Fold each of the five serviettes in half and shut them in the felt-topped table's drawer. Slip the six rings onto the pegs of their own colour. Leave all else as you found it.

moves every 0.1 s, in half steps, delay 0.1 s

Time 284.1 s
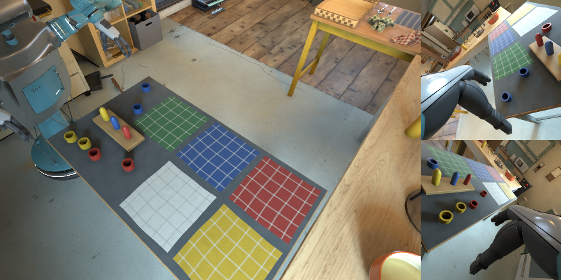C553 R331671388500600500593500462096t515488623i521606624m504606625e267668357 L400660495500600500407500538096t515512623i521394624m504394625e381636574

hold
B500501499
B500505497
B500511494
B501517490
B501522487
B501526484
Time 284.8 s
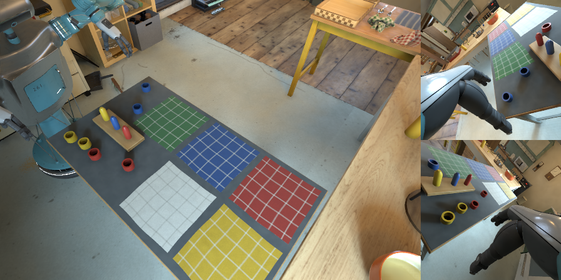C553 R330671391500600500592500461096t515488623i521606624m504606625e266668361 L401659497500600500408500539096t515512623i521394624m504394625e384636575

B501531480
B501536477
B502541475
B502546473
B502550470
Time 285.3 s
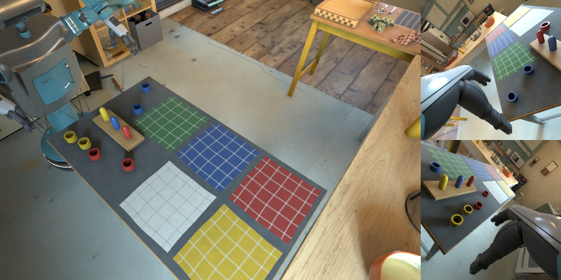C553 R329671402500600500589500454096t515488623i521606624m504606625e263668377 L408659502500600500411500546096t515512623i521394624m504394625e397636582

B503553467
B503556465
B503560463
B503563462
B504565460
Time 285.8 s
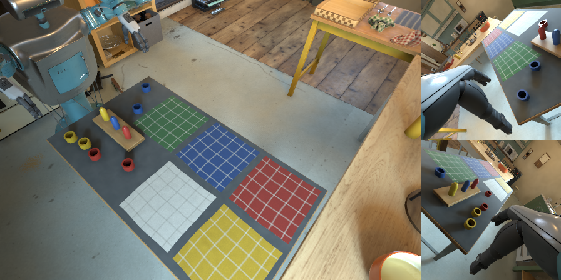C553 R329671421500600500582500443096t515488623i521606624m504606625e260668405 L420659509500600500418500557096t515512623i521394624m504394625e420636590

B504567459
B504570457
B505571456
B505572456
B504573456
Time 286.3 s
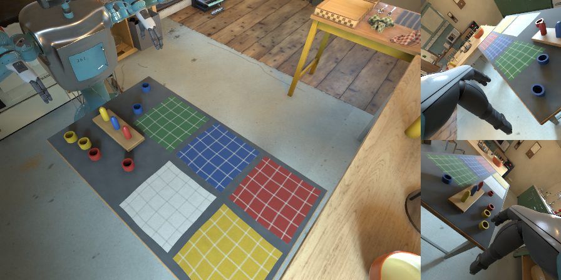C553 R334671446500600500570500429096t515488623i521606624m504606625e263668446 L439659517500600500430500571096t515512623i521394624m504394625e456636597

B504573455
B505573455
B505573455
B504572456
B504571456
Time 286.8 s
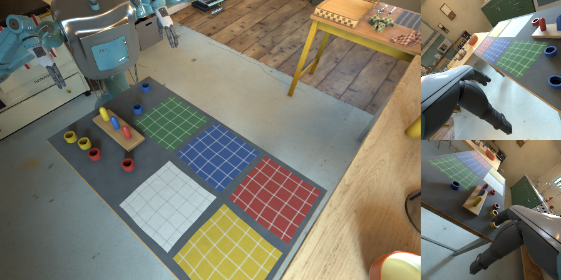C553 R341671467500600500559500419096t515488623i521606624m504606625e270668474 L456660521500600500441500581096t515512623i521394624m504394625e482636597

B504569457
B504567459
B504564461
B504562462
B503559463
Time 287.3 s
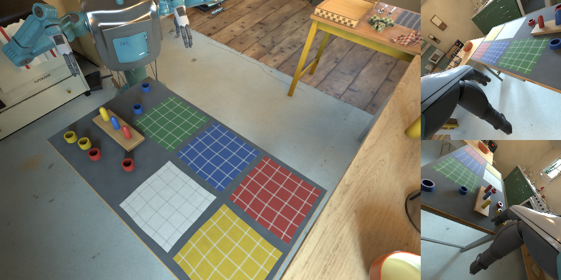C553 R352671488500600500545500411096t515488623i521606624m504606625e283668506 L474659523500600500455500589096t515512623i521394624m504394625e512636594

B503556466
B503552468
B502548470
B502544473
B501540476
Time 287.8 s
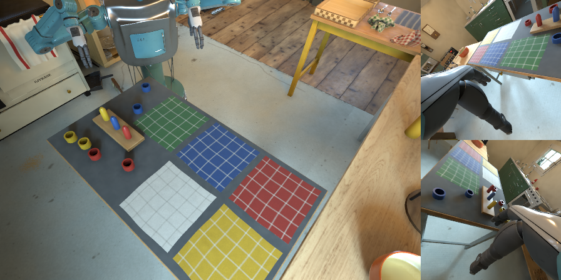C553 R363671502500600500533500406096t515488623i521606624m504606625e297668530 L489660521500600500467500594096t515512623i521394624m504394625e535636587

B501535479
B501530482
B501525484
B501520487
B501515491
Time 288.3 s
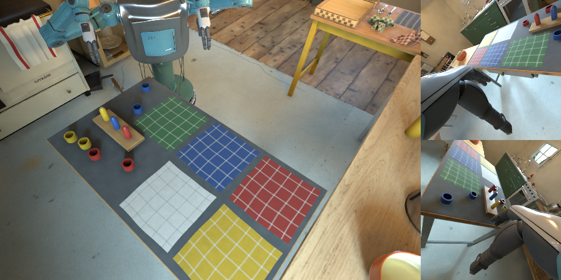C553 R371671511500600500525500403096t515488623i521606624m504606625e307668543 L497660520500600500475500597096t515512623i521394624m504394625e549636582

B500509495
B500504497
B500503498
B500506496
B500512493
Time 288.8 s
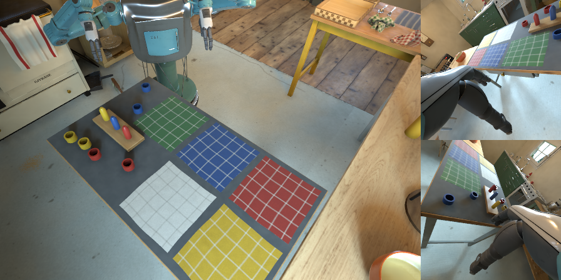C553 R372671513500600500523500403096t515488623i521606624m504606625e310668547 L499659519500600500477500597096t515512623i521394624m504394625e552636580

B500517490
B501523487
B501528483
B501533480
B501537478
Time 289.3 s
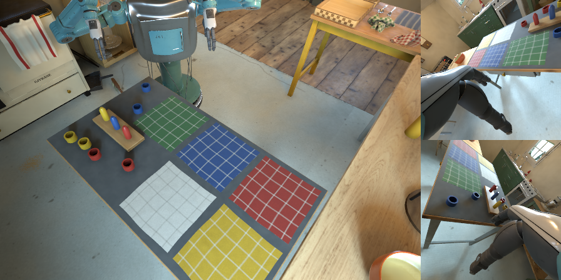C553 R378671518500600500518500402096t515488623i521606624m504606625e319668556 L505660518500600500482500598096t515512623i521394624m504394625e562636575

B502541475
B503545472
B503550470
B502554468
B502557465
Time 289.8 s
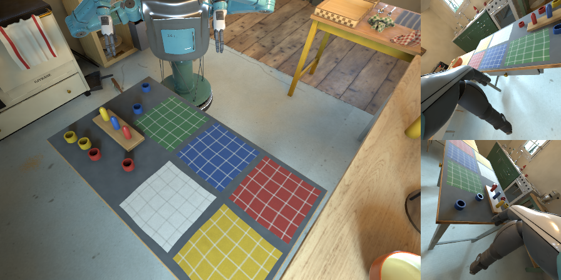C553 R388671526500600500509500400096t515488623i521606624m504606625e332668568 L515659514500600500491500600096t515512623i521394624m504394625e576636567

B503560463
B504563462
B504565460
B504568459
B504570458
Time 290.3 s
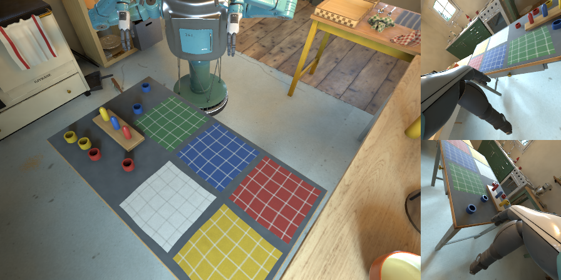C553 R406671537500600500495500400096t515488623i521606624m504606625e356668587 L530660507500600500505500600096t515512623i521394624m504394625e598636551

B504571457
B505572456
B505573455
B504573455
B504573455
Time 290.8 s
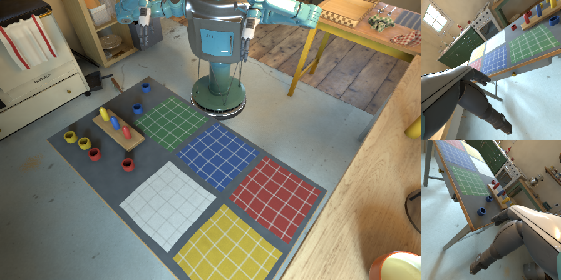C553 R431671547500600500477500403096t515488623i521606624m504606625e394668607 L547660495500600500523500597096t515512623i521394624m504394625e624636523

B505573456
B505572456
B504571457
B504569458
B504568459
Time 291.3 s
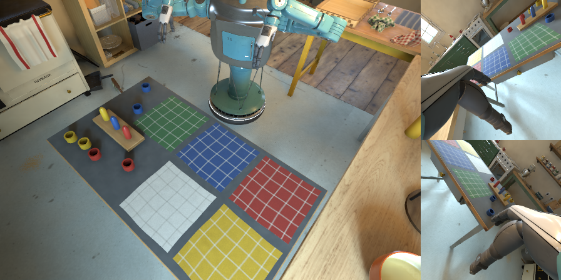C553 R453671552500600500462500407096t515488623i521606624m504606625e422668616 L560660483500600500538500593096t515512623i521394624m504394625e638636501

B504565460
B503563462
B503560464
B503556465
B503552468
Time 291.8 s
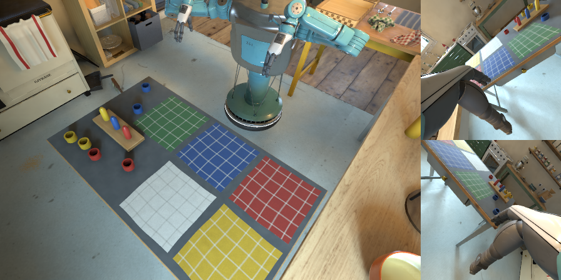C553 R475671554500600500449500414096t515488623i521606624m504606625e454668621 L570659469500600500551500586096t515512623i521394624m504394625e650636476

B502549470
B502545473
B502541475
B501536478
B501531481
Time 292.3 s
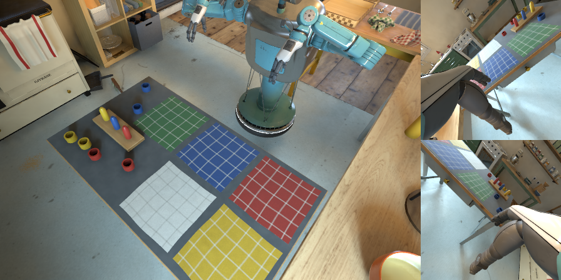C553 R491671552500600500439500421096t515488623i521606624m504606625e478668622 L576659458500600500561500579096t515512623i521394624m504394625e656636455

B501526484
B501521487
B500516490
B500511493
B500506496
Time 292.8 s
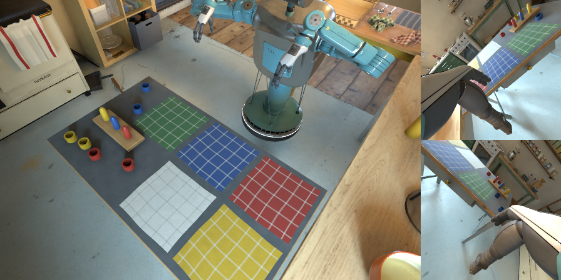C553 R499671551500600500435500424096t515488623i521606624m504606625e490668622 L579660452500600500565500576096t515512623i521394624m504394625e659636445

hold
hold
hold
hold
L497506500499504501500t500498501i500502501m500503500
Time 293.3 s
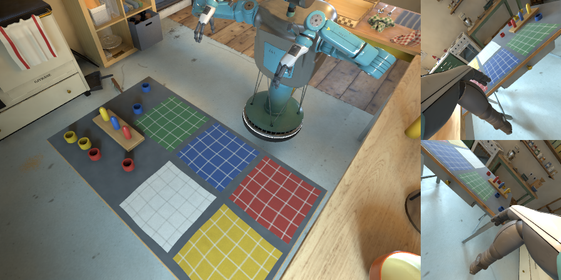C553 R500671551500600500434500425096t515488623i521606624m504606625e491668622 L579659451500600500566500575096t515512623i521394624m504394625e659636444

L492514503496508502500t500492501i500508501m500508500
L486524503492514503500t500489501i500511501m500512500
L482532505487520505500t500488500i500513500m500512500
L479540505485524505500t500488500i500511500m500512500
L476548505483528506500t500488500i500511500m500512500
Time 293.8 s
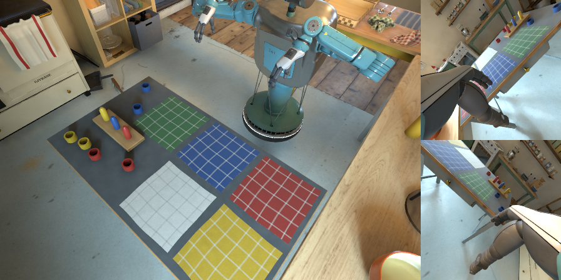C553 R500671551500600500434500425096t515488623i521606624m504606625e491668622 L575666452497600492576508565073t515497624i521410625m504409625e659641442

L473550505483530506500t500494500i500503500m500502500
L470550505482530508500t500483499i500510499m500505499
L470548505480528506500t500497500i500503500m500504500
L472548506480528506500t500489500i500508500m500506500
L470548505480528506500t500505500i500498500m500502500e501526496
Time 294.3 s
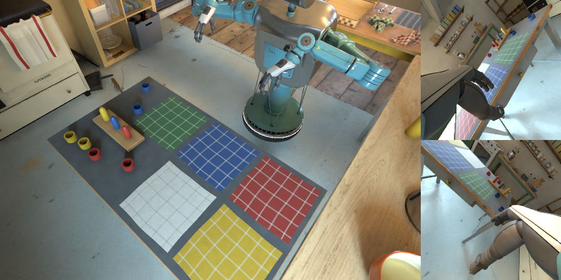C553 R500671551500600500434500425096t515488623i521606624m504606625e491668622 L568678453488597479588520543051t515484624i521420625m504417625e660648441

L470548505479528508500i500498500
L470548505478528506500m500499500
L469548507479528505500
L468548505478526506500
L468548505478526506500
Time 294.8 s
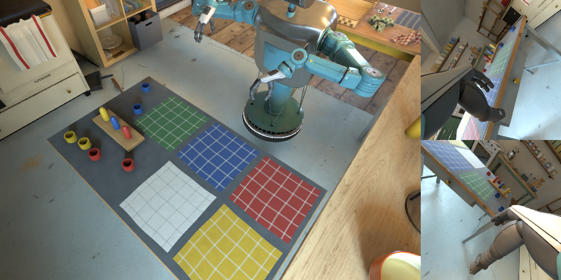C553 R500671551500600500434500425096t515488623i521606624m504606625e491668621 L558691454475590463594532512055t515488624i521418625m504418625e659657440

L468548505478526506500
L466546504478526506500
L466548504476526508500
L466546504476524508500e487530502
L466546504475522506500
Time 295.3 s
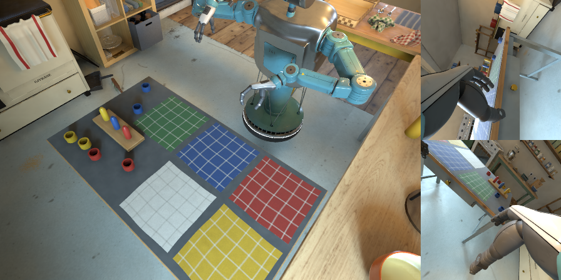C553 R500671551500600500434500425096t515488623i521606624m504606625e491668622 L549703455460579453592537483055t515488624i521418625m504418625e656667440

L465544505472522506500
L466544504470520505500
L466542504470518502500
L466538504470516502500
L466536504469516501500
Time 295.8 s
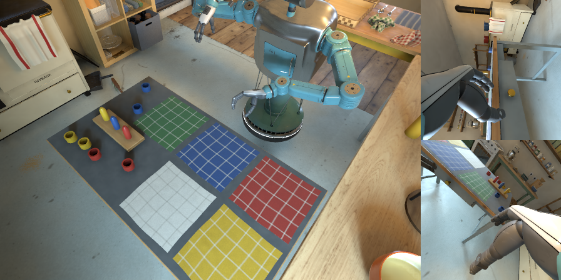C553 R500671551500600500434500425096t515488623i521606624m504606625e492667622 L540713455449565443586533461055t515488624i521418625m504418625e651673440

L466536504467514500500
L468534502467512500500
L469532504467510500500e465518508
L470530502467510500500e465516508
L469528501467510500500e466518509
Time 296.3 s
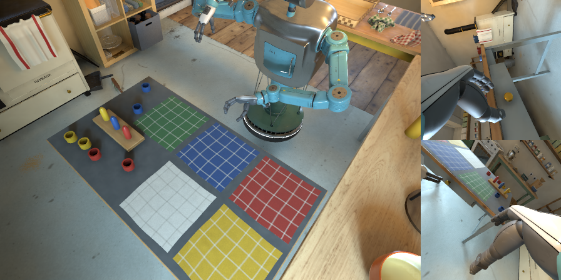C553 R500671551500600500434500425096t515488623i521606624m504606625e491668622 L531721456442545432580517442055t515488624i521418625m504418625e640681443

L469528501469510501500e469520512
L473524502472508501500
L477522501476506499500
L483516500482504499500
L489510500487504499500
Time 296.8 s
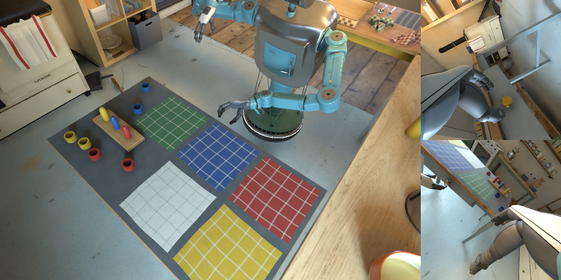C553 R500671551500600500434500425096t515488623i521606624m504606625e491668622 L524727456437528428576502435055t515488624i521418625m504418625e633685446

L494506500494502500500
hold
hold
hold
L497500497
L494502492
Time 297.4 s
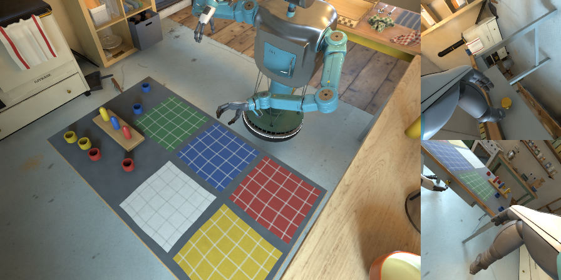C553 R500671551500600500434500425096t515488623i521606624m504606625e491668622 L523728456436526427575500434055t515488624i521418625m504418625e633686446

L488504486
L485506483
L481506479
L478508474
L477508472
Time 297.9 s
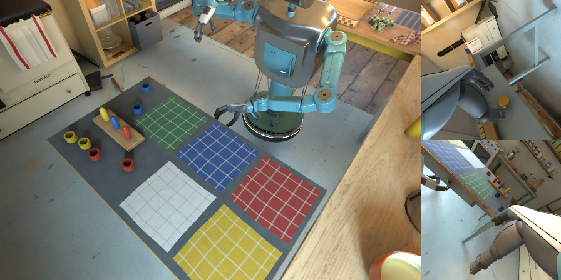C553 R500671551500600500434500425096t515488623i521606624m504606625e491668622 L520729452436526427575500434055t515488624i521418625m504418625e631686447

L478510474
L479508475
L484506479
L488504486e487498505
L490504490e490496502
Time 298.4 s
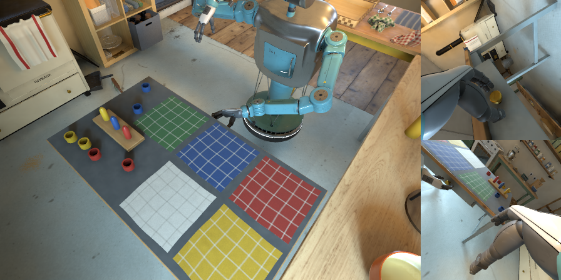C553 R500671551500600500434500425096t515488623i521606624m504606625e491668622 L515731445436526427575500434055t515488624i521418625m504418625e628688449

hold
L499502499
hold
hold
hold
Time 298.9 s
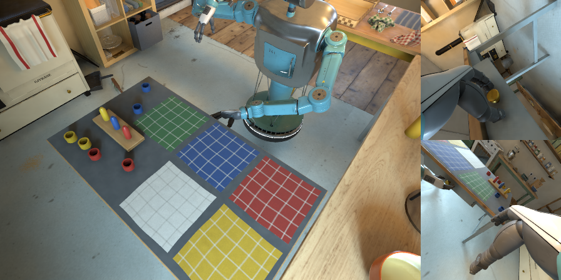C553 R500671551500600500434500425096t515488623i521606624m504606625e491668621 L513731444436526428575500434055t515488624i521418625m504418625e627688449

Lt500494500i500505500m500505500
hold
Lt500494500i500505500m500505500
Lt500496500i500505500m500505500
Lt500496500i500505500m500505500
Li500505500m500505500
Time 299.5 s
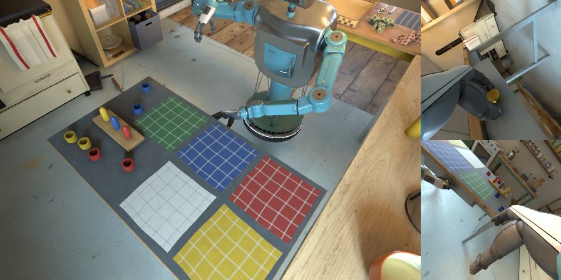C553 R500671551500600500434500425096t515488623i521606624m504606625e491668621 L513731444436526428575500434043t515482624i521424625m504424625e627688449

Lt500497500i500505500m500505500
Lt500497500i500505500m500505500
Lt500496500i500505500m500504500
Lt500496500i500505500m500505500
Lt500496500i500505500m500505500
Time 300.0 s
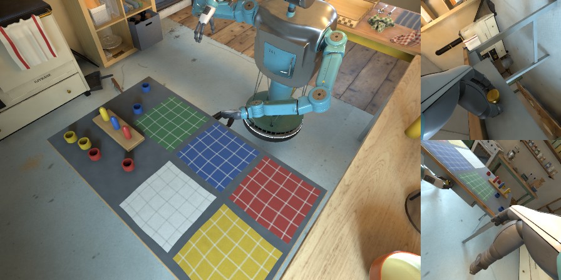C553 R500671551500600500434500425096t515488623i521606624m504606625e491668622 L513731444436526428575500434031t516478624i521432625m504432625e627688449

Lt500496500i500500499m500505500
Lt499496500i500499499m500505500
Lt499496500i500499500m500505500
Lt500496500i500499500m500505500
Lt500498500m500505500
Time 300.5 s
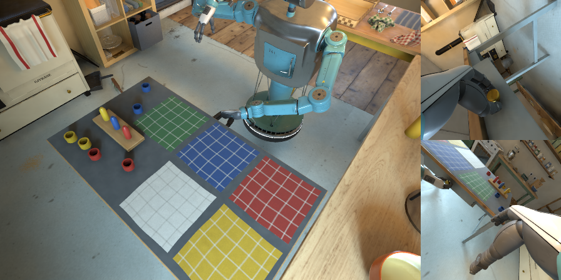C553 R500671551500600500434500425096t515488623i521606624m504606625e491668621 L513731444436526427575500434021t515472624i521432625m504439625e627688449

Lt500501500m500505500
Lm500505500
Lm500506500
Lt501489497i500506499m500503498
Lt502481495i500510498m500504497
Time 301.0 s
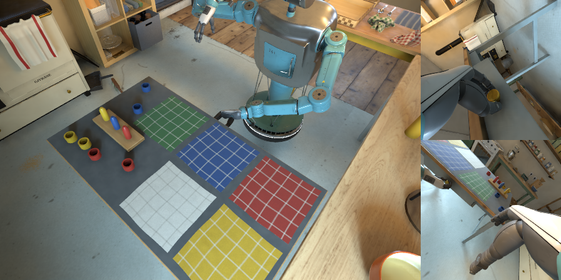C553 R500671551500600500434500425096t515488623i521606624m504606625e491668622 L513731444436526428575500434019t515473624i521432625m504446626e627688449

Lm500504496
Lt502481494i499511497m500507496
Lt502479492i499514495m501507496
Lt503477491i499517494
Lt503475489i499519493m501505498
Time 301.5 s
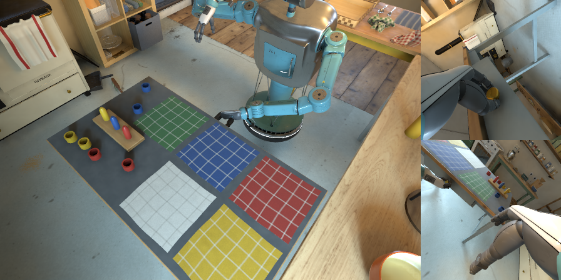C553 R500671551500600500434500425096t515488623i521606624m504606625e491668621 L513731443437526427576500434009t515465623i521434625m504449623e627688449

Lt504473488i499520493m500505498
Lt504472487i499521492m500505498
Lt505471486i499522491m500506498
L505502515t505471486i499523491m500504499
L509502520
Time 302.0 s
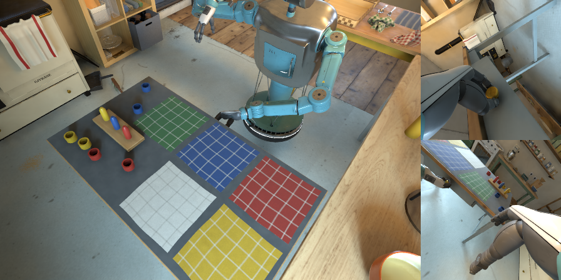C553 R500671551500600500434500425096t515488623i521606624m504606625e491668621 L513731443437526427576500435003t514463622i520436624m504453621e627688449

L516502526
L519502532m500501500
L524502536
L527502539
L529502542
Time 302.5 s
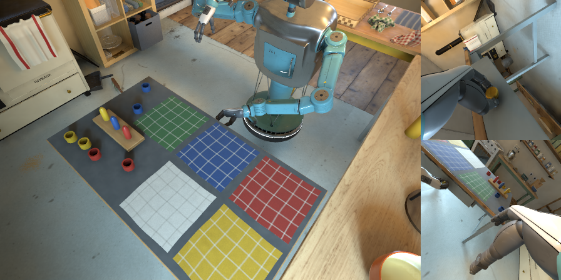C553 R500671551500600500434500425096t515488623i521606624m504606625e491668622 L517731447437526427576500435003t514463622i520436624m504453621e629688448

L528502543t506471486m500500501
L528500543
L528500543e511498497
L529502542e511498497
L529502542
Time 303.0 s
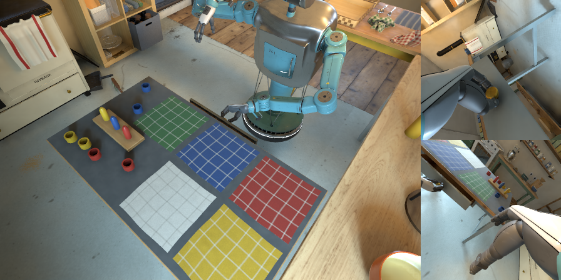C553 R500671551500600500434500425096t515488623i521606624m504606625e491668622 L524731455437526427576500435003t514463622i520436624m504453621e633688447

L528502543m500499502
L528500543
L528500543
L531502543
L531502543
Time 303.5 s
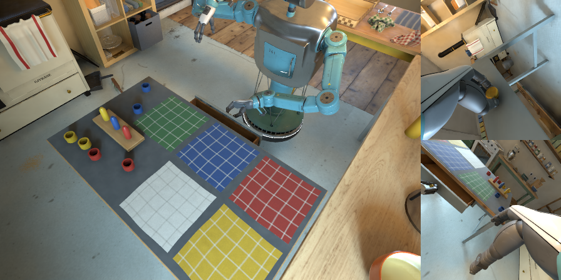C553 R500671551500600500434500425096t515488623i521606624m504606625e491668622 L531731463437526427576500435003t514463622i520437624m504454622e636690447

L528502543i500523490m500498502e507506501
L528502543e504504501
L529502542
L531502543t506470485m500497503
L529502542
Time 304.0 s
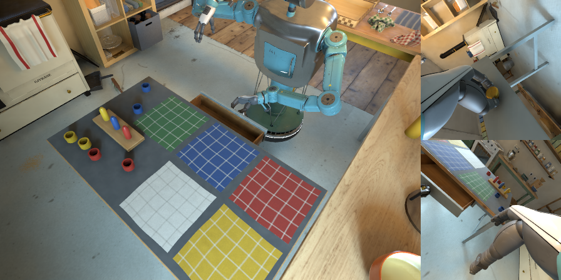C553 R500671551500600500434500425096t515488623i521606624m504606625e492667622 L538731471437525427576501435003t515463622i522437624m504454621e639691447

L529502542
L529504542m500496504
L528502540
L524502536e497506503
L518504528
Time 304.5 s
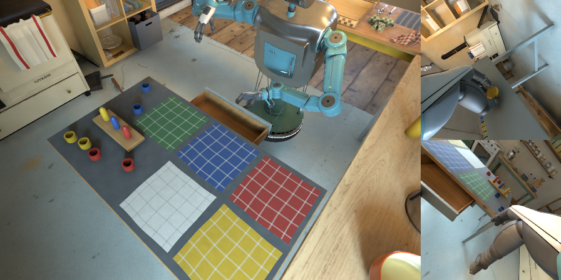C553 R500671551500600500434500425096t515488623i521606624m504606625e491668622 L545731479437525426576501435003t515463622i523437624m505454622e641695448

L513504524i497524490m500494504
hold
hold
hold
L505502515
L508502518
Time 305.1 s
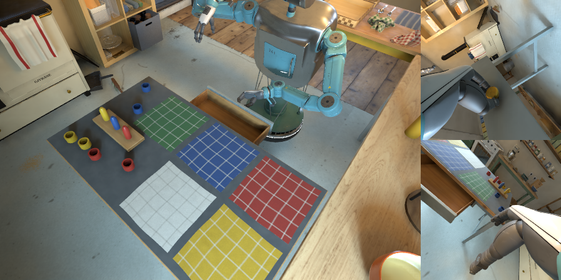C553 R500671551500600500434500425096t515488623i521606624m504606625e491668621 L546731480437525427576500435003t514463622i516437624m505454622e641695448

L512502522t506469485i504524490m499493505
L515502525
L518502528
L521502531
L522502532
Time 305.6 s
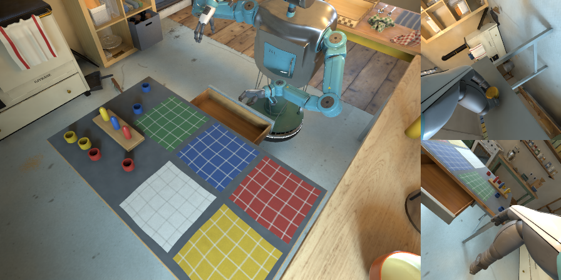C553 R500671551500600500434500425096t515488623i521606624m504606625e491668622 L548731483437525427576500435003t514463622i516437624m504454622e642697449

L522502532t505469485i504525489m500492505
L521502531
L521502531e497508506
L521504528
L518504525
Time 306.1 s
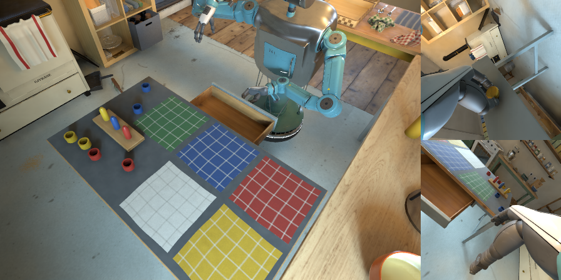C553 R500671551500600500434500425096t515488623i521606624m504606625e491668622 L553731488437525426576501435003t515463622i522437624m505454621e642700451

L515504522
L512504519
hold
hold
hold
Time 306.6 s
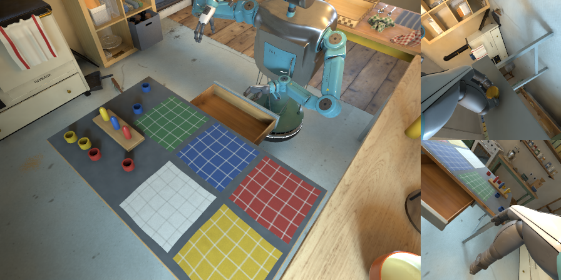C553 R500671551500600500434500425096t515488623i521606624m504606625e491668622 L555731491437525426576501435003t514463622i523437624m505454621e643701452

L502504507t502484494i498513495m500496503
L500504503t501500500i500501500m500501500
Lt500501500i500499500m500499500
L500504503500502497500t500502500i501499500m500498500
Lt500502500i500499500m500497500
Lt500502500i500498500m500497500
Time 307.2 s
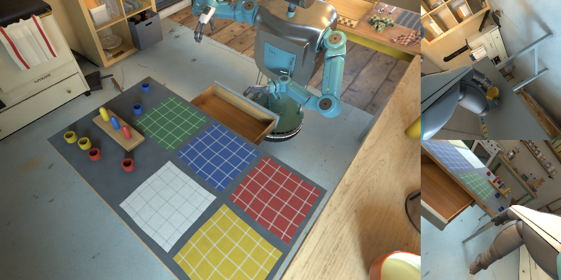C553 R500671551500600500434500425096t515488623i521606624m504606625e491668622 L555731491437526427576500435007t514466623i523434625m505452621e643701451

Lt501509501i500491500m500485502
Lt502517501i499483500m500476502
Lt501518501m500467502
Lt500510501i499493501m500476502
Li499500500m500480501
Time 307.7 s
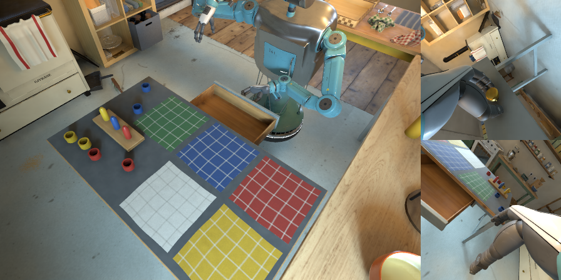C553 R500671551500600500434500425096t515488623i521606624m504606625e491668622 L555731491437526427575500434046t515483624i522418625m505426623e643701451

Rt500501500i500499500m500499500 Li499503500m500487501
R500502497t500506501i500494501m500493500 L499496501501500499500i500504500m500491501
R500502492t500511501i500489501m500488500e499496499 L500490506505500494500i500504500m499496502
R500504486t500515501i500486501m500488500e497494492 L502482510511500491500m499501502
R501504482t500513500i500488500m500488500e494496486 L505478513515500487500i500501500m500509501
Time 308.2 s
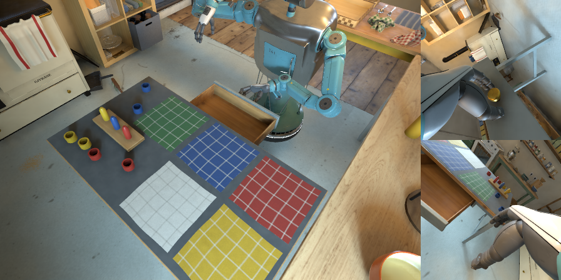C553 R500671550500600500434500425085t515496624i521596626m504597625e491667621 L555730492437530428575500434053t515484624i521422625m504410625e642700451

R502508474t500512500i500489500m500488500e492498479 L505472510519498482500m500511500
R501508470t500512500i500489500m500488500e492494479 L500464506525498479500m500509500
R502508469t500512500i500488500m500488500e492492479 L496460502528498479500
R500510467t500506500i500497500m500499500e494492478 L493462499529498478500
R502510466t500498500i500499500m500499500e494492480 L490462499529498478500
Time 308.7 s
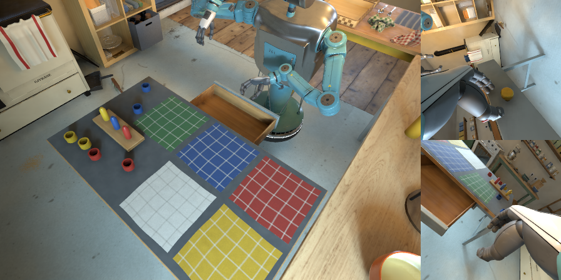C553 R501673543500600500434500425048t515515624i521578626m504579625e489666616 L556723494445553436576501435047t515484624i521423625m504422625e638693448

R502510469t500501500i500498500m500496500e495490479 L492460500529498481500
R502508469t500510499i500491499m500495499e494490480 L492462500529496481500
R500510467t500500499i500499500m500499500e495490479 L490462499529494481500
R500508467t500502500i500498500m500499500e495494476 L491462497531492482500
R502508469t500498500i500502500e495500470 L493464496531492485500
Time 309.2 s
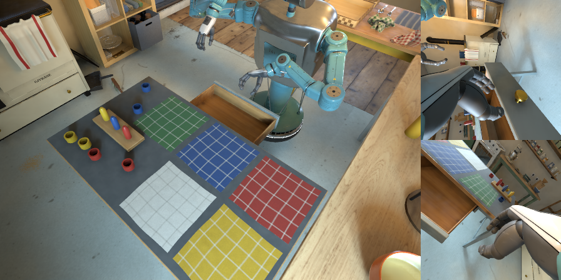C553 R501676535500600500434500425042t515519624i521574625m504577625e488664610 L554713495458577451579504438047t515484624i521423625m504422625e635680444

R503510467m500498500e495504468 L494468492529488486500
R502510466e495500470 L494470489529484489500
R500508467e497492477 L494472483527480492500
R502510469e497494477 L494476480524476492500
R500510467 L491478478521474495500
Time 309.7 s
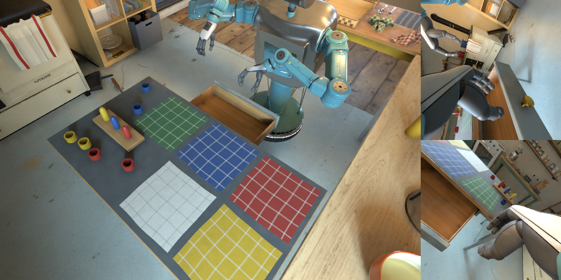C553 R501678526500600500434500425042t515518624i521575625m504575625e487663603 L553706492472591469587510452047t515484624i521423625m504422625e635673442

R502510469 L491480478521472495500
R502508469 L492482476520472497500
R502508469 L494482475517472497500
R502510466 L492484473517472497500
R500510467 L491484472517470497500
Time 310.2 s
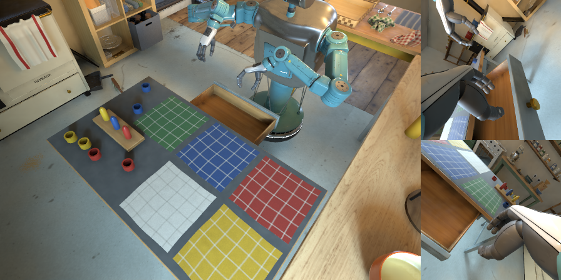C553 R502680518500600500434500425042t515518624i521575625m504575625e486664595 L551701487483596480596513477047t515484624i521423625m504422625e635672442

R500510467 L489484473516470498500e496488502
R502508469 L489486473513468498500
R502508469 L489486473511468497500
R502512469 L488486469510468498500
R500510467 L488484469507468498500
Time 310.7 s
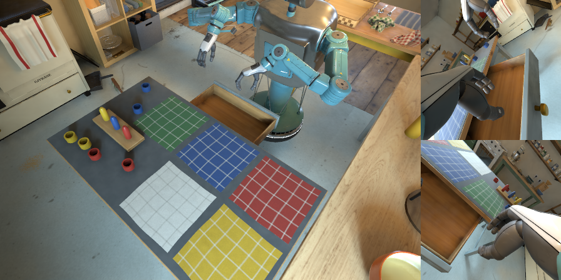C553 R502683509500600500434500425042t515518624i521575625m504575625e486665588 L549697480490599488599511506047t515484624i521423625m504422625e634669442

R500508467 L488486469507468498500
R502508466 L486486468506468497500
R503510467 L485488466506468497500
R502510469 L485486466506468497500
R502510469 L486488465506468497500
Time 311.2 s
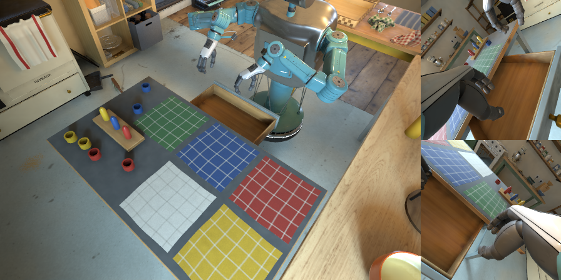C553 R502685501500600500434500425042t515518624i521575625m504575625e487666580 L545693472495600492593508535047t515484624i521423625m504422625e630667443

R500508467 L485490464504468498500
R500508467 L485490464504468498500
R500510467 L483490462507468498500
R502510469 L483492462507468498500e480484506
R502508472 L486494465504470498500
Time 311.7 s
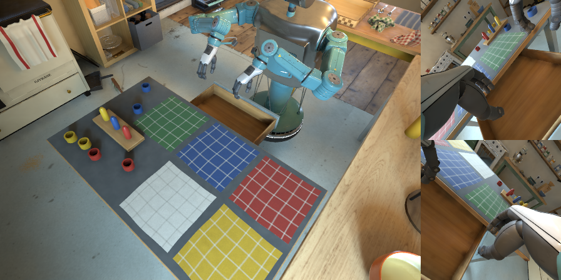C553 R503688492500600500434500425042t515518624i521575625m504575625e489667573 L541691462498600497579503561047t515484624i521423625m504422625e624665445

R502506474 L488494469503474497500
R502504480 L489496476503480500500
R500504486 L492498485503486500500
R500502492 L497500492
L498498496500498500500
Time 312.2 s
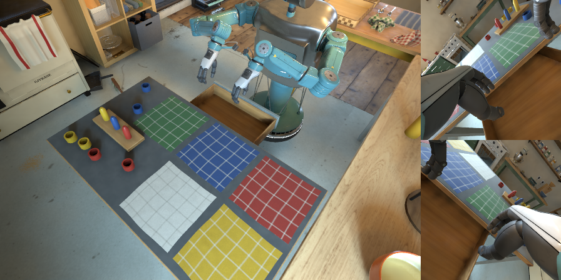C553 R503689487500600500434500425042t515518624i521575625m504575625e491667568 L539690456500600500566500575047t515484624i521423625m504422625e620662446

hold
R500500500
hold
B502499500
B511496500
B525492500
B540488501
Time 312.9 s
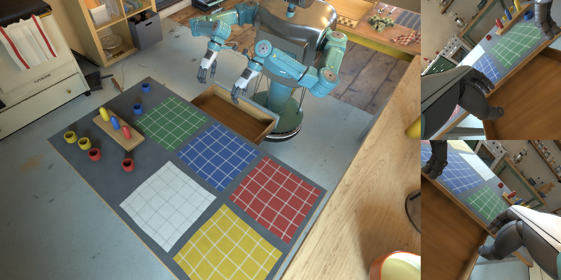C553 R502689486500600500434500425042t515518624i521575625m504575625e489667567 L538689455500600500566500575047t515484624i521423625m504422625e618662446

B549485501
B551484501
B546485501
B535488501
B521493500
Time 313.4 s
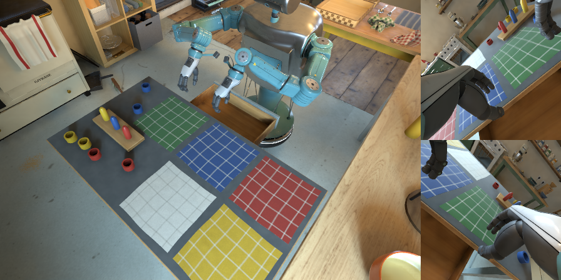C553 R479690472500600500434500424042t515518624i521575625m504575625e467667553 L515690441500600500566500575047t515484624i521423625m504422625e597662432

hold
hold
hold
hold
hold
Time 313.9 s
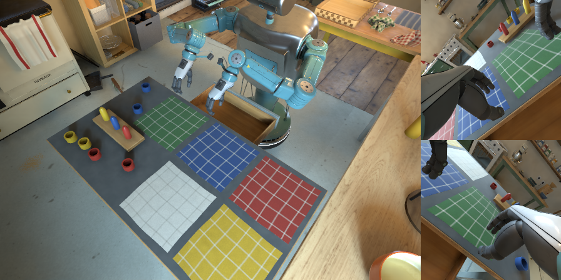C553 R475689469500600500435500424042t515518624i521575625m504575625e463667550 L511689438500600500566500575047t515484624i521423625m504422625e592662429

hold
R491500495 L490500496t500499500i500501500m500502500
R480500489 L479500491t501498500i500502500m500501500
R467502483 L464500485t501489498i500507499m500504499
R457502476 L454500479t500498500i500501500m500501500
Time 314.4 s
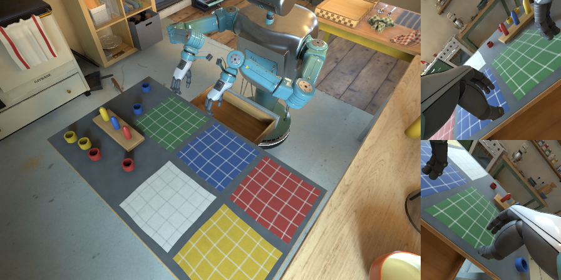C553 R473689468500600500434500424042t515518624i521575625m504575625e463667550 L509689437500600500566500575045t515483624i521423625m504423625e591662430

R444502469 L440502473t500501500
R437504465 L431504471
R432506464 L427506470
R431510465 L427510470
R433518469 L430518469
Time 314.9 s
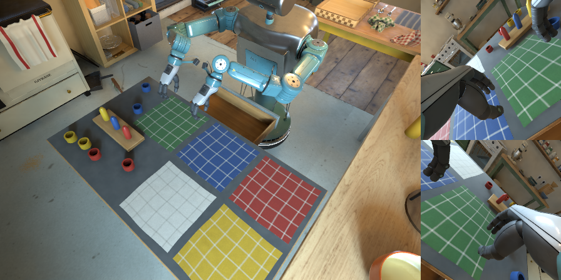C553 R458690460500600500435501424042t515518624i521575625m504575625e464666547 L493690431500600501566499575042t515481624i521425625m504425625e579660437

R438526472 L433526472
R453536480 L448536479
R468542487 L466542487e474502528
R480538492 L480540492e486502515
R489526495 L489528495e489502509
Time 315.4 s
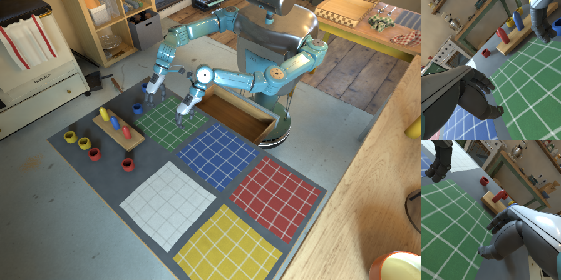C553 R445698454500600500435500424042t515518624i521575625m504575625e466667543 L479698425500600500566499575042t515481624i521425625m504425625e567660448

R494514497 L494514497
L497504500
hold
hold
hold
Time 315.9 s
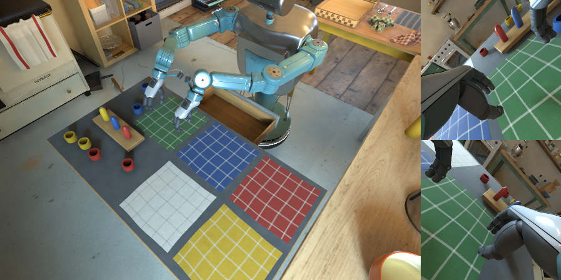C553 R443701453500600500435500424042t515518624i521575625m504575625e466669543 L477701424500600500566500575042t515481624i521425625m504425625e566661449

R500502500 L500502500
R500504500 L500504500
R500508500 L500508500e501494499
R500510500 L500510500e503492497
R500512500 L499512499
R500514500499500501500 L499514499499500501500
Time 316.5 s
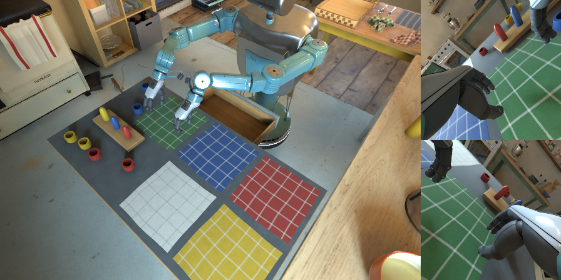C553 R443703453500600500434500424042t515518624i521575625m504575625e466670543 L477703424500600500566500575042t515481624i521425625m504425625e566660449

R500514500 L500516500
R500514500 L500516500
R499516499 L500516500
R497516500 L500516500
R500514500 L500514500
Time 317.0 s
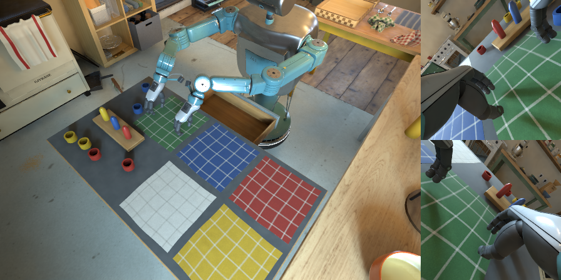C553 R443707453499600499435499424042t515518624i521575625m504575625e466672544 L477707424499600499566501575042t515481624i521425625m504425625e567662449

R500510500499502501500 L500510500
R500508500 L500508500499500501500
R500506500 L500506500
hold
Rt500500501
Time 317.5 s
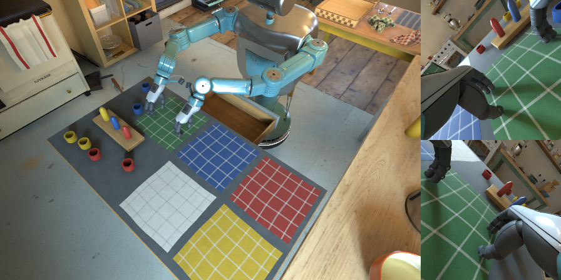C553 R443709453499600499434498425041t515519624i521575625m504575625e466673544 L477709424499600499566502575042t515481624i521425625m504425625e567663448

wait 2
Rt500499500 Lt500501501
Rt500505500i500496500m500495500 Lt500496500i500505500m500505500
hold
Ri500496500m500495500 Lt500495500m500505500
Rt500506500i500496500m500495500 Li500505500m500505500
Rt500507499i500496500m500495500 Lt500495500m500505500
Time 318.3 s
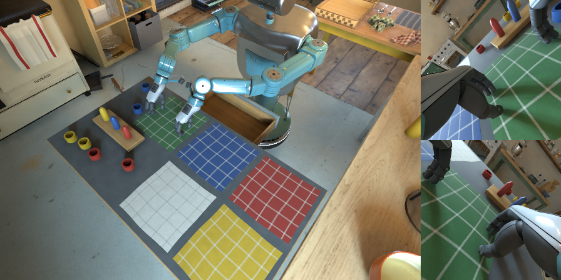C553 R443709453499600499434498425034t515520625i521570625m504569625e466673544 L477709424499600499566502575035t515480625i521430625m504431625e567663448

Rt500502499i500496500m500495500 Lt500494500i500505500m500505500
Ri500496500m500495500 Lt500494500i500505500m500505500
Ri500496500m500495500 Lt500493500i500505500m500505500
Rt500501500i500496500m500495500 L498506496t500492499i500505500m500505500
Ri500496500m500495500 Lt500491499i500505500m500505500
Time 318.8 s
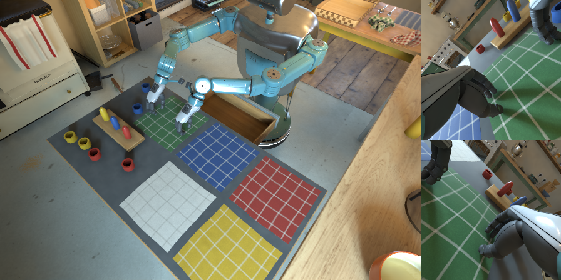C553 R443709453499600499434498425028t515520624i521565625m504562625e466673544 L477709424499600499566502575027t515479625i521437625m504438625e567663448

Ri500495500m500495500 Lt501495499i500505500m500505500
Ri500495500m500495500 Li500505500m500506500
Ri500495500m500495500 Li500505500m500506500
R497506500i500495500m500495500 Li500505500m500506500
Ri500495500m500495500 Li500505500m500506500
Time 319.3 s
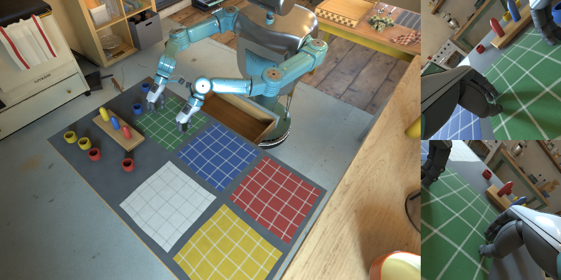C553 R443709453499600499434498425021t515520624i521558625m504554625e466673544 L477709424499600499566502575018t515478625i521445626m504446626e567663448

Ri500495500m500495500 Li500506500m500506500
Rt500501500i500495500m500495500 Li500506499
Ri500494500m500496500 Lt500496499i500502499m500502499
Ri500494499 Lt501483496i499509496m501506496
Rt501512498i499494497m500497498 Lt503470490i498517491m501511494
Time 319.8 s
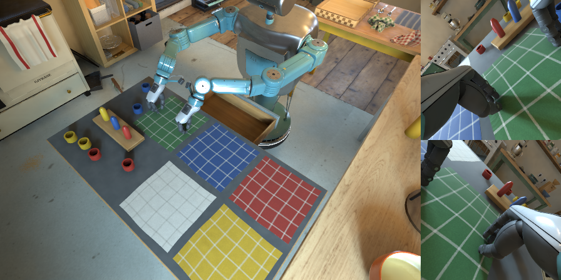C553 R443709453499600499434498425014t515520625i521550626m504548626e466673544 L476709424498600498566502575006t515473624i521453625m504452626e567663448

Rt502527494i498487494m501492496 Lt500497501i500498501m500501501
Rt504539486i498482490m501489493 Lt500499502
Rt504534486i499482490m501490494 Lt500499502m499497502
Rt500497502i503505502m499505503 Lt500496501
Rt500500503i501503502 Lt500495500
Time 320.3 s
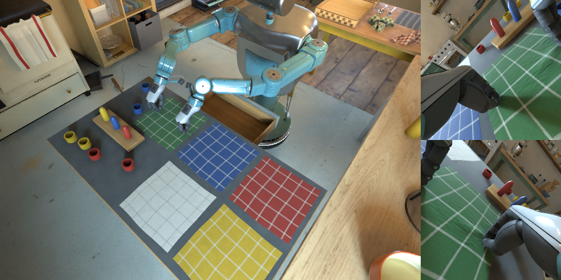C553 R443709453499600499434498425000t515536622i520544623m505541622e466673544 L477709424498600499566502575000t515464625i521452625m504454625e567663448

Rt500502502i501502501 Lt500494500
Rt500504501 Lt500493500
Rt500506500 Lt500492499
Rt500506500 Lt500491499
Rt500507500 Lt501484495i499508497m500504498
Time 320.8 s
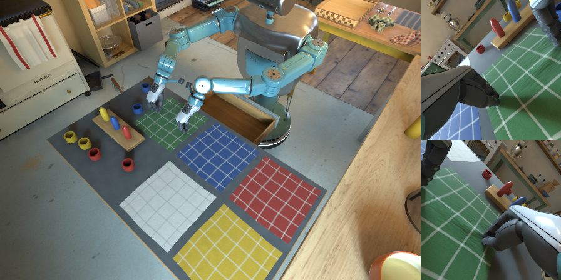C553 R443709453499600499434498425000t515537625i522548625m504546625e466673544 L477709424498600499566502575000t515461626i521451625m504453626e567663448

Rt500508499 Lt503471487i498517492m501509495
R499506499t500509499 L498506496t505457477i496526485m501513492
R499504499t501516494i498491496m500496497 L498502496t506459478
R499500499t503530487i497482492m501492495 L500498497t506461479i496525486
R497498497t505543477i496474485m502488492 L499494499
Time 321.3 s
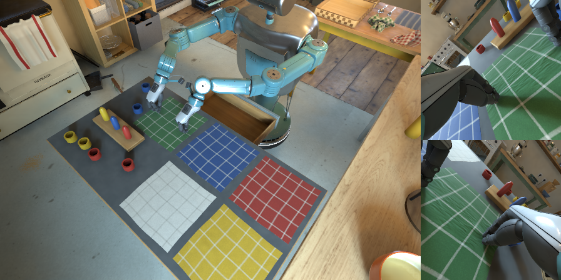C553 R443709453499600499434499425000t514542625i521549625m504546625e466673544 L477709424499600499566502575000t514455625i522453625m505455625e567663448

R499494499t506540479 L499492499
R500490500i496476486 L500490500
R500492500t507537480 L500492500
R500494500 L500494500t501502500i500497501m499495501
Lt500503500m499494501
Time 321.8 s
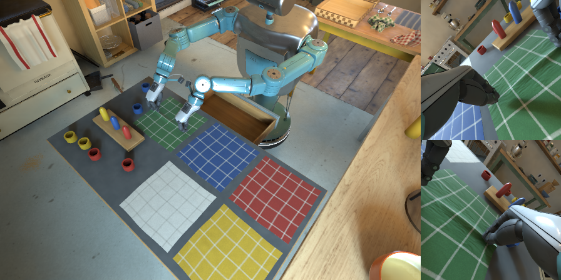C553 R443707453499600499434498425000t513546624i522547625m503545624e466672544 L477707423499600499566502575000t514455624i522452625m505455625e567662448

Lt500502499i500497501m499495501
R500500500 L500500500
Rt502497500i499503501m501505501 Lt500497498i500501499m500500499
Rt501496500i500504501m500506501 Lt501492498i500505498m500502499
Rm500505501 Lt503476490i498515493m500508496
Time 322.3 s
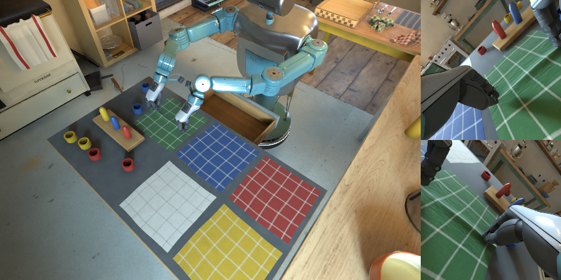C553 R443707453499600499434498425000t514543625i522551626m504548625e466672544 L477706423499600499566502575000t514458624i522449626m504449625e567662448

Rt500501499i501499500m499502501 Lt502482493i498511495m500506497
Lt501494498i497503499m501502499
Lt500506502i498495502m501499500
hold
Ri499500500m501499500 Lt500506501
Rt501503499i499499499 Lt499505501i501499501
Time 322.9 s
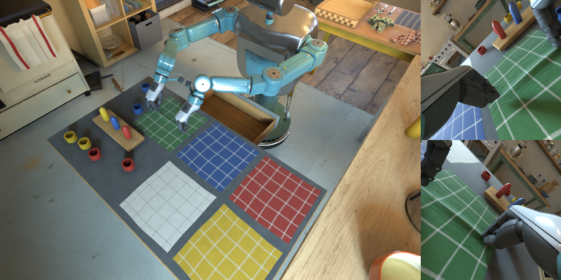C553 R443707453499600499434498425000t513542624i523551626m503551626e466672544 L477707423499600499566502575000t514450621i523451625m503450625e567662448

Rm501499499 Lt499505501
Rt501504499 Lt499505501i501498501m500500501
Rt501504499i500498500m500498499 Lt498505501
Rt501504499 Lt498506501i502497501m499499501
R497498500t501496500i500505501m500506501 L500498500t497513502i502490502m498492502
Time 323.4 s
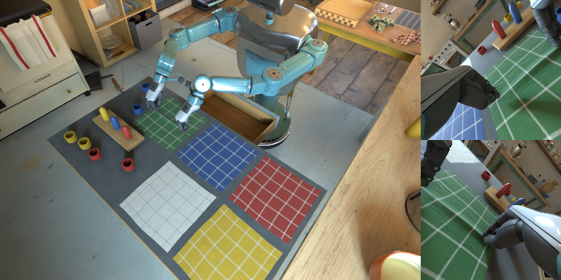C553 R443707453499600499434498425000t514543624i522551626m504550625e466672544 L477707423499600499566502575000t514451620i523452625m503451625e567662448

R496496502t501479502i502522503m500522502 L499496499t497530503i503474504m499477503
R494494500t501471501i501532501m499533502 L499496499t497541502i503464503m499465502
R494496500t500470499i500530499m500523499 L499496499t500533500i501470501m500472499
R494496500501500499500t501481499i497517497m501515498 L499496499501500499500t501519499i499479499m502483498
R494496500m501508498 L500496500t502507500i498487498
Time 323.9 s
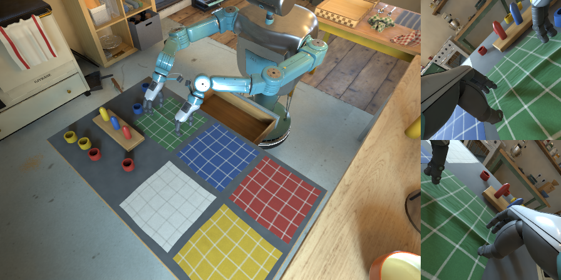C553 R442706453499600499434498425053t515513625i523583627m503580627e466671544 L476706423499600499566502575057t511491623i526421629m501417627e566662449

Lt502501501i498489498
L500498500i498492498
Li498494497
Lt501499500m500500499
hold
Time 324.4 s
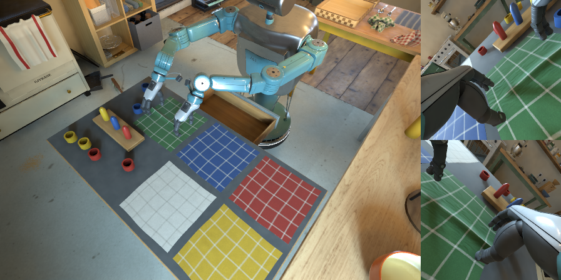C553 R441705453499600499434499425064t515507625i521587625m504587625e466671543 L476705423499600499566501575067t513494624i522412628m503413626e566661449

Lt501499500i500502498
Lt501499501i499504499m501501500
hold
hold
Lt501500500
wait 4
L500502500
R499502501 L500504500
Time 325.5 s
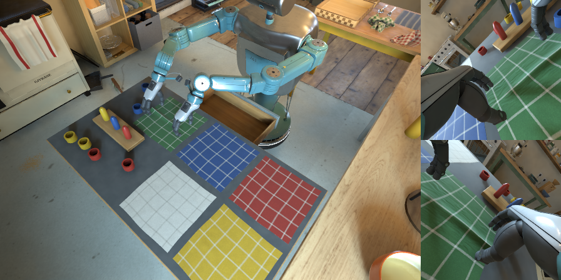C553 R441705453499600499434499425065t515507625i521587625m504587625e466671543 L476705423499600499566501575064t515493624i521414625m504414625e566661449

R499506501 L500506500
R500508500 L500508500
R500510500 L500510500
R500512500 L500512500
R500512500 L500512500
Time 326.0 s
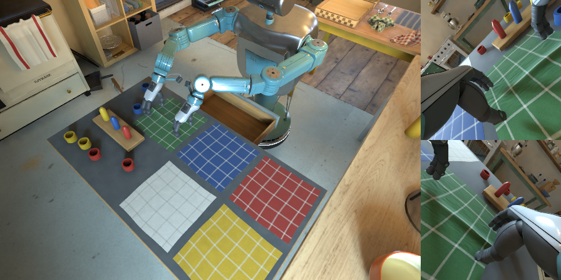C553 R441707453499600500434499425065t515507625i521587625m504587625e466672544 L476707423499600499566501575064t515493624i521414625m504414625e566663449

R500508500 L500510500
R500506500 L500506500
L500504500
R500502500
R500502500
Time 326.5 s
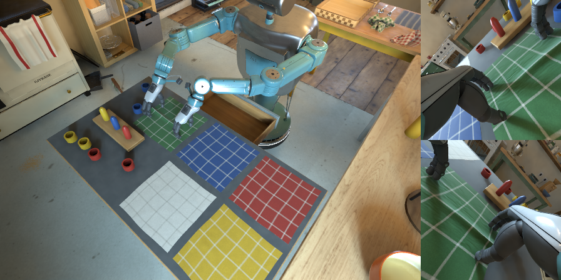C553 R441709453499600499434499425064t515507625i521587625m504587625e466672544 L476709423499600499566501575064t515493624i521414625m504414625e566663449

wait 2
Rt500504500i500495500m500495500 Lt500495500i500505500m500505500
Rt500510500i500490500m500490500
Rt500503500i500499500m500499500 Lt500495500i500505500m500505500
Rt500508500i500497500m500498500 Lt500495500i500505500m500505500
Rt500511499i500496499m500498499 Li500505500m500505500
Lt500496500
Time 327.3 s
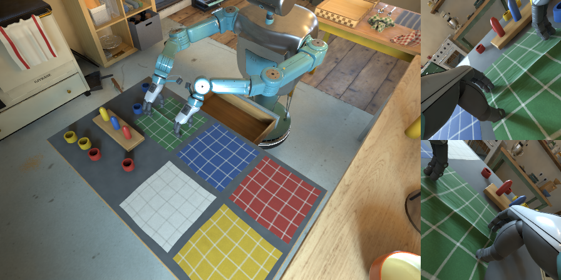C553 R441709453499600500434499425055t515511625i521581626m504582625e466672544 L476709423499600499566501575052t515487624i521421625m504420625e566663449

Rt500510499i500495500m500496500 Lt500501500i500501500m500501500
Rt501508499i500495500m500495500 Lt500496500i500503500m500501500
Rt500499500i500500501m500499500 Lt500491499i500505499m500503499
Rm500499500 Lt500490499i500506499
Rt500496500 Lt501490499i500505499m500504499
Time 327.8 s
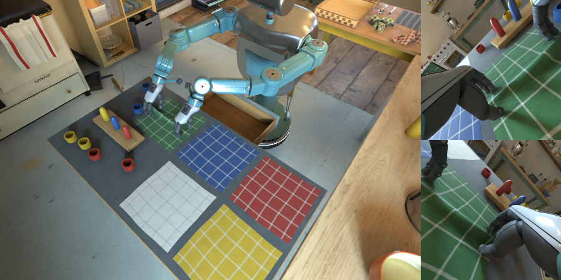C553 R441709453499600500434499425040t515520624i521574625m504577625e466672544 L476709423499600499566501575041t515482624i521427625m504425625e566663449

R500500500t500496501 Lt500503501i500496501m500498501
Rt500496501i501502500 L501500499
R499502499i501502500 L504502496
R499502499501500499500 L507502496t500504500m500499500
R499504499 L507504496499500501500t499504500
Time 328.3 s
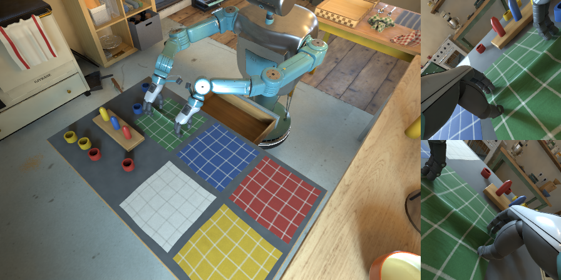C553 R441709453499600500434499425044t515517625i521576626m504576625e466672544 L477709423499600499566501575042t516481625i521424626m504424626e566664449

L504504496
hold
Rt499499500i499500500 Lt497503500
L501504499t497503500
Rt499499499
Rt499504500i500496500m500497501 Lt498498500i500504500m500504500
Rt500505500i500495500m500496501 Lt498496500i500506500m500505500
Ri500494500m500495500 Li500506500m500505500
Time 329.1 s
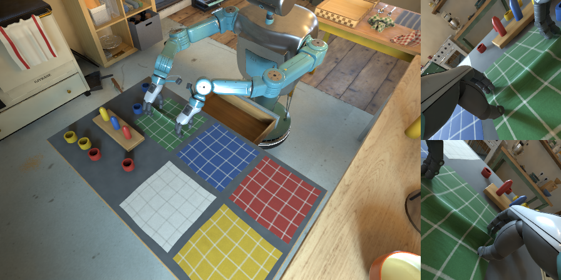C553 R441709453500600500434500425044t515517624i521576626m504576625e466672543 L477709422498600499566502576043t517482624i521425626m504424625e568664447

Rt500505500i500494500m500494500 Lt498495500i500506500m500505500
Rt500505500i500495500m500494500 Lm500505500
Rm500495500 Lt499495500
Rt500502499m500498499 Lt499494500
Rt500506499i500495499m500496499 Lt499493500
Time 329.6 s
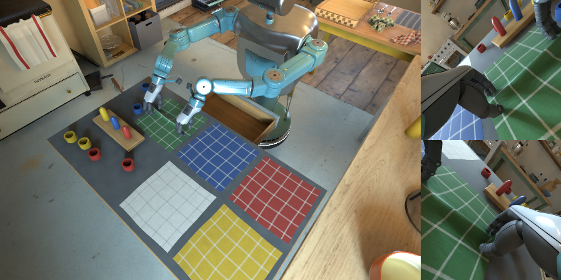C553 R441709453500600500434500425030t515524625i521567626m504571626e466672543 L478709423499600499566502575033t516480625i521433626m504432625e568664447

Rt501509498i500493498m500495498 Lt499494499i500504499m500502500
Rm500495499 Lt499493499i500500499m499500500
Rt501506499i500496499 Lt498493499i500499500
Rt500502500 Lt498493499m500499500
Rt500499500i500500501 Lt498493499
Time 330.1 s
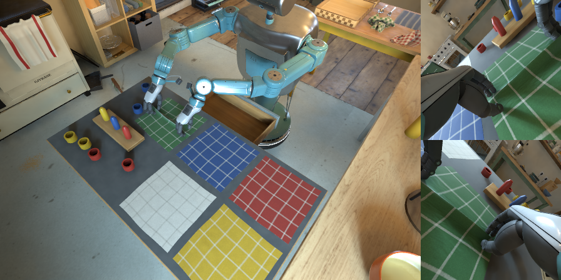C553 R441709453500600500434500425016t516532623i521560624m504566625e466672543 L478709423499600499566502575029t516477625i521434625m504433625e568664447

Rt499498501i500501501 Lt499493499
Rt499497501 Lt499494499
hold
R500502500m500499500 Lt499495499i500501500m500501500
Rt500505499i500496499m500496500 L498504496499500499500t500494500i500505500m500505500
R500502500499500501500t501514496i500491497m500494499 L497504494500500497500t500495500
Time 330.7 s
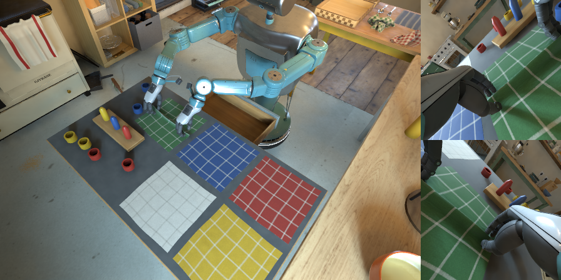C553 R441709453500600500434500425016t516532624i521560625m504565624e466672543 L478709422499600499566502575025t515473624i521433625m504433625e568664447

R500502500t502522492i499485495m500491498 L496504496501500499500t500495500i500506500m500505500
R500502500t502519493m500493498 Lt500493500i500506500m500505500
Ri499489496m500494498 Lt500492499i500506500m500505500
Rt502514494 Lt501491499i500506500m500506500
Rt503515494i500487495m500497499 Lt500490499i500506500m500506500
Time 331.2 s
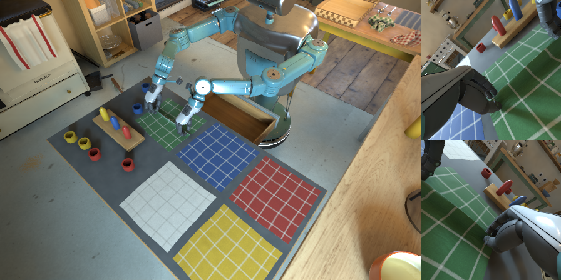C553 R441709453499600499434499425000t515543621i520555624m504555623e466673544 L477709422500600500566500575015t515471626i521441626m504441626e567663449

Ri500486495m500497500 Li500507500m500506500
Lt500490499i500507499m500506500
Rt502516493i499485494m501496499 Lt501495499i500509498m500506500
Rt502517493i499484494 L500506497t501495498i500504498m500506499
Lt502484496i499510497m500504498
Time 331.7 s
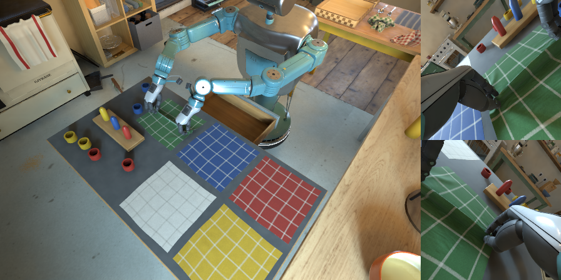C553 R441709453499600499434499425000t515543622i521554624m504553623e466672544 L477709422499600500566501575006t514469626i522447626m504449627e567663449

Rm500496498 Lt503473491i498515494m500506496
Rt502518492i498484493 Lt504464487i497520491m501508495
Lt504468487i497519491
Rt503519492m500495499
hold
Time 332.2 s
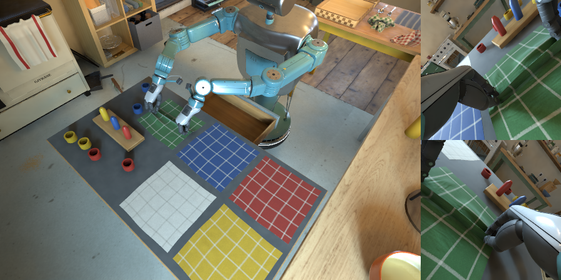C553 R441709453499600499434499425000t514543622i519554625m504552623e466672544 L477709422499600499566501575000t515462625i522450626m505451625e567664449

Rt504519492
Ri502483492
hold
R497502500i499482492 L500502500
R500498500t501519491i494485493m500495497 L500498500
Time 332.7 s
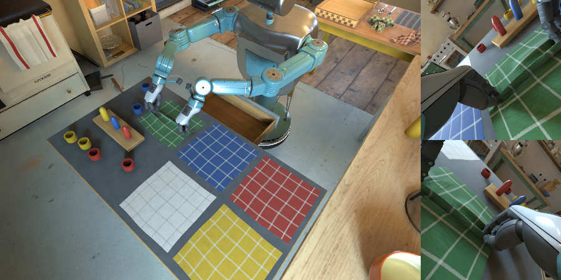C553 R441709453499600499434499425000t517544622i527552624m504552624e466672544 L477709422499600499566501575000t515462625i522450626m505450625e567664449

R500492500i493486494 L499494499
R500484500 L499486499m500509495
R500478500 L500480500
R500476500i494485493 L500474500
R500474500m501495498 L500474500
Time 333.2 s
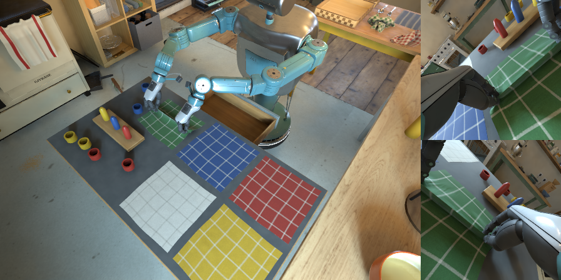C553 R441706453499600499434499425000t516544622i525551625m504551623e466671544 L477706422499600499566501575000t515461625i522449626m505450626e566662449

R501472501 L501472501
R503472500 L501472501
R503474500t502520491 L501472501
R501474501501500499500 L500474503e497476503
R501472501 L500474503e500472503
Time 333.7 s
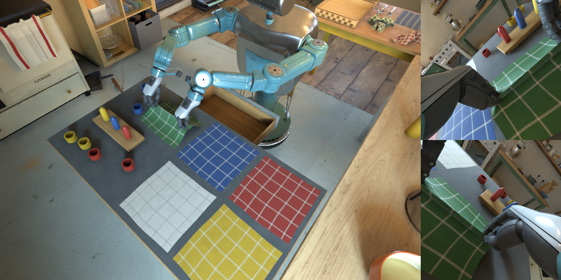C553 R441699453499600500434499425000t516544622i525551625m504551624e466668543 L477698422500600500566501575000t515461625i522449626m505450626e566659449

R501474501m500494497 L501474501
R501478501 L501478501501500499500
R501484501 L501484501
R501488501 L501488501
R501492499 L500492500
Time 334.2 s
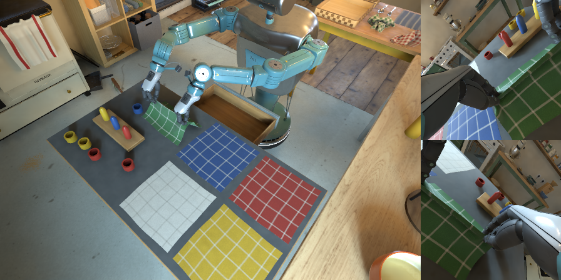C553 R442693454500600500434500425000t516544622i525552625m504551624e466664542 L477693423500600500566500575000t515461625i522449626m505450626e566654450

L500496500
R500500500
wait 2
R500500500
hold
R500496500 L500496500
R501488501 L501488501
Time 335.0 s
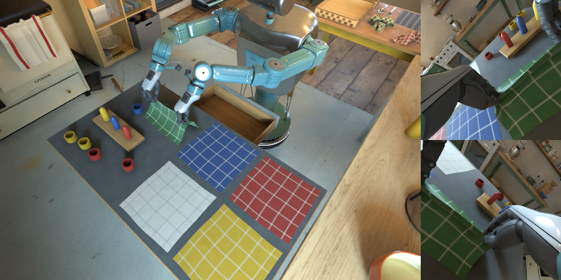C553 R442692454500600500434500425000t516544622i525552625m504551624e466664542 L478692423500600500566500575000t515461625i522449626m505450626e566653450

R502478504 L503478503
R503470506 L504470504
R507462507 L506464508
R512458511 L510458510
R520462514 L520462514
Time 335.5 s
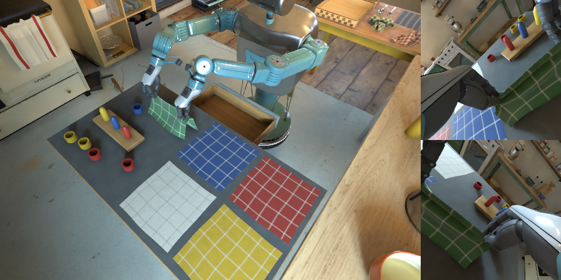C553 R443685455500600500434500425000t516544622i525552625m504551624e466661542 L479685424500600500566500575000t515461625i522449626m505450626e567650450

R530472518 L530472518
R539482514 L540482516
R544488511 L547488511e544488459
R550494508 L550494508
R551496507 L550496506
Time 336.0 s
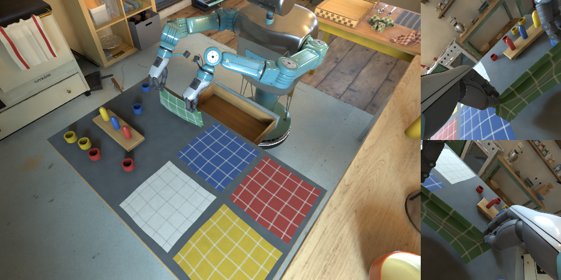C553 R452679459500600500434499425000t516544622i525552625m504551624e465658545 L488679427500600499566501575000t515461625i522449626m505450626e575647442

R550498506 L550496506
R550498506 L550496506
R550498506 L550498506
R550498506 L550500506
R548500507 L550500506
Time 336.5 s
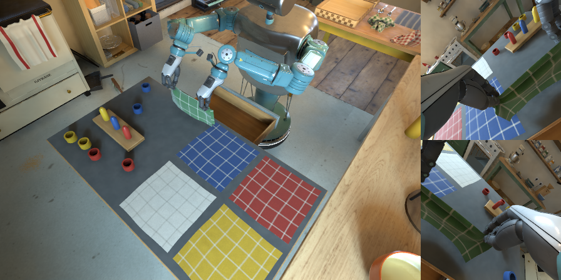C553 R465678460500600500434499425000t516544622i525552625m504551624e465658545 L501678429500600500566500575000t515461625i522449626m505450626e587647434

R550500508 L548500507
R550502508e505508489 L548502507
R550502506 L551504507
R550504506 L551504507
R550504506 L548504507
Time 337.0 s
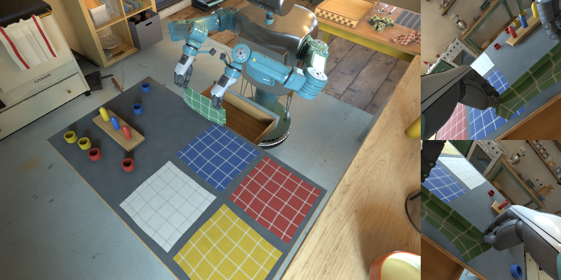C553 R478679462500600500434500425000t516544622i525552625m504551624e466659542 L514679431500600500566500575000t515461625i522449626m505450626e598648428

R548504507 L548506507e542498487
R548506507e504484493 L548506507
R545506507e505480491 L545504504
R540506505e504478496 L540506505
R530506503e504482496 L530506503
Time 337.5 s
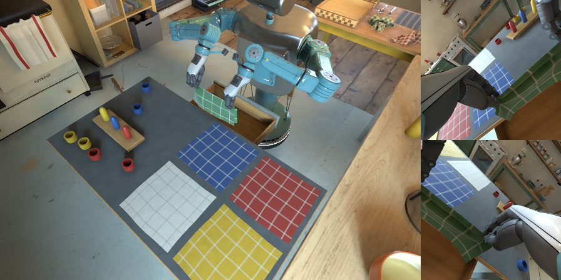C553 R491680464500600500434499425000t516544622i525552625m504551624e467657539 L526680432500600500566500575000t515461625i522449626m505450626e609648425

R520504502e503486497 L520504502
R513502501e501490499 L511502500
L506502500
hold
hold
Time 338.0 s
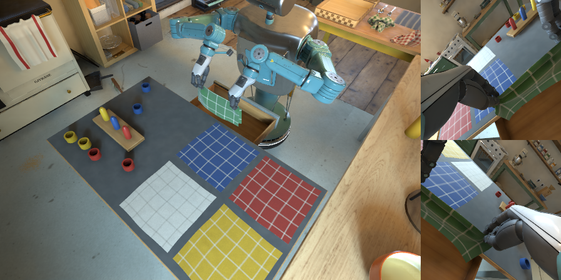C553 R495681464500600500434500425000t516544622i525552625m504551624e468654539 L530681433500600500566500575000t515461625i522449626m505450626e613649424

hold
hold
hold
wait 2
R501504501 L501502501
R506506503 L506506503
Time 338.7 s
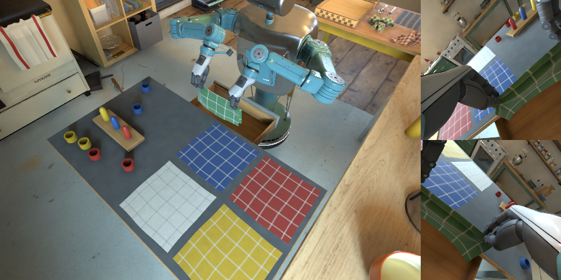C553 R495681464500600500434500425000t516544622i525552625m504551624e468654539 L530681433500600500566500575000t515461625i522449626m505450626e613649424

R511510503 L511510503
R514514502 L514514502
R517520502 L516520504
R518526504 L517524502
R514528502 L514528502
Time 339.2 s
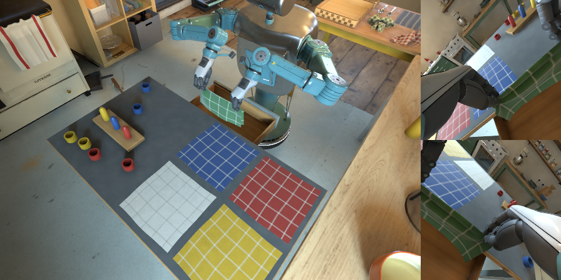C553 R498685465500600500434500425000t516544622i525552625m504551624e468655538 L534685434500600500566500575000t515461625i522449626m505450626e615651423

R507530501 L509532503
R503532500 L503532500
R499532499 L500532497
R497530497 L497532497
R497532497 L497532497
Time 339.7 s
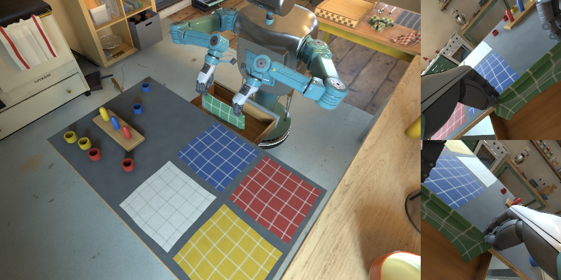C553 R499693465500600500434500425000t516544622i525552625m504551624e468659538 L535693434500600500566500575000t515461625i522449626m505450626e618655423

R497532497 L497532497
R497532497 L497532497
R496532496 L496532496
R496530496 L496530496e504510498
R496532496 L496530496e503508500
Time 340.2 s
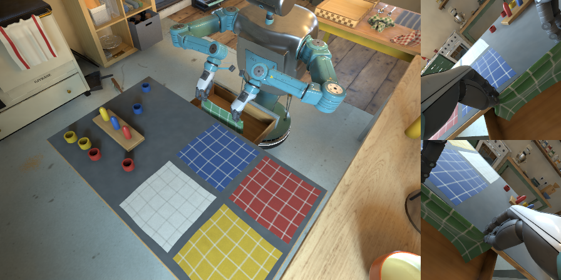C553 R498701464500600500434500425000t516544622i525552625m504551624e468664538 L534701433500600500566500575000t515461625i522449626m505450626e618660422

R496532496 L497530494
R496530496 L496532493
R496530496 L496532496
R501526501 L501526501
R509520508 L509520511
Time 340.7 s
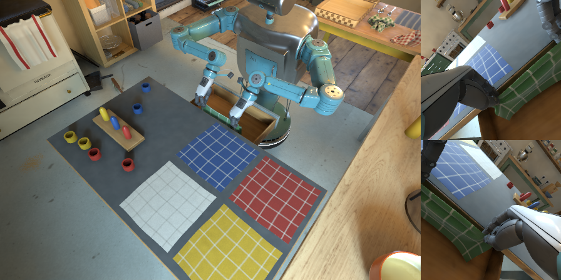C553 R497709463500600500434500425000t516544622i525552625m504551624e468668539 L533709432500600500566500575000t515461625i522449626m505450626e618663423

R515514517 L516514518
R518508522 L519508521
R521506525 L520506522
R522506523 L522506523
R520510522 L521510525
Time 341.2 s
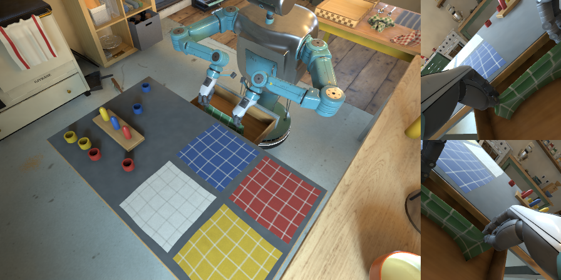C553 R502712468500600500434500425000t516544622i525552625m504551624e468670540 L538712437500600500566500575000t515461625i522449626m505450626e620665422

R520512522 L519512524
R519514524 L519514521
R518514522 L519514521e506502500
R519516521 L519516521e506502500
R518516519 L518516519e506506500
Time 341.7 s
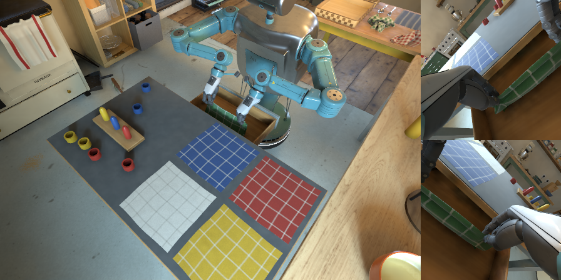C553 R507715474500600500434500425000t516544622i525552625m504551624e468672541 L543715442500600500566500575000t515461625i522449626m505450626e622667422

R518518519 L518518519e504510501
R518518519e500504500 L516518521e503510500
R518520519e499494499 L516518521
R518520519e500496497 L518520519
R516520518 L516522518
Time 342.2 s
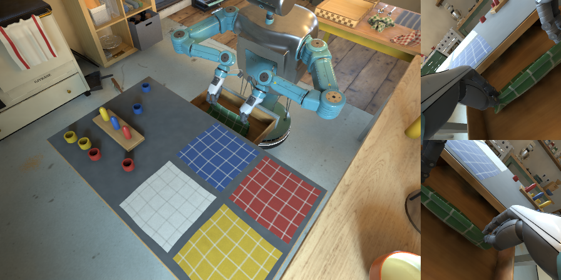C553 R511720479500600500434500425000t516544622i525552625m504551624e468673540 L547720448500600500566500575000t515461625i522449626m505450626e623669423

R516520518 L516522518
R516522518e500502497 L515522517
R515524517e500490494 L515522517
R513524515e500492494 L515524517
R513524515e503508497 L515524517
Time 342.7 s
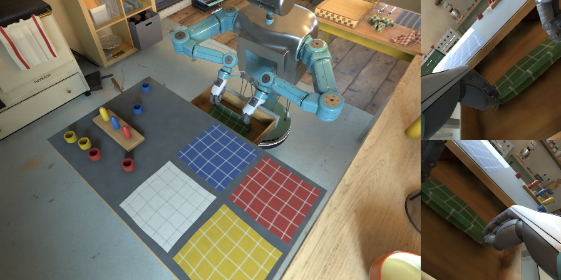C553 R515726483500600500434500425000t516544622i525552625m504551624e469674539 L551726452500600500566500575000t515461625i522449626m505450626e624673423

R515524517e504514498 L512526517
R513524515e504506496 L512524514
R510522512e501496493 L510522512
R507520510e501494493 L510520510
R506514508 L506516508
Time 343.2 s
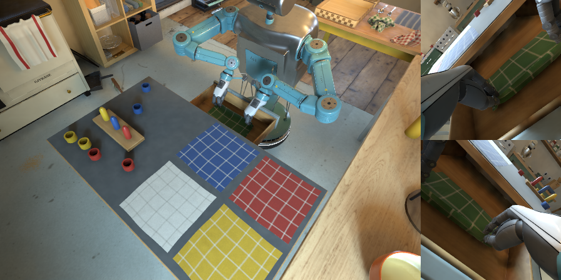C553 R519732487500600500434500425000t516544622i525552625m504551624e470675538 L555732456500600500566500575000t515461625i522449626m505450626e624678424

R506510505 L504510507
R503506503
hold
hold
R500498500m501495497 Lm500508495
R500496500t501510495i495491496m501501499 L501498499t502481492i498510495m499501497
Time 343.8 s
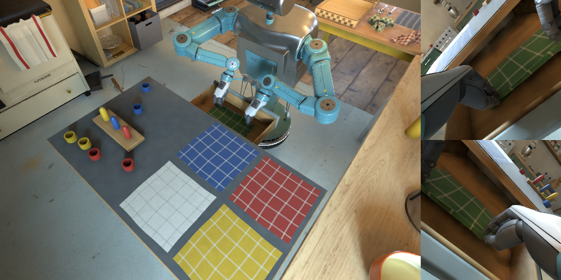C553 R519734488500600500434500425000t516544622i525552625m504551624e470675537 L555734457500600500566500575000t515461625i522449626m505450625e624679424

Rt500493500i496506500m500512501 Lt500501498i499493500m499488500
Rt500480502i498517500m500515501 L500498500t500515500i499482501m499481501
Rt502478502i499520500m500517501 Lt500519500i499480499m500483500
Rm500511501 Lm500488500
Rt500493500i499506500 Lt500507500i500494499
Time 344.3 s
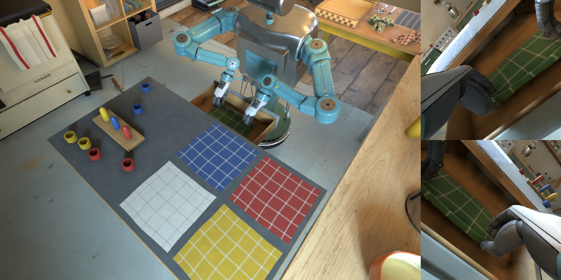C553 R519733488500600500434500425032t515524624i521571625m504570625e470675537 L555733457500600500566500575031t515476624i521430625m504431625e624679424

Rt500499500m500501500 Lt500502500
Ri500499500
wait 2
R499494499 L499494499
R497488497 L497488497
R496482496 L496482496
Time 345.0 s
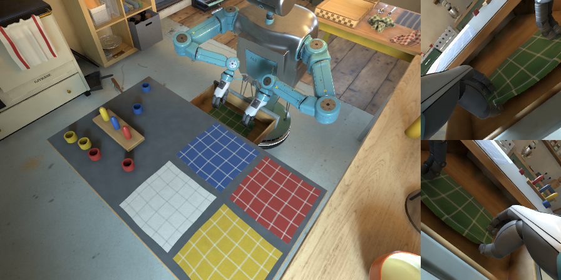C553 R519733488500600500434500425034t515522624i521571625m504571625e470675537 L555733457500600500566500575035t515478624i521428625m504428625e624679424

R494476495 L496476493
R494470492 L494470492
R491464489 L491464489
R490462488 L490464488
R488464486 L488464486e497472494
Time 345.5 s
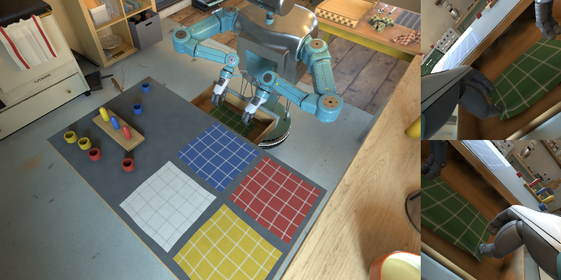C553 R518726486500600500434500425034t515522624i521571625m504571625e469670537 L554726455500600500566500575035t515478624i521428625m504428625e624675423

R488464486 L488464486e496472496
R488466486 L487464485e497474497
R487464485 L487464485
R485468483 L485466483
R485470483 L487472485
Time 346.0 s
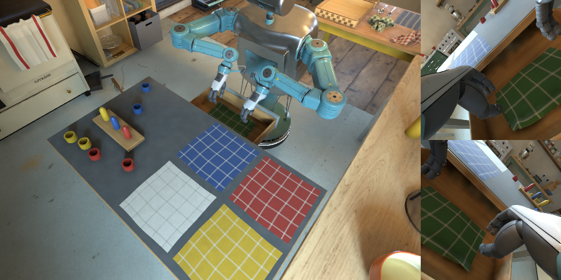C553 R514716482500600500434500425034t515522624i521571625m504571625e468663539 L550716451500600500566500575035t515478624i521428625m504428625e623667422

R487476488 L488476489
R490482490 L490482490
R494488492 L493488493
hold
L499498499
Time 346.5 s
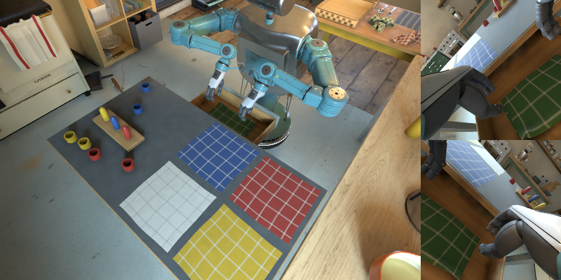C553 R512711479500600500434500425034t515522624i521571625m504571625e467661539 L548711448500600500566500575035t515478624i521428625m504428625e622665422

hold
hold
hold
B500504500
B500517500
B500533499
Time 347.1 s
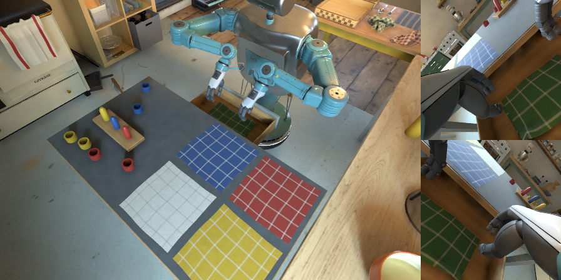C553 R512711478500600500434500425034t515522624i521571625m504571625e468661539 L548711447500600500566500575035t515478624i521428625m504428625e623665422

B500545499
B499548499
B499543499
B500531500
B500514500
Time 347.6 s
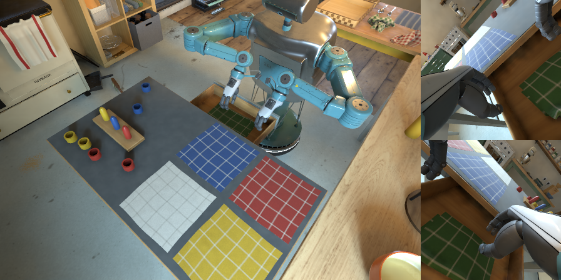C553 R530711464500600500434500425034t515522624i521571625m504571625e484661525 L566711432500600500566500575035t515478624i521428625m504428625e639665408

hold
hold
L500500500
hold
hold
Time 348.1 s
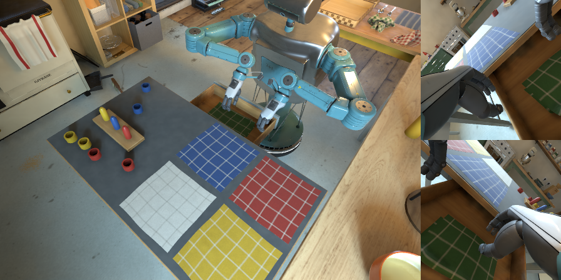C553 R531711463500600500434500425034t515522624i521571625m504571625e487661523 L567711431500600500566500575035t515478624i521428625m504428625e642665405

hold
R497494494t500494500i500506500m500506500 L497494494t500505500i500495500m500495500
R491486489t500490500i500510500m500510500 L493486487t500509500i500490500m500490500
R487476482 L488476481
R484470476 L484468474
R478464468 L478462465
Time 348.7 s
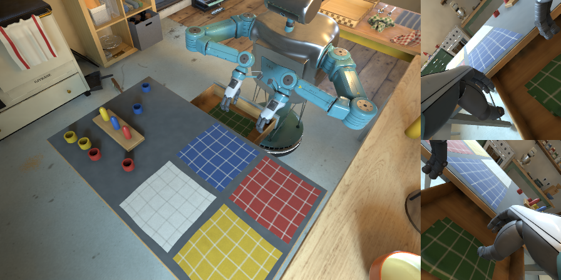C553 R529707460500600500434500425052t515514624i521580625m504581625e487658523 L565707428500600500566500575052t515486624i522419625m504419625e642663405

R472460463 L473460458t500501500
R468462456 L470462453
R466468454 L469468449
R465478450500498500500 L467480444
R462488447 L466488443e489492500
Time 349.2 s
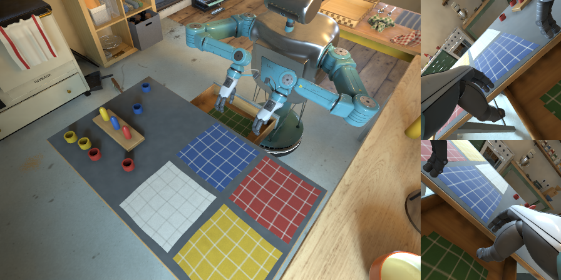C553 R521698449500600500434500425053t515513624i521581625m504581625e488654522 L558698417501600500566500575054t515487624i522419625m504419625e640660405

R462494447 L464494442e486494500
R462496447 L463496443e482496502
R462498447 L464498442e482500502
R462500447 L464498442e479500502
R460500446 L464500442
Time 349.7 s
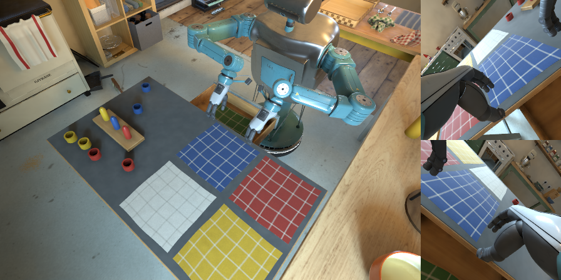C553 R512697437500600501434501425054t515513624i521581625m504581625e490654518 L549697403501600500566499575054t515487624i522419625m504419625e637659406

R460498446 L464498442
R462498447 L466498443
R462500447 L464500444
R462504447 L463504443
R463508449 L464510444
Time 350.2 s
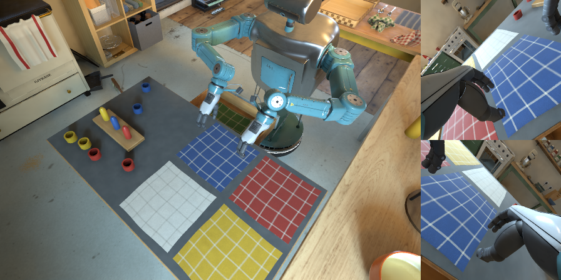C553 R502697423500600501434501425054t515513624i521581625m504581625e496654511 L540696388501600500566499575054t515487624i522419625m504419625e629659407

R470516456 L472516451
R476522464 L478522462497500503500
R482520475 L484520474
R487514485 L490514482e489500503
R494506492496500502500 L494506492
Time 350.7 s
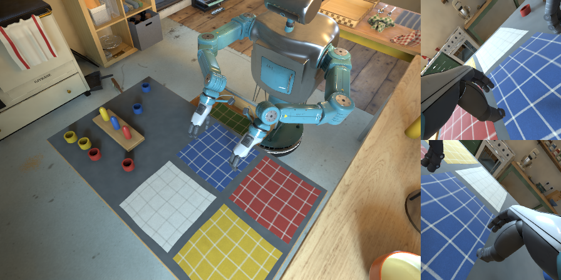C553 R494701412500600501434501425054t515513624i521581625m504581625e503657503 L532701376500600500566501575054t515487624i522419625m504419625e620661409

L497502497
hold
hold
hold
R500502500 L500502500
R500506500500502500500 L500504500
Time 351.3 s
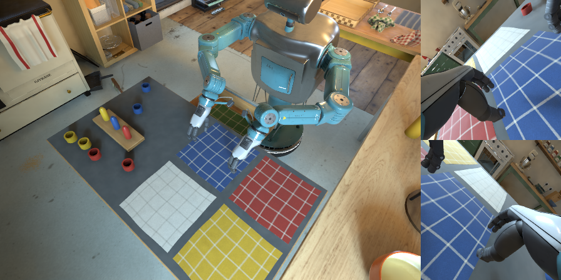C553 R494701411500600499434499425054t515513624i521581625m504581625e503657503 L532702375499600499566501575054t515487624i522419625m504419625e620661409

R500510500 L500508500
R500512500 L500512500500502500500
R499516501500502500500 L499516499
R499518501 L499518499500502500500
R497518500501504499500 L499520499500504500500
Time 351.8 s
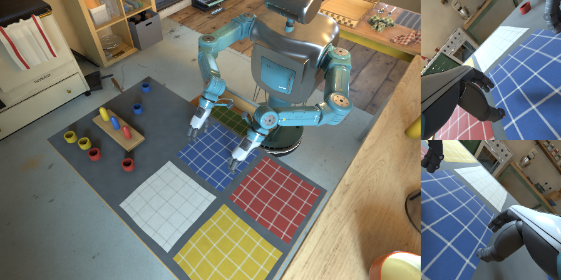C553 R494704411499600499433499425054t515513624i521581625m504581625e503659503 L532704375499600499567501575054t515487624i522419625m504419625e620662409

R499518499 L500518500
R500516500500502500500 L500516500500502500500
R500514500 L499514501500502500500
R499510501500502500500 L499510499
R500508500 L499506499
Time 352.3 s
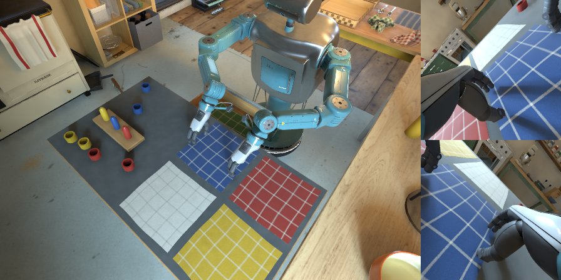C553 R493708411500600499432499427054t515513624i521581625m504581625e503661503 L531708375499600499568501573054t515487624i522419625m504419625e620665409

L500504500
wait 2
Rt500503500i500497500m500498500 Lt500497500i500503500m500503500
Rt500509500i500492500m500492500 Lt500491500i500508500m500508500
Rt500513500i500488500m500488500 Lt500488500i500512500m500512500
Ri500488500m500488500 Lt500488500i500512500m500512500
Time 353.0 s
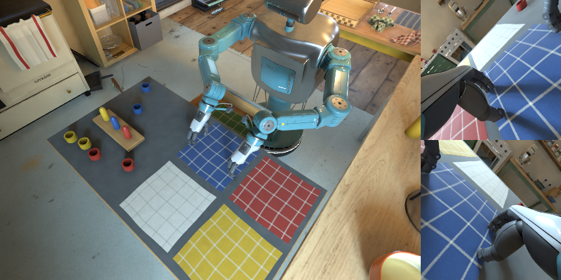C553 R493709411500600499431499427050t515514624i521578625m504580625e503661503 L531709375499600499569501573050t515486624i521422625m504421625e620665409

Rt500510500i500496500m500495500 Lt500489500i500505500m500505500
Rt500503500i500496500m500495500 Lt501496500i500504500m500504500
Rt500501500i500499500m500499500 Lt501495500
Rt501506498i500495499m500497499 Lt501496499i500501500m500501500
Rt501511498i500493499m500497499 Lt501491498i499504499m500502499
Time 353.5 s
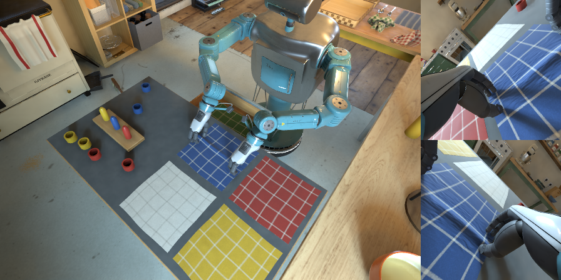C553 R494709411500600500431500427031t515521625i521567625m504568625e503661503 L532709375499600500569501573031t515479625i521433625m504433625e620665409

Ri500494499 Lt501487497i499506498m500503499
Rm500498500 Lt501488498
Rt500506499i500497499m500497500 L499502499
Rt500505499m500497500 Lt500496499i500502500m500502500
Ri500498500 Lm500502500
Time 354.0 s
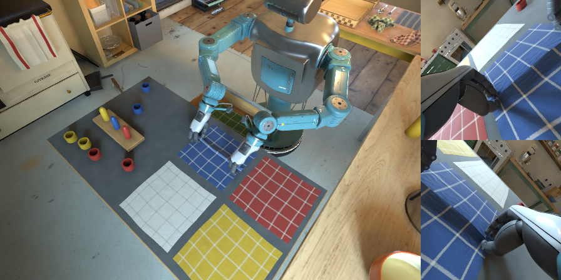C553 R493709411500600500431500427015t516532623i521559624m504564624e503661503 L531709375499600499569501573014t516466623i521439623m504436624e620665409

Rt500500501i500500501 Lt500501500i500500501
Rt500498501 Lt500503501
Li500499501
Rt500497501m500499501 Lt500503501
Li501499501m500500501
R500500500499500501500t500496501i500502501m500500501 L500500500499500501500t500503501i501498501m500499501
R499500499496500504500t499494501i500507501m500505500 L499498499496500504500t500506501i500493501m500495501
R497498497495500506500t499490501i500512501m500509500 L497498497496500504500t499509501i500489500m500491500
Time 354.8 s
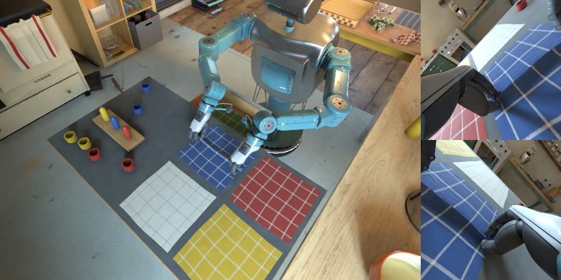C553 R493709411499600499431498427015t516531624i521560625m504562625e503661503 L531709375498600499569502573017t516470624i521439625m504437625e621665409

R496500496t499489501i500512500m500510500 L496498496t500509501i500490500m500491500
R496500496t500490500 L494500495t500507500i500493500
R496502496t500492500 L494500495t500505500i500497500
R497502494 L497500494t500504500
R497502494t500495500 L497500494
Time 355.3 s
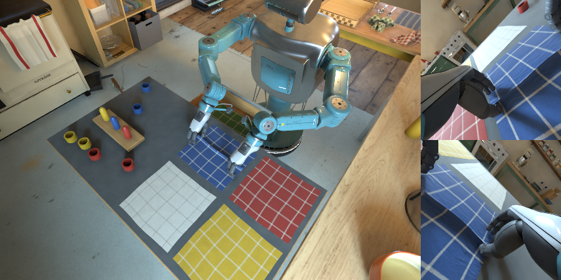C553 R492709410497600497431495427037t515521624i521573625m504573625e503661503 L530709374497600497568504573038t515479624i521427625m504427625e620665409

R498502496501500499500 L496502496501500499500t500501500
R499504499504500496500t500498500 L497502497504500496500t500499500
R499504499505500494500 L499504499505500494500t500498500
R499504499505500494500t500499501 L499504499505500494500t500497500
R499504499504500496500 L500504500504500496500
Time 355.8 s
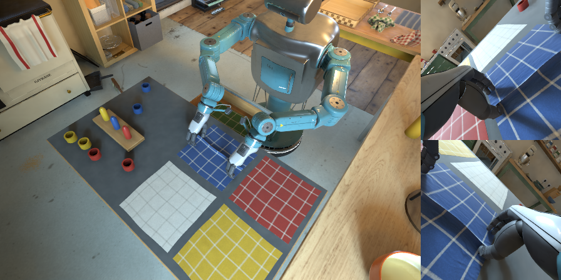C553 R492709410500600499431499427040t515518624i521573625m504573625e505661501 L530709373499600500569501573040t515481624i521427625m504427625e617665410

Rt501505500i500497500m500498500 L500504500
Rt501510498i500494499m500497499 L500504500
Rt501511498i500493499m500496499 Lt500501500
Rt500506499i500495499m500497500
Rt500501501i500497500
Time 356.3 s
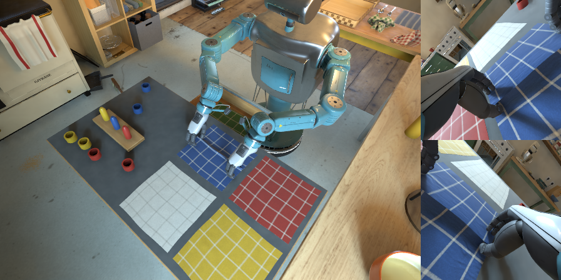C553 R492709409502600501431502427030t516525623i521570625m504571624e506661500 L530709373501600501569498573038t515479624i521427625m504427625e616665411

Rt500498501
R501504501t500501500i500497500m500498500 Lt500496500i500503500m500503500
R503504503t500506499i500494499m500496500 L501504501t500491500i500509500m500509500
Ri500493499 L503504503t500498500i500501500m500501500
R503504506503500500500t500505499i500493499m500496500 L504504504t500494499i500505499m500502499
R503504506t500504499i500495499m500496499 L504504504t501490498i500508498m500503499
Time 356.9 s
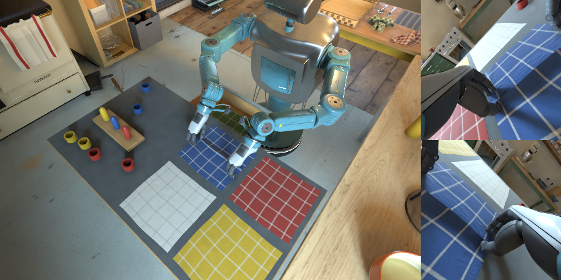C553 R492709409501600501431501427021t516531623i521565625m504567625e506661501 L530709373501600501569498573029t515474624i521430626m504432625e616665410

R503504506t500503499m500495499 L504504504
Rt500503500i500498500 L504504504
R503502503t500502500i500498500 Lt500496499i500504499m500502500
R503502503t500502500m500497500 L503502503m500503500
Rt500502500i500497500m500497500 Li500502500
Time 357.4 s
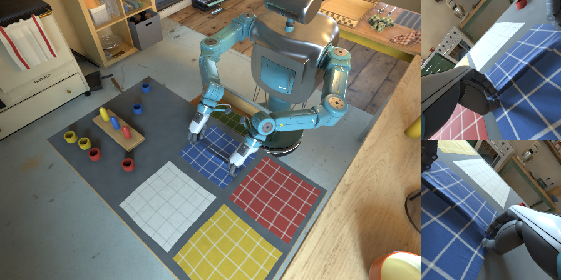C553 R493709410501600502431502427012t516535622i521560624m504564624e506661501 L531709374501600501569498573014t516465623i521437624m504434624e618665410

Rt500502500m500496500 Lt500499500i500502500
Rt500502500i500498500 Lt500498500i500502500m500503500
Rt500503500i500498500m500496500 Li500502500
Rt500501500 Lt500498500i500502500
Lt500498500i500503500m500503500
Rt499499500m500497500 Lt500497499m500503499
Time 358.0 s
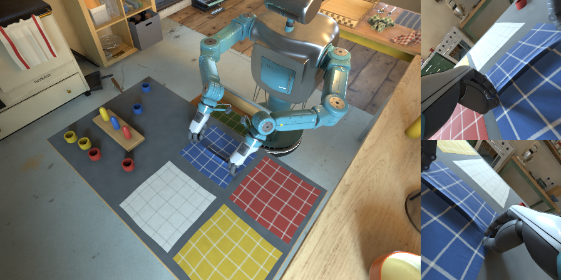C553 R493709411501600502431502427005t516539622i521556624m504560625e505661501 L531709375501600501569498573008t516462622i521440624m504437625e618665410

R501502501499500501500t500506498i500496499m500495499 L501502501500500500500t501490496i499508497m500506498
Rt501514494i499490496m501492497 L501502501499500501500t502483493i499513495m500508497
R501502501499500501500t502518493i499488495m501492497
Ri499490496m500494498 L500498500499500501500m501504499
Ri499489496 Lt499513505i500493503m500495503
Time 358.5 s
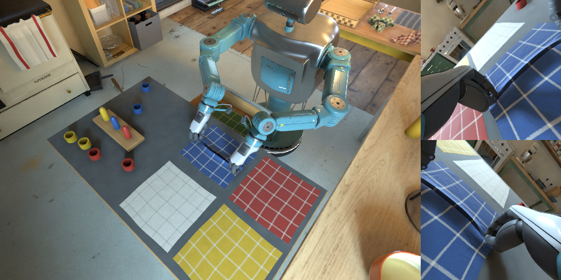C553 R493709411500600501431501427000t515545620i521553623m505553622e505661502 L531709375501600501569499573000t516453620i521445623m504445622e619665410

Rt503513494m500497499 L500500500t499508505i500498503m500499504
Rt503514494i500487495m500496499 Lt499505504m500500503
Lt500498502i500503501m500504501
Lt500496501i500506500m500506500
Rt503515493i498487494m501496498 Lt500495500i500506500
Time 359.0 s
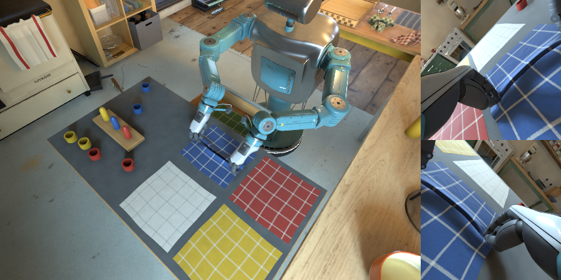C553 R493709411500600501431501427000t515546621i522552624m504551623e505661502 L531709375500600500569500573000t515459625i521444626m504444626e619665410

Rt500491504i499504502m500504503 Lt500494499i500507499m500507499
Rt500496504i499499502m500499503 Lt500494499i500505499m500503499
R500500500 Lt501486495i499511496m500505498
R499498501t500503501i500496500m500496500 L500500500t503476490i498517493m501507496
R499496501t500505500i500494498m500495499 L500494500t504470487i497521490m501510495
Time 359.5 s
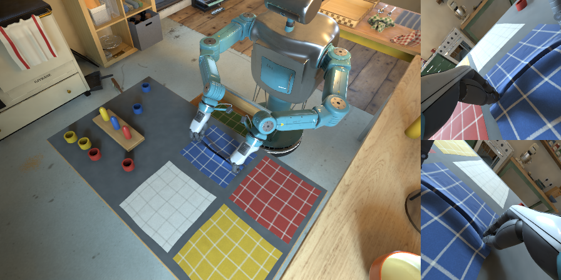C553 R493709411500600501431500427000t515541625i522552626m504551626e505661502 L531709375500600500569500573000t514456625i521449626m504450625e619665410

R500488500t500506499 L500486500
R500480500t501507498i499495498m500498499 L500480500
R500476500t502516494i498489496m501495497 L500476500
R500476500t503524489i497483492m501492495 L500476500m500510495
Rt504527487i497481491m501491495 Lt501502500i499500500m499499500
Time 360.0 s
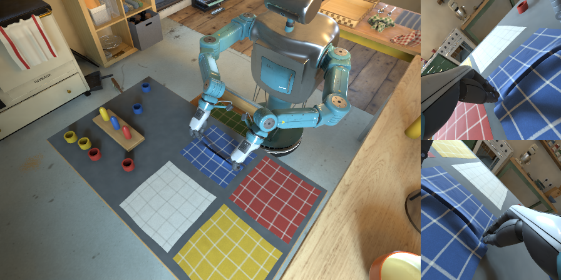C553 R493705411500600501431501427000t514543625i522550626m504548625e504659502 L531705375500600500569500573000t514454625i522450626m505451625e619663410

Ri497481491 L500494500t501503500
Rt502504499i499497499m500500499
R500500500t501503499i499498499 L500500500t501497499i499503499m500501500
Rt500500499i500499499m498501499 Lt501496498i499504498
Rt500500499i500499499m499501500 Lt501498499i499502499m499500500
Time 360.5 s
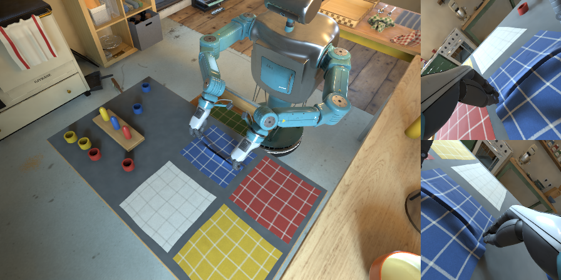C553 R493703411500600501431501427000t514543624i522551626m505550625e505658502 L531703375500600500569500573000t515458625i522448626m504450625e619663410

Rt500501499i500498499 Lt500498499i500501499m500500499
Rt501503499m500499500 Lt500497498i500502499
Rm500499500 Lt501496499i500503499
Lt501496499m500501500
Rt500502499m500501500 Lt501497499m500500501
Rt500493501i501507501m500509501 Lt500506500i500494501m500492501
R500502500t500478502i501520502m499519502 L500502500t500521501i501482502m500480502
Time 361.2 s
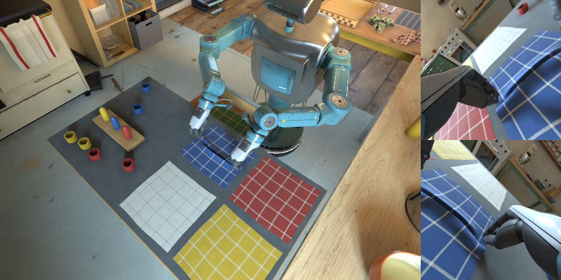C553 R493703411500600501431501427000t514543624i522552626m504550625e505658502 L531703375500600500569500573000t515457624i522448626m504450625e619663410

Rt501474501i501525501m500528501 Lt501525501i501470501m500471501
R501502501t500475499i499523499m501521499 L501502501t500525499i499479499m500479499
Rm501514498 Lt500514499i499487498m500487498
Rt500493499
R500502500t501498500i499502499 L500502500m500497500
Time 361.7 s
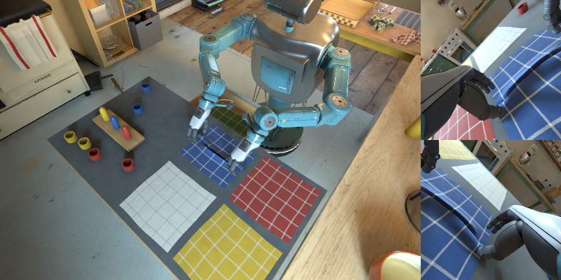C553 R493704411500600501431501427050t514514624i522580626m504579626e504658502 L531704375500600500569500573049t515485624i521421626m504421625e619663409

hold
R500502500499500501500 L500502503
R501502501
hold
L501502499
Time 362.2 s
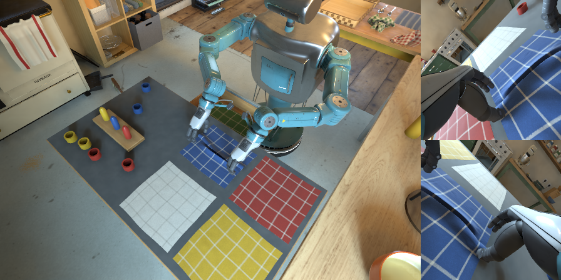C553 R493704411500600500431500427055t515512624i521582625m504582625e504658502 L531704375500600500569500573054t515487624i522419626m504419625e619663409

R500502500 L500502500499500501500
L501502501
R501502501
R501502501
R500504500 L500504500
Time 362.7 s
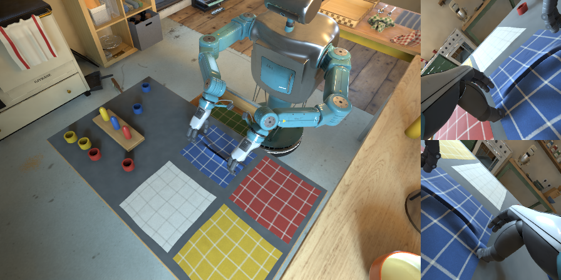C553 R494704411500600500431500427055t515512624i521582625m504582625e504658503 L532704375500600500569501573054t515487624i522419626m504419625e620663409

R500506500 L500506500
R500508500 L500508500
R500510500 L500510500
R500512500 L500514500
R500514500 L500516500
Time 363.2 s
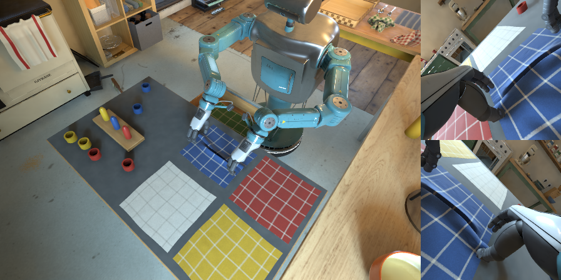C553 R494706412500600500431500427055t515512624i521582625m504582625e504659503 L532706375500600500569500573054t515487624i522419626m504419625e620664409

R500514500 L500514500
R500512500 L500510500
R500508500 L500508500
R500506500 L500506500
hold
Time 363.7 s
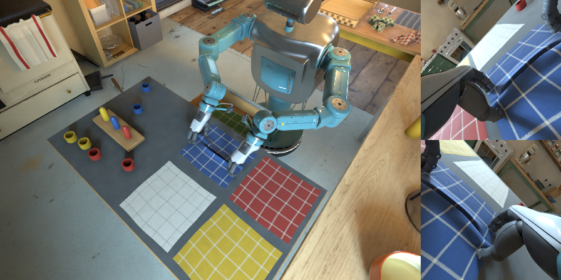C553 R494709412500600500431500427055t515512624i521582625m504582625e504661503 L532709375500600500569501573054t515487624i522419626m504419625e620666409

hold
Rt500497500i500503500m500503500 Lt501503500i500497500m500497500
Rt500490500i500509500m500510500 Lt501510500i500491500m500490500
Rt500482499i500514500m500518500 Lt501518500i500485500m500483500
Rt500475498i500515500m500523499 Lt501525498i499481499m500477499
Rt501477497m501521499 Lt501522497i499488499m500479498
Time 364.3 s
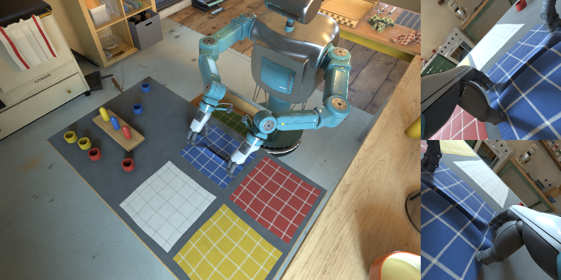C553 R494709412500600500431500427084t515497624i521595625m504595625e504661503 L532709376500600500569501573085t515503624i521404626m504404625e620666409

Rt500493500m501517499 Li500496500m500484498
Rt500503501 Lt499498500
Rt500507502m500505499 Lt499492502m500501500
Rm500497500 Li500501500m500508502
Rt500508502i500495501m499495502 Lm500510502
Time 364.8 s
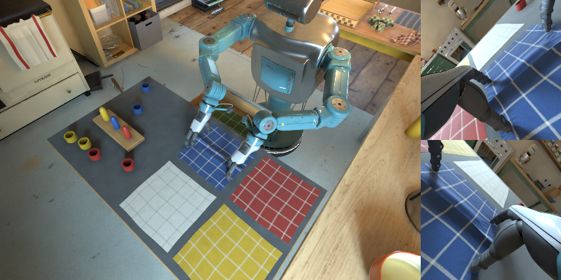C553 R494709412499600500431499427096t515491624i521600625m505611624e503661503 L532709375499600499569501573096t515509623i521399626m504391624e620666409

Rt500513503i500492502m499492502 Lt500492502i500503501m500503502
Rt500517503i499489502m500492502 Lt500488502i500506501m500503501
Rt500513502 Lt500488502
Rt500511501 Lt500490501i500504500m500503500
Rt500507500
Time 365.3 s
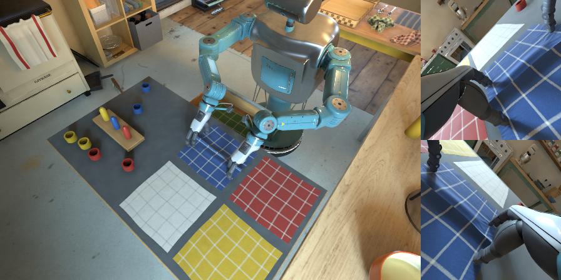C553 R494709412500600500431500427078t515503626i521590627m504603626e504661503 L532709376500600500569501573082t515499625i521406626m504397625e620666409

Rt500504500i500499500m500498500 Lt500497500i500499500
Rt500501500i500501499m500499500 Lt500499500i500499500
Rt500499500i500502499 Lt500501500i500499500
Rt500497499i500503499 Lt500502499i500498499
Rt500497499
Rt500496499
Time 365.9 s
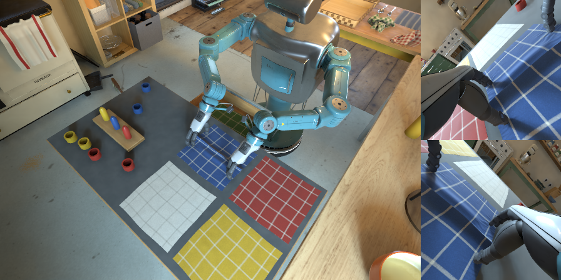C553 R494709412500600500431500427080t515502626i521593626m504602626e504661503 L532709375500600500569500573083t515499625i521404626m504398625e620666409

Lm500501500
L500504500i500501500
hold
Ri500501500
Rt500497500
R501500501499500499500 L501498499m500502500
R500492503 L503490500500500500500
R500488503499500501500 L504486501499500501500
R500490500 Lt500505500i500497500m500502500
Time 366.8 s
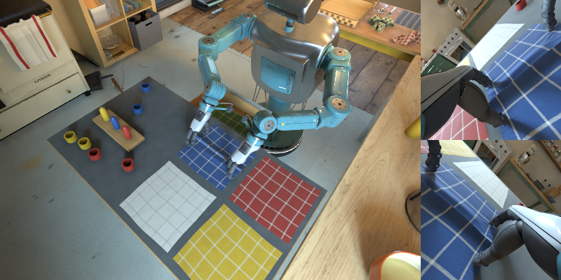C553 R494709412500600499431499427085t515498625i521594626m504602626e503661503 L532709375500600500569500573083t515500624i521404626m504399625e620666409

Rt500496499i500506499m500499499 Lt500507500i500495500m500499500
L499500499i500496500m500499500
Lm500499500
Rt501503500i500496500m500497500 Lt501496500i500503500m500504500
Rt501509500i500489500m500492500 Lt501490500i500509500m500510500
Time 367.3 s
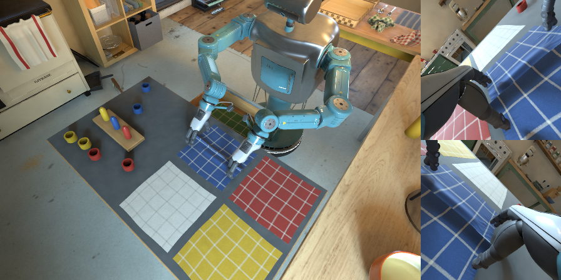C553 R493707412499600499431498427091t515494624i521600625m504601625e503660503 L532707375499600499569501573093t515507624i521399626m504399625e621665409

Rt500512500i500487500m500487500 Lt500488500i500511500m500512500
Rt500511500i500487500m500488500 Lt500489500i500510500m500512500
Rt500512500i500487500m500488500 Lt500489500i500511500m500512500
Rt500512500i500487500m500488500 Lt500489500i500511500m500512500
Rt500511500i500488500m500488500 Lt500490500i500511500m500512500
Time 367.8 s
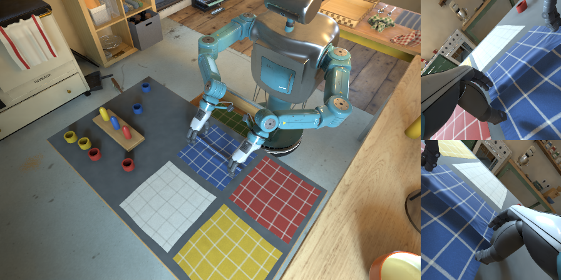C553 R494707412499600499431498427060t515509625i521582625m504585625e503660503 L532707375499600499569501573062t515492625i521414626m504415625e621665409

Rt500510500i500495500m500488500 Lt500490500i500511500m500512500
Rt500508500i500496500m500495500 Lt500491500m500505500
Rt500503500m500495500 Lt500496500i500506500m500505500
Rt500499500i501500500m499500500 Lt500497500i500504500
Rt500506499i500496500m500497500 Lt500498499i500503499m500501499
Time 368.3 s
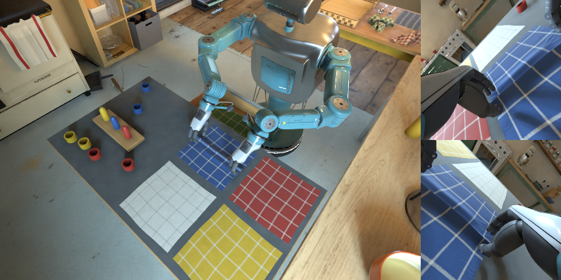C553 R494707412499600499431498427033t515523625i521570625m504571625e503660503 L532707375499600499569501573033t515478625i521430626m504430625e621665409

Rt500502500i500499500m500499500 Lt501489498i500508498m500504499
Rt500508498i500496499m500497499 Lt500497499i500503499m500501500
Rt500499500i500501500m499500500 Lt500492498i500505499m500503499
Rm500500501 Lt499504501i500496501m500499501
Rm500501501
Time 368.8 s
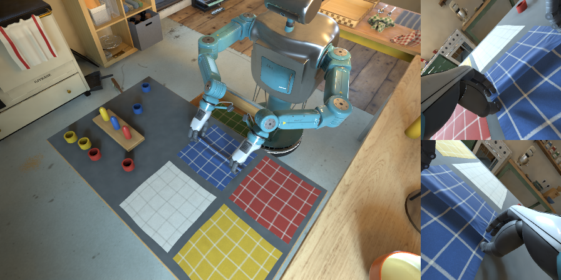C553 R494707412499600499431498427025t515528623i521567625m504569625e503660503 L532707375499600499569501573022t516471623i521436624m504433625e621665409

hold
Lm500499500
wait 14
R500504500 L500504500
R500506500 L500506500
R500508500 L500508500
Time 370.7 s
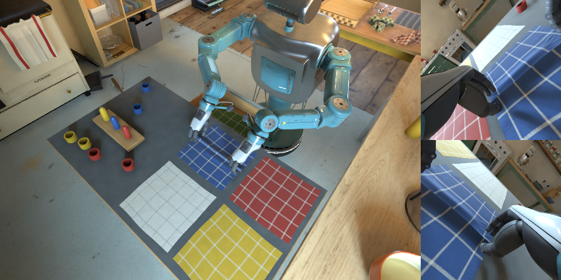C553 R494707412499600499431498427030t515525624i521569625m504569626e503660503 L532707375499600499569501573028t515475624i521432625m504432625e621665409

R500508500 L500508500
R500508500 L500508500
R500508500 L500508500
hold
hold
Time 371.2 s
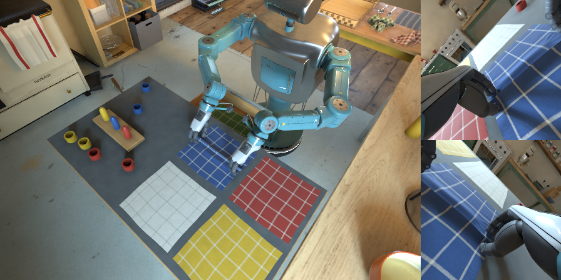C553 R494709412499600499431498427029t515525624i521569625m504569626e503661503 L532709375499600499569502573028t515475624i521432625m504432625e621666409

Rt500502500i500497500m500496499 Lt501497500i500503500m500503500
Rt500504500i500496500m500494499 Lt501495500i500505500m500505500
Ri500496500 Lm500505500
Rt500504500i500496500m500496500 Lt500495500i500505500m500505500
Rt500504500i500496500m500496500 Lt500494500i500505500m500505500
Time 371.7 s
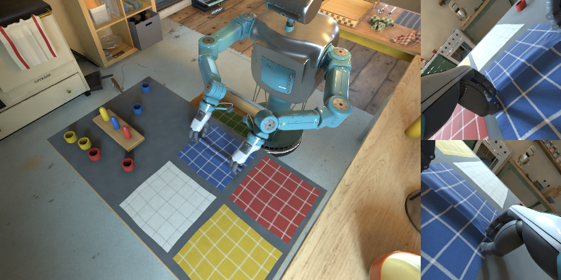C553 R494709412499600499431498427024t515526624i521565625m504564625e503661503 L532709376499600499569501573022t515473625i521436625m504436625e621666409

Rt500505500i500496500m500496500 Lt501494500i500505500m500505500
Rt500505500i500495500m500496500 Lt501492499i500505500m500505500
Rt500501499i500495500m500496500 Lt501491499i500505500m500505500
Rt500501499i500495500m500496500 Lt501490499i500505500m500505500
Ri500495500m500496500 Li500506500m500505500
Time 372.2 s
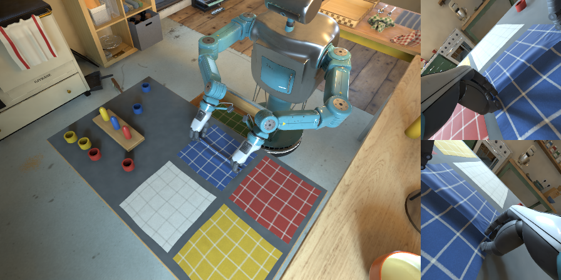C553 R494709412499600499431498427016t515527625i521558625m504558625e503661503 L532709376499600499569501573012t515471625i521444626m504444625e621666409

Ri500495500m500496500 Lt501490499i500506500m500505500
Rt500501500i500495500m500496500 Lt501490499i500506499m500506500
Ri500494499m500496500 Lt500489499i500506499m500506500
Ri500494499m500495500 Lt500489499
Ri500495499m500495500 Lt500488498
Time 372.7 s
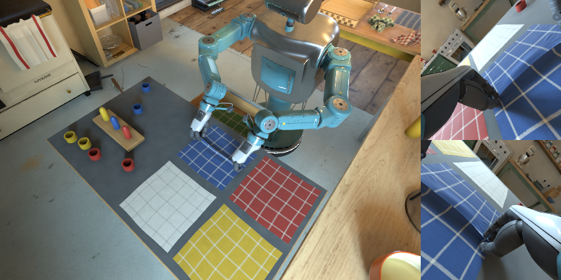C553 R494709412499600499431498427010t515526624i521551625m504552625e503661503 L532709376499600499569501573000t515466626i521451625m504452626e621666409

Rm500495500 Lt501489497m500503499
Rt501507499m500500499 Lt501484495i499506498m500504498
Rt501511498i500497499m500499499 Lt502481494i499508497m501505497
Rt501515497i499495498m500498499
hold
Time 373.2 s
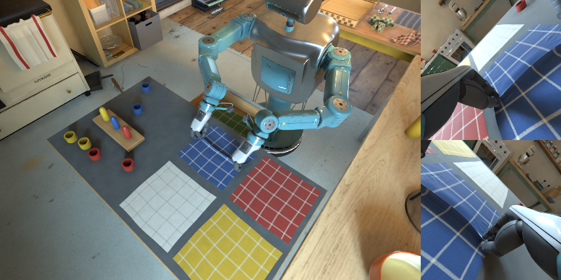C553 R494709412499600499431498427001t515530624i521546624m504548624e503661503 L532709376499600499569501573000t515465626i521452625m504453626e621666409

Ri499496498
hold
Rt501510498i500495498m501498499
hold
hold
Rt501510498m500497499
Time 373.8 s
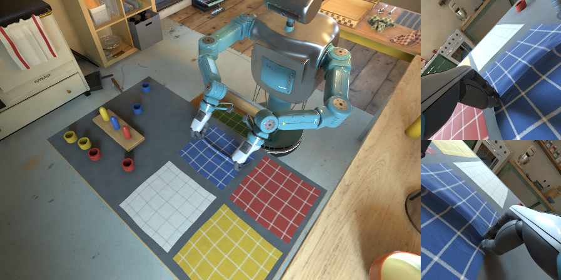C553 R494709412499600499431498427000t515532624i521546624m505547625e503661503 L532709376499600499569501573000t515465626i522452625m505453626e621666409

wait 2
R499504499t502518494i498490495m500494497 L500506497t502474491i498512495m500506497
R499502499t503526490i498485492m501491495 L500504497t503466486i497517492m500509495
R499498499t503526490i499484492 L499498499
R497490500 L499492499t503466485
R500482500m502494497 L500484500
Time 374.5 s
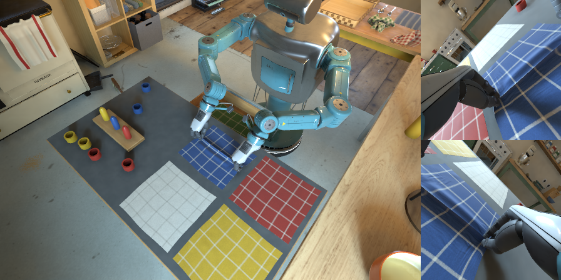C553 R494709412499600499431498427000t516534624i520547624m503543623e503661503 L532708376499600499569501573000t514464626i522452625m504455625e621666409

R501478501t502525489 L500480500
R500478500t502526489 L500478500i497517491
R499478499 L500478500
R500478500 L500478500
R500478500 L500478500
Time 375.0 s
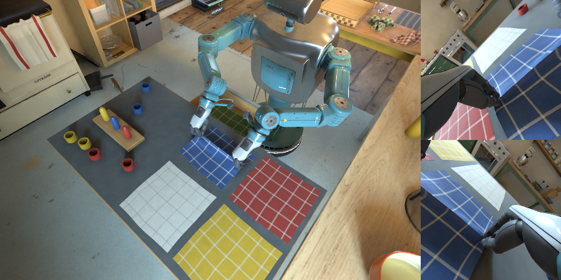C553 R494703412499600499431498427000t516535624i521547625m504543623e503658504 L532703376499600499569501573000t514463626i522451625m504455625e621664409

R500478500501500499500 L501478501
R500478500501498499500 L501478501501498499500
R500480500 L501478501
R499480499 L499478501e499482501
R500480497501498499500 L500482500500498500500
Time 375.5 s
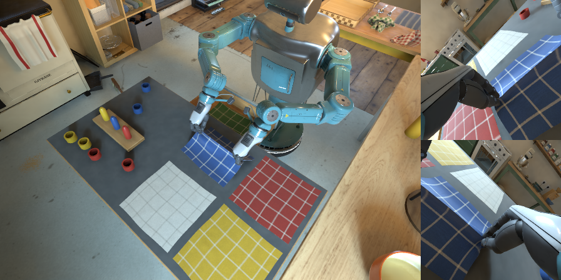C553 R493697412499600499432499427000t516535624i521547625m504543623e503655503 L532697376499600499568501573000t514463626i522451625m504455625e620661409

R501482499 L501482501
R500486500 L501488501501498499500
R500490500 L500490500
L500494500
hold
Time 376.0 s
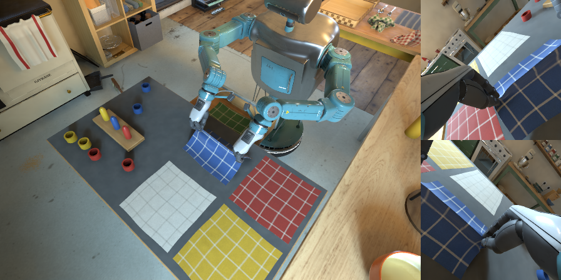C553 R494693412500600500433500426000t516535624i521547625m504543623e504653503 L532693376500600500567500574000t514463626i522451625m504455625e620658409

hold
hold
hold
R500492500 L501494499
R500484500 L501484499
R500472500500498500500 L501472501500498500500
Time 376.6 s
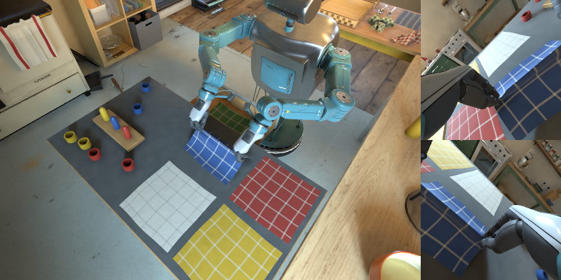C553 R494692412500600500433500426000t516535624i521547625m504543623e504653503 L533692376500600500567500574000t514463626i522451625m504455625e620658409

R501466501 L502466504
R501456501500498500500 L503456506
R504450504 L504450507500498500500
R506448511500498500500 L506450514
R508456521 L509456522
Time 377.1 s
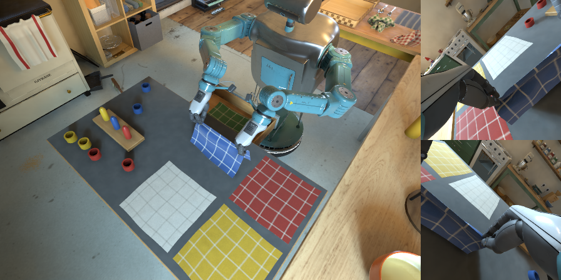C553 R494682412500600500434500425000t516535624i521547625m504543623e505647503 L534682377500600500566500575000t514463626i522451625m504455625e619653410

R509468534 L514468535
R514480543 L515480545e518486495
R516486550 L517488549e521488495
R517490552 L517492552
R517494552 L517492552
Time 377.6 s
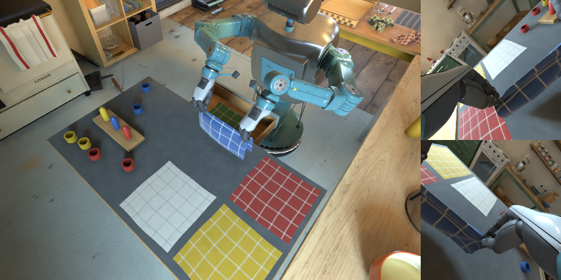C553 R498675422500600500434499425000t516535624i521547625m504543623e499643510 L537675388500600500566500575000t514463626i522451625m504455625e623649409

R518496550 L516494550
R516498550 L517496549
R518498550 L518498550
R518500550 L519500553
R518500550 L520502552
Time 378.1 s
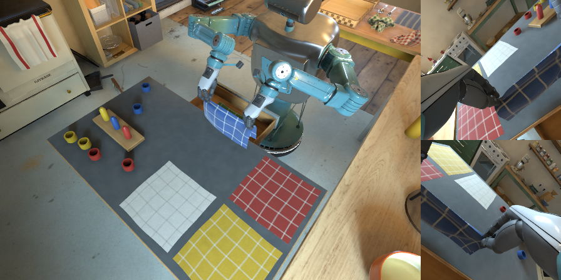C553 R502674436500600499434499425000t516535624i521547625m504543623e492642520 L542674401500600500566501575000t514463626i522451625m504455625e627649408

R518502550 L518502550e508492500
R518504550 L518504550
R518506550 L518506550
R518508550 L518508550
R518510550 L518510550
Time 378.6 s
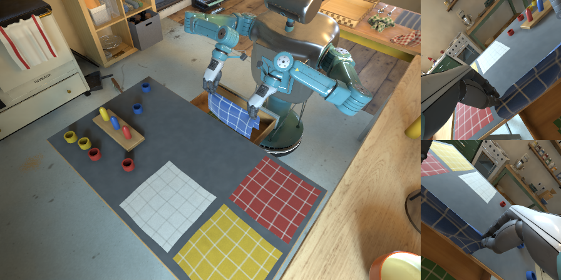C553 R507675449500600499434499425000t516535624i521547625m504543623e487642529 L547675414500600500566501575000t514463626i522451625m504455625e629648408

R520510549 L517510549
R517510543 L517510543
R514510535 L512510536
R511508527 L511508527
R508506518 L508506518
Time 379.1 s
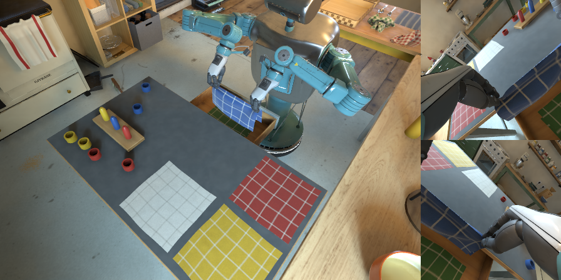C553 R512678460500600500434500425000t516535624i521547625m504543623e484643536 L551678426500600500566500575000t514463626i522451625m504455625e629649408

R505504510 L505504510
hold
hold
hold
hold
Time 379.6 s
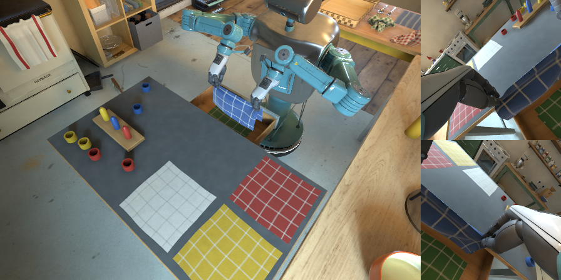C553 R512678462500600500434500425000t516535624i521547625m504543623e483644537 L552678427500600500566500575000t514463626i522451625m504455625e628649408

B496497500
B485489500
B472480499
B463474499
B463473499
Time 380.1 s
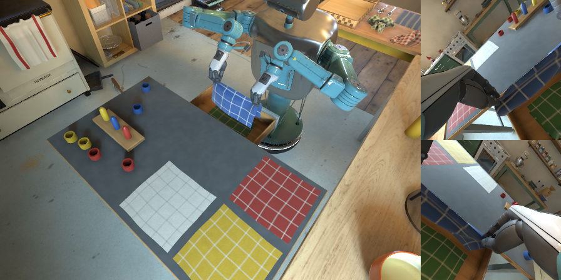C553 R513678472500600500434500425000t516535624i521547625m504543623e484644545 L553678438500600500566500575000t514463626i522451625m504455625e629649415

B469478499
B481487499
hold
hold
hold
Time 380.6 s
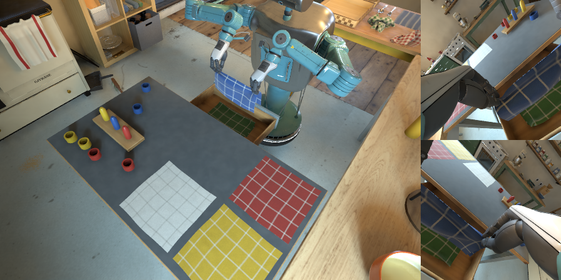C553 R514678487500600500434500425000t516535624i521547625m504543623e485644562 L554678452500600500566500575000t514463626i522451625m504455625e630649432

hold
hold
hold
hold
hold
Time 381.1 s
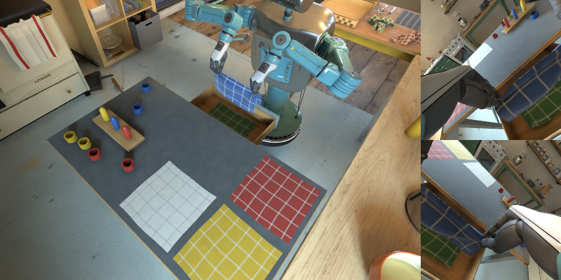C553 R514678486500600500434500425000t516535624i521547625m504543623e485644561 L554678451500600500566500575000t514463626i522451625m504455625e630649431

hold
hold
hold
hold
hold
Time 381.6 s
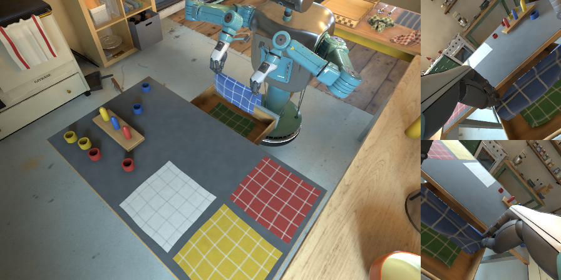C553 R514678486500600500434500425000t516535624i521547625m504543623e485644561 L554678451500600500566500575000t514463626i522451625m504455625e630649431

hold
hold
hold
R503502503 L503502503
R506504505 L506504505
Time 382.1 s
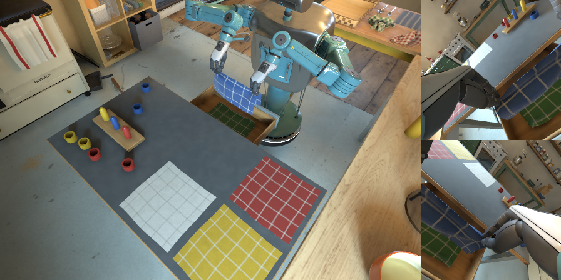C553 R514678486500600500434500425000t516535624i521547625m504543623e485644561 L554678451500600500566500575000t514463626i522451625m504455625e630649431

R509506511 L510506510
R512508514 L513508515
R516512518 L516512518
R519516518 L518516519
R519518518 L518518519
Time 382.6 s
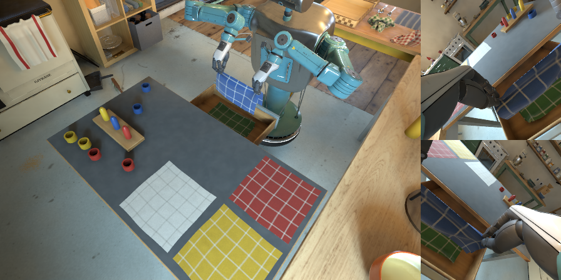C553 R518681490500600500434500425000t516535624i521547625m504543623e485644562 L557681455500600500566500575000t514463626i522451625m504455625e631650431

R518520519 L518520519
R516522518 L517522516
R515526517 L516524515e508496500
R512528511 L512526514e507488501
R509530511 L509528511e506494500
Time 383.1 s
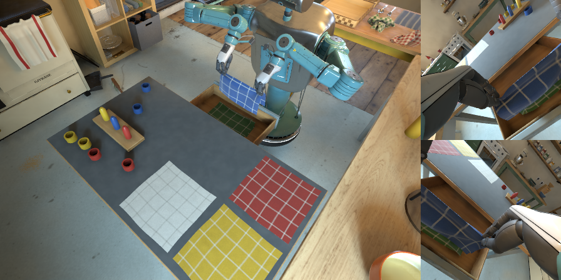C553 R522686494500600500434500425000t516535624i521547625m504543623e484646562 L561686459500600500566500575000t514463626i522451625m504455625e633651431

R507530507 L507532507e504508498
R504532504 L504532504
R503532503 L503532506
R502532504 L502532504
R503532503 L503532503
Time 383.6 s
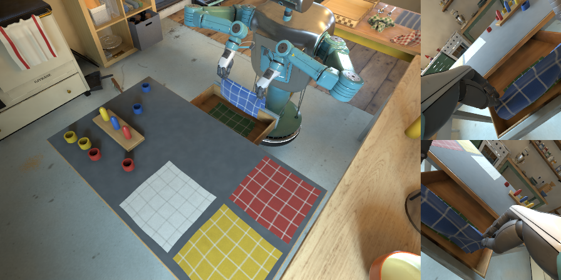C553 R523695495500600500434500425000t516535624i521547625m504543623e484650562 L563694461500600500566500575000t514463626i522451625m504455625e633653430

R503532503 L503532503500498500500
R503532503 L503532503
R500532500 L501532501
R496528496 L497528494
R490522490 L491526489
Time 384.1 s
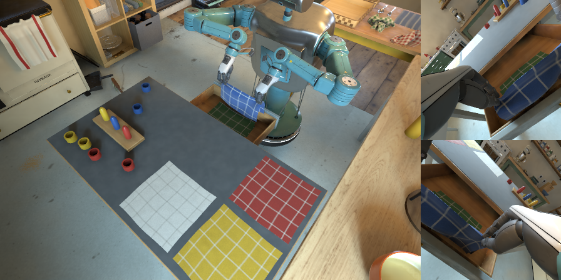C553 R524703496500600500434500425000t516535624i521547625m504543623e483655562 L563703462500600500566500575000t514463626i522451625m504455625e633658430

R484518482 L484518482
R480514478 L481512479
R481510476 L481512476e500500500
R480512478 L481512476
R482514478 L481514476
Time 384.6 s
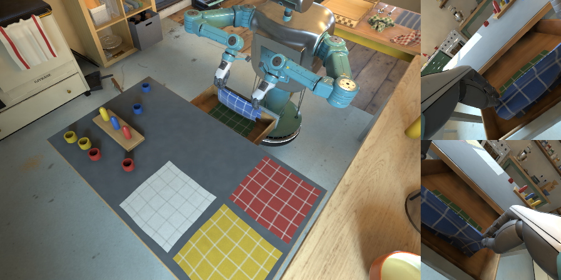C553 R519707490500600500434500425000t516535624i521547625m504543623e483658561 L558707456500600500566500576000t514463626i522451625m504455625e633660430

R481516479 L481516479
R481518479 L481516479e500520500
R481518479 L481516479
R484518479 L484520479
R485520481 L482520481
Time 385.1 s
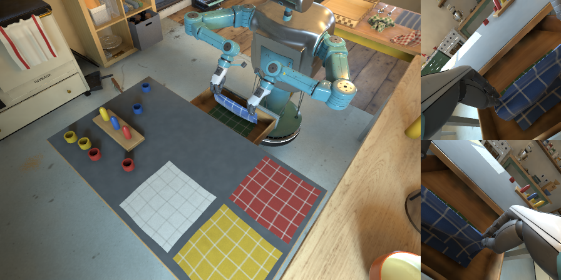C553 R514711485500600500434500425000t516535624i521547625m504543623e483660561 L554711451500600500566500576000t514463626i522451625m504455625e633664430

R484520482 L484520482
R484520482 L484520482
R484522482 L484522482
R484524482 L485524483
R485524483 L485524483
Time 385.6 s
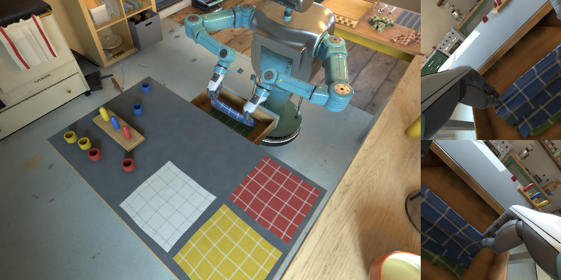C553 R510717481500600500434500425000t516535624i521547625m504543623e484663559 L550717446500600500566500575000t514463626i522451625m504455625e632667430

R487524485 L485524483
R487524485 L487526485
R487526485 L487526485
R487526485 L487526485
R487526485 L488526486
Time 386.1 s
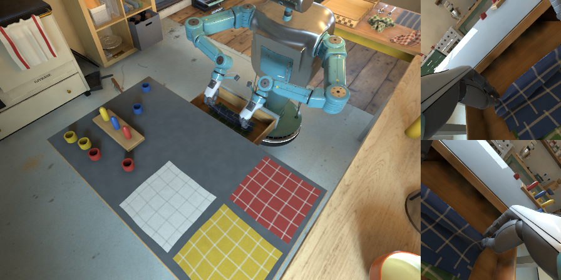C553 R506724476500600500434500425000t516535624i521547625m504543623e485667558 L546724442500600500565500576000t514463626i522451625m504455625e630671431

R488526486 L488526486
R490526488 L488526486
R491524489 L490524488e496506502
R493520490 L493520490e496502502
R493514493 L494514492
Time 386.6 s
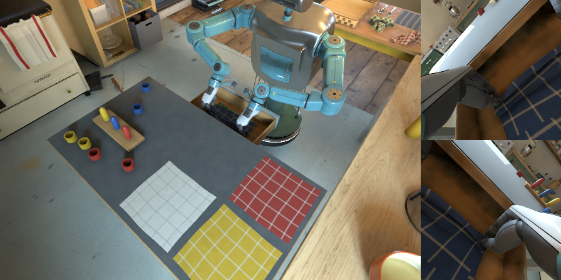C553 R504730473500600500434500425000t516535624i521547625m504543623e486670556 L543730439500600500566500575000t514463626i522451625m504455625e629674432

R494510495 L496510496
R497506497 L497506497
hold
hold
hold
R501498501t502523491i498486493m501498498 L501498501t504471488i497515493m501505496
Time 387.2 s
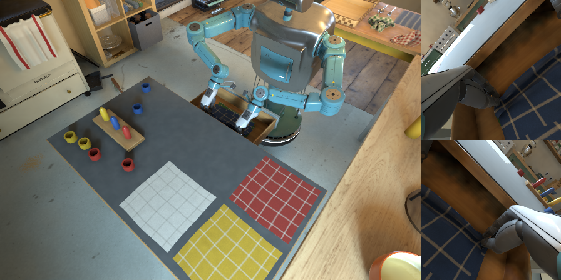C553 R503732472500600500434500425000t516535624i521547625m504543623e486671556 L542732438500600500566500575000t514463626i522451625m504455625e628674432

Rt500510496i499500499m500509501 L501496501t502488494i499501498m500493499
Rt499495500i500516502m499517502 Lt501506498i500485500m500484500
R500498500t499489501i500521501m500520502 Lt501514499i500481501m500481501
Rt500486502i500521500m501515501 Lt501518500i499480500m501483501
Rt500492500i500511499m501512500 Lt500511501i499490500m501489501
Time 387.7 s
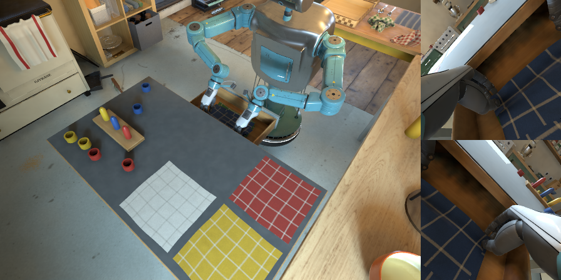C553 R503732472500600500434500425018t515529624i521563626m503561625e486671556 L543732438500600500566500576018t515469624i522436626m504438625e628674432

Rt500497500i500503500 Lt500503500i499497500m500495500
Rm500504500
Li500501500
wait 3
R500494503 L501494501
R500486503 L502484504
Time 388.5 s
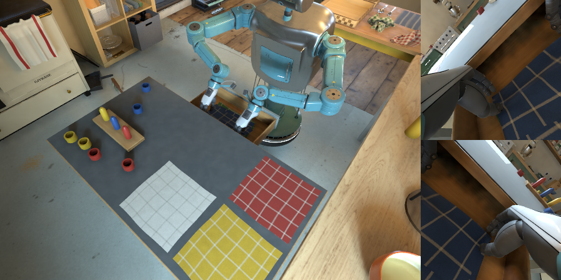C553 R503731472500600500434500425030t515524625i521569626m504569625e486671556 L543731438500600500566500576030t515476624i521431625m504430625e628674432

R503474503 L502474504
R503466503 L503468503
R504458504 L506460503
R506454505 L506452505
R506448505 L506448505
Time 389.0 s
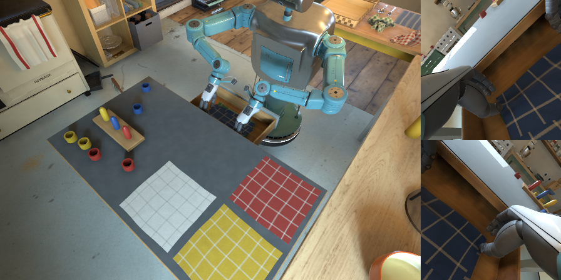C553 R504725473500600500434500425030t515524625i521569626m504569625e485668557 L543725439500600500566500575030t515476624i521431625m504430625e629671432

R504448507 L504450507e501470496
R504450507 L504448507e501468496
R506450505e497468503 L506450508e503472497
R506456505 L506454505e504476498
R504462504 L504462504
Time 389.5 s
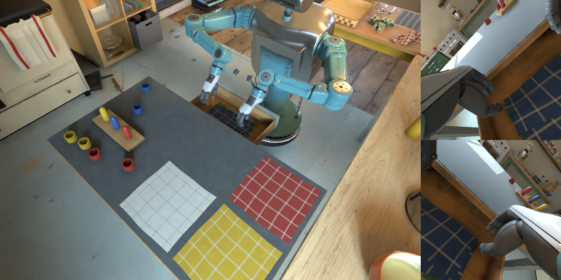C553 R505711475500600500434500425030t515524625i521569626m504569625e485661557 L545711440500600500566500575030t515476624i521431625m504430625e629664431

R504472504 L503472503
R503480503 L502482504
L501490501
hold
R500500500
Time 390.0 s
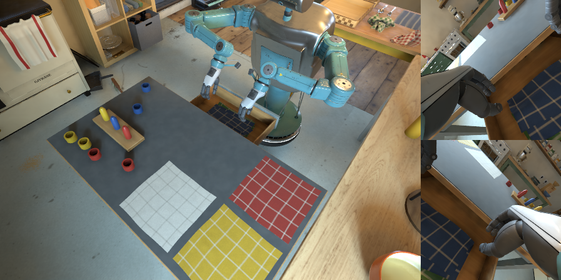C553 R506704476500600500434500425030t515524625i521569626m504569625e485657558 L546705441500600500566500575030t515476624i521431625m504430625e630661431

hold
hold
L501504501t500496500i500505500m500505500
L503508503
L504514504t500496500i500505500m500505500
L506520505t500496500i500505500m500505500
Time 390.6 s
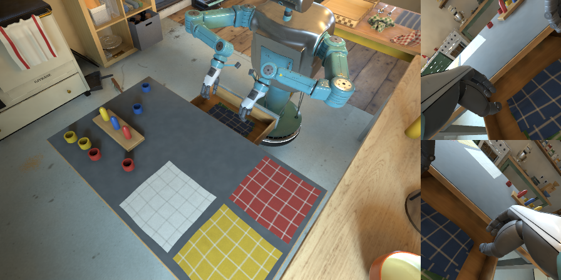C553 R506704476500600500434500425030t515524625i521569626m504569625e485657558 L546705442500600500566500575023t515472624i521435625m504435625e630661431

L509524505t500496500i500505500m500505500
L509528505i500505500m500505500
L509528505t500496500i500505500m500505500
L509530508t500496500i500505500m500505500
L507530507t500496500i500506500m500505500
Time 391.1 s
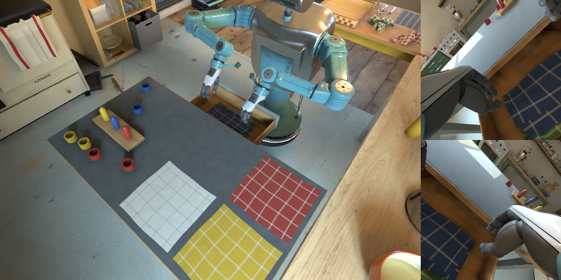C553 R506704476500600500434500425030t515524625i521569626m504569625e485657558 L548712443500600500566500576010t515467624i521442626m504442625e631664430

L507528507t500496500i500506500m500505500
L509528505t500496500i500505500m500505500
L509530505t499496500e506508500
L506530505t499496500
L506530505t500496500
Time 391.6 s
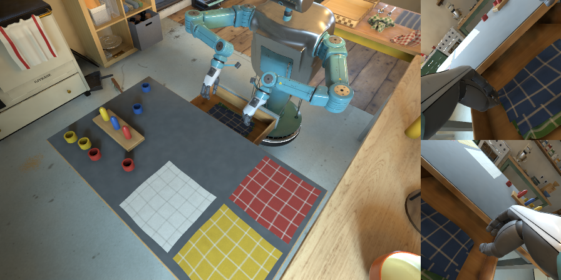C553 R506704476500600500434500425030t515524625i521569626m504569625e485657558 L550720445500600500566500576000t515461624i521449626m504449625e632668430

L506530505t500498500i500502499m500501500
L506530505t501490496i499508496m500504498
L506530505t502483493i499513495m501506497
L507530504t502488495i499508496m501504498
L506530503t501498499i499503499m501500500
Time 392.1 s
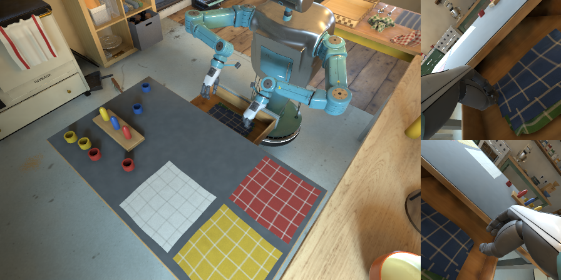C553 R506704476500600500434500425030t515524625i521569626m504569625e485657558 L551728446500600500566500575000t515457623i522450626m504452624e633672431

L503530503t501499500i499502499m500499500
L501526501t501498499i500500499
L500522500
L500516500i500499500
L500512500
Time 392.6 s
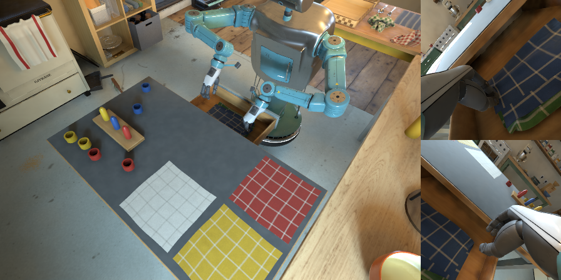C553 R506704476500600500434500425030t515524625i521569626m504569625e485657558 L552734446500600500566500576000t514461624i521452625m504451624e634676432

hold
Lt501497499
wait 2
L500502500
Li501498500
L501504501
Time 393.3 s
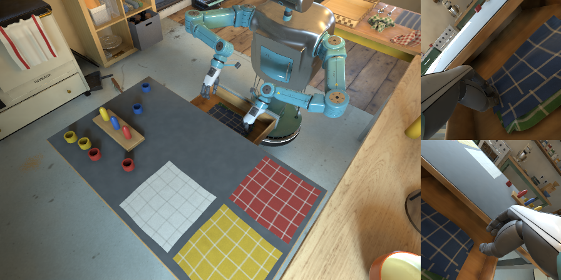C553 R506704476500600500434500425030t515524625i521569626m504569625e485657558 L552736446500600500566500576000t514461624i521452625m504451624e634677432

L502502504t501493498i500504499m500503500
L504502507t502483493i499510495m500506498
L506502508t504475489i497516492m500508496
L506500508t504476489e500494497
L504500507i496513493
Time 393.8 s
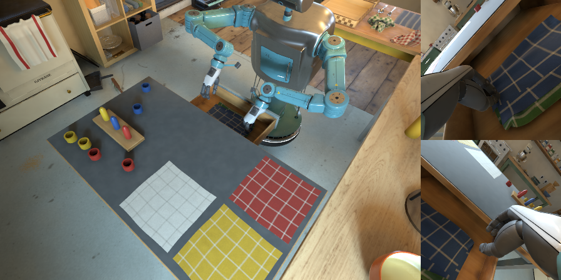C553 R506704476500600500434500425030t515524625i521569626m504569625e485657558 L553736448500600500566500576000t513456622i523454624m504453624e634678432

L504500507i497515493
L506500508t505479491
L505500510i498516492
L503500508t506479491
L504500507
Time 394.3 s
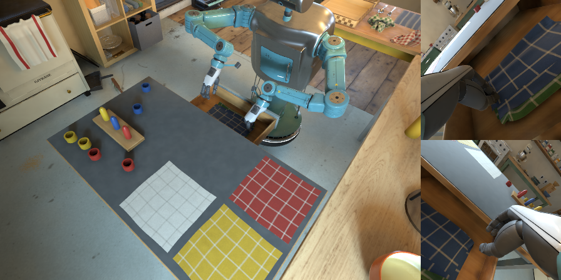C553 R506704476500600500434500425030t515524625i521569626m504569625e485657558 L554736450500600500566500576000t512455622i521454624m503452624e634677432

L503500506m502508496
L502500504
L502500504
hold
hold
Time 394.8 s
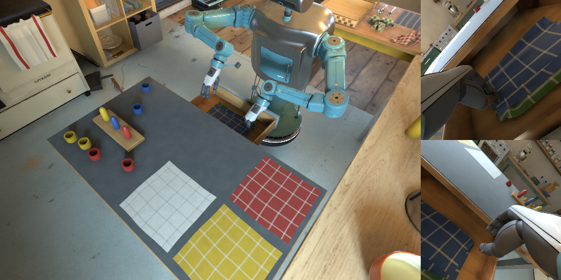C553 R506704476500600500434500425030t515524625i521569626m504569625e485657558 L555736451500600500566500575000t512455622i522454624m503451625e634678432

hold
R497498497 L500490500
R496496496 L499478499
R494494492 L497464497
R493494487 L496454496
R490490485 L494440492e497464494
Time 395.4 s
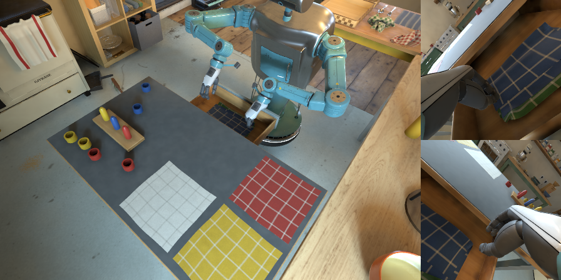C553 R505704475500600500434500425030t515524625i521569626m504569625e485656557 L555731451500600500566500576000t512455622i522454624m503451625e634676431

R487488485 L491432489t504488495i498506496m501504497e497458494
R485488483 L487428485e496458496
R487488482 L484430482t506479490i498513493m501507495e494462497
R488488481 L478432477t505486494i499511495m501506497e493464499
R487488482 L475434471t503495498i500505498m500503499e489466500
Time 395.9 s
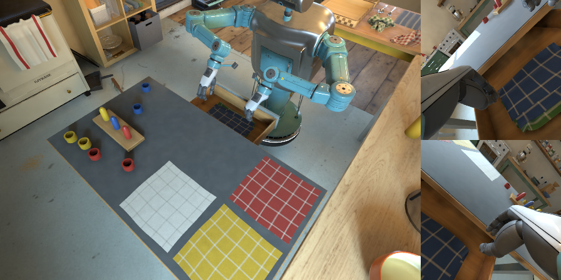C553 R502701470500600500434500425030t515524625i521569626m504569625e486655555 L551713447500600500566500576000t512454622i520451624m503450625e633666430

R487488482 L469442466t502503500i501500500m500500501e487470502
R487488482 L465450459t502503500i501499500e483474503
R487486482 L460458454i501500500
R487488485 L459466450
R488490486 L460474454t501501500
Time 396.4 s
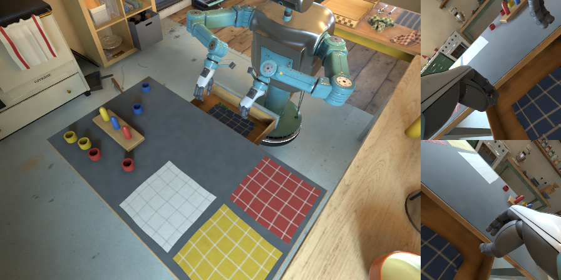C553 R498697466500600500434500425030t515524625i521569626m504569625e487654553 L543700437500600500566500575000t513457622i522450625m503450626e629659431

R491492486 L466480460
R494494489 L474488470m500500499
R496496493 L482494478
R497498497 L491498489
hold
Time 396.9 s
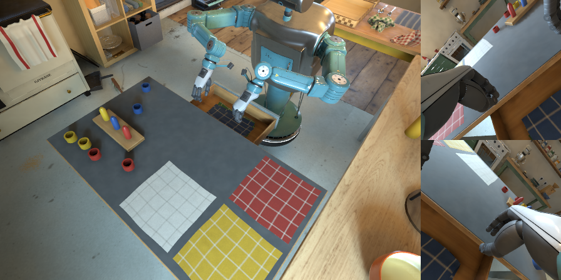C553 R496696463500600500434500425030t515524625i521569626m504569625e488653551 L536696429500600500566500575000t513458622i522450625m503450625e624657432

Lm501501500
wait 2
B501503500
B503510500
B505521500
Lt501499500 B508532500
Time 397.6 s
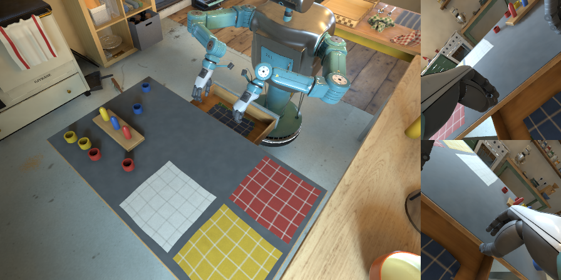C553 R497696462500600500434500425030t515524625i521569626m504569625e489653549 L536696427500600500566500575000t513458622i522450625m504450625e624657431

B511542500
B513550500
B514557500
B514561500
B515563500
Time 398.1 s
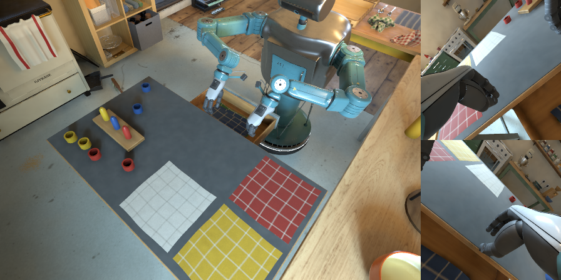C553 R513696438500600500434500425030t515524625i521569626m504569625e507653523 L552696404500600500566500576000t513458622i522450625m504450625e642657405

B516563500
R499500499 B516561500
B514557500
B513552500
B511545499
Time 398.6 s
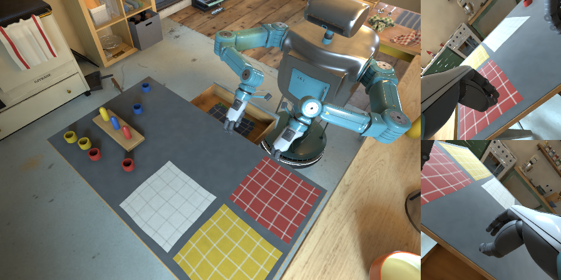C553 R531696412500600500434500425030t515524625i521569626m504569625e523653500 L570696378500600500566500576000t513458622i522450625m504450625e658657382

B509536499
Li499501500 B506526500
L499498501 B504515500
hold
hold
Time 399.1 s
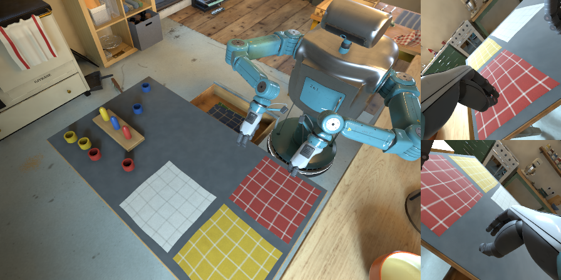C553 R542696397500600500434500425030t515524625i521569626m504569625e533653485 L581696363500600500566500575000t513458622i522450625m504450625e669657367

Lt501499500
hold
hold
hold
R503500491i500501500 L503500491
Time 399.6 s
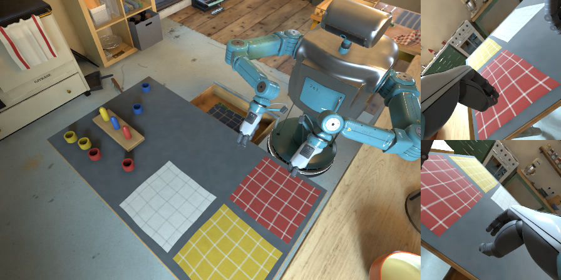C553 R541696397500600500434500425030t515524625i521569626m504569625e533653485 L580696363500600500566500575000t513458622i522450625m504450625e668657367

R505500480t500494500i500506500m500506500 L505500480t501504501i501496501m500496500
R508500469t500489500i500512500m500512500 L509500467t501517502i502483502m500487501
R509502459t500489500 L510500457t501528502i501474502m500476501
R511502447 L510502446t500526501i500476500m500476500
R512502437 L511502439i498483498m500482499
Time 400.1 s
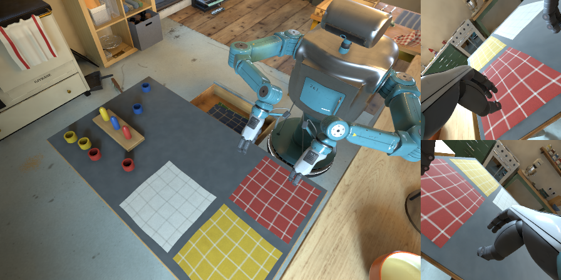C553 R543696390500600500434500425051t515514625i521580626m504580625e536653480 L582696355500600500566500575031t514477625i523430628m504433626e671658366

R511502433 L511504433t500507499m500490499
R509504435 L509504435t501502500
R507508435 L507506435
R507510435499498501500 L507510435
R505516445 L504516443
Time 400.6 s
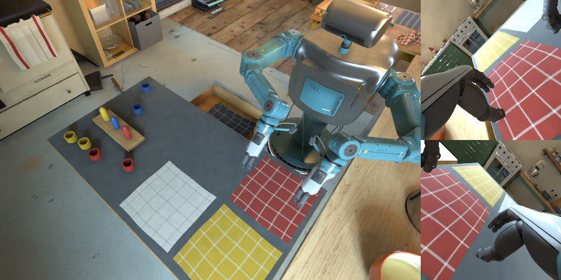C553 R545697371500600501434501425054t515512625i521581626m504581625e551654462 L585697337500600500566500575055t515488624i521418625m504419625e673660365

R503520456 L503520456499500501500
R499520469 L501518470
R499514480496500502500 L501514479
R500508489 L498508490499500501500
hold
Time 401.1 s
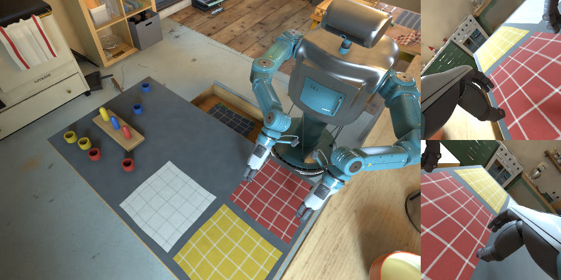C553 R546701364499600499434499424054t515512625i521581626m504581625e558656456 L585701329500600500566500575055t515488625i521418625m504419625e672662365

L500500500
Le500492500
hold
hold
hold
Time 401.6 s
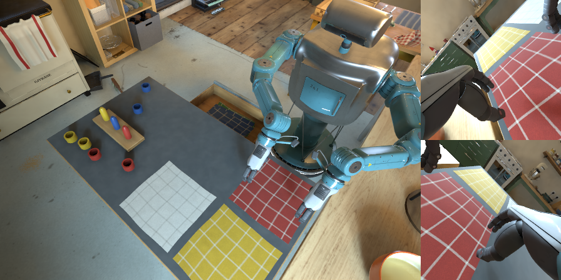C553 R546701363499600499434498425054t515512625i521581626m504581625e558657456 L585701329499600499566501575055t515488625i521418625m504419625e672661366

R500502500 L500504500
R500504500 L500506500
R499508501 L500510500
R499512501 L500512500
R497516500 L499514501
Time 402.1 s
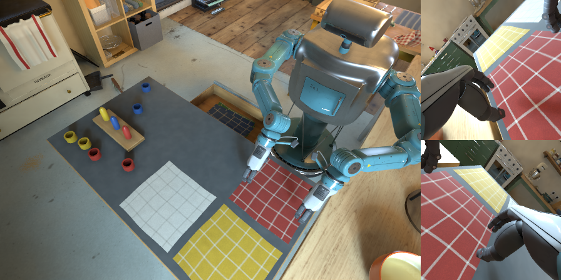C553 R546703363499600499434498425054t515512625i521581626m504581625e558657456 L585703329499600499566501575055t515488625i521418625m504419625e672661365

R497518500 L497516500
R499520499 L497518500
R499518499 L500518500
R499516501 L500518500
R499514501 L500514500
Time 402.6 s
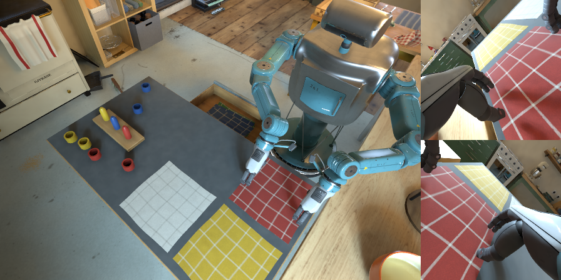C553 R545707363499600499434499425054t515512625i521581626m504581625e558659456 L585707329499600500566501575055t515488625i521418625m504419625e672664366

R497512500 L499510499
L500506500
R500504500 L500504500
Rt500501500
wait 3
Rt500505500i500495500m500495500 Lt500494500i500505500m500505500
hold
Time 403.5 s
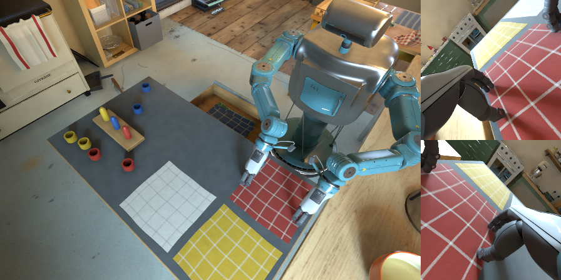C553 R545709364500600499434499425054t515512624i521581626m504581625e558660456 L585709329499600500566501575054t515488625i521419625m504419625e672665366

Ri500495500m500495500 Li500505500m500505500
Rt500505500i500494500m500495500 Lt500495500i500505500m500505500
Ri500494500m500495500 L499504499i500505500m500505500
Rt501500500i500494500m500495500 Lt501495500i500505500m500505500
Ri500494500m500495500 Lt501494500i500505500m500505500
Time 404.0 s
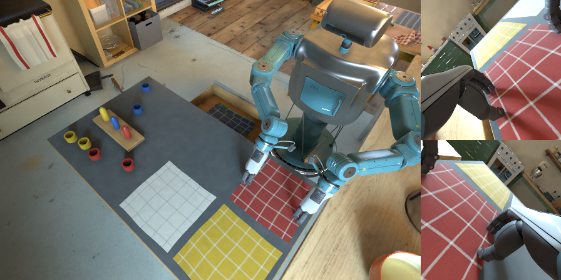C553 R545709364500600499434499424045t515513625i521573626m504573625e558660456 L585709329499600500566501575044t515485625i521426626m504426625e672665366

Ri500494500m500495500 Li500506500m500505500
Ri500494500m500495500 Li500506500m500505500
Rt500501500i500494500m500495500 Lt501492499i500506500m500505500
Ri500493500m500495500 Li500506500m500505500
Ri500493499m500495500 Li500506500m500505500
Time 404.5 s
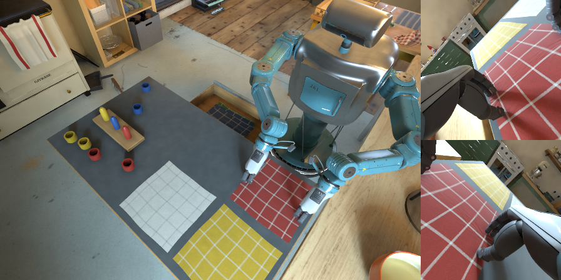C553 R545709364499600499434499425038t515512625i521564626m504566625e558660456 L585709329499600500566501575035t515484625i521435626m504434625e672665366

Ri500491499m500495500 Lt500494500i500506500m500505500
Ri500496499m500495500 Lt500495500i500507499m500505500
Rm500495500 Lt500495500i500508499m500505500
Rm500495500 Lt500495500i500508499m500505500
Rm500495500 Lt500495500i500507500m500505500
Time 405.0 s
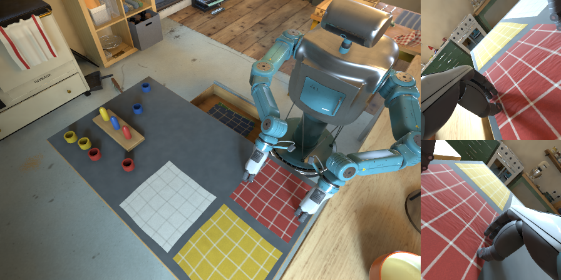C553 R545709364499600499434499425030t515513624i521558625m504558625e558660456 L584709329499600499566501575019t515475624i521442626m504441625e672665366

Rm500495500 Lt500494500i500506500m500506500
Rm500495500 Lt500493500i500507499m500506500
Rm500494500 Lt500494500m500506499
Rm500494500 Lt500494500m500501499
Rt500509499i500497499m500498498 Lt500494500i500502499
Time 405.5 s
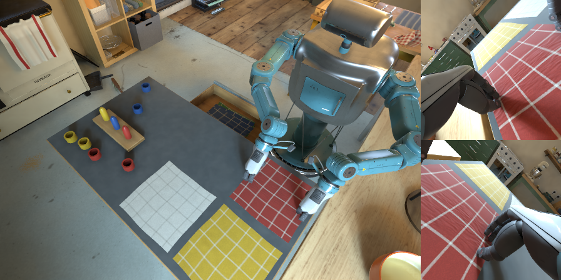C553 R545709363499600498434498425027t515513625i521558625m504552626e558660456 L584709329499600499566501575003t515467625i522452625m504447626e672665366

Rt501514499i500494499m500498498 Lt500493500
Rt501516498i500492498m500497498 Lt500493499
Rt500503500i500498500m500497500 Lt500491499
Ri500498501m500497501 Lt500493498i499499500m500501499
Lt501489497i499502499m500503499
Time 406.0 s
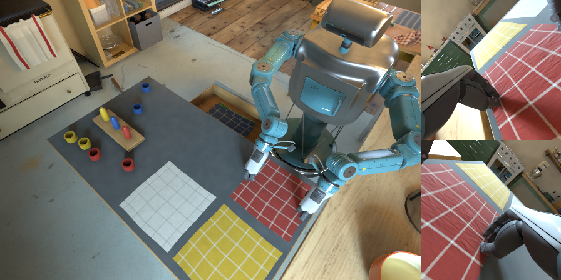C553 R545709364499600499434499424010t515525624i521552624m504548624e558660456 L585709329499600500566501575000t515464626i522452624m504447625e672665366

Ri500497500 Lt501486495i499506498m500504499
R500504500i500495499
hold
Rt500506500i500499500m500499500
Rt501511499i500498499m500498499 Lt502490497m500502499
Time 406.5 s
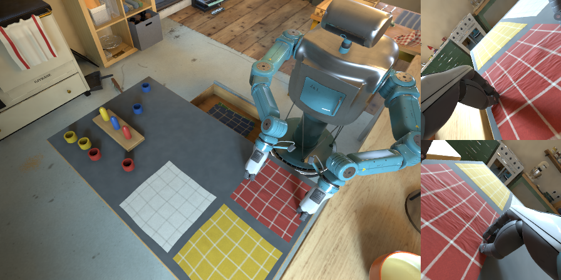C553 R545709363499600499434498425009t515523624i521548625m504546625e558660456 L584709329499600500566501575000t514458624i522451625m504450624e672665366

Rt501514498i499496498m500497498
Rt501513498i499495498 Li498507497
Lt502490497
hold
Rt500505499i500497499
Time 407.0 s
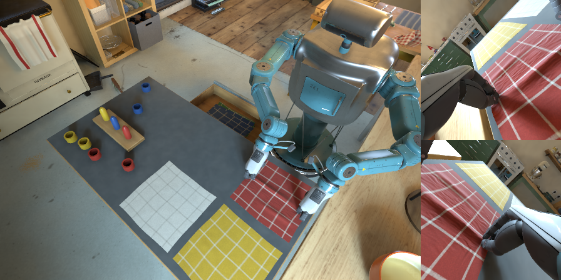C553 R545709364499600499434499424000t516534623i520545623m504543623e558661456 L584709329499600499566501575000t514458624i521451625m504451624e672665366

hold
hold
Ri500496498
Rt500505498
hold
hold
hold
Rt501504499
hold
hold
R499504499
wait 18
R501496501 L503498500
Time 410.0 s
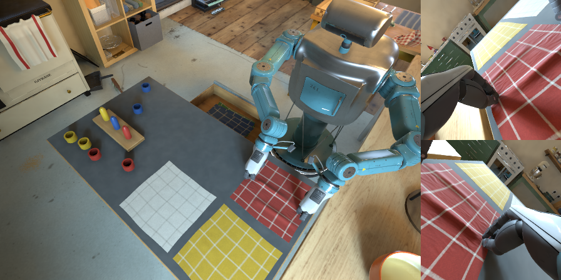C553 R545709364499600499434499425000t515535623i521545623m504543623e558661456 L584709329499600500566501575000t514458624i521451625m504451624e672665366

R501490501 L504490501
R501482501 L504484504
R503482503501500499500 L503480506
hold
R500496500 L500496500
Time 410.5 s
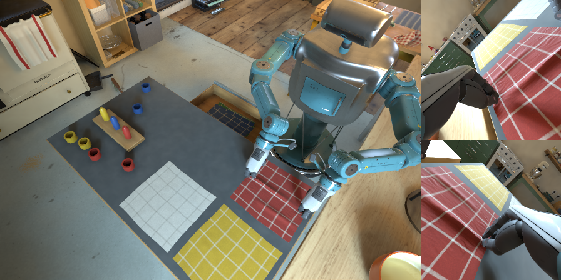C553 R545706364500600499434499425000t515535623i521545623m504543623e557659457 L585706330499600499566501575000t513458624i521451625m504451624e673664365

Lt502492497i500505498m501501500
Ri499499499m500504500
Rt501501500i499501500m500505501
Rt500498501i500503501m500505501 Lt502494498i499504498
Rt500497501i500504501m500505501 Lt502497499i499501499m500499500
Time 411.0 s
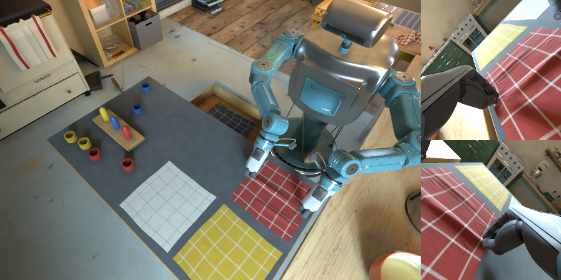C553 R545706364500600499434499425000t515535623i521547624m504547624e558659456 L585706330499600499566501575000t514457624i521450625m505450625e673663365

Rt500494501i501511502m500512501 Lt501508500i500491501m499490501
Rt500492501i500520502m500514500 Lt501518500i501482501m499482501
Rt500492501i500518501m500517501 Lt501520501i501481501m500486500
Ri500512500 Lt500514500i500486499m500487500
Lt500506500i499494499
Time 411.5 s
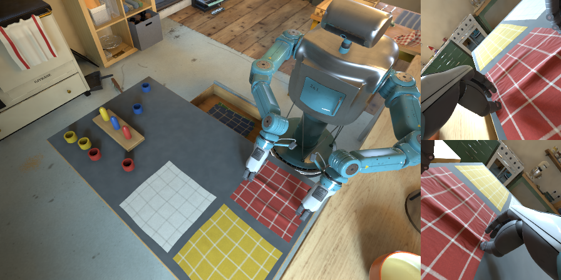C553 R545706364500600499434499424024t515526624i521566626m504565625e558659456 L585706330499600499566501575026t515474625i522432626m504434625e673663365

hold
Rm500501500
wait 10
R500502500 L500502500
R500506500 L500506500
R500508500 L500508500
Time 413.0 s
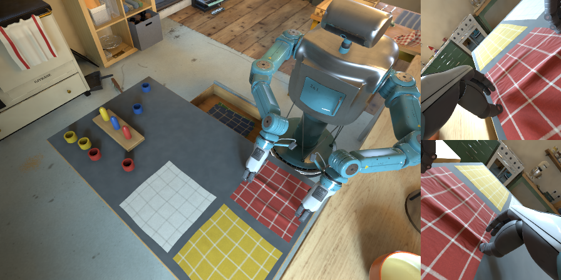C553 R545706364500600499434499424030t515524625i521569626m504569626e558659456 L585706330499600499566501575035t515478624i521429625m504428626e673664365

R500508500 L500508500
R500508500 L500508500
R500508500 L500508500
R500508500 L500508500
R501508501 L500508500
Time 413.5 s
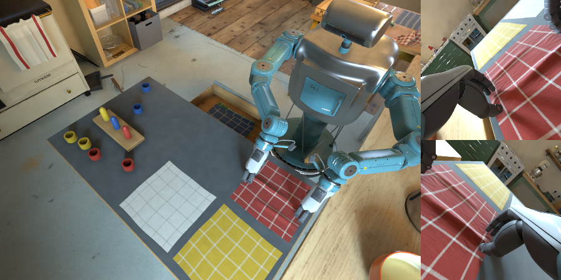C553 R545708364500600499434499424030t515524625i521569626m504569626e558660456 L585708330499600499566501575035t515478624i521429625m504428626e673665365

R501508501 L500506500
R500504500
hold
hold
Rt500504500i500495500m500496500 Lt500496500i500503500m500504500
Rt500506500i500494500m500494500 Lt500494500i500505500m500505500
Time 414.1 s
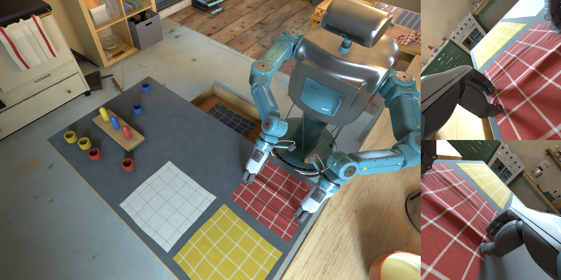C553 R545709364500600499434499424029t515525625i521569626m504569626e558660456 L585709330499600499566501575034t515478624i521429625m504428625e673665365

R499504499i500494500 L499502499m500506500
Rt501504499i500497499m500499499 Lt500495500i500505500m500506500
Rt501508498i500495499m500498499 Lt500495500i500505500m500505500
Rt501512497i500493498m500497499 Lt500498500i500501500m500501500
Rt501512497 Lt501492498i500503499m500502499
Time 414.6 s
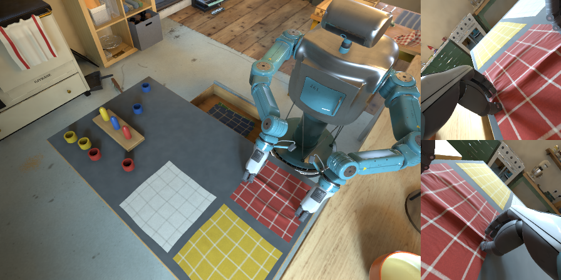C553 R545709364500600499434500424018t515529624i521561625m504564625e558660456 L585709330499600500566501575023t515474625i521436625m504437626e673665365

Rt500500501i500503501m500499501 Lt501488497i500505498m500504498
Rt500497501i500502501 Lt501487497i500506499
Rt500501500i500499500m500499500 Li500504499
Rt500504499i500495499m500498500
Rt500503499i500497499 Lt499507502i500496501m500497501
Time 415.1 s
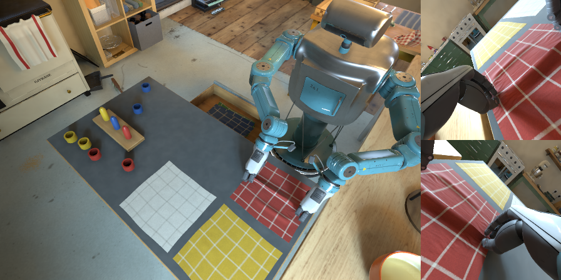C553 R545709364500600499434499424007t516536623i521557624m504561625e558660456 L585709330499600500566501575005t516461622i521442624m504440624e673665365

Rt500500501i500499500m500499500 L499500499
R500502500t500498501i500501501
R499502499t500497501 L499500499m500499501
Lt500503501
L499502499t500503501
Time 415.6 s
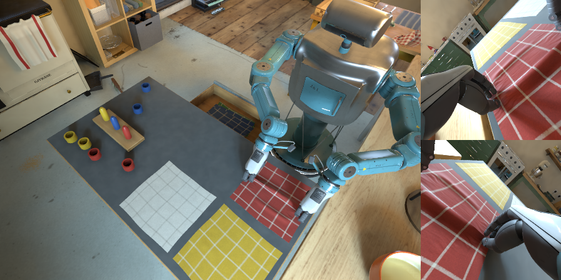C553 R545709364500600499434499425006t516537623i521556625m504560625e558660456 L585709329499600499566501575015t515467624i521438625m504438625e673665366

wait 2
L500502500t500503500i500499500
L501498501t500508500i500495500m500495500
L503492503496500502500t500509500
L504492504494500503500t500506500
L504496504496500504500t501500500
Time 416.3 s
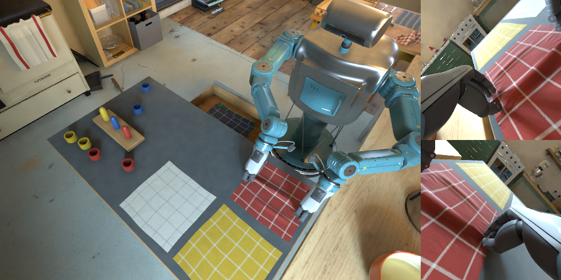C553 R545709364500600499434499425006t516536623i521556625m504560625e558660456 L585708330498600498566503575027t515476624i521434625m504433625e673665365

L503500503t500498500
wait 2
Rt499498501 Lt500499500
L500504500
L500506500
L500508500
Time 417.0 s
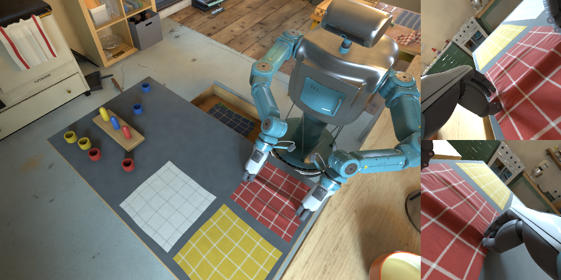C553 R545709364500600499434499425006t516536624i521556625m504560625e558660456 L586708330497600497566505575026t515474624i521433625m504433625e675665365

L500506500
hold
hold
Rt500502499i500498499m500499500 L499504499t500495500i500503500m500505500
R500502500499500501500t500505499i500496499m500497500 L499504499499500501500
Rt500507497i499495498m500497499 Li500503500m500505500
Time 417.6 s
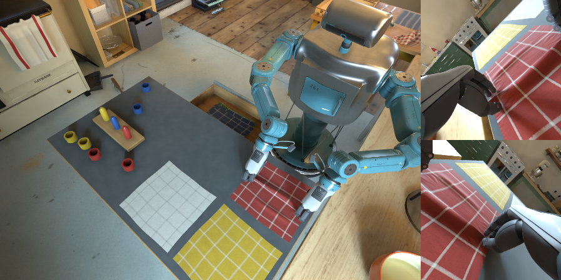C553 R545709364500600499434499425005t516537624i521555624m504559625e558660456 L586709330497600497566504575024t515473625i521434625m504435625e675666365

R499502499499500501500t501506498 L498504496497500500500t501494500i500504501m500505500
Rt501506498i500497499m500498499 L497504494497500500500t501493500m500505500
R499500499499500501500t501505499 L498506496497500503500t500492499i500505500m500505500
L497506497t500491499i500507500m500505500
R499502499499500501500 L498506496497500503500t501490499i500507500m500505500
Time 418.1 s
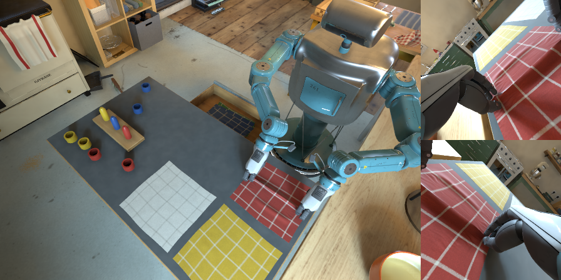C553 R545709364499600498434498425000t516540623i521553624m504556624e557660457 L585708330495600495566507575015t514471625i521440626m504443625e675666365

R499502499499500501500i499496499m500499500 Li500506500m500506500
L498506496t501492499i500508499m500506500e501496499
R500502500499500501500t500505498 L498506496497500500500t500492499i500507499m500506500
Ri500496499 L498506496496500502500t501496499m500503500
R500502500499500501500t501506498 L498506496t501491498i500505499m500503499
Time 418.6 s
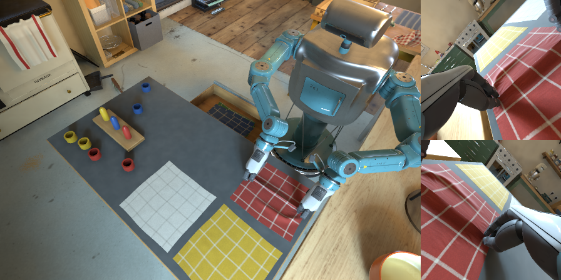C553 R545709364497600497434496425000t515540623i521553624m504555624e556661457 L585708330494600493566509575000t515464626i521449626m504451626e676665365

L498506496499500501500t501486496i499507497m501504498
Lt501484495i499508497
Rm500499500
hold
hold
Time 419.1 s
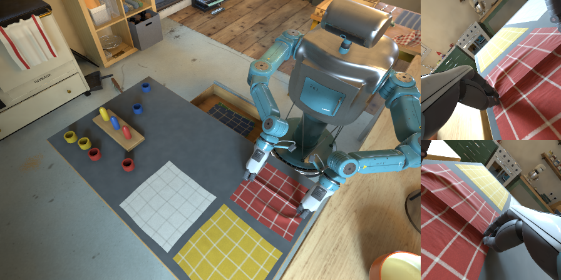C553 R545709364497600496435495425000t515540623i521553625m504555624e556661457 L584708329493599492566511575000t515462625i521450625m505452626e676666365

hold
R499500499t501512496i499491497m500497499 L501504499t502481493i499512495m500506497
R499498499t503520492i499486494m501495498 L501502499501500499500t503472488i498517492m500508495
R499494499t503521491i499485493m501494498 L501498499503500497500i498518492m500509495
R500490500501500499500t503521491 L501494499503500497500t503475489
R500486500m500495498 L501488499503500497500m502508496
R501486499501500499500t502519491 L499486499506500497500i498516492
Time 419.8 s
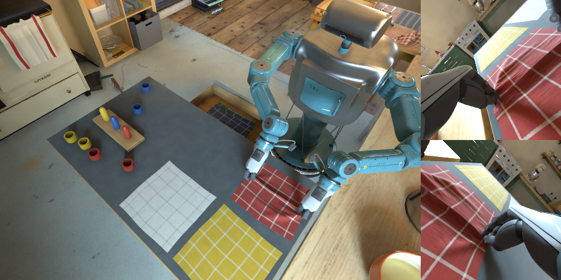C553 R545708364498600497434496425000t516544622i525551624m505552624e556660457 L585708329495600494566508575000t512454623i521453624m502453625e675665365

R501486499501500499500t502519491 L497484500
R500486500501500499500m500495498 L500486500503500497500
R500486500 L500486500503500497500m502509495
R500488500501500499500i494486494 L499488499
R500492500 L499492499501498499500
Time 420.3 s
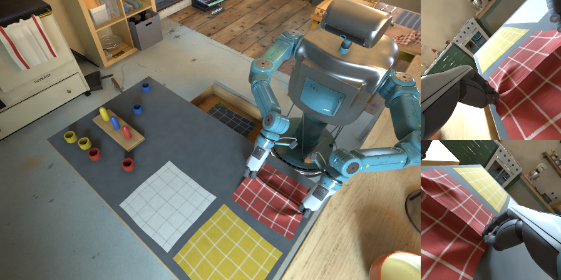C553 R545704364498600498435497424000t516544622i525551624m504552624e557658457 L584704329497600497566504575000t512453623i521454624m502453625e674663365

R500496500t503519491i496485493 L500496500
R500498500
Rt505520491i501484492 L500498500
Rm501494497
hold
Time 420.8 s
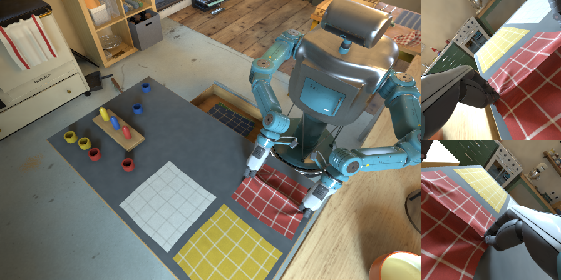C553 R545703364499600498434498424000t513544622i520552625m504553624e557657456 L584703329498600497566504575000t512453623i521454624m502453625e673662365

hold
Ri498484493
R500496500 L500498500
R500490500 L500490500
R500482500 L500480500501500499500
R500472500503500500500 L500472500
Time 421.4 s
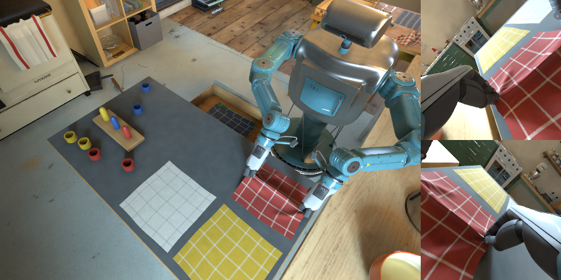C553 R545702364499600498435498424000t512544622i518552625m504553624e557657457 L584702329498600497565504576000t512453623i521454624m502453625e673662365

R500464500i502483492 L501466501503502497500
R501456499 L501458501
R501452501501500499500 L500452503503500497500
R500450503 L500450503
R502450504 L502450504e496468504
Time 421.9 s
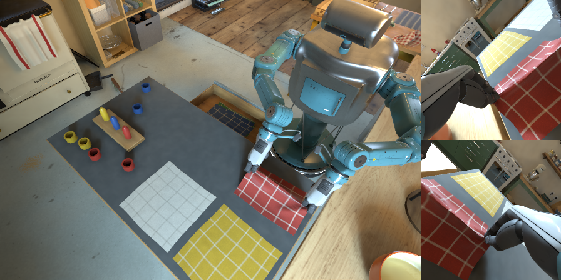C553 R545692364500600500435500424000t512544622i518552625m504553624e560652456 L585692329499600499566501575000t512453623i521454624m502453625e671657366

R502452507 L503452508
R505454513 L503452514
R503456520 L503454520
R504458525 L504458525
R505462530 L505462530
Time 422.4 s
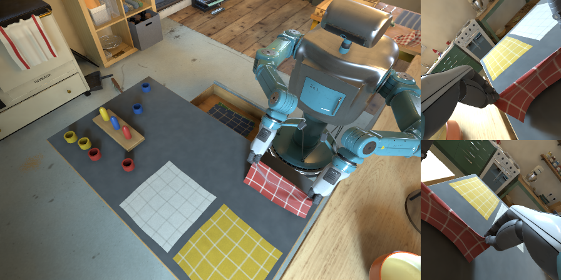C553 R546680366500600500435500424000t512544622i518552625m504554624e559645457 L585680332500600500566500575000t512453623i521454624m502453625e670650367

R507472537 L508472535
R507486542 L507484542
R507494548 L507494548
R506496549 L507498548
R506498549 L507498548
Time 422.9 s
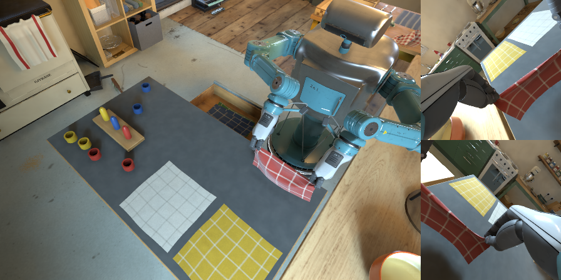C553 R548674376500600500435500424000t512544622i518552625m504554624e550641466 L587674342500600499566501575000t512453623i521454624m502453625e673648366

R506498549 L506500549
R506500549 L506500549e506490500
R504500551 L506500549
R503500549 L504498548
R504498548 L503498549
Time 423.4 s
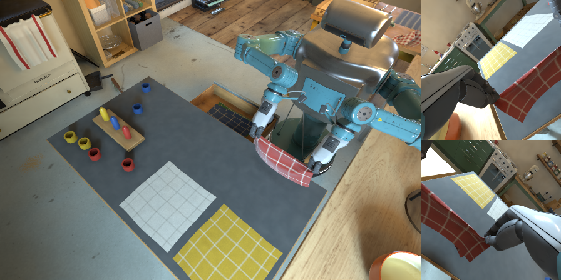C553 R549673389500600500435500424000t512544622i518552625m504554624e541641476 L589673355500600499566501575000t512453623i521454624m502453625e675647366

R504498545 L503500547
R504500540 L503500541
R502500532 L502500532
R502500524 L502500524
R500500514 L503500514
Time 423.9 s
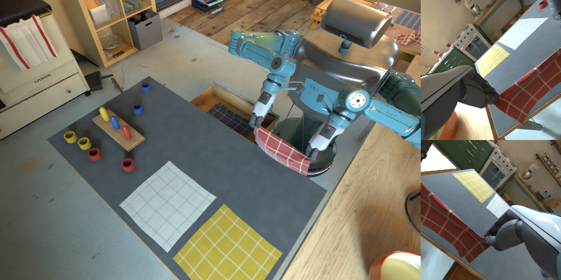C553 R550673400500600500435500424000t512544622i518552625m504554624e536641485 L589673366500600499566501575000t512453623i521454624m502453625e674646366

L500500506
hold
hold
hold
hold
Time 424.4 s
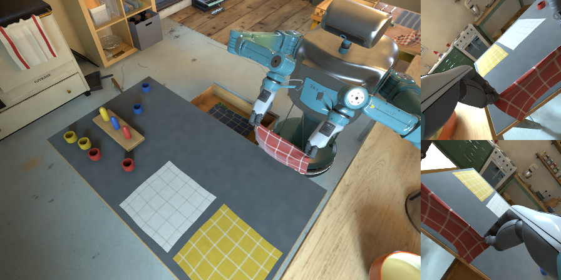C553 R550673402500600500435500424000t512544622i518552625m504554624e535641486 L590673368500600500566500575000t512453623i521454624m502453625e674646367

B499497500
B498491500
B496481501
B494470501
B491460501
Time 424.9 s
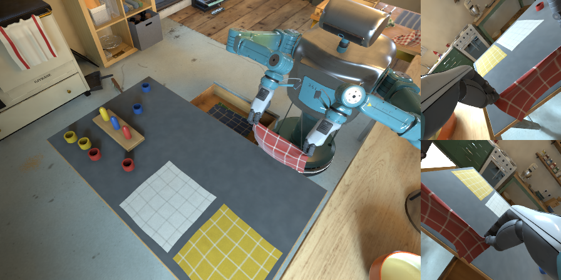C553 R548673405500600500435500424000t512544622i518552625m504554624e533641489 L588673371500600500566500575000t512453623i521454624m502453625e671646370

B489451501
B488445501
B487440501
B486437501
B486436502
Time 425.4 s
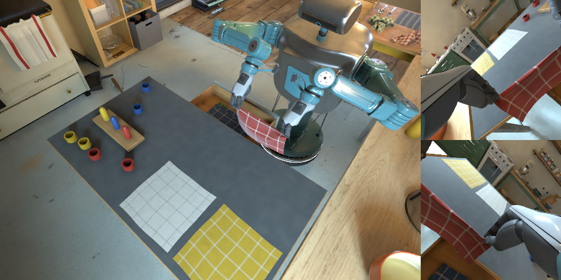C553 R532673427500600500435500424000t512544622i518552625m504554624e517641511 L571673393500600500566500576000t512453623i521454624m502453625e655646392

B486437502
B487439502
B488443501
B489449501
B490457501
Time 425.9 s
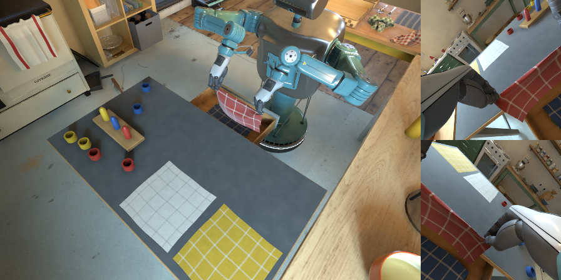C553 R511673455500600500435500424000t512544622i518552625m504554624e496641538 L551673421500600500565500576000t512453623i521454624m502453625e635646420

B492466501
B495476500
B497486500
hold
hold
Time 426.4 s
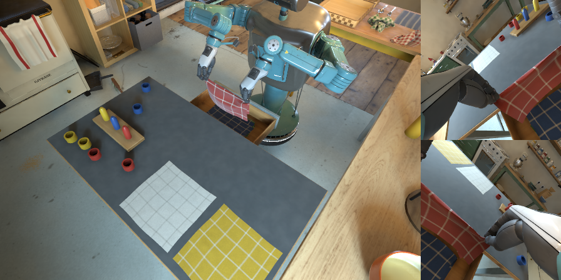C553 R501673469500600500436500424000t512544622i518552625m504554624e485641552 L541673435500600500565500576000t512453623i521454624m502453625e625646435

hold
hold
hold
hold
hold
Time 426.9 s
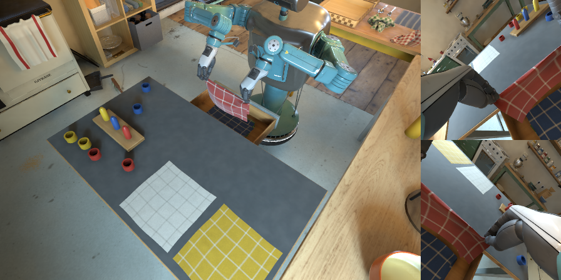C553 R501673468500600500436500424000t512544622i518552625m504554624e486641552 L541673435500600500565500576000t512453623i521454624m502453625e625646434

hold
hold
hold
R503500503 L503500503
R506500508 L506500508
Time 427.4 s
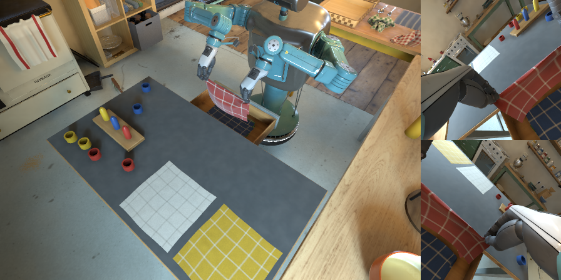C553 R501673469500600500436500424000t512544622i518552625m504554624e485641552 L541673435500600500565500576000t512453623i521454624m502453625e625646435

R510500515 L510500515
R513500521 L513500518
R516502524500502500500 L518502522
R519504526 L519504526
R521506528 L521506528
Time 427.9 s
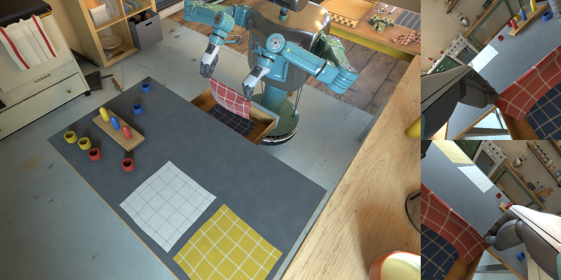C553 R505674473500600500435500424000t512544622i518552625m504554625e485641554 L545673439500600500565500576000t512453623i521454624m502453625e627646434

R521506528 L521506528501502499500
R521506528 L521508528
R521508528 L521510528
R521512528501502499500 L521512528
R519514526 L519514526
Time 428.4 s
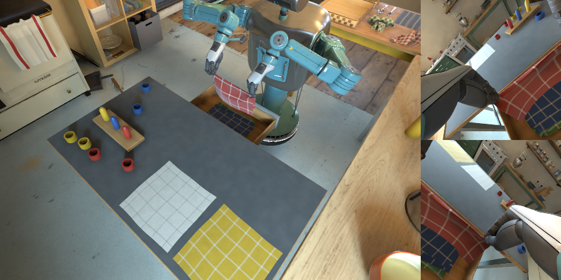C553 R510675481500600500435500424000t512544622i518552625m504554625e483641557 L550676446500600500565500576000t512453623i521454624m502453625e630647433

R521514525 L518514525
R521514525 L519516524e510500498
R519516524 L519518524
R518520522 L518520522
R516524521 L516522521
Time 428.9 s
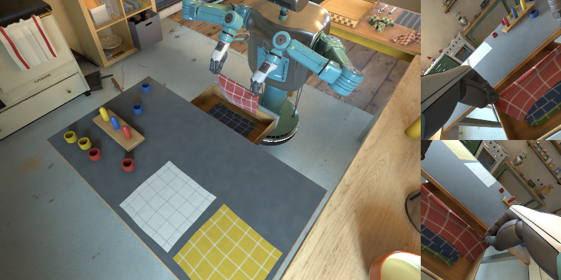C553 R515679487500600500434500424000t512544622i518552625m504554625e482642559 L555680453500600500566500576000t512453623i521454624m502453625e632647433

R515526519 L515526517
R515528517 L513528515
R512530514 L512530514
R509532511 L509532511
R507532510 L506534508
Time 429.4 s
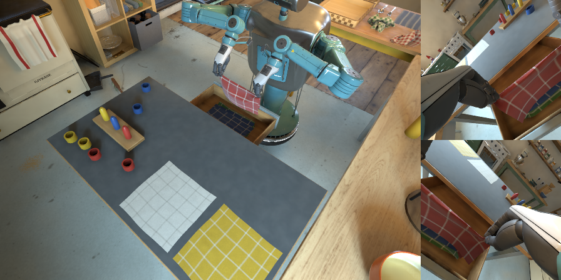C553 R519687491500600500434500424000t512544622i518552625m504554625e481645560 L559687457500600500566500576000t512453623i521454624m502453625e633651432

R506534505 L504534504
R503534503 L503534503
R501536501 L501536501
R501536501 L500536500
R500536500 L500536500e504514498
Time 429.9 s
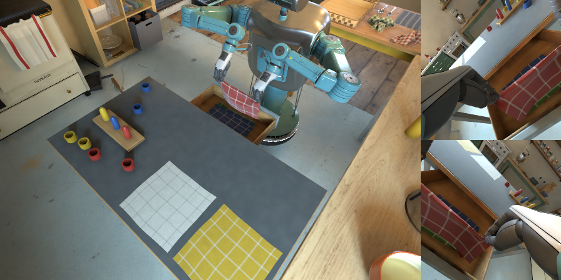C553 R520696493500600500434500424000t512544622i518552625m504554625e480649559 L559696458500600500565500576000t512453623i521454624m502453625e633656432

R499534499 L499534499
R496532496 L494530495
R491528489 L490526488
R484520482 L484520482
R481516479 L482516478
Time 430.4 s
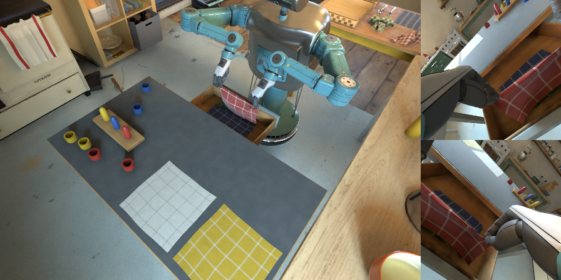C553 R519704491500600500434501425000t512544622i518552625m504554625e480654559 L558704456501600500565499576000t512453623i521454624m502453625e633660432

R479516475 L480516478
R481518476 L480518478
R481520476 L481520476
R481520479 L482520478
R481522479 L482522478
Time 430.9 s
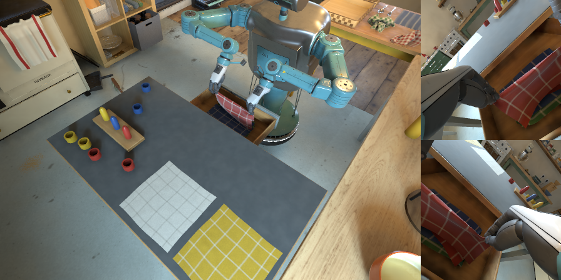C553 R513709485501600501434501424000t512544622i518552625m504554625e480658558 L552709450501600500566499576000t512453623i521454624m502453625e632663432

R482524481 L482524481
R484526482 L484524482
R484524482 L484524482e497506500
R484526482499500501500 L485526483
R485528483 L485528483
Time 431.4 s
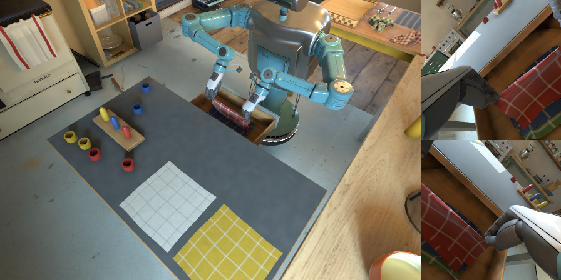C553 R509715480500600500434500425000t512544622i518552625m504554625e480662557 L548716445501600500566499576000t512453623i521454624m502453625e631666432

R487528485 L485528483
R487528485 L487528485
R487530485 L487528485
R487530485 L487530485
R487528485 L487530485
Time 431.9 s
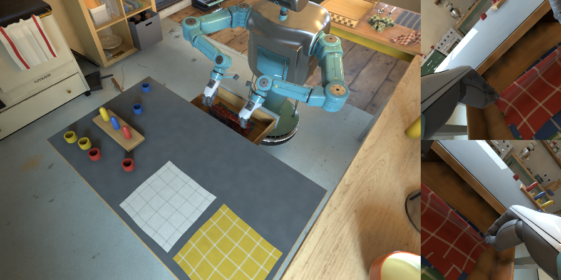C553 R505722476500600500434500425000t512544622i518552625m504554625e481665556 L545722441501600500566499576000t512453623i521454624m502453625e630669433

R488528486 L488528486
R490526488 L491526489
R490522490 L493522490
R493518493 L494518492
R497512494 L494512495
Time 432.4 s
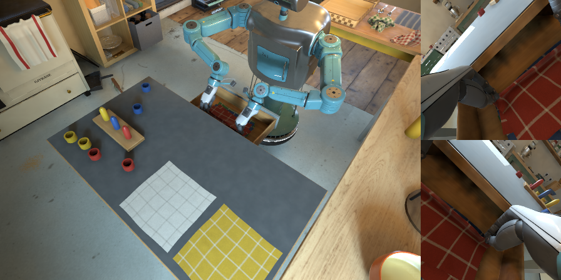C553 R503729473500600500434500425000t512544622i518552625m504554624e482668554 L542729438501600500566499575000t512453623i521454624m502453625e628673433

R498506496
hold
L500500500
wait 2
R500500500499500501500 L500500500497500503500
R499498499497500503500 L500500500496500504500
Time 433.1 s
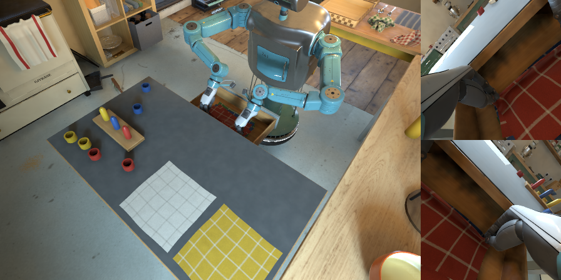C553 R502730472500600500435499424000t512544622i518552625m504554624e482669554 L541730438500600499566501576000t512453623i521454624m502453625e628674434

R499500499495502506500 L499500499495500506500e504496498
R499500499490502507500 L498498496493500507500
R497500497489500509500 L498498496489500509500
R496498496488500510500e497498503 L497500497488500510500
R496500496489500512500 L496500496488500510500
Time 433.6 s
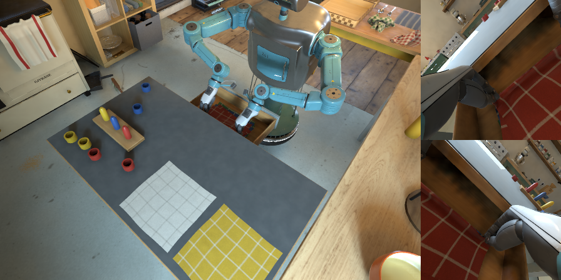C553 R501730471494600493434490425000t512544622i518552625m504554624e482670555 L541730437494600493565510575000t512453623i521454624m502453625e629674434

R496498496486500512500 L497500494488500510500
R496498496486500512500 L497498494486500512500
R496500496488500510500 L496498496486500512500
R497500494488500510500 L494498495486500512500
R496500493488500510500 L494500495488500510500
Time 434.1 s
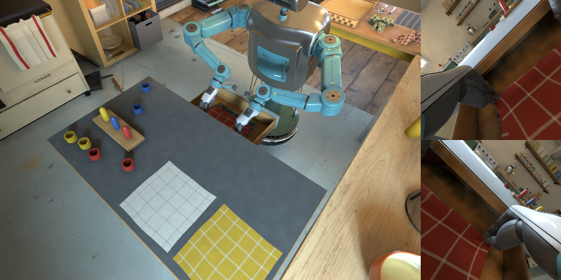C553 R500730470484597481436475427000t512544622i518551625m504553624e482671555 L539729435484597481564525573000t512453623i521454624m502453625e630677434

R496498493488500510500e503502497 L494500495488500510500
R497498494488500510500e503488491 L494500495489500512500
R501498493488500510500e506454473 L496498496490500510500
R497500494489500512500e513424460 L497500494489500509500
R494498495492500509500e521418454 L497498494489500509500
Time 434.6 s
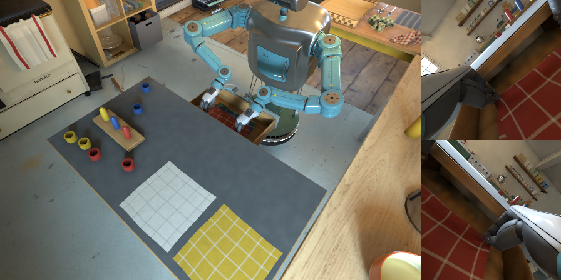C553 R499729467475592471439462430000t512544622i518551625m504553624e483669553 L538729433475592471561538570000t512453623i521454624m502453625e631680434

R491498497493500507500e524430460 L496498496492500509500
R494500497495500506500e522450468 L497500497495500506500
Re518468478
R499498499499502501500
L499500499
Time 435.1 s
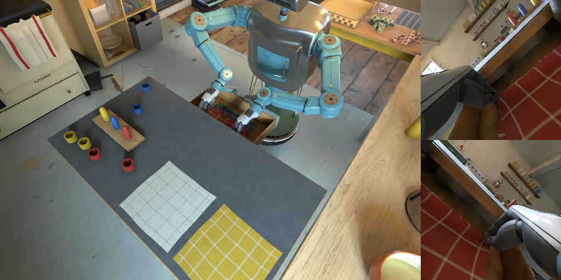C553 R497729467470589466442455433000t512544622i518551625m504553624e488653544 L537729432470589466558545568000t512453623i521454624m502453625e631682435

hold
hold
hold
R502502504504500496500t506517492i502485493m500494497 L503500503504500496500t505482492i498513494m503507496
R504502507510500490500t505504498i502496497m500502499 L506502505510500490500t504497498i500500499m502498499
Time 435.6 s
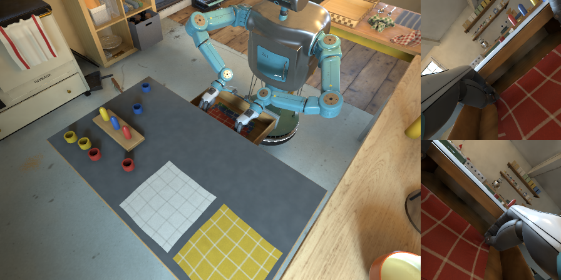C553 R497729467470589467441455433000t512544622i518551625m504553624e488653543 L537729432471590467559545568000t512453623i521454624m502453625e631681435

R507502507514500488500t504489501i503510500m500510500 L507502507512500490500t503514501i501486501m500485501
R507502507514500488500t503484502i502515501m501512501 L506502508514500488500t502520502i501482501m500484500e497482494
R507502507514500488500t504482503i502515501m500511502 L504502507514500488500i500485501
R504502507512500490500t501490502i501508501m500505501 L504502507512500490500i499490500m501492499
R504500504507500493500t500497500i501502500 L504500504507500493500
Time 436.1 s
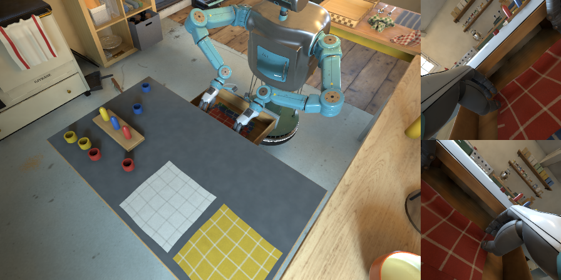C553 R499730469480595477437469428023t515528624i521566625m504566625e488650545 L539730434480595477562531572020t515471624i522436626m504436626e630678434

L501500501503500497500t500501500m500498500
Rt500501500i500499500
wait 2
R500494500501500499500 L501494501501500499500
R501488501503500497500e502480504 L503486503503500497500
R503478503506498497500 L503478503504500496500
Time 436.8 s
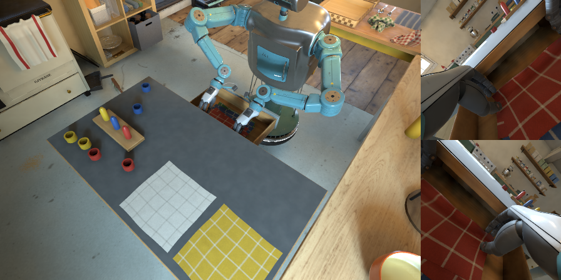C553 R500729469482596479436473428024t515527625i521566626m504567625e487648545 L539729435482596480563527573024t515473625i521434626m504434625e630677434

R504472504506500497500 L504472504504500496500
R504464507507500493500 L506464505507500496500
R506458508508500491500 L506458505508500494500
R507454507510500493500 L506456505508500491500
R506456505510500493500 L504456507510500490500e497466494
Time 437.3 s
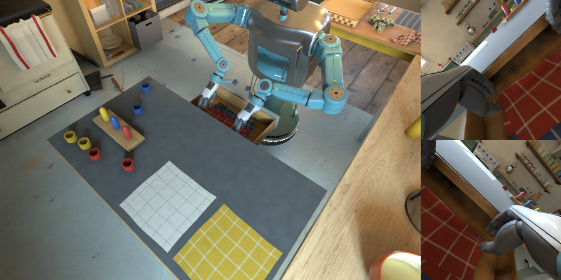C553 R501721471487598485436480426024t515527625i521566626m504567625e488641548 L540722436486598485564521574024t515473625i521434626m504434625e631672433

R506456505510500493500 L504456507511500491500e496464496
R504456507511500491500 L504454507511500491500
R506456505511500491500 L506456505511500491500
R506456505510500490500 L506458505508500491500
R503462506508500491500 L506462505508500491500
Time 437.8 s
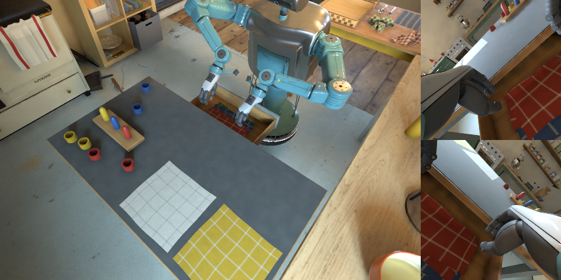C553 R503710473494600494435491425024t515527625i521566626m504567625e489632552 L542710439494600494565508575024t515473625i521434626m504434625e630664432

R503468506507500493500 L503466506508500494500
R503476503507500496500 L503476503505500494500
R501482501506500497500 L501482501504500496500
hold
hold
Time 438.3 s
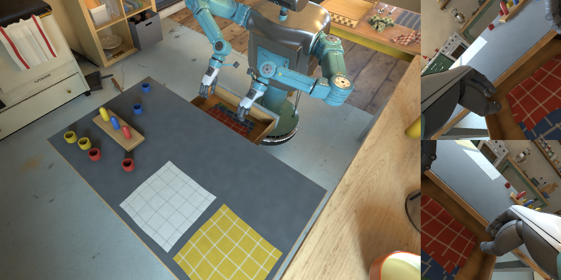C553 R504702474500600500434500425024t515527625i521566626m504567625e490627555 L543702440500600500566500575024t515473625i521434626m504434625e629660432

R500500500
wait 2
R496498496t500495500i500505500m500505500e504494498 L494498497t500505500i500495500m500495500
R490496490t500489500i500511500m500511500 L487496490t500510500i500490500m500490500
R483494484t500485500i500515500m500515500 L478494485t500515500i500485500m500485500
R475492477t500483500i500517500m500517500 L471492481t500517500i500483500m500483500
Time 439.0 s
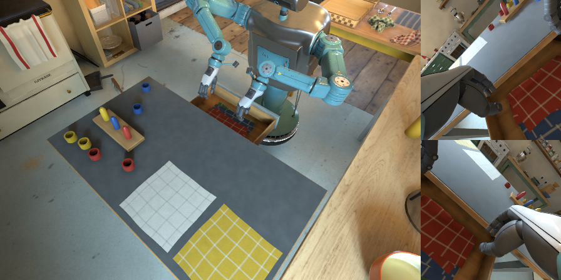C553 R503701473500600500434500425033t515523625i521571626m504571625e490627554 L542702439500600500566500575033t515477625i521429626m504429626e628660433

R469490471t500482500i500518500m500517500 L464488477t500518500i500482500m500482500
R467488468t500481500i500518500m500518500 L458486474t500519500i500482500m500482500e471488508
R464488466t500482499i500517499m500518500 L457488473t500518499i500486500m500482500e466486509
R464488466t500487498i500511499m500513500 L457488473t500514498i500491499m500487499
R468490470i500506498 L463490476i500493498
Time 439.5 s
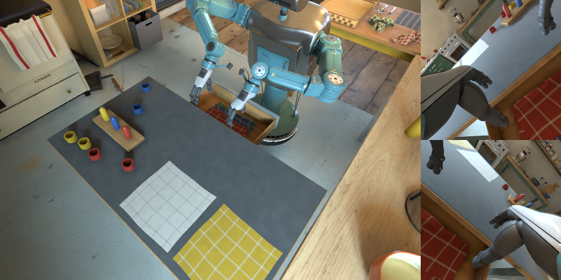C553 R494698465500600500434500425094t515493624i521602625m504602626e491629551 L532698432500600500566500575094t515507624i521399626m504399626e619657435

R474490475 L467490480
R480492481 L476492485m500499500
R485494486 L483494489
R493498493
hold
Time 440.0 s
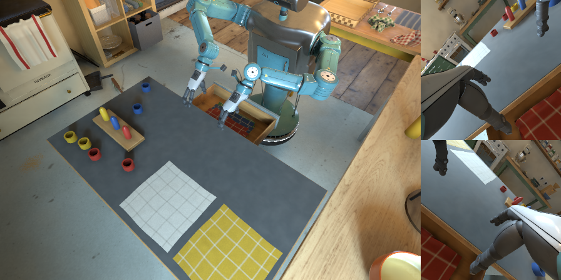C553 R489697460500600500434500425096t515488623i521602625m504606626e491631549 L525697428500600500566500575096t515512623i521394624m504394625e614657437

L500500500
R500500500
hold
B503502500
B510508500
B520515499
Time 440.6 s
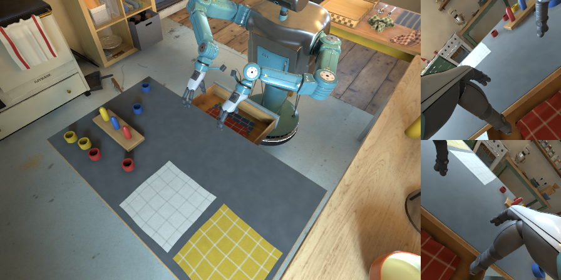C553 R488696459500600500434500425096t515488623i521602626m504606626e491631548 L525696427500600500566500575096t515512623i521394624m504394625e613657436

B530522499
B539528499
B545532499
B549535498
B551537498
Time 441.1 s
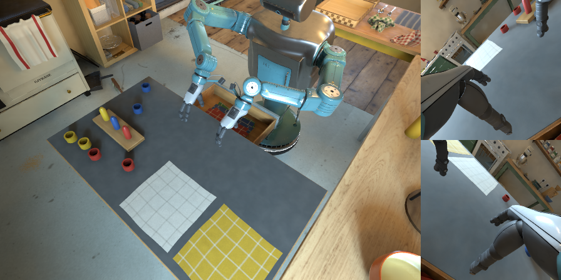C553 R486697435500600500434500425096t515488623i521602626m504606626e489631527 L522697403500600500566500575096t515512623i521394624m504394625e611657415

B550536498
B546533499
B540529499
B533524499
B524517499
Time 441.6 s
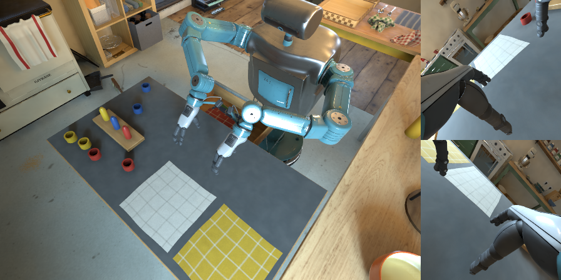C553 R482697403500600500434500425096t515488623i521602626m504606626e486631492 L518697371500600500567500575096t515512623i521394624m504394625e607657379

B514510500
hold
hold
hold
hold
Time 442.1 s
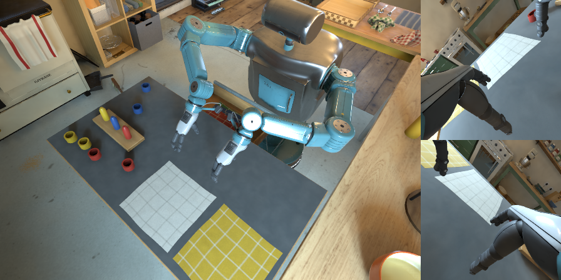C553 R482696399500600500433500425096t515488623i521602626m504606626e486631487 L518696367500600500567500575096t515512623i521394624m504394625e607657374

hold
hold
R497500494 L497500494
R493500487 L493500487
R487502479 L487500479
R484500474501500499500 L484500474501500499500
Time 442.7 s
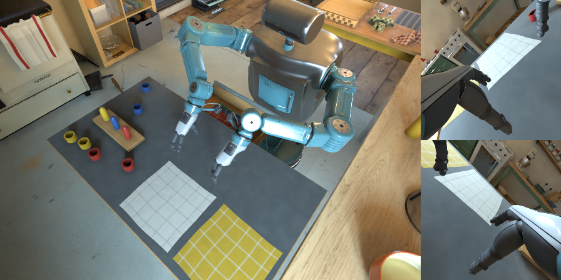C553 R481697398500600500434500425096t515488623i521602626m504606626e486632487 L517697365500600500566500575096t515512623i521394624m504394625e606657375

R481502465 L479502467
R475504460 L476504461
R473504458500498500500 L473506461500498500500
R472506460 L473506461
R472510463 L472510463
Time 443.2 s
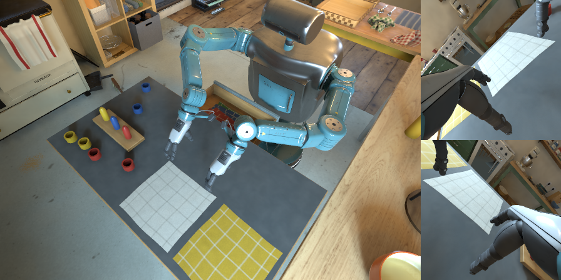C553 R475697389501600501434502425096t515488623i521602626m504606626e489637479 L511697357501600501566498575096t515512623i521394624m504394625e600657377

R473514464 L473516464
R478520471 L478522474
R482524481 L484522482
R488522489 L490520488
R493516493 L493516493
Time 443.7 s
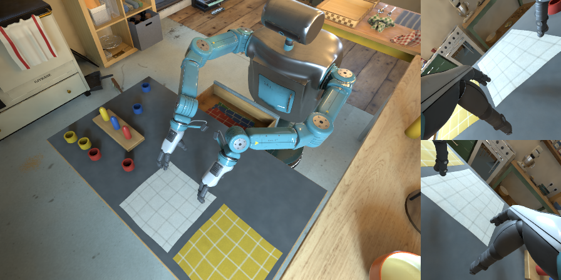C553 R469701381501600501434502425096t515488623i521602626m504606626e493645471 L505701349501600501566498575096t515512623i521394624m504394625e593660382

R497508494 L496508496
R499504499500500500500 L499502499
hold
hold
hold
R500502500 L500502500
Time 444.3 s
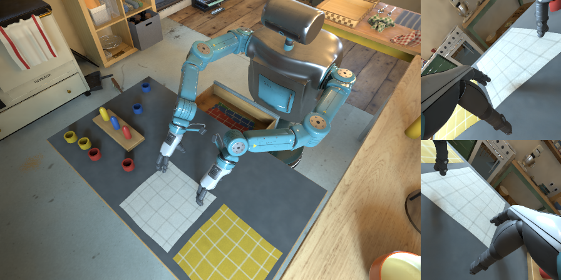C553 R468704380501600501434502425096t515488623i521602626m504606626e494647470 L504704348501600501566499575096t515512623i521394624m504394625e591661383

R500504500 L500506500
R500508500 L500510500
R500512500 L501512501
R500514500 L501514501
R499516499 L501516501
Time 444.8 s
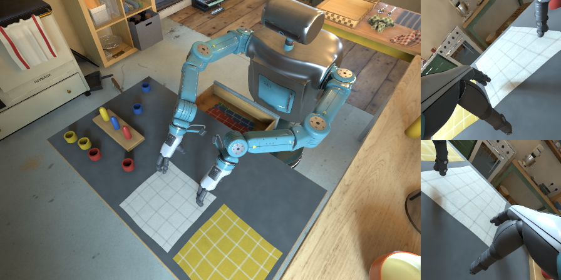C553 R468706380501600501434502425096t515488623i521602626m504606626e494648470 L505706348501600501566499575096t515512623i521394624m504394625e592662383

R499514499 L500516500
R500512500 L501512499
R500510500 L500508500
L501506501
R500504500
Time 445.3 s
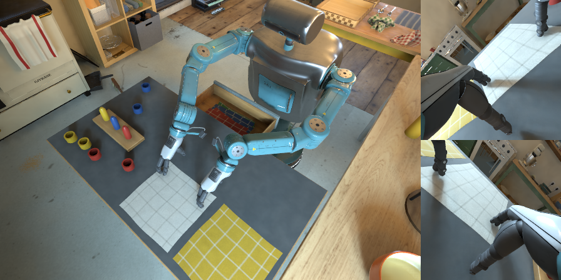C553 R468709379501600501434501425096t515488623i521602626m504606626e494650469 L505709348501600501566499575096t515512623i521394624m504394625e592663382

Rm500501499
hold
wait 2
R501502501m500501500
R503502503 L503502503
R504502504m501501501 L506502505e508492494
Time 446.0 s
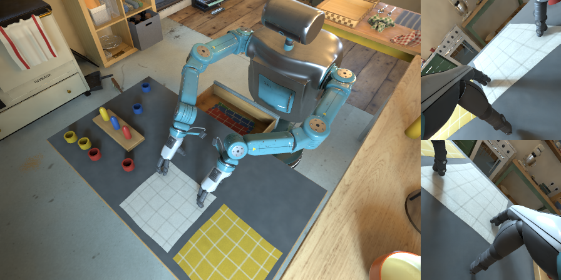C553 R468709380501600501434501425096t515488623i521602626m504606625e493650469 L505709348501600501566499575096t515512623i521394624m504393625e592664382

R506502508 L507502507
R509502511i500505498 L507500510
R509502511i500504499m501497501 L509500511m500503501
R512502511m500495501 L509500511
R510502512m500494501 L510502512
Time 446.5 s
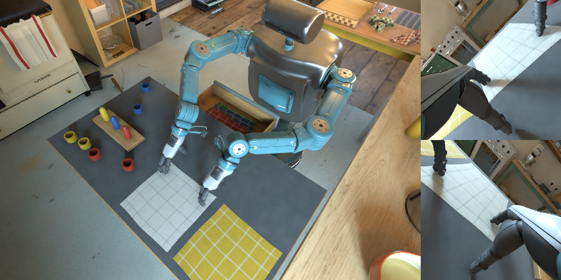C553 R470709381501600501434501425096t515488623i521603625m505611625e492648472 L507709350501600501566499575096t515512623i521394624m504392625e595663380

R510502512m500494501 L510502512
R510502512m500493501 L510502510
R510502512 L510502510m500503501
R510502512m499493501 L510502512m499504501
R509502511m499493501 L510502512
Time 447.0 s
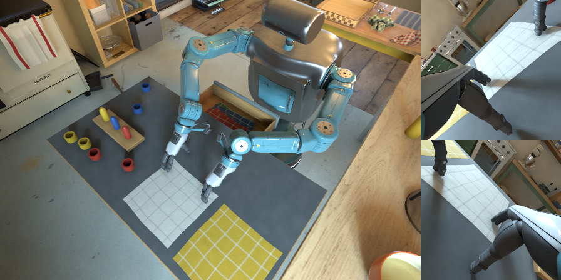C553 R472709384500600501434501425096t515488623i521606624m505608625e490645474 L509709353501600500566499575096t515513623i521394624m504392625e598663378

R510502512 L510502512
R510502512 L510502512m500505501
R510502512 L510502510
R507502510 L509502508m501506501
R509502508 L507502510
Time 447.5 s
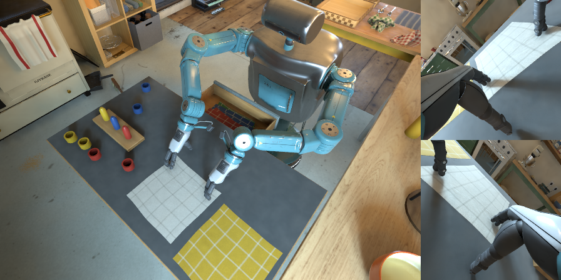C553 R475709387500600501434501425096t515488623i521606624m504606625e488643477 L512709356500600500566499575096t515513623i521394624m504392625e601663377

R506502505e502490504 L506502508
R504502504 L504502504
R503502503
Rm501496501
Lm500505500
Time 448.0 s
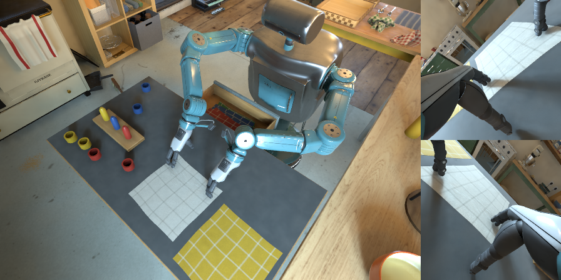C553 R476709389501600501434501425096t515488623i521606624m504606625e488641478 L513709358500600500566499575096t515513623i521394624m504393625e603663376

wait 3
R503502503 L502502504
R504502504m500497501 L503502506
R507502507 L507502507m500503501
R509502508 L510502510
R510502512 L512500514
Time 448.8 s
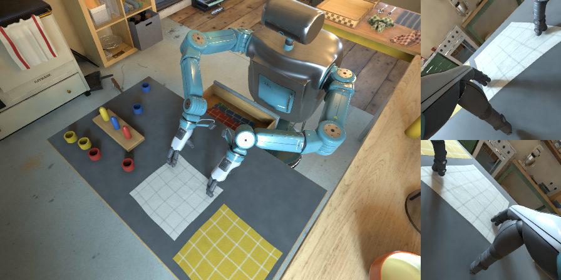C553 R477709390501600501434501425096t515488623i521606624m504607625e488641478 L514709358501600500566499575096t515513623i521394624m504395625e603663376

R512502514 L513502515
R513502515 L513502515
R513502515 L515502517m499503501
R513502515m500495501 L515502517
R513502515 L513502515m500503501
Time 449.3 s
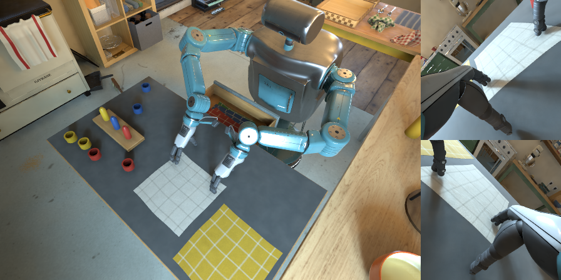C553 R480709393500600501434501425096t515488623i521606624m504607625e486638481 L517709363500600500566499575096t515513623i521394624m504394625e607664374

R513502515 L513502515m500503501
R513502515 L515502517
R513502515 L515502517e510494495
R513502515 L513502515
R512504514 L513502515
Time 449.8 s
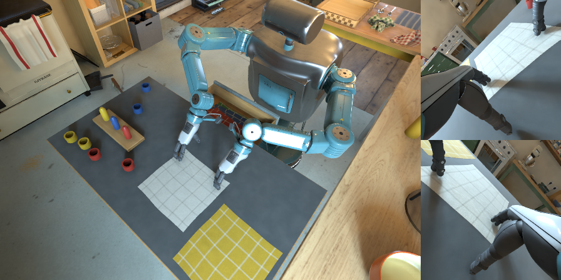C553 R483709397500600501434501425096t515488623i521606624m504606626e485636484 L521709367500600500566500575096t515513623i521394624m504393626e610663373

R512502514 L515502517
R513502515m500495500 L515502517m501505500
R513502515 L513502515
R513502515 L513502515
R513502515 L513502518
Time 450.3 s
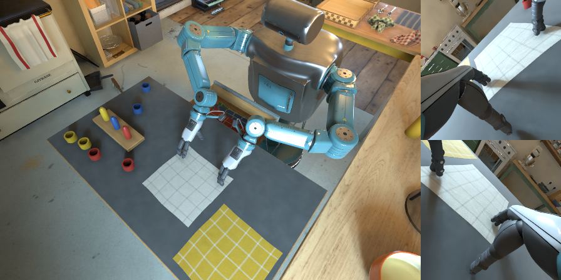C553 R486709400500600501434501425096t515488623i521606624m504605625e485635486 L524709370500600500566499575096t515513623i521394624m504394625e612663372

R513502515 L515502517
R513502515m500497501 L513502515
R513502515 L513502515
R512502514m500497501 L513502515
R512502514 L515502517
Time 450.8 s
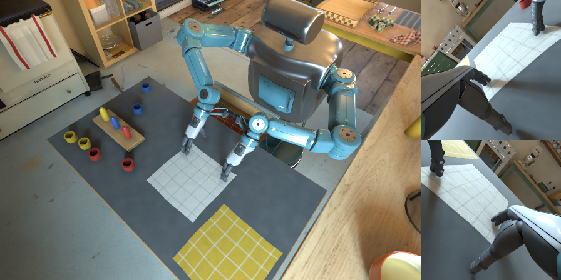C553 R490709404501600501434501425096t515488623i521606624m504606625e484634488 L528709374500600500566499575096t515513623i521394624m505394625e614664372

R513502515e500492506 L515502517m499503501
R513502515e503490503 L515502517
R513502515 L513502515
R512502514 L512502514
R509502511 L510502512
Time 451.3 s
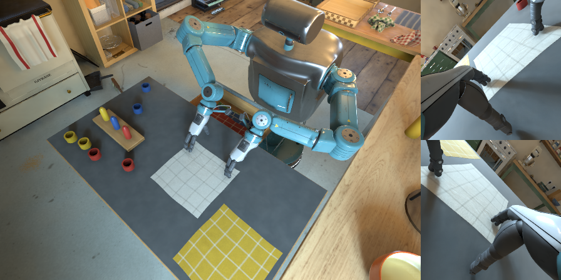C553 R493709408500600501434501425096t515488623i521606624m504606625e484631490 L532709379500600500566499575096t515513623i521394624m504393625e617664371

R507502507 L507502510
R506502505 L504502507
hold
L501502501
Rm499496501 Lm501504501
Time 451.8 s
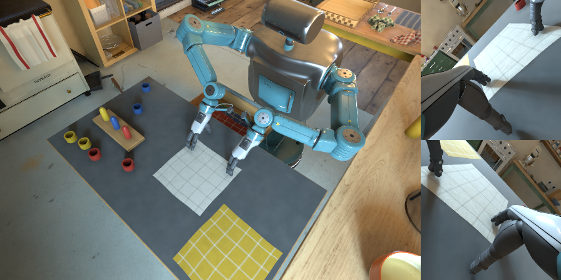C553 R495709410501600501434501425096t515488623i521606624m504606625e484631490 L533709381500600500566499575096t515513623i521394624m504393625e617664371

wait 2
R500498500t500505501i500492501m500493500 L500498500t500495501i500510501m500507500
R499494499t500511501i500486501m500488500 L499492499t500489501i500516501m500512500e497488500
R497486497t500512501i500486501m500488500 L497484497t500488501i500515501m500512500
R494480495499500501500t500513500i500489500m500488500 L494478495t500487500i500512500m500512500
R491480489t500512500i500489500m500488500 L490478488499500501500t500487500i500513500m500512500
R487482485t500513500i500489500m500488500 L484482482t500487500i500512500m500512500
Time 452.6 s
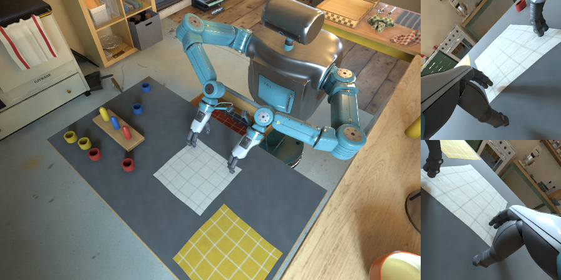C553 R494706410501600501434501425075t515501624i521590626m504593625e484630491 L533706380501600501566499575075t515499624i521412625m504407625e617662371

R482486481499500501500t500513500i500489500m500488500 L482486478499500501500t500487500i500512500m500512500
R480488481t500511500i500489500m500488500 L481488476499500501500t500489500i500505500m500512500
R480490481t500510500i500495500m500493500 L481490474t500490500i500505500m500510500
R478492479t500502500i500496500m500495500 L481492474499500501500t500498500m500505500
R478494479t500502500m500497500 L481494474t500498500m500503500
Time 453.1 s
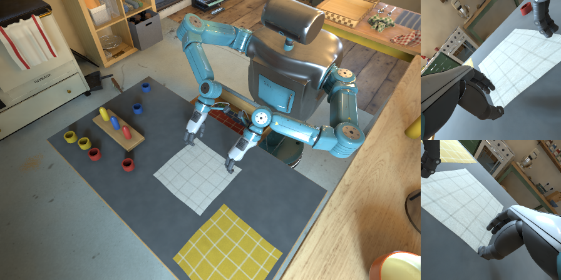C553 R490703405500600500434500425040t515519624i521573626m504575625e485630490 L528703374500600500566500575040t515481624i521426625m504426625e615660371

R480496478497500500500i500497500m500499500 L479496475t500499500i500502500
R480496478t501510498i500492498m500496499 L479498475499500501500t501490498i500507499m500504499
R478498479t500501500i500499500m500499500 L481498474t500499500i500501500m500501500
R478500479t500500501i500502500 L479500472t500500501i500498500
R478502479499500501500t499497501 L478500474499500501500t500503501e487494505
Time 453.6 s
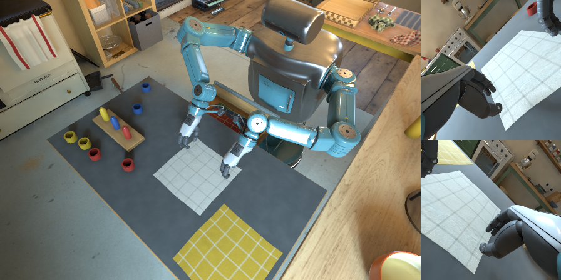C553 R484701399500600499434499425029t516525624i521567625m504571625e485632487 L523701368499600499566501575029t515475623i521432625m504430625e612660372

R478504479t500499500 L479502475t500501500m500499500
R478504479 L481504474
R478504479 L481508474499500501500
R478508479 L481508474
R478510479499500501500 L481508476
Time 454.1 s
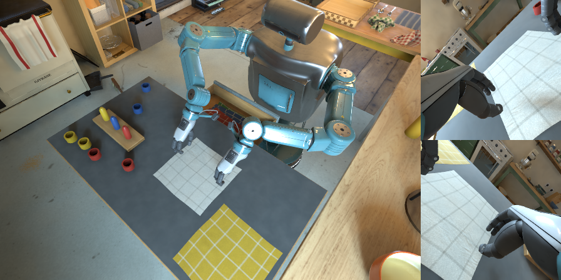C553 R478702394499600499434499425034t515522624i521571625m504571625e486636484 L518702361498600498566502575034t515478624i521428625m504429625e608660374

R480512481 L481510476
R484514485 L485514481
R490514490 L491516486
R494514495 L494516492
R498510496 L497512497499500501500
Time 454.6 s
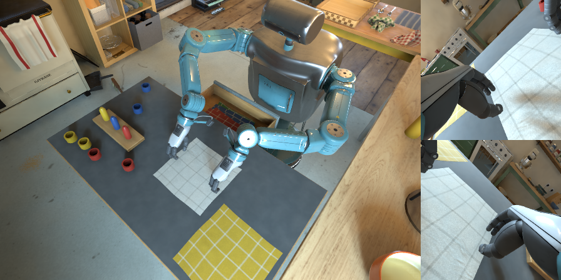C553 R474706390499600498434498425034t515522624i521571625m504571625e486640480 L513705355498600498566503575034t515478624i521428625m504429625e604662375

R500510500 L499510499
R500508500 L500508500
R500508500 L500508500
R500508500 L500508500
R500508500 L500508500
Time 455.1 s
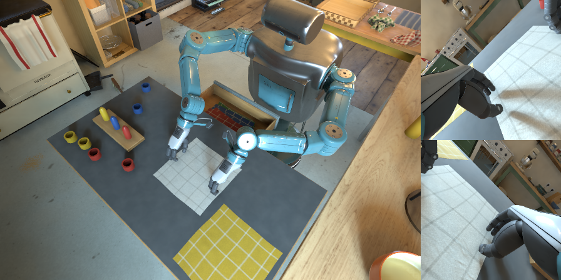C553 R474708389499600498434498425034t515522624i521571625m504571625e487641480 L513708355498600498566503575034t515478624i521428625m504429625e604664375

R500506500 L500506500
R500504500e504494496 L500504500
Re504494496
hold
hold
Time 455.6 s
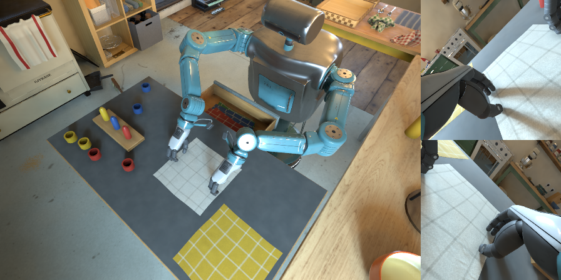C553 R474709389499600498434498425034t515522624i521571625m504571625e487641479 L513709355498600498566503575034t515478624i521428625m504429625e604664375

hold
R499504499t500505500i500495500m500495500 Lt500496500i500504500m500505500
L499504499
R497504497i500495500m500495500 L497504497t500496500i500504500m500505500
Rt500505500i500495500m500495500 L496504496t500495500i500505500m500505500
R496504496t500501500i500495500m500495500 L497504494m500505500
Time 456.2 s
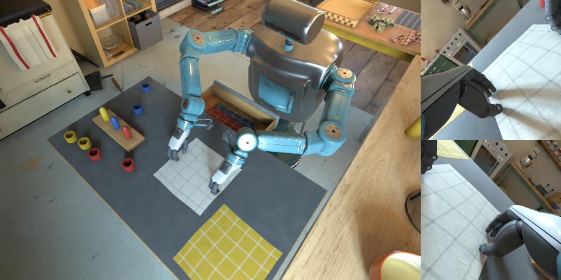C553 R474709389499600498434498425027t515523625i521566625m504566625e487641479 L513709355498600498566503575029t515478625i521433625m504434625e604664375

R496504496499500501500i500495500m500495500 Lt500493500i500505500m500505500
Ri500495500m500495500 L497504494499500501500t500493500i500505500m500505500
R497504497i500495500m500495500 Lt500492499i500505500m500505500
R496506496i500495500m500494500 L496506496497500500500t500494499i500505500m500505500
R496506496499500501500i500495500m500494500 L497506497497500500500t500497499i500505500m500505500
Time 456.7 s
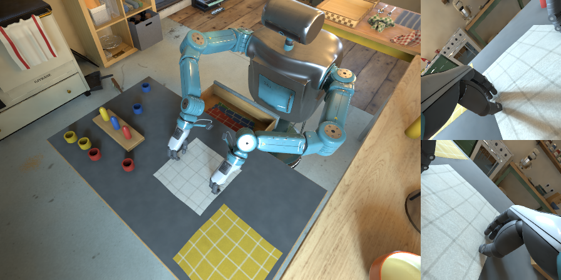C553 R473709389498600498434497425022t514521625i521558626m504558626e487641479 L512709354497600497566504575018t515474625i521440625m504442625e603664376

Ri500494500m500494500 L497506497497500503500i500505500m500505500
R494506497499500501500i500494500m500494500 L497506494i500505500m500505500
Ri500494499m500494499 Li500505500m500505500
R494506497499500501500t501506499i500495498m500497499 L497506494497500500500i500506500m500505500
R496506496t501512499 L497506494496500502500i500506499m500505500
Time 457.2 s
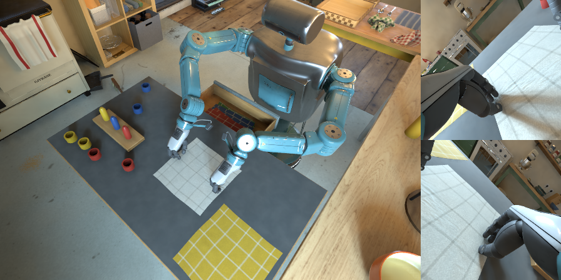C553 R473709388498600497434496425014t515520625i521550625m504549625e487642479 L512709354496600496566505575012t514476625i521447626m504449626e604664376

R496506496497500503500t501515498i499496499m500499499 Lt501493499i500502499m500501499
R496506496t501516497i499496499m501498499 L497506494497500503500t501488498i499503499m500501499
R494506497t501513497i499495498m501497499 L496506496497500503500t501484497i499505498m500502498
R497504497499502501500t501508498i500496498m500497499 L497506497t501485497i500504499m500503499
Lm500503499
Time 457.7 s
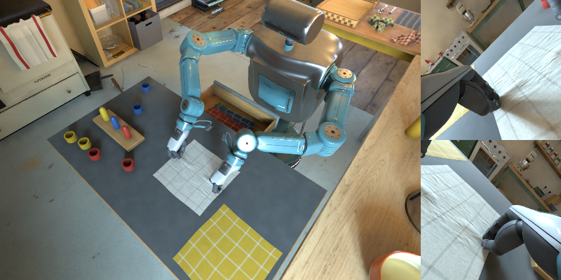C553 R472709387496600496434495425000t515534623i520544623m505546624e487642478 L511709353495600494566508575000t515467624i520456623m504453624e604665376

Ri500497499 Lt501491498i500502499m500503500
Rt501506499m500499500 Li499504498
hold
Ri499496498m500499500 Lm500501499
Rt501507498i499495498
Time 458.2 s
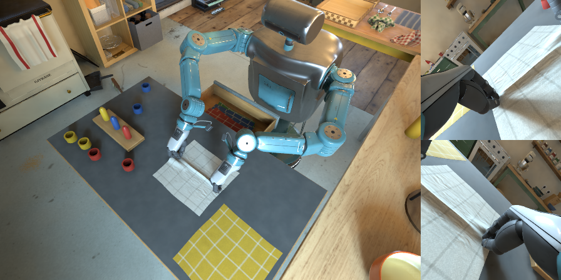C553 R472709387496600495434494425000t515535623i521545624m504544624e487642478 L511709353494600494566508575000t515464623i520455624m504456624e604665375

hold
hold
R499498499t501505499i500498499m500502501 L498498496t501494498i500502499m500498500
R497494497501500499500t500499500i501509502m500511502 L497494494501500499500t501501500i501492502m499490502
R497488497503500497500t500492501i501518503m500519502 L496488496503500497500t500509501i501482502m499480502
R500486500t500490501i501522503m500523502 L496486499503500497500t500512501i501481501m500480501
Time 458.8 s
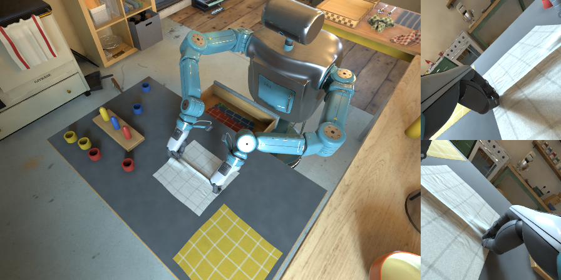C553 R472708387496600496434494425000t515534623i520545624m504547624e488642478 L511709352495600494566508575000t515463623i521452624m504453624e603665376

R500486500501500499500i500518501m500514500 L497486497503500497500i500483500m501486500e490484505
R499490499503500497500i500511499m500508500 L498488496503500497500m501492500
R499492499 L497492497
Li500499500
L500500500
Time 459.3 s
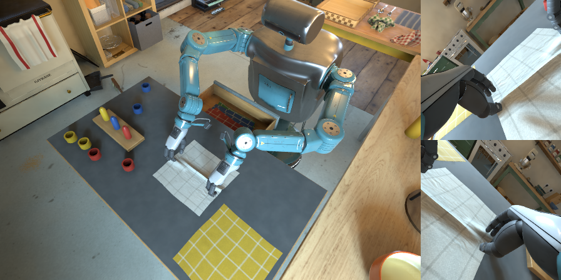C553 R471705387499600498434498425029t515525624i521568626m504569626e488641478 L510705352497600497566504575029t515475624i521431625m504431625e601662377

hold
hold
R500502500
R500506500 L500504500
R500508500 L500508500
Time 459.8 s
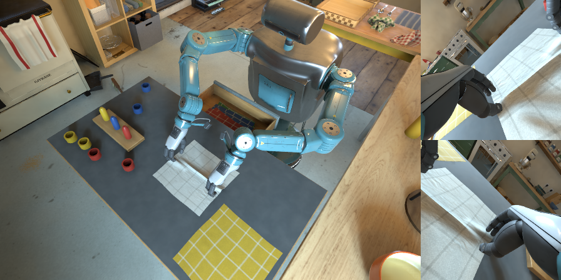C553 R471705387498600498434497425030t515524624i521569626m504569626e488641478 L510705352497600497566504575030t515476624i521431625m504431626e601662377

R500510500 L500512500
R500510500 L500510500
R500510500 L500508500
R501508499 L500508500
R501508499 L500510500
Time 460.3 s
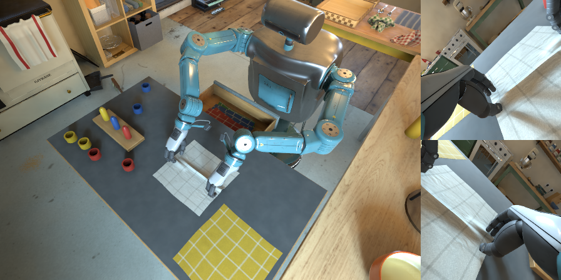C553 R471708387498600498434498425030t515524624i521569626m504569626e488642478 L510708352497600497566504575030t515476624i521431625m504431626e601663377

R500508500 L500510500
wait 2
Rt500501500i500499500m500499500 Lm500501500
R499504499t500506500i500494500m500494500 L499502499t500496500i500505500m500506500
R497504497499500501500 L497502497
R496504496i500495500m500494500 L496504496i500505500m500505500
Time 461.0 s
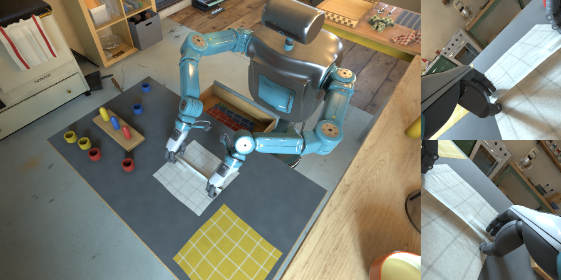C553 R472709387498600498434497425028t515525625i521568626m504568626e488643477 L510709352497600497566504575028t515475624i521432625m504432626e601664377

Rt501506499i500497499m500498499 L496504496499500501500t500496500i500504500
R496506496t501510498i500495499m500497499 L497504494t501495500i500502500
R494506495t501513496i500494498m500497498 L497504494t501496499i500502499m500502499
R494504495499500501500t501512497 L496504493t501491498i500504499m500504499
R496504496i500497499m500498499 L494504495499500501500t501488497i499506498m500505498
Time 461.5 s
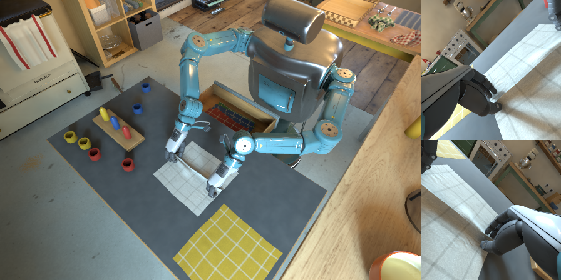C553 R471709386498600498434497425013t515532624i521559624m504561625e488643477 L510709351497600496566505575021t515473625i521438625m504438625e601664377

R497500497 L497504494
R497500497499500501500 Li500503499
Rt500500501 L499500499t499505502i501495502m500496502
Rt499498501i500501501m500500501 Lm500495502
Rt499497501
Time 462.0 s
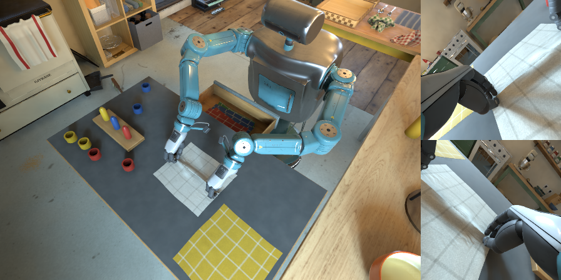C553 R470709385497600497434495425004t516539622i521557624m504560624e488643477 L509709350496600496566506575006t516463622i521443624m504442624e600664377

Rt499496501i500501501 L500502500t500505501
Lt500505501
Ri500501500 Lt500505501
Rt500497501 Lt500505501
Rt500498502i500499501m500498501 Lt500500501i500504500m500504500
R499502499501500499500t500500502i500498501m500496501 Lt500498501i500505500m500506500
Rt500501501i500496500m500496500 L499504499501500499500t500497501i500506500
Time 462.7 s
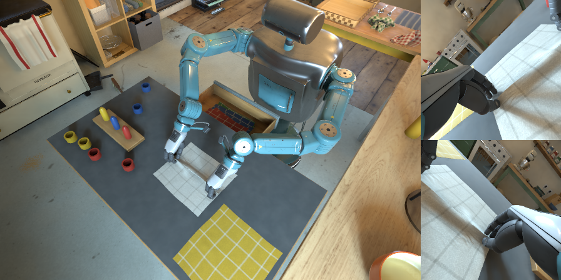C553 R470709385497600496434495425006t516538624i521558625m504559625e488643477 L509709350496600496566506575012t515466624i522440626m504439626e600664377

Rt499503501i500494500m500494500 Lt500496500i500506500m500506500
R499504499t500504500i500495500m500494499 L499504499501500499500t500495500i500506500m500506500
Rt500505500i500494500m500494499 Lt501494500i500506500m500506500
Rt500502499i500493498m500492498 Lt501493500i500506499m500506500
Ri500493498m500492499 Lt501491499i500506498m500506499
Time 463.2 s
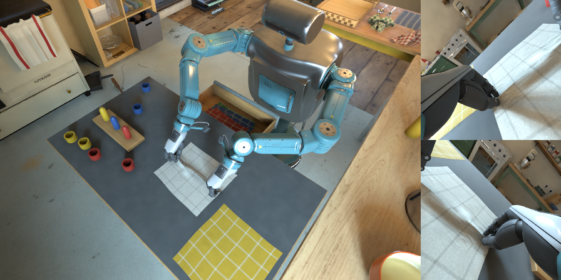C553 R470708385498600497434496425001t515538625i522553626m504554627e489644476 L509709350497600497566504575001t515463626i522448626m504448626e600664378

Rt500505499i499496499m501497499 Lt500490499
Rt500510497i499495498m501498498 Lt501492498i499504499m500504498
Rt501514496i499493497m501497497 Lt501490496i499505498m500503498
Rt501516495i499491496 Lt501485495i498509497m500505498
hold
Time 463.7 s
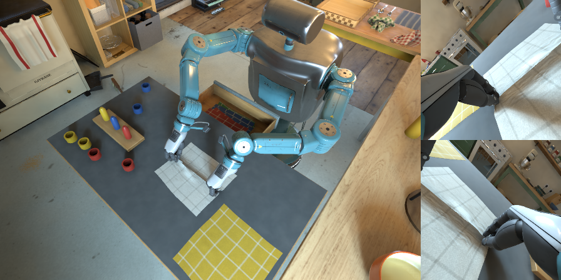C553 R470708385498600497434496425000t515538625i522552626m504553626e489644476 L509709350497600497566504575000t514458625i521452625m504453625e600664378

hold
hold
R497504500t501517494i498488496m500494497 L500502497t503484495i499511496m501504498
R497502500t502525490i498483493m500491495 L501500496t504476491i498516493m501506497
R497498500t503530487i498480491m501489494 L501494496t505471487i497519491m501508495
R499494499 L500490497t505470487
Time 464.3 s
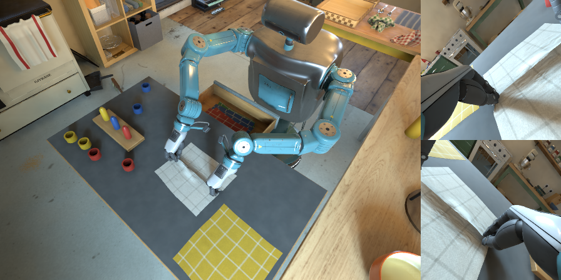C553 R470708385498600497434496425000t515538625i521551626m503553626e488643476 L509709350497600497566504575000t514457625i522452625m504454625e600664378

R499488499 L499486499
R499484499501500499500t504530487 L499484501
R500482500 L500484503501500499500
R500484500 L500484503
R501486501 L501486501503500497500
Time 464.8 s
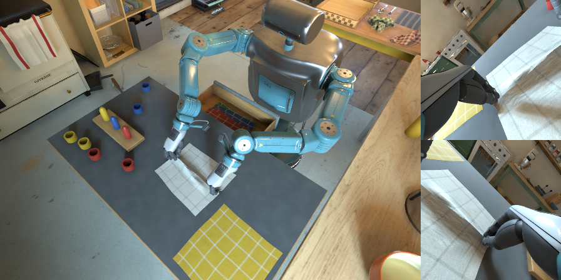C553 R470705385498600498434497425000t515538625i520552626m505551625e489642476 L509705350497600497566504575000t513455625i522453625m504454625e599662378

R500488500501500499500 L501488501
R500490500 L500492503t502502500i499497501m500495501
L499494501
R500498500 Lm500496500
hold
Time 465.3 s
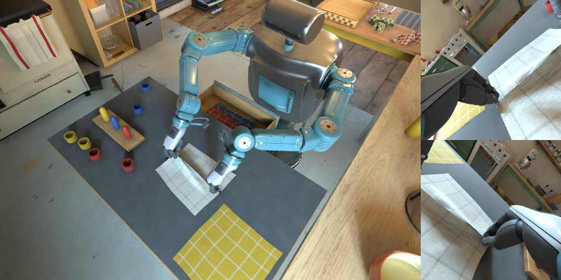C553 R470702385499600498434498425000t515538625i520552626m505551625e489641477 L509703351499600498566502575000t514457625i522449626m504452625e599661378

Lt501498499i499502499m500499500
hold
R500500500 Li500502499
Lt501497499m500501500
hold
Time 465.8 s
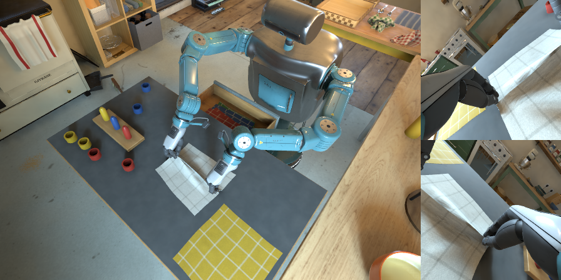C553 R470702385499600498434498425000t515538625i520552626m505551625e489641477 L509702351499600498566502575000t514457625i521449626m504450625e599661378

hold
Lt501497499
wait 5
Lt501498499i500501500
hold
hold
Li500501499
hold
Lt501497499
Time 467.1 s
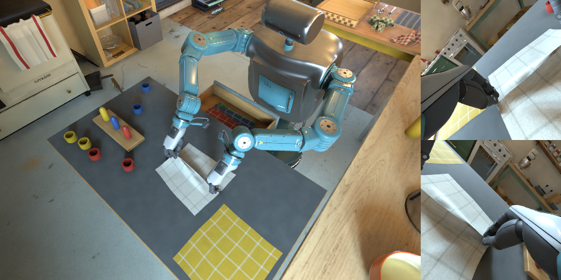C553 R470702385499600498434498425000t515538625i520552626m505551625e489641477 L509702351499600498566502575000t514458624i522449626m504450625e599661378

Lt501496499i500502500
hold
Lt501500499i500499500m500498500
L499500501t500509501i500488502m500490501
L497500503t500518500i501483501m500483500
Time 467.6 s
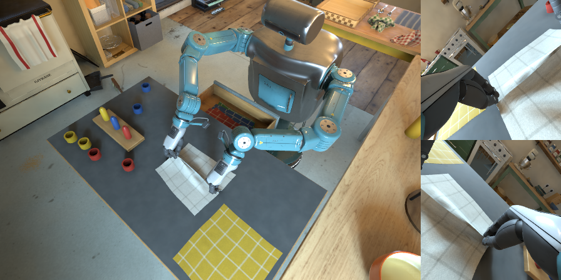C553 R470702385499600498434498425000t515538625i520552626m505551625e489641477 L509702351499600498566502575000t514458624i522449626m504449625e599661378

L495498506t501519500i500481500m500487499
L493498507t501513499m500488499
L490498507i499493498m500493500
L490502507
L489504509t500500501
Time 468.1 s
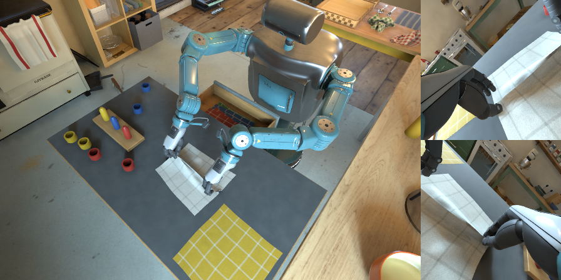C553 R470702385499600498434498425000t515538625i520552626m505551625e489641477 L507702352499600498566502575033t515477624i522430626m504430625e597661379

L492506509t500499501i499500500
L493508507i500501500
L496510504
L496512502501500499500
L499514501
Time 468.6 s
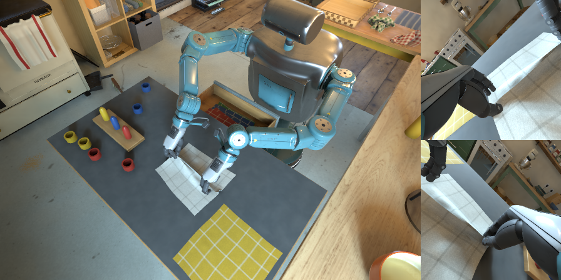C553 R470702385499600498434498425000t515538625i520552626m505551625e489641477 L505704354499600498566502575032t515477625i521430625m504429625e595661380

L499514501
L500514500e501500499
L500514500
L500512500
L500510500
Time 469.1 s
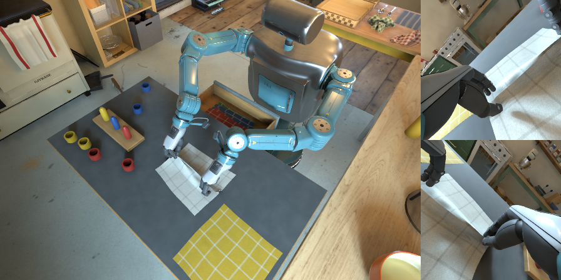C553 R470702385499600498434498425000t515538625i520552626m505551625e489641477 L505708354499600499566501575032t515477625i521430625m504429625e595662380

L500508500
L500506500
L500504500
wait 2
Lt500496500i500503500m500503500
Lt500495500i500505500m500504500
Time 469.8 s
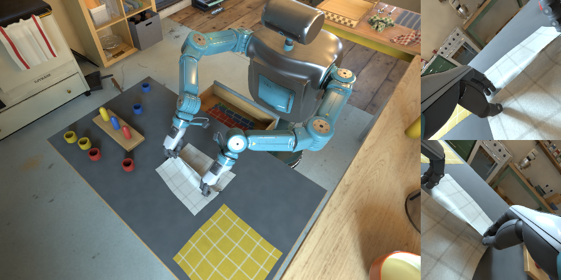C553 R470702385499600498434498425000t515538625i520552626m505551625e489641477 L505709354499600499566501575032t515477625i521430625m504429625e595663380

Lt500494500m500504500
Lt500493499i500505500m500504500
Lt500498499i500505500m500504500
Li500505500m500504500
Li500505500m500504500
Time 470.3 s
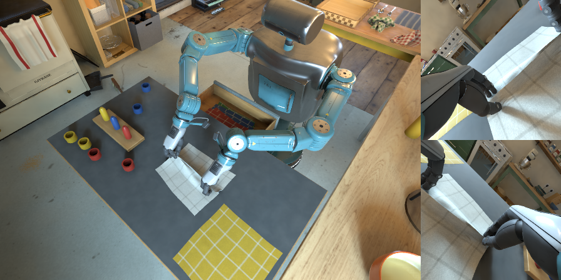C553 R470702385499600498434498425000t515538625i520552626m505551625e489641477 L505709354499600499566501575022t515473624i521438625m504436625e595663380

Li500505500m500504500
Li500506500m500504500
Li500507499m500504500
Lt500501500i499508499m500505500
Li499502499m500505500
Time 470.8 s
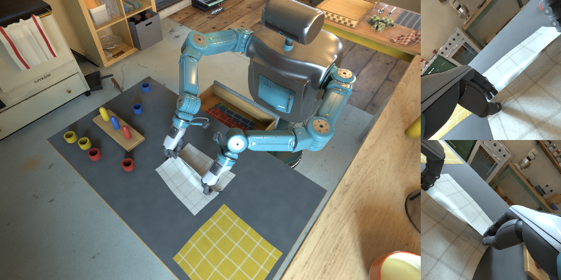C553 R470702385499600498434498425000t515538625i520552626m505551625e489641477 L505709354499600499566502575016t515473624i522443626m504442625e595663380

Lm500505500
Lm500505500
L500502500500500500500m500505500
Lm500505500
Lt501498500m500501500
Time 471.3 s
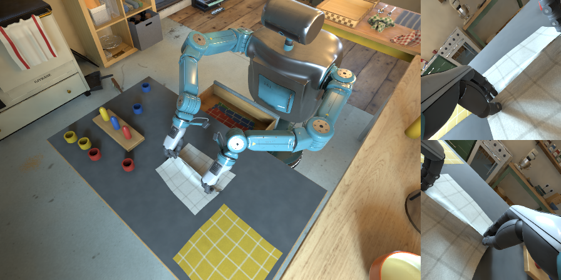C553 R470702385499600498434498425000t515538625i520552626m505551625e489641477 L505709354499600498566502575013t515474624i521444625m504450626e595663380

Lt501494499i500503499m501501499
Lt501489498i500506498m501502498
Lt501489498i500506498m500503498
Lm500503499
Li500502499
Li500503500m500502500
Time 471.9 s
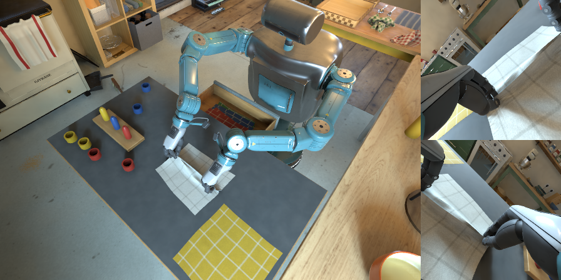C553 R470702385499600498434498425000t515538625i520552626m505551625e489641477 L505709354499600499566502575000t516465623i521450623m504452624e595663380

Lt500496499
Li500504499
Lt500495499m500502500
L500502500i499504499m500503500
hold
Lt500494499i499505499
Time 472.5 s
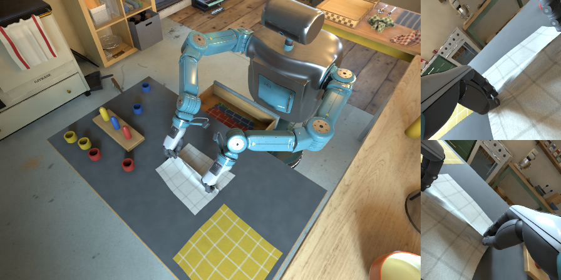C553 R470702385499600498434498425000t515538625i520552626m505551625e489641477 L505709354499600499566502575000t516465623i521451624m504455625e595663380

Lt500493498
Li500505498
Lt500492498
hold
hold
hold
Li499506498
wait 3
L501500499t501486495i500511495m501504497
R500498500 L501498499t502477491i499516493m501507496
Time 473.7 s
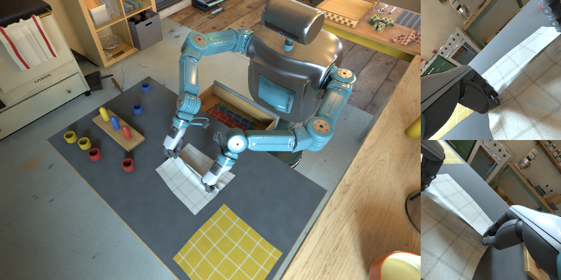C553 R470702385499600498434498425000t515538625i520552626m505551625e489641477 L505709354499600499566502575000t516464624i520451625m504455625e595663380

R500496500 L500494500t502476490i498516492
R500494500 L499490501
R500494500 L500488500i498517492
R500494500 L500486500
R500494500 L500484500t502477490
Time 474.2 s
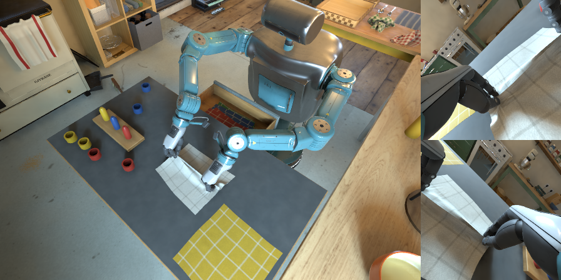C553 R470701385499600498434498425000t515538625i520552626m505551625e489641477 L505707354499600499566502575000t516463623i521451625m504457623e595662380

R500494500 L501486501
R499494499 L501486501t502477490i498518491
R499494499 L500486500
R500494500 L500486500
R500492500 L500484500
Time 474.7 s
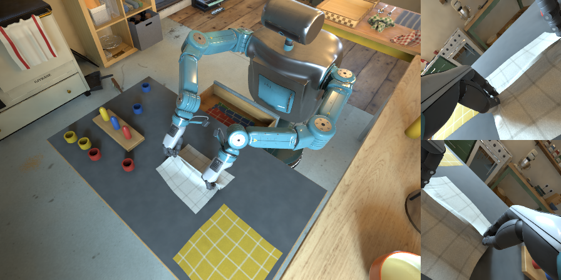C553 R470700385499600499434498425000t515538625i520552626m505551625e489640477 L505704354499600499566502575000t517462623i522450625m504457623e595661380

R500492500 L500484500
R500494500 L500486500
R500494500 L500486500
R500494500 L500486500
R500494500 L500486500i496519491
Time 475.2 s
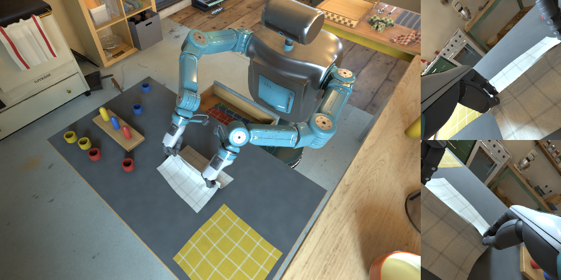C553 R470698385499600498434498425000t515538625i520552626m505551625e489639477 L505699354499600499566502575000t517462623i523450626m504457624e595659380

R500494500 L500488500
L500492500
R500498500 L500496500
L500498500
hold
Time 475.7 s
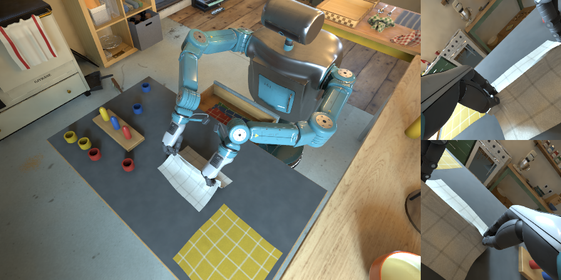C553 R470697385499600498434498425000t515538625i520552626m505551625e489639477 L505697354499600499566502575000t517462623i522450626m504457624e595658380

hold
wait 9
R500496500 L500496500
R500490500 L500490500
R500482500 L500482500
R500478500 L501478501
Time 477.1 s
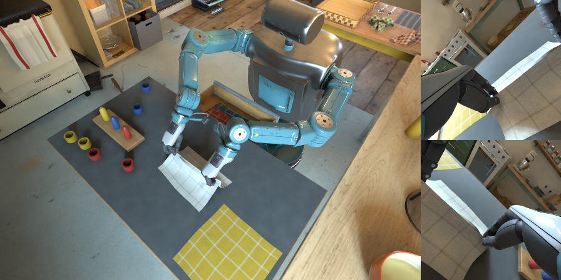C553 R470696385499600498434498425000t515538625i520552626m505551625e489639477 L505696354499600499566502575000t517461623i522450626m503457624e595657380

R500474500 L501474501
R500470500 L500470500
R500466500 L499466499
R500466500 L500466500e497476506
R500468500 L501468501
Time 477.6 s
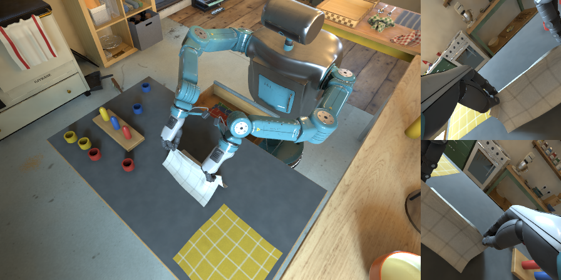C553 R470688385499600498434498425000t515538625i520552626m505551625e490636478 L505688354499600499566502575000t517461623i522450626m503457624e594654381

R501468501 L501468501
R503468503 L503470503
R504468504 L503468506
R506470508 L507468510
R509472511 L509470511
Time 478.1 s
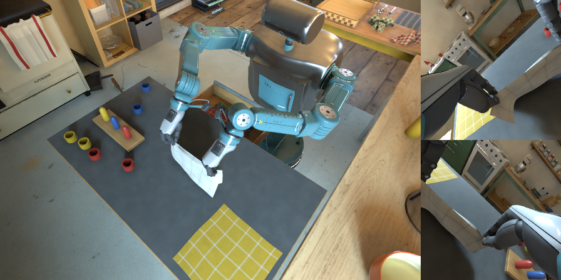C553 R471680386499600498434498425000t515538625i520552626m505551625e491633478 L506680355499600499566502575000t517461623i522449626m503457624e594649382

R513474515 L513474512
R516480518 L516480518
R519484521 L519486521
R520488522 L520488522
R518492522 L518492519
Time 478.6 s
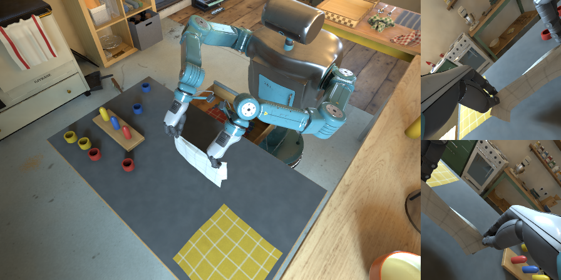C553 R475674390499600498434498425000t515538625i520552626m505551625e491628482 L510674359499600498566502575000t517461623i522449626m503457624e597646381

R516496518 L516496518
R510500512 L512498514
R507500510e500490508 L509498508
Re503490506 L503500506
hold
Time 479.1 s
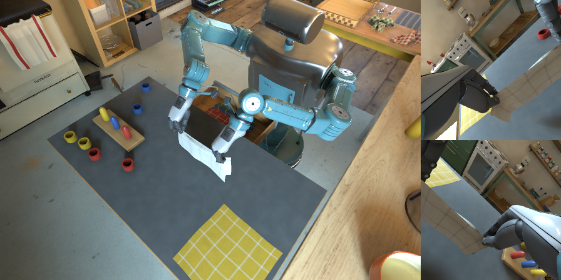C553 R478673394499600498434498425000t515538625i520552626m505551625e490625487 L513673363499600498566502575000t517461623i522449626m503457624e600646379

hold
hold
hold
hold
hold
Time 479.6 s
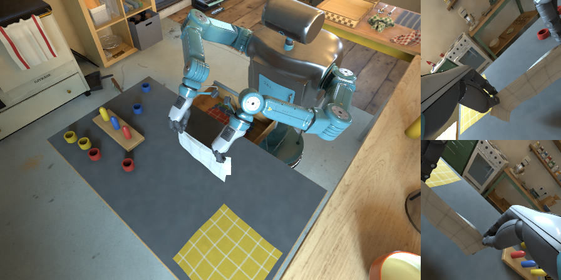C553 R478673394499600498434498425000t515538625i520552626m505551625e490624487 L513674363499600499566502575000t517461623i522449626m503457624e601646379

hold
hold
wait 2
B499499500
B494496500
B484490500
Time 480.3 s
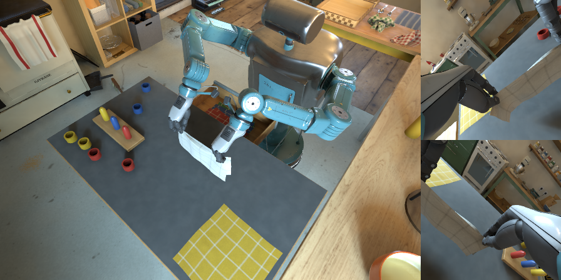C553 R478674395499600499434498425000t515538625i520552626m505551625e490624488 L513674364499600499566502575000t517461623i522449626m503457624e601646380

B473483500
R502496504 B463477500
B455472500
B450469499
B448467499
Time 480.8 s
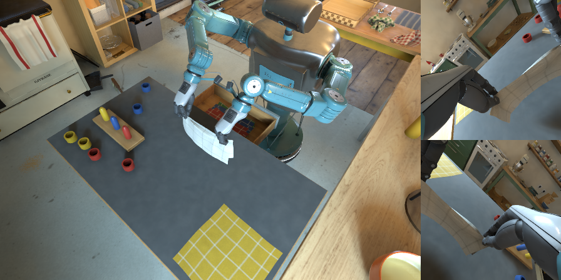C553 R481674416499600499434498425000t515538625i520552626m505551625e493624505 L517674385499600499566502575000t517461623i522449626m503457624e604646397

B448467500
B451469500
B456472500
B463477500
B472483500
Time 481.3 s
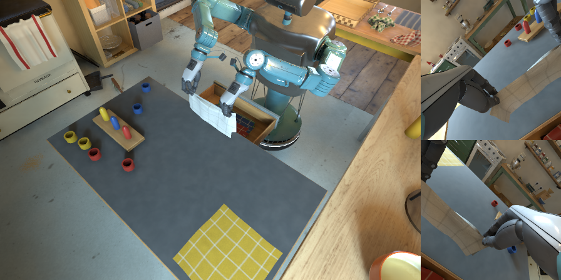C553 R486673448499600498434498425000t515538625i520552626m505551625e498624538 L522673417499600498566502575000t517461623i522449626m503457624e608646430

B483490500
hold
hold
hold
hold
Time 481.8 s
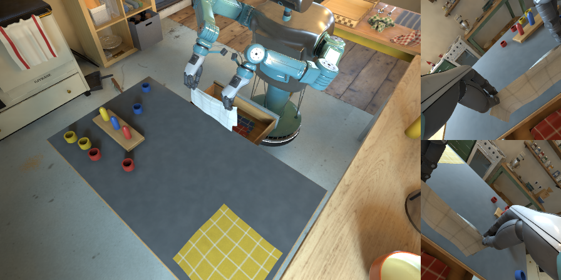C553 R487674454499600498434498425000t515538625i520552626m505551625e500624547 L523674423499600499566502575000t517461623i522449626m503457624e610646439

hold
hold
hold
hold
R504500504 L504500504
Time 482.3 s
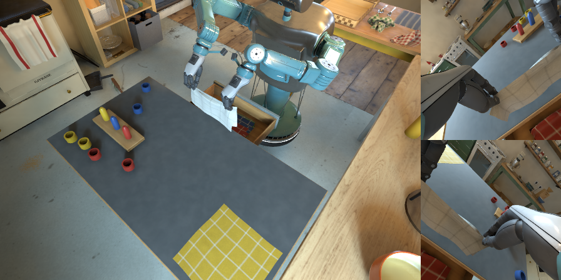C553 R488673454499600498434498425000t515538625i520552626m505551625e500624547 L523673424499600499566502575000t517461623i522449626m503457624e610646439

R509500511 L510500510
R515498519 L516500518
R521500525 L522500523
R526502530 L526500530
R529502533 L529500533
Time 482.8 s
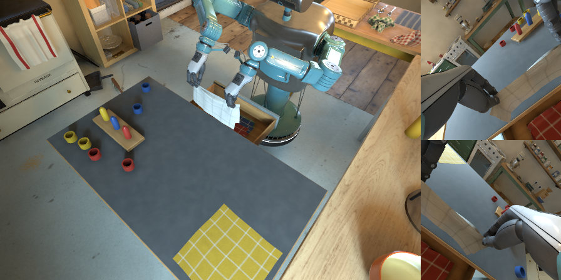C553 R491673459499600498434498425000t515538625i520552626m505551625e499623550 L527674428499600498566502575000t517461623i522449626m503457624e613646438

R532500536 L532502536
R532500536 L532502536
R532502536501498499500 L532502536
R531502537 L532502536e520494494
R531504537 L532502536
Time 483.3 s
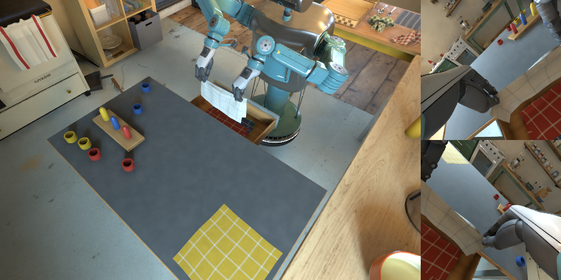C553 R500674469499600498434498425000t515538625i520552626m505551625e497619559 L536674438499600498566502575000t517461623i522449626m503457624e620647435

R532504536 L532502536
R531506534 L531504537
R531508534e491504519 L529508536
R532508536e489506517 L531510534
R531510534 L531512534
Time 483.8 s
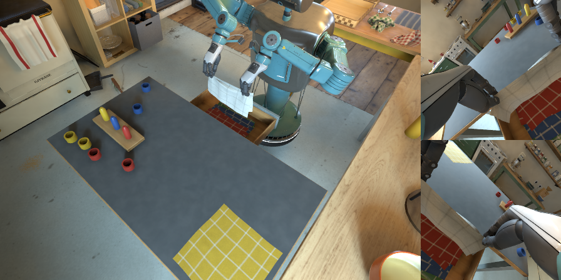C553 R508675477499600498434498424000t515538625i520552626m505551625e496618564 L543675446499600498566502575000t517461623i522449626m503457624e623647433

R531512534 L531512534
R531516534e490508513 L531516534
R528518535e486518509 L529520533
R526522533 L528522535
R526526530 L526524530
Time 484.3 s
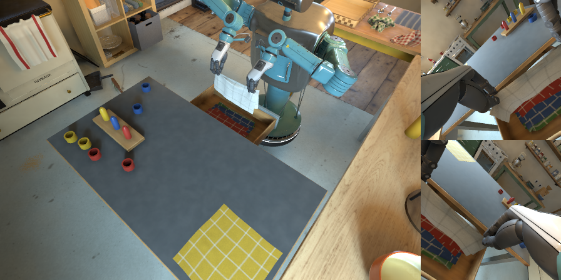C553 R515679486499600498434498425000t515538625i520552626m505551625e494619568 L551679455499600498566502575000t517461623i522449626m503457624e626648432

R526528528 L525528529
R523534525 L522534526e504506498
R519538524 L518538522e507496498
R515542517 L515540517e507496498
R510544512 L510544512e506502497
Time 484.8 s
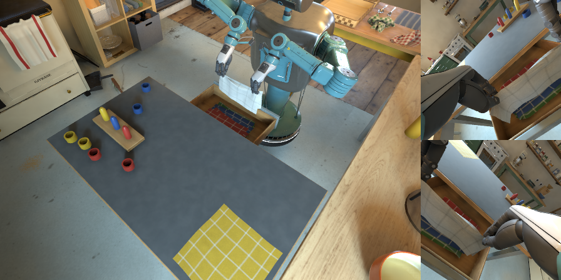C553 R521688493499600498434498424000t515538625i520552626m505551625e492621568 L557688462499600498566502575000t517461623i522449626m503457624e627649432

R506542505 L506540505e501512499
R504534504 L504534504
R501528501 L503526503
R501518501 L501520501
R500510500
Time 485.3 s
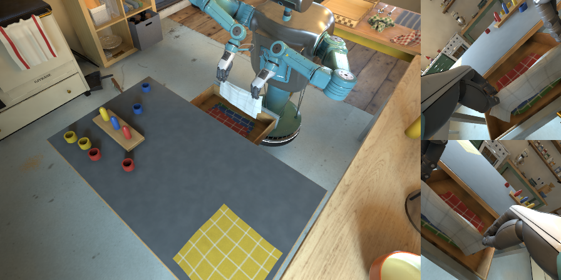C553 R523697494499600499434498425000t515538625i520552626m505551625e491625564 L558697464499600498566502575000t517461623i522449626m503457624e627652431

hold
R500500500
hold
hold
hold
hold
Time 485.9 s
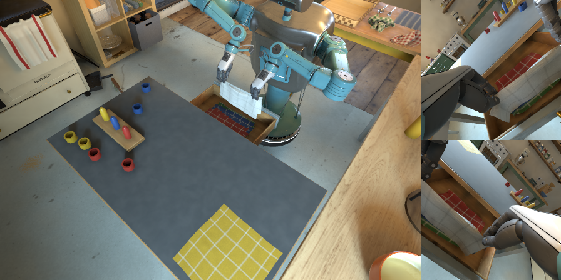C553 R523697495499600499434498424000t515538625i520552626m505551625e491626564 L558697464499600499566502575000t517461623i522449626m503457624e627653431

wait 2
R500504500 L500506500
R500510500 L499510499
R499516499 L499516499
R497520497 L497518497
R496524496 L496524496
R493526493 L494526492
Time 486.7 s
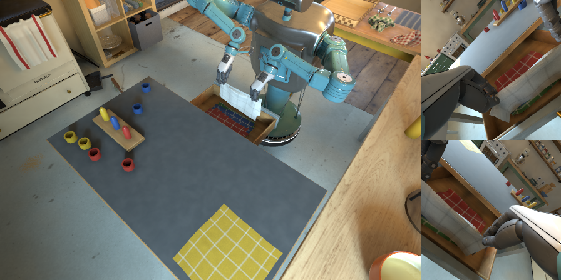C553 R522700494499600499434498424000t515538625i520552626m505551625e490627563 L558700463499600499566502575000t517461623i522449626m503457624e627655431

R488522486 L488524486
R484518482 L484518482
R482516481e501508490 L482516481
R482516481 L482516481
R481516479 L484516479
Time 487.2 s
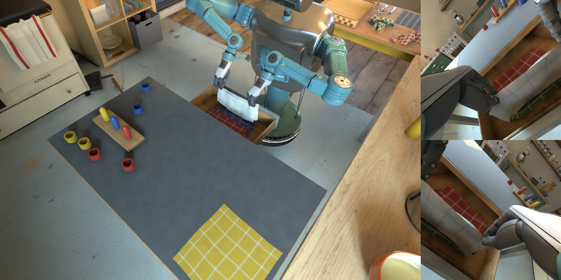C553 R519706491499600499434499424000t515538625i520552626m505551625e490631560 L555706460499600499566502575000t517461623i522449626m503457624e627658431

R484516479 L482514481
R484516479 L482514478
R482514481 L482516481e497502500
R482516481 L482518481
R482518481 L482516481
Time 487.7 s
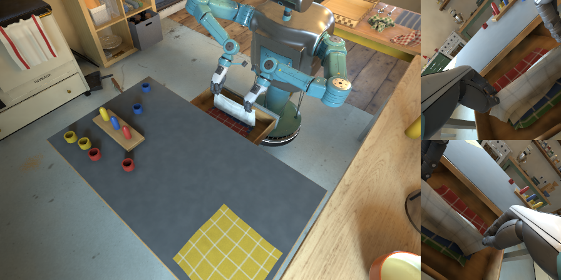C553 R515710485499600499434499424000t515538625i520552626m505551625e489634558 L550710454499600499566501575000t517461623i522449626m503457624e627660431

R482518481 L485518481
R484518482 L484518482
R484520482 L484520482
R485520483 L485520483
R487520482 L487522482
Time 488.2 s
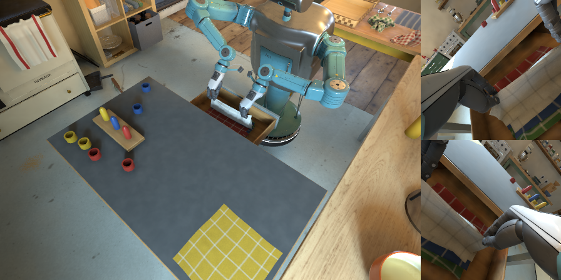C553 R510715481499600499434499425000t515538625i520552626m505551625e489638556 L546715450499600499566502575000t517461623i522449626m503457624e626663431

R485522483 L485522483
R485522483 L485522483
R487522485 L485522483
R487522485e504510487 L487522485
R485524483 L487522485
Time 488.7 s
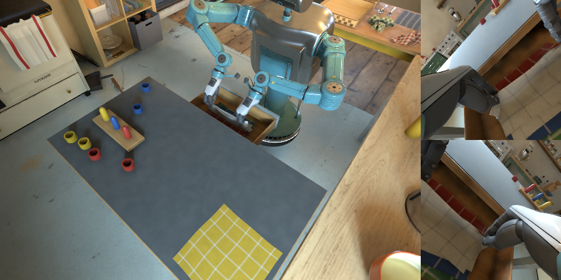C553 R507720476499600499434499424000t515538625i520552626m505551625e489642553 L542721445499600499566501575000t517461623i522449626m503457624e625666432

R487524485 L487522485
R485524486 L487524485
R488520486 L488520486
R491516489 L491518489
R494512492499500501500 L494514492
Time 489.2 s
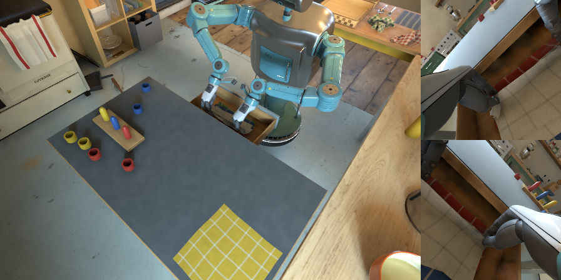C553 R503727472499600499434499425000t515538625i520552626m505551625e489646549 L538727441499600499566502575000t517461623i522449626m503457624e623670433

R496510496 L496510496
R497506497 L497504497
hold
hold
hold
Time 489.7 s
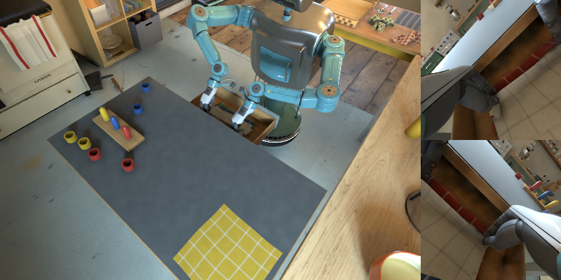C553 R502729471499600498434498425000t515538625i520552626m505551625e489647549 L538728440499600499566502575000t517461623i522449626m503457624e623670433

Rt503527488i500483492m500494496 Lt501481493i497516493m501502498
Rt502511495i501497498m499503499 Lt500494497i498503498m500493500
Rt501494498i502511499m499514500 L499500499t498508501i499487501m499480503
Rt500486499i502516500m500514500 Lt498514501i499488499m500481501
Rt500483501i501517500m500515501 Lt499516502i499482499m501485500
Rt500490501i500509500m500507501 Lt500509501i500490499m501491500
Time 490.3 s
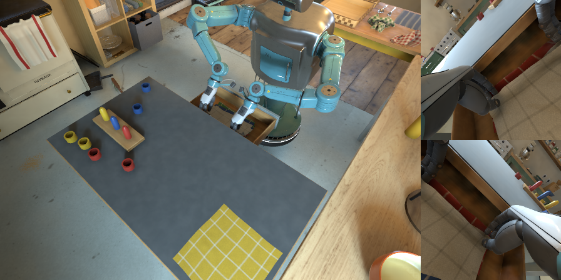C553 R502729471499600498434498425018t515531624i521564626m504564625e489647549 L537728440499600499566502575016t515469624i522439626m503439625e623670433

Ri500502500
Ri500499500
R499500499 Li500501500
L500502500
R499502499
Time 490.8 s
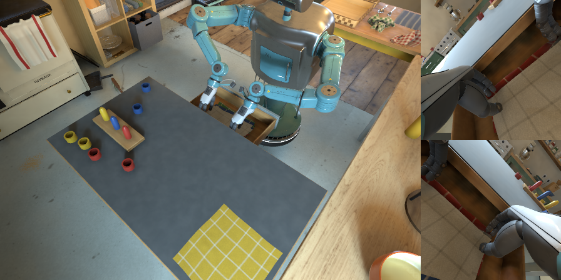C553 R502728471499600498434498425029t515525624i521569626m504569626e489647549 L537728440499600499566502575029t515475624i521432625m504432625e623670433

L499502499
R499500499 L499500499
L499500499
Le497492500
hold
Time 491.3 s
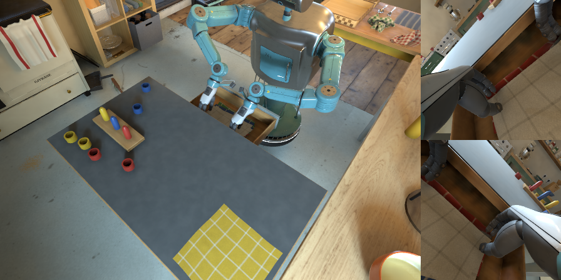C553 R502729471499600498434498425029t515525624i521569626m504569626e489647549 L537729440499600499566502575028t515475624i521432625m504432625e622671433

hold
hold
R500498500 L500496500
R501492501 L501492501
R503486503 L503486503
R504482504 L506482505
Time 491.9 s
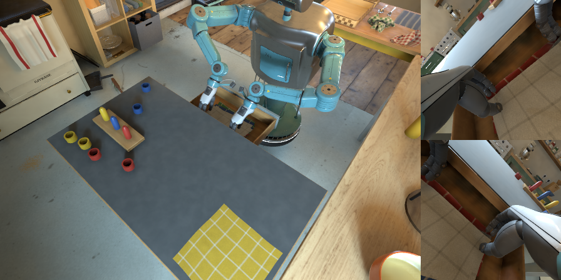C553 R502728471499600498434498425029t515525624i521569626m504569626e489647549 L537728440499600499566502575028t515475624i521432625m504432625e622669433

R507478507 L507476507
R507474510 L506474508
R507472510 L507472510
R506472508 L507472507
R507472507 L507472507
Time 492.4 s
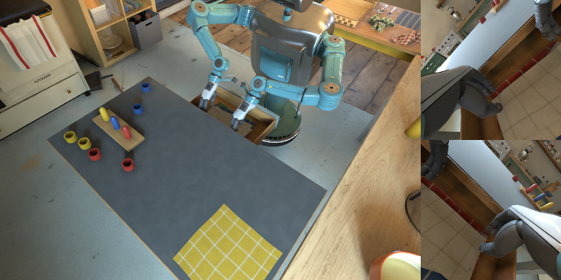C553 R503722473499600498434498425029t515525624i521569626m504569626e489643551 L539722442499600499566502575028t515475624i521432625m504432625e623667432

R506472505 L506472505
R506472505 L504472507
R506470505 L504472507
R506472505 L506470505e501478499
R503472506e506478505 L504470504
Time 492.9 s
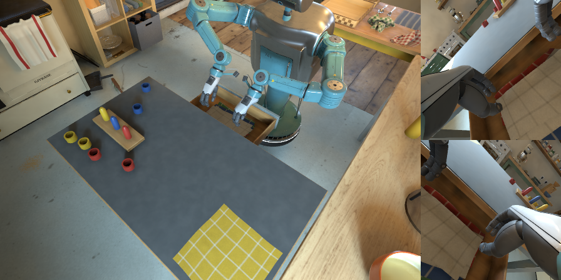C553 R505715474499600498434498425029t515525624i521569626m504569626e489639554 L540715443499600499566502575028t515475624i521432625m504432625e624663432

R503470506 L504472504
R504470504 L503470506
R503472503 L503470503
R501472501 L501472501
R501474501 L501474501
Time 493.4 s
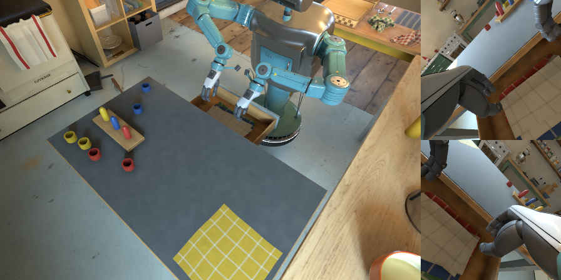C553 R506707475499600498434498425029t515525624i521569626m504569626e490634556 L541707444499600499566502575028t515475624i521432625m504432625e625658432

R501478501 L503478503
R501482501 L501484501
R501488501 L500488500
R500494500
hold
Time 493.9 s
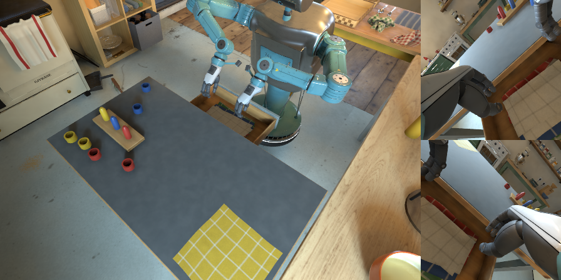C553 R506702476499600498434498424029t515525624i521569626m504569626e490631557 L542702445499600499566502575028t515475624i521432625m504432625e625656432

hold
hold
B502502500
B505508500
B510516500
B515525500
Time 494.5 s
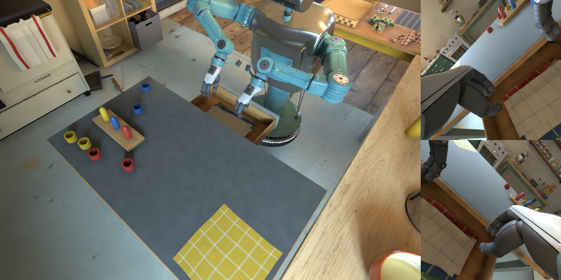C553 R506701474499600498434498425029t515525624i521569626m504569626e491631556 L542701443499600498566502575028t515475624i521432625m504432625e625656430

B520533500
B524540500
B528546501
B531550501
B533554500
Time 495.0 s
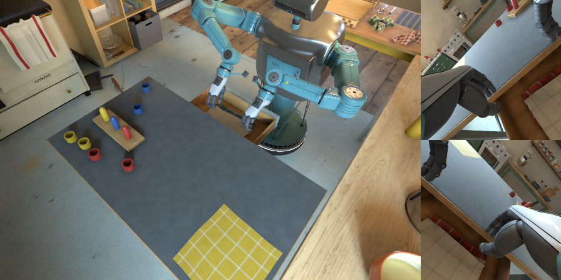C553 R513701453499600498435498424029t515525624i521569626m504569626e498631535 L549701422499600498566502575028t515475624i521432625m504432625e632656409

B534556500
B535557501
B535557501
B534556500
B532553500
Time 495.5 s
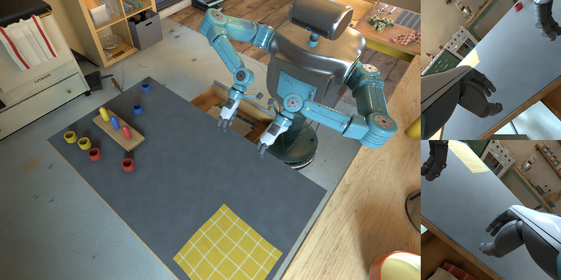C553 R524701418499600498435498424029t515525624i521569626m504569626e508631500 L560702387499600499566502575028t515475624i521432625m504432625e643656374

B530549500
B527544500
B523538501
B519531501
B514524500
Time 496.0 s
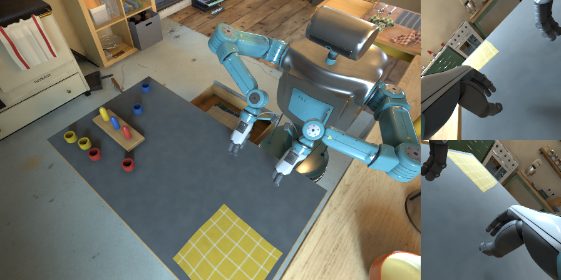C553 R534702389499600498435498424029t515525624i521569626m504569626e517631470 L569702358499600499566502575028t515475624i521432625m504432625e652656345

B509516500
B504507500
hold
hold
hold
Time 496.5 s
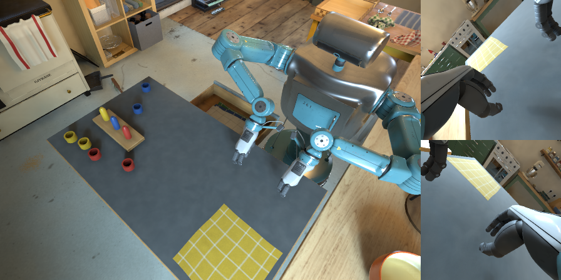C553 R536701380499600498435498424029t515525624i521569626m504569626e520631462 L572702350499600499566502575028t515475624i521432625m504432625e655656337

hold
hold
R498500496t500499500i500501500m500502500 L498500496t500502500i500497500m500497500
R497498489t500493500i500507500m500507500 L497498489t500507500i500492500m500492500
R494498480t500488500i500513500m500512500 L494498480t500513500i500487500m500487500
R494498475t500484500i500516500m500516500 L492496473t500516500i500484500m500484500
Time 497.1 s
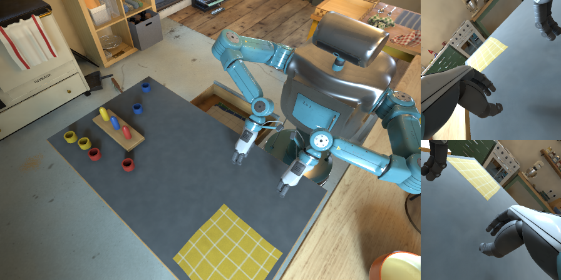C553 R536701380499600498435498424033t515523624i521571626m504571626e520631462 L571701349499600498566502575034t515477624i521429625m504429626e655656337

R489498468t500482500i500517500m500517500 L491498466t500518500i500483500m500483500
R489496462501500499500t500481500i500517500m500518500 L488498461t500518500i500483500m500482500
R488496461t500483499i500518499m500518499 L487498458501500499500t500518499i500482500m500482500
R488498461t500485498i500513498m500515499 L486498459t500514498i500487499m500486499
R489500462i500508498 L488498461i500492499
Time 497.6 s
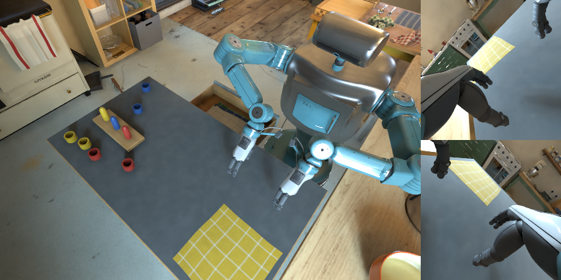C553 R533701371500600499435499424086t515497624i521598626m504597626e522633456 L569701340500600499566501575087t515504624i521402625m504402626e656656337

R490500461m500504500 L488498461
R489500459500502500500t500499500 L487498458
R488500461 L487500458500500500500t500501500
R488498461500500500500 L489500459e493496502
R489500462 L488500461e492494503
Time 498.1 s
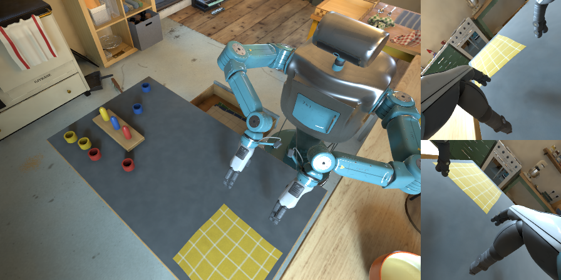C553 R530701361500600500434500425096t515487623i522606624m504607625e526635448 L565700329500600500566500575096t515512623i522394624m504394625e654657337

R490500461500500500500 L489500459500500500500
R490500461 L489502459
R489502459501500499500 L489502459501500499500
R489504459 L487502458
R490504461 L489504459
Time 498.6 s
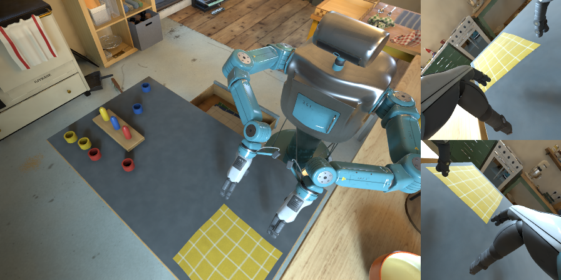C553 R527701351500600501434501425096t515488623i522606624m504607625e531639440 L562701319501600500566499575096t515512623i522394624m504394625e652657338

R490504461 L489506459
R490506461500500500500 L489506459500500500500
R489508459 L489506459
R488508461 L488508461
R488510464 L488510464
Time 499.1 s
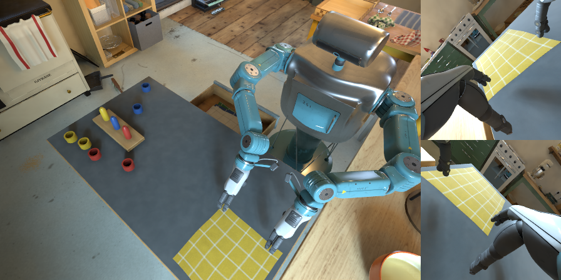C553 R525702340501600501434502425096t515488623i522606624m504607625e538646431 L560702308502600501566498575096t515512623i522394624m504394625e647658340

R491514472 L489516471500500500500
R494520480 L494520478
R495518487e517530485 L494518486
R497514492e510524490 L497514492
R497512497e503516494 L498510496
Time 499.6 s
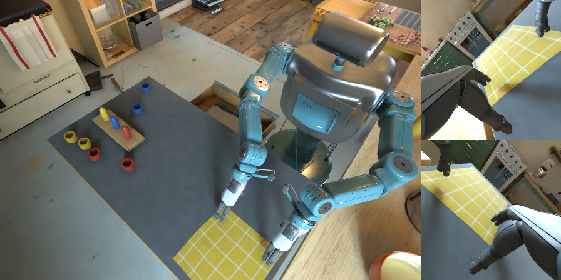C553 R523706334501600501434502425096t515488623i522606624m504607625e546654424 L557706301501600501566498575096t515512623i522394624m504394625e642660342

R499508499e500510497 L499508499
R499506499 L500508500
R500506500 L500508500
R501508499 L500508500
R500508500 L500506500
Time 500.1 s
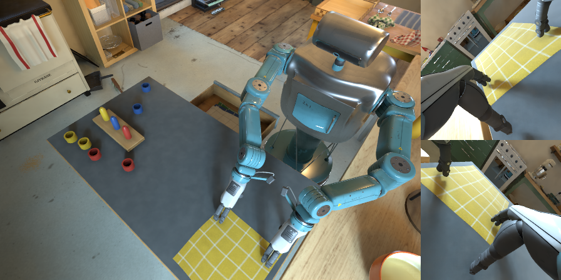C553 R522708333501600501434501425096t515488623i522606624m504607625e547656424 L557708300501600501566498575096t515512623i522394624m504394625e641662342

hold
L500502500
Lm501499501
hold
hold
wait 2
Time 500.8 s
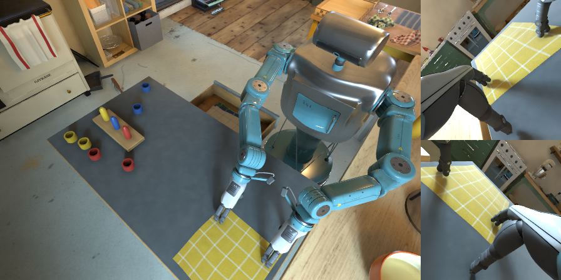C553 R522709333500600501434501425096t515488623i522606624m504607625e547657424 L557709301501600501566499575096t515512623i522394624m504394626e642662342

Rm501499500
hold
Rm501499501
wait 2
Lm501498499
hold
R500504503e494510503 L500502503
R502504504e489510506 L500502506
R502504510e482506508 L502502507
R503502511m500498500e479502513 L503502511
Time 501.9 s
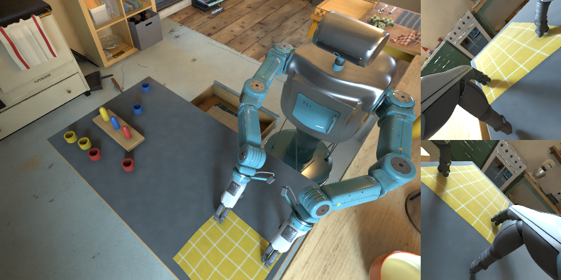C553 R522709334500600501434501425096t515488623i522606624m505608625e546658424 L557709301501600501566499575096t515512623i522394624m504391624e642662342

R503502517m499496500 L505500515m500502501
R503502520 L505500518
R503502520m499495501 L505500518m500503501e511492494
R505502518m499496501 L506502520m500503501
R505502521 L506502520m500504501
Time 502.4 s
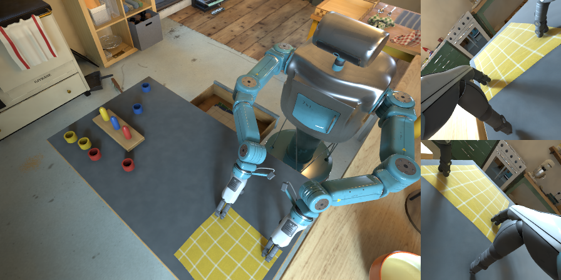C553 R523709338500600500434501424096t515488623i522606624m505608625e539657429 L558709305501600501566499575096t515512623i522394624m504392625e645662341

R505502521m499495501 L505502521
R503502520 L503502520m500504501
R503502520m499495501 L505502518
R505502521 L506502520
R503502520m498495501 L506502520m500504500
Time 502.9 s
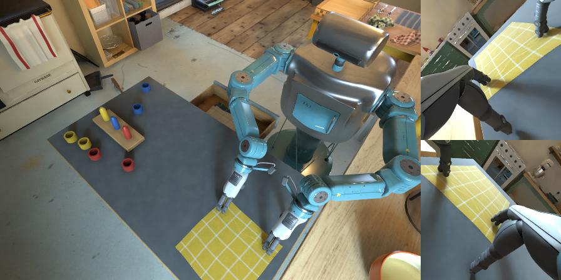C553 R525709343500600500434501424096t515488623i522606624m505607625e533656434 L559709310501600501566499575096t515512623i522394624m504392625e647661340

R503502520 L506502520
R505502518 L505502518m500504500
R505502518 L506502520
R503502520m499495501 L506502520m500503501
R503502520 L506502520
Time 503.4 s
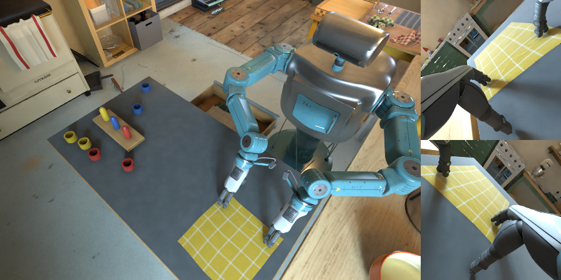C553 R526709347500600500435500424096t515488623i522606624m504607625e529655438 L561709315501600501566499575096t515512623i522394624m504394625e650661339

R503502520m499495501 L505502518
R503502520 L505502518
R503502520 L506502520m500503501
R503502520 L505502521
R503504520 L505502521
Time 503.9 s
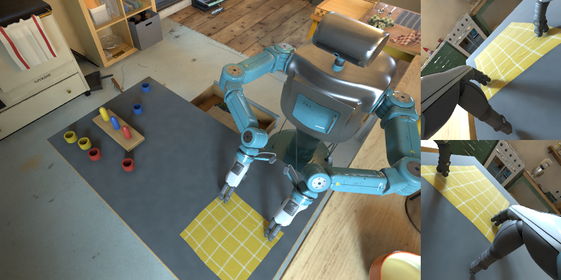C553 R527709352500600500435501424096t515488623i522606624m504606625e526654442 L562709320501600501566499575096t515512623i522394624m504393625e652661338

R505504518 L505502518
R506502520 L505502518e504494498
R505502521 L505502521m500504501e504492498
R503502520 L505502521
R503502520 L506502520m500505501
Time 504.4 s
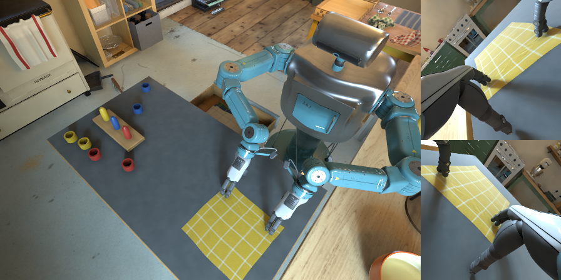C553 R528709357500600500435501424096t515488623i522606624m504606625e523653446 L564709326501600501566499575096t515512623i522394624m504393625e653661338

R503504520 L506502520
R503504520m500496500 L506502520
R503502520 L505502518
R505502518 L505502518
R505502518 L505502521m500505500
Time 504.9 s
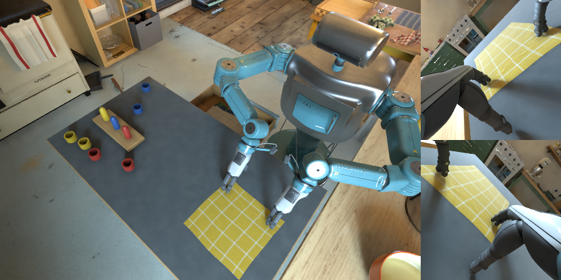C553 R529709362500600500435501424096t515488623i522606624m505605625e521653449 L565709330501600501566499575096t515512623i522394624m504393625e654660337

R503502520m499497501 L505502521m500506500
R503502520 L505502521
R505502518m499498501 L505502518
R505502518 L505502518m500503501
R503502520m498497501 L505502521
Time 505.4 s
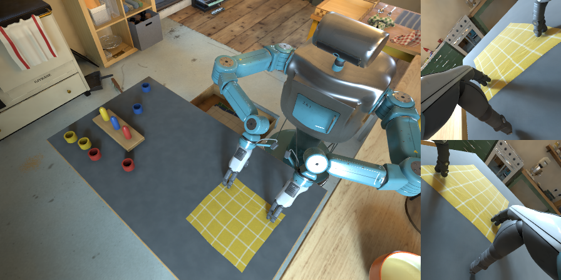C553 R531709367500600500435501424096t515488623i522606624m505607625e519652453 L566709335501600501566499575096t515512623i522394624m504395625e654661337

R503502520 L505502521
R505502518m498496501 L505502518m500503501
R503502514 L505502515
R503502511 L502502513
R500502508m499495501 L500502508
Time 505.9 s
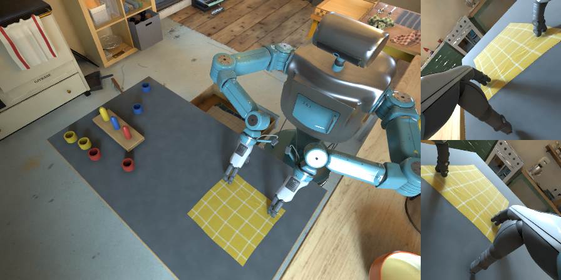C553 R532709371500600500435501424096t515488623i522606624m504607625e517652456 L568709340501600501566499575096t515512623i522394624m504393625e654661337

R500502506 L500502506
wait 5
Rm499495501 Lm501505501
hold
hold
Rm499495500
hold
hold
Lm500505501
L500500500
R500496500 L499496499
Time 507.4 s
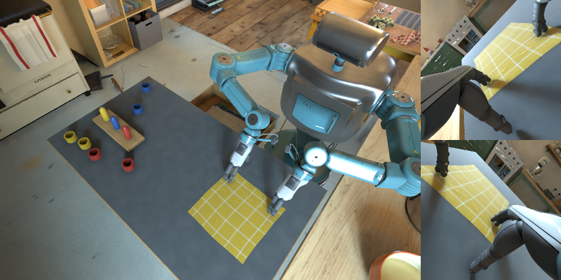C553 R532709372500600501434501424096t515488623i522606624m504605625e517652457 L568709341501600501566499575096t515512623i522394624m504394625e654661337

R499490499 L499490499500500500500
R497486497m500498501 L499486499
R499486499m501503500 L499486499m500498499
R499492499499500501500m501504500 Lm500496499
hold
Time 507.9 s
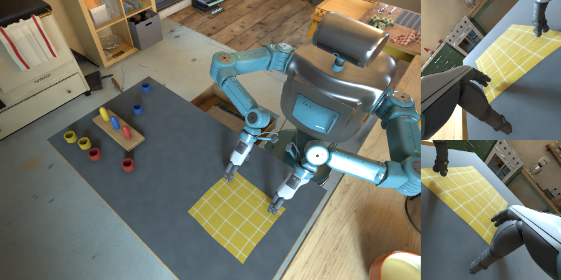C553 R532706372501600501434501425096t515488623i522606624m504604626e517651457 L568706341501600501566499575096t515512623i522394624m504397626e654660337

hold
Lm500499500
hold
Rt500501501i500495502m500499500 Lt500494501i500505501m500502500
R499500499t500507502i500488502m500493500 L497500497t500488501i500511501m500508500
R496498496t500512501i500484501m500489499 L494498492t500484501i500515501m500512500
R491496489t500513501m500489500 L490494488499500501500t500486500i500513500m500512500
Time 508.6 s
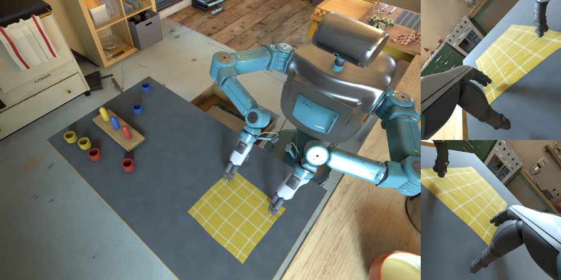C553 R531706371500600501434500425092t515492624i521597626m504602626e517651457 L567706340501600501566499575088t515504624i521403625m504399625e654660337

R487494485t500510499i500491499m500488500 L488492483t500487500i500512500m500512500e496490502
R481492482499500501500t500509499i500490500m500488500 L485492478499500501500t500486500i500512500m500512500
R478492479t500511500i500488500m500488500 L482492475t500493500i500512500m500512500
R477494478t500513500i500495500m500488500 L479494472499500501500t500495500i500505500m500512500
R475498477497500500500i500495500m500495500 L478496471t500497500i500504500m500505500
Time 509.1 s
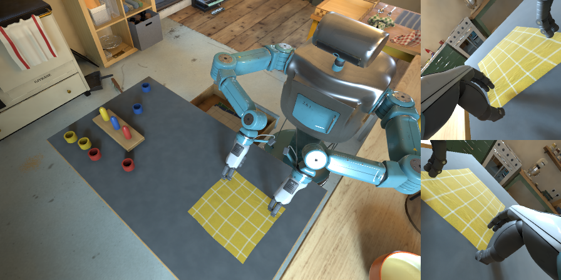C553 R527704367500600500434500425056t515510624i521579625m504583625e518650455 L563704335500600500566500575051t515486624i521422625m504418625e652658338

R475498477t500503500i500497500m500495500 L478500471499500501500m500504500
R475498477499500501500t500503500m500497500 L479500472499500501500t500501500i500501500m500501500
R477500475t500503500i500497500 L479500472t500493499i500506499m500504499
R478502477499500501500t500499500i500499500 L479500472499500501500t499500500i500501500m500501500
R477500478t500503500i500497500m500498500 L479502472t500492499i500505499m500503499
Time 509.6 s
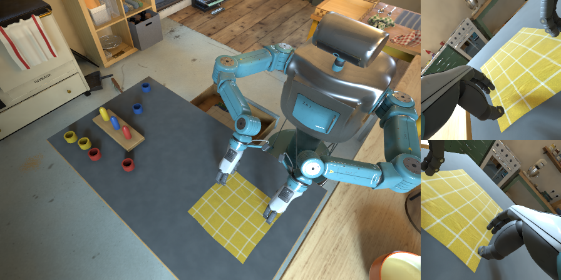C553 R521704361499600499434499425042t515518624i521575625m504576625e519651452 L558704327499600499566501575041t515481624i521427625m504425625e648659339

R475500477499500501500t500501500i500501500m500499500 L478500471499500501500t500501500i500498500m500499500
R475502477499500501500t500501500i500501500 L479500469
R475502477m500501500 L479502472499500501500t500503501i500497501e480496509
R477502478 L479502472
R478502477 L478502474
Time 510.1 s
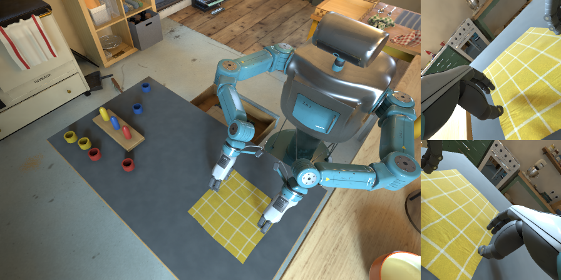C553 R514704355499600498434498425041t515519624i521575625m504575625e522653448 L552704320499600498566502575042t515481624i521425625m504424625e643659341

R481508479 L481508476
R485512483 L485512481
R490512488 L491512486499500501500
R493510493 L493510493
R496508496 L496508496
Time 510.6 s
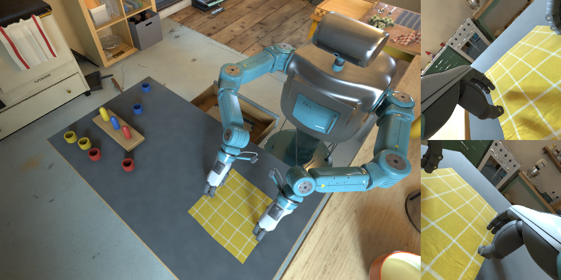C553 R510707350499600498434498425042t515519624i521575625m504576625e525655443 L548707315498600498566503575042t515482625i521425626m504424625e638661344

R499506499 L499506499
R500506500 L500506500
R500508500 L500508500
R500508500 L500508500
R500506500 L500506500
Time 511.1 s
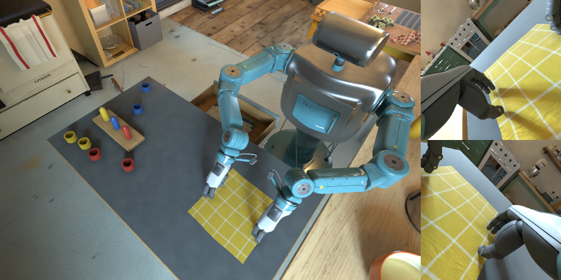C553 R510709350498600498434497425042t515519624i521575625m504576625e525656443 L548709315498600498566503575042t515482625i521425626m504424625e638661344

R500504500 L500504500
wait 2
Rt500505500i500495500m500495500 L499504499t500494500i500506500m500504501
R499504499t500510500i500490500m500490500 L498504496t500489500i500511500m500509501
R497504497t500512500i500488500m500488500 Lt500487500i500512500m500512500
R496504496t500504500i500499500m500499500 L496504496t500493500i500507500m500506500
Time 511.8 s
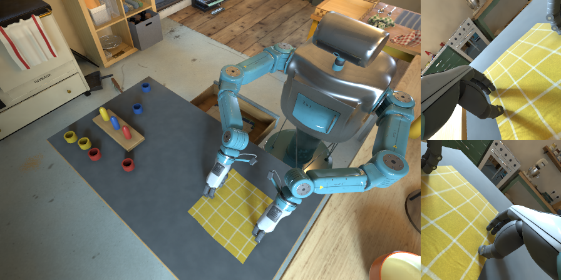C553 R510709350498600498434498425036t515520625i521571625m504571625e525656443 L548709314498600498566503575036t515480625i521430626m504428626e637662345

R496506496t501509498i500496499m500498499 L496504496t500492499m500505499
R496506496t500502499i500499500m500499500 L496504496i500503499m500501499
R496504496t501507498i500495499m500496499 L497504494t501490497i499506498m500503499
R496504496t501509498i499494499m500496499 Lt501488497i499507498m500503499
R496504496t501511498 L497504497
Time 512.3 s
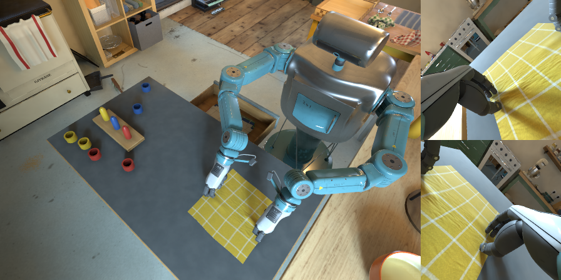C553 R509709349499600498434498425024t515525624i521564625m504565625e525657442 L547709314498600498566503575018t515471624i521440625m505437625e637662345

L497502497
R497502497t500500501i500503501m500500501 L496500496t500505502i501494502m500499501
R496502496t500497501i501502501m500501501 Lt499508502
Rt500501500i500498500m500499500 L497500497
R497502497t500507498i500494498m500497499 Lt499505501i500498500
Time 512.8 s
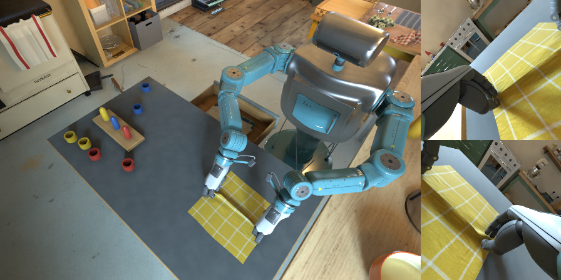C553 R508709349498600498434498425015t516532624i521561625m504563625e526657441 L546709313498600498566503575012t515466624i521440625m505438625e636662345

L499502499t500504501
Ri500497499
Rm500499500 Lt500503501
hold
Rt500499501
Rt500501500i500499500m500499500 Lt500496500i500505500m500504500
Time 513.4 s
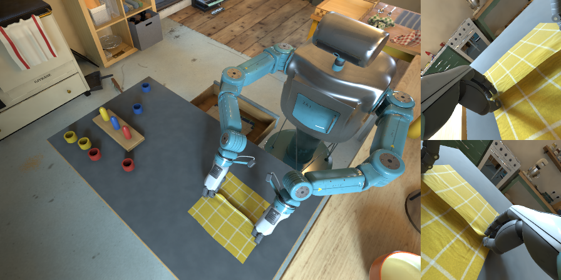C553 R508709348498600498434497425004t516538622i521555623m504560624e526657441 L546709313498600498566503575016t515469624i521438625m505438625e636662346

Rt500502500i500498500m500498500 L503502503t500495500
L504504504t500495500i500505500m500505500
R500502500t500502500i500498500 L503504503t500495500i500505500m500505500
Rt500503500i500497500m500498500 L503504503501500499500t500495500i500505500m500505500
R500502500 L503504503t500495500i500505500m500505500
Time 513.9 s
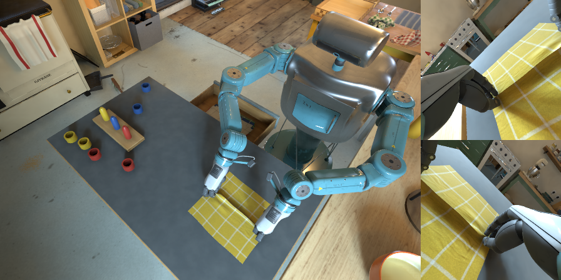C553 R508709348498600498434497425002t516539622i521555624m504558624e526657441 L547709313498600498566503575005t515464625i521444626m505444625e636662345

Rt500503499i500497499m500498500 L503504503t500494500i500506500m500505500
Rt500504499i500496499m500498500 Lt500494500i500506499m500505500
R500502500 Li500507499m500505500
Lt500495499i499505499m500502499
Rt500505498i499495498m500498499 Lt501490497i499508498m500504498
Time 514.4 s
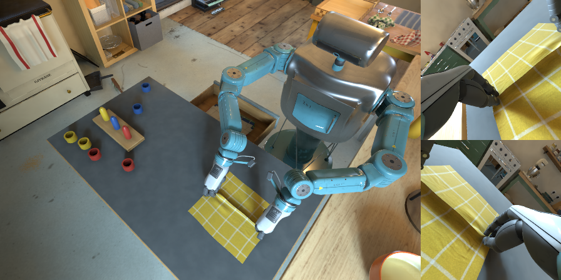C553 R508709348498600498434497425000t516540623i521554625m504556625e526657441 L547709314498600498566502575000t515462626i522448626m504448627e637662345

Lt501485495i498510497m500505497
Lt501484495i499511496m500505497
Lm500504498
hold
Rt501505499
hold
Rt501512496i500491497m500496499 Lt501478492i497514494m501505498
Rt502520492i499486494m500494498 Lt503470487i496520491m501508496
Rt502520491i499485493m500493497 Lt503469486
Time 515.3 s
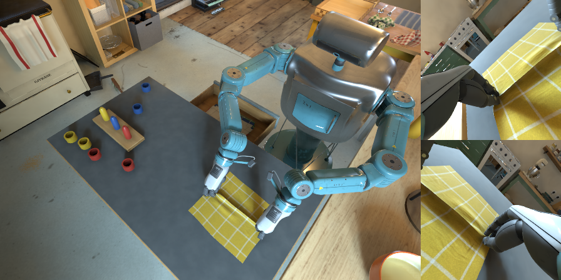C553 R508709348498600498434497425000t515540623i521554625m504554624e526657441 L547709314499600498566502575000t515461626i522448626m505451625e637662345

Rt503521491i499484493 Lt503469486i497521490
Rt503521491 L500504500
R500500500 L500502500
R500496500i500483493m501493497 L499498499
R500492500t503522491 L500494500
R500488500 L500490500
R500486500 L500486500
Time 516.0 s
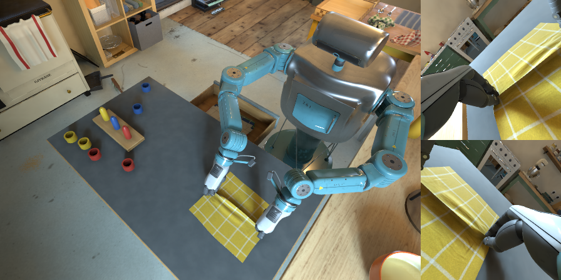C553 R508708348498600498434497425000t514540623i516554625m504553624e526656441 L547708314499600498566502575000t515460626i522448626m505452625e637662345

R500486500501500499500t504523490i503482493m500494497 L500486500
R500486500 L500486500
R500486500t504523490m501493497 L501486501
R500484500 L501484501
R500484500i500482492 L500484500
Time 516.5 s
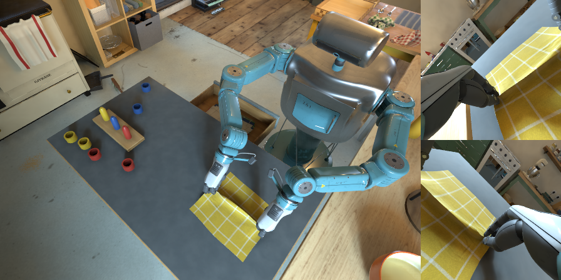C553 R508704349499600499434498425000t515539624i520553626m504552624e526655441 L548704314499600498566502575000t515460626i522448626m505452625e637660345

R500486500t503524489 L500486500
R500486500 L500486500
R500486500 L501486501
R501486501 L501486501
R501486501 L500486500
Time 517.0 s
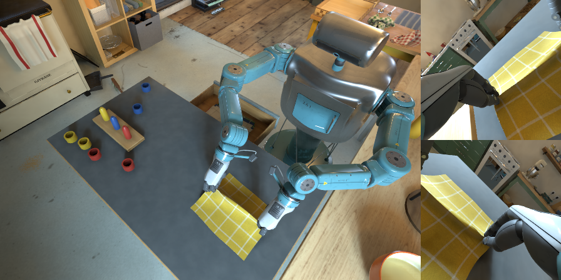C553 R508700349499600499434498425000t515539624i519553626m505551624e527653441 L548700314499600498566502575000t515460626i522448626m505452625e637658345

R500486500 L500486500
R500488500 L499488501e496486502
R500490500 L500490500
R500494500 L500492500
hold
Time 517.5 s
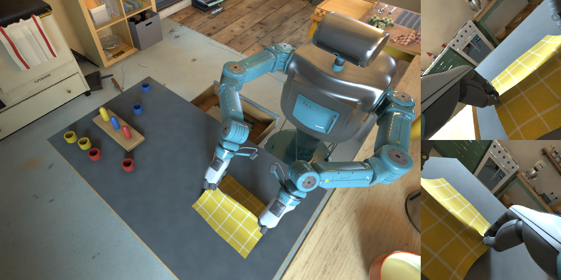C553 R509697349499600499434498425000t515539624i519553626m505551624e527651441 L548697314499600498566502575000t515460626i522448626m505452625e637656345

R500500500
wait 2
R500496500 L500496500
R500490500 L500490500
R500484500 L500484500
R500480500 L501482501
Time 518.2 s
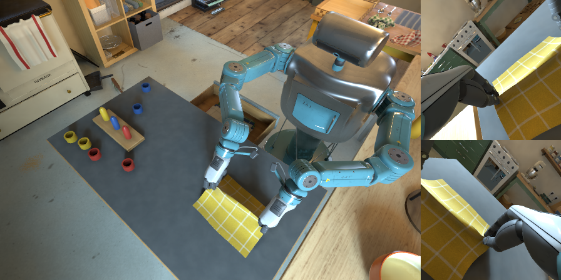C553 R509695349499600499434498425000t515539624i519553626m505551624e527650441 L548695314498600498566502575000t515460626i522448626m505452625e637655345

R500476500 L501476501
R500472500 L500472500
R500470500 L500470500
R500470500 L500470500
R500470500 L500470500
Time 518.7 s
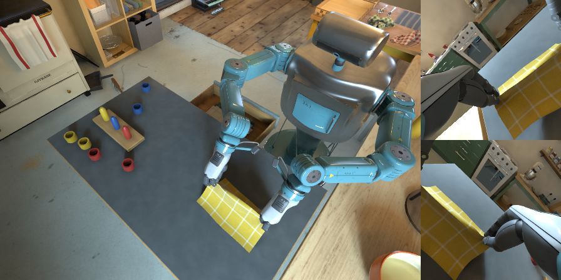C553 R509688349499600499434498425000t515539624i519553626m505551624e528647441 L548688315499600498566502575000t515460626i522448626m505452625e636651346

R500470500 L500470500
R500470503 L501470501
R503470503 L503470503
R506470505 L504472507
R507474507 L506472508
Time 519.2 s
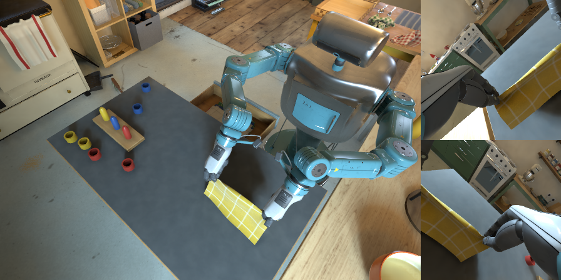C553 R509681349499600499434498425000t515539624i519553626m505551624e529644441 L548681315499600499566502575000t515460626i522448626m505452625e636649347

R509474511 L510474510
R512476514 L510476512
R513480518 L515480517501500499500
R516486518 L518484519e520482494
R518488519 L519490521e522486491
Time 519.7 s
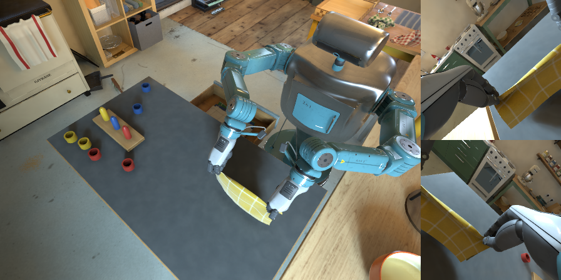C553 R512675353499600499434498425000t515539624i519553626m505551624e528640444 L551675318499600499566502575000t515460626i522448626m505452625e638645346

R518492522 L519492521
R516496521 L518496519
R515498517 L515496517
R512498514 L510498512
R507500510 L506500508
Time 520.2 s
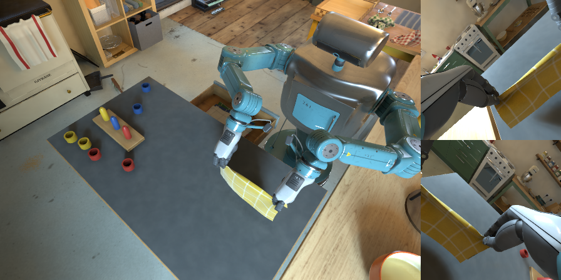C553 R516674357499600499434498425000t515539624i519553626m505551624e525639448 L555673323499600499566502575000t515460626i522448626m505452625e643643344

hold
L501500501
hold
hold
hold
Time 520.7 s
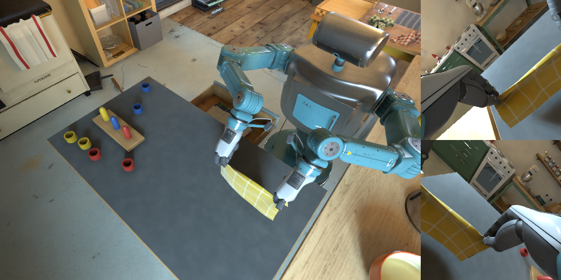C553 R517674358499600499434498425000t515539624i519553626m505551624e524638449 L556673324499600499566501575000t515460626i522448626m505452625e644643343

hold
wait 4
B499499500
B497495500
B493488500
B488480500
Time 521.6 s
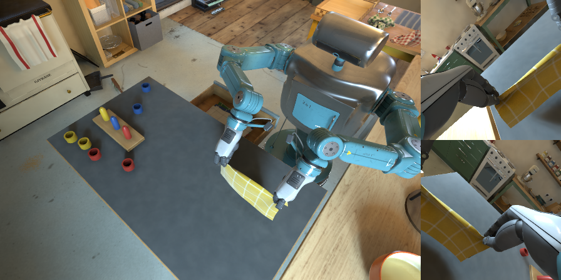C553 R517674359499600499434498425000t515539624i519553626m505551624e524638450 L556673325499600499566501575000t515460626i522448626m505452625e644643344

R500498503 L500500503 B482471500
B477464500
B474458500
B471452501
B468448501
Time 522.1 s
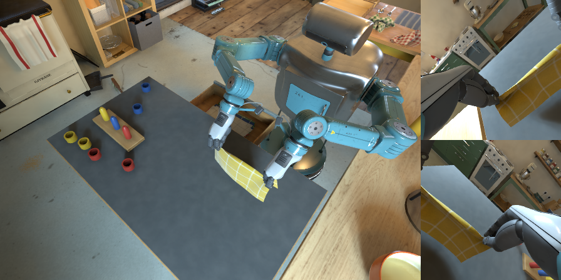C553 R511673378499600499434498425000t515539624i519553626m505551624e518638469 L550673344499600499566501575000t515460626i522448626m505452625e638643363

B466445500
B465444500
B464443500
B465443500
B467445501
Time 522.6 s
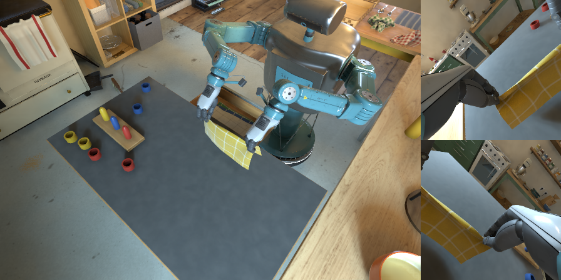C553 R501674412499600499434498425000t515539624i519553626m505551624e508638503 L540674378499600499566501575000t515460626i522448626m505452625e628644397

B469449501
B471454500
B474460500
B479466500
B483473500
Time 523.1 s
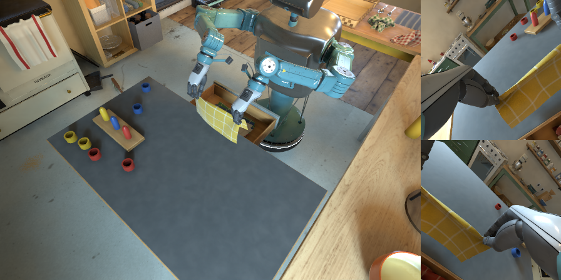C553 R491673442499600499434498424000t515539624i519553626m505551624e498638533 L531673408499600499566501575000t515460626i522448626m505452625e619643427

B488481500
B493489500
hold
hold
hold
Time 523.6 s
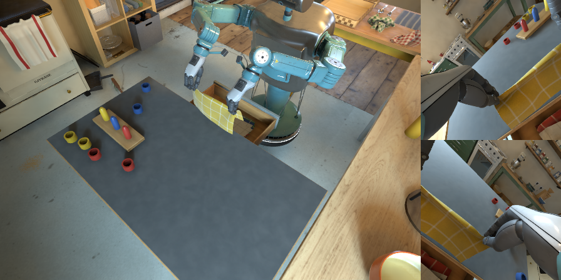C553 R488673452499600499435498424000t515539624i519553626m505551624e495638543 L527673418499600499566501575000t515460626i522448626m505452625e615644437

hold
hold
hold
hold
R503500506 L503500506
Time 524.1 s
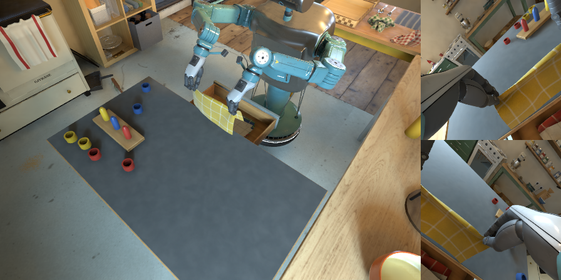C553 R488673452499600499434498424000t515539624i519553626m505551624e495638543 L528673418499600499566501575000t515460626i522448626m505452625e615643437

R507500513 L507500513
R513500521 L515500519
R518500525 L518500525
R522500532 L522500532
R525500537 L525500537
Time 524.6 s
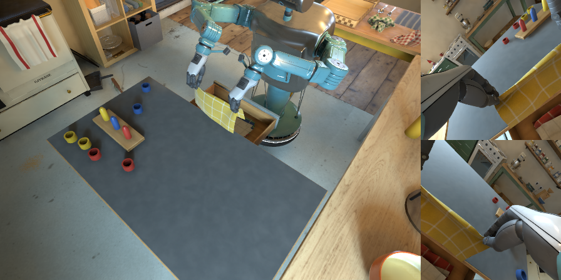C553 R491674456499600499435498424000t515539624i519553626m505551624e493638546 L530674422499600499566501575000t515460626i522448626m505452625e618644436

R528500540 L528500540
R528500540 L528500540
R529502539 L529502539
R529502539 L529502539e524490495
R529502539 L529502539e521494495
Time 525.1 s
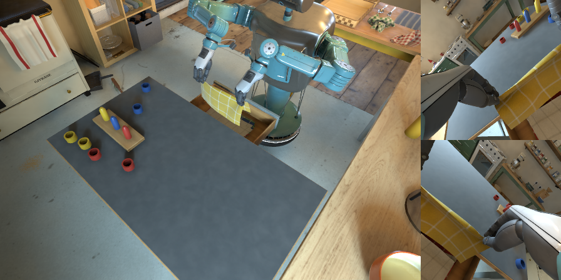C553 R498674466499600498434498425000t515539624i519553626m505551624e490637554 L537674432499600499566502575000t515460626i522448626m505452625e623644434

R529502539 L529502539e518498495
R531504537 L531504537e518498495
R531506537 L531506534
R531508537 L531508534
R531510534 L529510536
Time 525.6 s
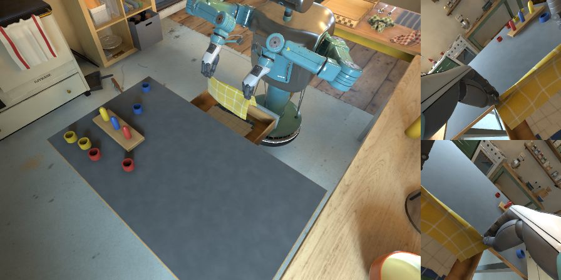C553 R506675476499600498434498424000t515539624i519553626m505551624e488636560 L545675442499600499566502575000t515460626i522448626m505452625e628642433

R531512534 L532512536
R531514534 L532514536
R531516534 L531516534
R529518533 L529518533
R528522532 L528522532
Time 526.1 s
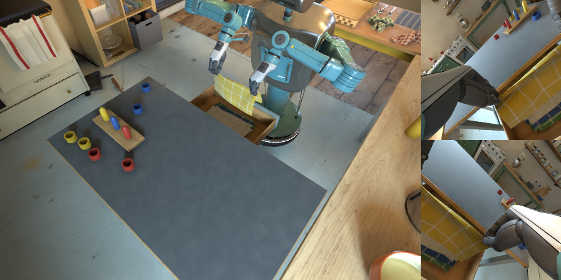C553 R514678485499600498434498425000t515539624i519553626m505551624e486636563 L553678451499600499566502575000t515460626i522448626m505452625e632643432

R526526530e500498506 L525526529
R523532528 L522532526
R520536522 L521536525
R516542518 L516542518
R512544514 L512544511e504514496
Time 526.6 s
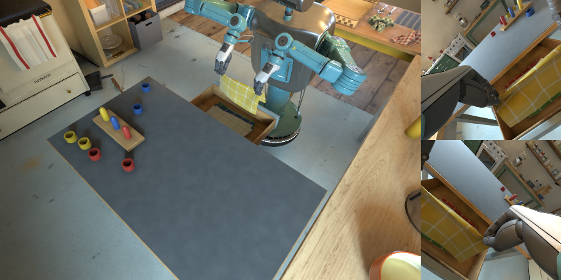C553 R521685493499600498434498425000t515539624i519553626m505551624e486637565 L560685459499600499566502575000t515460626i522448626m505452625e633646431

R506540508 L507540507
R504536504 L503534506
R503528503 L502528504
R501520501 L501520501
hold
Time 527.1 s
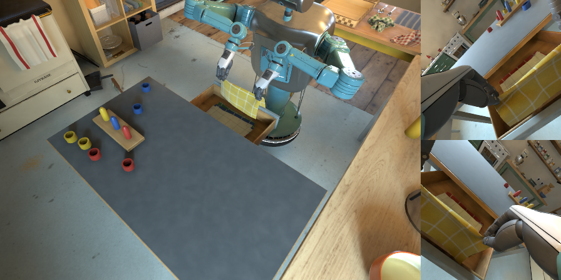C553 R522695495499600499434498425000t515539624i519553626m505551624e485642563 L562695461499600499566501575000t515460626i522448626m505452625e633650431

hold
hold
L500502500
hold
hold
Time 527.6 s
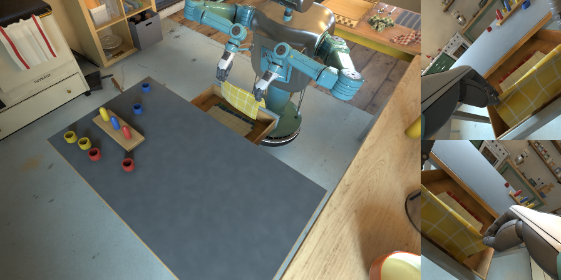C553 R522696495499600499434498424000t515539624i519553626m505551624e485643563 L562696460499600499566501575000t515460626i522448626m505452625e633651431

hold
hold
hold
hold
hold
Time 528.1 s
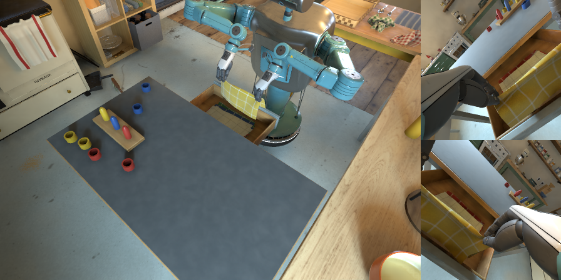C553 R522696495499600499434498424000t515539624i519553626m505551624e485643563 L562696460499600499566501575000t515460626i522448626m505452625e633651431

hold
hold
hold
R497502497 L497500497
R494502495 L494500495
R491504489 L491504489
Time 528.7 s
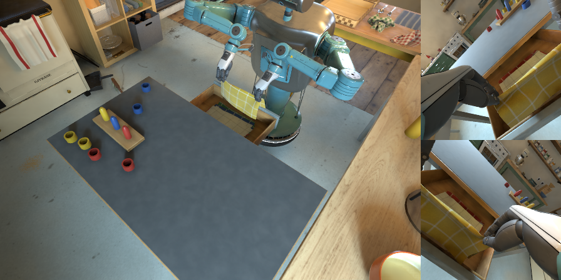C553 R522696494499600499434498424000t515539624i519553626m505551624e485643563 L561696460499600499566501575000t515460626i522448626m505452625e633651430

R490508488 L490508488
R490514488 L490514488
R488520489 L491520489
R491524489 L493524490
R494526492 L493526490
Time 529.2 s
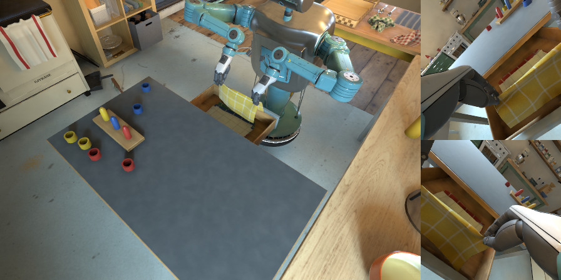C553 R519700491499600499434498425000t515539624i519553626m505551624e484645563 L559700457499600499566501575000t515460626i522448626m505452625e633653430

R493524490 L490524490
R487522488 L488522486499500501500
R485520483 L485518483
R484516482 L485516481
R484514482 L484514482
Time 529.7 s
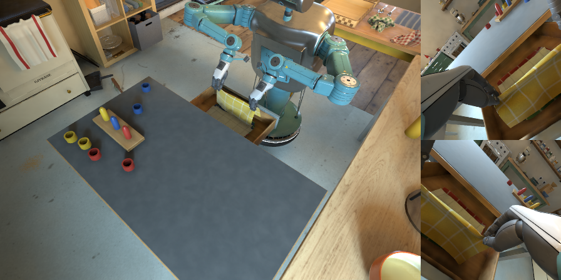C553 R517705488499600499435498424000t515539624i519553626m505551624e484649561 L556705454499600498566502575000t515460626i522448626m505452625e633657430

R484516482 L484516482
R482516481 L484516482
R482514481 L485516481e497502500
R484514482e501502496 L484514482
R485516483 L484516482
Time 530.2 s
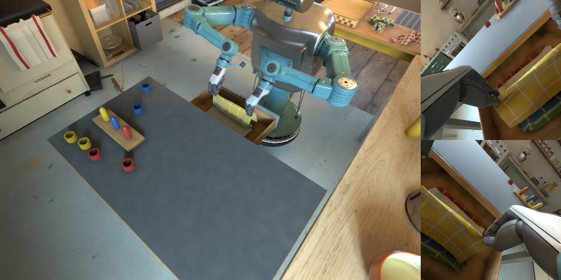C553 R512709483499600499434499424000t515539624i519553626m505551624e484651560 L552710449499600498566502575000t515460626i522448626m505452625e632659430

R485518483 L484518482
R485520483 L485520483
R485520483 L487520485
R487520485 L487520485
R487520485 L487520485
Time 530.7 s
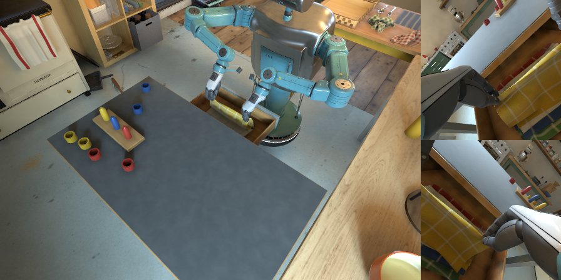C553 R508714479499600499434498424000t515539624i519553626m505551624e484653558 L548714445499600499566502575000t515460626i522448626m505452625e630661431

R487520485 L487520485
R488522486 L488522486
R488522486 L488522486
R488522486 L487522485
R488522486 L488522486
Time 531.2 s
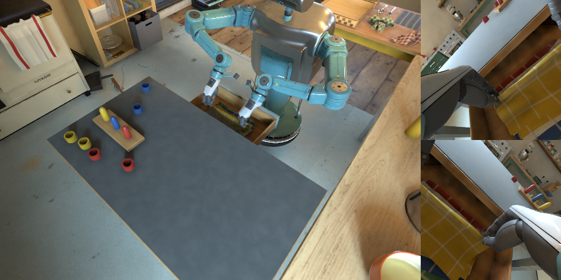C553 R505720475499600499435498424000t515539624i519553626m505551624e485657556 L544720441499600498566502575000t515460626i522448626m505452625e629664431

R488524486 L488522486
R488522486 L488522486
R488520489 L491522489
R493518490 L493518490
R496514493 L494512495
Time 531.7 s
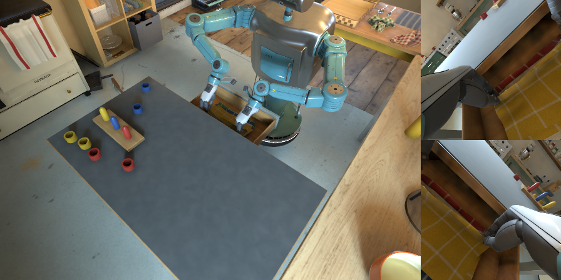C553 R502726472499600499434498424000t515539624i519553626m505551624e485660555 L542726438499600499566502575000t515460626i522448626m505452625e627668432

R496508496 L496508496
hold
L499502499
R500500500
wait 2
Rt503521491i501485493m500496498 Lt503473488i497518492m500505496
Rt502507496i502497497m499504500 Lt501489495i499504498m499495499
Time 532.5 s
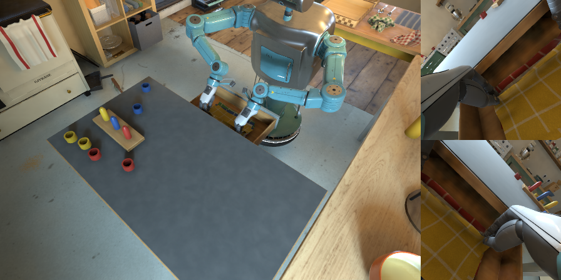C553 R502727471499600499434498424000t515539624i519553626m505551624e486661554 L541727437499600498566502575000t515460626i522448626m505452625e627669432

R499502499t500492500i501510499m499513501 Lt500508498i499488500m499483501
Rt500485501i500515500m499515501 Lt499516499i498484500m500485501
Rt500483502i500516501m500513501 Lt500519500i498481499m500484501
Rt500490501i500508501 Lt500511500i499491499m500492500
Rt500497500m500503500 Lt500503500i499498499
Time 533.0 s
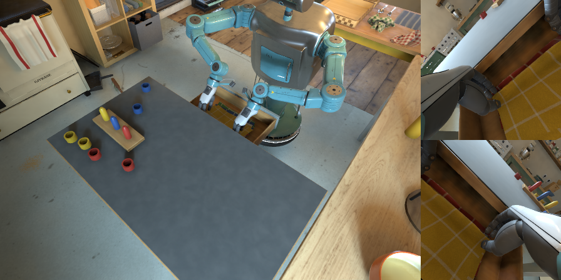C553 R501727471499600499434498424023t515528624i521566625m504566625e486661554 L541727437499600498566502575022t515472624i522434626m504436625e627669432

Ri500499500
L500502497i500501500
Rm500502501
hold
R498500496m500502501 L497502497m500499501
hold
L498502496m500498501
R497500497m501503500 L498502496
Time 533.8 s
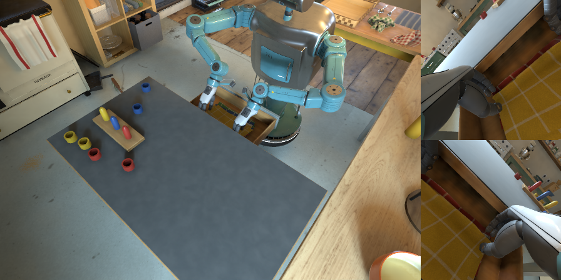C553 R501727471499600498434498425028t515525624i521568625m504567626e486661554 L540727436498600498566503575028t515475624i521431625m504433626e627669432

hold
Rm501504500
Lm499497500
hold
Rm500505500 L497500497
R500496497 L500496497m500496500
R501492499m500506501 L501492499
R503482500m500506501 L503484500m500496500e503484497
R503476503 L503478503
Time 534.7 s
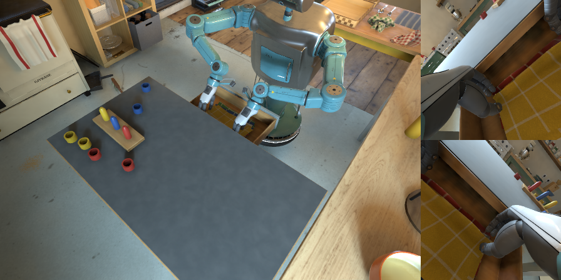C553 R502727471499600498434498425028t515525624i521568625m504568625e486661554 L541727437499600498566502575028t515475624i521431625m504432625e627669432

R504474507 L506474508
R509472511 L509472511
R510472512m500499500 L510470510m500502500
R509470511m500496500 L510470510
R509470511 L509470511
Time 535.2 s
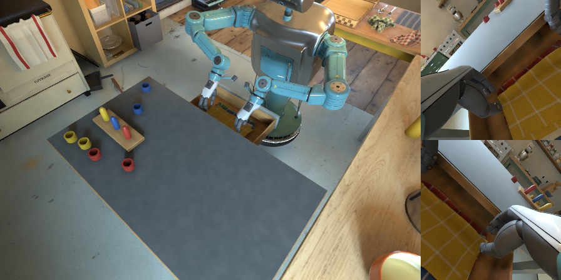C553 R503719473499600498434498424030t515525624i521568625m504572626e485658555 L543719439499600498566502576029t515475624i521431625m504430625e628665431

R510470510 L509470511
R509470508 L507470510
R509470508 L507470510
R507468510 L507468507e504478498
R507468510 L509468508e504476498
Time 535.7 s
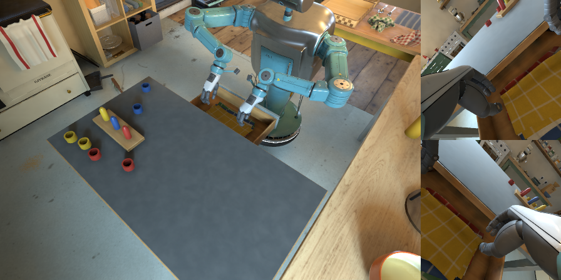C553 R506711476499600499434498425028t515525624i521568625m504569626e485653558 L545711442498600498566502575029t515475624i521431625m504431625e629660431

R507468507e502476504 L507468507
R506470505 L506470508
R504472507 L504472507
R503478506 L503476506
R503482503 L503482503
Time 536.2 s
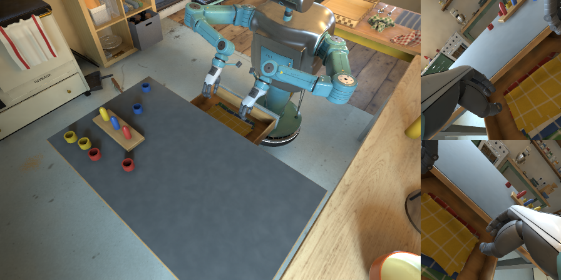C553 R507704477499600499434498424028t515525624i521568625m504569626e485648559 L546704443499600498566502575029t515475624i521431625m504431625e630656431

R503488503 L503488503
R501494501
R500498500
hold
hold
B497498500
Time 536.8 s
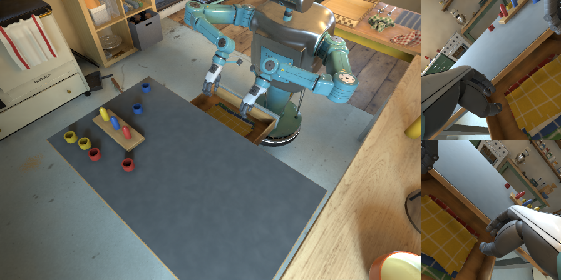C553 R508701478499600499434498424028t515525624i521568625m504569626e485647559 L547701444499600498566502575029t515475624i521431625m504431625e630655431

B488490499
B475480499
B465471499
L500496503500500500500 B461467499
B463469499
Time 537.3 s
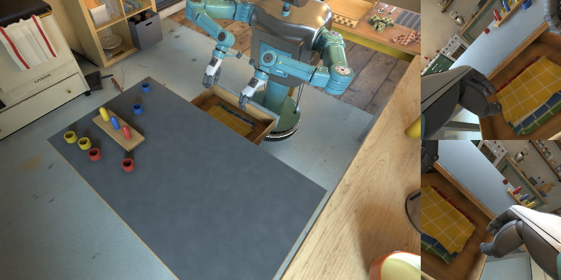C553 R508701493499600499434498425028t515525624i521568625m504569626e485647572 L547701459499600499566502575029t515475624i521431625m504431625e630655443

B471476499
B482485499
hold
hold
hold
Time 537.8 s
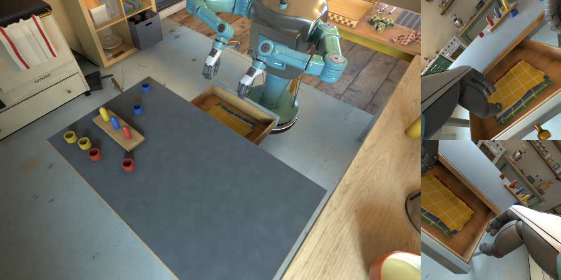C553 R508702508499600499434498425028t515525624i521568625m504569626e485647589 L547701473499600499566502575029t515475624i521431625m504431625e630655460

hold
hold
hold
L504500507499500501500m500501500
L508500515t500496500i500504500m500505500
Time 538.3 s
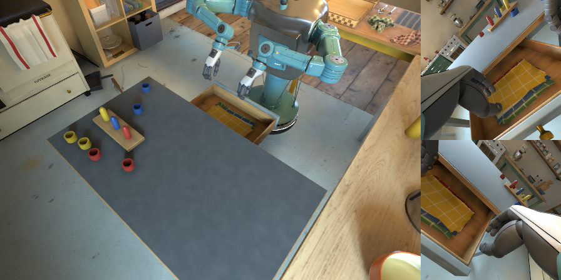C553 R508701507499600499434498425028t515525624i521568625m504569626e485647589 L547701473499600499566502575029t515475624i521431625m504431625e630655460

L512502525496500504500
L515504534493500504500t500496500i500504500m500505500
L522508543492500506500t500497500i500504500m500505500
L525512549492500506500t500497500i500504500m500505500
L527516550492500509500t500497500i500504500m500505500
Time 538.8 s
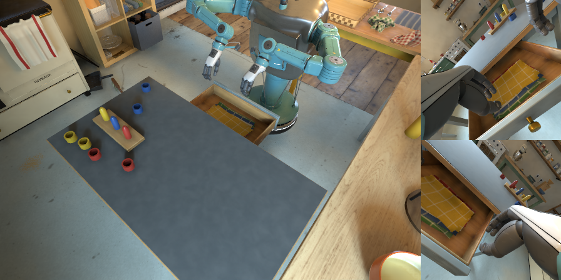C553 R508701508499600499434498425028t515525624i521568625m504569626e485647589 L551702481494600493566509575018t515470624i521437625m504438625e630656460

L525518549489500509500t500497500i500504500m500505500e482506505
L524522547489498509500t500497500i500504500m500505500e475508506
L524526545489500509500t500496500i500504500m500505500e471516508
L524534542490500507500i500505500m500505500e469526507
L522540538490500507500t499496500i500505500m500504500e468532511
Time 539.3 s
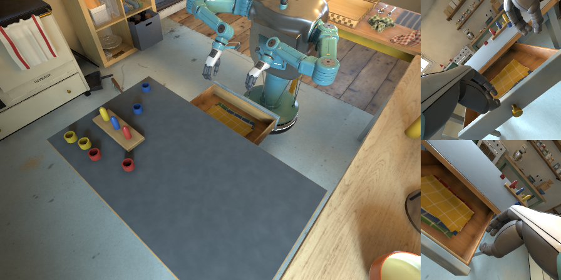C553 R508702508499600499434498425028t515525624i521568625m504569626e486647589 L557708493486598484564522573006t516465624i521443625m504446625e625659461

L519544532490500507500t499496500i500505500e469536512
L515548525492500509500t500496500i500504500e474540513
L509554514492500509500t500496500m500501500e478540512
L504556507490500507500t500496500e483538512
L500550503492500506500t500498499i500503499m500501499e488534510
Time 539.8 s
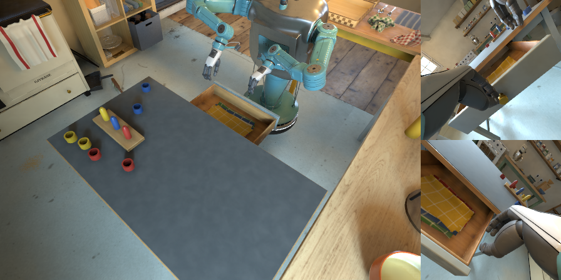C553 R508702508499600499434498425028t515525624i521568625m504569626e485647589 L561720499478595476562532571000t515460624i521448626m504449625e618668464

L499542501495500506500t501490496i500509497m500504498e492528509
L499532499t502481492i499514494m501506497
L499522499499500501500t502488495i499509496m501504498
L500512500t501497499i499503499m500499500
Lt501499500i499502499
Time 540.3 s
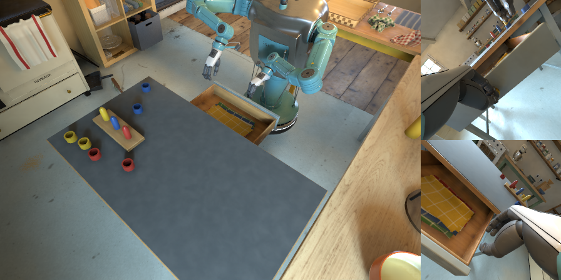C553 R508701508499600499434498425028t515525624i521568625m504569626e485647589 L560729499475593472561537570000t515457623i522450625m505452624e616675466

Li500502499
Lt500498499
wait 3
L499500499
hold
hold
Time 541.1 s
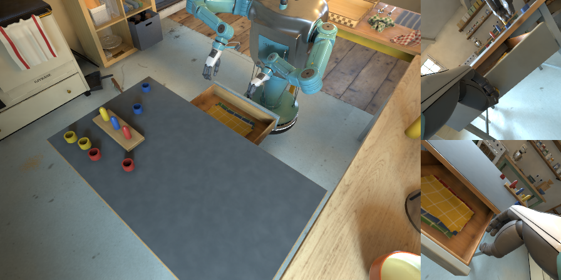C553 R508701508499600499434498425028t515525624i521568625m504569626e485647589 L560729499475593472561537570000t515459623i522449625m504451624e616675466

hold
L498500496499500501500
L496500493
L494502492
L493502490499500501500
L493502490
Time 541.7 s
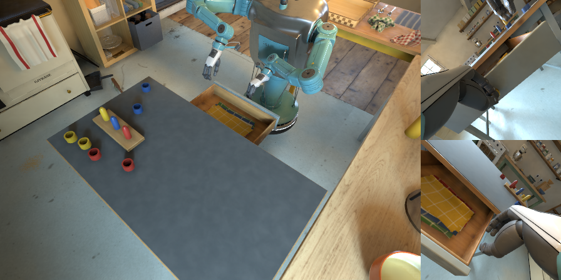C553 R508701508499600499434498425028t515525624i521568625m504569626e485647589 L559729498475592472561538570000t515459623i522449625m504451624e616675465

L491502489499500501500
L488502486499500501500
L485502483497500503500m500497502
L482502478
L481502476496500502500e500488497
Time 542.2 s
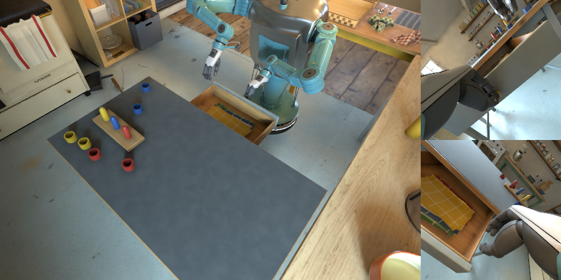C553 R508701508499600499434498425028t515525624i521568625m504569626e486647589 L557729495473592470560540569000t515460624i522451625m504454623e617674465

L477502472496500502500e500488497
L474502470496500504500t500497499e503490497
L471502467496500504500e506492497
L468502464496500504500e504492498
L465502461496500504500e503492497
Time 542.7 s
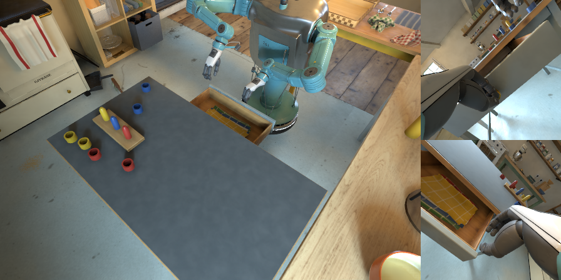C553 R508701508499600499434498425028t515525624i521568625m504569626e485647589 L552730489471590467560544567000t514461624i522451624m504455623e618672464

L465502459495500506500e501494499
L463502457495500506500e501494499
L463502457495500506500i500499500e500496500
L463502457495500506500e499498501
L465502459495500506500e496498502
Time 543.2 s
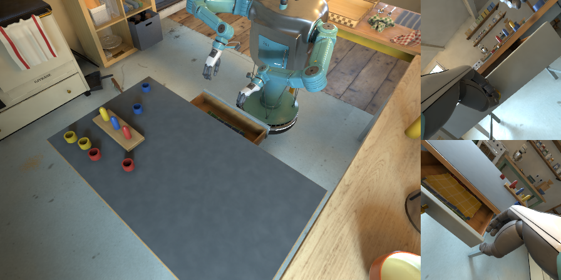C553 R508701508499600499434498425028t515525624i521568625m504569626e485647589 L543730479467587463557549565000t514461624i522452624m504454623e618670464

L465502459495500506500t500497499
L463502457493500504500i500499501
L463502457493500504500m499496502
L465500459495500506500e493502504
L465500459495500506500e490498505
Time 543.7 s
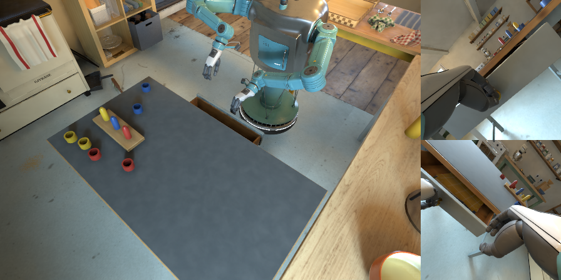C553 R508701508499600499434498425028t515525624i521568625m504569626e485647589 L535730469464584458555555563000t514461624i521452625m504454623e617671464

L463500457495500506500e489500506
L465500459495500506500m500496502e489502506
L466500460496500504500t500497499
L469500463496500504500
L471500467496500504500
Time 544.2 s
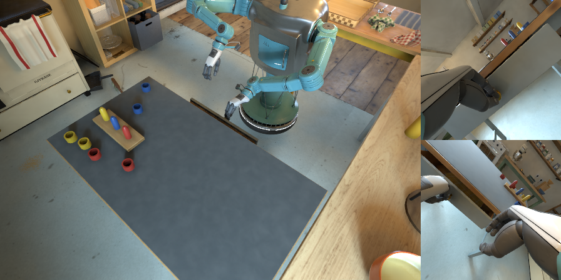C553 R508701508499600499434498425028t515525624i521568625m504569626e485647589 L527730460461580455553560560000t514461624i521452625m504454623e615671465

L474500470496500504500
L475500471496500504500
L478500474t500497499e486502506
L480500478497500503500i501498501e486500506
L482500481497500503500
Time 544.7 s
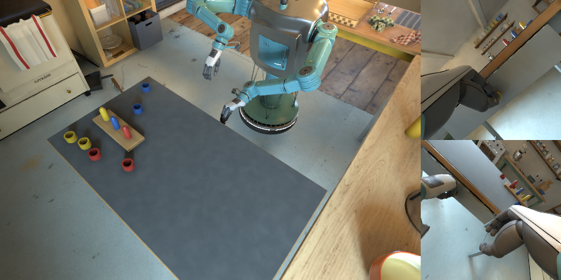C553 R508701508499600499434498425028t515525624i521568625m504569626e485647589 L521730454459578453551563559000t514461624i521452624m504454623e613672467

L484500482497500503500
L487500485t500497499i500497501m500497502
L487500488499500501500
L488500489499500501500t500497499
L488500489
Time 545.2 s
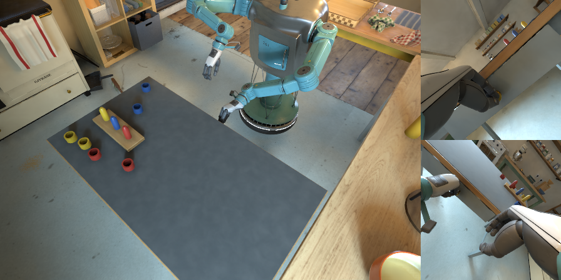C553 R508701508499600499434498425028t515525624i521568625m504569626e485647589 L518730450458577452551564557000t514462624i521453624m504454623e611673467

L490500490499500501500
L491500492t500498499i501496501
L491500492499500501500
hold
L494500495
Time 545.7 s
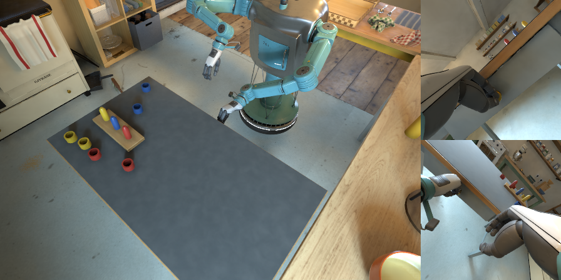C553 R508701508499600499434498425028t515525624i521568625m504569626e485647589 L517730449457576451550565557000t514462623i522453624m504454623e611674468

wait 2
L494500495
L491500492
L491500492
L491500492
L491500492
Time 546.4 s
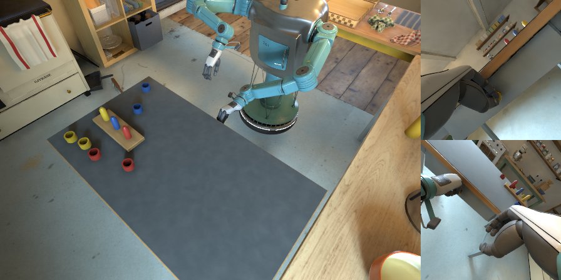C553 R508701508499600499434498425028t515525624i521568625m504569626e485647589 L516730448457576451550565557000t514462623i522453624m504454623e610674468

L491500492
hold
hold
R499500501t500497500i500504500m500504500 L500500500
R500498506t500491500i500509500m500509500 L507498510501500499500t500503500i502489503m499490503e503490497
R500496511t500486500i500514500m500514500 L518494519504500498500t499514501i502479504m499481503e507484493
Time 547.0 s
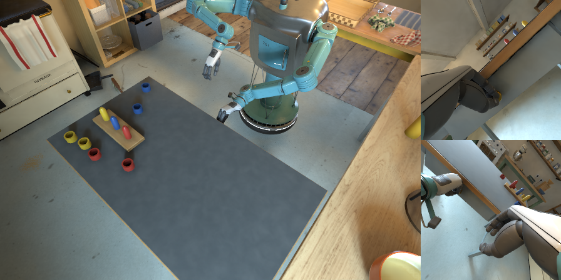C553 R508701508499600499434498425032t515524624i521570625m504571626e485647589 L516730448457576451550565557000t514462623i522451624m504453624e610674468

R502494518t500483500i500517500m500516500 L531488529506500497500t500521501i502478502m500480501
R502492521t500486500i500514500m500513500 L543486533507500493500t500517500i500481499m500481499
R503490523i500508500 L550478531510502490500i498489498m500488499
R504490525 L557472524511504486500t501503500e545458476
R504492525 L558466517511508483500t501500500e552448477
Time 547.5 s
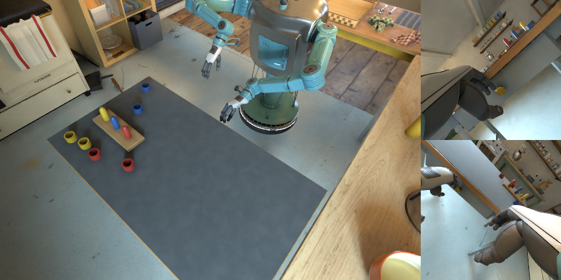C553 R508699513499600499434498425070t515504624i521590625m504589626e484646593 L526726456461581456554559560041t514482624i522425626m504427625e616669464

R504492525 L557462510511510483500i499500500e557444480
R504490525 L558460505511512483500e563444483
R502492524501500499500 L558462503511512480500i500501500
R502492524 L557460501511514480500t500499501i500501500
R504490525 L557458501511514483500i500501500
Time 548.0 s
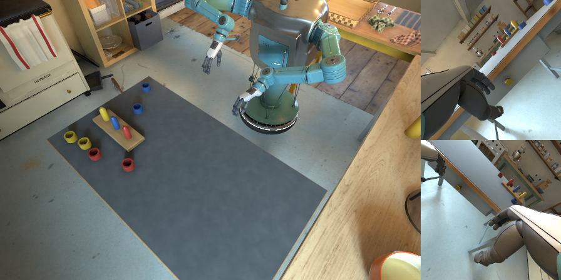C553 R509697519499600499434499425071t515504624i521590625m504590626e483645598 L542717458471590467568543559042t515482624i521425626m504426625e632655459

R504490525 L557460501509514484500
R504492525 L558464500509514484500e568454507
R502492527 L559464501511514483500
R504490525 L559462501511514486500
R502490524 L559462501511516486500e577478515
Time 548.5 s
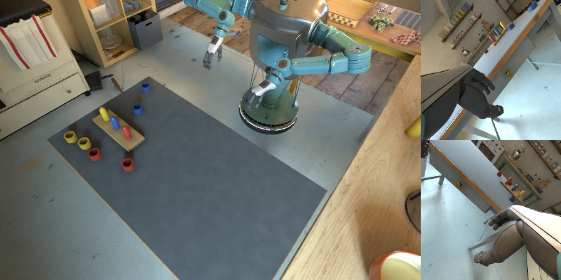C553 R510695526499600499434499425071t515504624i521590625m504590626e483644604 L558707459481596479581527552040t515481625i521425626m504426625e651643460

R502492524503500500500e502496513 L558464500511516486500e577494515
R502492527e499494521 L558464500511518486500e573504516
R504492525 L559466498511518486500e571514518
R504488525 L559462498510518487500
R504492525 L561466500510520487500e559518520
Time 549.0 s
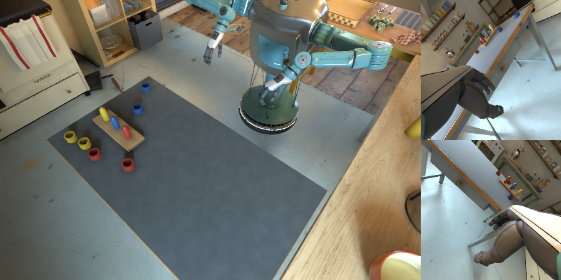C553 R511692533499600500434499425071t515504624i521590625m504590626e482643610 L574697459490599490590513541040t515481625i521425626m504426625e671642464

R502494524 L558468497510520487500e549522518
R502492521 L552470497510518490500
R502492518 L544474497508516491500
R500494514 L532480498505512494500
R502496510 L524486498504508496500
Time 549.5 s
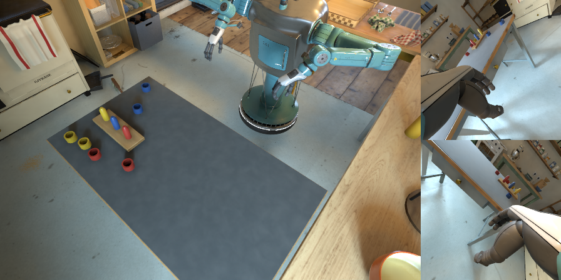C553 R512690539499600500434500425071t515504624i521590625m504590626e483643616 L588689459498600499597502526040t515481625i521425626m504426625e684647469

hold
L504498498501502499500
hold
hold
hold
B502499500
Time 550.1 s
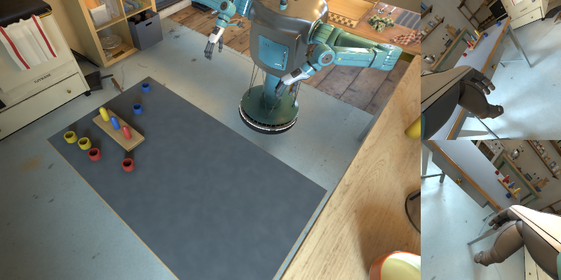C553 R512690539499600500434500425071t515504624i521590625m504590626e483643616 L590688459500600500597500524040t515481625i521425626m504426625e685647470

B509497500
B518493500
B527489500
R497502500 L497502500 B536485500
B543482500
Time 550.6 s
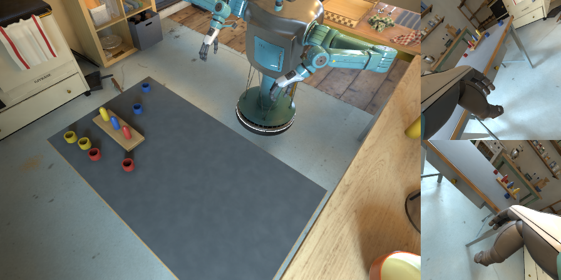C553 R503690535499600500434500425071t515504624i521590625m504590626e476643613 L581688454500600500597500524040t515481625i521425626m504426625e678647466

B549480500
B554478500
B559476500
B561475500
B562474500
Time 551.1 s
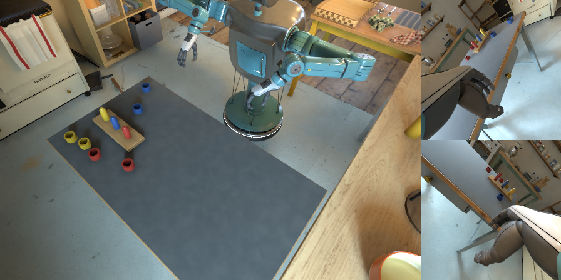C553 R475690521499600500434500425071t515504624i521590625m504590626e449643599 L553688440500600500597500524040t515481625i521425626m504426625e651647453

B562474500
B560475500
B557477500
B553479500
B547481500
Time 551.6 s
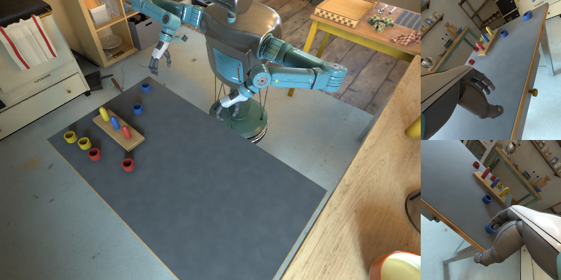C553 R443690505500600500434500425071t515504624i521590625m504590626e416643583 L520688424500600500597500524040t515481625i521425626m504426625e619647437

B541483500
B533486500
B524490500
B515494500
B507497500
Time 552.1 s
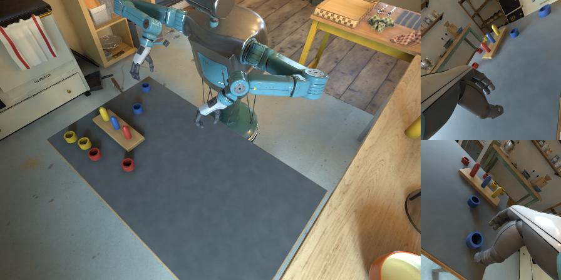C553 R424690496500600500434500425071t515504624i521590625m504590626e396643573 L502688415500600500597500524040t515481625i521425626m504426625e599647427

hold
hold
hold
hold
R500504497t500504500i500498500m500498500
R498508496t500506500i500495500m500495500
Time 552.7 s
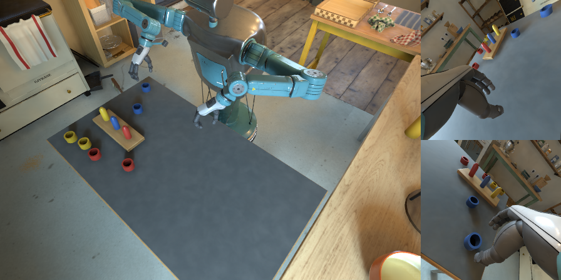C553 R424690496500600500434500425071t515504624i521590625m504590626e395643572 L501688415500600500597500524040t515481625i521425626m504426625e597647426

R498514493t500505500
R500520492t500504500i500499500m500499499
R500524489t500511500i500494500m500497499
R498528490t499500500i500499500m500499500
R498532493t500498500i500499500
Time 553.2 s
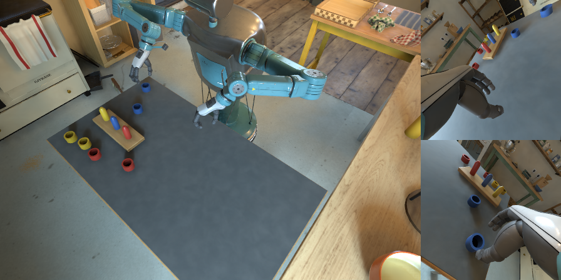C553 R423694494500600500434500425059t515511624i521585625m504585625e394645570 L501688415500600500597500524040t515481625i521425626m504426625e597647426

R500532497
R500532500
R500532500t500499500
R500530500
R500524500
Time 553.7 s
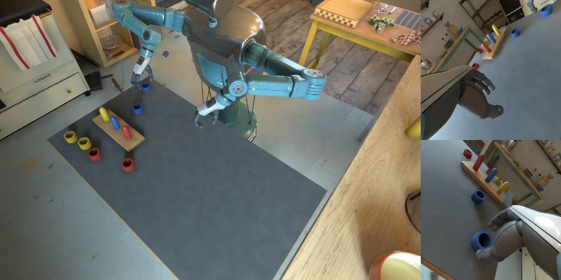C553 R423702493500600500434500425059t515510624i521584625m504585625e393649569 L501688415500600500597500524040t515481625i521425626m504426625e597647426

R500518500
R500512500
R500506500
R500502500
hold
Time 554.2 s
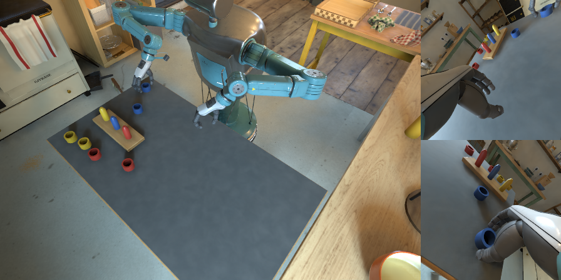C553 R423707493500600500434500425059t515510624i521584625m504585625e393651568 L501688415500600500597500524040t515481625i521425626m504426625e597647426

hold
Rt500503500i500497500m500497500
Rt500505500i500495500m500495500
Rt500505500i500495500m500495500
Rt500505500i500495500m500495500
Rt500504500i500495500m500495500
Rt500504500i500495500m500495500
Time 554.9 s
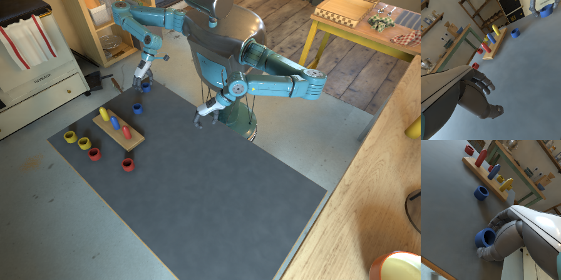C553 R423707493500600500434500425049t515515624i521578626m504579625e393651568 L501688415500600500597500524040t515481625i521425626m504426625e597647426

Rt500504500i500495500m500495500
Rt500504500i500495500m500495500
Rt500499500i500499500m500495500
Rt500502500i500498500m500499500
Rt500509499i500495499m500499499
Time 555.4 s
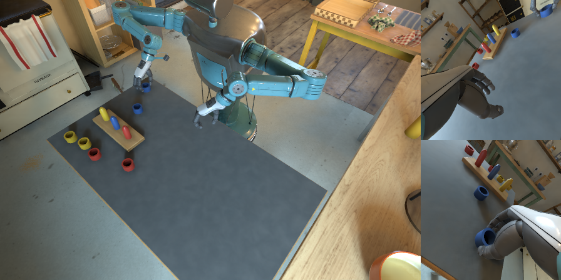C553 R423707493500600500434500425041t515517624i521573626m504572626e393651568 L501688415500600500597500524040t515481625i521425626m504426625e597647426

Rt501516497i500491498m500497498
Rt500512498i500493498m500497499
Rt501512498i499492498m500495499
Ri499491498
hold
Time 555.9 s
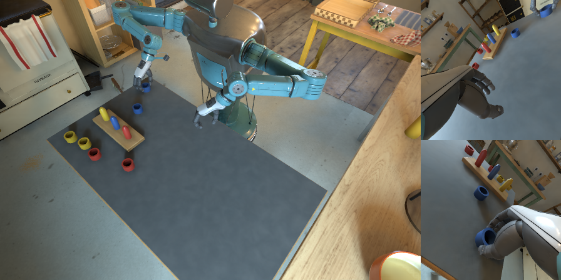C553 R423707493500600500434500425038t515519624i521572625m504573625e393651568 L501688415500600500597500524040t515481625i521425626m504426625e597647426

Rt501513498
hold
R500494500
R499486499t501514498m500495499
R498472496i499490498
R498462490t501514497
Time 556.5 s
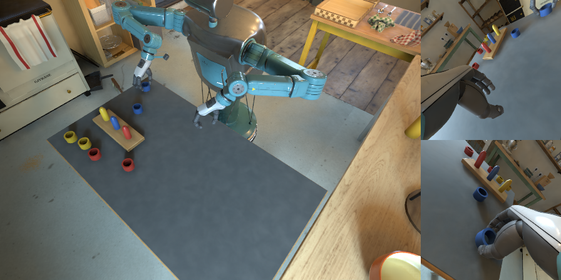C553 R423704493500600500434500425038t516519624i521572625m504572625e393650568 L501688415500600500597500524040t515481625i521425626m504426625e597647426

R495452479t501515497e504466493
R491446466
R489448456
R486454448t500516497i500489498m500494498
R483458442
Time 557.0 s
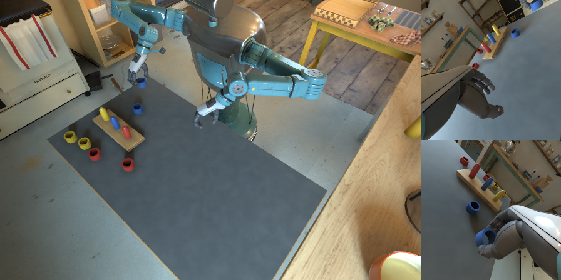C553 R421692485500600500434500425037t516519624i521572625m504572625e394644565 L501688415500600500597500524040t515481625i521425626m504426625e597647426

R483462440
R483468437
R481476435
R480480434
R481482433
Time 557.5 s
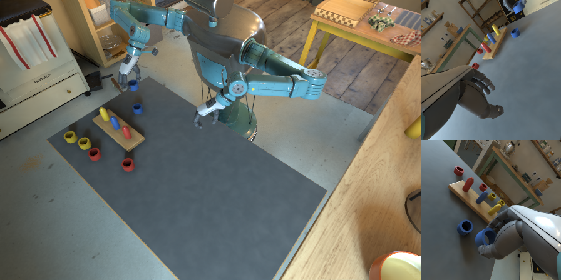C553 R416684469500600501434500425037t515519624i521571625m504572625e397640553 L501688415500600500597500524040t515481625i521425626m504426625e597647426

R481482433
R481484433
R481486433
R480490431
R480494431
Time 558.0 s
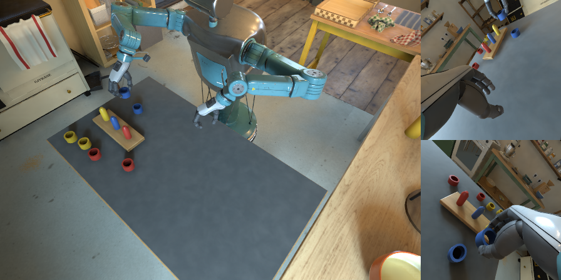C553 R411680451500600501434500425037t515519624i521571625m504572625e402639540 L501688415500600500597500524040t515481625i521425626m504426625e597647426

R480498431
R480500431
R478502430
R480504434
R481506444
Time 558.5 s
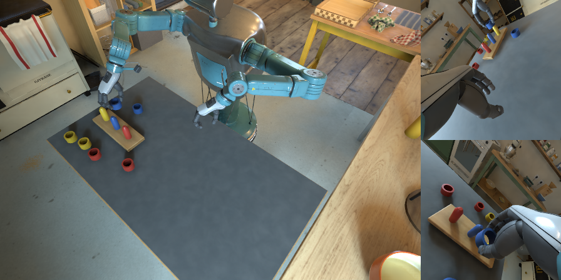C553 R405680431500600501434501425037t515519624i521571625m504572625e412641522 L501688415500600500597500524040t515481625i521425626m504426625e597647426

R486506457
R489504468
R494502480
R497500492
hold
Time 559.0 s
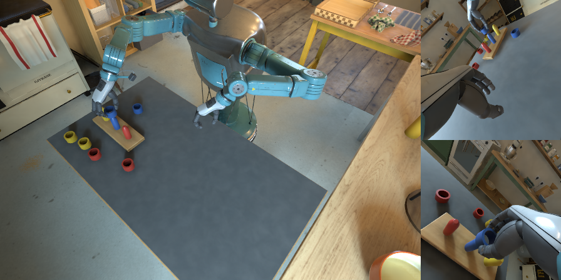C553 R403680424500600500434500425037t515519624i521571625m504572625e418643515 L501688415500600500597500524040t515481625i521425626m504426625e597647426

hold
hold
R500504500
R500508500
R500512500
R500516500
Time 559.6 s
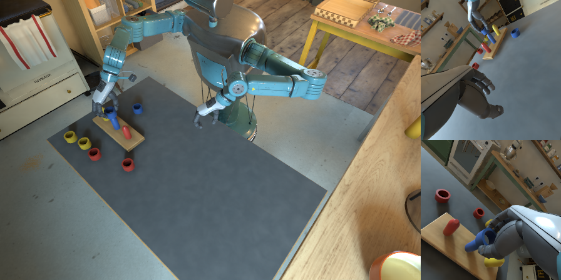C553 R403681424500600500434500425037t515519624i521571625m504572625e418643515 L501688415500600500597500524040t515481625i521425626m504426625e597647426

R500520500
R500524500
R500526500
R500526500
R500524500
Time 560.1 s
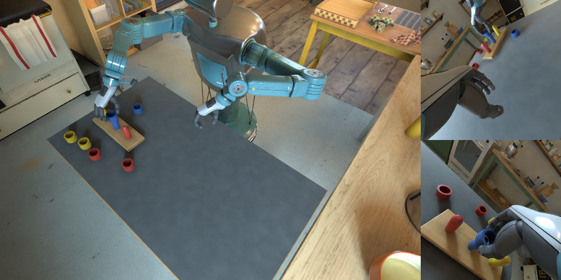C553 R403687424499600500434500425037t515519624i521571625m504572625e417646515 L501688415500600500597500524040t515481625i521425626m504426625e597647426

R500524500
R500524500
R500526500
R500526500
R500526500
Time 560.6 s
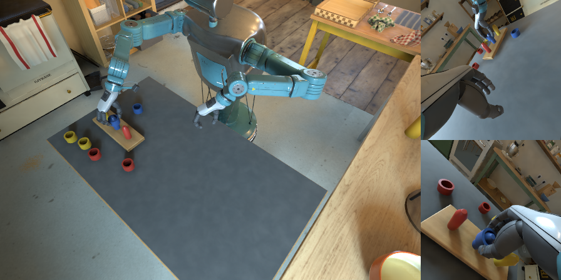C553 R403694424499600500434500425037t515519624i521571625m504572625e416649516 L501688415500600500597500524040t515481625i521425626m504426625e597647426

R500524500t502516497m501494499
R500524500
R500522500
R500518500
R500514500
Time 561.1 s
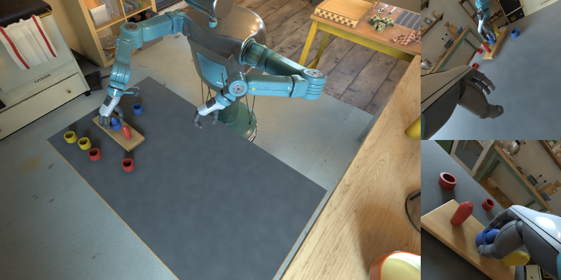C553 R403700424500600500434500425037t516519624i521570625m504572626e415652516 L501688415500600500597500524040t515481625i521425626m504426625e597647426

R500510500
hold
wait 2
Rt500508499i499496499m500497499
Rt501500500i500499500m500499500
Rt500499500i500501500m500501500
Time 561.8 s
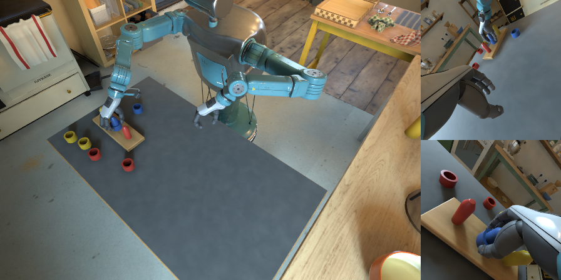C553 R403702424500600500434500425037t516519624i521570625m504572626e415653516 L501688415500600500597500524040t515481625i521425626m504426625e597647426

Rt500499500i500502500m500502500
Rt500499500i500503500m500503500
Rt500498500i500503500m500503500
Rt500492500i500509500m500508500
Rt499492500i500511500m500509500
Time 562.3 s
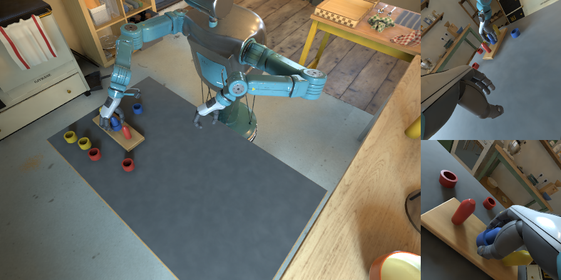C553 R403702424500600500434500425042t516517625i521573625m504575626e415653516 L501688415500600500597500524040t515481625i521425626m504426625e597647426

hold
hold
hold
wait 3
R500492500
R500484500
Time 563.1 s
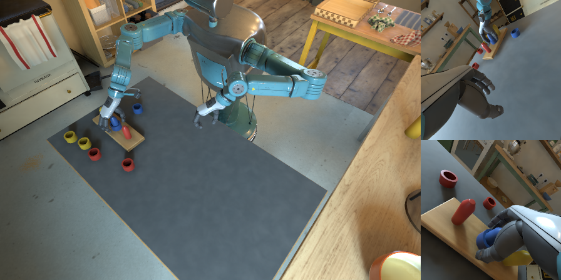C553 R403702424500600500434500425060t515509625i521584625m504584626e415653516 L501688415500600500597500524040t515481625i521425626m504426625e597647426

R500472500
R500464500
R500456500
R501450501
R503446503
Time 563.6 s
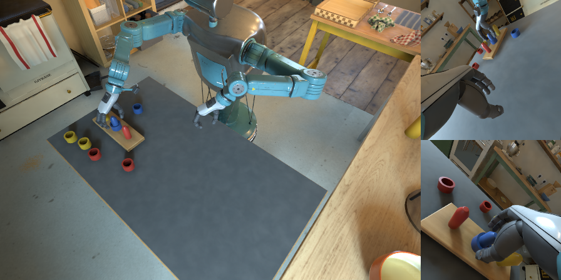C553 R403694424499600500434500425060t515509625i521584625m504584626e415649516 L501688415500600500597500524040t515481625i521425626m504426625e597647426

R503448508
R509460522
R518476536
R523490546
R523498549
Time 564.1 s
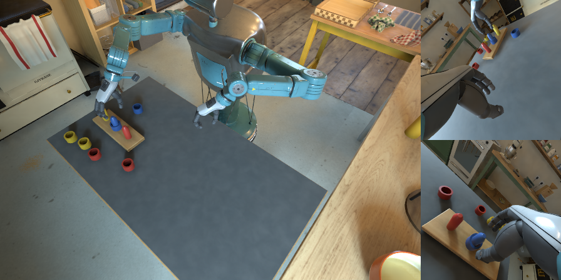C553 R405683428499600500434499425060t515509625i521584625m504584626e414643519 L501688415500600500597500524040t515481625i521425626m504426625e597647426

R524500550e473484540
R524500550
R525502549
R525508546
R524516545
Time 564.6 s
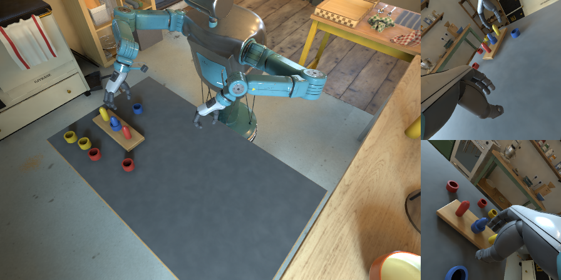C553 R411683441499600500434499425060t515509625i521584625m504584626e406640530 L501688415500600500597500524040t515481625i521425626m504426625e597647426

R525522543
R524528539
R521534536
R516542529501500499500
R512550522
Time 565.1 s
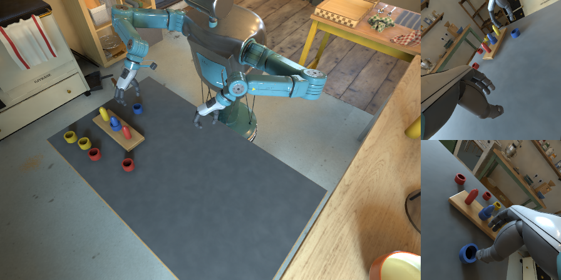C553 R417689452499600500434499425060t515509625i521584625m504584626e402641537 L501688415500600500597500524040t515481625i521425626m504426625e597647426

R507554513
R504552507
R503548503
R501542501
R500532500
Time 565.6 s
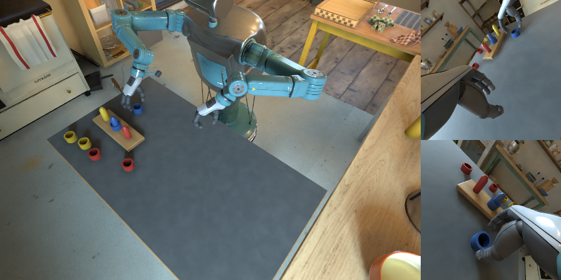C553 R419702455500600500434500425060t515509625i521584625m504584626e400647538 L501688415500600500597500524040t515481625i521425626m504426625e597647426

R500522500
R500510500
hold
hold
Rt500506500i500495500m500494500
hold
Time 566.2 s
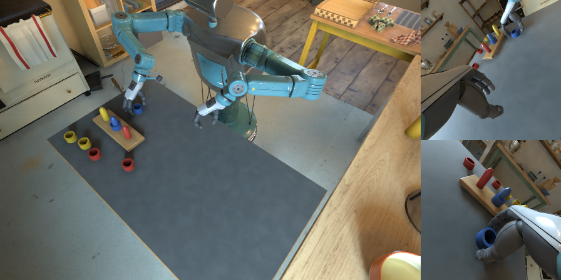C553 R420707455500600500434500425060t515509625i521584625m504584626e400650538 L501688415500600500597500524040t515481625i521425626m504426625e597647426

Rt500506500i500495500m500494500
Rt500504500i500495500m500494500
Rt500504500i500495500m500494500
Rt500504500i500495500m500494500
Rt500504500i500495500m500494500
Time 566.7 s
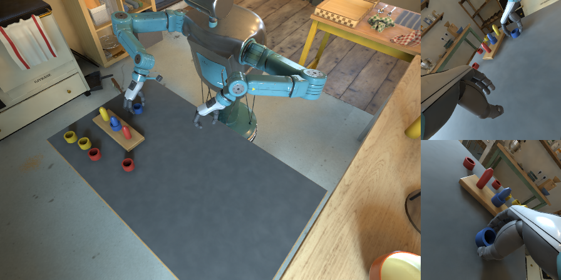C553 R419707455500600500434500425044t515516625i521576625m504575626e400650538 L501688415500600500597500524040t515481625i521425626m504426625e597647426

Rt500501500i500495500m500498499
Rt500499500i500498500
Rt500506499i500498500m500497499
Rt501512498i500495499m500496499
Rt501516497i499493498m500495499
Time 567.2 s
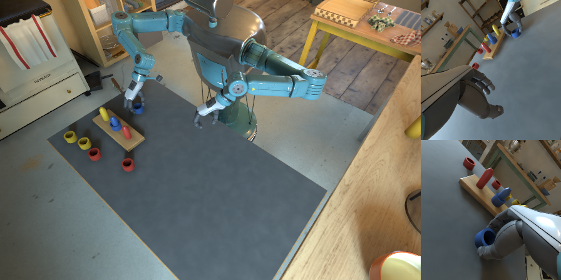C553 R419707455500600500434500425039t515517625i521572626m504571625e400650538 L501688415500600500597500524040t515481625i521425626m504426625e597647426

Ri499492498
Ri499491498m500494498
hold
hold
R500492500
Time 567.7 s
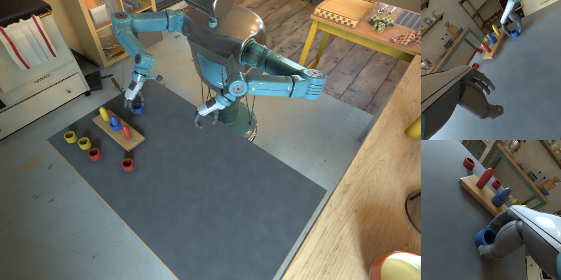C553 R419707455500600500434500425037t516519624i521572625m504571625e400650538 L501688415500600500597500524040t515481625i521425626m504426625e597647426

R499482499
R498468496
R497460494
R497450492
R494442486
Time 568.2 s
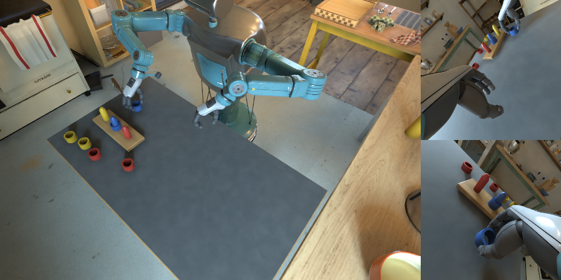C553 R419701455500600500434500425037t516519624i521572625m504571625e400647538 L501688415500600500597500524040t515481625i521425626m504426625e597647426

R492440482
R488442478
R484450471t499514497i500491498m501494499
R481454462
R479464455
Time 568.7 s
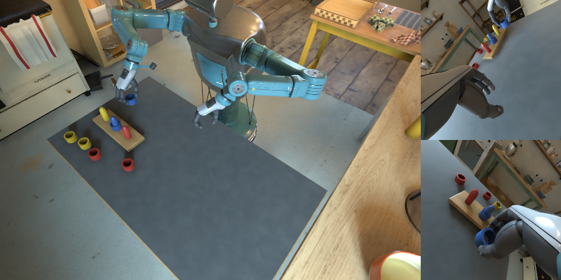C553 R416686449500600500434500425037t515519624i521572625m504571625e403641535 L501688415500600500597500524040t515481625i521425626m504426625e597647426

R476472450
R473480447
R473486447
R472492446
R472500446
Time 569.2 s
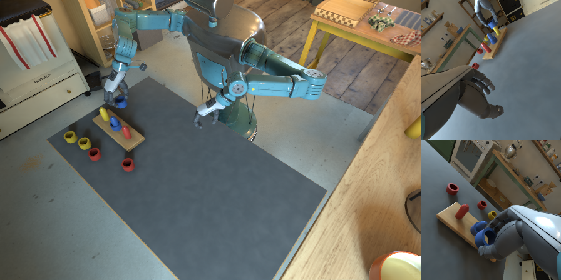C553 R409679435500600501434501425037t514519624i521572625m504571626e411640524 L501688415500600500597500524040t515481625i521425626m504426625e597647426

R472506451
R475506460
R481504471t502514498
R488506481
R493508490
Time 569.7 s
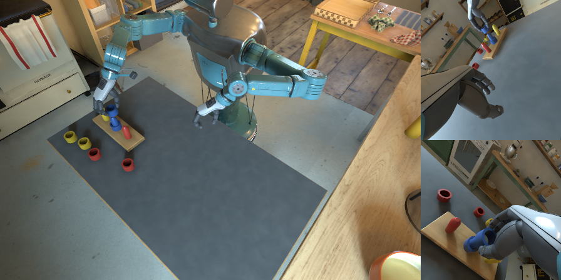C553 R403680425500600501434501425037t514519624i521572625m504571626e417642516 L501688415500600500597500524040t515481625i521425626m504426625e597647426

R497508497
R500512500
R500516500
R500522500
R500524500
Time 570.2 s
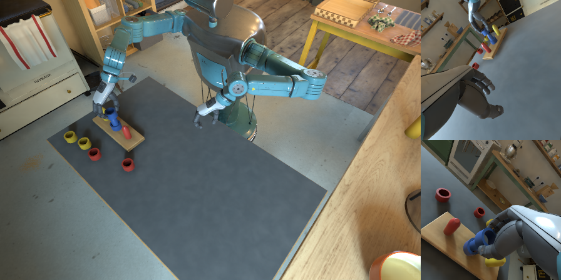C553 R403683424500600500434500425037t515519624i521572625m504571626e417644515 L501688415500600500597500524040t515481625i521425626m504426625e597647426

R500526500
R500524500
R500524500
R500524500
R500524500
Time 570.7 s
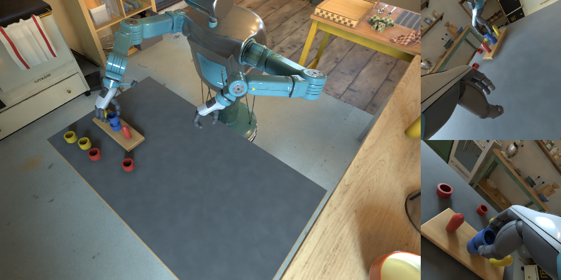C553 R403689424500600500434500425037t515519624i521572625m504571626e416647515 L501688415500600500597500524040t515481625i521425626m504426625e597647426

R500520500
R500514500
R500508500
R500504500
R500502500
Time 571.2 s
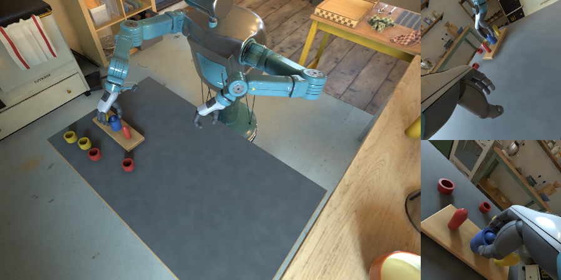C553 R403694424500600500434500425037t515519624i521572625m504571626e415649516 L501688415500600500597500524040t515481625i521425626m504426625e597647426

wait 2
Rt500507499i500496499m500497499
Rt500499500i500499500m500499500
Ri500501500m500501500
Rt500499500i500502500m500502500
Rt500499500i500503500m500503500
Rt500498500i500503500m500503500
Rt500493500i500508500m500510500
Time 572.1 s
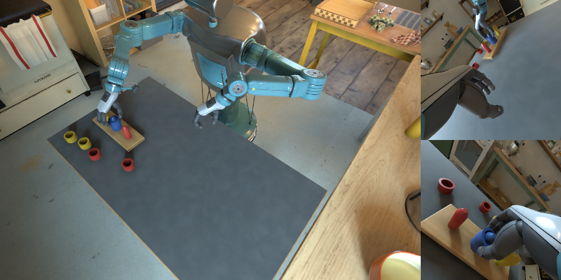C553 R403694424500600500434500425042t515516624i521574625m504573626e415649516 L501688415500600500597500524040t515481625i521425626m504426625e597647426

Rt500493500i500509500m500511500
Rt500495500
hold
hold
hold
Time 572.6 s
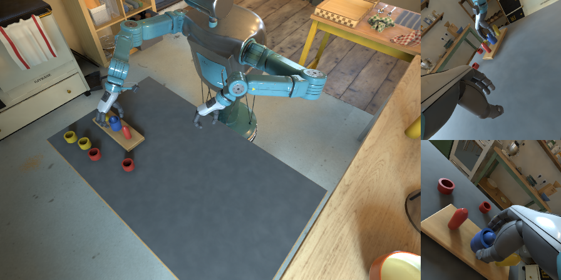C553 R403694424500600500434500425060t515509624i521584625m504585626e415649516 L501688415500600500597500524040t515481625i521425626m504426625e597647426

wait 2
R500496500
R500492500
R500486500
R500482500
R500476500
R500472500
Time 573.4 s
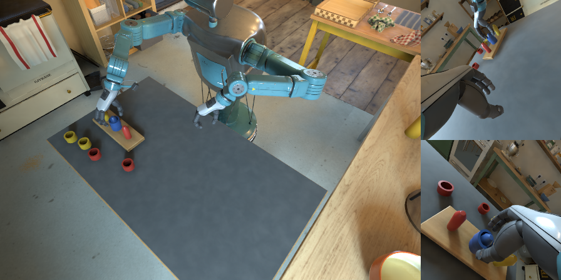C553 R403691424500600500434500425060t515509624i521584625m504585626e416648516 L501688415500600500597500524040t515481625i521425626m504426625e597647426

R500472500
R500474500
R500476500
R500478500
R500484500
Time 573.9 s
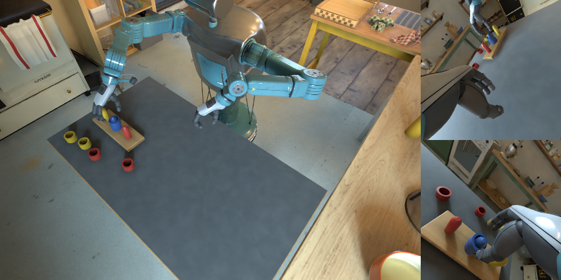C553 R403684424500600500434500425060t515509624i521584625m504585626e417645515 L501688415500600500597500524040t515481625i521425626m504426625e597647426

R500490500
R500494500
hold
hold
hold
B503501500
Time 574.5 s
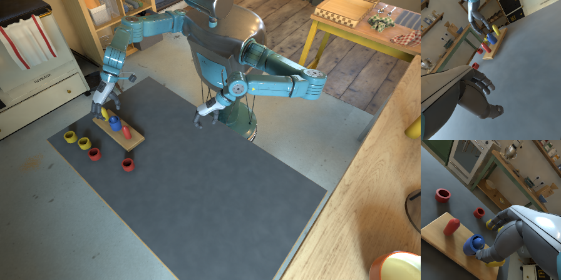C553 R403682424500600500434500425060t515509624i521584625m504585626e418643515 L501688415500600500597500524040t515481625i521425626m504426625e597647426

B514505500
B529510501
B542514501
B549516501
B551517500
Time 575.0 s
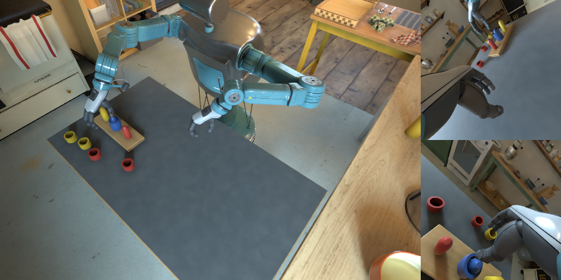C553 R397682410500600500434500425060t515509624i521584625m504585626e413644504 L496688401500600500597500524040t515481625i521425626m504426625e593647415

B547516500
B537513501
B523508501
hold
hold
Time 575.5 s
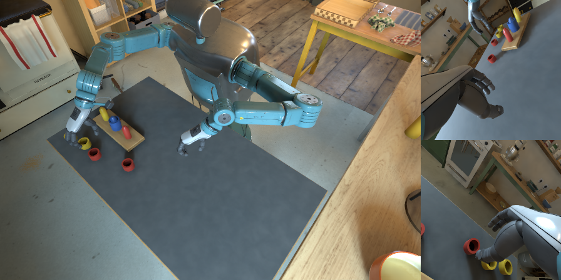C553 R389682390500600500434500425060t515509624i521584625m504585626e404643482 L488688381500600500597500524040t515481625i521425626m504426625e584647393

hold
hold
hold
hold
R500500500
R499506499
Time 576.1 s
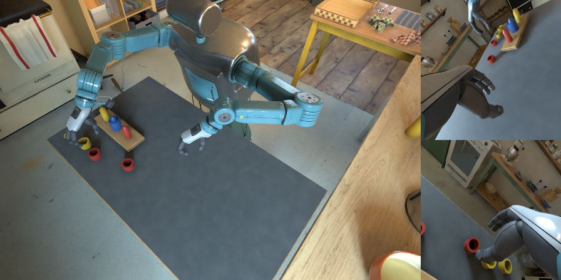C553 R390682391500600500434500425060t515509624i521584625m504585626e404643482 L489688382500600500597500524040t515481625i521425626m504426625e584647394

R496512499
R496518499
R493524499
R491530497
R490536496
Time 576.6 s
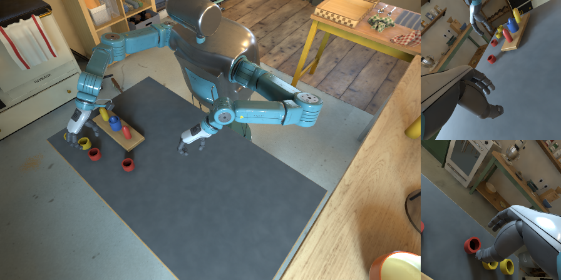C553 R389686390500600500434500425060t515509624i521584625m504585626e404646482 L489688382500600500597500524040t515481625i521425626m504426625e584647394

R491538497
R494540497
R497538497
R500540500
R500538500
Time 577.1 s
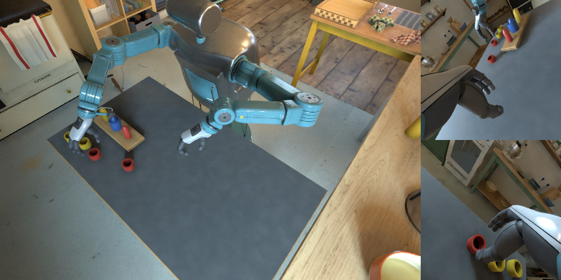C553 R387696390500600500434500425060t515509624i521584625m504585626e403651482 L488688382500600500597500524040t515481625i521425626m504426625e584647394

R499538501
R500536500
R500530500
R500522500
R500514500
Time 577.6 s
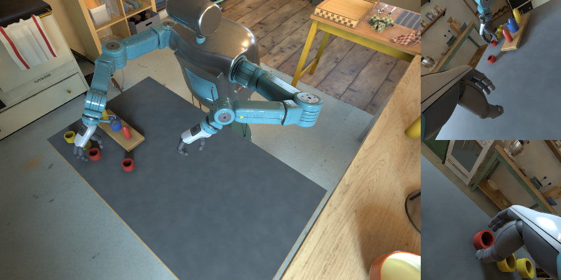C553 R387705390500600500434500425060t515509624i521584625m504585626e402655482 L488688382500600500597500524040t515481625i521425626m504426625e584647394

R500508500
hold
hold
hold
Rt500507500i500495500m500494499
hold
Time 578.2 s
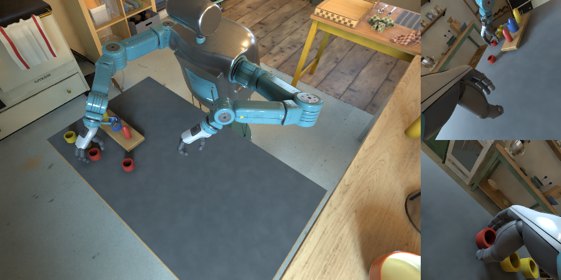C553 R387707390500600500434500425058t515510624i521583625m504583626e402656482 L488688382500600500597500524040t515481625i521425626m504426625e584647394

Ri500495500m500495500
Rt500504500i500495500m500495500
Rt500504500i500495500m500495500
Ri500495500m500495500
Rt500504500i500495500m500495500
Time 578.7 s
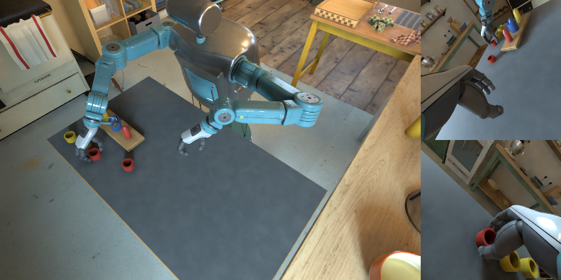C553 R387707390500600500434500425041t515518625i521575625m504575625e402656482 L488688382500600500597500524040t515481625i521425626m504426625e584647394

Rt500504500i500495500m500495500
Rt500502500i500499500m500499500
Rt500507498i500497499m500499499
Rt501513498i499495499m500498499
Rt501514498i499493499m500496499
Rt501513498i499492499m500495499
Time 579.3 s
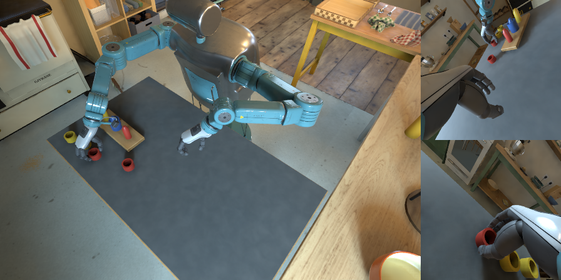C553 R387707390500600500434500425038t515520624i521573625m504574625e402656482 L488688382500600500597500524040t515481625i521425626m504426625e584647394

Ri500490498m500494498
hold
Ri500491498
hold
R500498500
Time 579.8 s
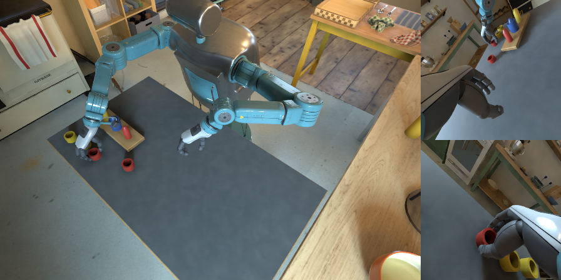C553 R387707390500600500434500425037t515520624i521572625m504573625e402656482 L488688382500600500597500524040t515481625i521425626m504426625e584647394

R500490500
R500480500
R501468501
R506458503
R509448505
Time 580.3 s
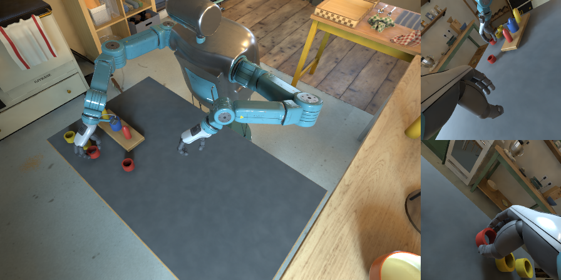C553 R387702390500600500434500425037t515520624i521572625m504573625e402654482 L488688382500600500597500524040t515481625i521425626m504426625e584647394

R512442508
R517440511
R524440515
R530448520
R536456526
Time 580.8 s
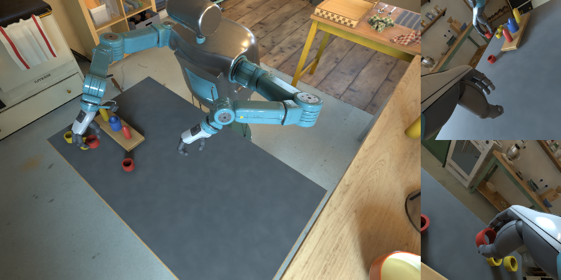C553 R392687393500600500434500425037t515520624i521572625m504573625e402646484 L489688382500600500597500524040t515481625i521425626m504426625e584647394

R545466528
R550472531t500513497m501495499
R553482534
R553486534
R552494535
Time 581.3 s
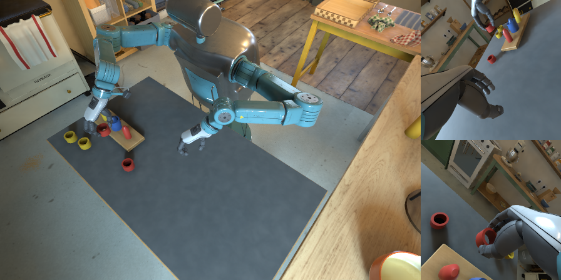C553 R405679402500600500434500425037t515520624i521572625m504573625e399639490 L488688382500600500597500524040t515481625i521425626m504426625e584647394

R552500535
R546504533
R539506529
R529506522
R520506514
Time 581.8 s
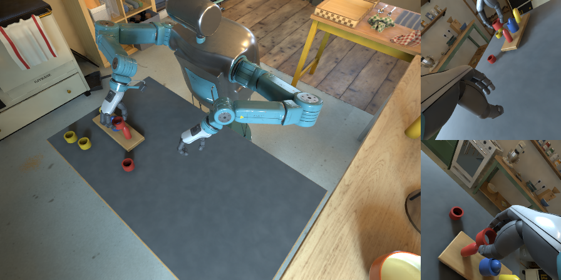C553 R416680409500600500434500425037t515520624i521572625m504573625e397637493 L488688382500600500597500524040t515481625i521425626m504426625e584647394

R510504507
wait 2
R500500500
hold
R500502500
R500504500
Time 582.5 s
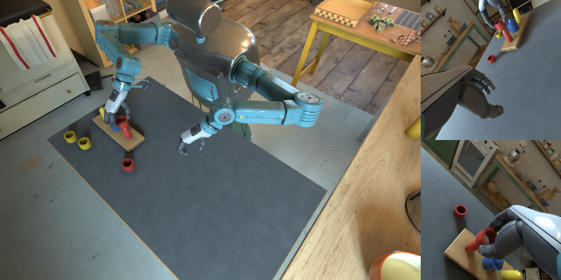C553 R418680410500600500434500425037t515520624i521572625m504573625e397637493 L488688382500600500597500524040t515481625i521425626m504426625e584647394

R500510500
R500514500
R500518500
R500522500
R500524500
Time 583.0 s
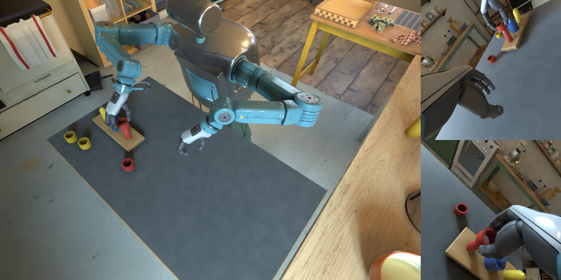C553 R418684411500600500434500425037t515520624i521572625m504573625e397638493 L488688382500600500597500524040t515481625i521425626m504426625e584647394

R500524500
R500526500
R500526500
R500526500
R500524500
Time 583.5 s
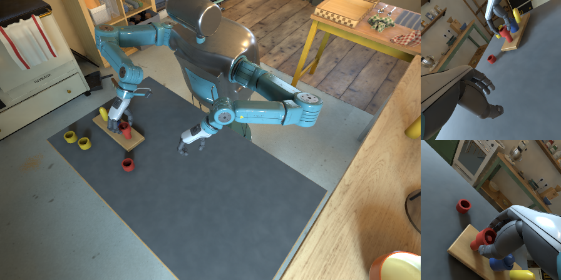C553 R418690410500600500434500425037t515520624i521572625m504573625e396641492 L488688382500600500597500524040t515481625i521425626m504426625e584647394

R500524500
R500524500
R500526500
R500526500
R501524501t502513498m500495499
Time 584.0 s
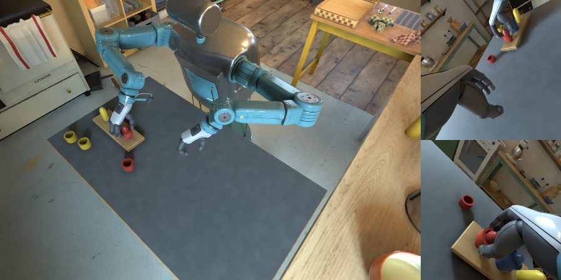C553 R418697410500600500434500425037t515520624i521572625m504573625e395645492 L488688382500600500597500524040t515481625i521425626m504426625e584647394

R501520501
R500514500
R500510500
R500508500
hold
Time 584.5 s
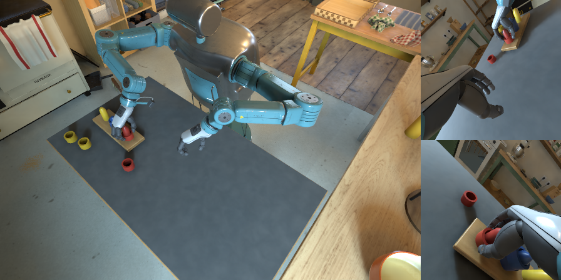C553 R418701411500600500434500425037t516520624i521572625m504573625e395647491 L488688382500600500597500524040t515481625i521425626m504426625e584647394

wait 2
Rt500507499i500496499m500498499
Rt500500499i500499500m500499500
Rt500499500i500501500m500501500
Rt500499500i500502500m500502500
Rt500499500i500503500m500503500
Rt500498500i500503500m500503500
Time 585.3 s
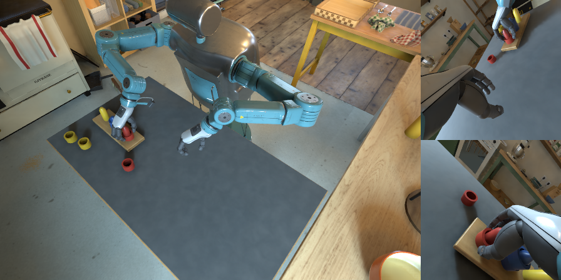C553 R418702411500600500434500425041t516518624i522574625m504574625e395647491 L488688382500600500597500524040t515481625i521425626m504426625e584647394

Rt500492500i500508500m500508500
Rt500492500i500509500m500508500
hold
Rm500503500
hold
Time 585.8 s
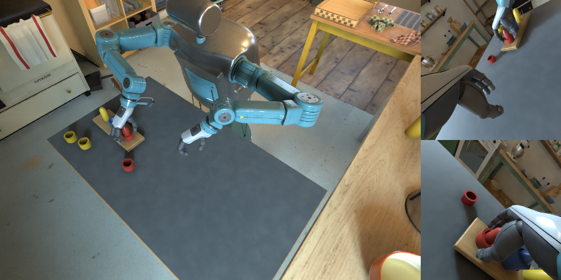C553 R418701411500600500434500425058t515510624i522583625m504583625e395647491 L488688382500600500597500524040t515481625i521425626m504426625e584647394

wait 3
R500492500
R500484500
R500474500
R500466500
R500456500
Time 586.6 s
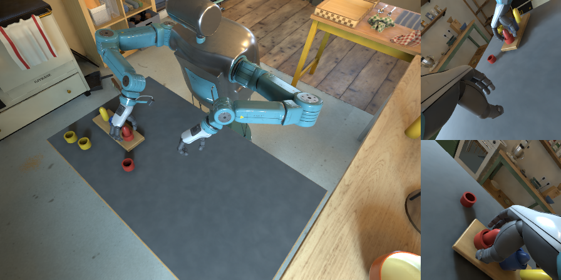C553 R418699411500600500434500425060t515509624i522584625m504584625e395646492 L488688382500600500597500524040t515481625i521425626m504426625e584647394

R500450500
R500446497
R501450490
R505464477
R507478463
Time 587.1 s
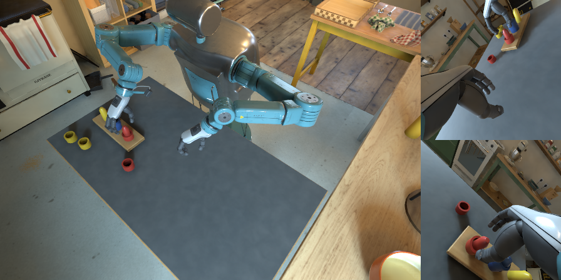C553 R418686410500600500434500425060t515509624i522584625m504584625e397640492 L488688382500600500597500524040t515481625i521425626m504426625e584647394

R509490453
R510496449
R510500449
R508502447
R508506447
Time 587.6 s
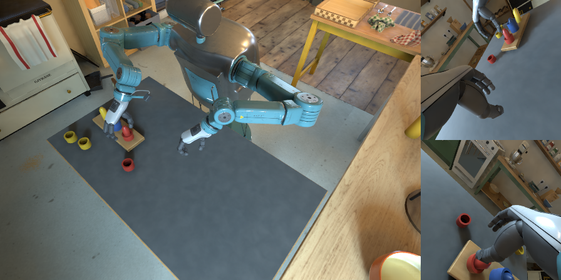C553 R421683397500600501434501425060t515509624i522584625m504584625e407640481 L488688382500600500597500524040t515481625i521425626m504426625e584647394

R508510447
R508514450
R507520452
R506528456
R505534460
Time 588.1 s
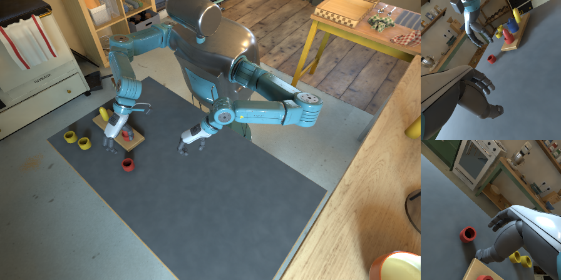C553 R422687384500600501434501425060t515509624i522584625m504584625e418644472 L488688382500600500597500524040t515481625i521425626m504426625e584647394

R505540469
R502546477
R502550486
R501550493
R500548497e496534499
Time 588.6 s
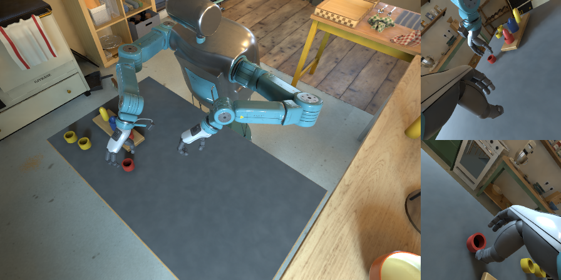C553 R423698377500600500434500425060t515509624i522584625m504584625e423652468 L488688382500600500597500524040t515481625i521425626m504426625e584647394

R500540500e494532500
R500530500
R500520500
hold
R500504500
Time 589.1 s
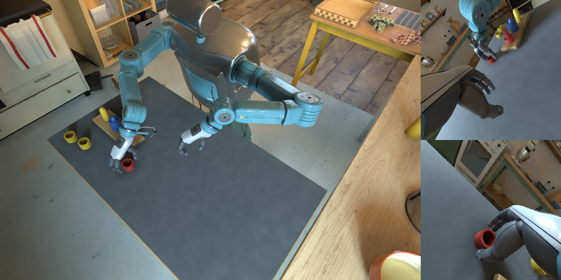C553 R423706377500600500434500425060t515509624i522584625m504584625e423656468 L489688382500600500597500524040t515481625i521425626m504426625e584647394

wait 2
Rt500506500i499495500m500495500
hold
Rt500506500i500495500m500495500
Rt500504500i500495500m500495500
Rt500504500i500495500m500495500
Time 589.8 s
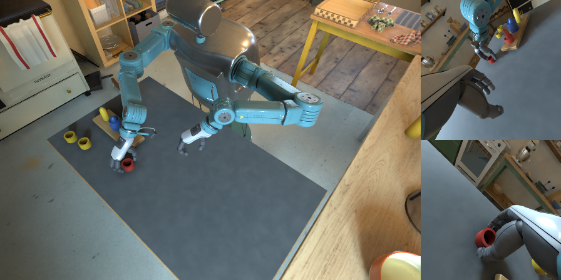C553 R423707377500600500434500425050t516515624i521580625m504580625e423657468 L488688382500600500597500524040t515481625i521425626m504426625e584647394

Ri500495500m500495500
Rt499504500i500495500m500495500
Ri500495500m500495500
Rt500499500i500501500m500495500
Rt501503500i500498500m500499500
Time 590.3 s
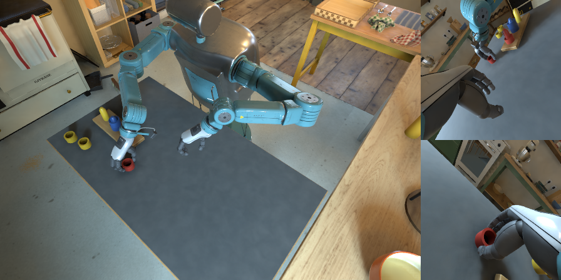C553 R423707377500600500434500425040t515518624i521573625m504572626e423657468 L488688382500600500597500524040t515481625i521425626m504426625e584647394

Rt501509499i500496499m500499499
Rt501511498i500494499
Rt500508499i500496499
Rt500508499i500495499m500497499
hold
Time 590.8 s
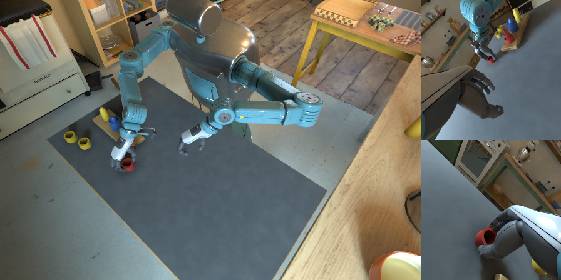C553 R423707377500600500434500425039t516519624i521573625m504573625e423657468 L488688382500600500597500524040t515481625i521425626m504426625e584647394

Rt500509499i499493499m500496499
hold
R500498500
R500492500
R500482500
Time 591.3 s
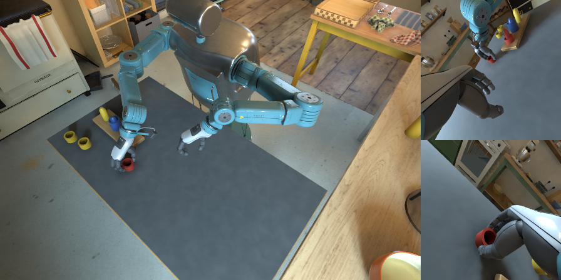C553 R423707377500600500434500425038t515519624i521572625m504572625e423657468 L488688382500600500597500524040t515481625i521425626m504426625e584647394

R500470503
R499460504
R497450509
R497444511
R496440516
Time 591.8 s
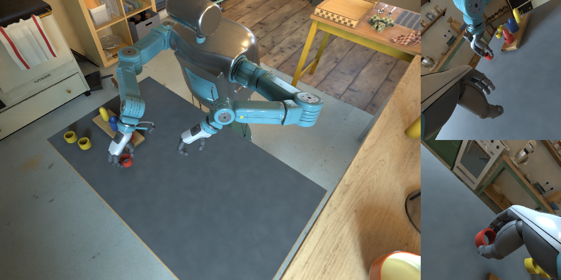C553 R423698378500600500434500424038t515519624i521572625m504572625e422652468 L488688382500600500597500524040t515481625i521425626m504426625e584647394

R496442521
R495448531
R494454538
R491464547
R492472553
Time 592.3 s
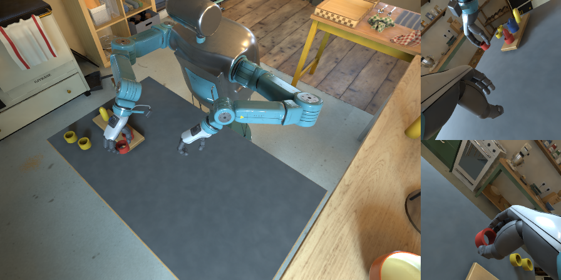C553 R422683386500600500434500425038t515519624i521572625m504572625e413643475 L488688382500600500597500524040t515481625i521425626m504426625e584647394

R490480557
R490484560t500511498
R489492561t500513498i500492499m501496499
R490498560t501514497
R492504553
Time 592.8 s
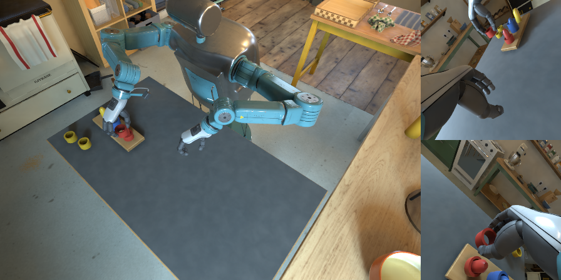C553 R419679401500600500434500425038t515519624i521572625m504572625e401640487 L488688382500600500597500524040t515481625i521425626m504426625e584647394

R493506543m500495499
R494506533t501513498i499491498
R495506523
R497508511
R500510503
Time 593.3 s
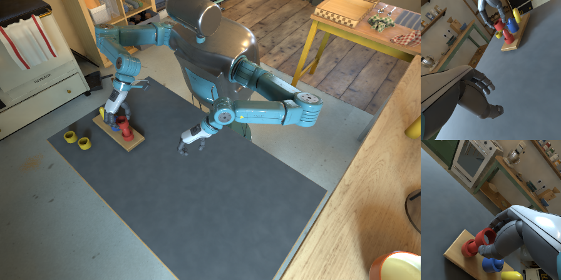C553 R418680410500600500434500425038t515519624i521572626m504572625e397640492 L488688382500600500597500524040t515481625i521425626m504426625e584647394

R500512500
R500516500
R500520500
R500524500
R500526500
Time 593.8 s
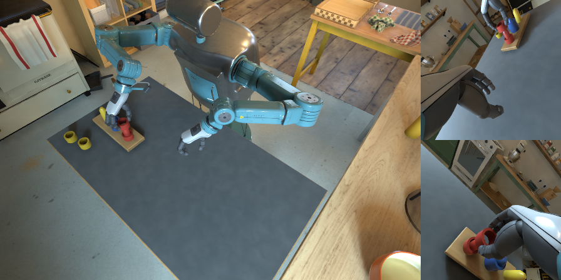C553 R418684411500600500434500425038t515519624i521572625m504572625e396642492 L488688382500600500597500524040t515481625i521425626m504426625e584647394

R500526500
R500526500
R500526500
R500522500
R500518500
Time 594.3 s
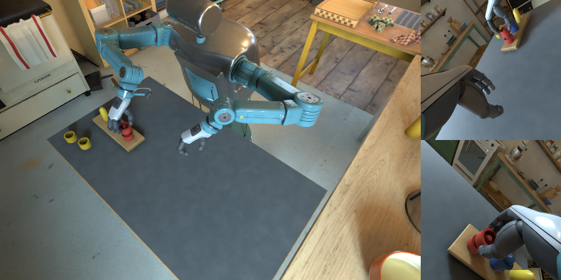C553 R418691411500600500434500425038t515519624i521572625m504572625e395645492 L488688382500600500597500524040t515481625i521425626m504426625e584647394

R500514500
R500510500
R500506500
hold
hold
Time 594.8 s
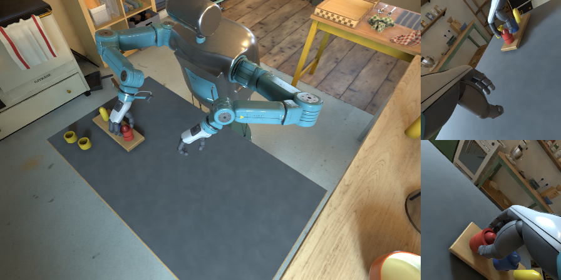C553 R418694411500600500434500425038t515519624i521572625m504572625e395647492 L488688382500600500597500524040t515481625i521425626m504426625e584647394

hold
Rt501507499i500496499m500498499
Rt499500500i500499500m500499500
Rt500499500i500501500m500501500
Rt500499500i500502500m500502500
Rt500498500i500502500m500503500
Rt500497500i500503500m500503500
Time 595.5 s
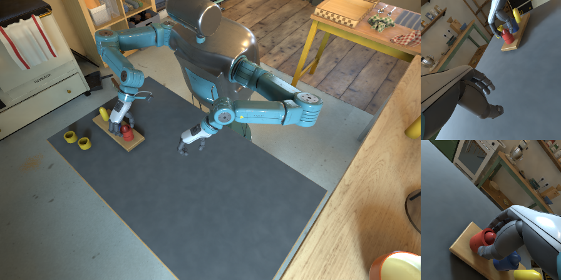C553 R418694411500600500434500425042t515517624i521574626m503574625e395647492 L488688382500600500597500524040t515481625i521425626m504426625e584647394

Rt500492500i500508500m500509500
Ri500509500m500509500
hold
Rm501503500
hold
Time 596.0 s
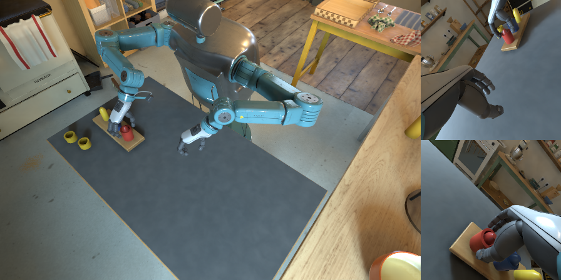C553 R418694411500600500434500425059t515509624i521584626m504584625e395647492 L488688382500600500597500524040t515481625i521425626m504426625e584647394

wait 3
R500492500
R500482500
R500472500
R499464499
R491454497
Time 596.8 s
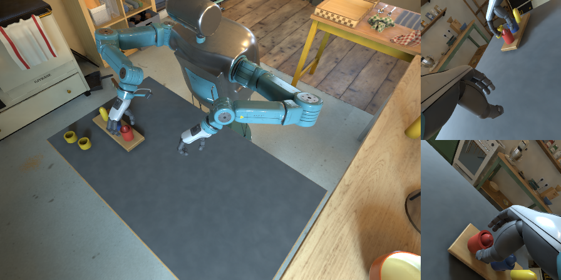C553 R418690411500600500434500425060t515509624i521584626m504584626e395645492 L488688382500600500597500524040t515481625i521425626m504426625e584647394

R483454495
R466470492
R452488490
R443500490
R443502490
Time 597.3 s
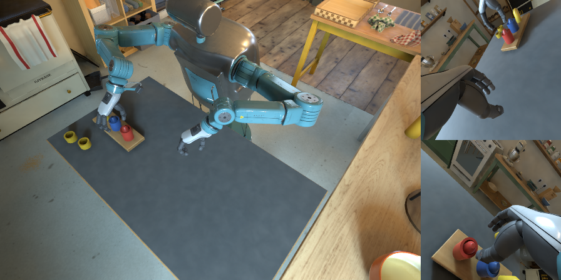C553 R410682409500600500434500425060t515509624i521584626m504584626e395642493 L488688382500600500597500524040t515481625i521425626m504426625e584647394

R445500492
R443500493
R443500493
R442502492
R443504490
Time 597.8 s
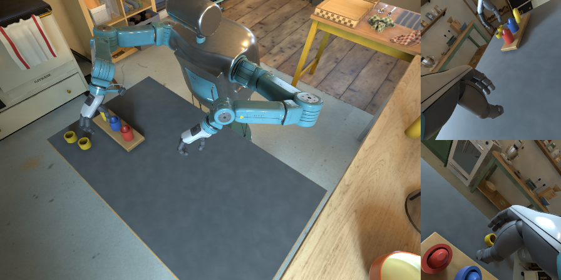C553 R395682407500600500434500424060t515509624i521584626m504584626e393644496 L488688382500600500597500524040t515481625i521425626m504426625e584647394

R445510492
R446516493
R447520494
R452526493
R455532493
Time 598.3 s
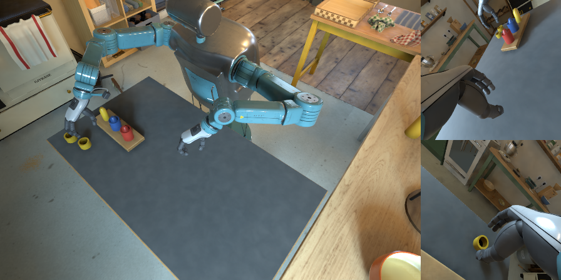C553 R381686405500600500434500425060t515509624i521584626m504584626e392647496 L488688382500600500597500524040t515481625i521425626m504426625e584647394

R462540494
R470546497
R482552496
R490554499
R496550499
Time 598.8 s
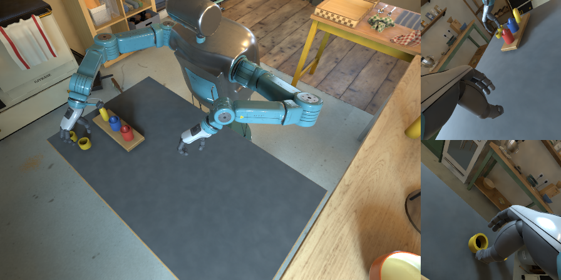C553 R373698404500600500434500425060t515509624i521584626m504584626e391653495 L488688382500600500597500524040t515481625i521425626m504426625e584647394

R497542500
R500532500
R501522501
R500510500
R500504500
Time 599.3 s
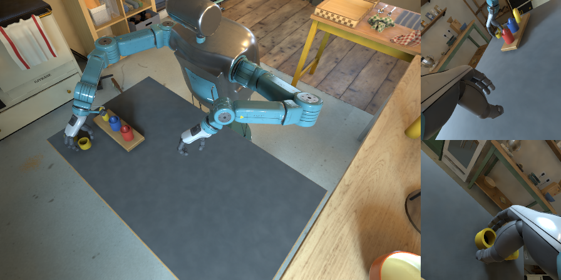C553 R373706404500600500434500425060t515509624i521584626m504584626e391658496 L488688382500600500597500524040t515481625i521425626m504426625e584647394

hold
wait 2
Rt500506500i500495500m500495500
hold
Ri500495500m500495500
Rt500504500i500495500m500495500
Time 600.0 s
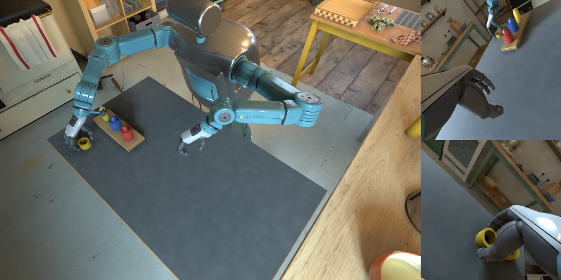C553 R373707404500600500434500425051t515514624i521580626m504580626e391658496 L488688382500600500597500524040t515481625i521425626m504426625e584647394

Rt500504500i500495500m500495500
Rt500504500i500495500m500495500
Rt500504500i500494500m500495500
Rt500504500i500494500m500495500
Rt500500499i500499500m500499500
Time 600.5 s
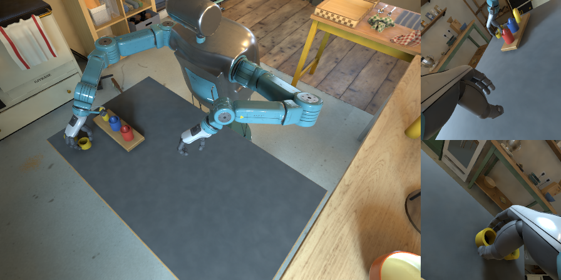C553 R373707404500600500434500425040t515518625i521573626m504573626e391658496 L488688382500600500597500524040t515481625i521425626m504426625e584647394

Rt501506499i500497499m500499499
Rt501511498i499495498m500498498
Rt501515498i499492498m500496499
Rt501513498m500496499
Rt501513498i500492499m500495499
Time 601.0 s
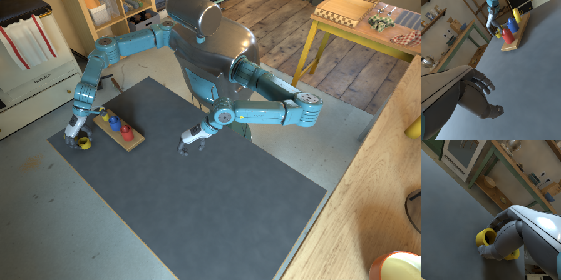C553 R373707404500600500434500425038t515520624i521572625m504573625e391658496 L488688382500600500597500524040t515481625i521425626m504426625e584647394

hold
hold
R500492500
R500480500
R500468503
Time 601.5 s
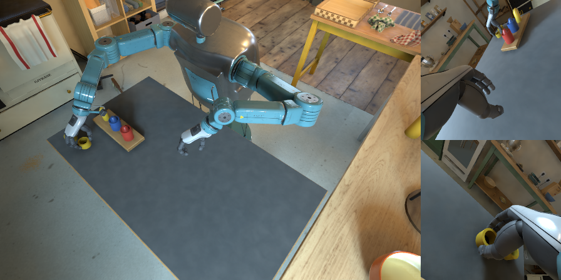C553 R373706404500600500434500425038t515519624i521572625m504573625e391658496 L488688382500600500597500524040t515481625i521425626m504426625e584647394

R502458504
R503446508
R506440514
R508438518
R509442525
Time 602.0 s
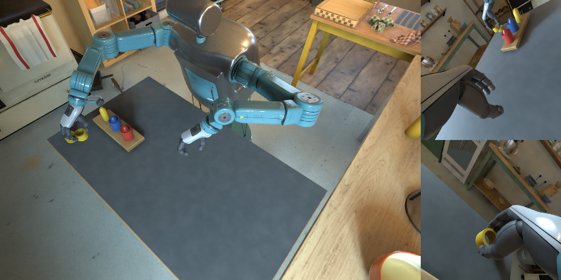C553 R373693406500600500434500425038t515519624i521572625m504573625e390652497 L489688382500600500597500524040t515481625i521425626m504426625e584647394

R515448534
R518454542
R520464549
R521474553
R524482556
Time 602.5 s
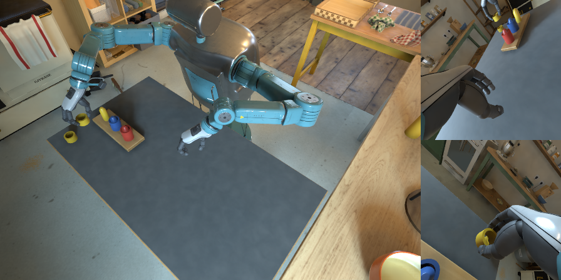C553 R378681416500600500434500425038t515519624i521572625m504573625e387646506 L489688382500600500597500524040t515481625i521425626m504426625e584647394

R526488557
R527494559
R527500559
R526504552
R521506542
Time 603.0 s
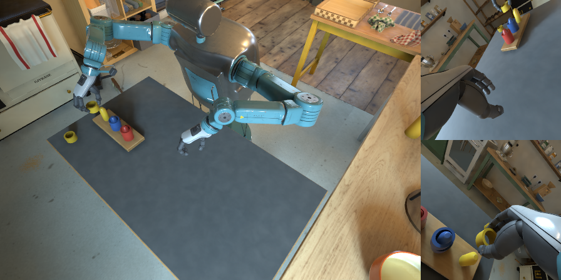C553 R385679431499600500434499425038t515519624i521572625m504573625e383645519 L488688382500600500597500524040t515481625i521425626m504426625e584647394

R516506529
R512506519
R506508511t500513498
R502510504
R500512500
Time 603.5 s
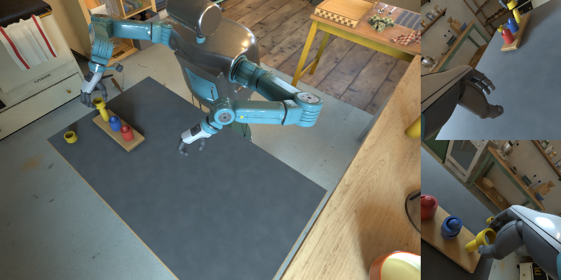C553 R388681437500600500434500425037t515520624i521572625m504573625e381645525 L489688382500600500597500524040t515481625i521425626m504426625e584647394

R501516499
R500520500
R500524500
R500524500
R500524500
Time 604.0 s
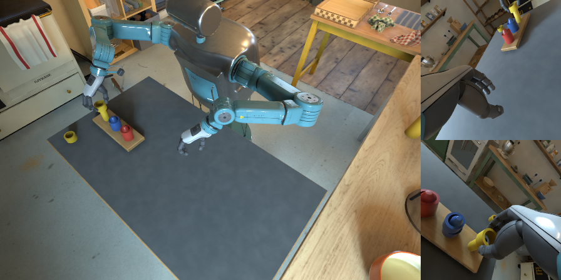C553 R388686437500600500434500425037t515520624i521572625m504573625e381648525 L488688382500600500597500524040t515481625i521425626m504426625e584647394

R500524500
R500526500
R500526500
R500526500
R500524500
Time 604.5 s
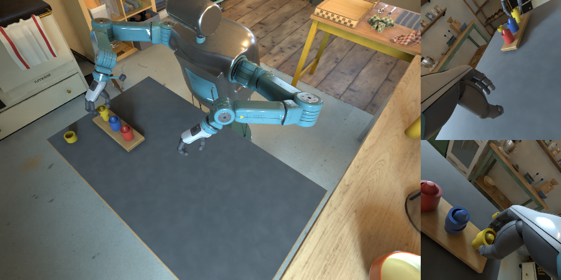C553 R388692437500600500434500425037t515520624i521572625m504573625e380650525 L488688382500600500597500524040t515481625i521425626m504426625e584647394

R500524500
R500524500
R500524500
R500522500
R500520500e500500500
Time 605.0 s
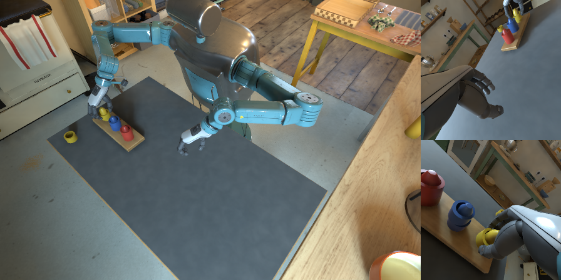C553 R388699437500600500434500425037t515520624i521572625m504573625e380653525 L488688382500600500597500524040t515481625i521425626m504426625e584647394

R500514500
R500508500
hold
hold
R500500500
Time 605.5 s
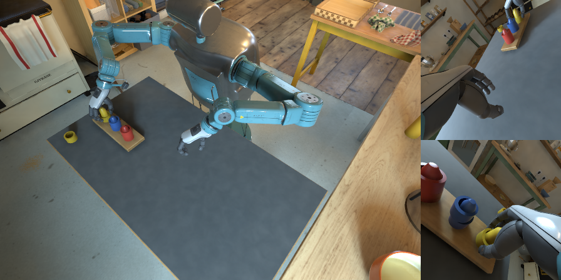C553 R388701437500600500434500425038t515519624i521572625m504573625e380654525 L488688382500600500597500524040t515481625i521425626m504426625e584647394

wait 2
Rt500506499i500496499m500498499
Rt501500500i500499500m500499500
Rt500499500i500501500m500501500
Rt500499500i500502500m500502500
Rt500499500i500503500m500503500
Rt500498500i500503500m500503500
Rt500492500i500509500m500508500
Ri500509500m500508500
hold
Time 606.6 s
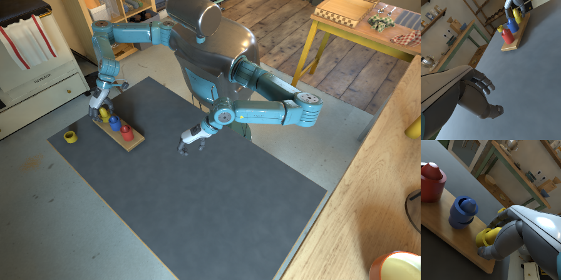C553 R388701437500600500434500425047t515515624i521577626m504578625e380654525 L488688382500600500597500524040t515481625i521425626m504426625e584647394

Rm500503500
hold
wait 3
R500492500
R500482500
R500470500
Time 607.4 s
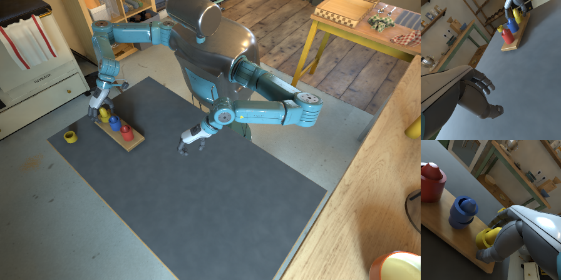C553 R388701437500600500434500425059t515509624i521584626m504584625e380654525 L488688382500600500597500524040t515481625i521425626m504426625e584647394

R500462500
R500452500
R499444499
R494442497
R488446492
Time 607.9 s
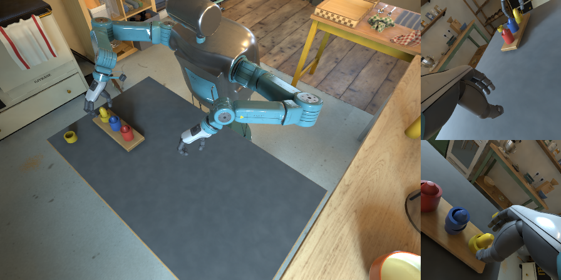C553 R388690437500600500434500425059t515509624i521584626m504584625e380649525 L488688382500600500597500524040t515481625i521425626m504426625e584647394

R474464481
R461484471
R454496465
R452500463
R452502463
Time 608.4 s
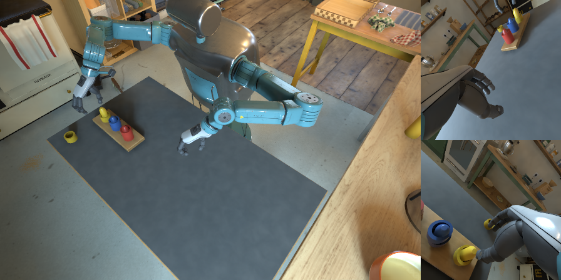C553 R380682432500600500434500425059t515509624i521584626m504584625e382646521 L488688382500600500597500524040t515481625i521425626m504426625e584647394

R454502465
R454502465
R452506466
R454512465
R455520466
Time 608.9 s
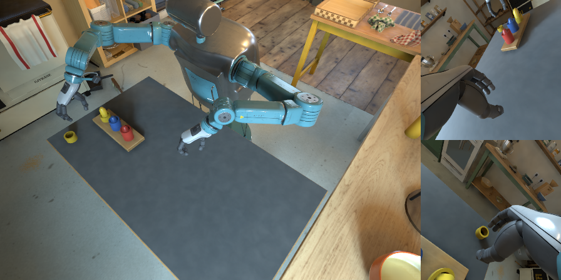C553 R367683421500600501434501425059t515509624i521584626m504584625e384648511 L489688382500600500597500524040t515481625i521425626m504426625e584647394

R457526467
R460532470
R467540474
R475548479
R483554486
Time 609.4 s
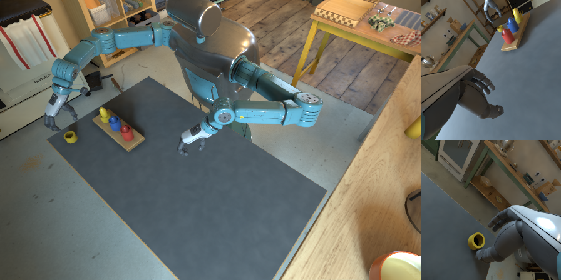C553 R357690414500600500434501424059t515509624i521584626m504584625e387652504 L488688382500600500597500524040t515481625i521425626m504426625e584647394

R490554493
R496550496
R499544499
R500534500
R500524500
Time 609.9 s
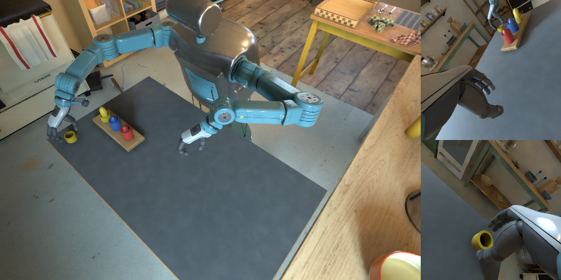C553 R355703412500600500434500425059t515509624i521584626m504584625e387658502 L488688382500600500597500524040t515481625i521425626m504426625e584647394

R500512500
hold
hold
hold
Rt500506500i500495500m500495500
hold
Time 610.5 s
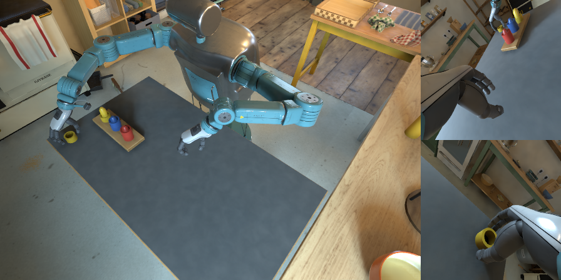C553 R355707412500600500434500425059t515510624i521584626m504584625e387660502 L488688382500600500597500524040t515481625i521425626m504426625e584647394

Ri500495500m500495500
Rt500504500i500495500m500495500
Rt500504500i500495500m500495500
Rt500504500i500495500m500495500
Rt500504500i500494500m500495500
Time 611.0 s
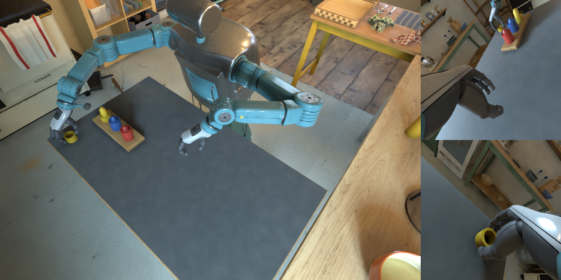C553 R355707412500600500434500425043t515517624i521575626m504576625e387660502 L488688382500600500597500524040t515481625i521425626m504426625e584647394

Rt500504500i500494500m500495500
Rt500501500i500499500m500499500
Rt501506499i499497499m500499499
Rt501512498i499494498m500498499
Rt501514498i499492498m500496499
Rm500496499
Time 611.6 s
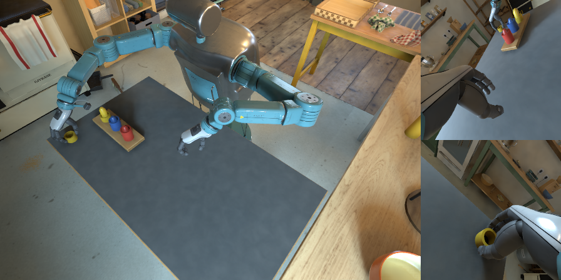C553 R355707412500600500434500425039t515519624i521572625m504573625e387660502 L488688382500600500597500524040t515481625i521425626m504426625e584647394

Rt501514498i500491499m500495499
hold
Ri500490498
hold
hold
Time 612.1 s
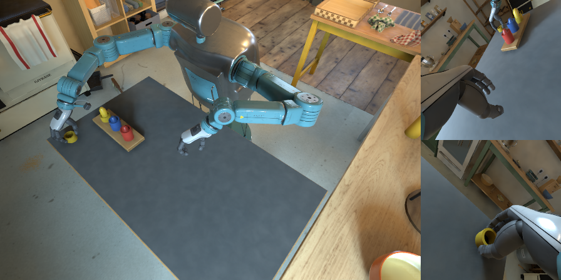C553 R355707412500600500434500425037t515519625i522572626m504573625e387660502 L488688382500600500597500524040t515481625i521425626m504426625e584647394

R500492500
R501482501
R501470501
R503460503
R506450505
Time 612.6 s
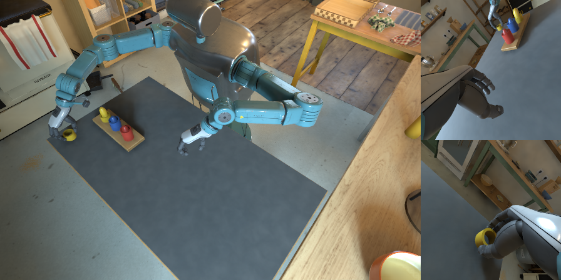C553 R355702412500600500434500425037t515519625i522571625m504572625e387658502 L488688382500600500597500524040t515481625i521425626m504426625e584647394

R510444510
R515442514
R520442516t500514497i499492498
R527448520
R532456525
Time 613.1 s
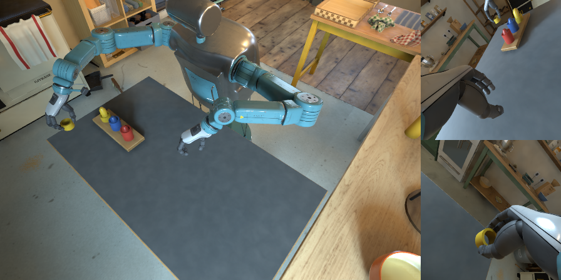C553 R359688416500600500434500425037t515519625i521572625m504573625e386651505 L488688382500600500597500524040t515481625i521425626m504426625e584647394

R539466529
R543474533
R546478535e491480536
R548484537
R548490537
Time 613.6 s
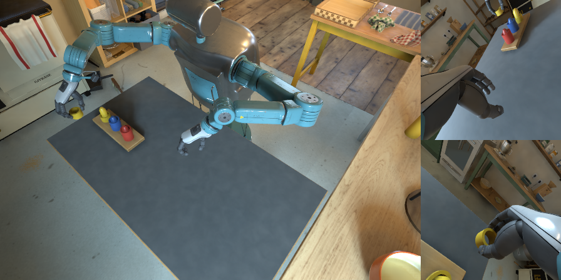C553 R370680424499600500434499425037t515520624i521572625m504573625e384646513 L488688382500600500597500524040t515481625i521425626m504426625e584647394

R549494535
R551498537
R549502535
R542504534
R535506527
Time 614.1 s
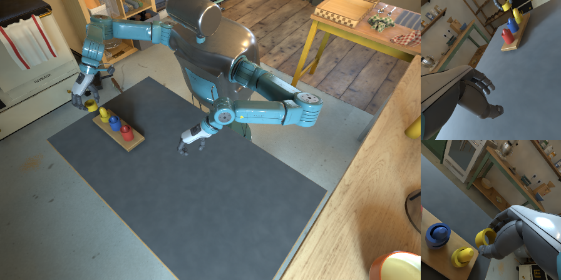C553 R383679433499600500434499425037t515520624i521572625m504573625e382645522 L489688382500600500597500524040t515481625i521425626m504426625e584647394

R527506520
R520506514
R510506507
R503508503
R500512500
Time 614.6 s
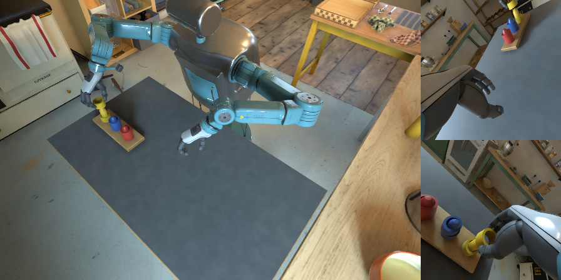C553 R388681437500600500434500425037t515520624i521572625m504573625e381645525 L489688382500600500597500524040t515481625i521425626m504426625e584647394

R500516500
R500522500
R500524500
R500526500
R500526500
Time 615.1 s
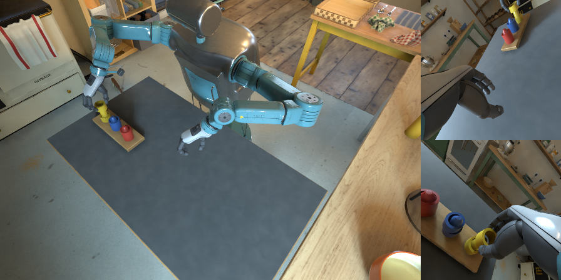C553 R388686437500600500434500425037t515520624i521572625m504573625e381647525 L488688382500600500597500524040t515481625i521425626m504426625e584647394

R500526500
R500524500
R500522500
R500520500
R499514499
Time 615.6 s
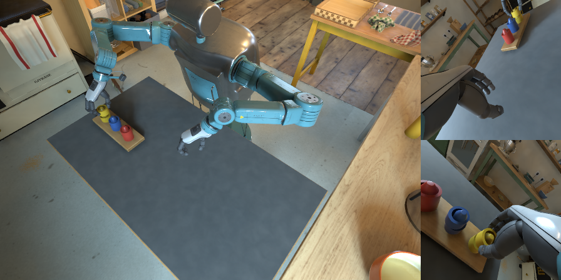C553 R388692437500600500434500425037t515520624i521572625m504573625e380650525 L488688382500600500597500524040t515481625i521425626m504426625e584647394

R500510500
hold
R500502500
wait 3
Rt500507499i500496499m501497499
Rt500501500i500499500m500499500
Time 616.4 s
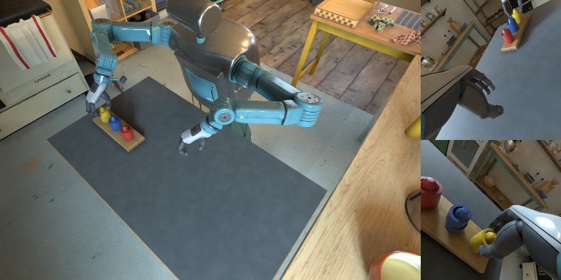C553 R388694437500600500434500425038t515520624i521572625m504573625e380651525 L488688382500600500597500524040t515481625i521425626m504426625e584647394

Rt500499500i500501500m500501500
Rt500499500i500502500m500502500
Rt500498500i500502500m500503500
Rt500498500i500503500m500503500
Rt500492500i500508500m500508500
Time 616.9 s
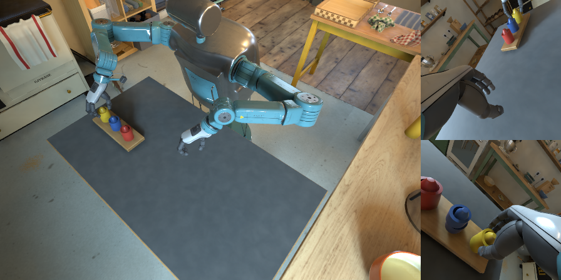C553 R388694437500600500434500425043t515517625i521574625m504575626e380651525 L488688382500600500597500524040t515481625i521425626m504426625e584647394

Ri500510500m500509500
hold
Rm500503500
hold
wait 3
R500492500t501495500i500505500m500505500
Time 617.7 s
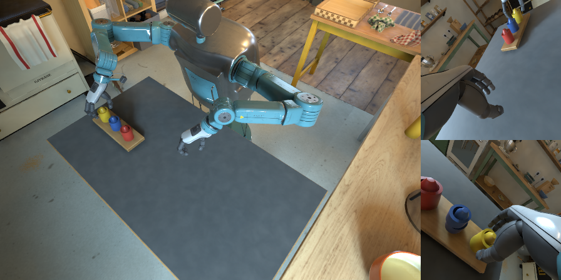C553 R388694437500600500434500425060t515509625i521584625m504584626e380651525 L488688382500600500597500524040t515481625i521425626m504426625e584647394

R500484500t501489500i500511500m500511500
R500474500t500484500i500515500m500515500
R500468500t500483499i500516499m500517500
R501458501t500489498
R502452504e506470500
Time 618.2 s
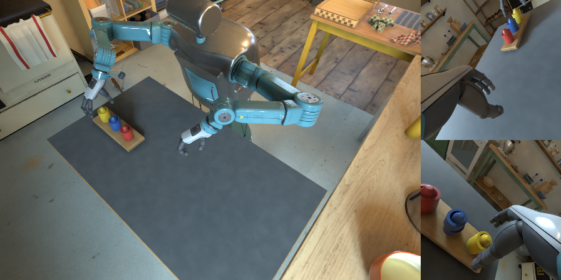C553 R388688437500600500434500425096t515491624i522603625m504603626e380649525 L488688382500600500597500524040t515481625i521425626m504426625e584647394

R505450510
R510454518
R515464528
R518470536
R520480543
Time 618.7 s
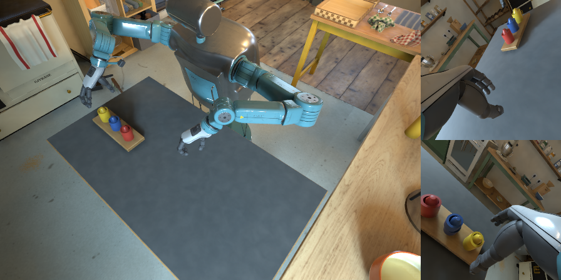C553 R390677442500600500434500425096t515488623i522606624m504606626e381643527 L488688382500600500597500524040t515481625i521425626m504426625e584647394

R521484545
R521490545
R521492545
R520494540
R517496535
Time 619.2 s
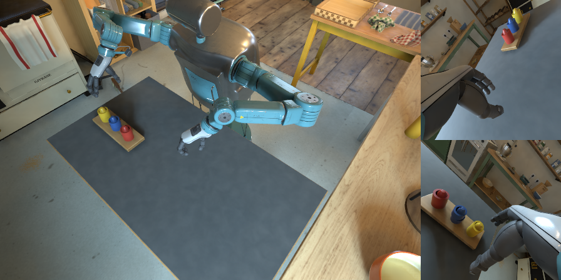C553 R396673453500600500434500425096t515488623i522606624m504606626e381642536 L488688382500600500597500524040t515481625i521425626m504426625e584647394

R513500526
R509500517
R503500508
hold
hold
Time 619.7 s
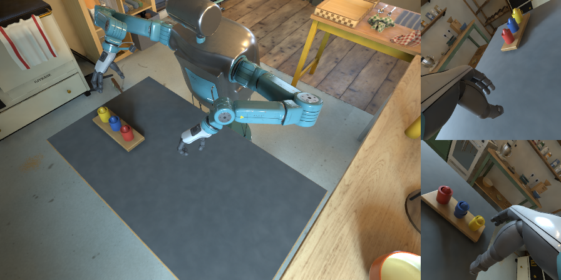C553 R398673459500600500434500425096t515488623i522606624m504606626e381643540 L489688382500600500597500524040t515481625i521425626m504426625e584647394

hold
hold
hold
hold
hold
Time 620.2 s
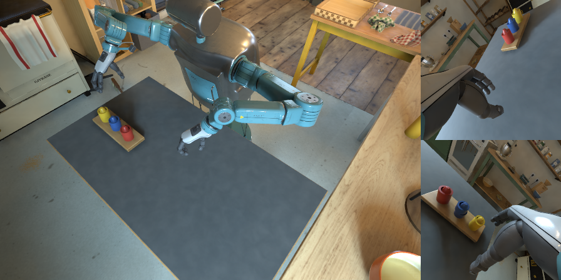C553 R398673459500600500434500425096t515488623i522606624m504606626e381643540 L488688382500600500597500524040t515481625i521425626m504426625e584647394

hold
hold
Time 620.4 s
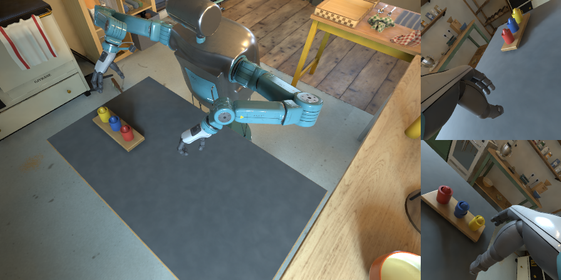C553 R398673459500600500434500425096t515488623i522606624m504606626e381643540 L488688382500600500597500524040t515481625i521425626m504426625e584647394

hold
hold
hold
hold
hold
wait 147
done
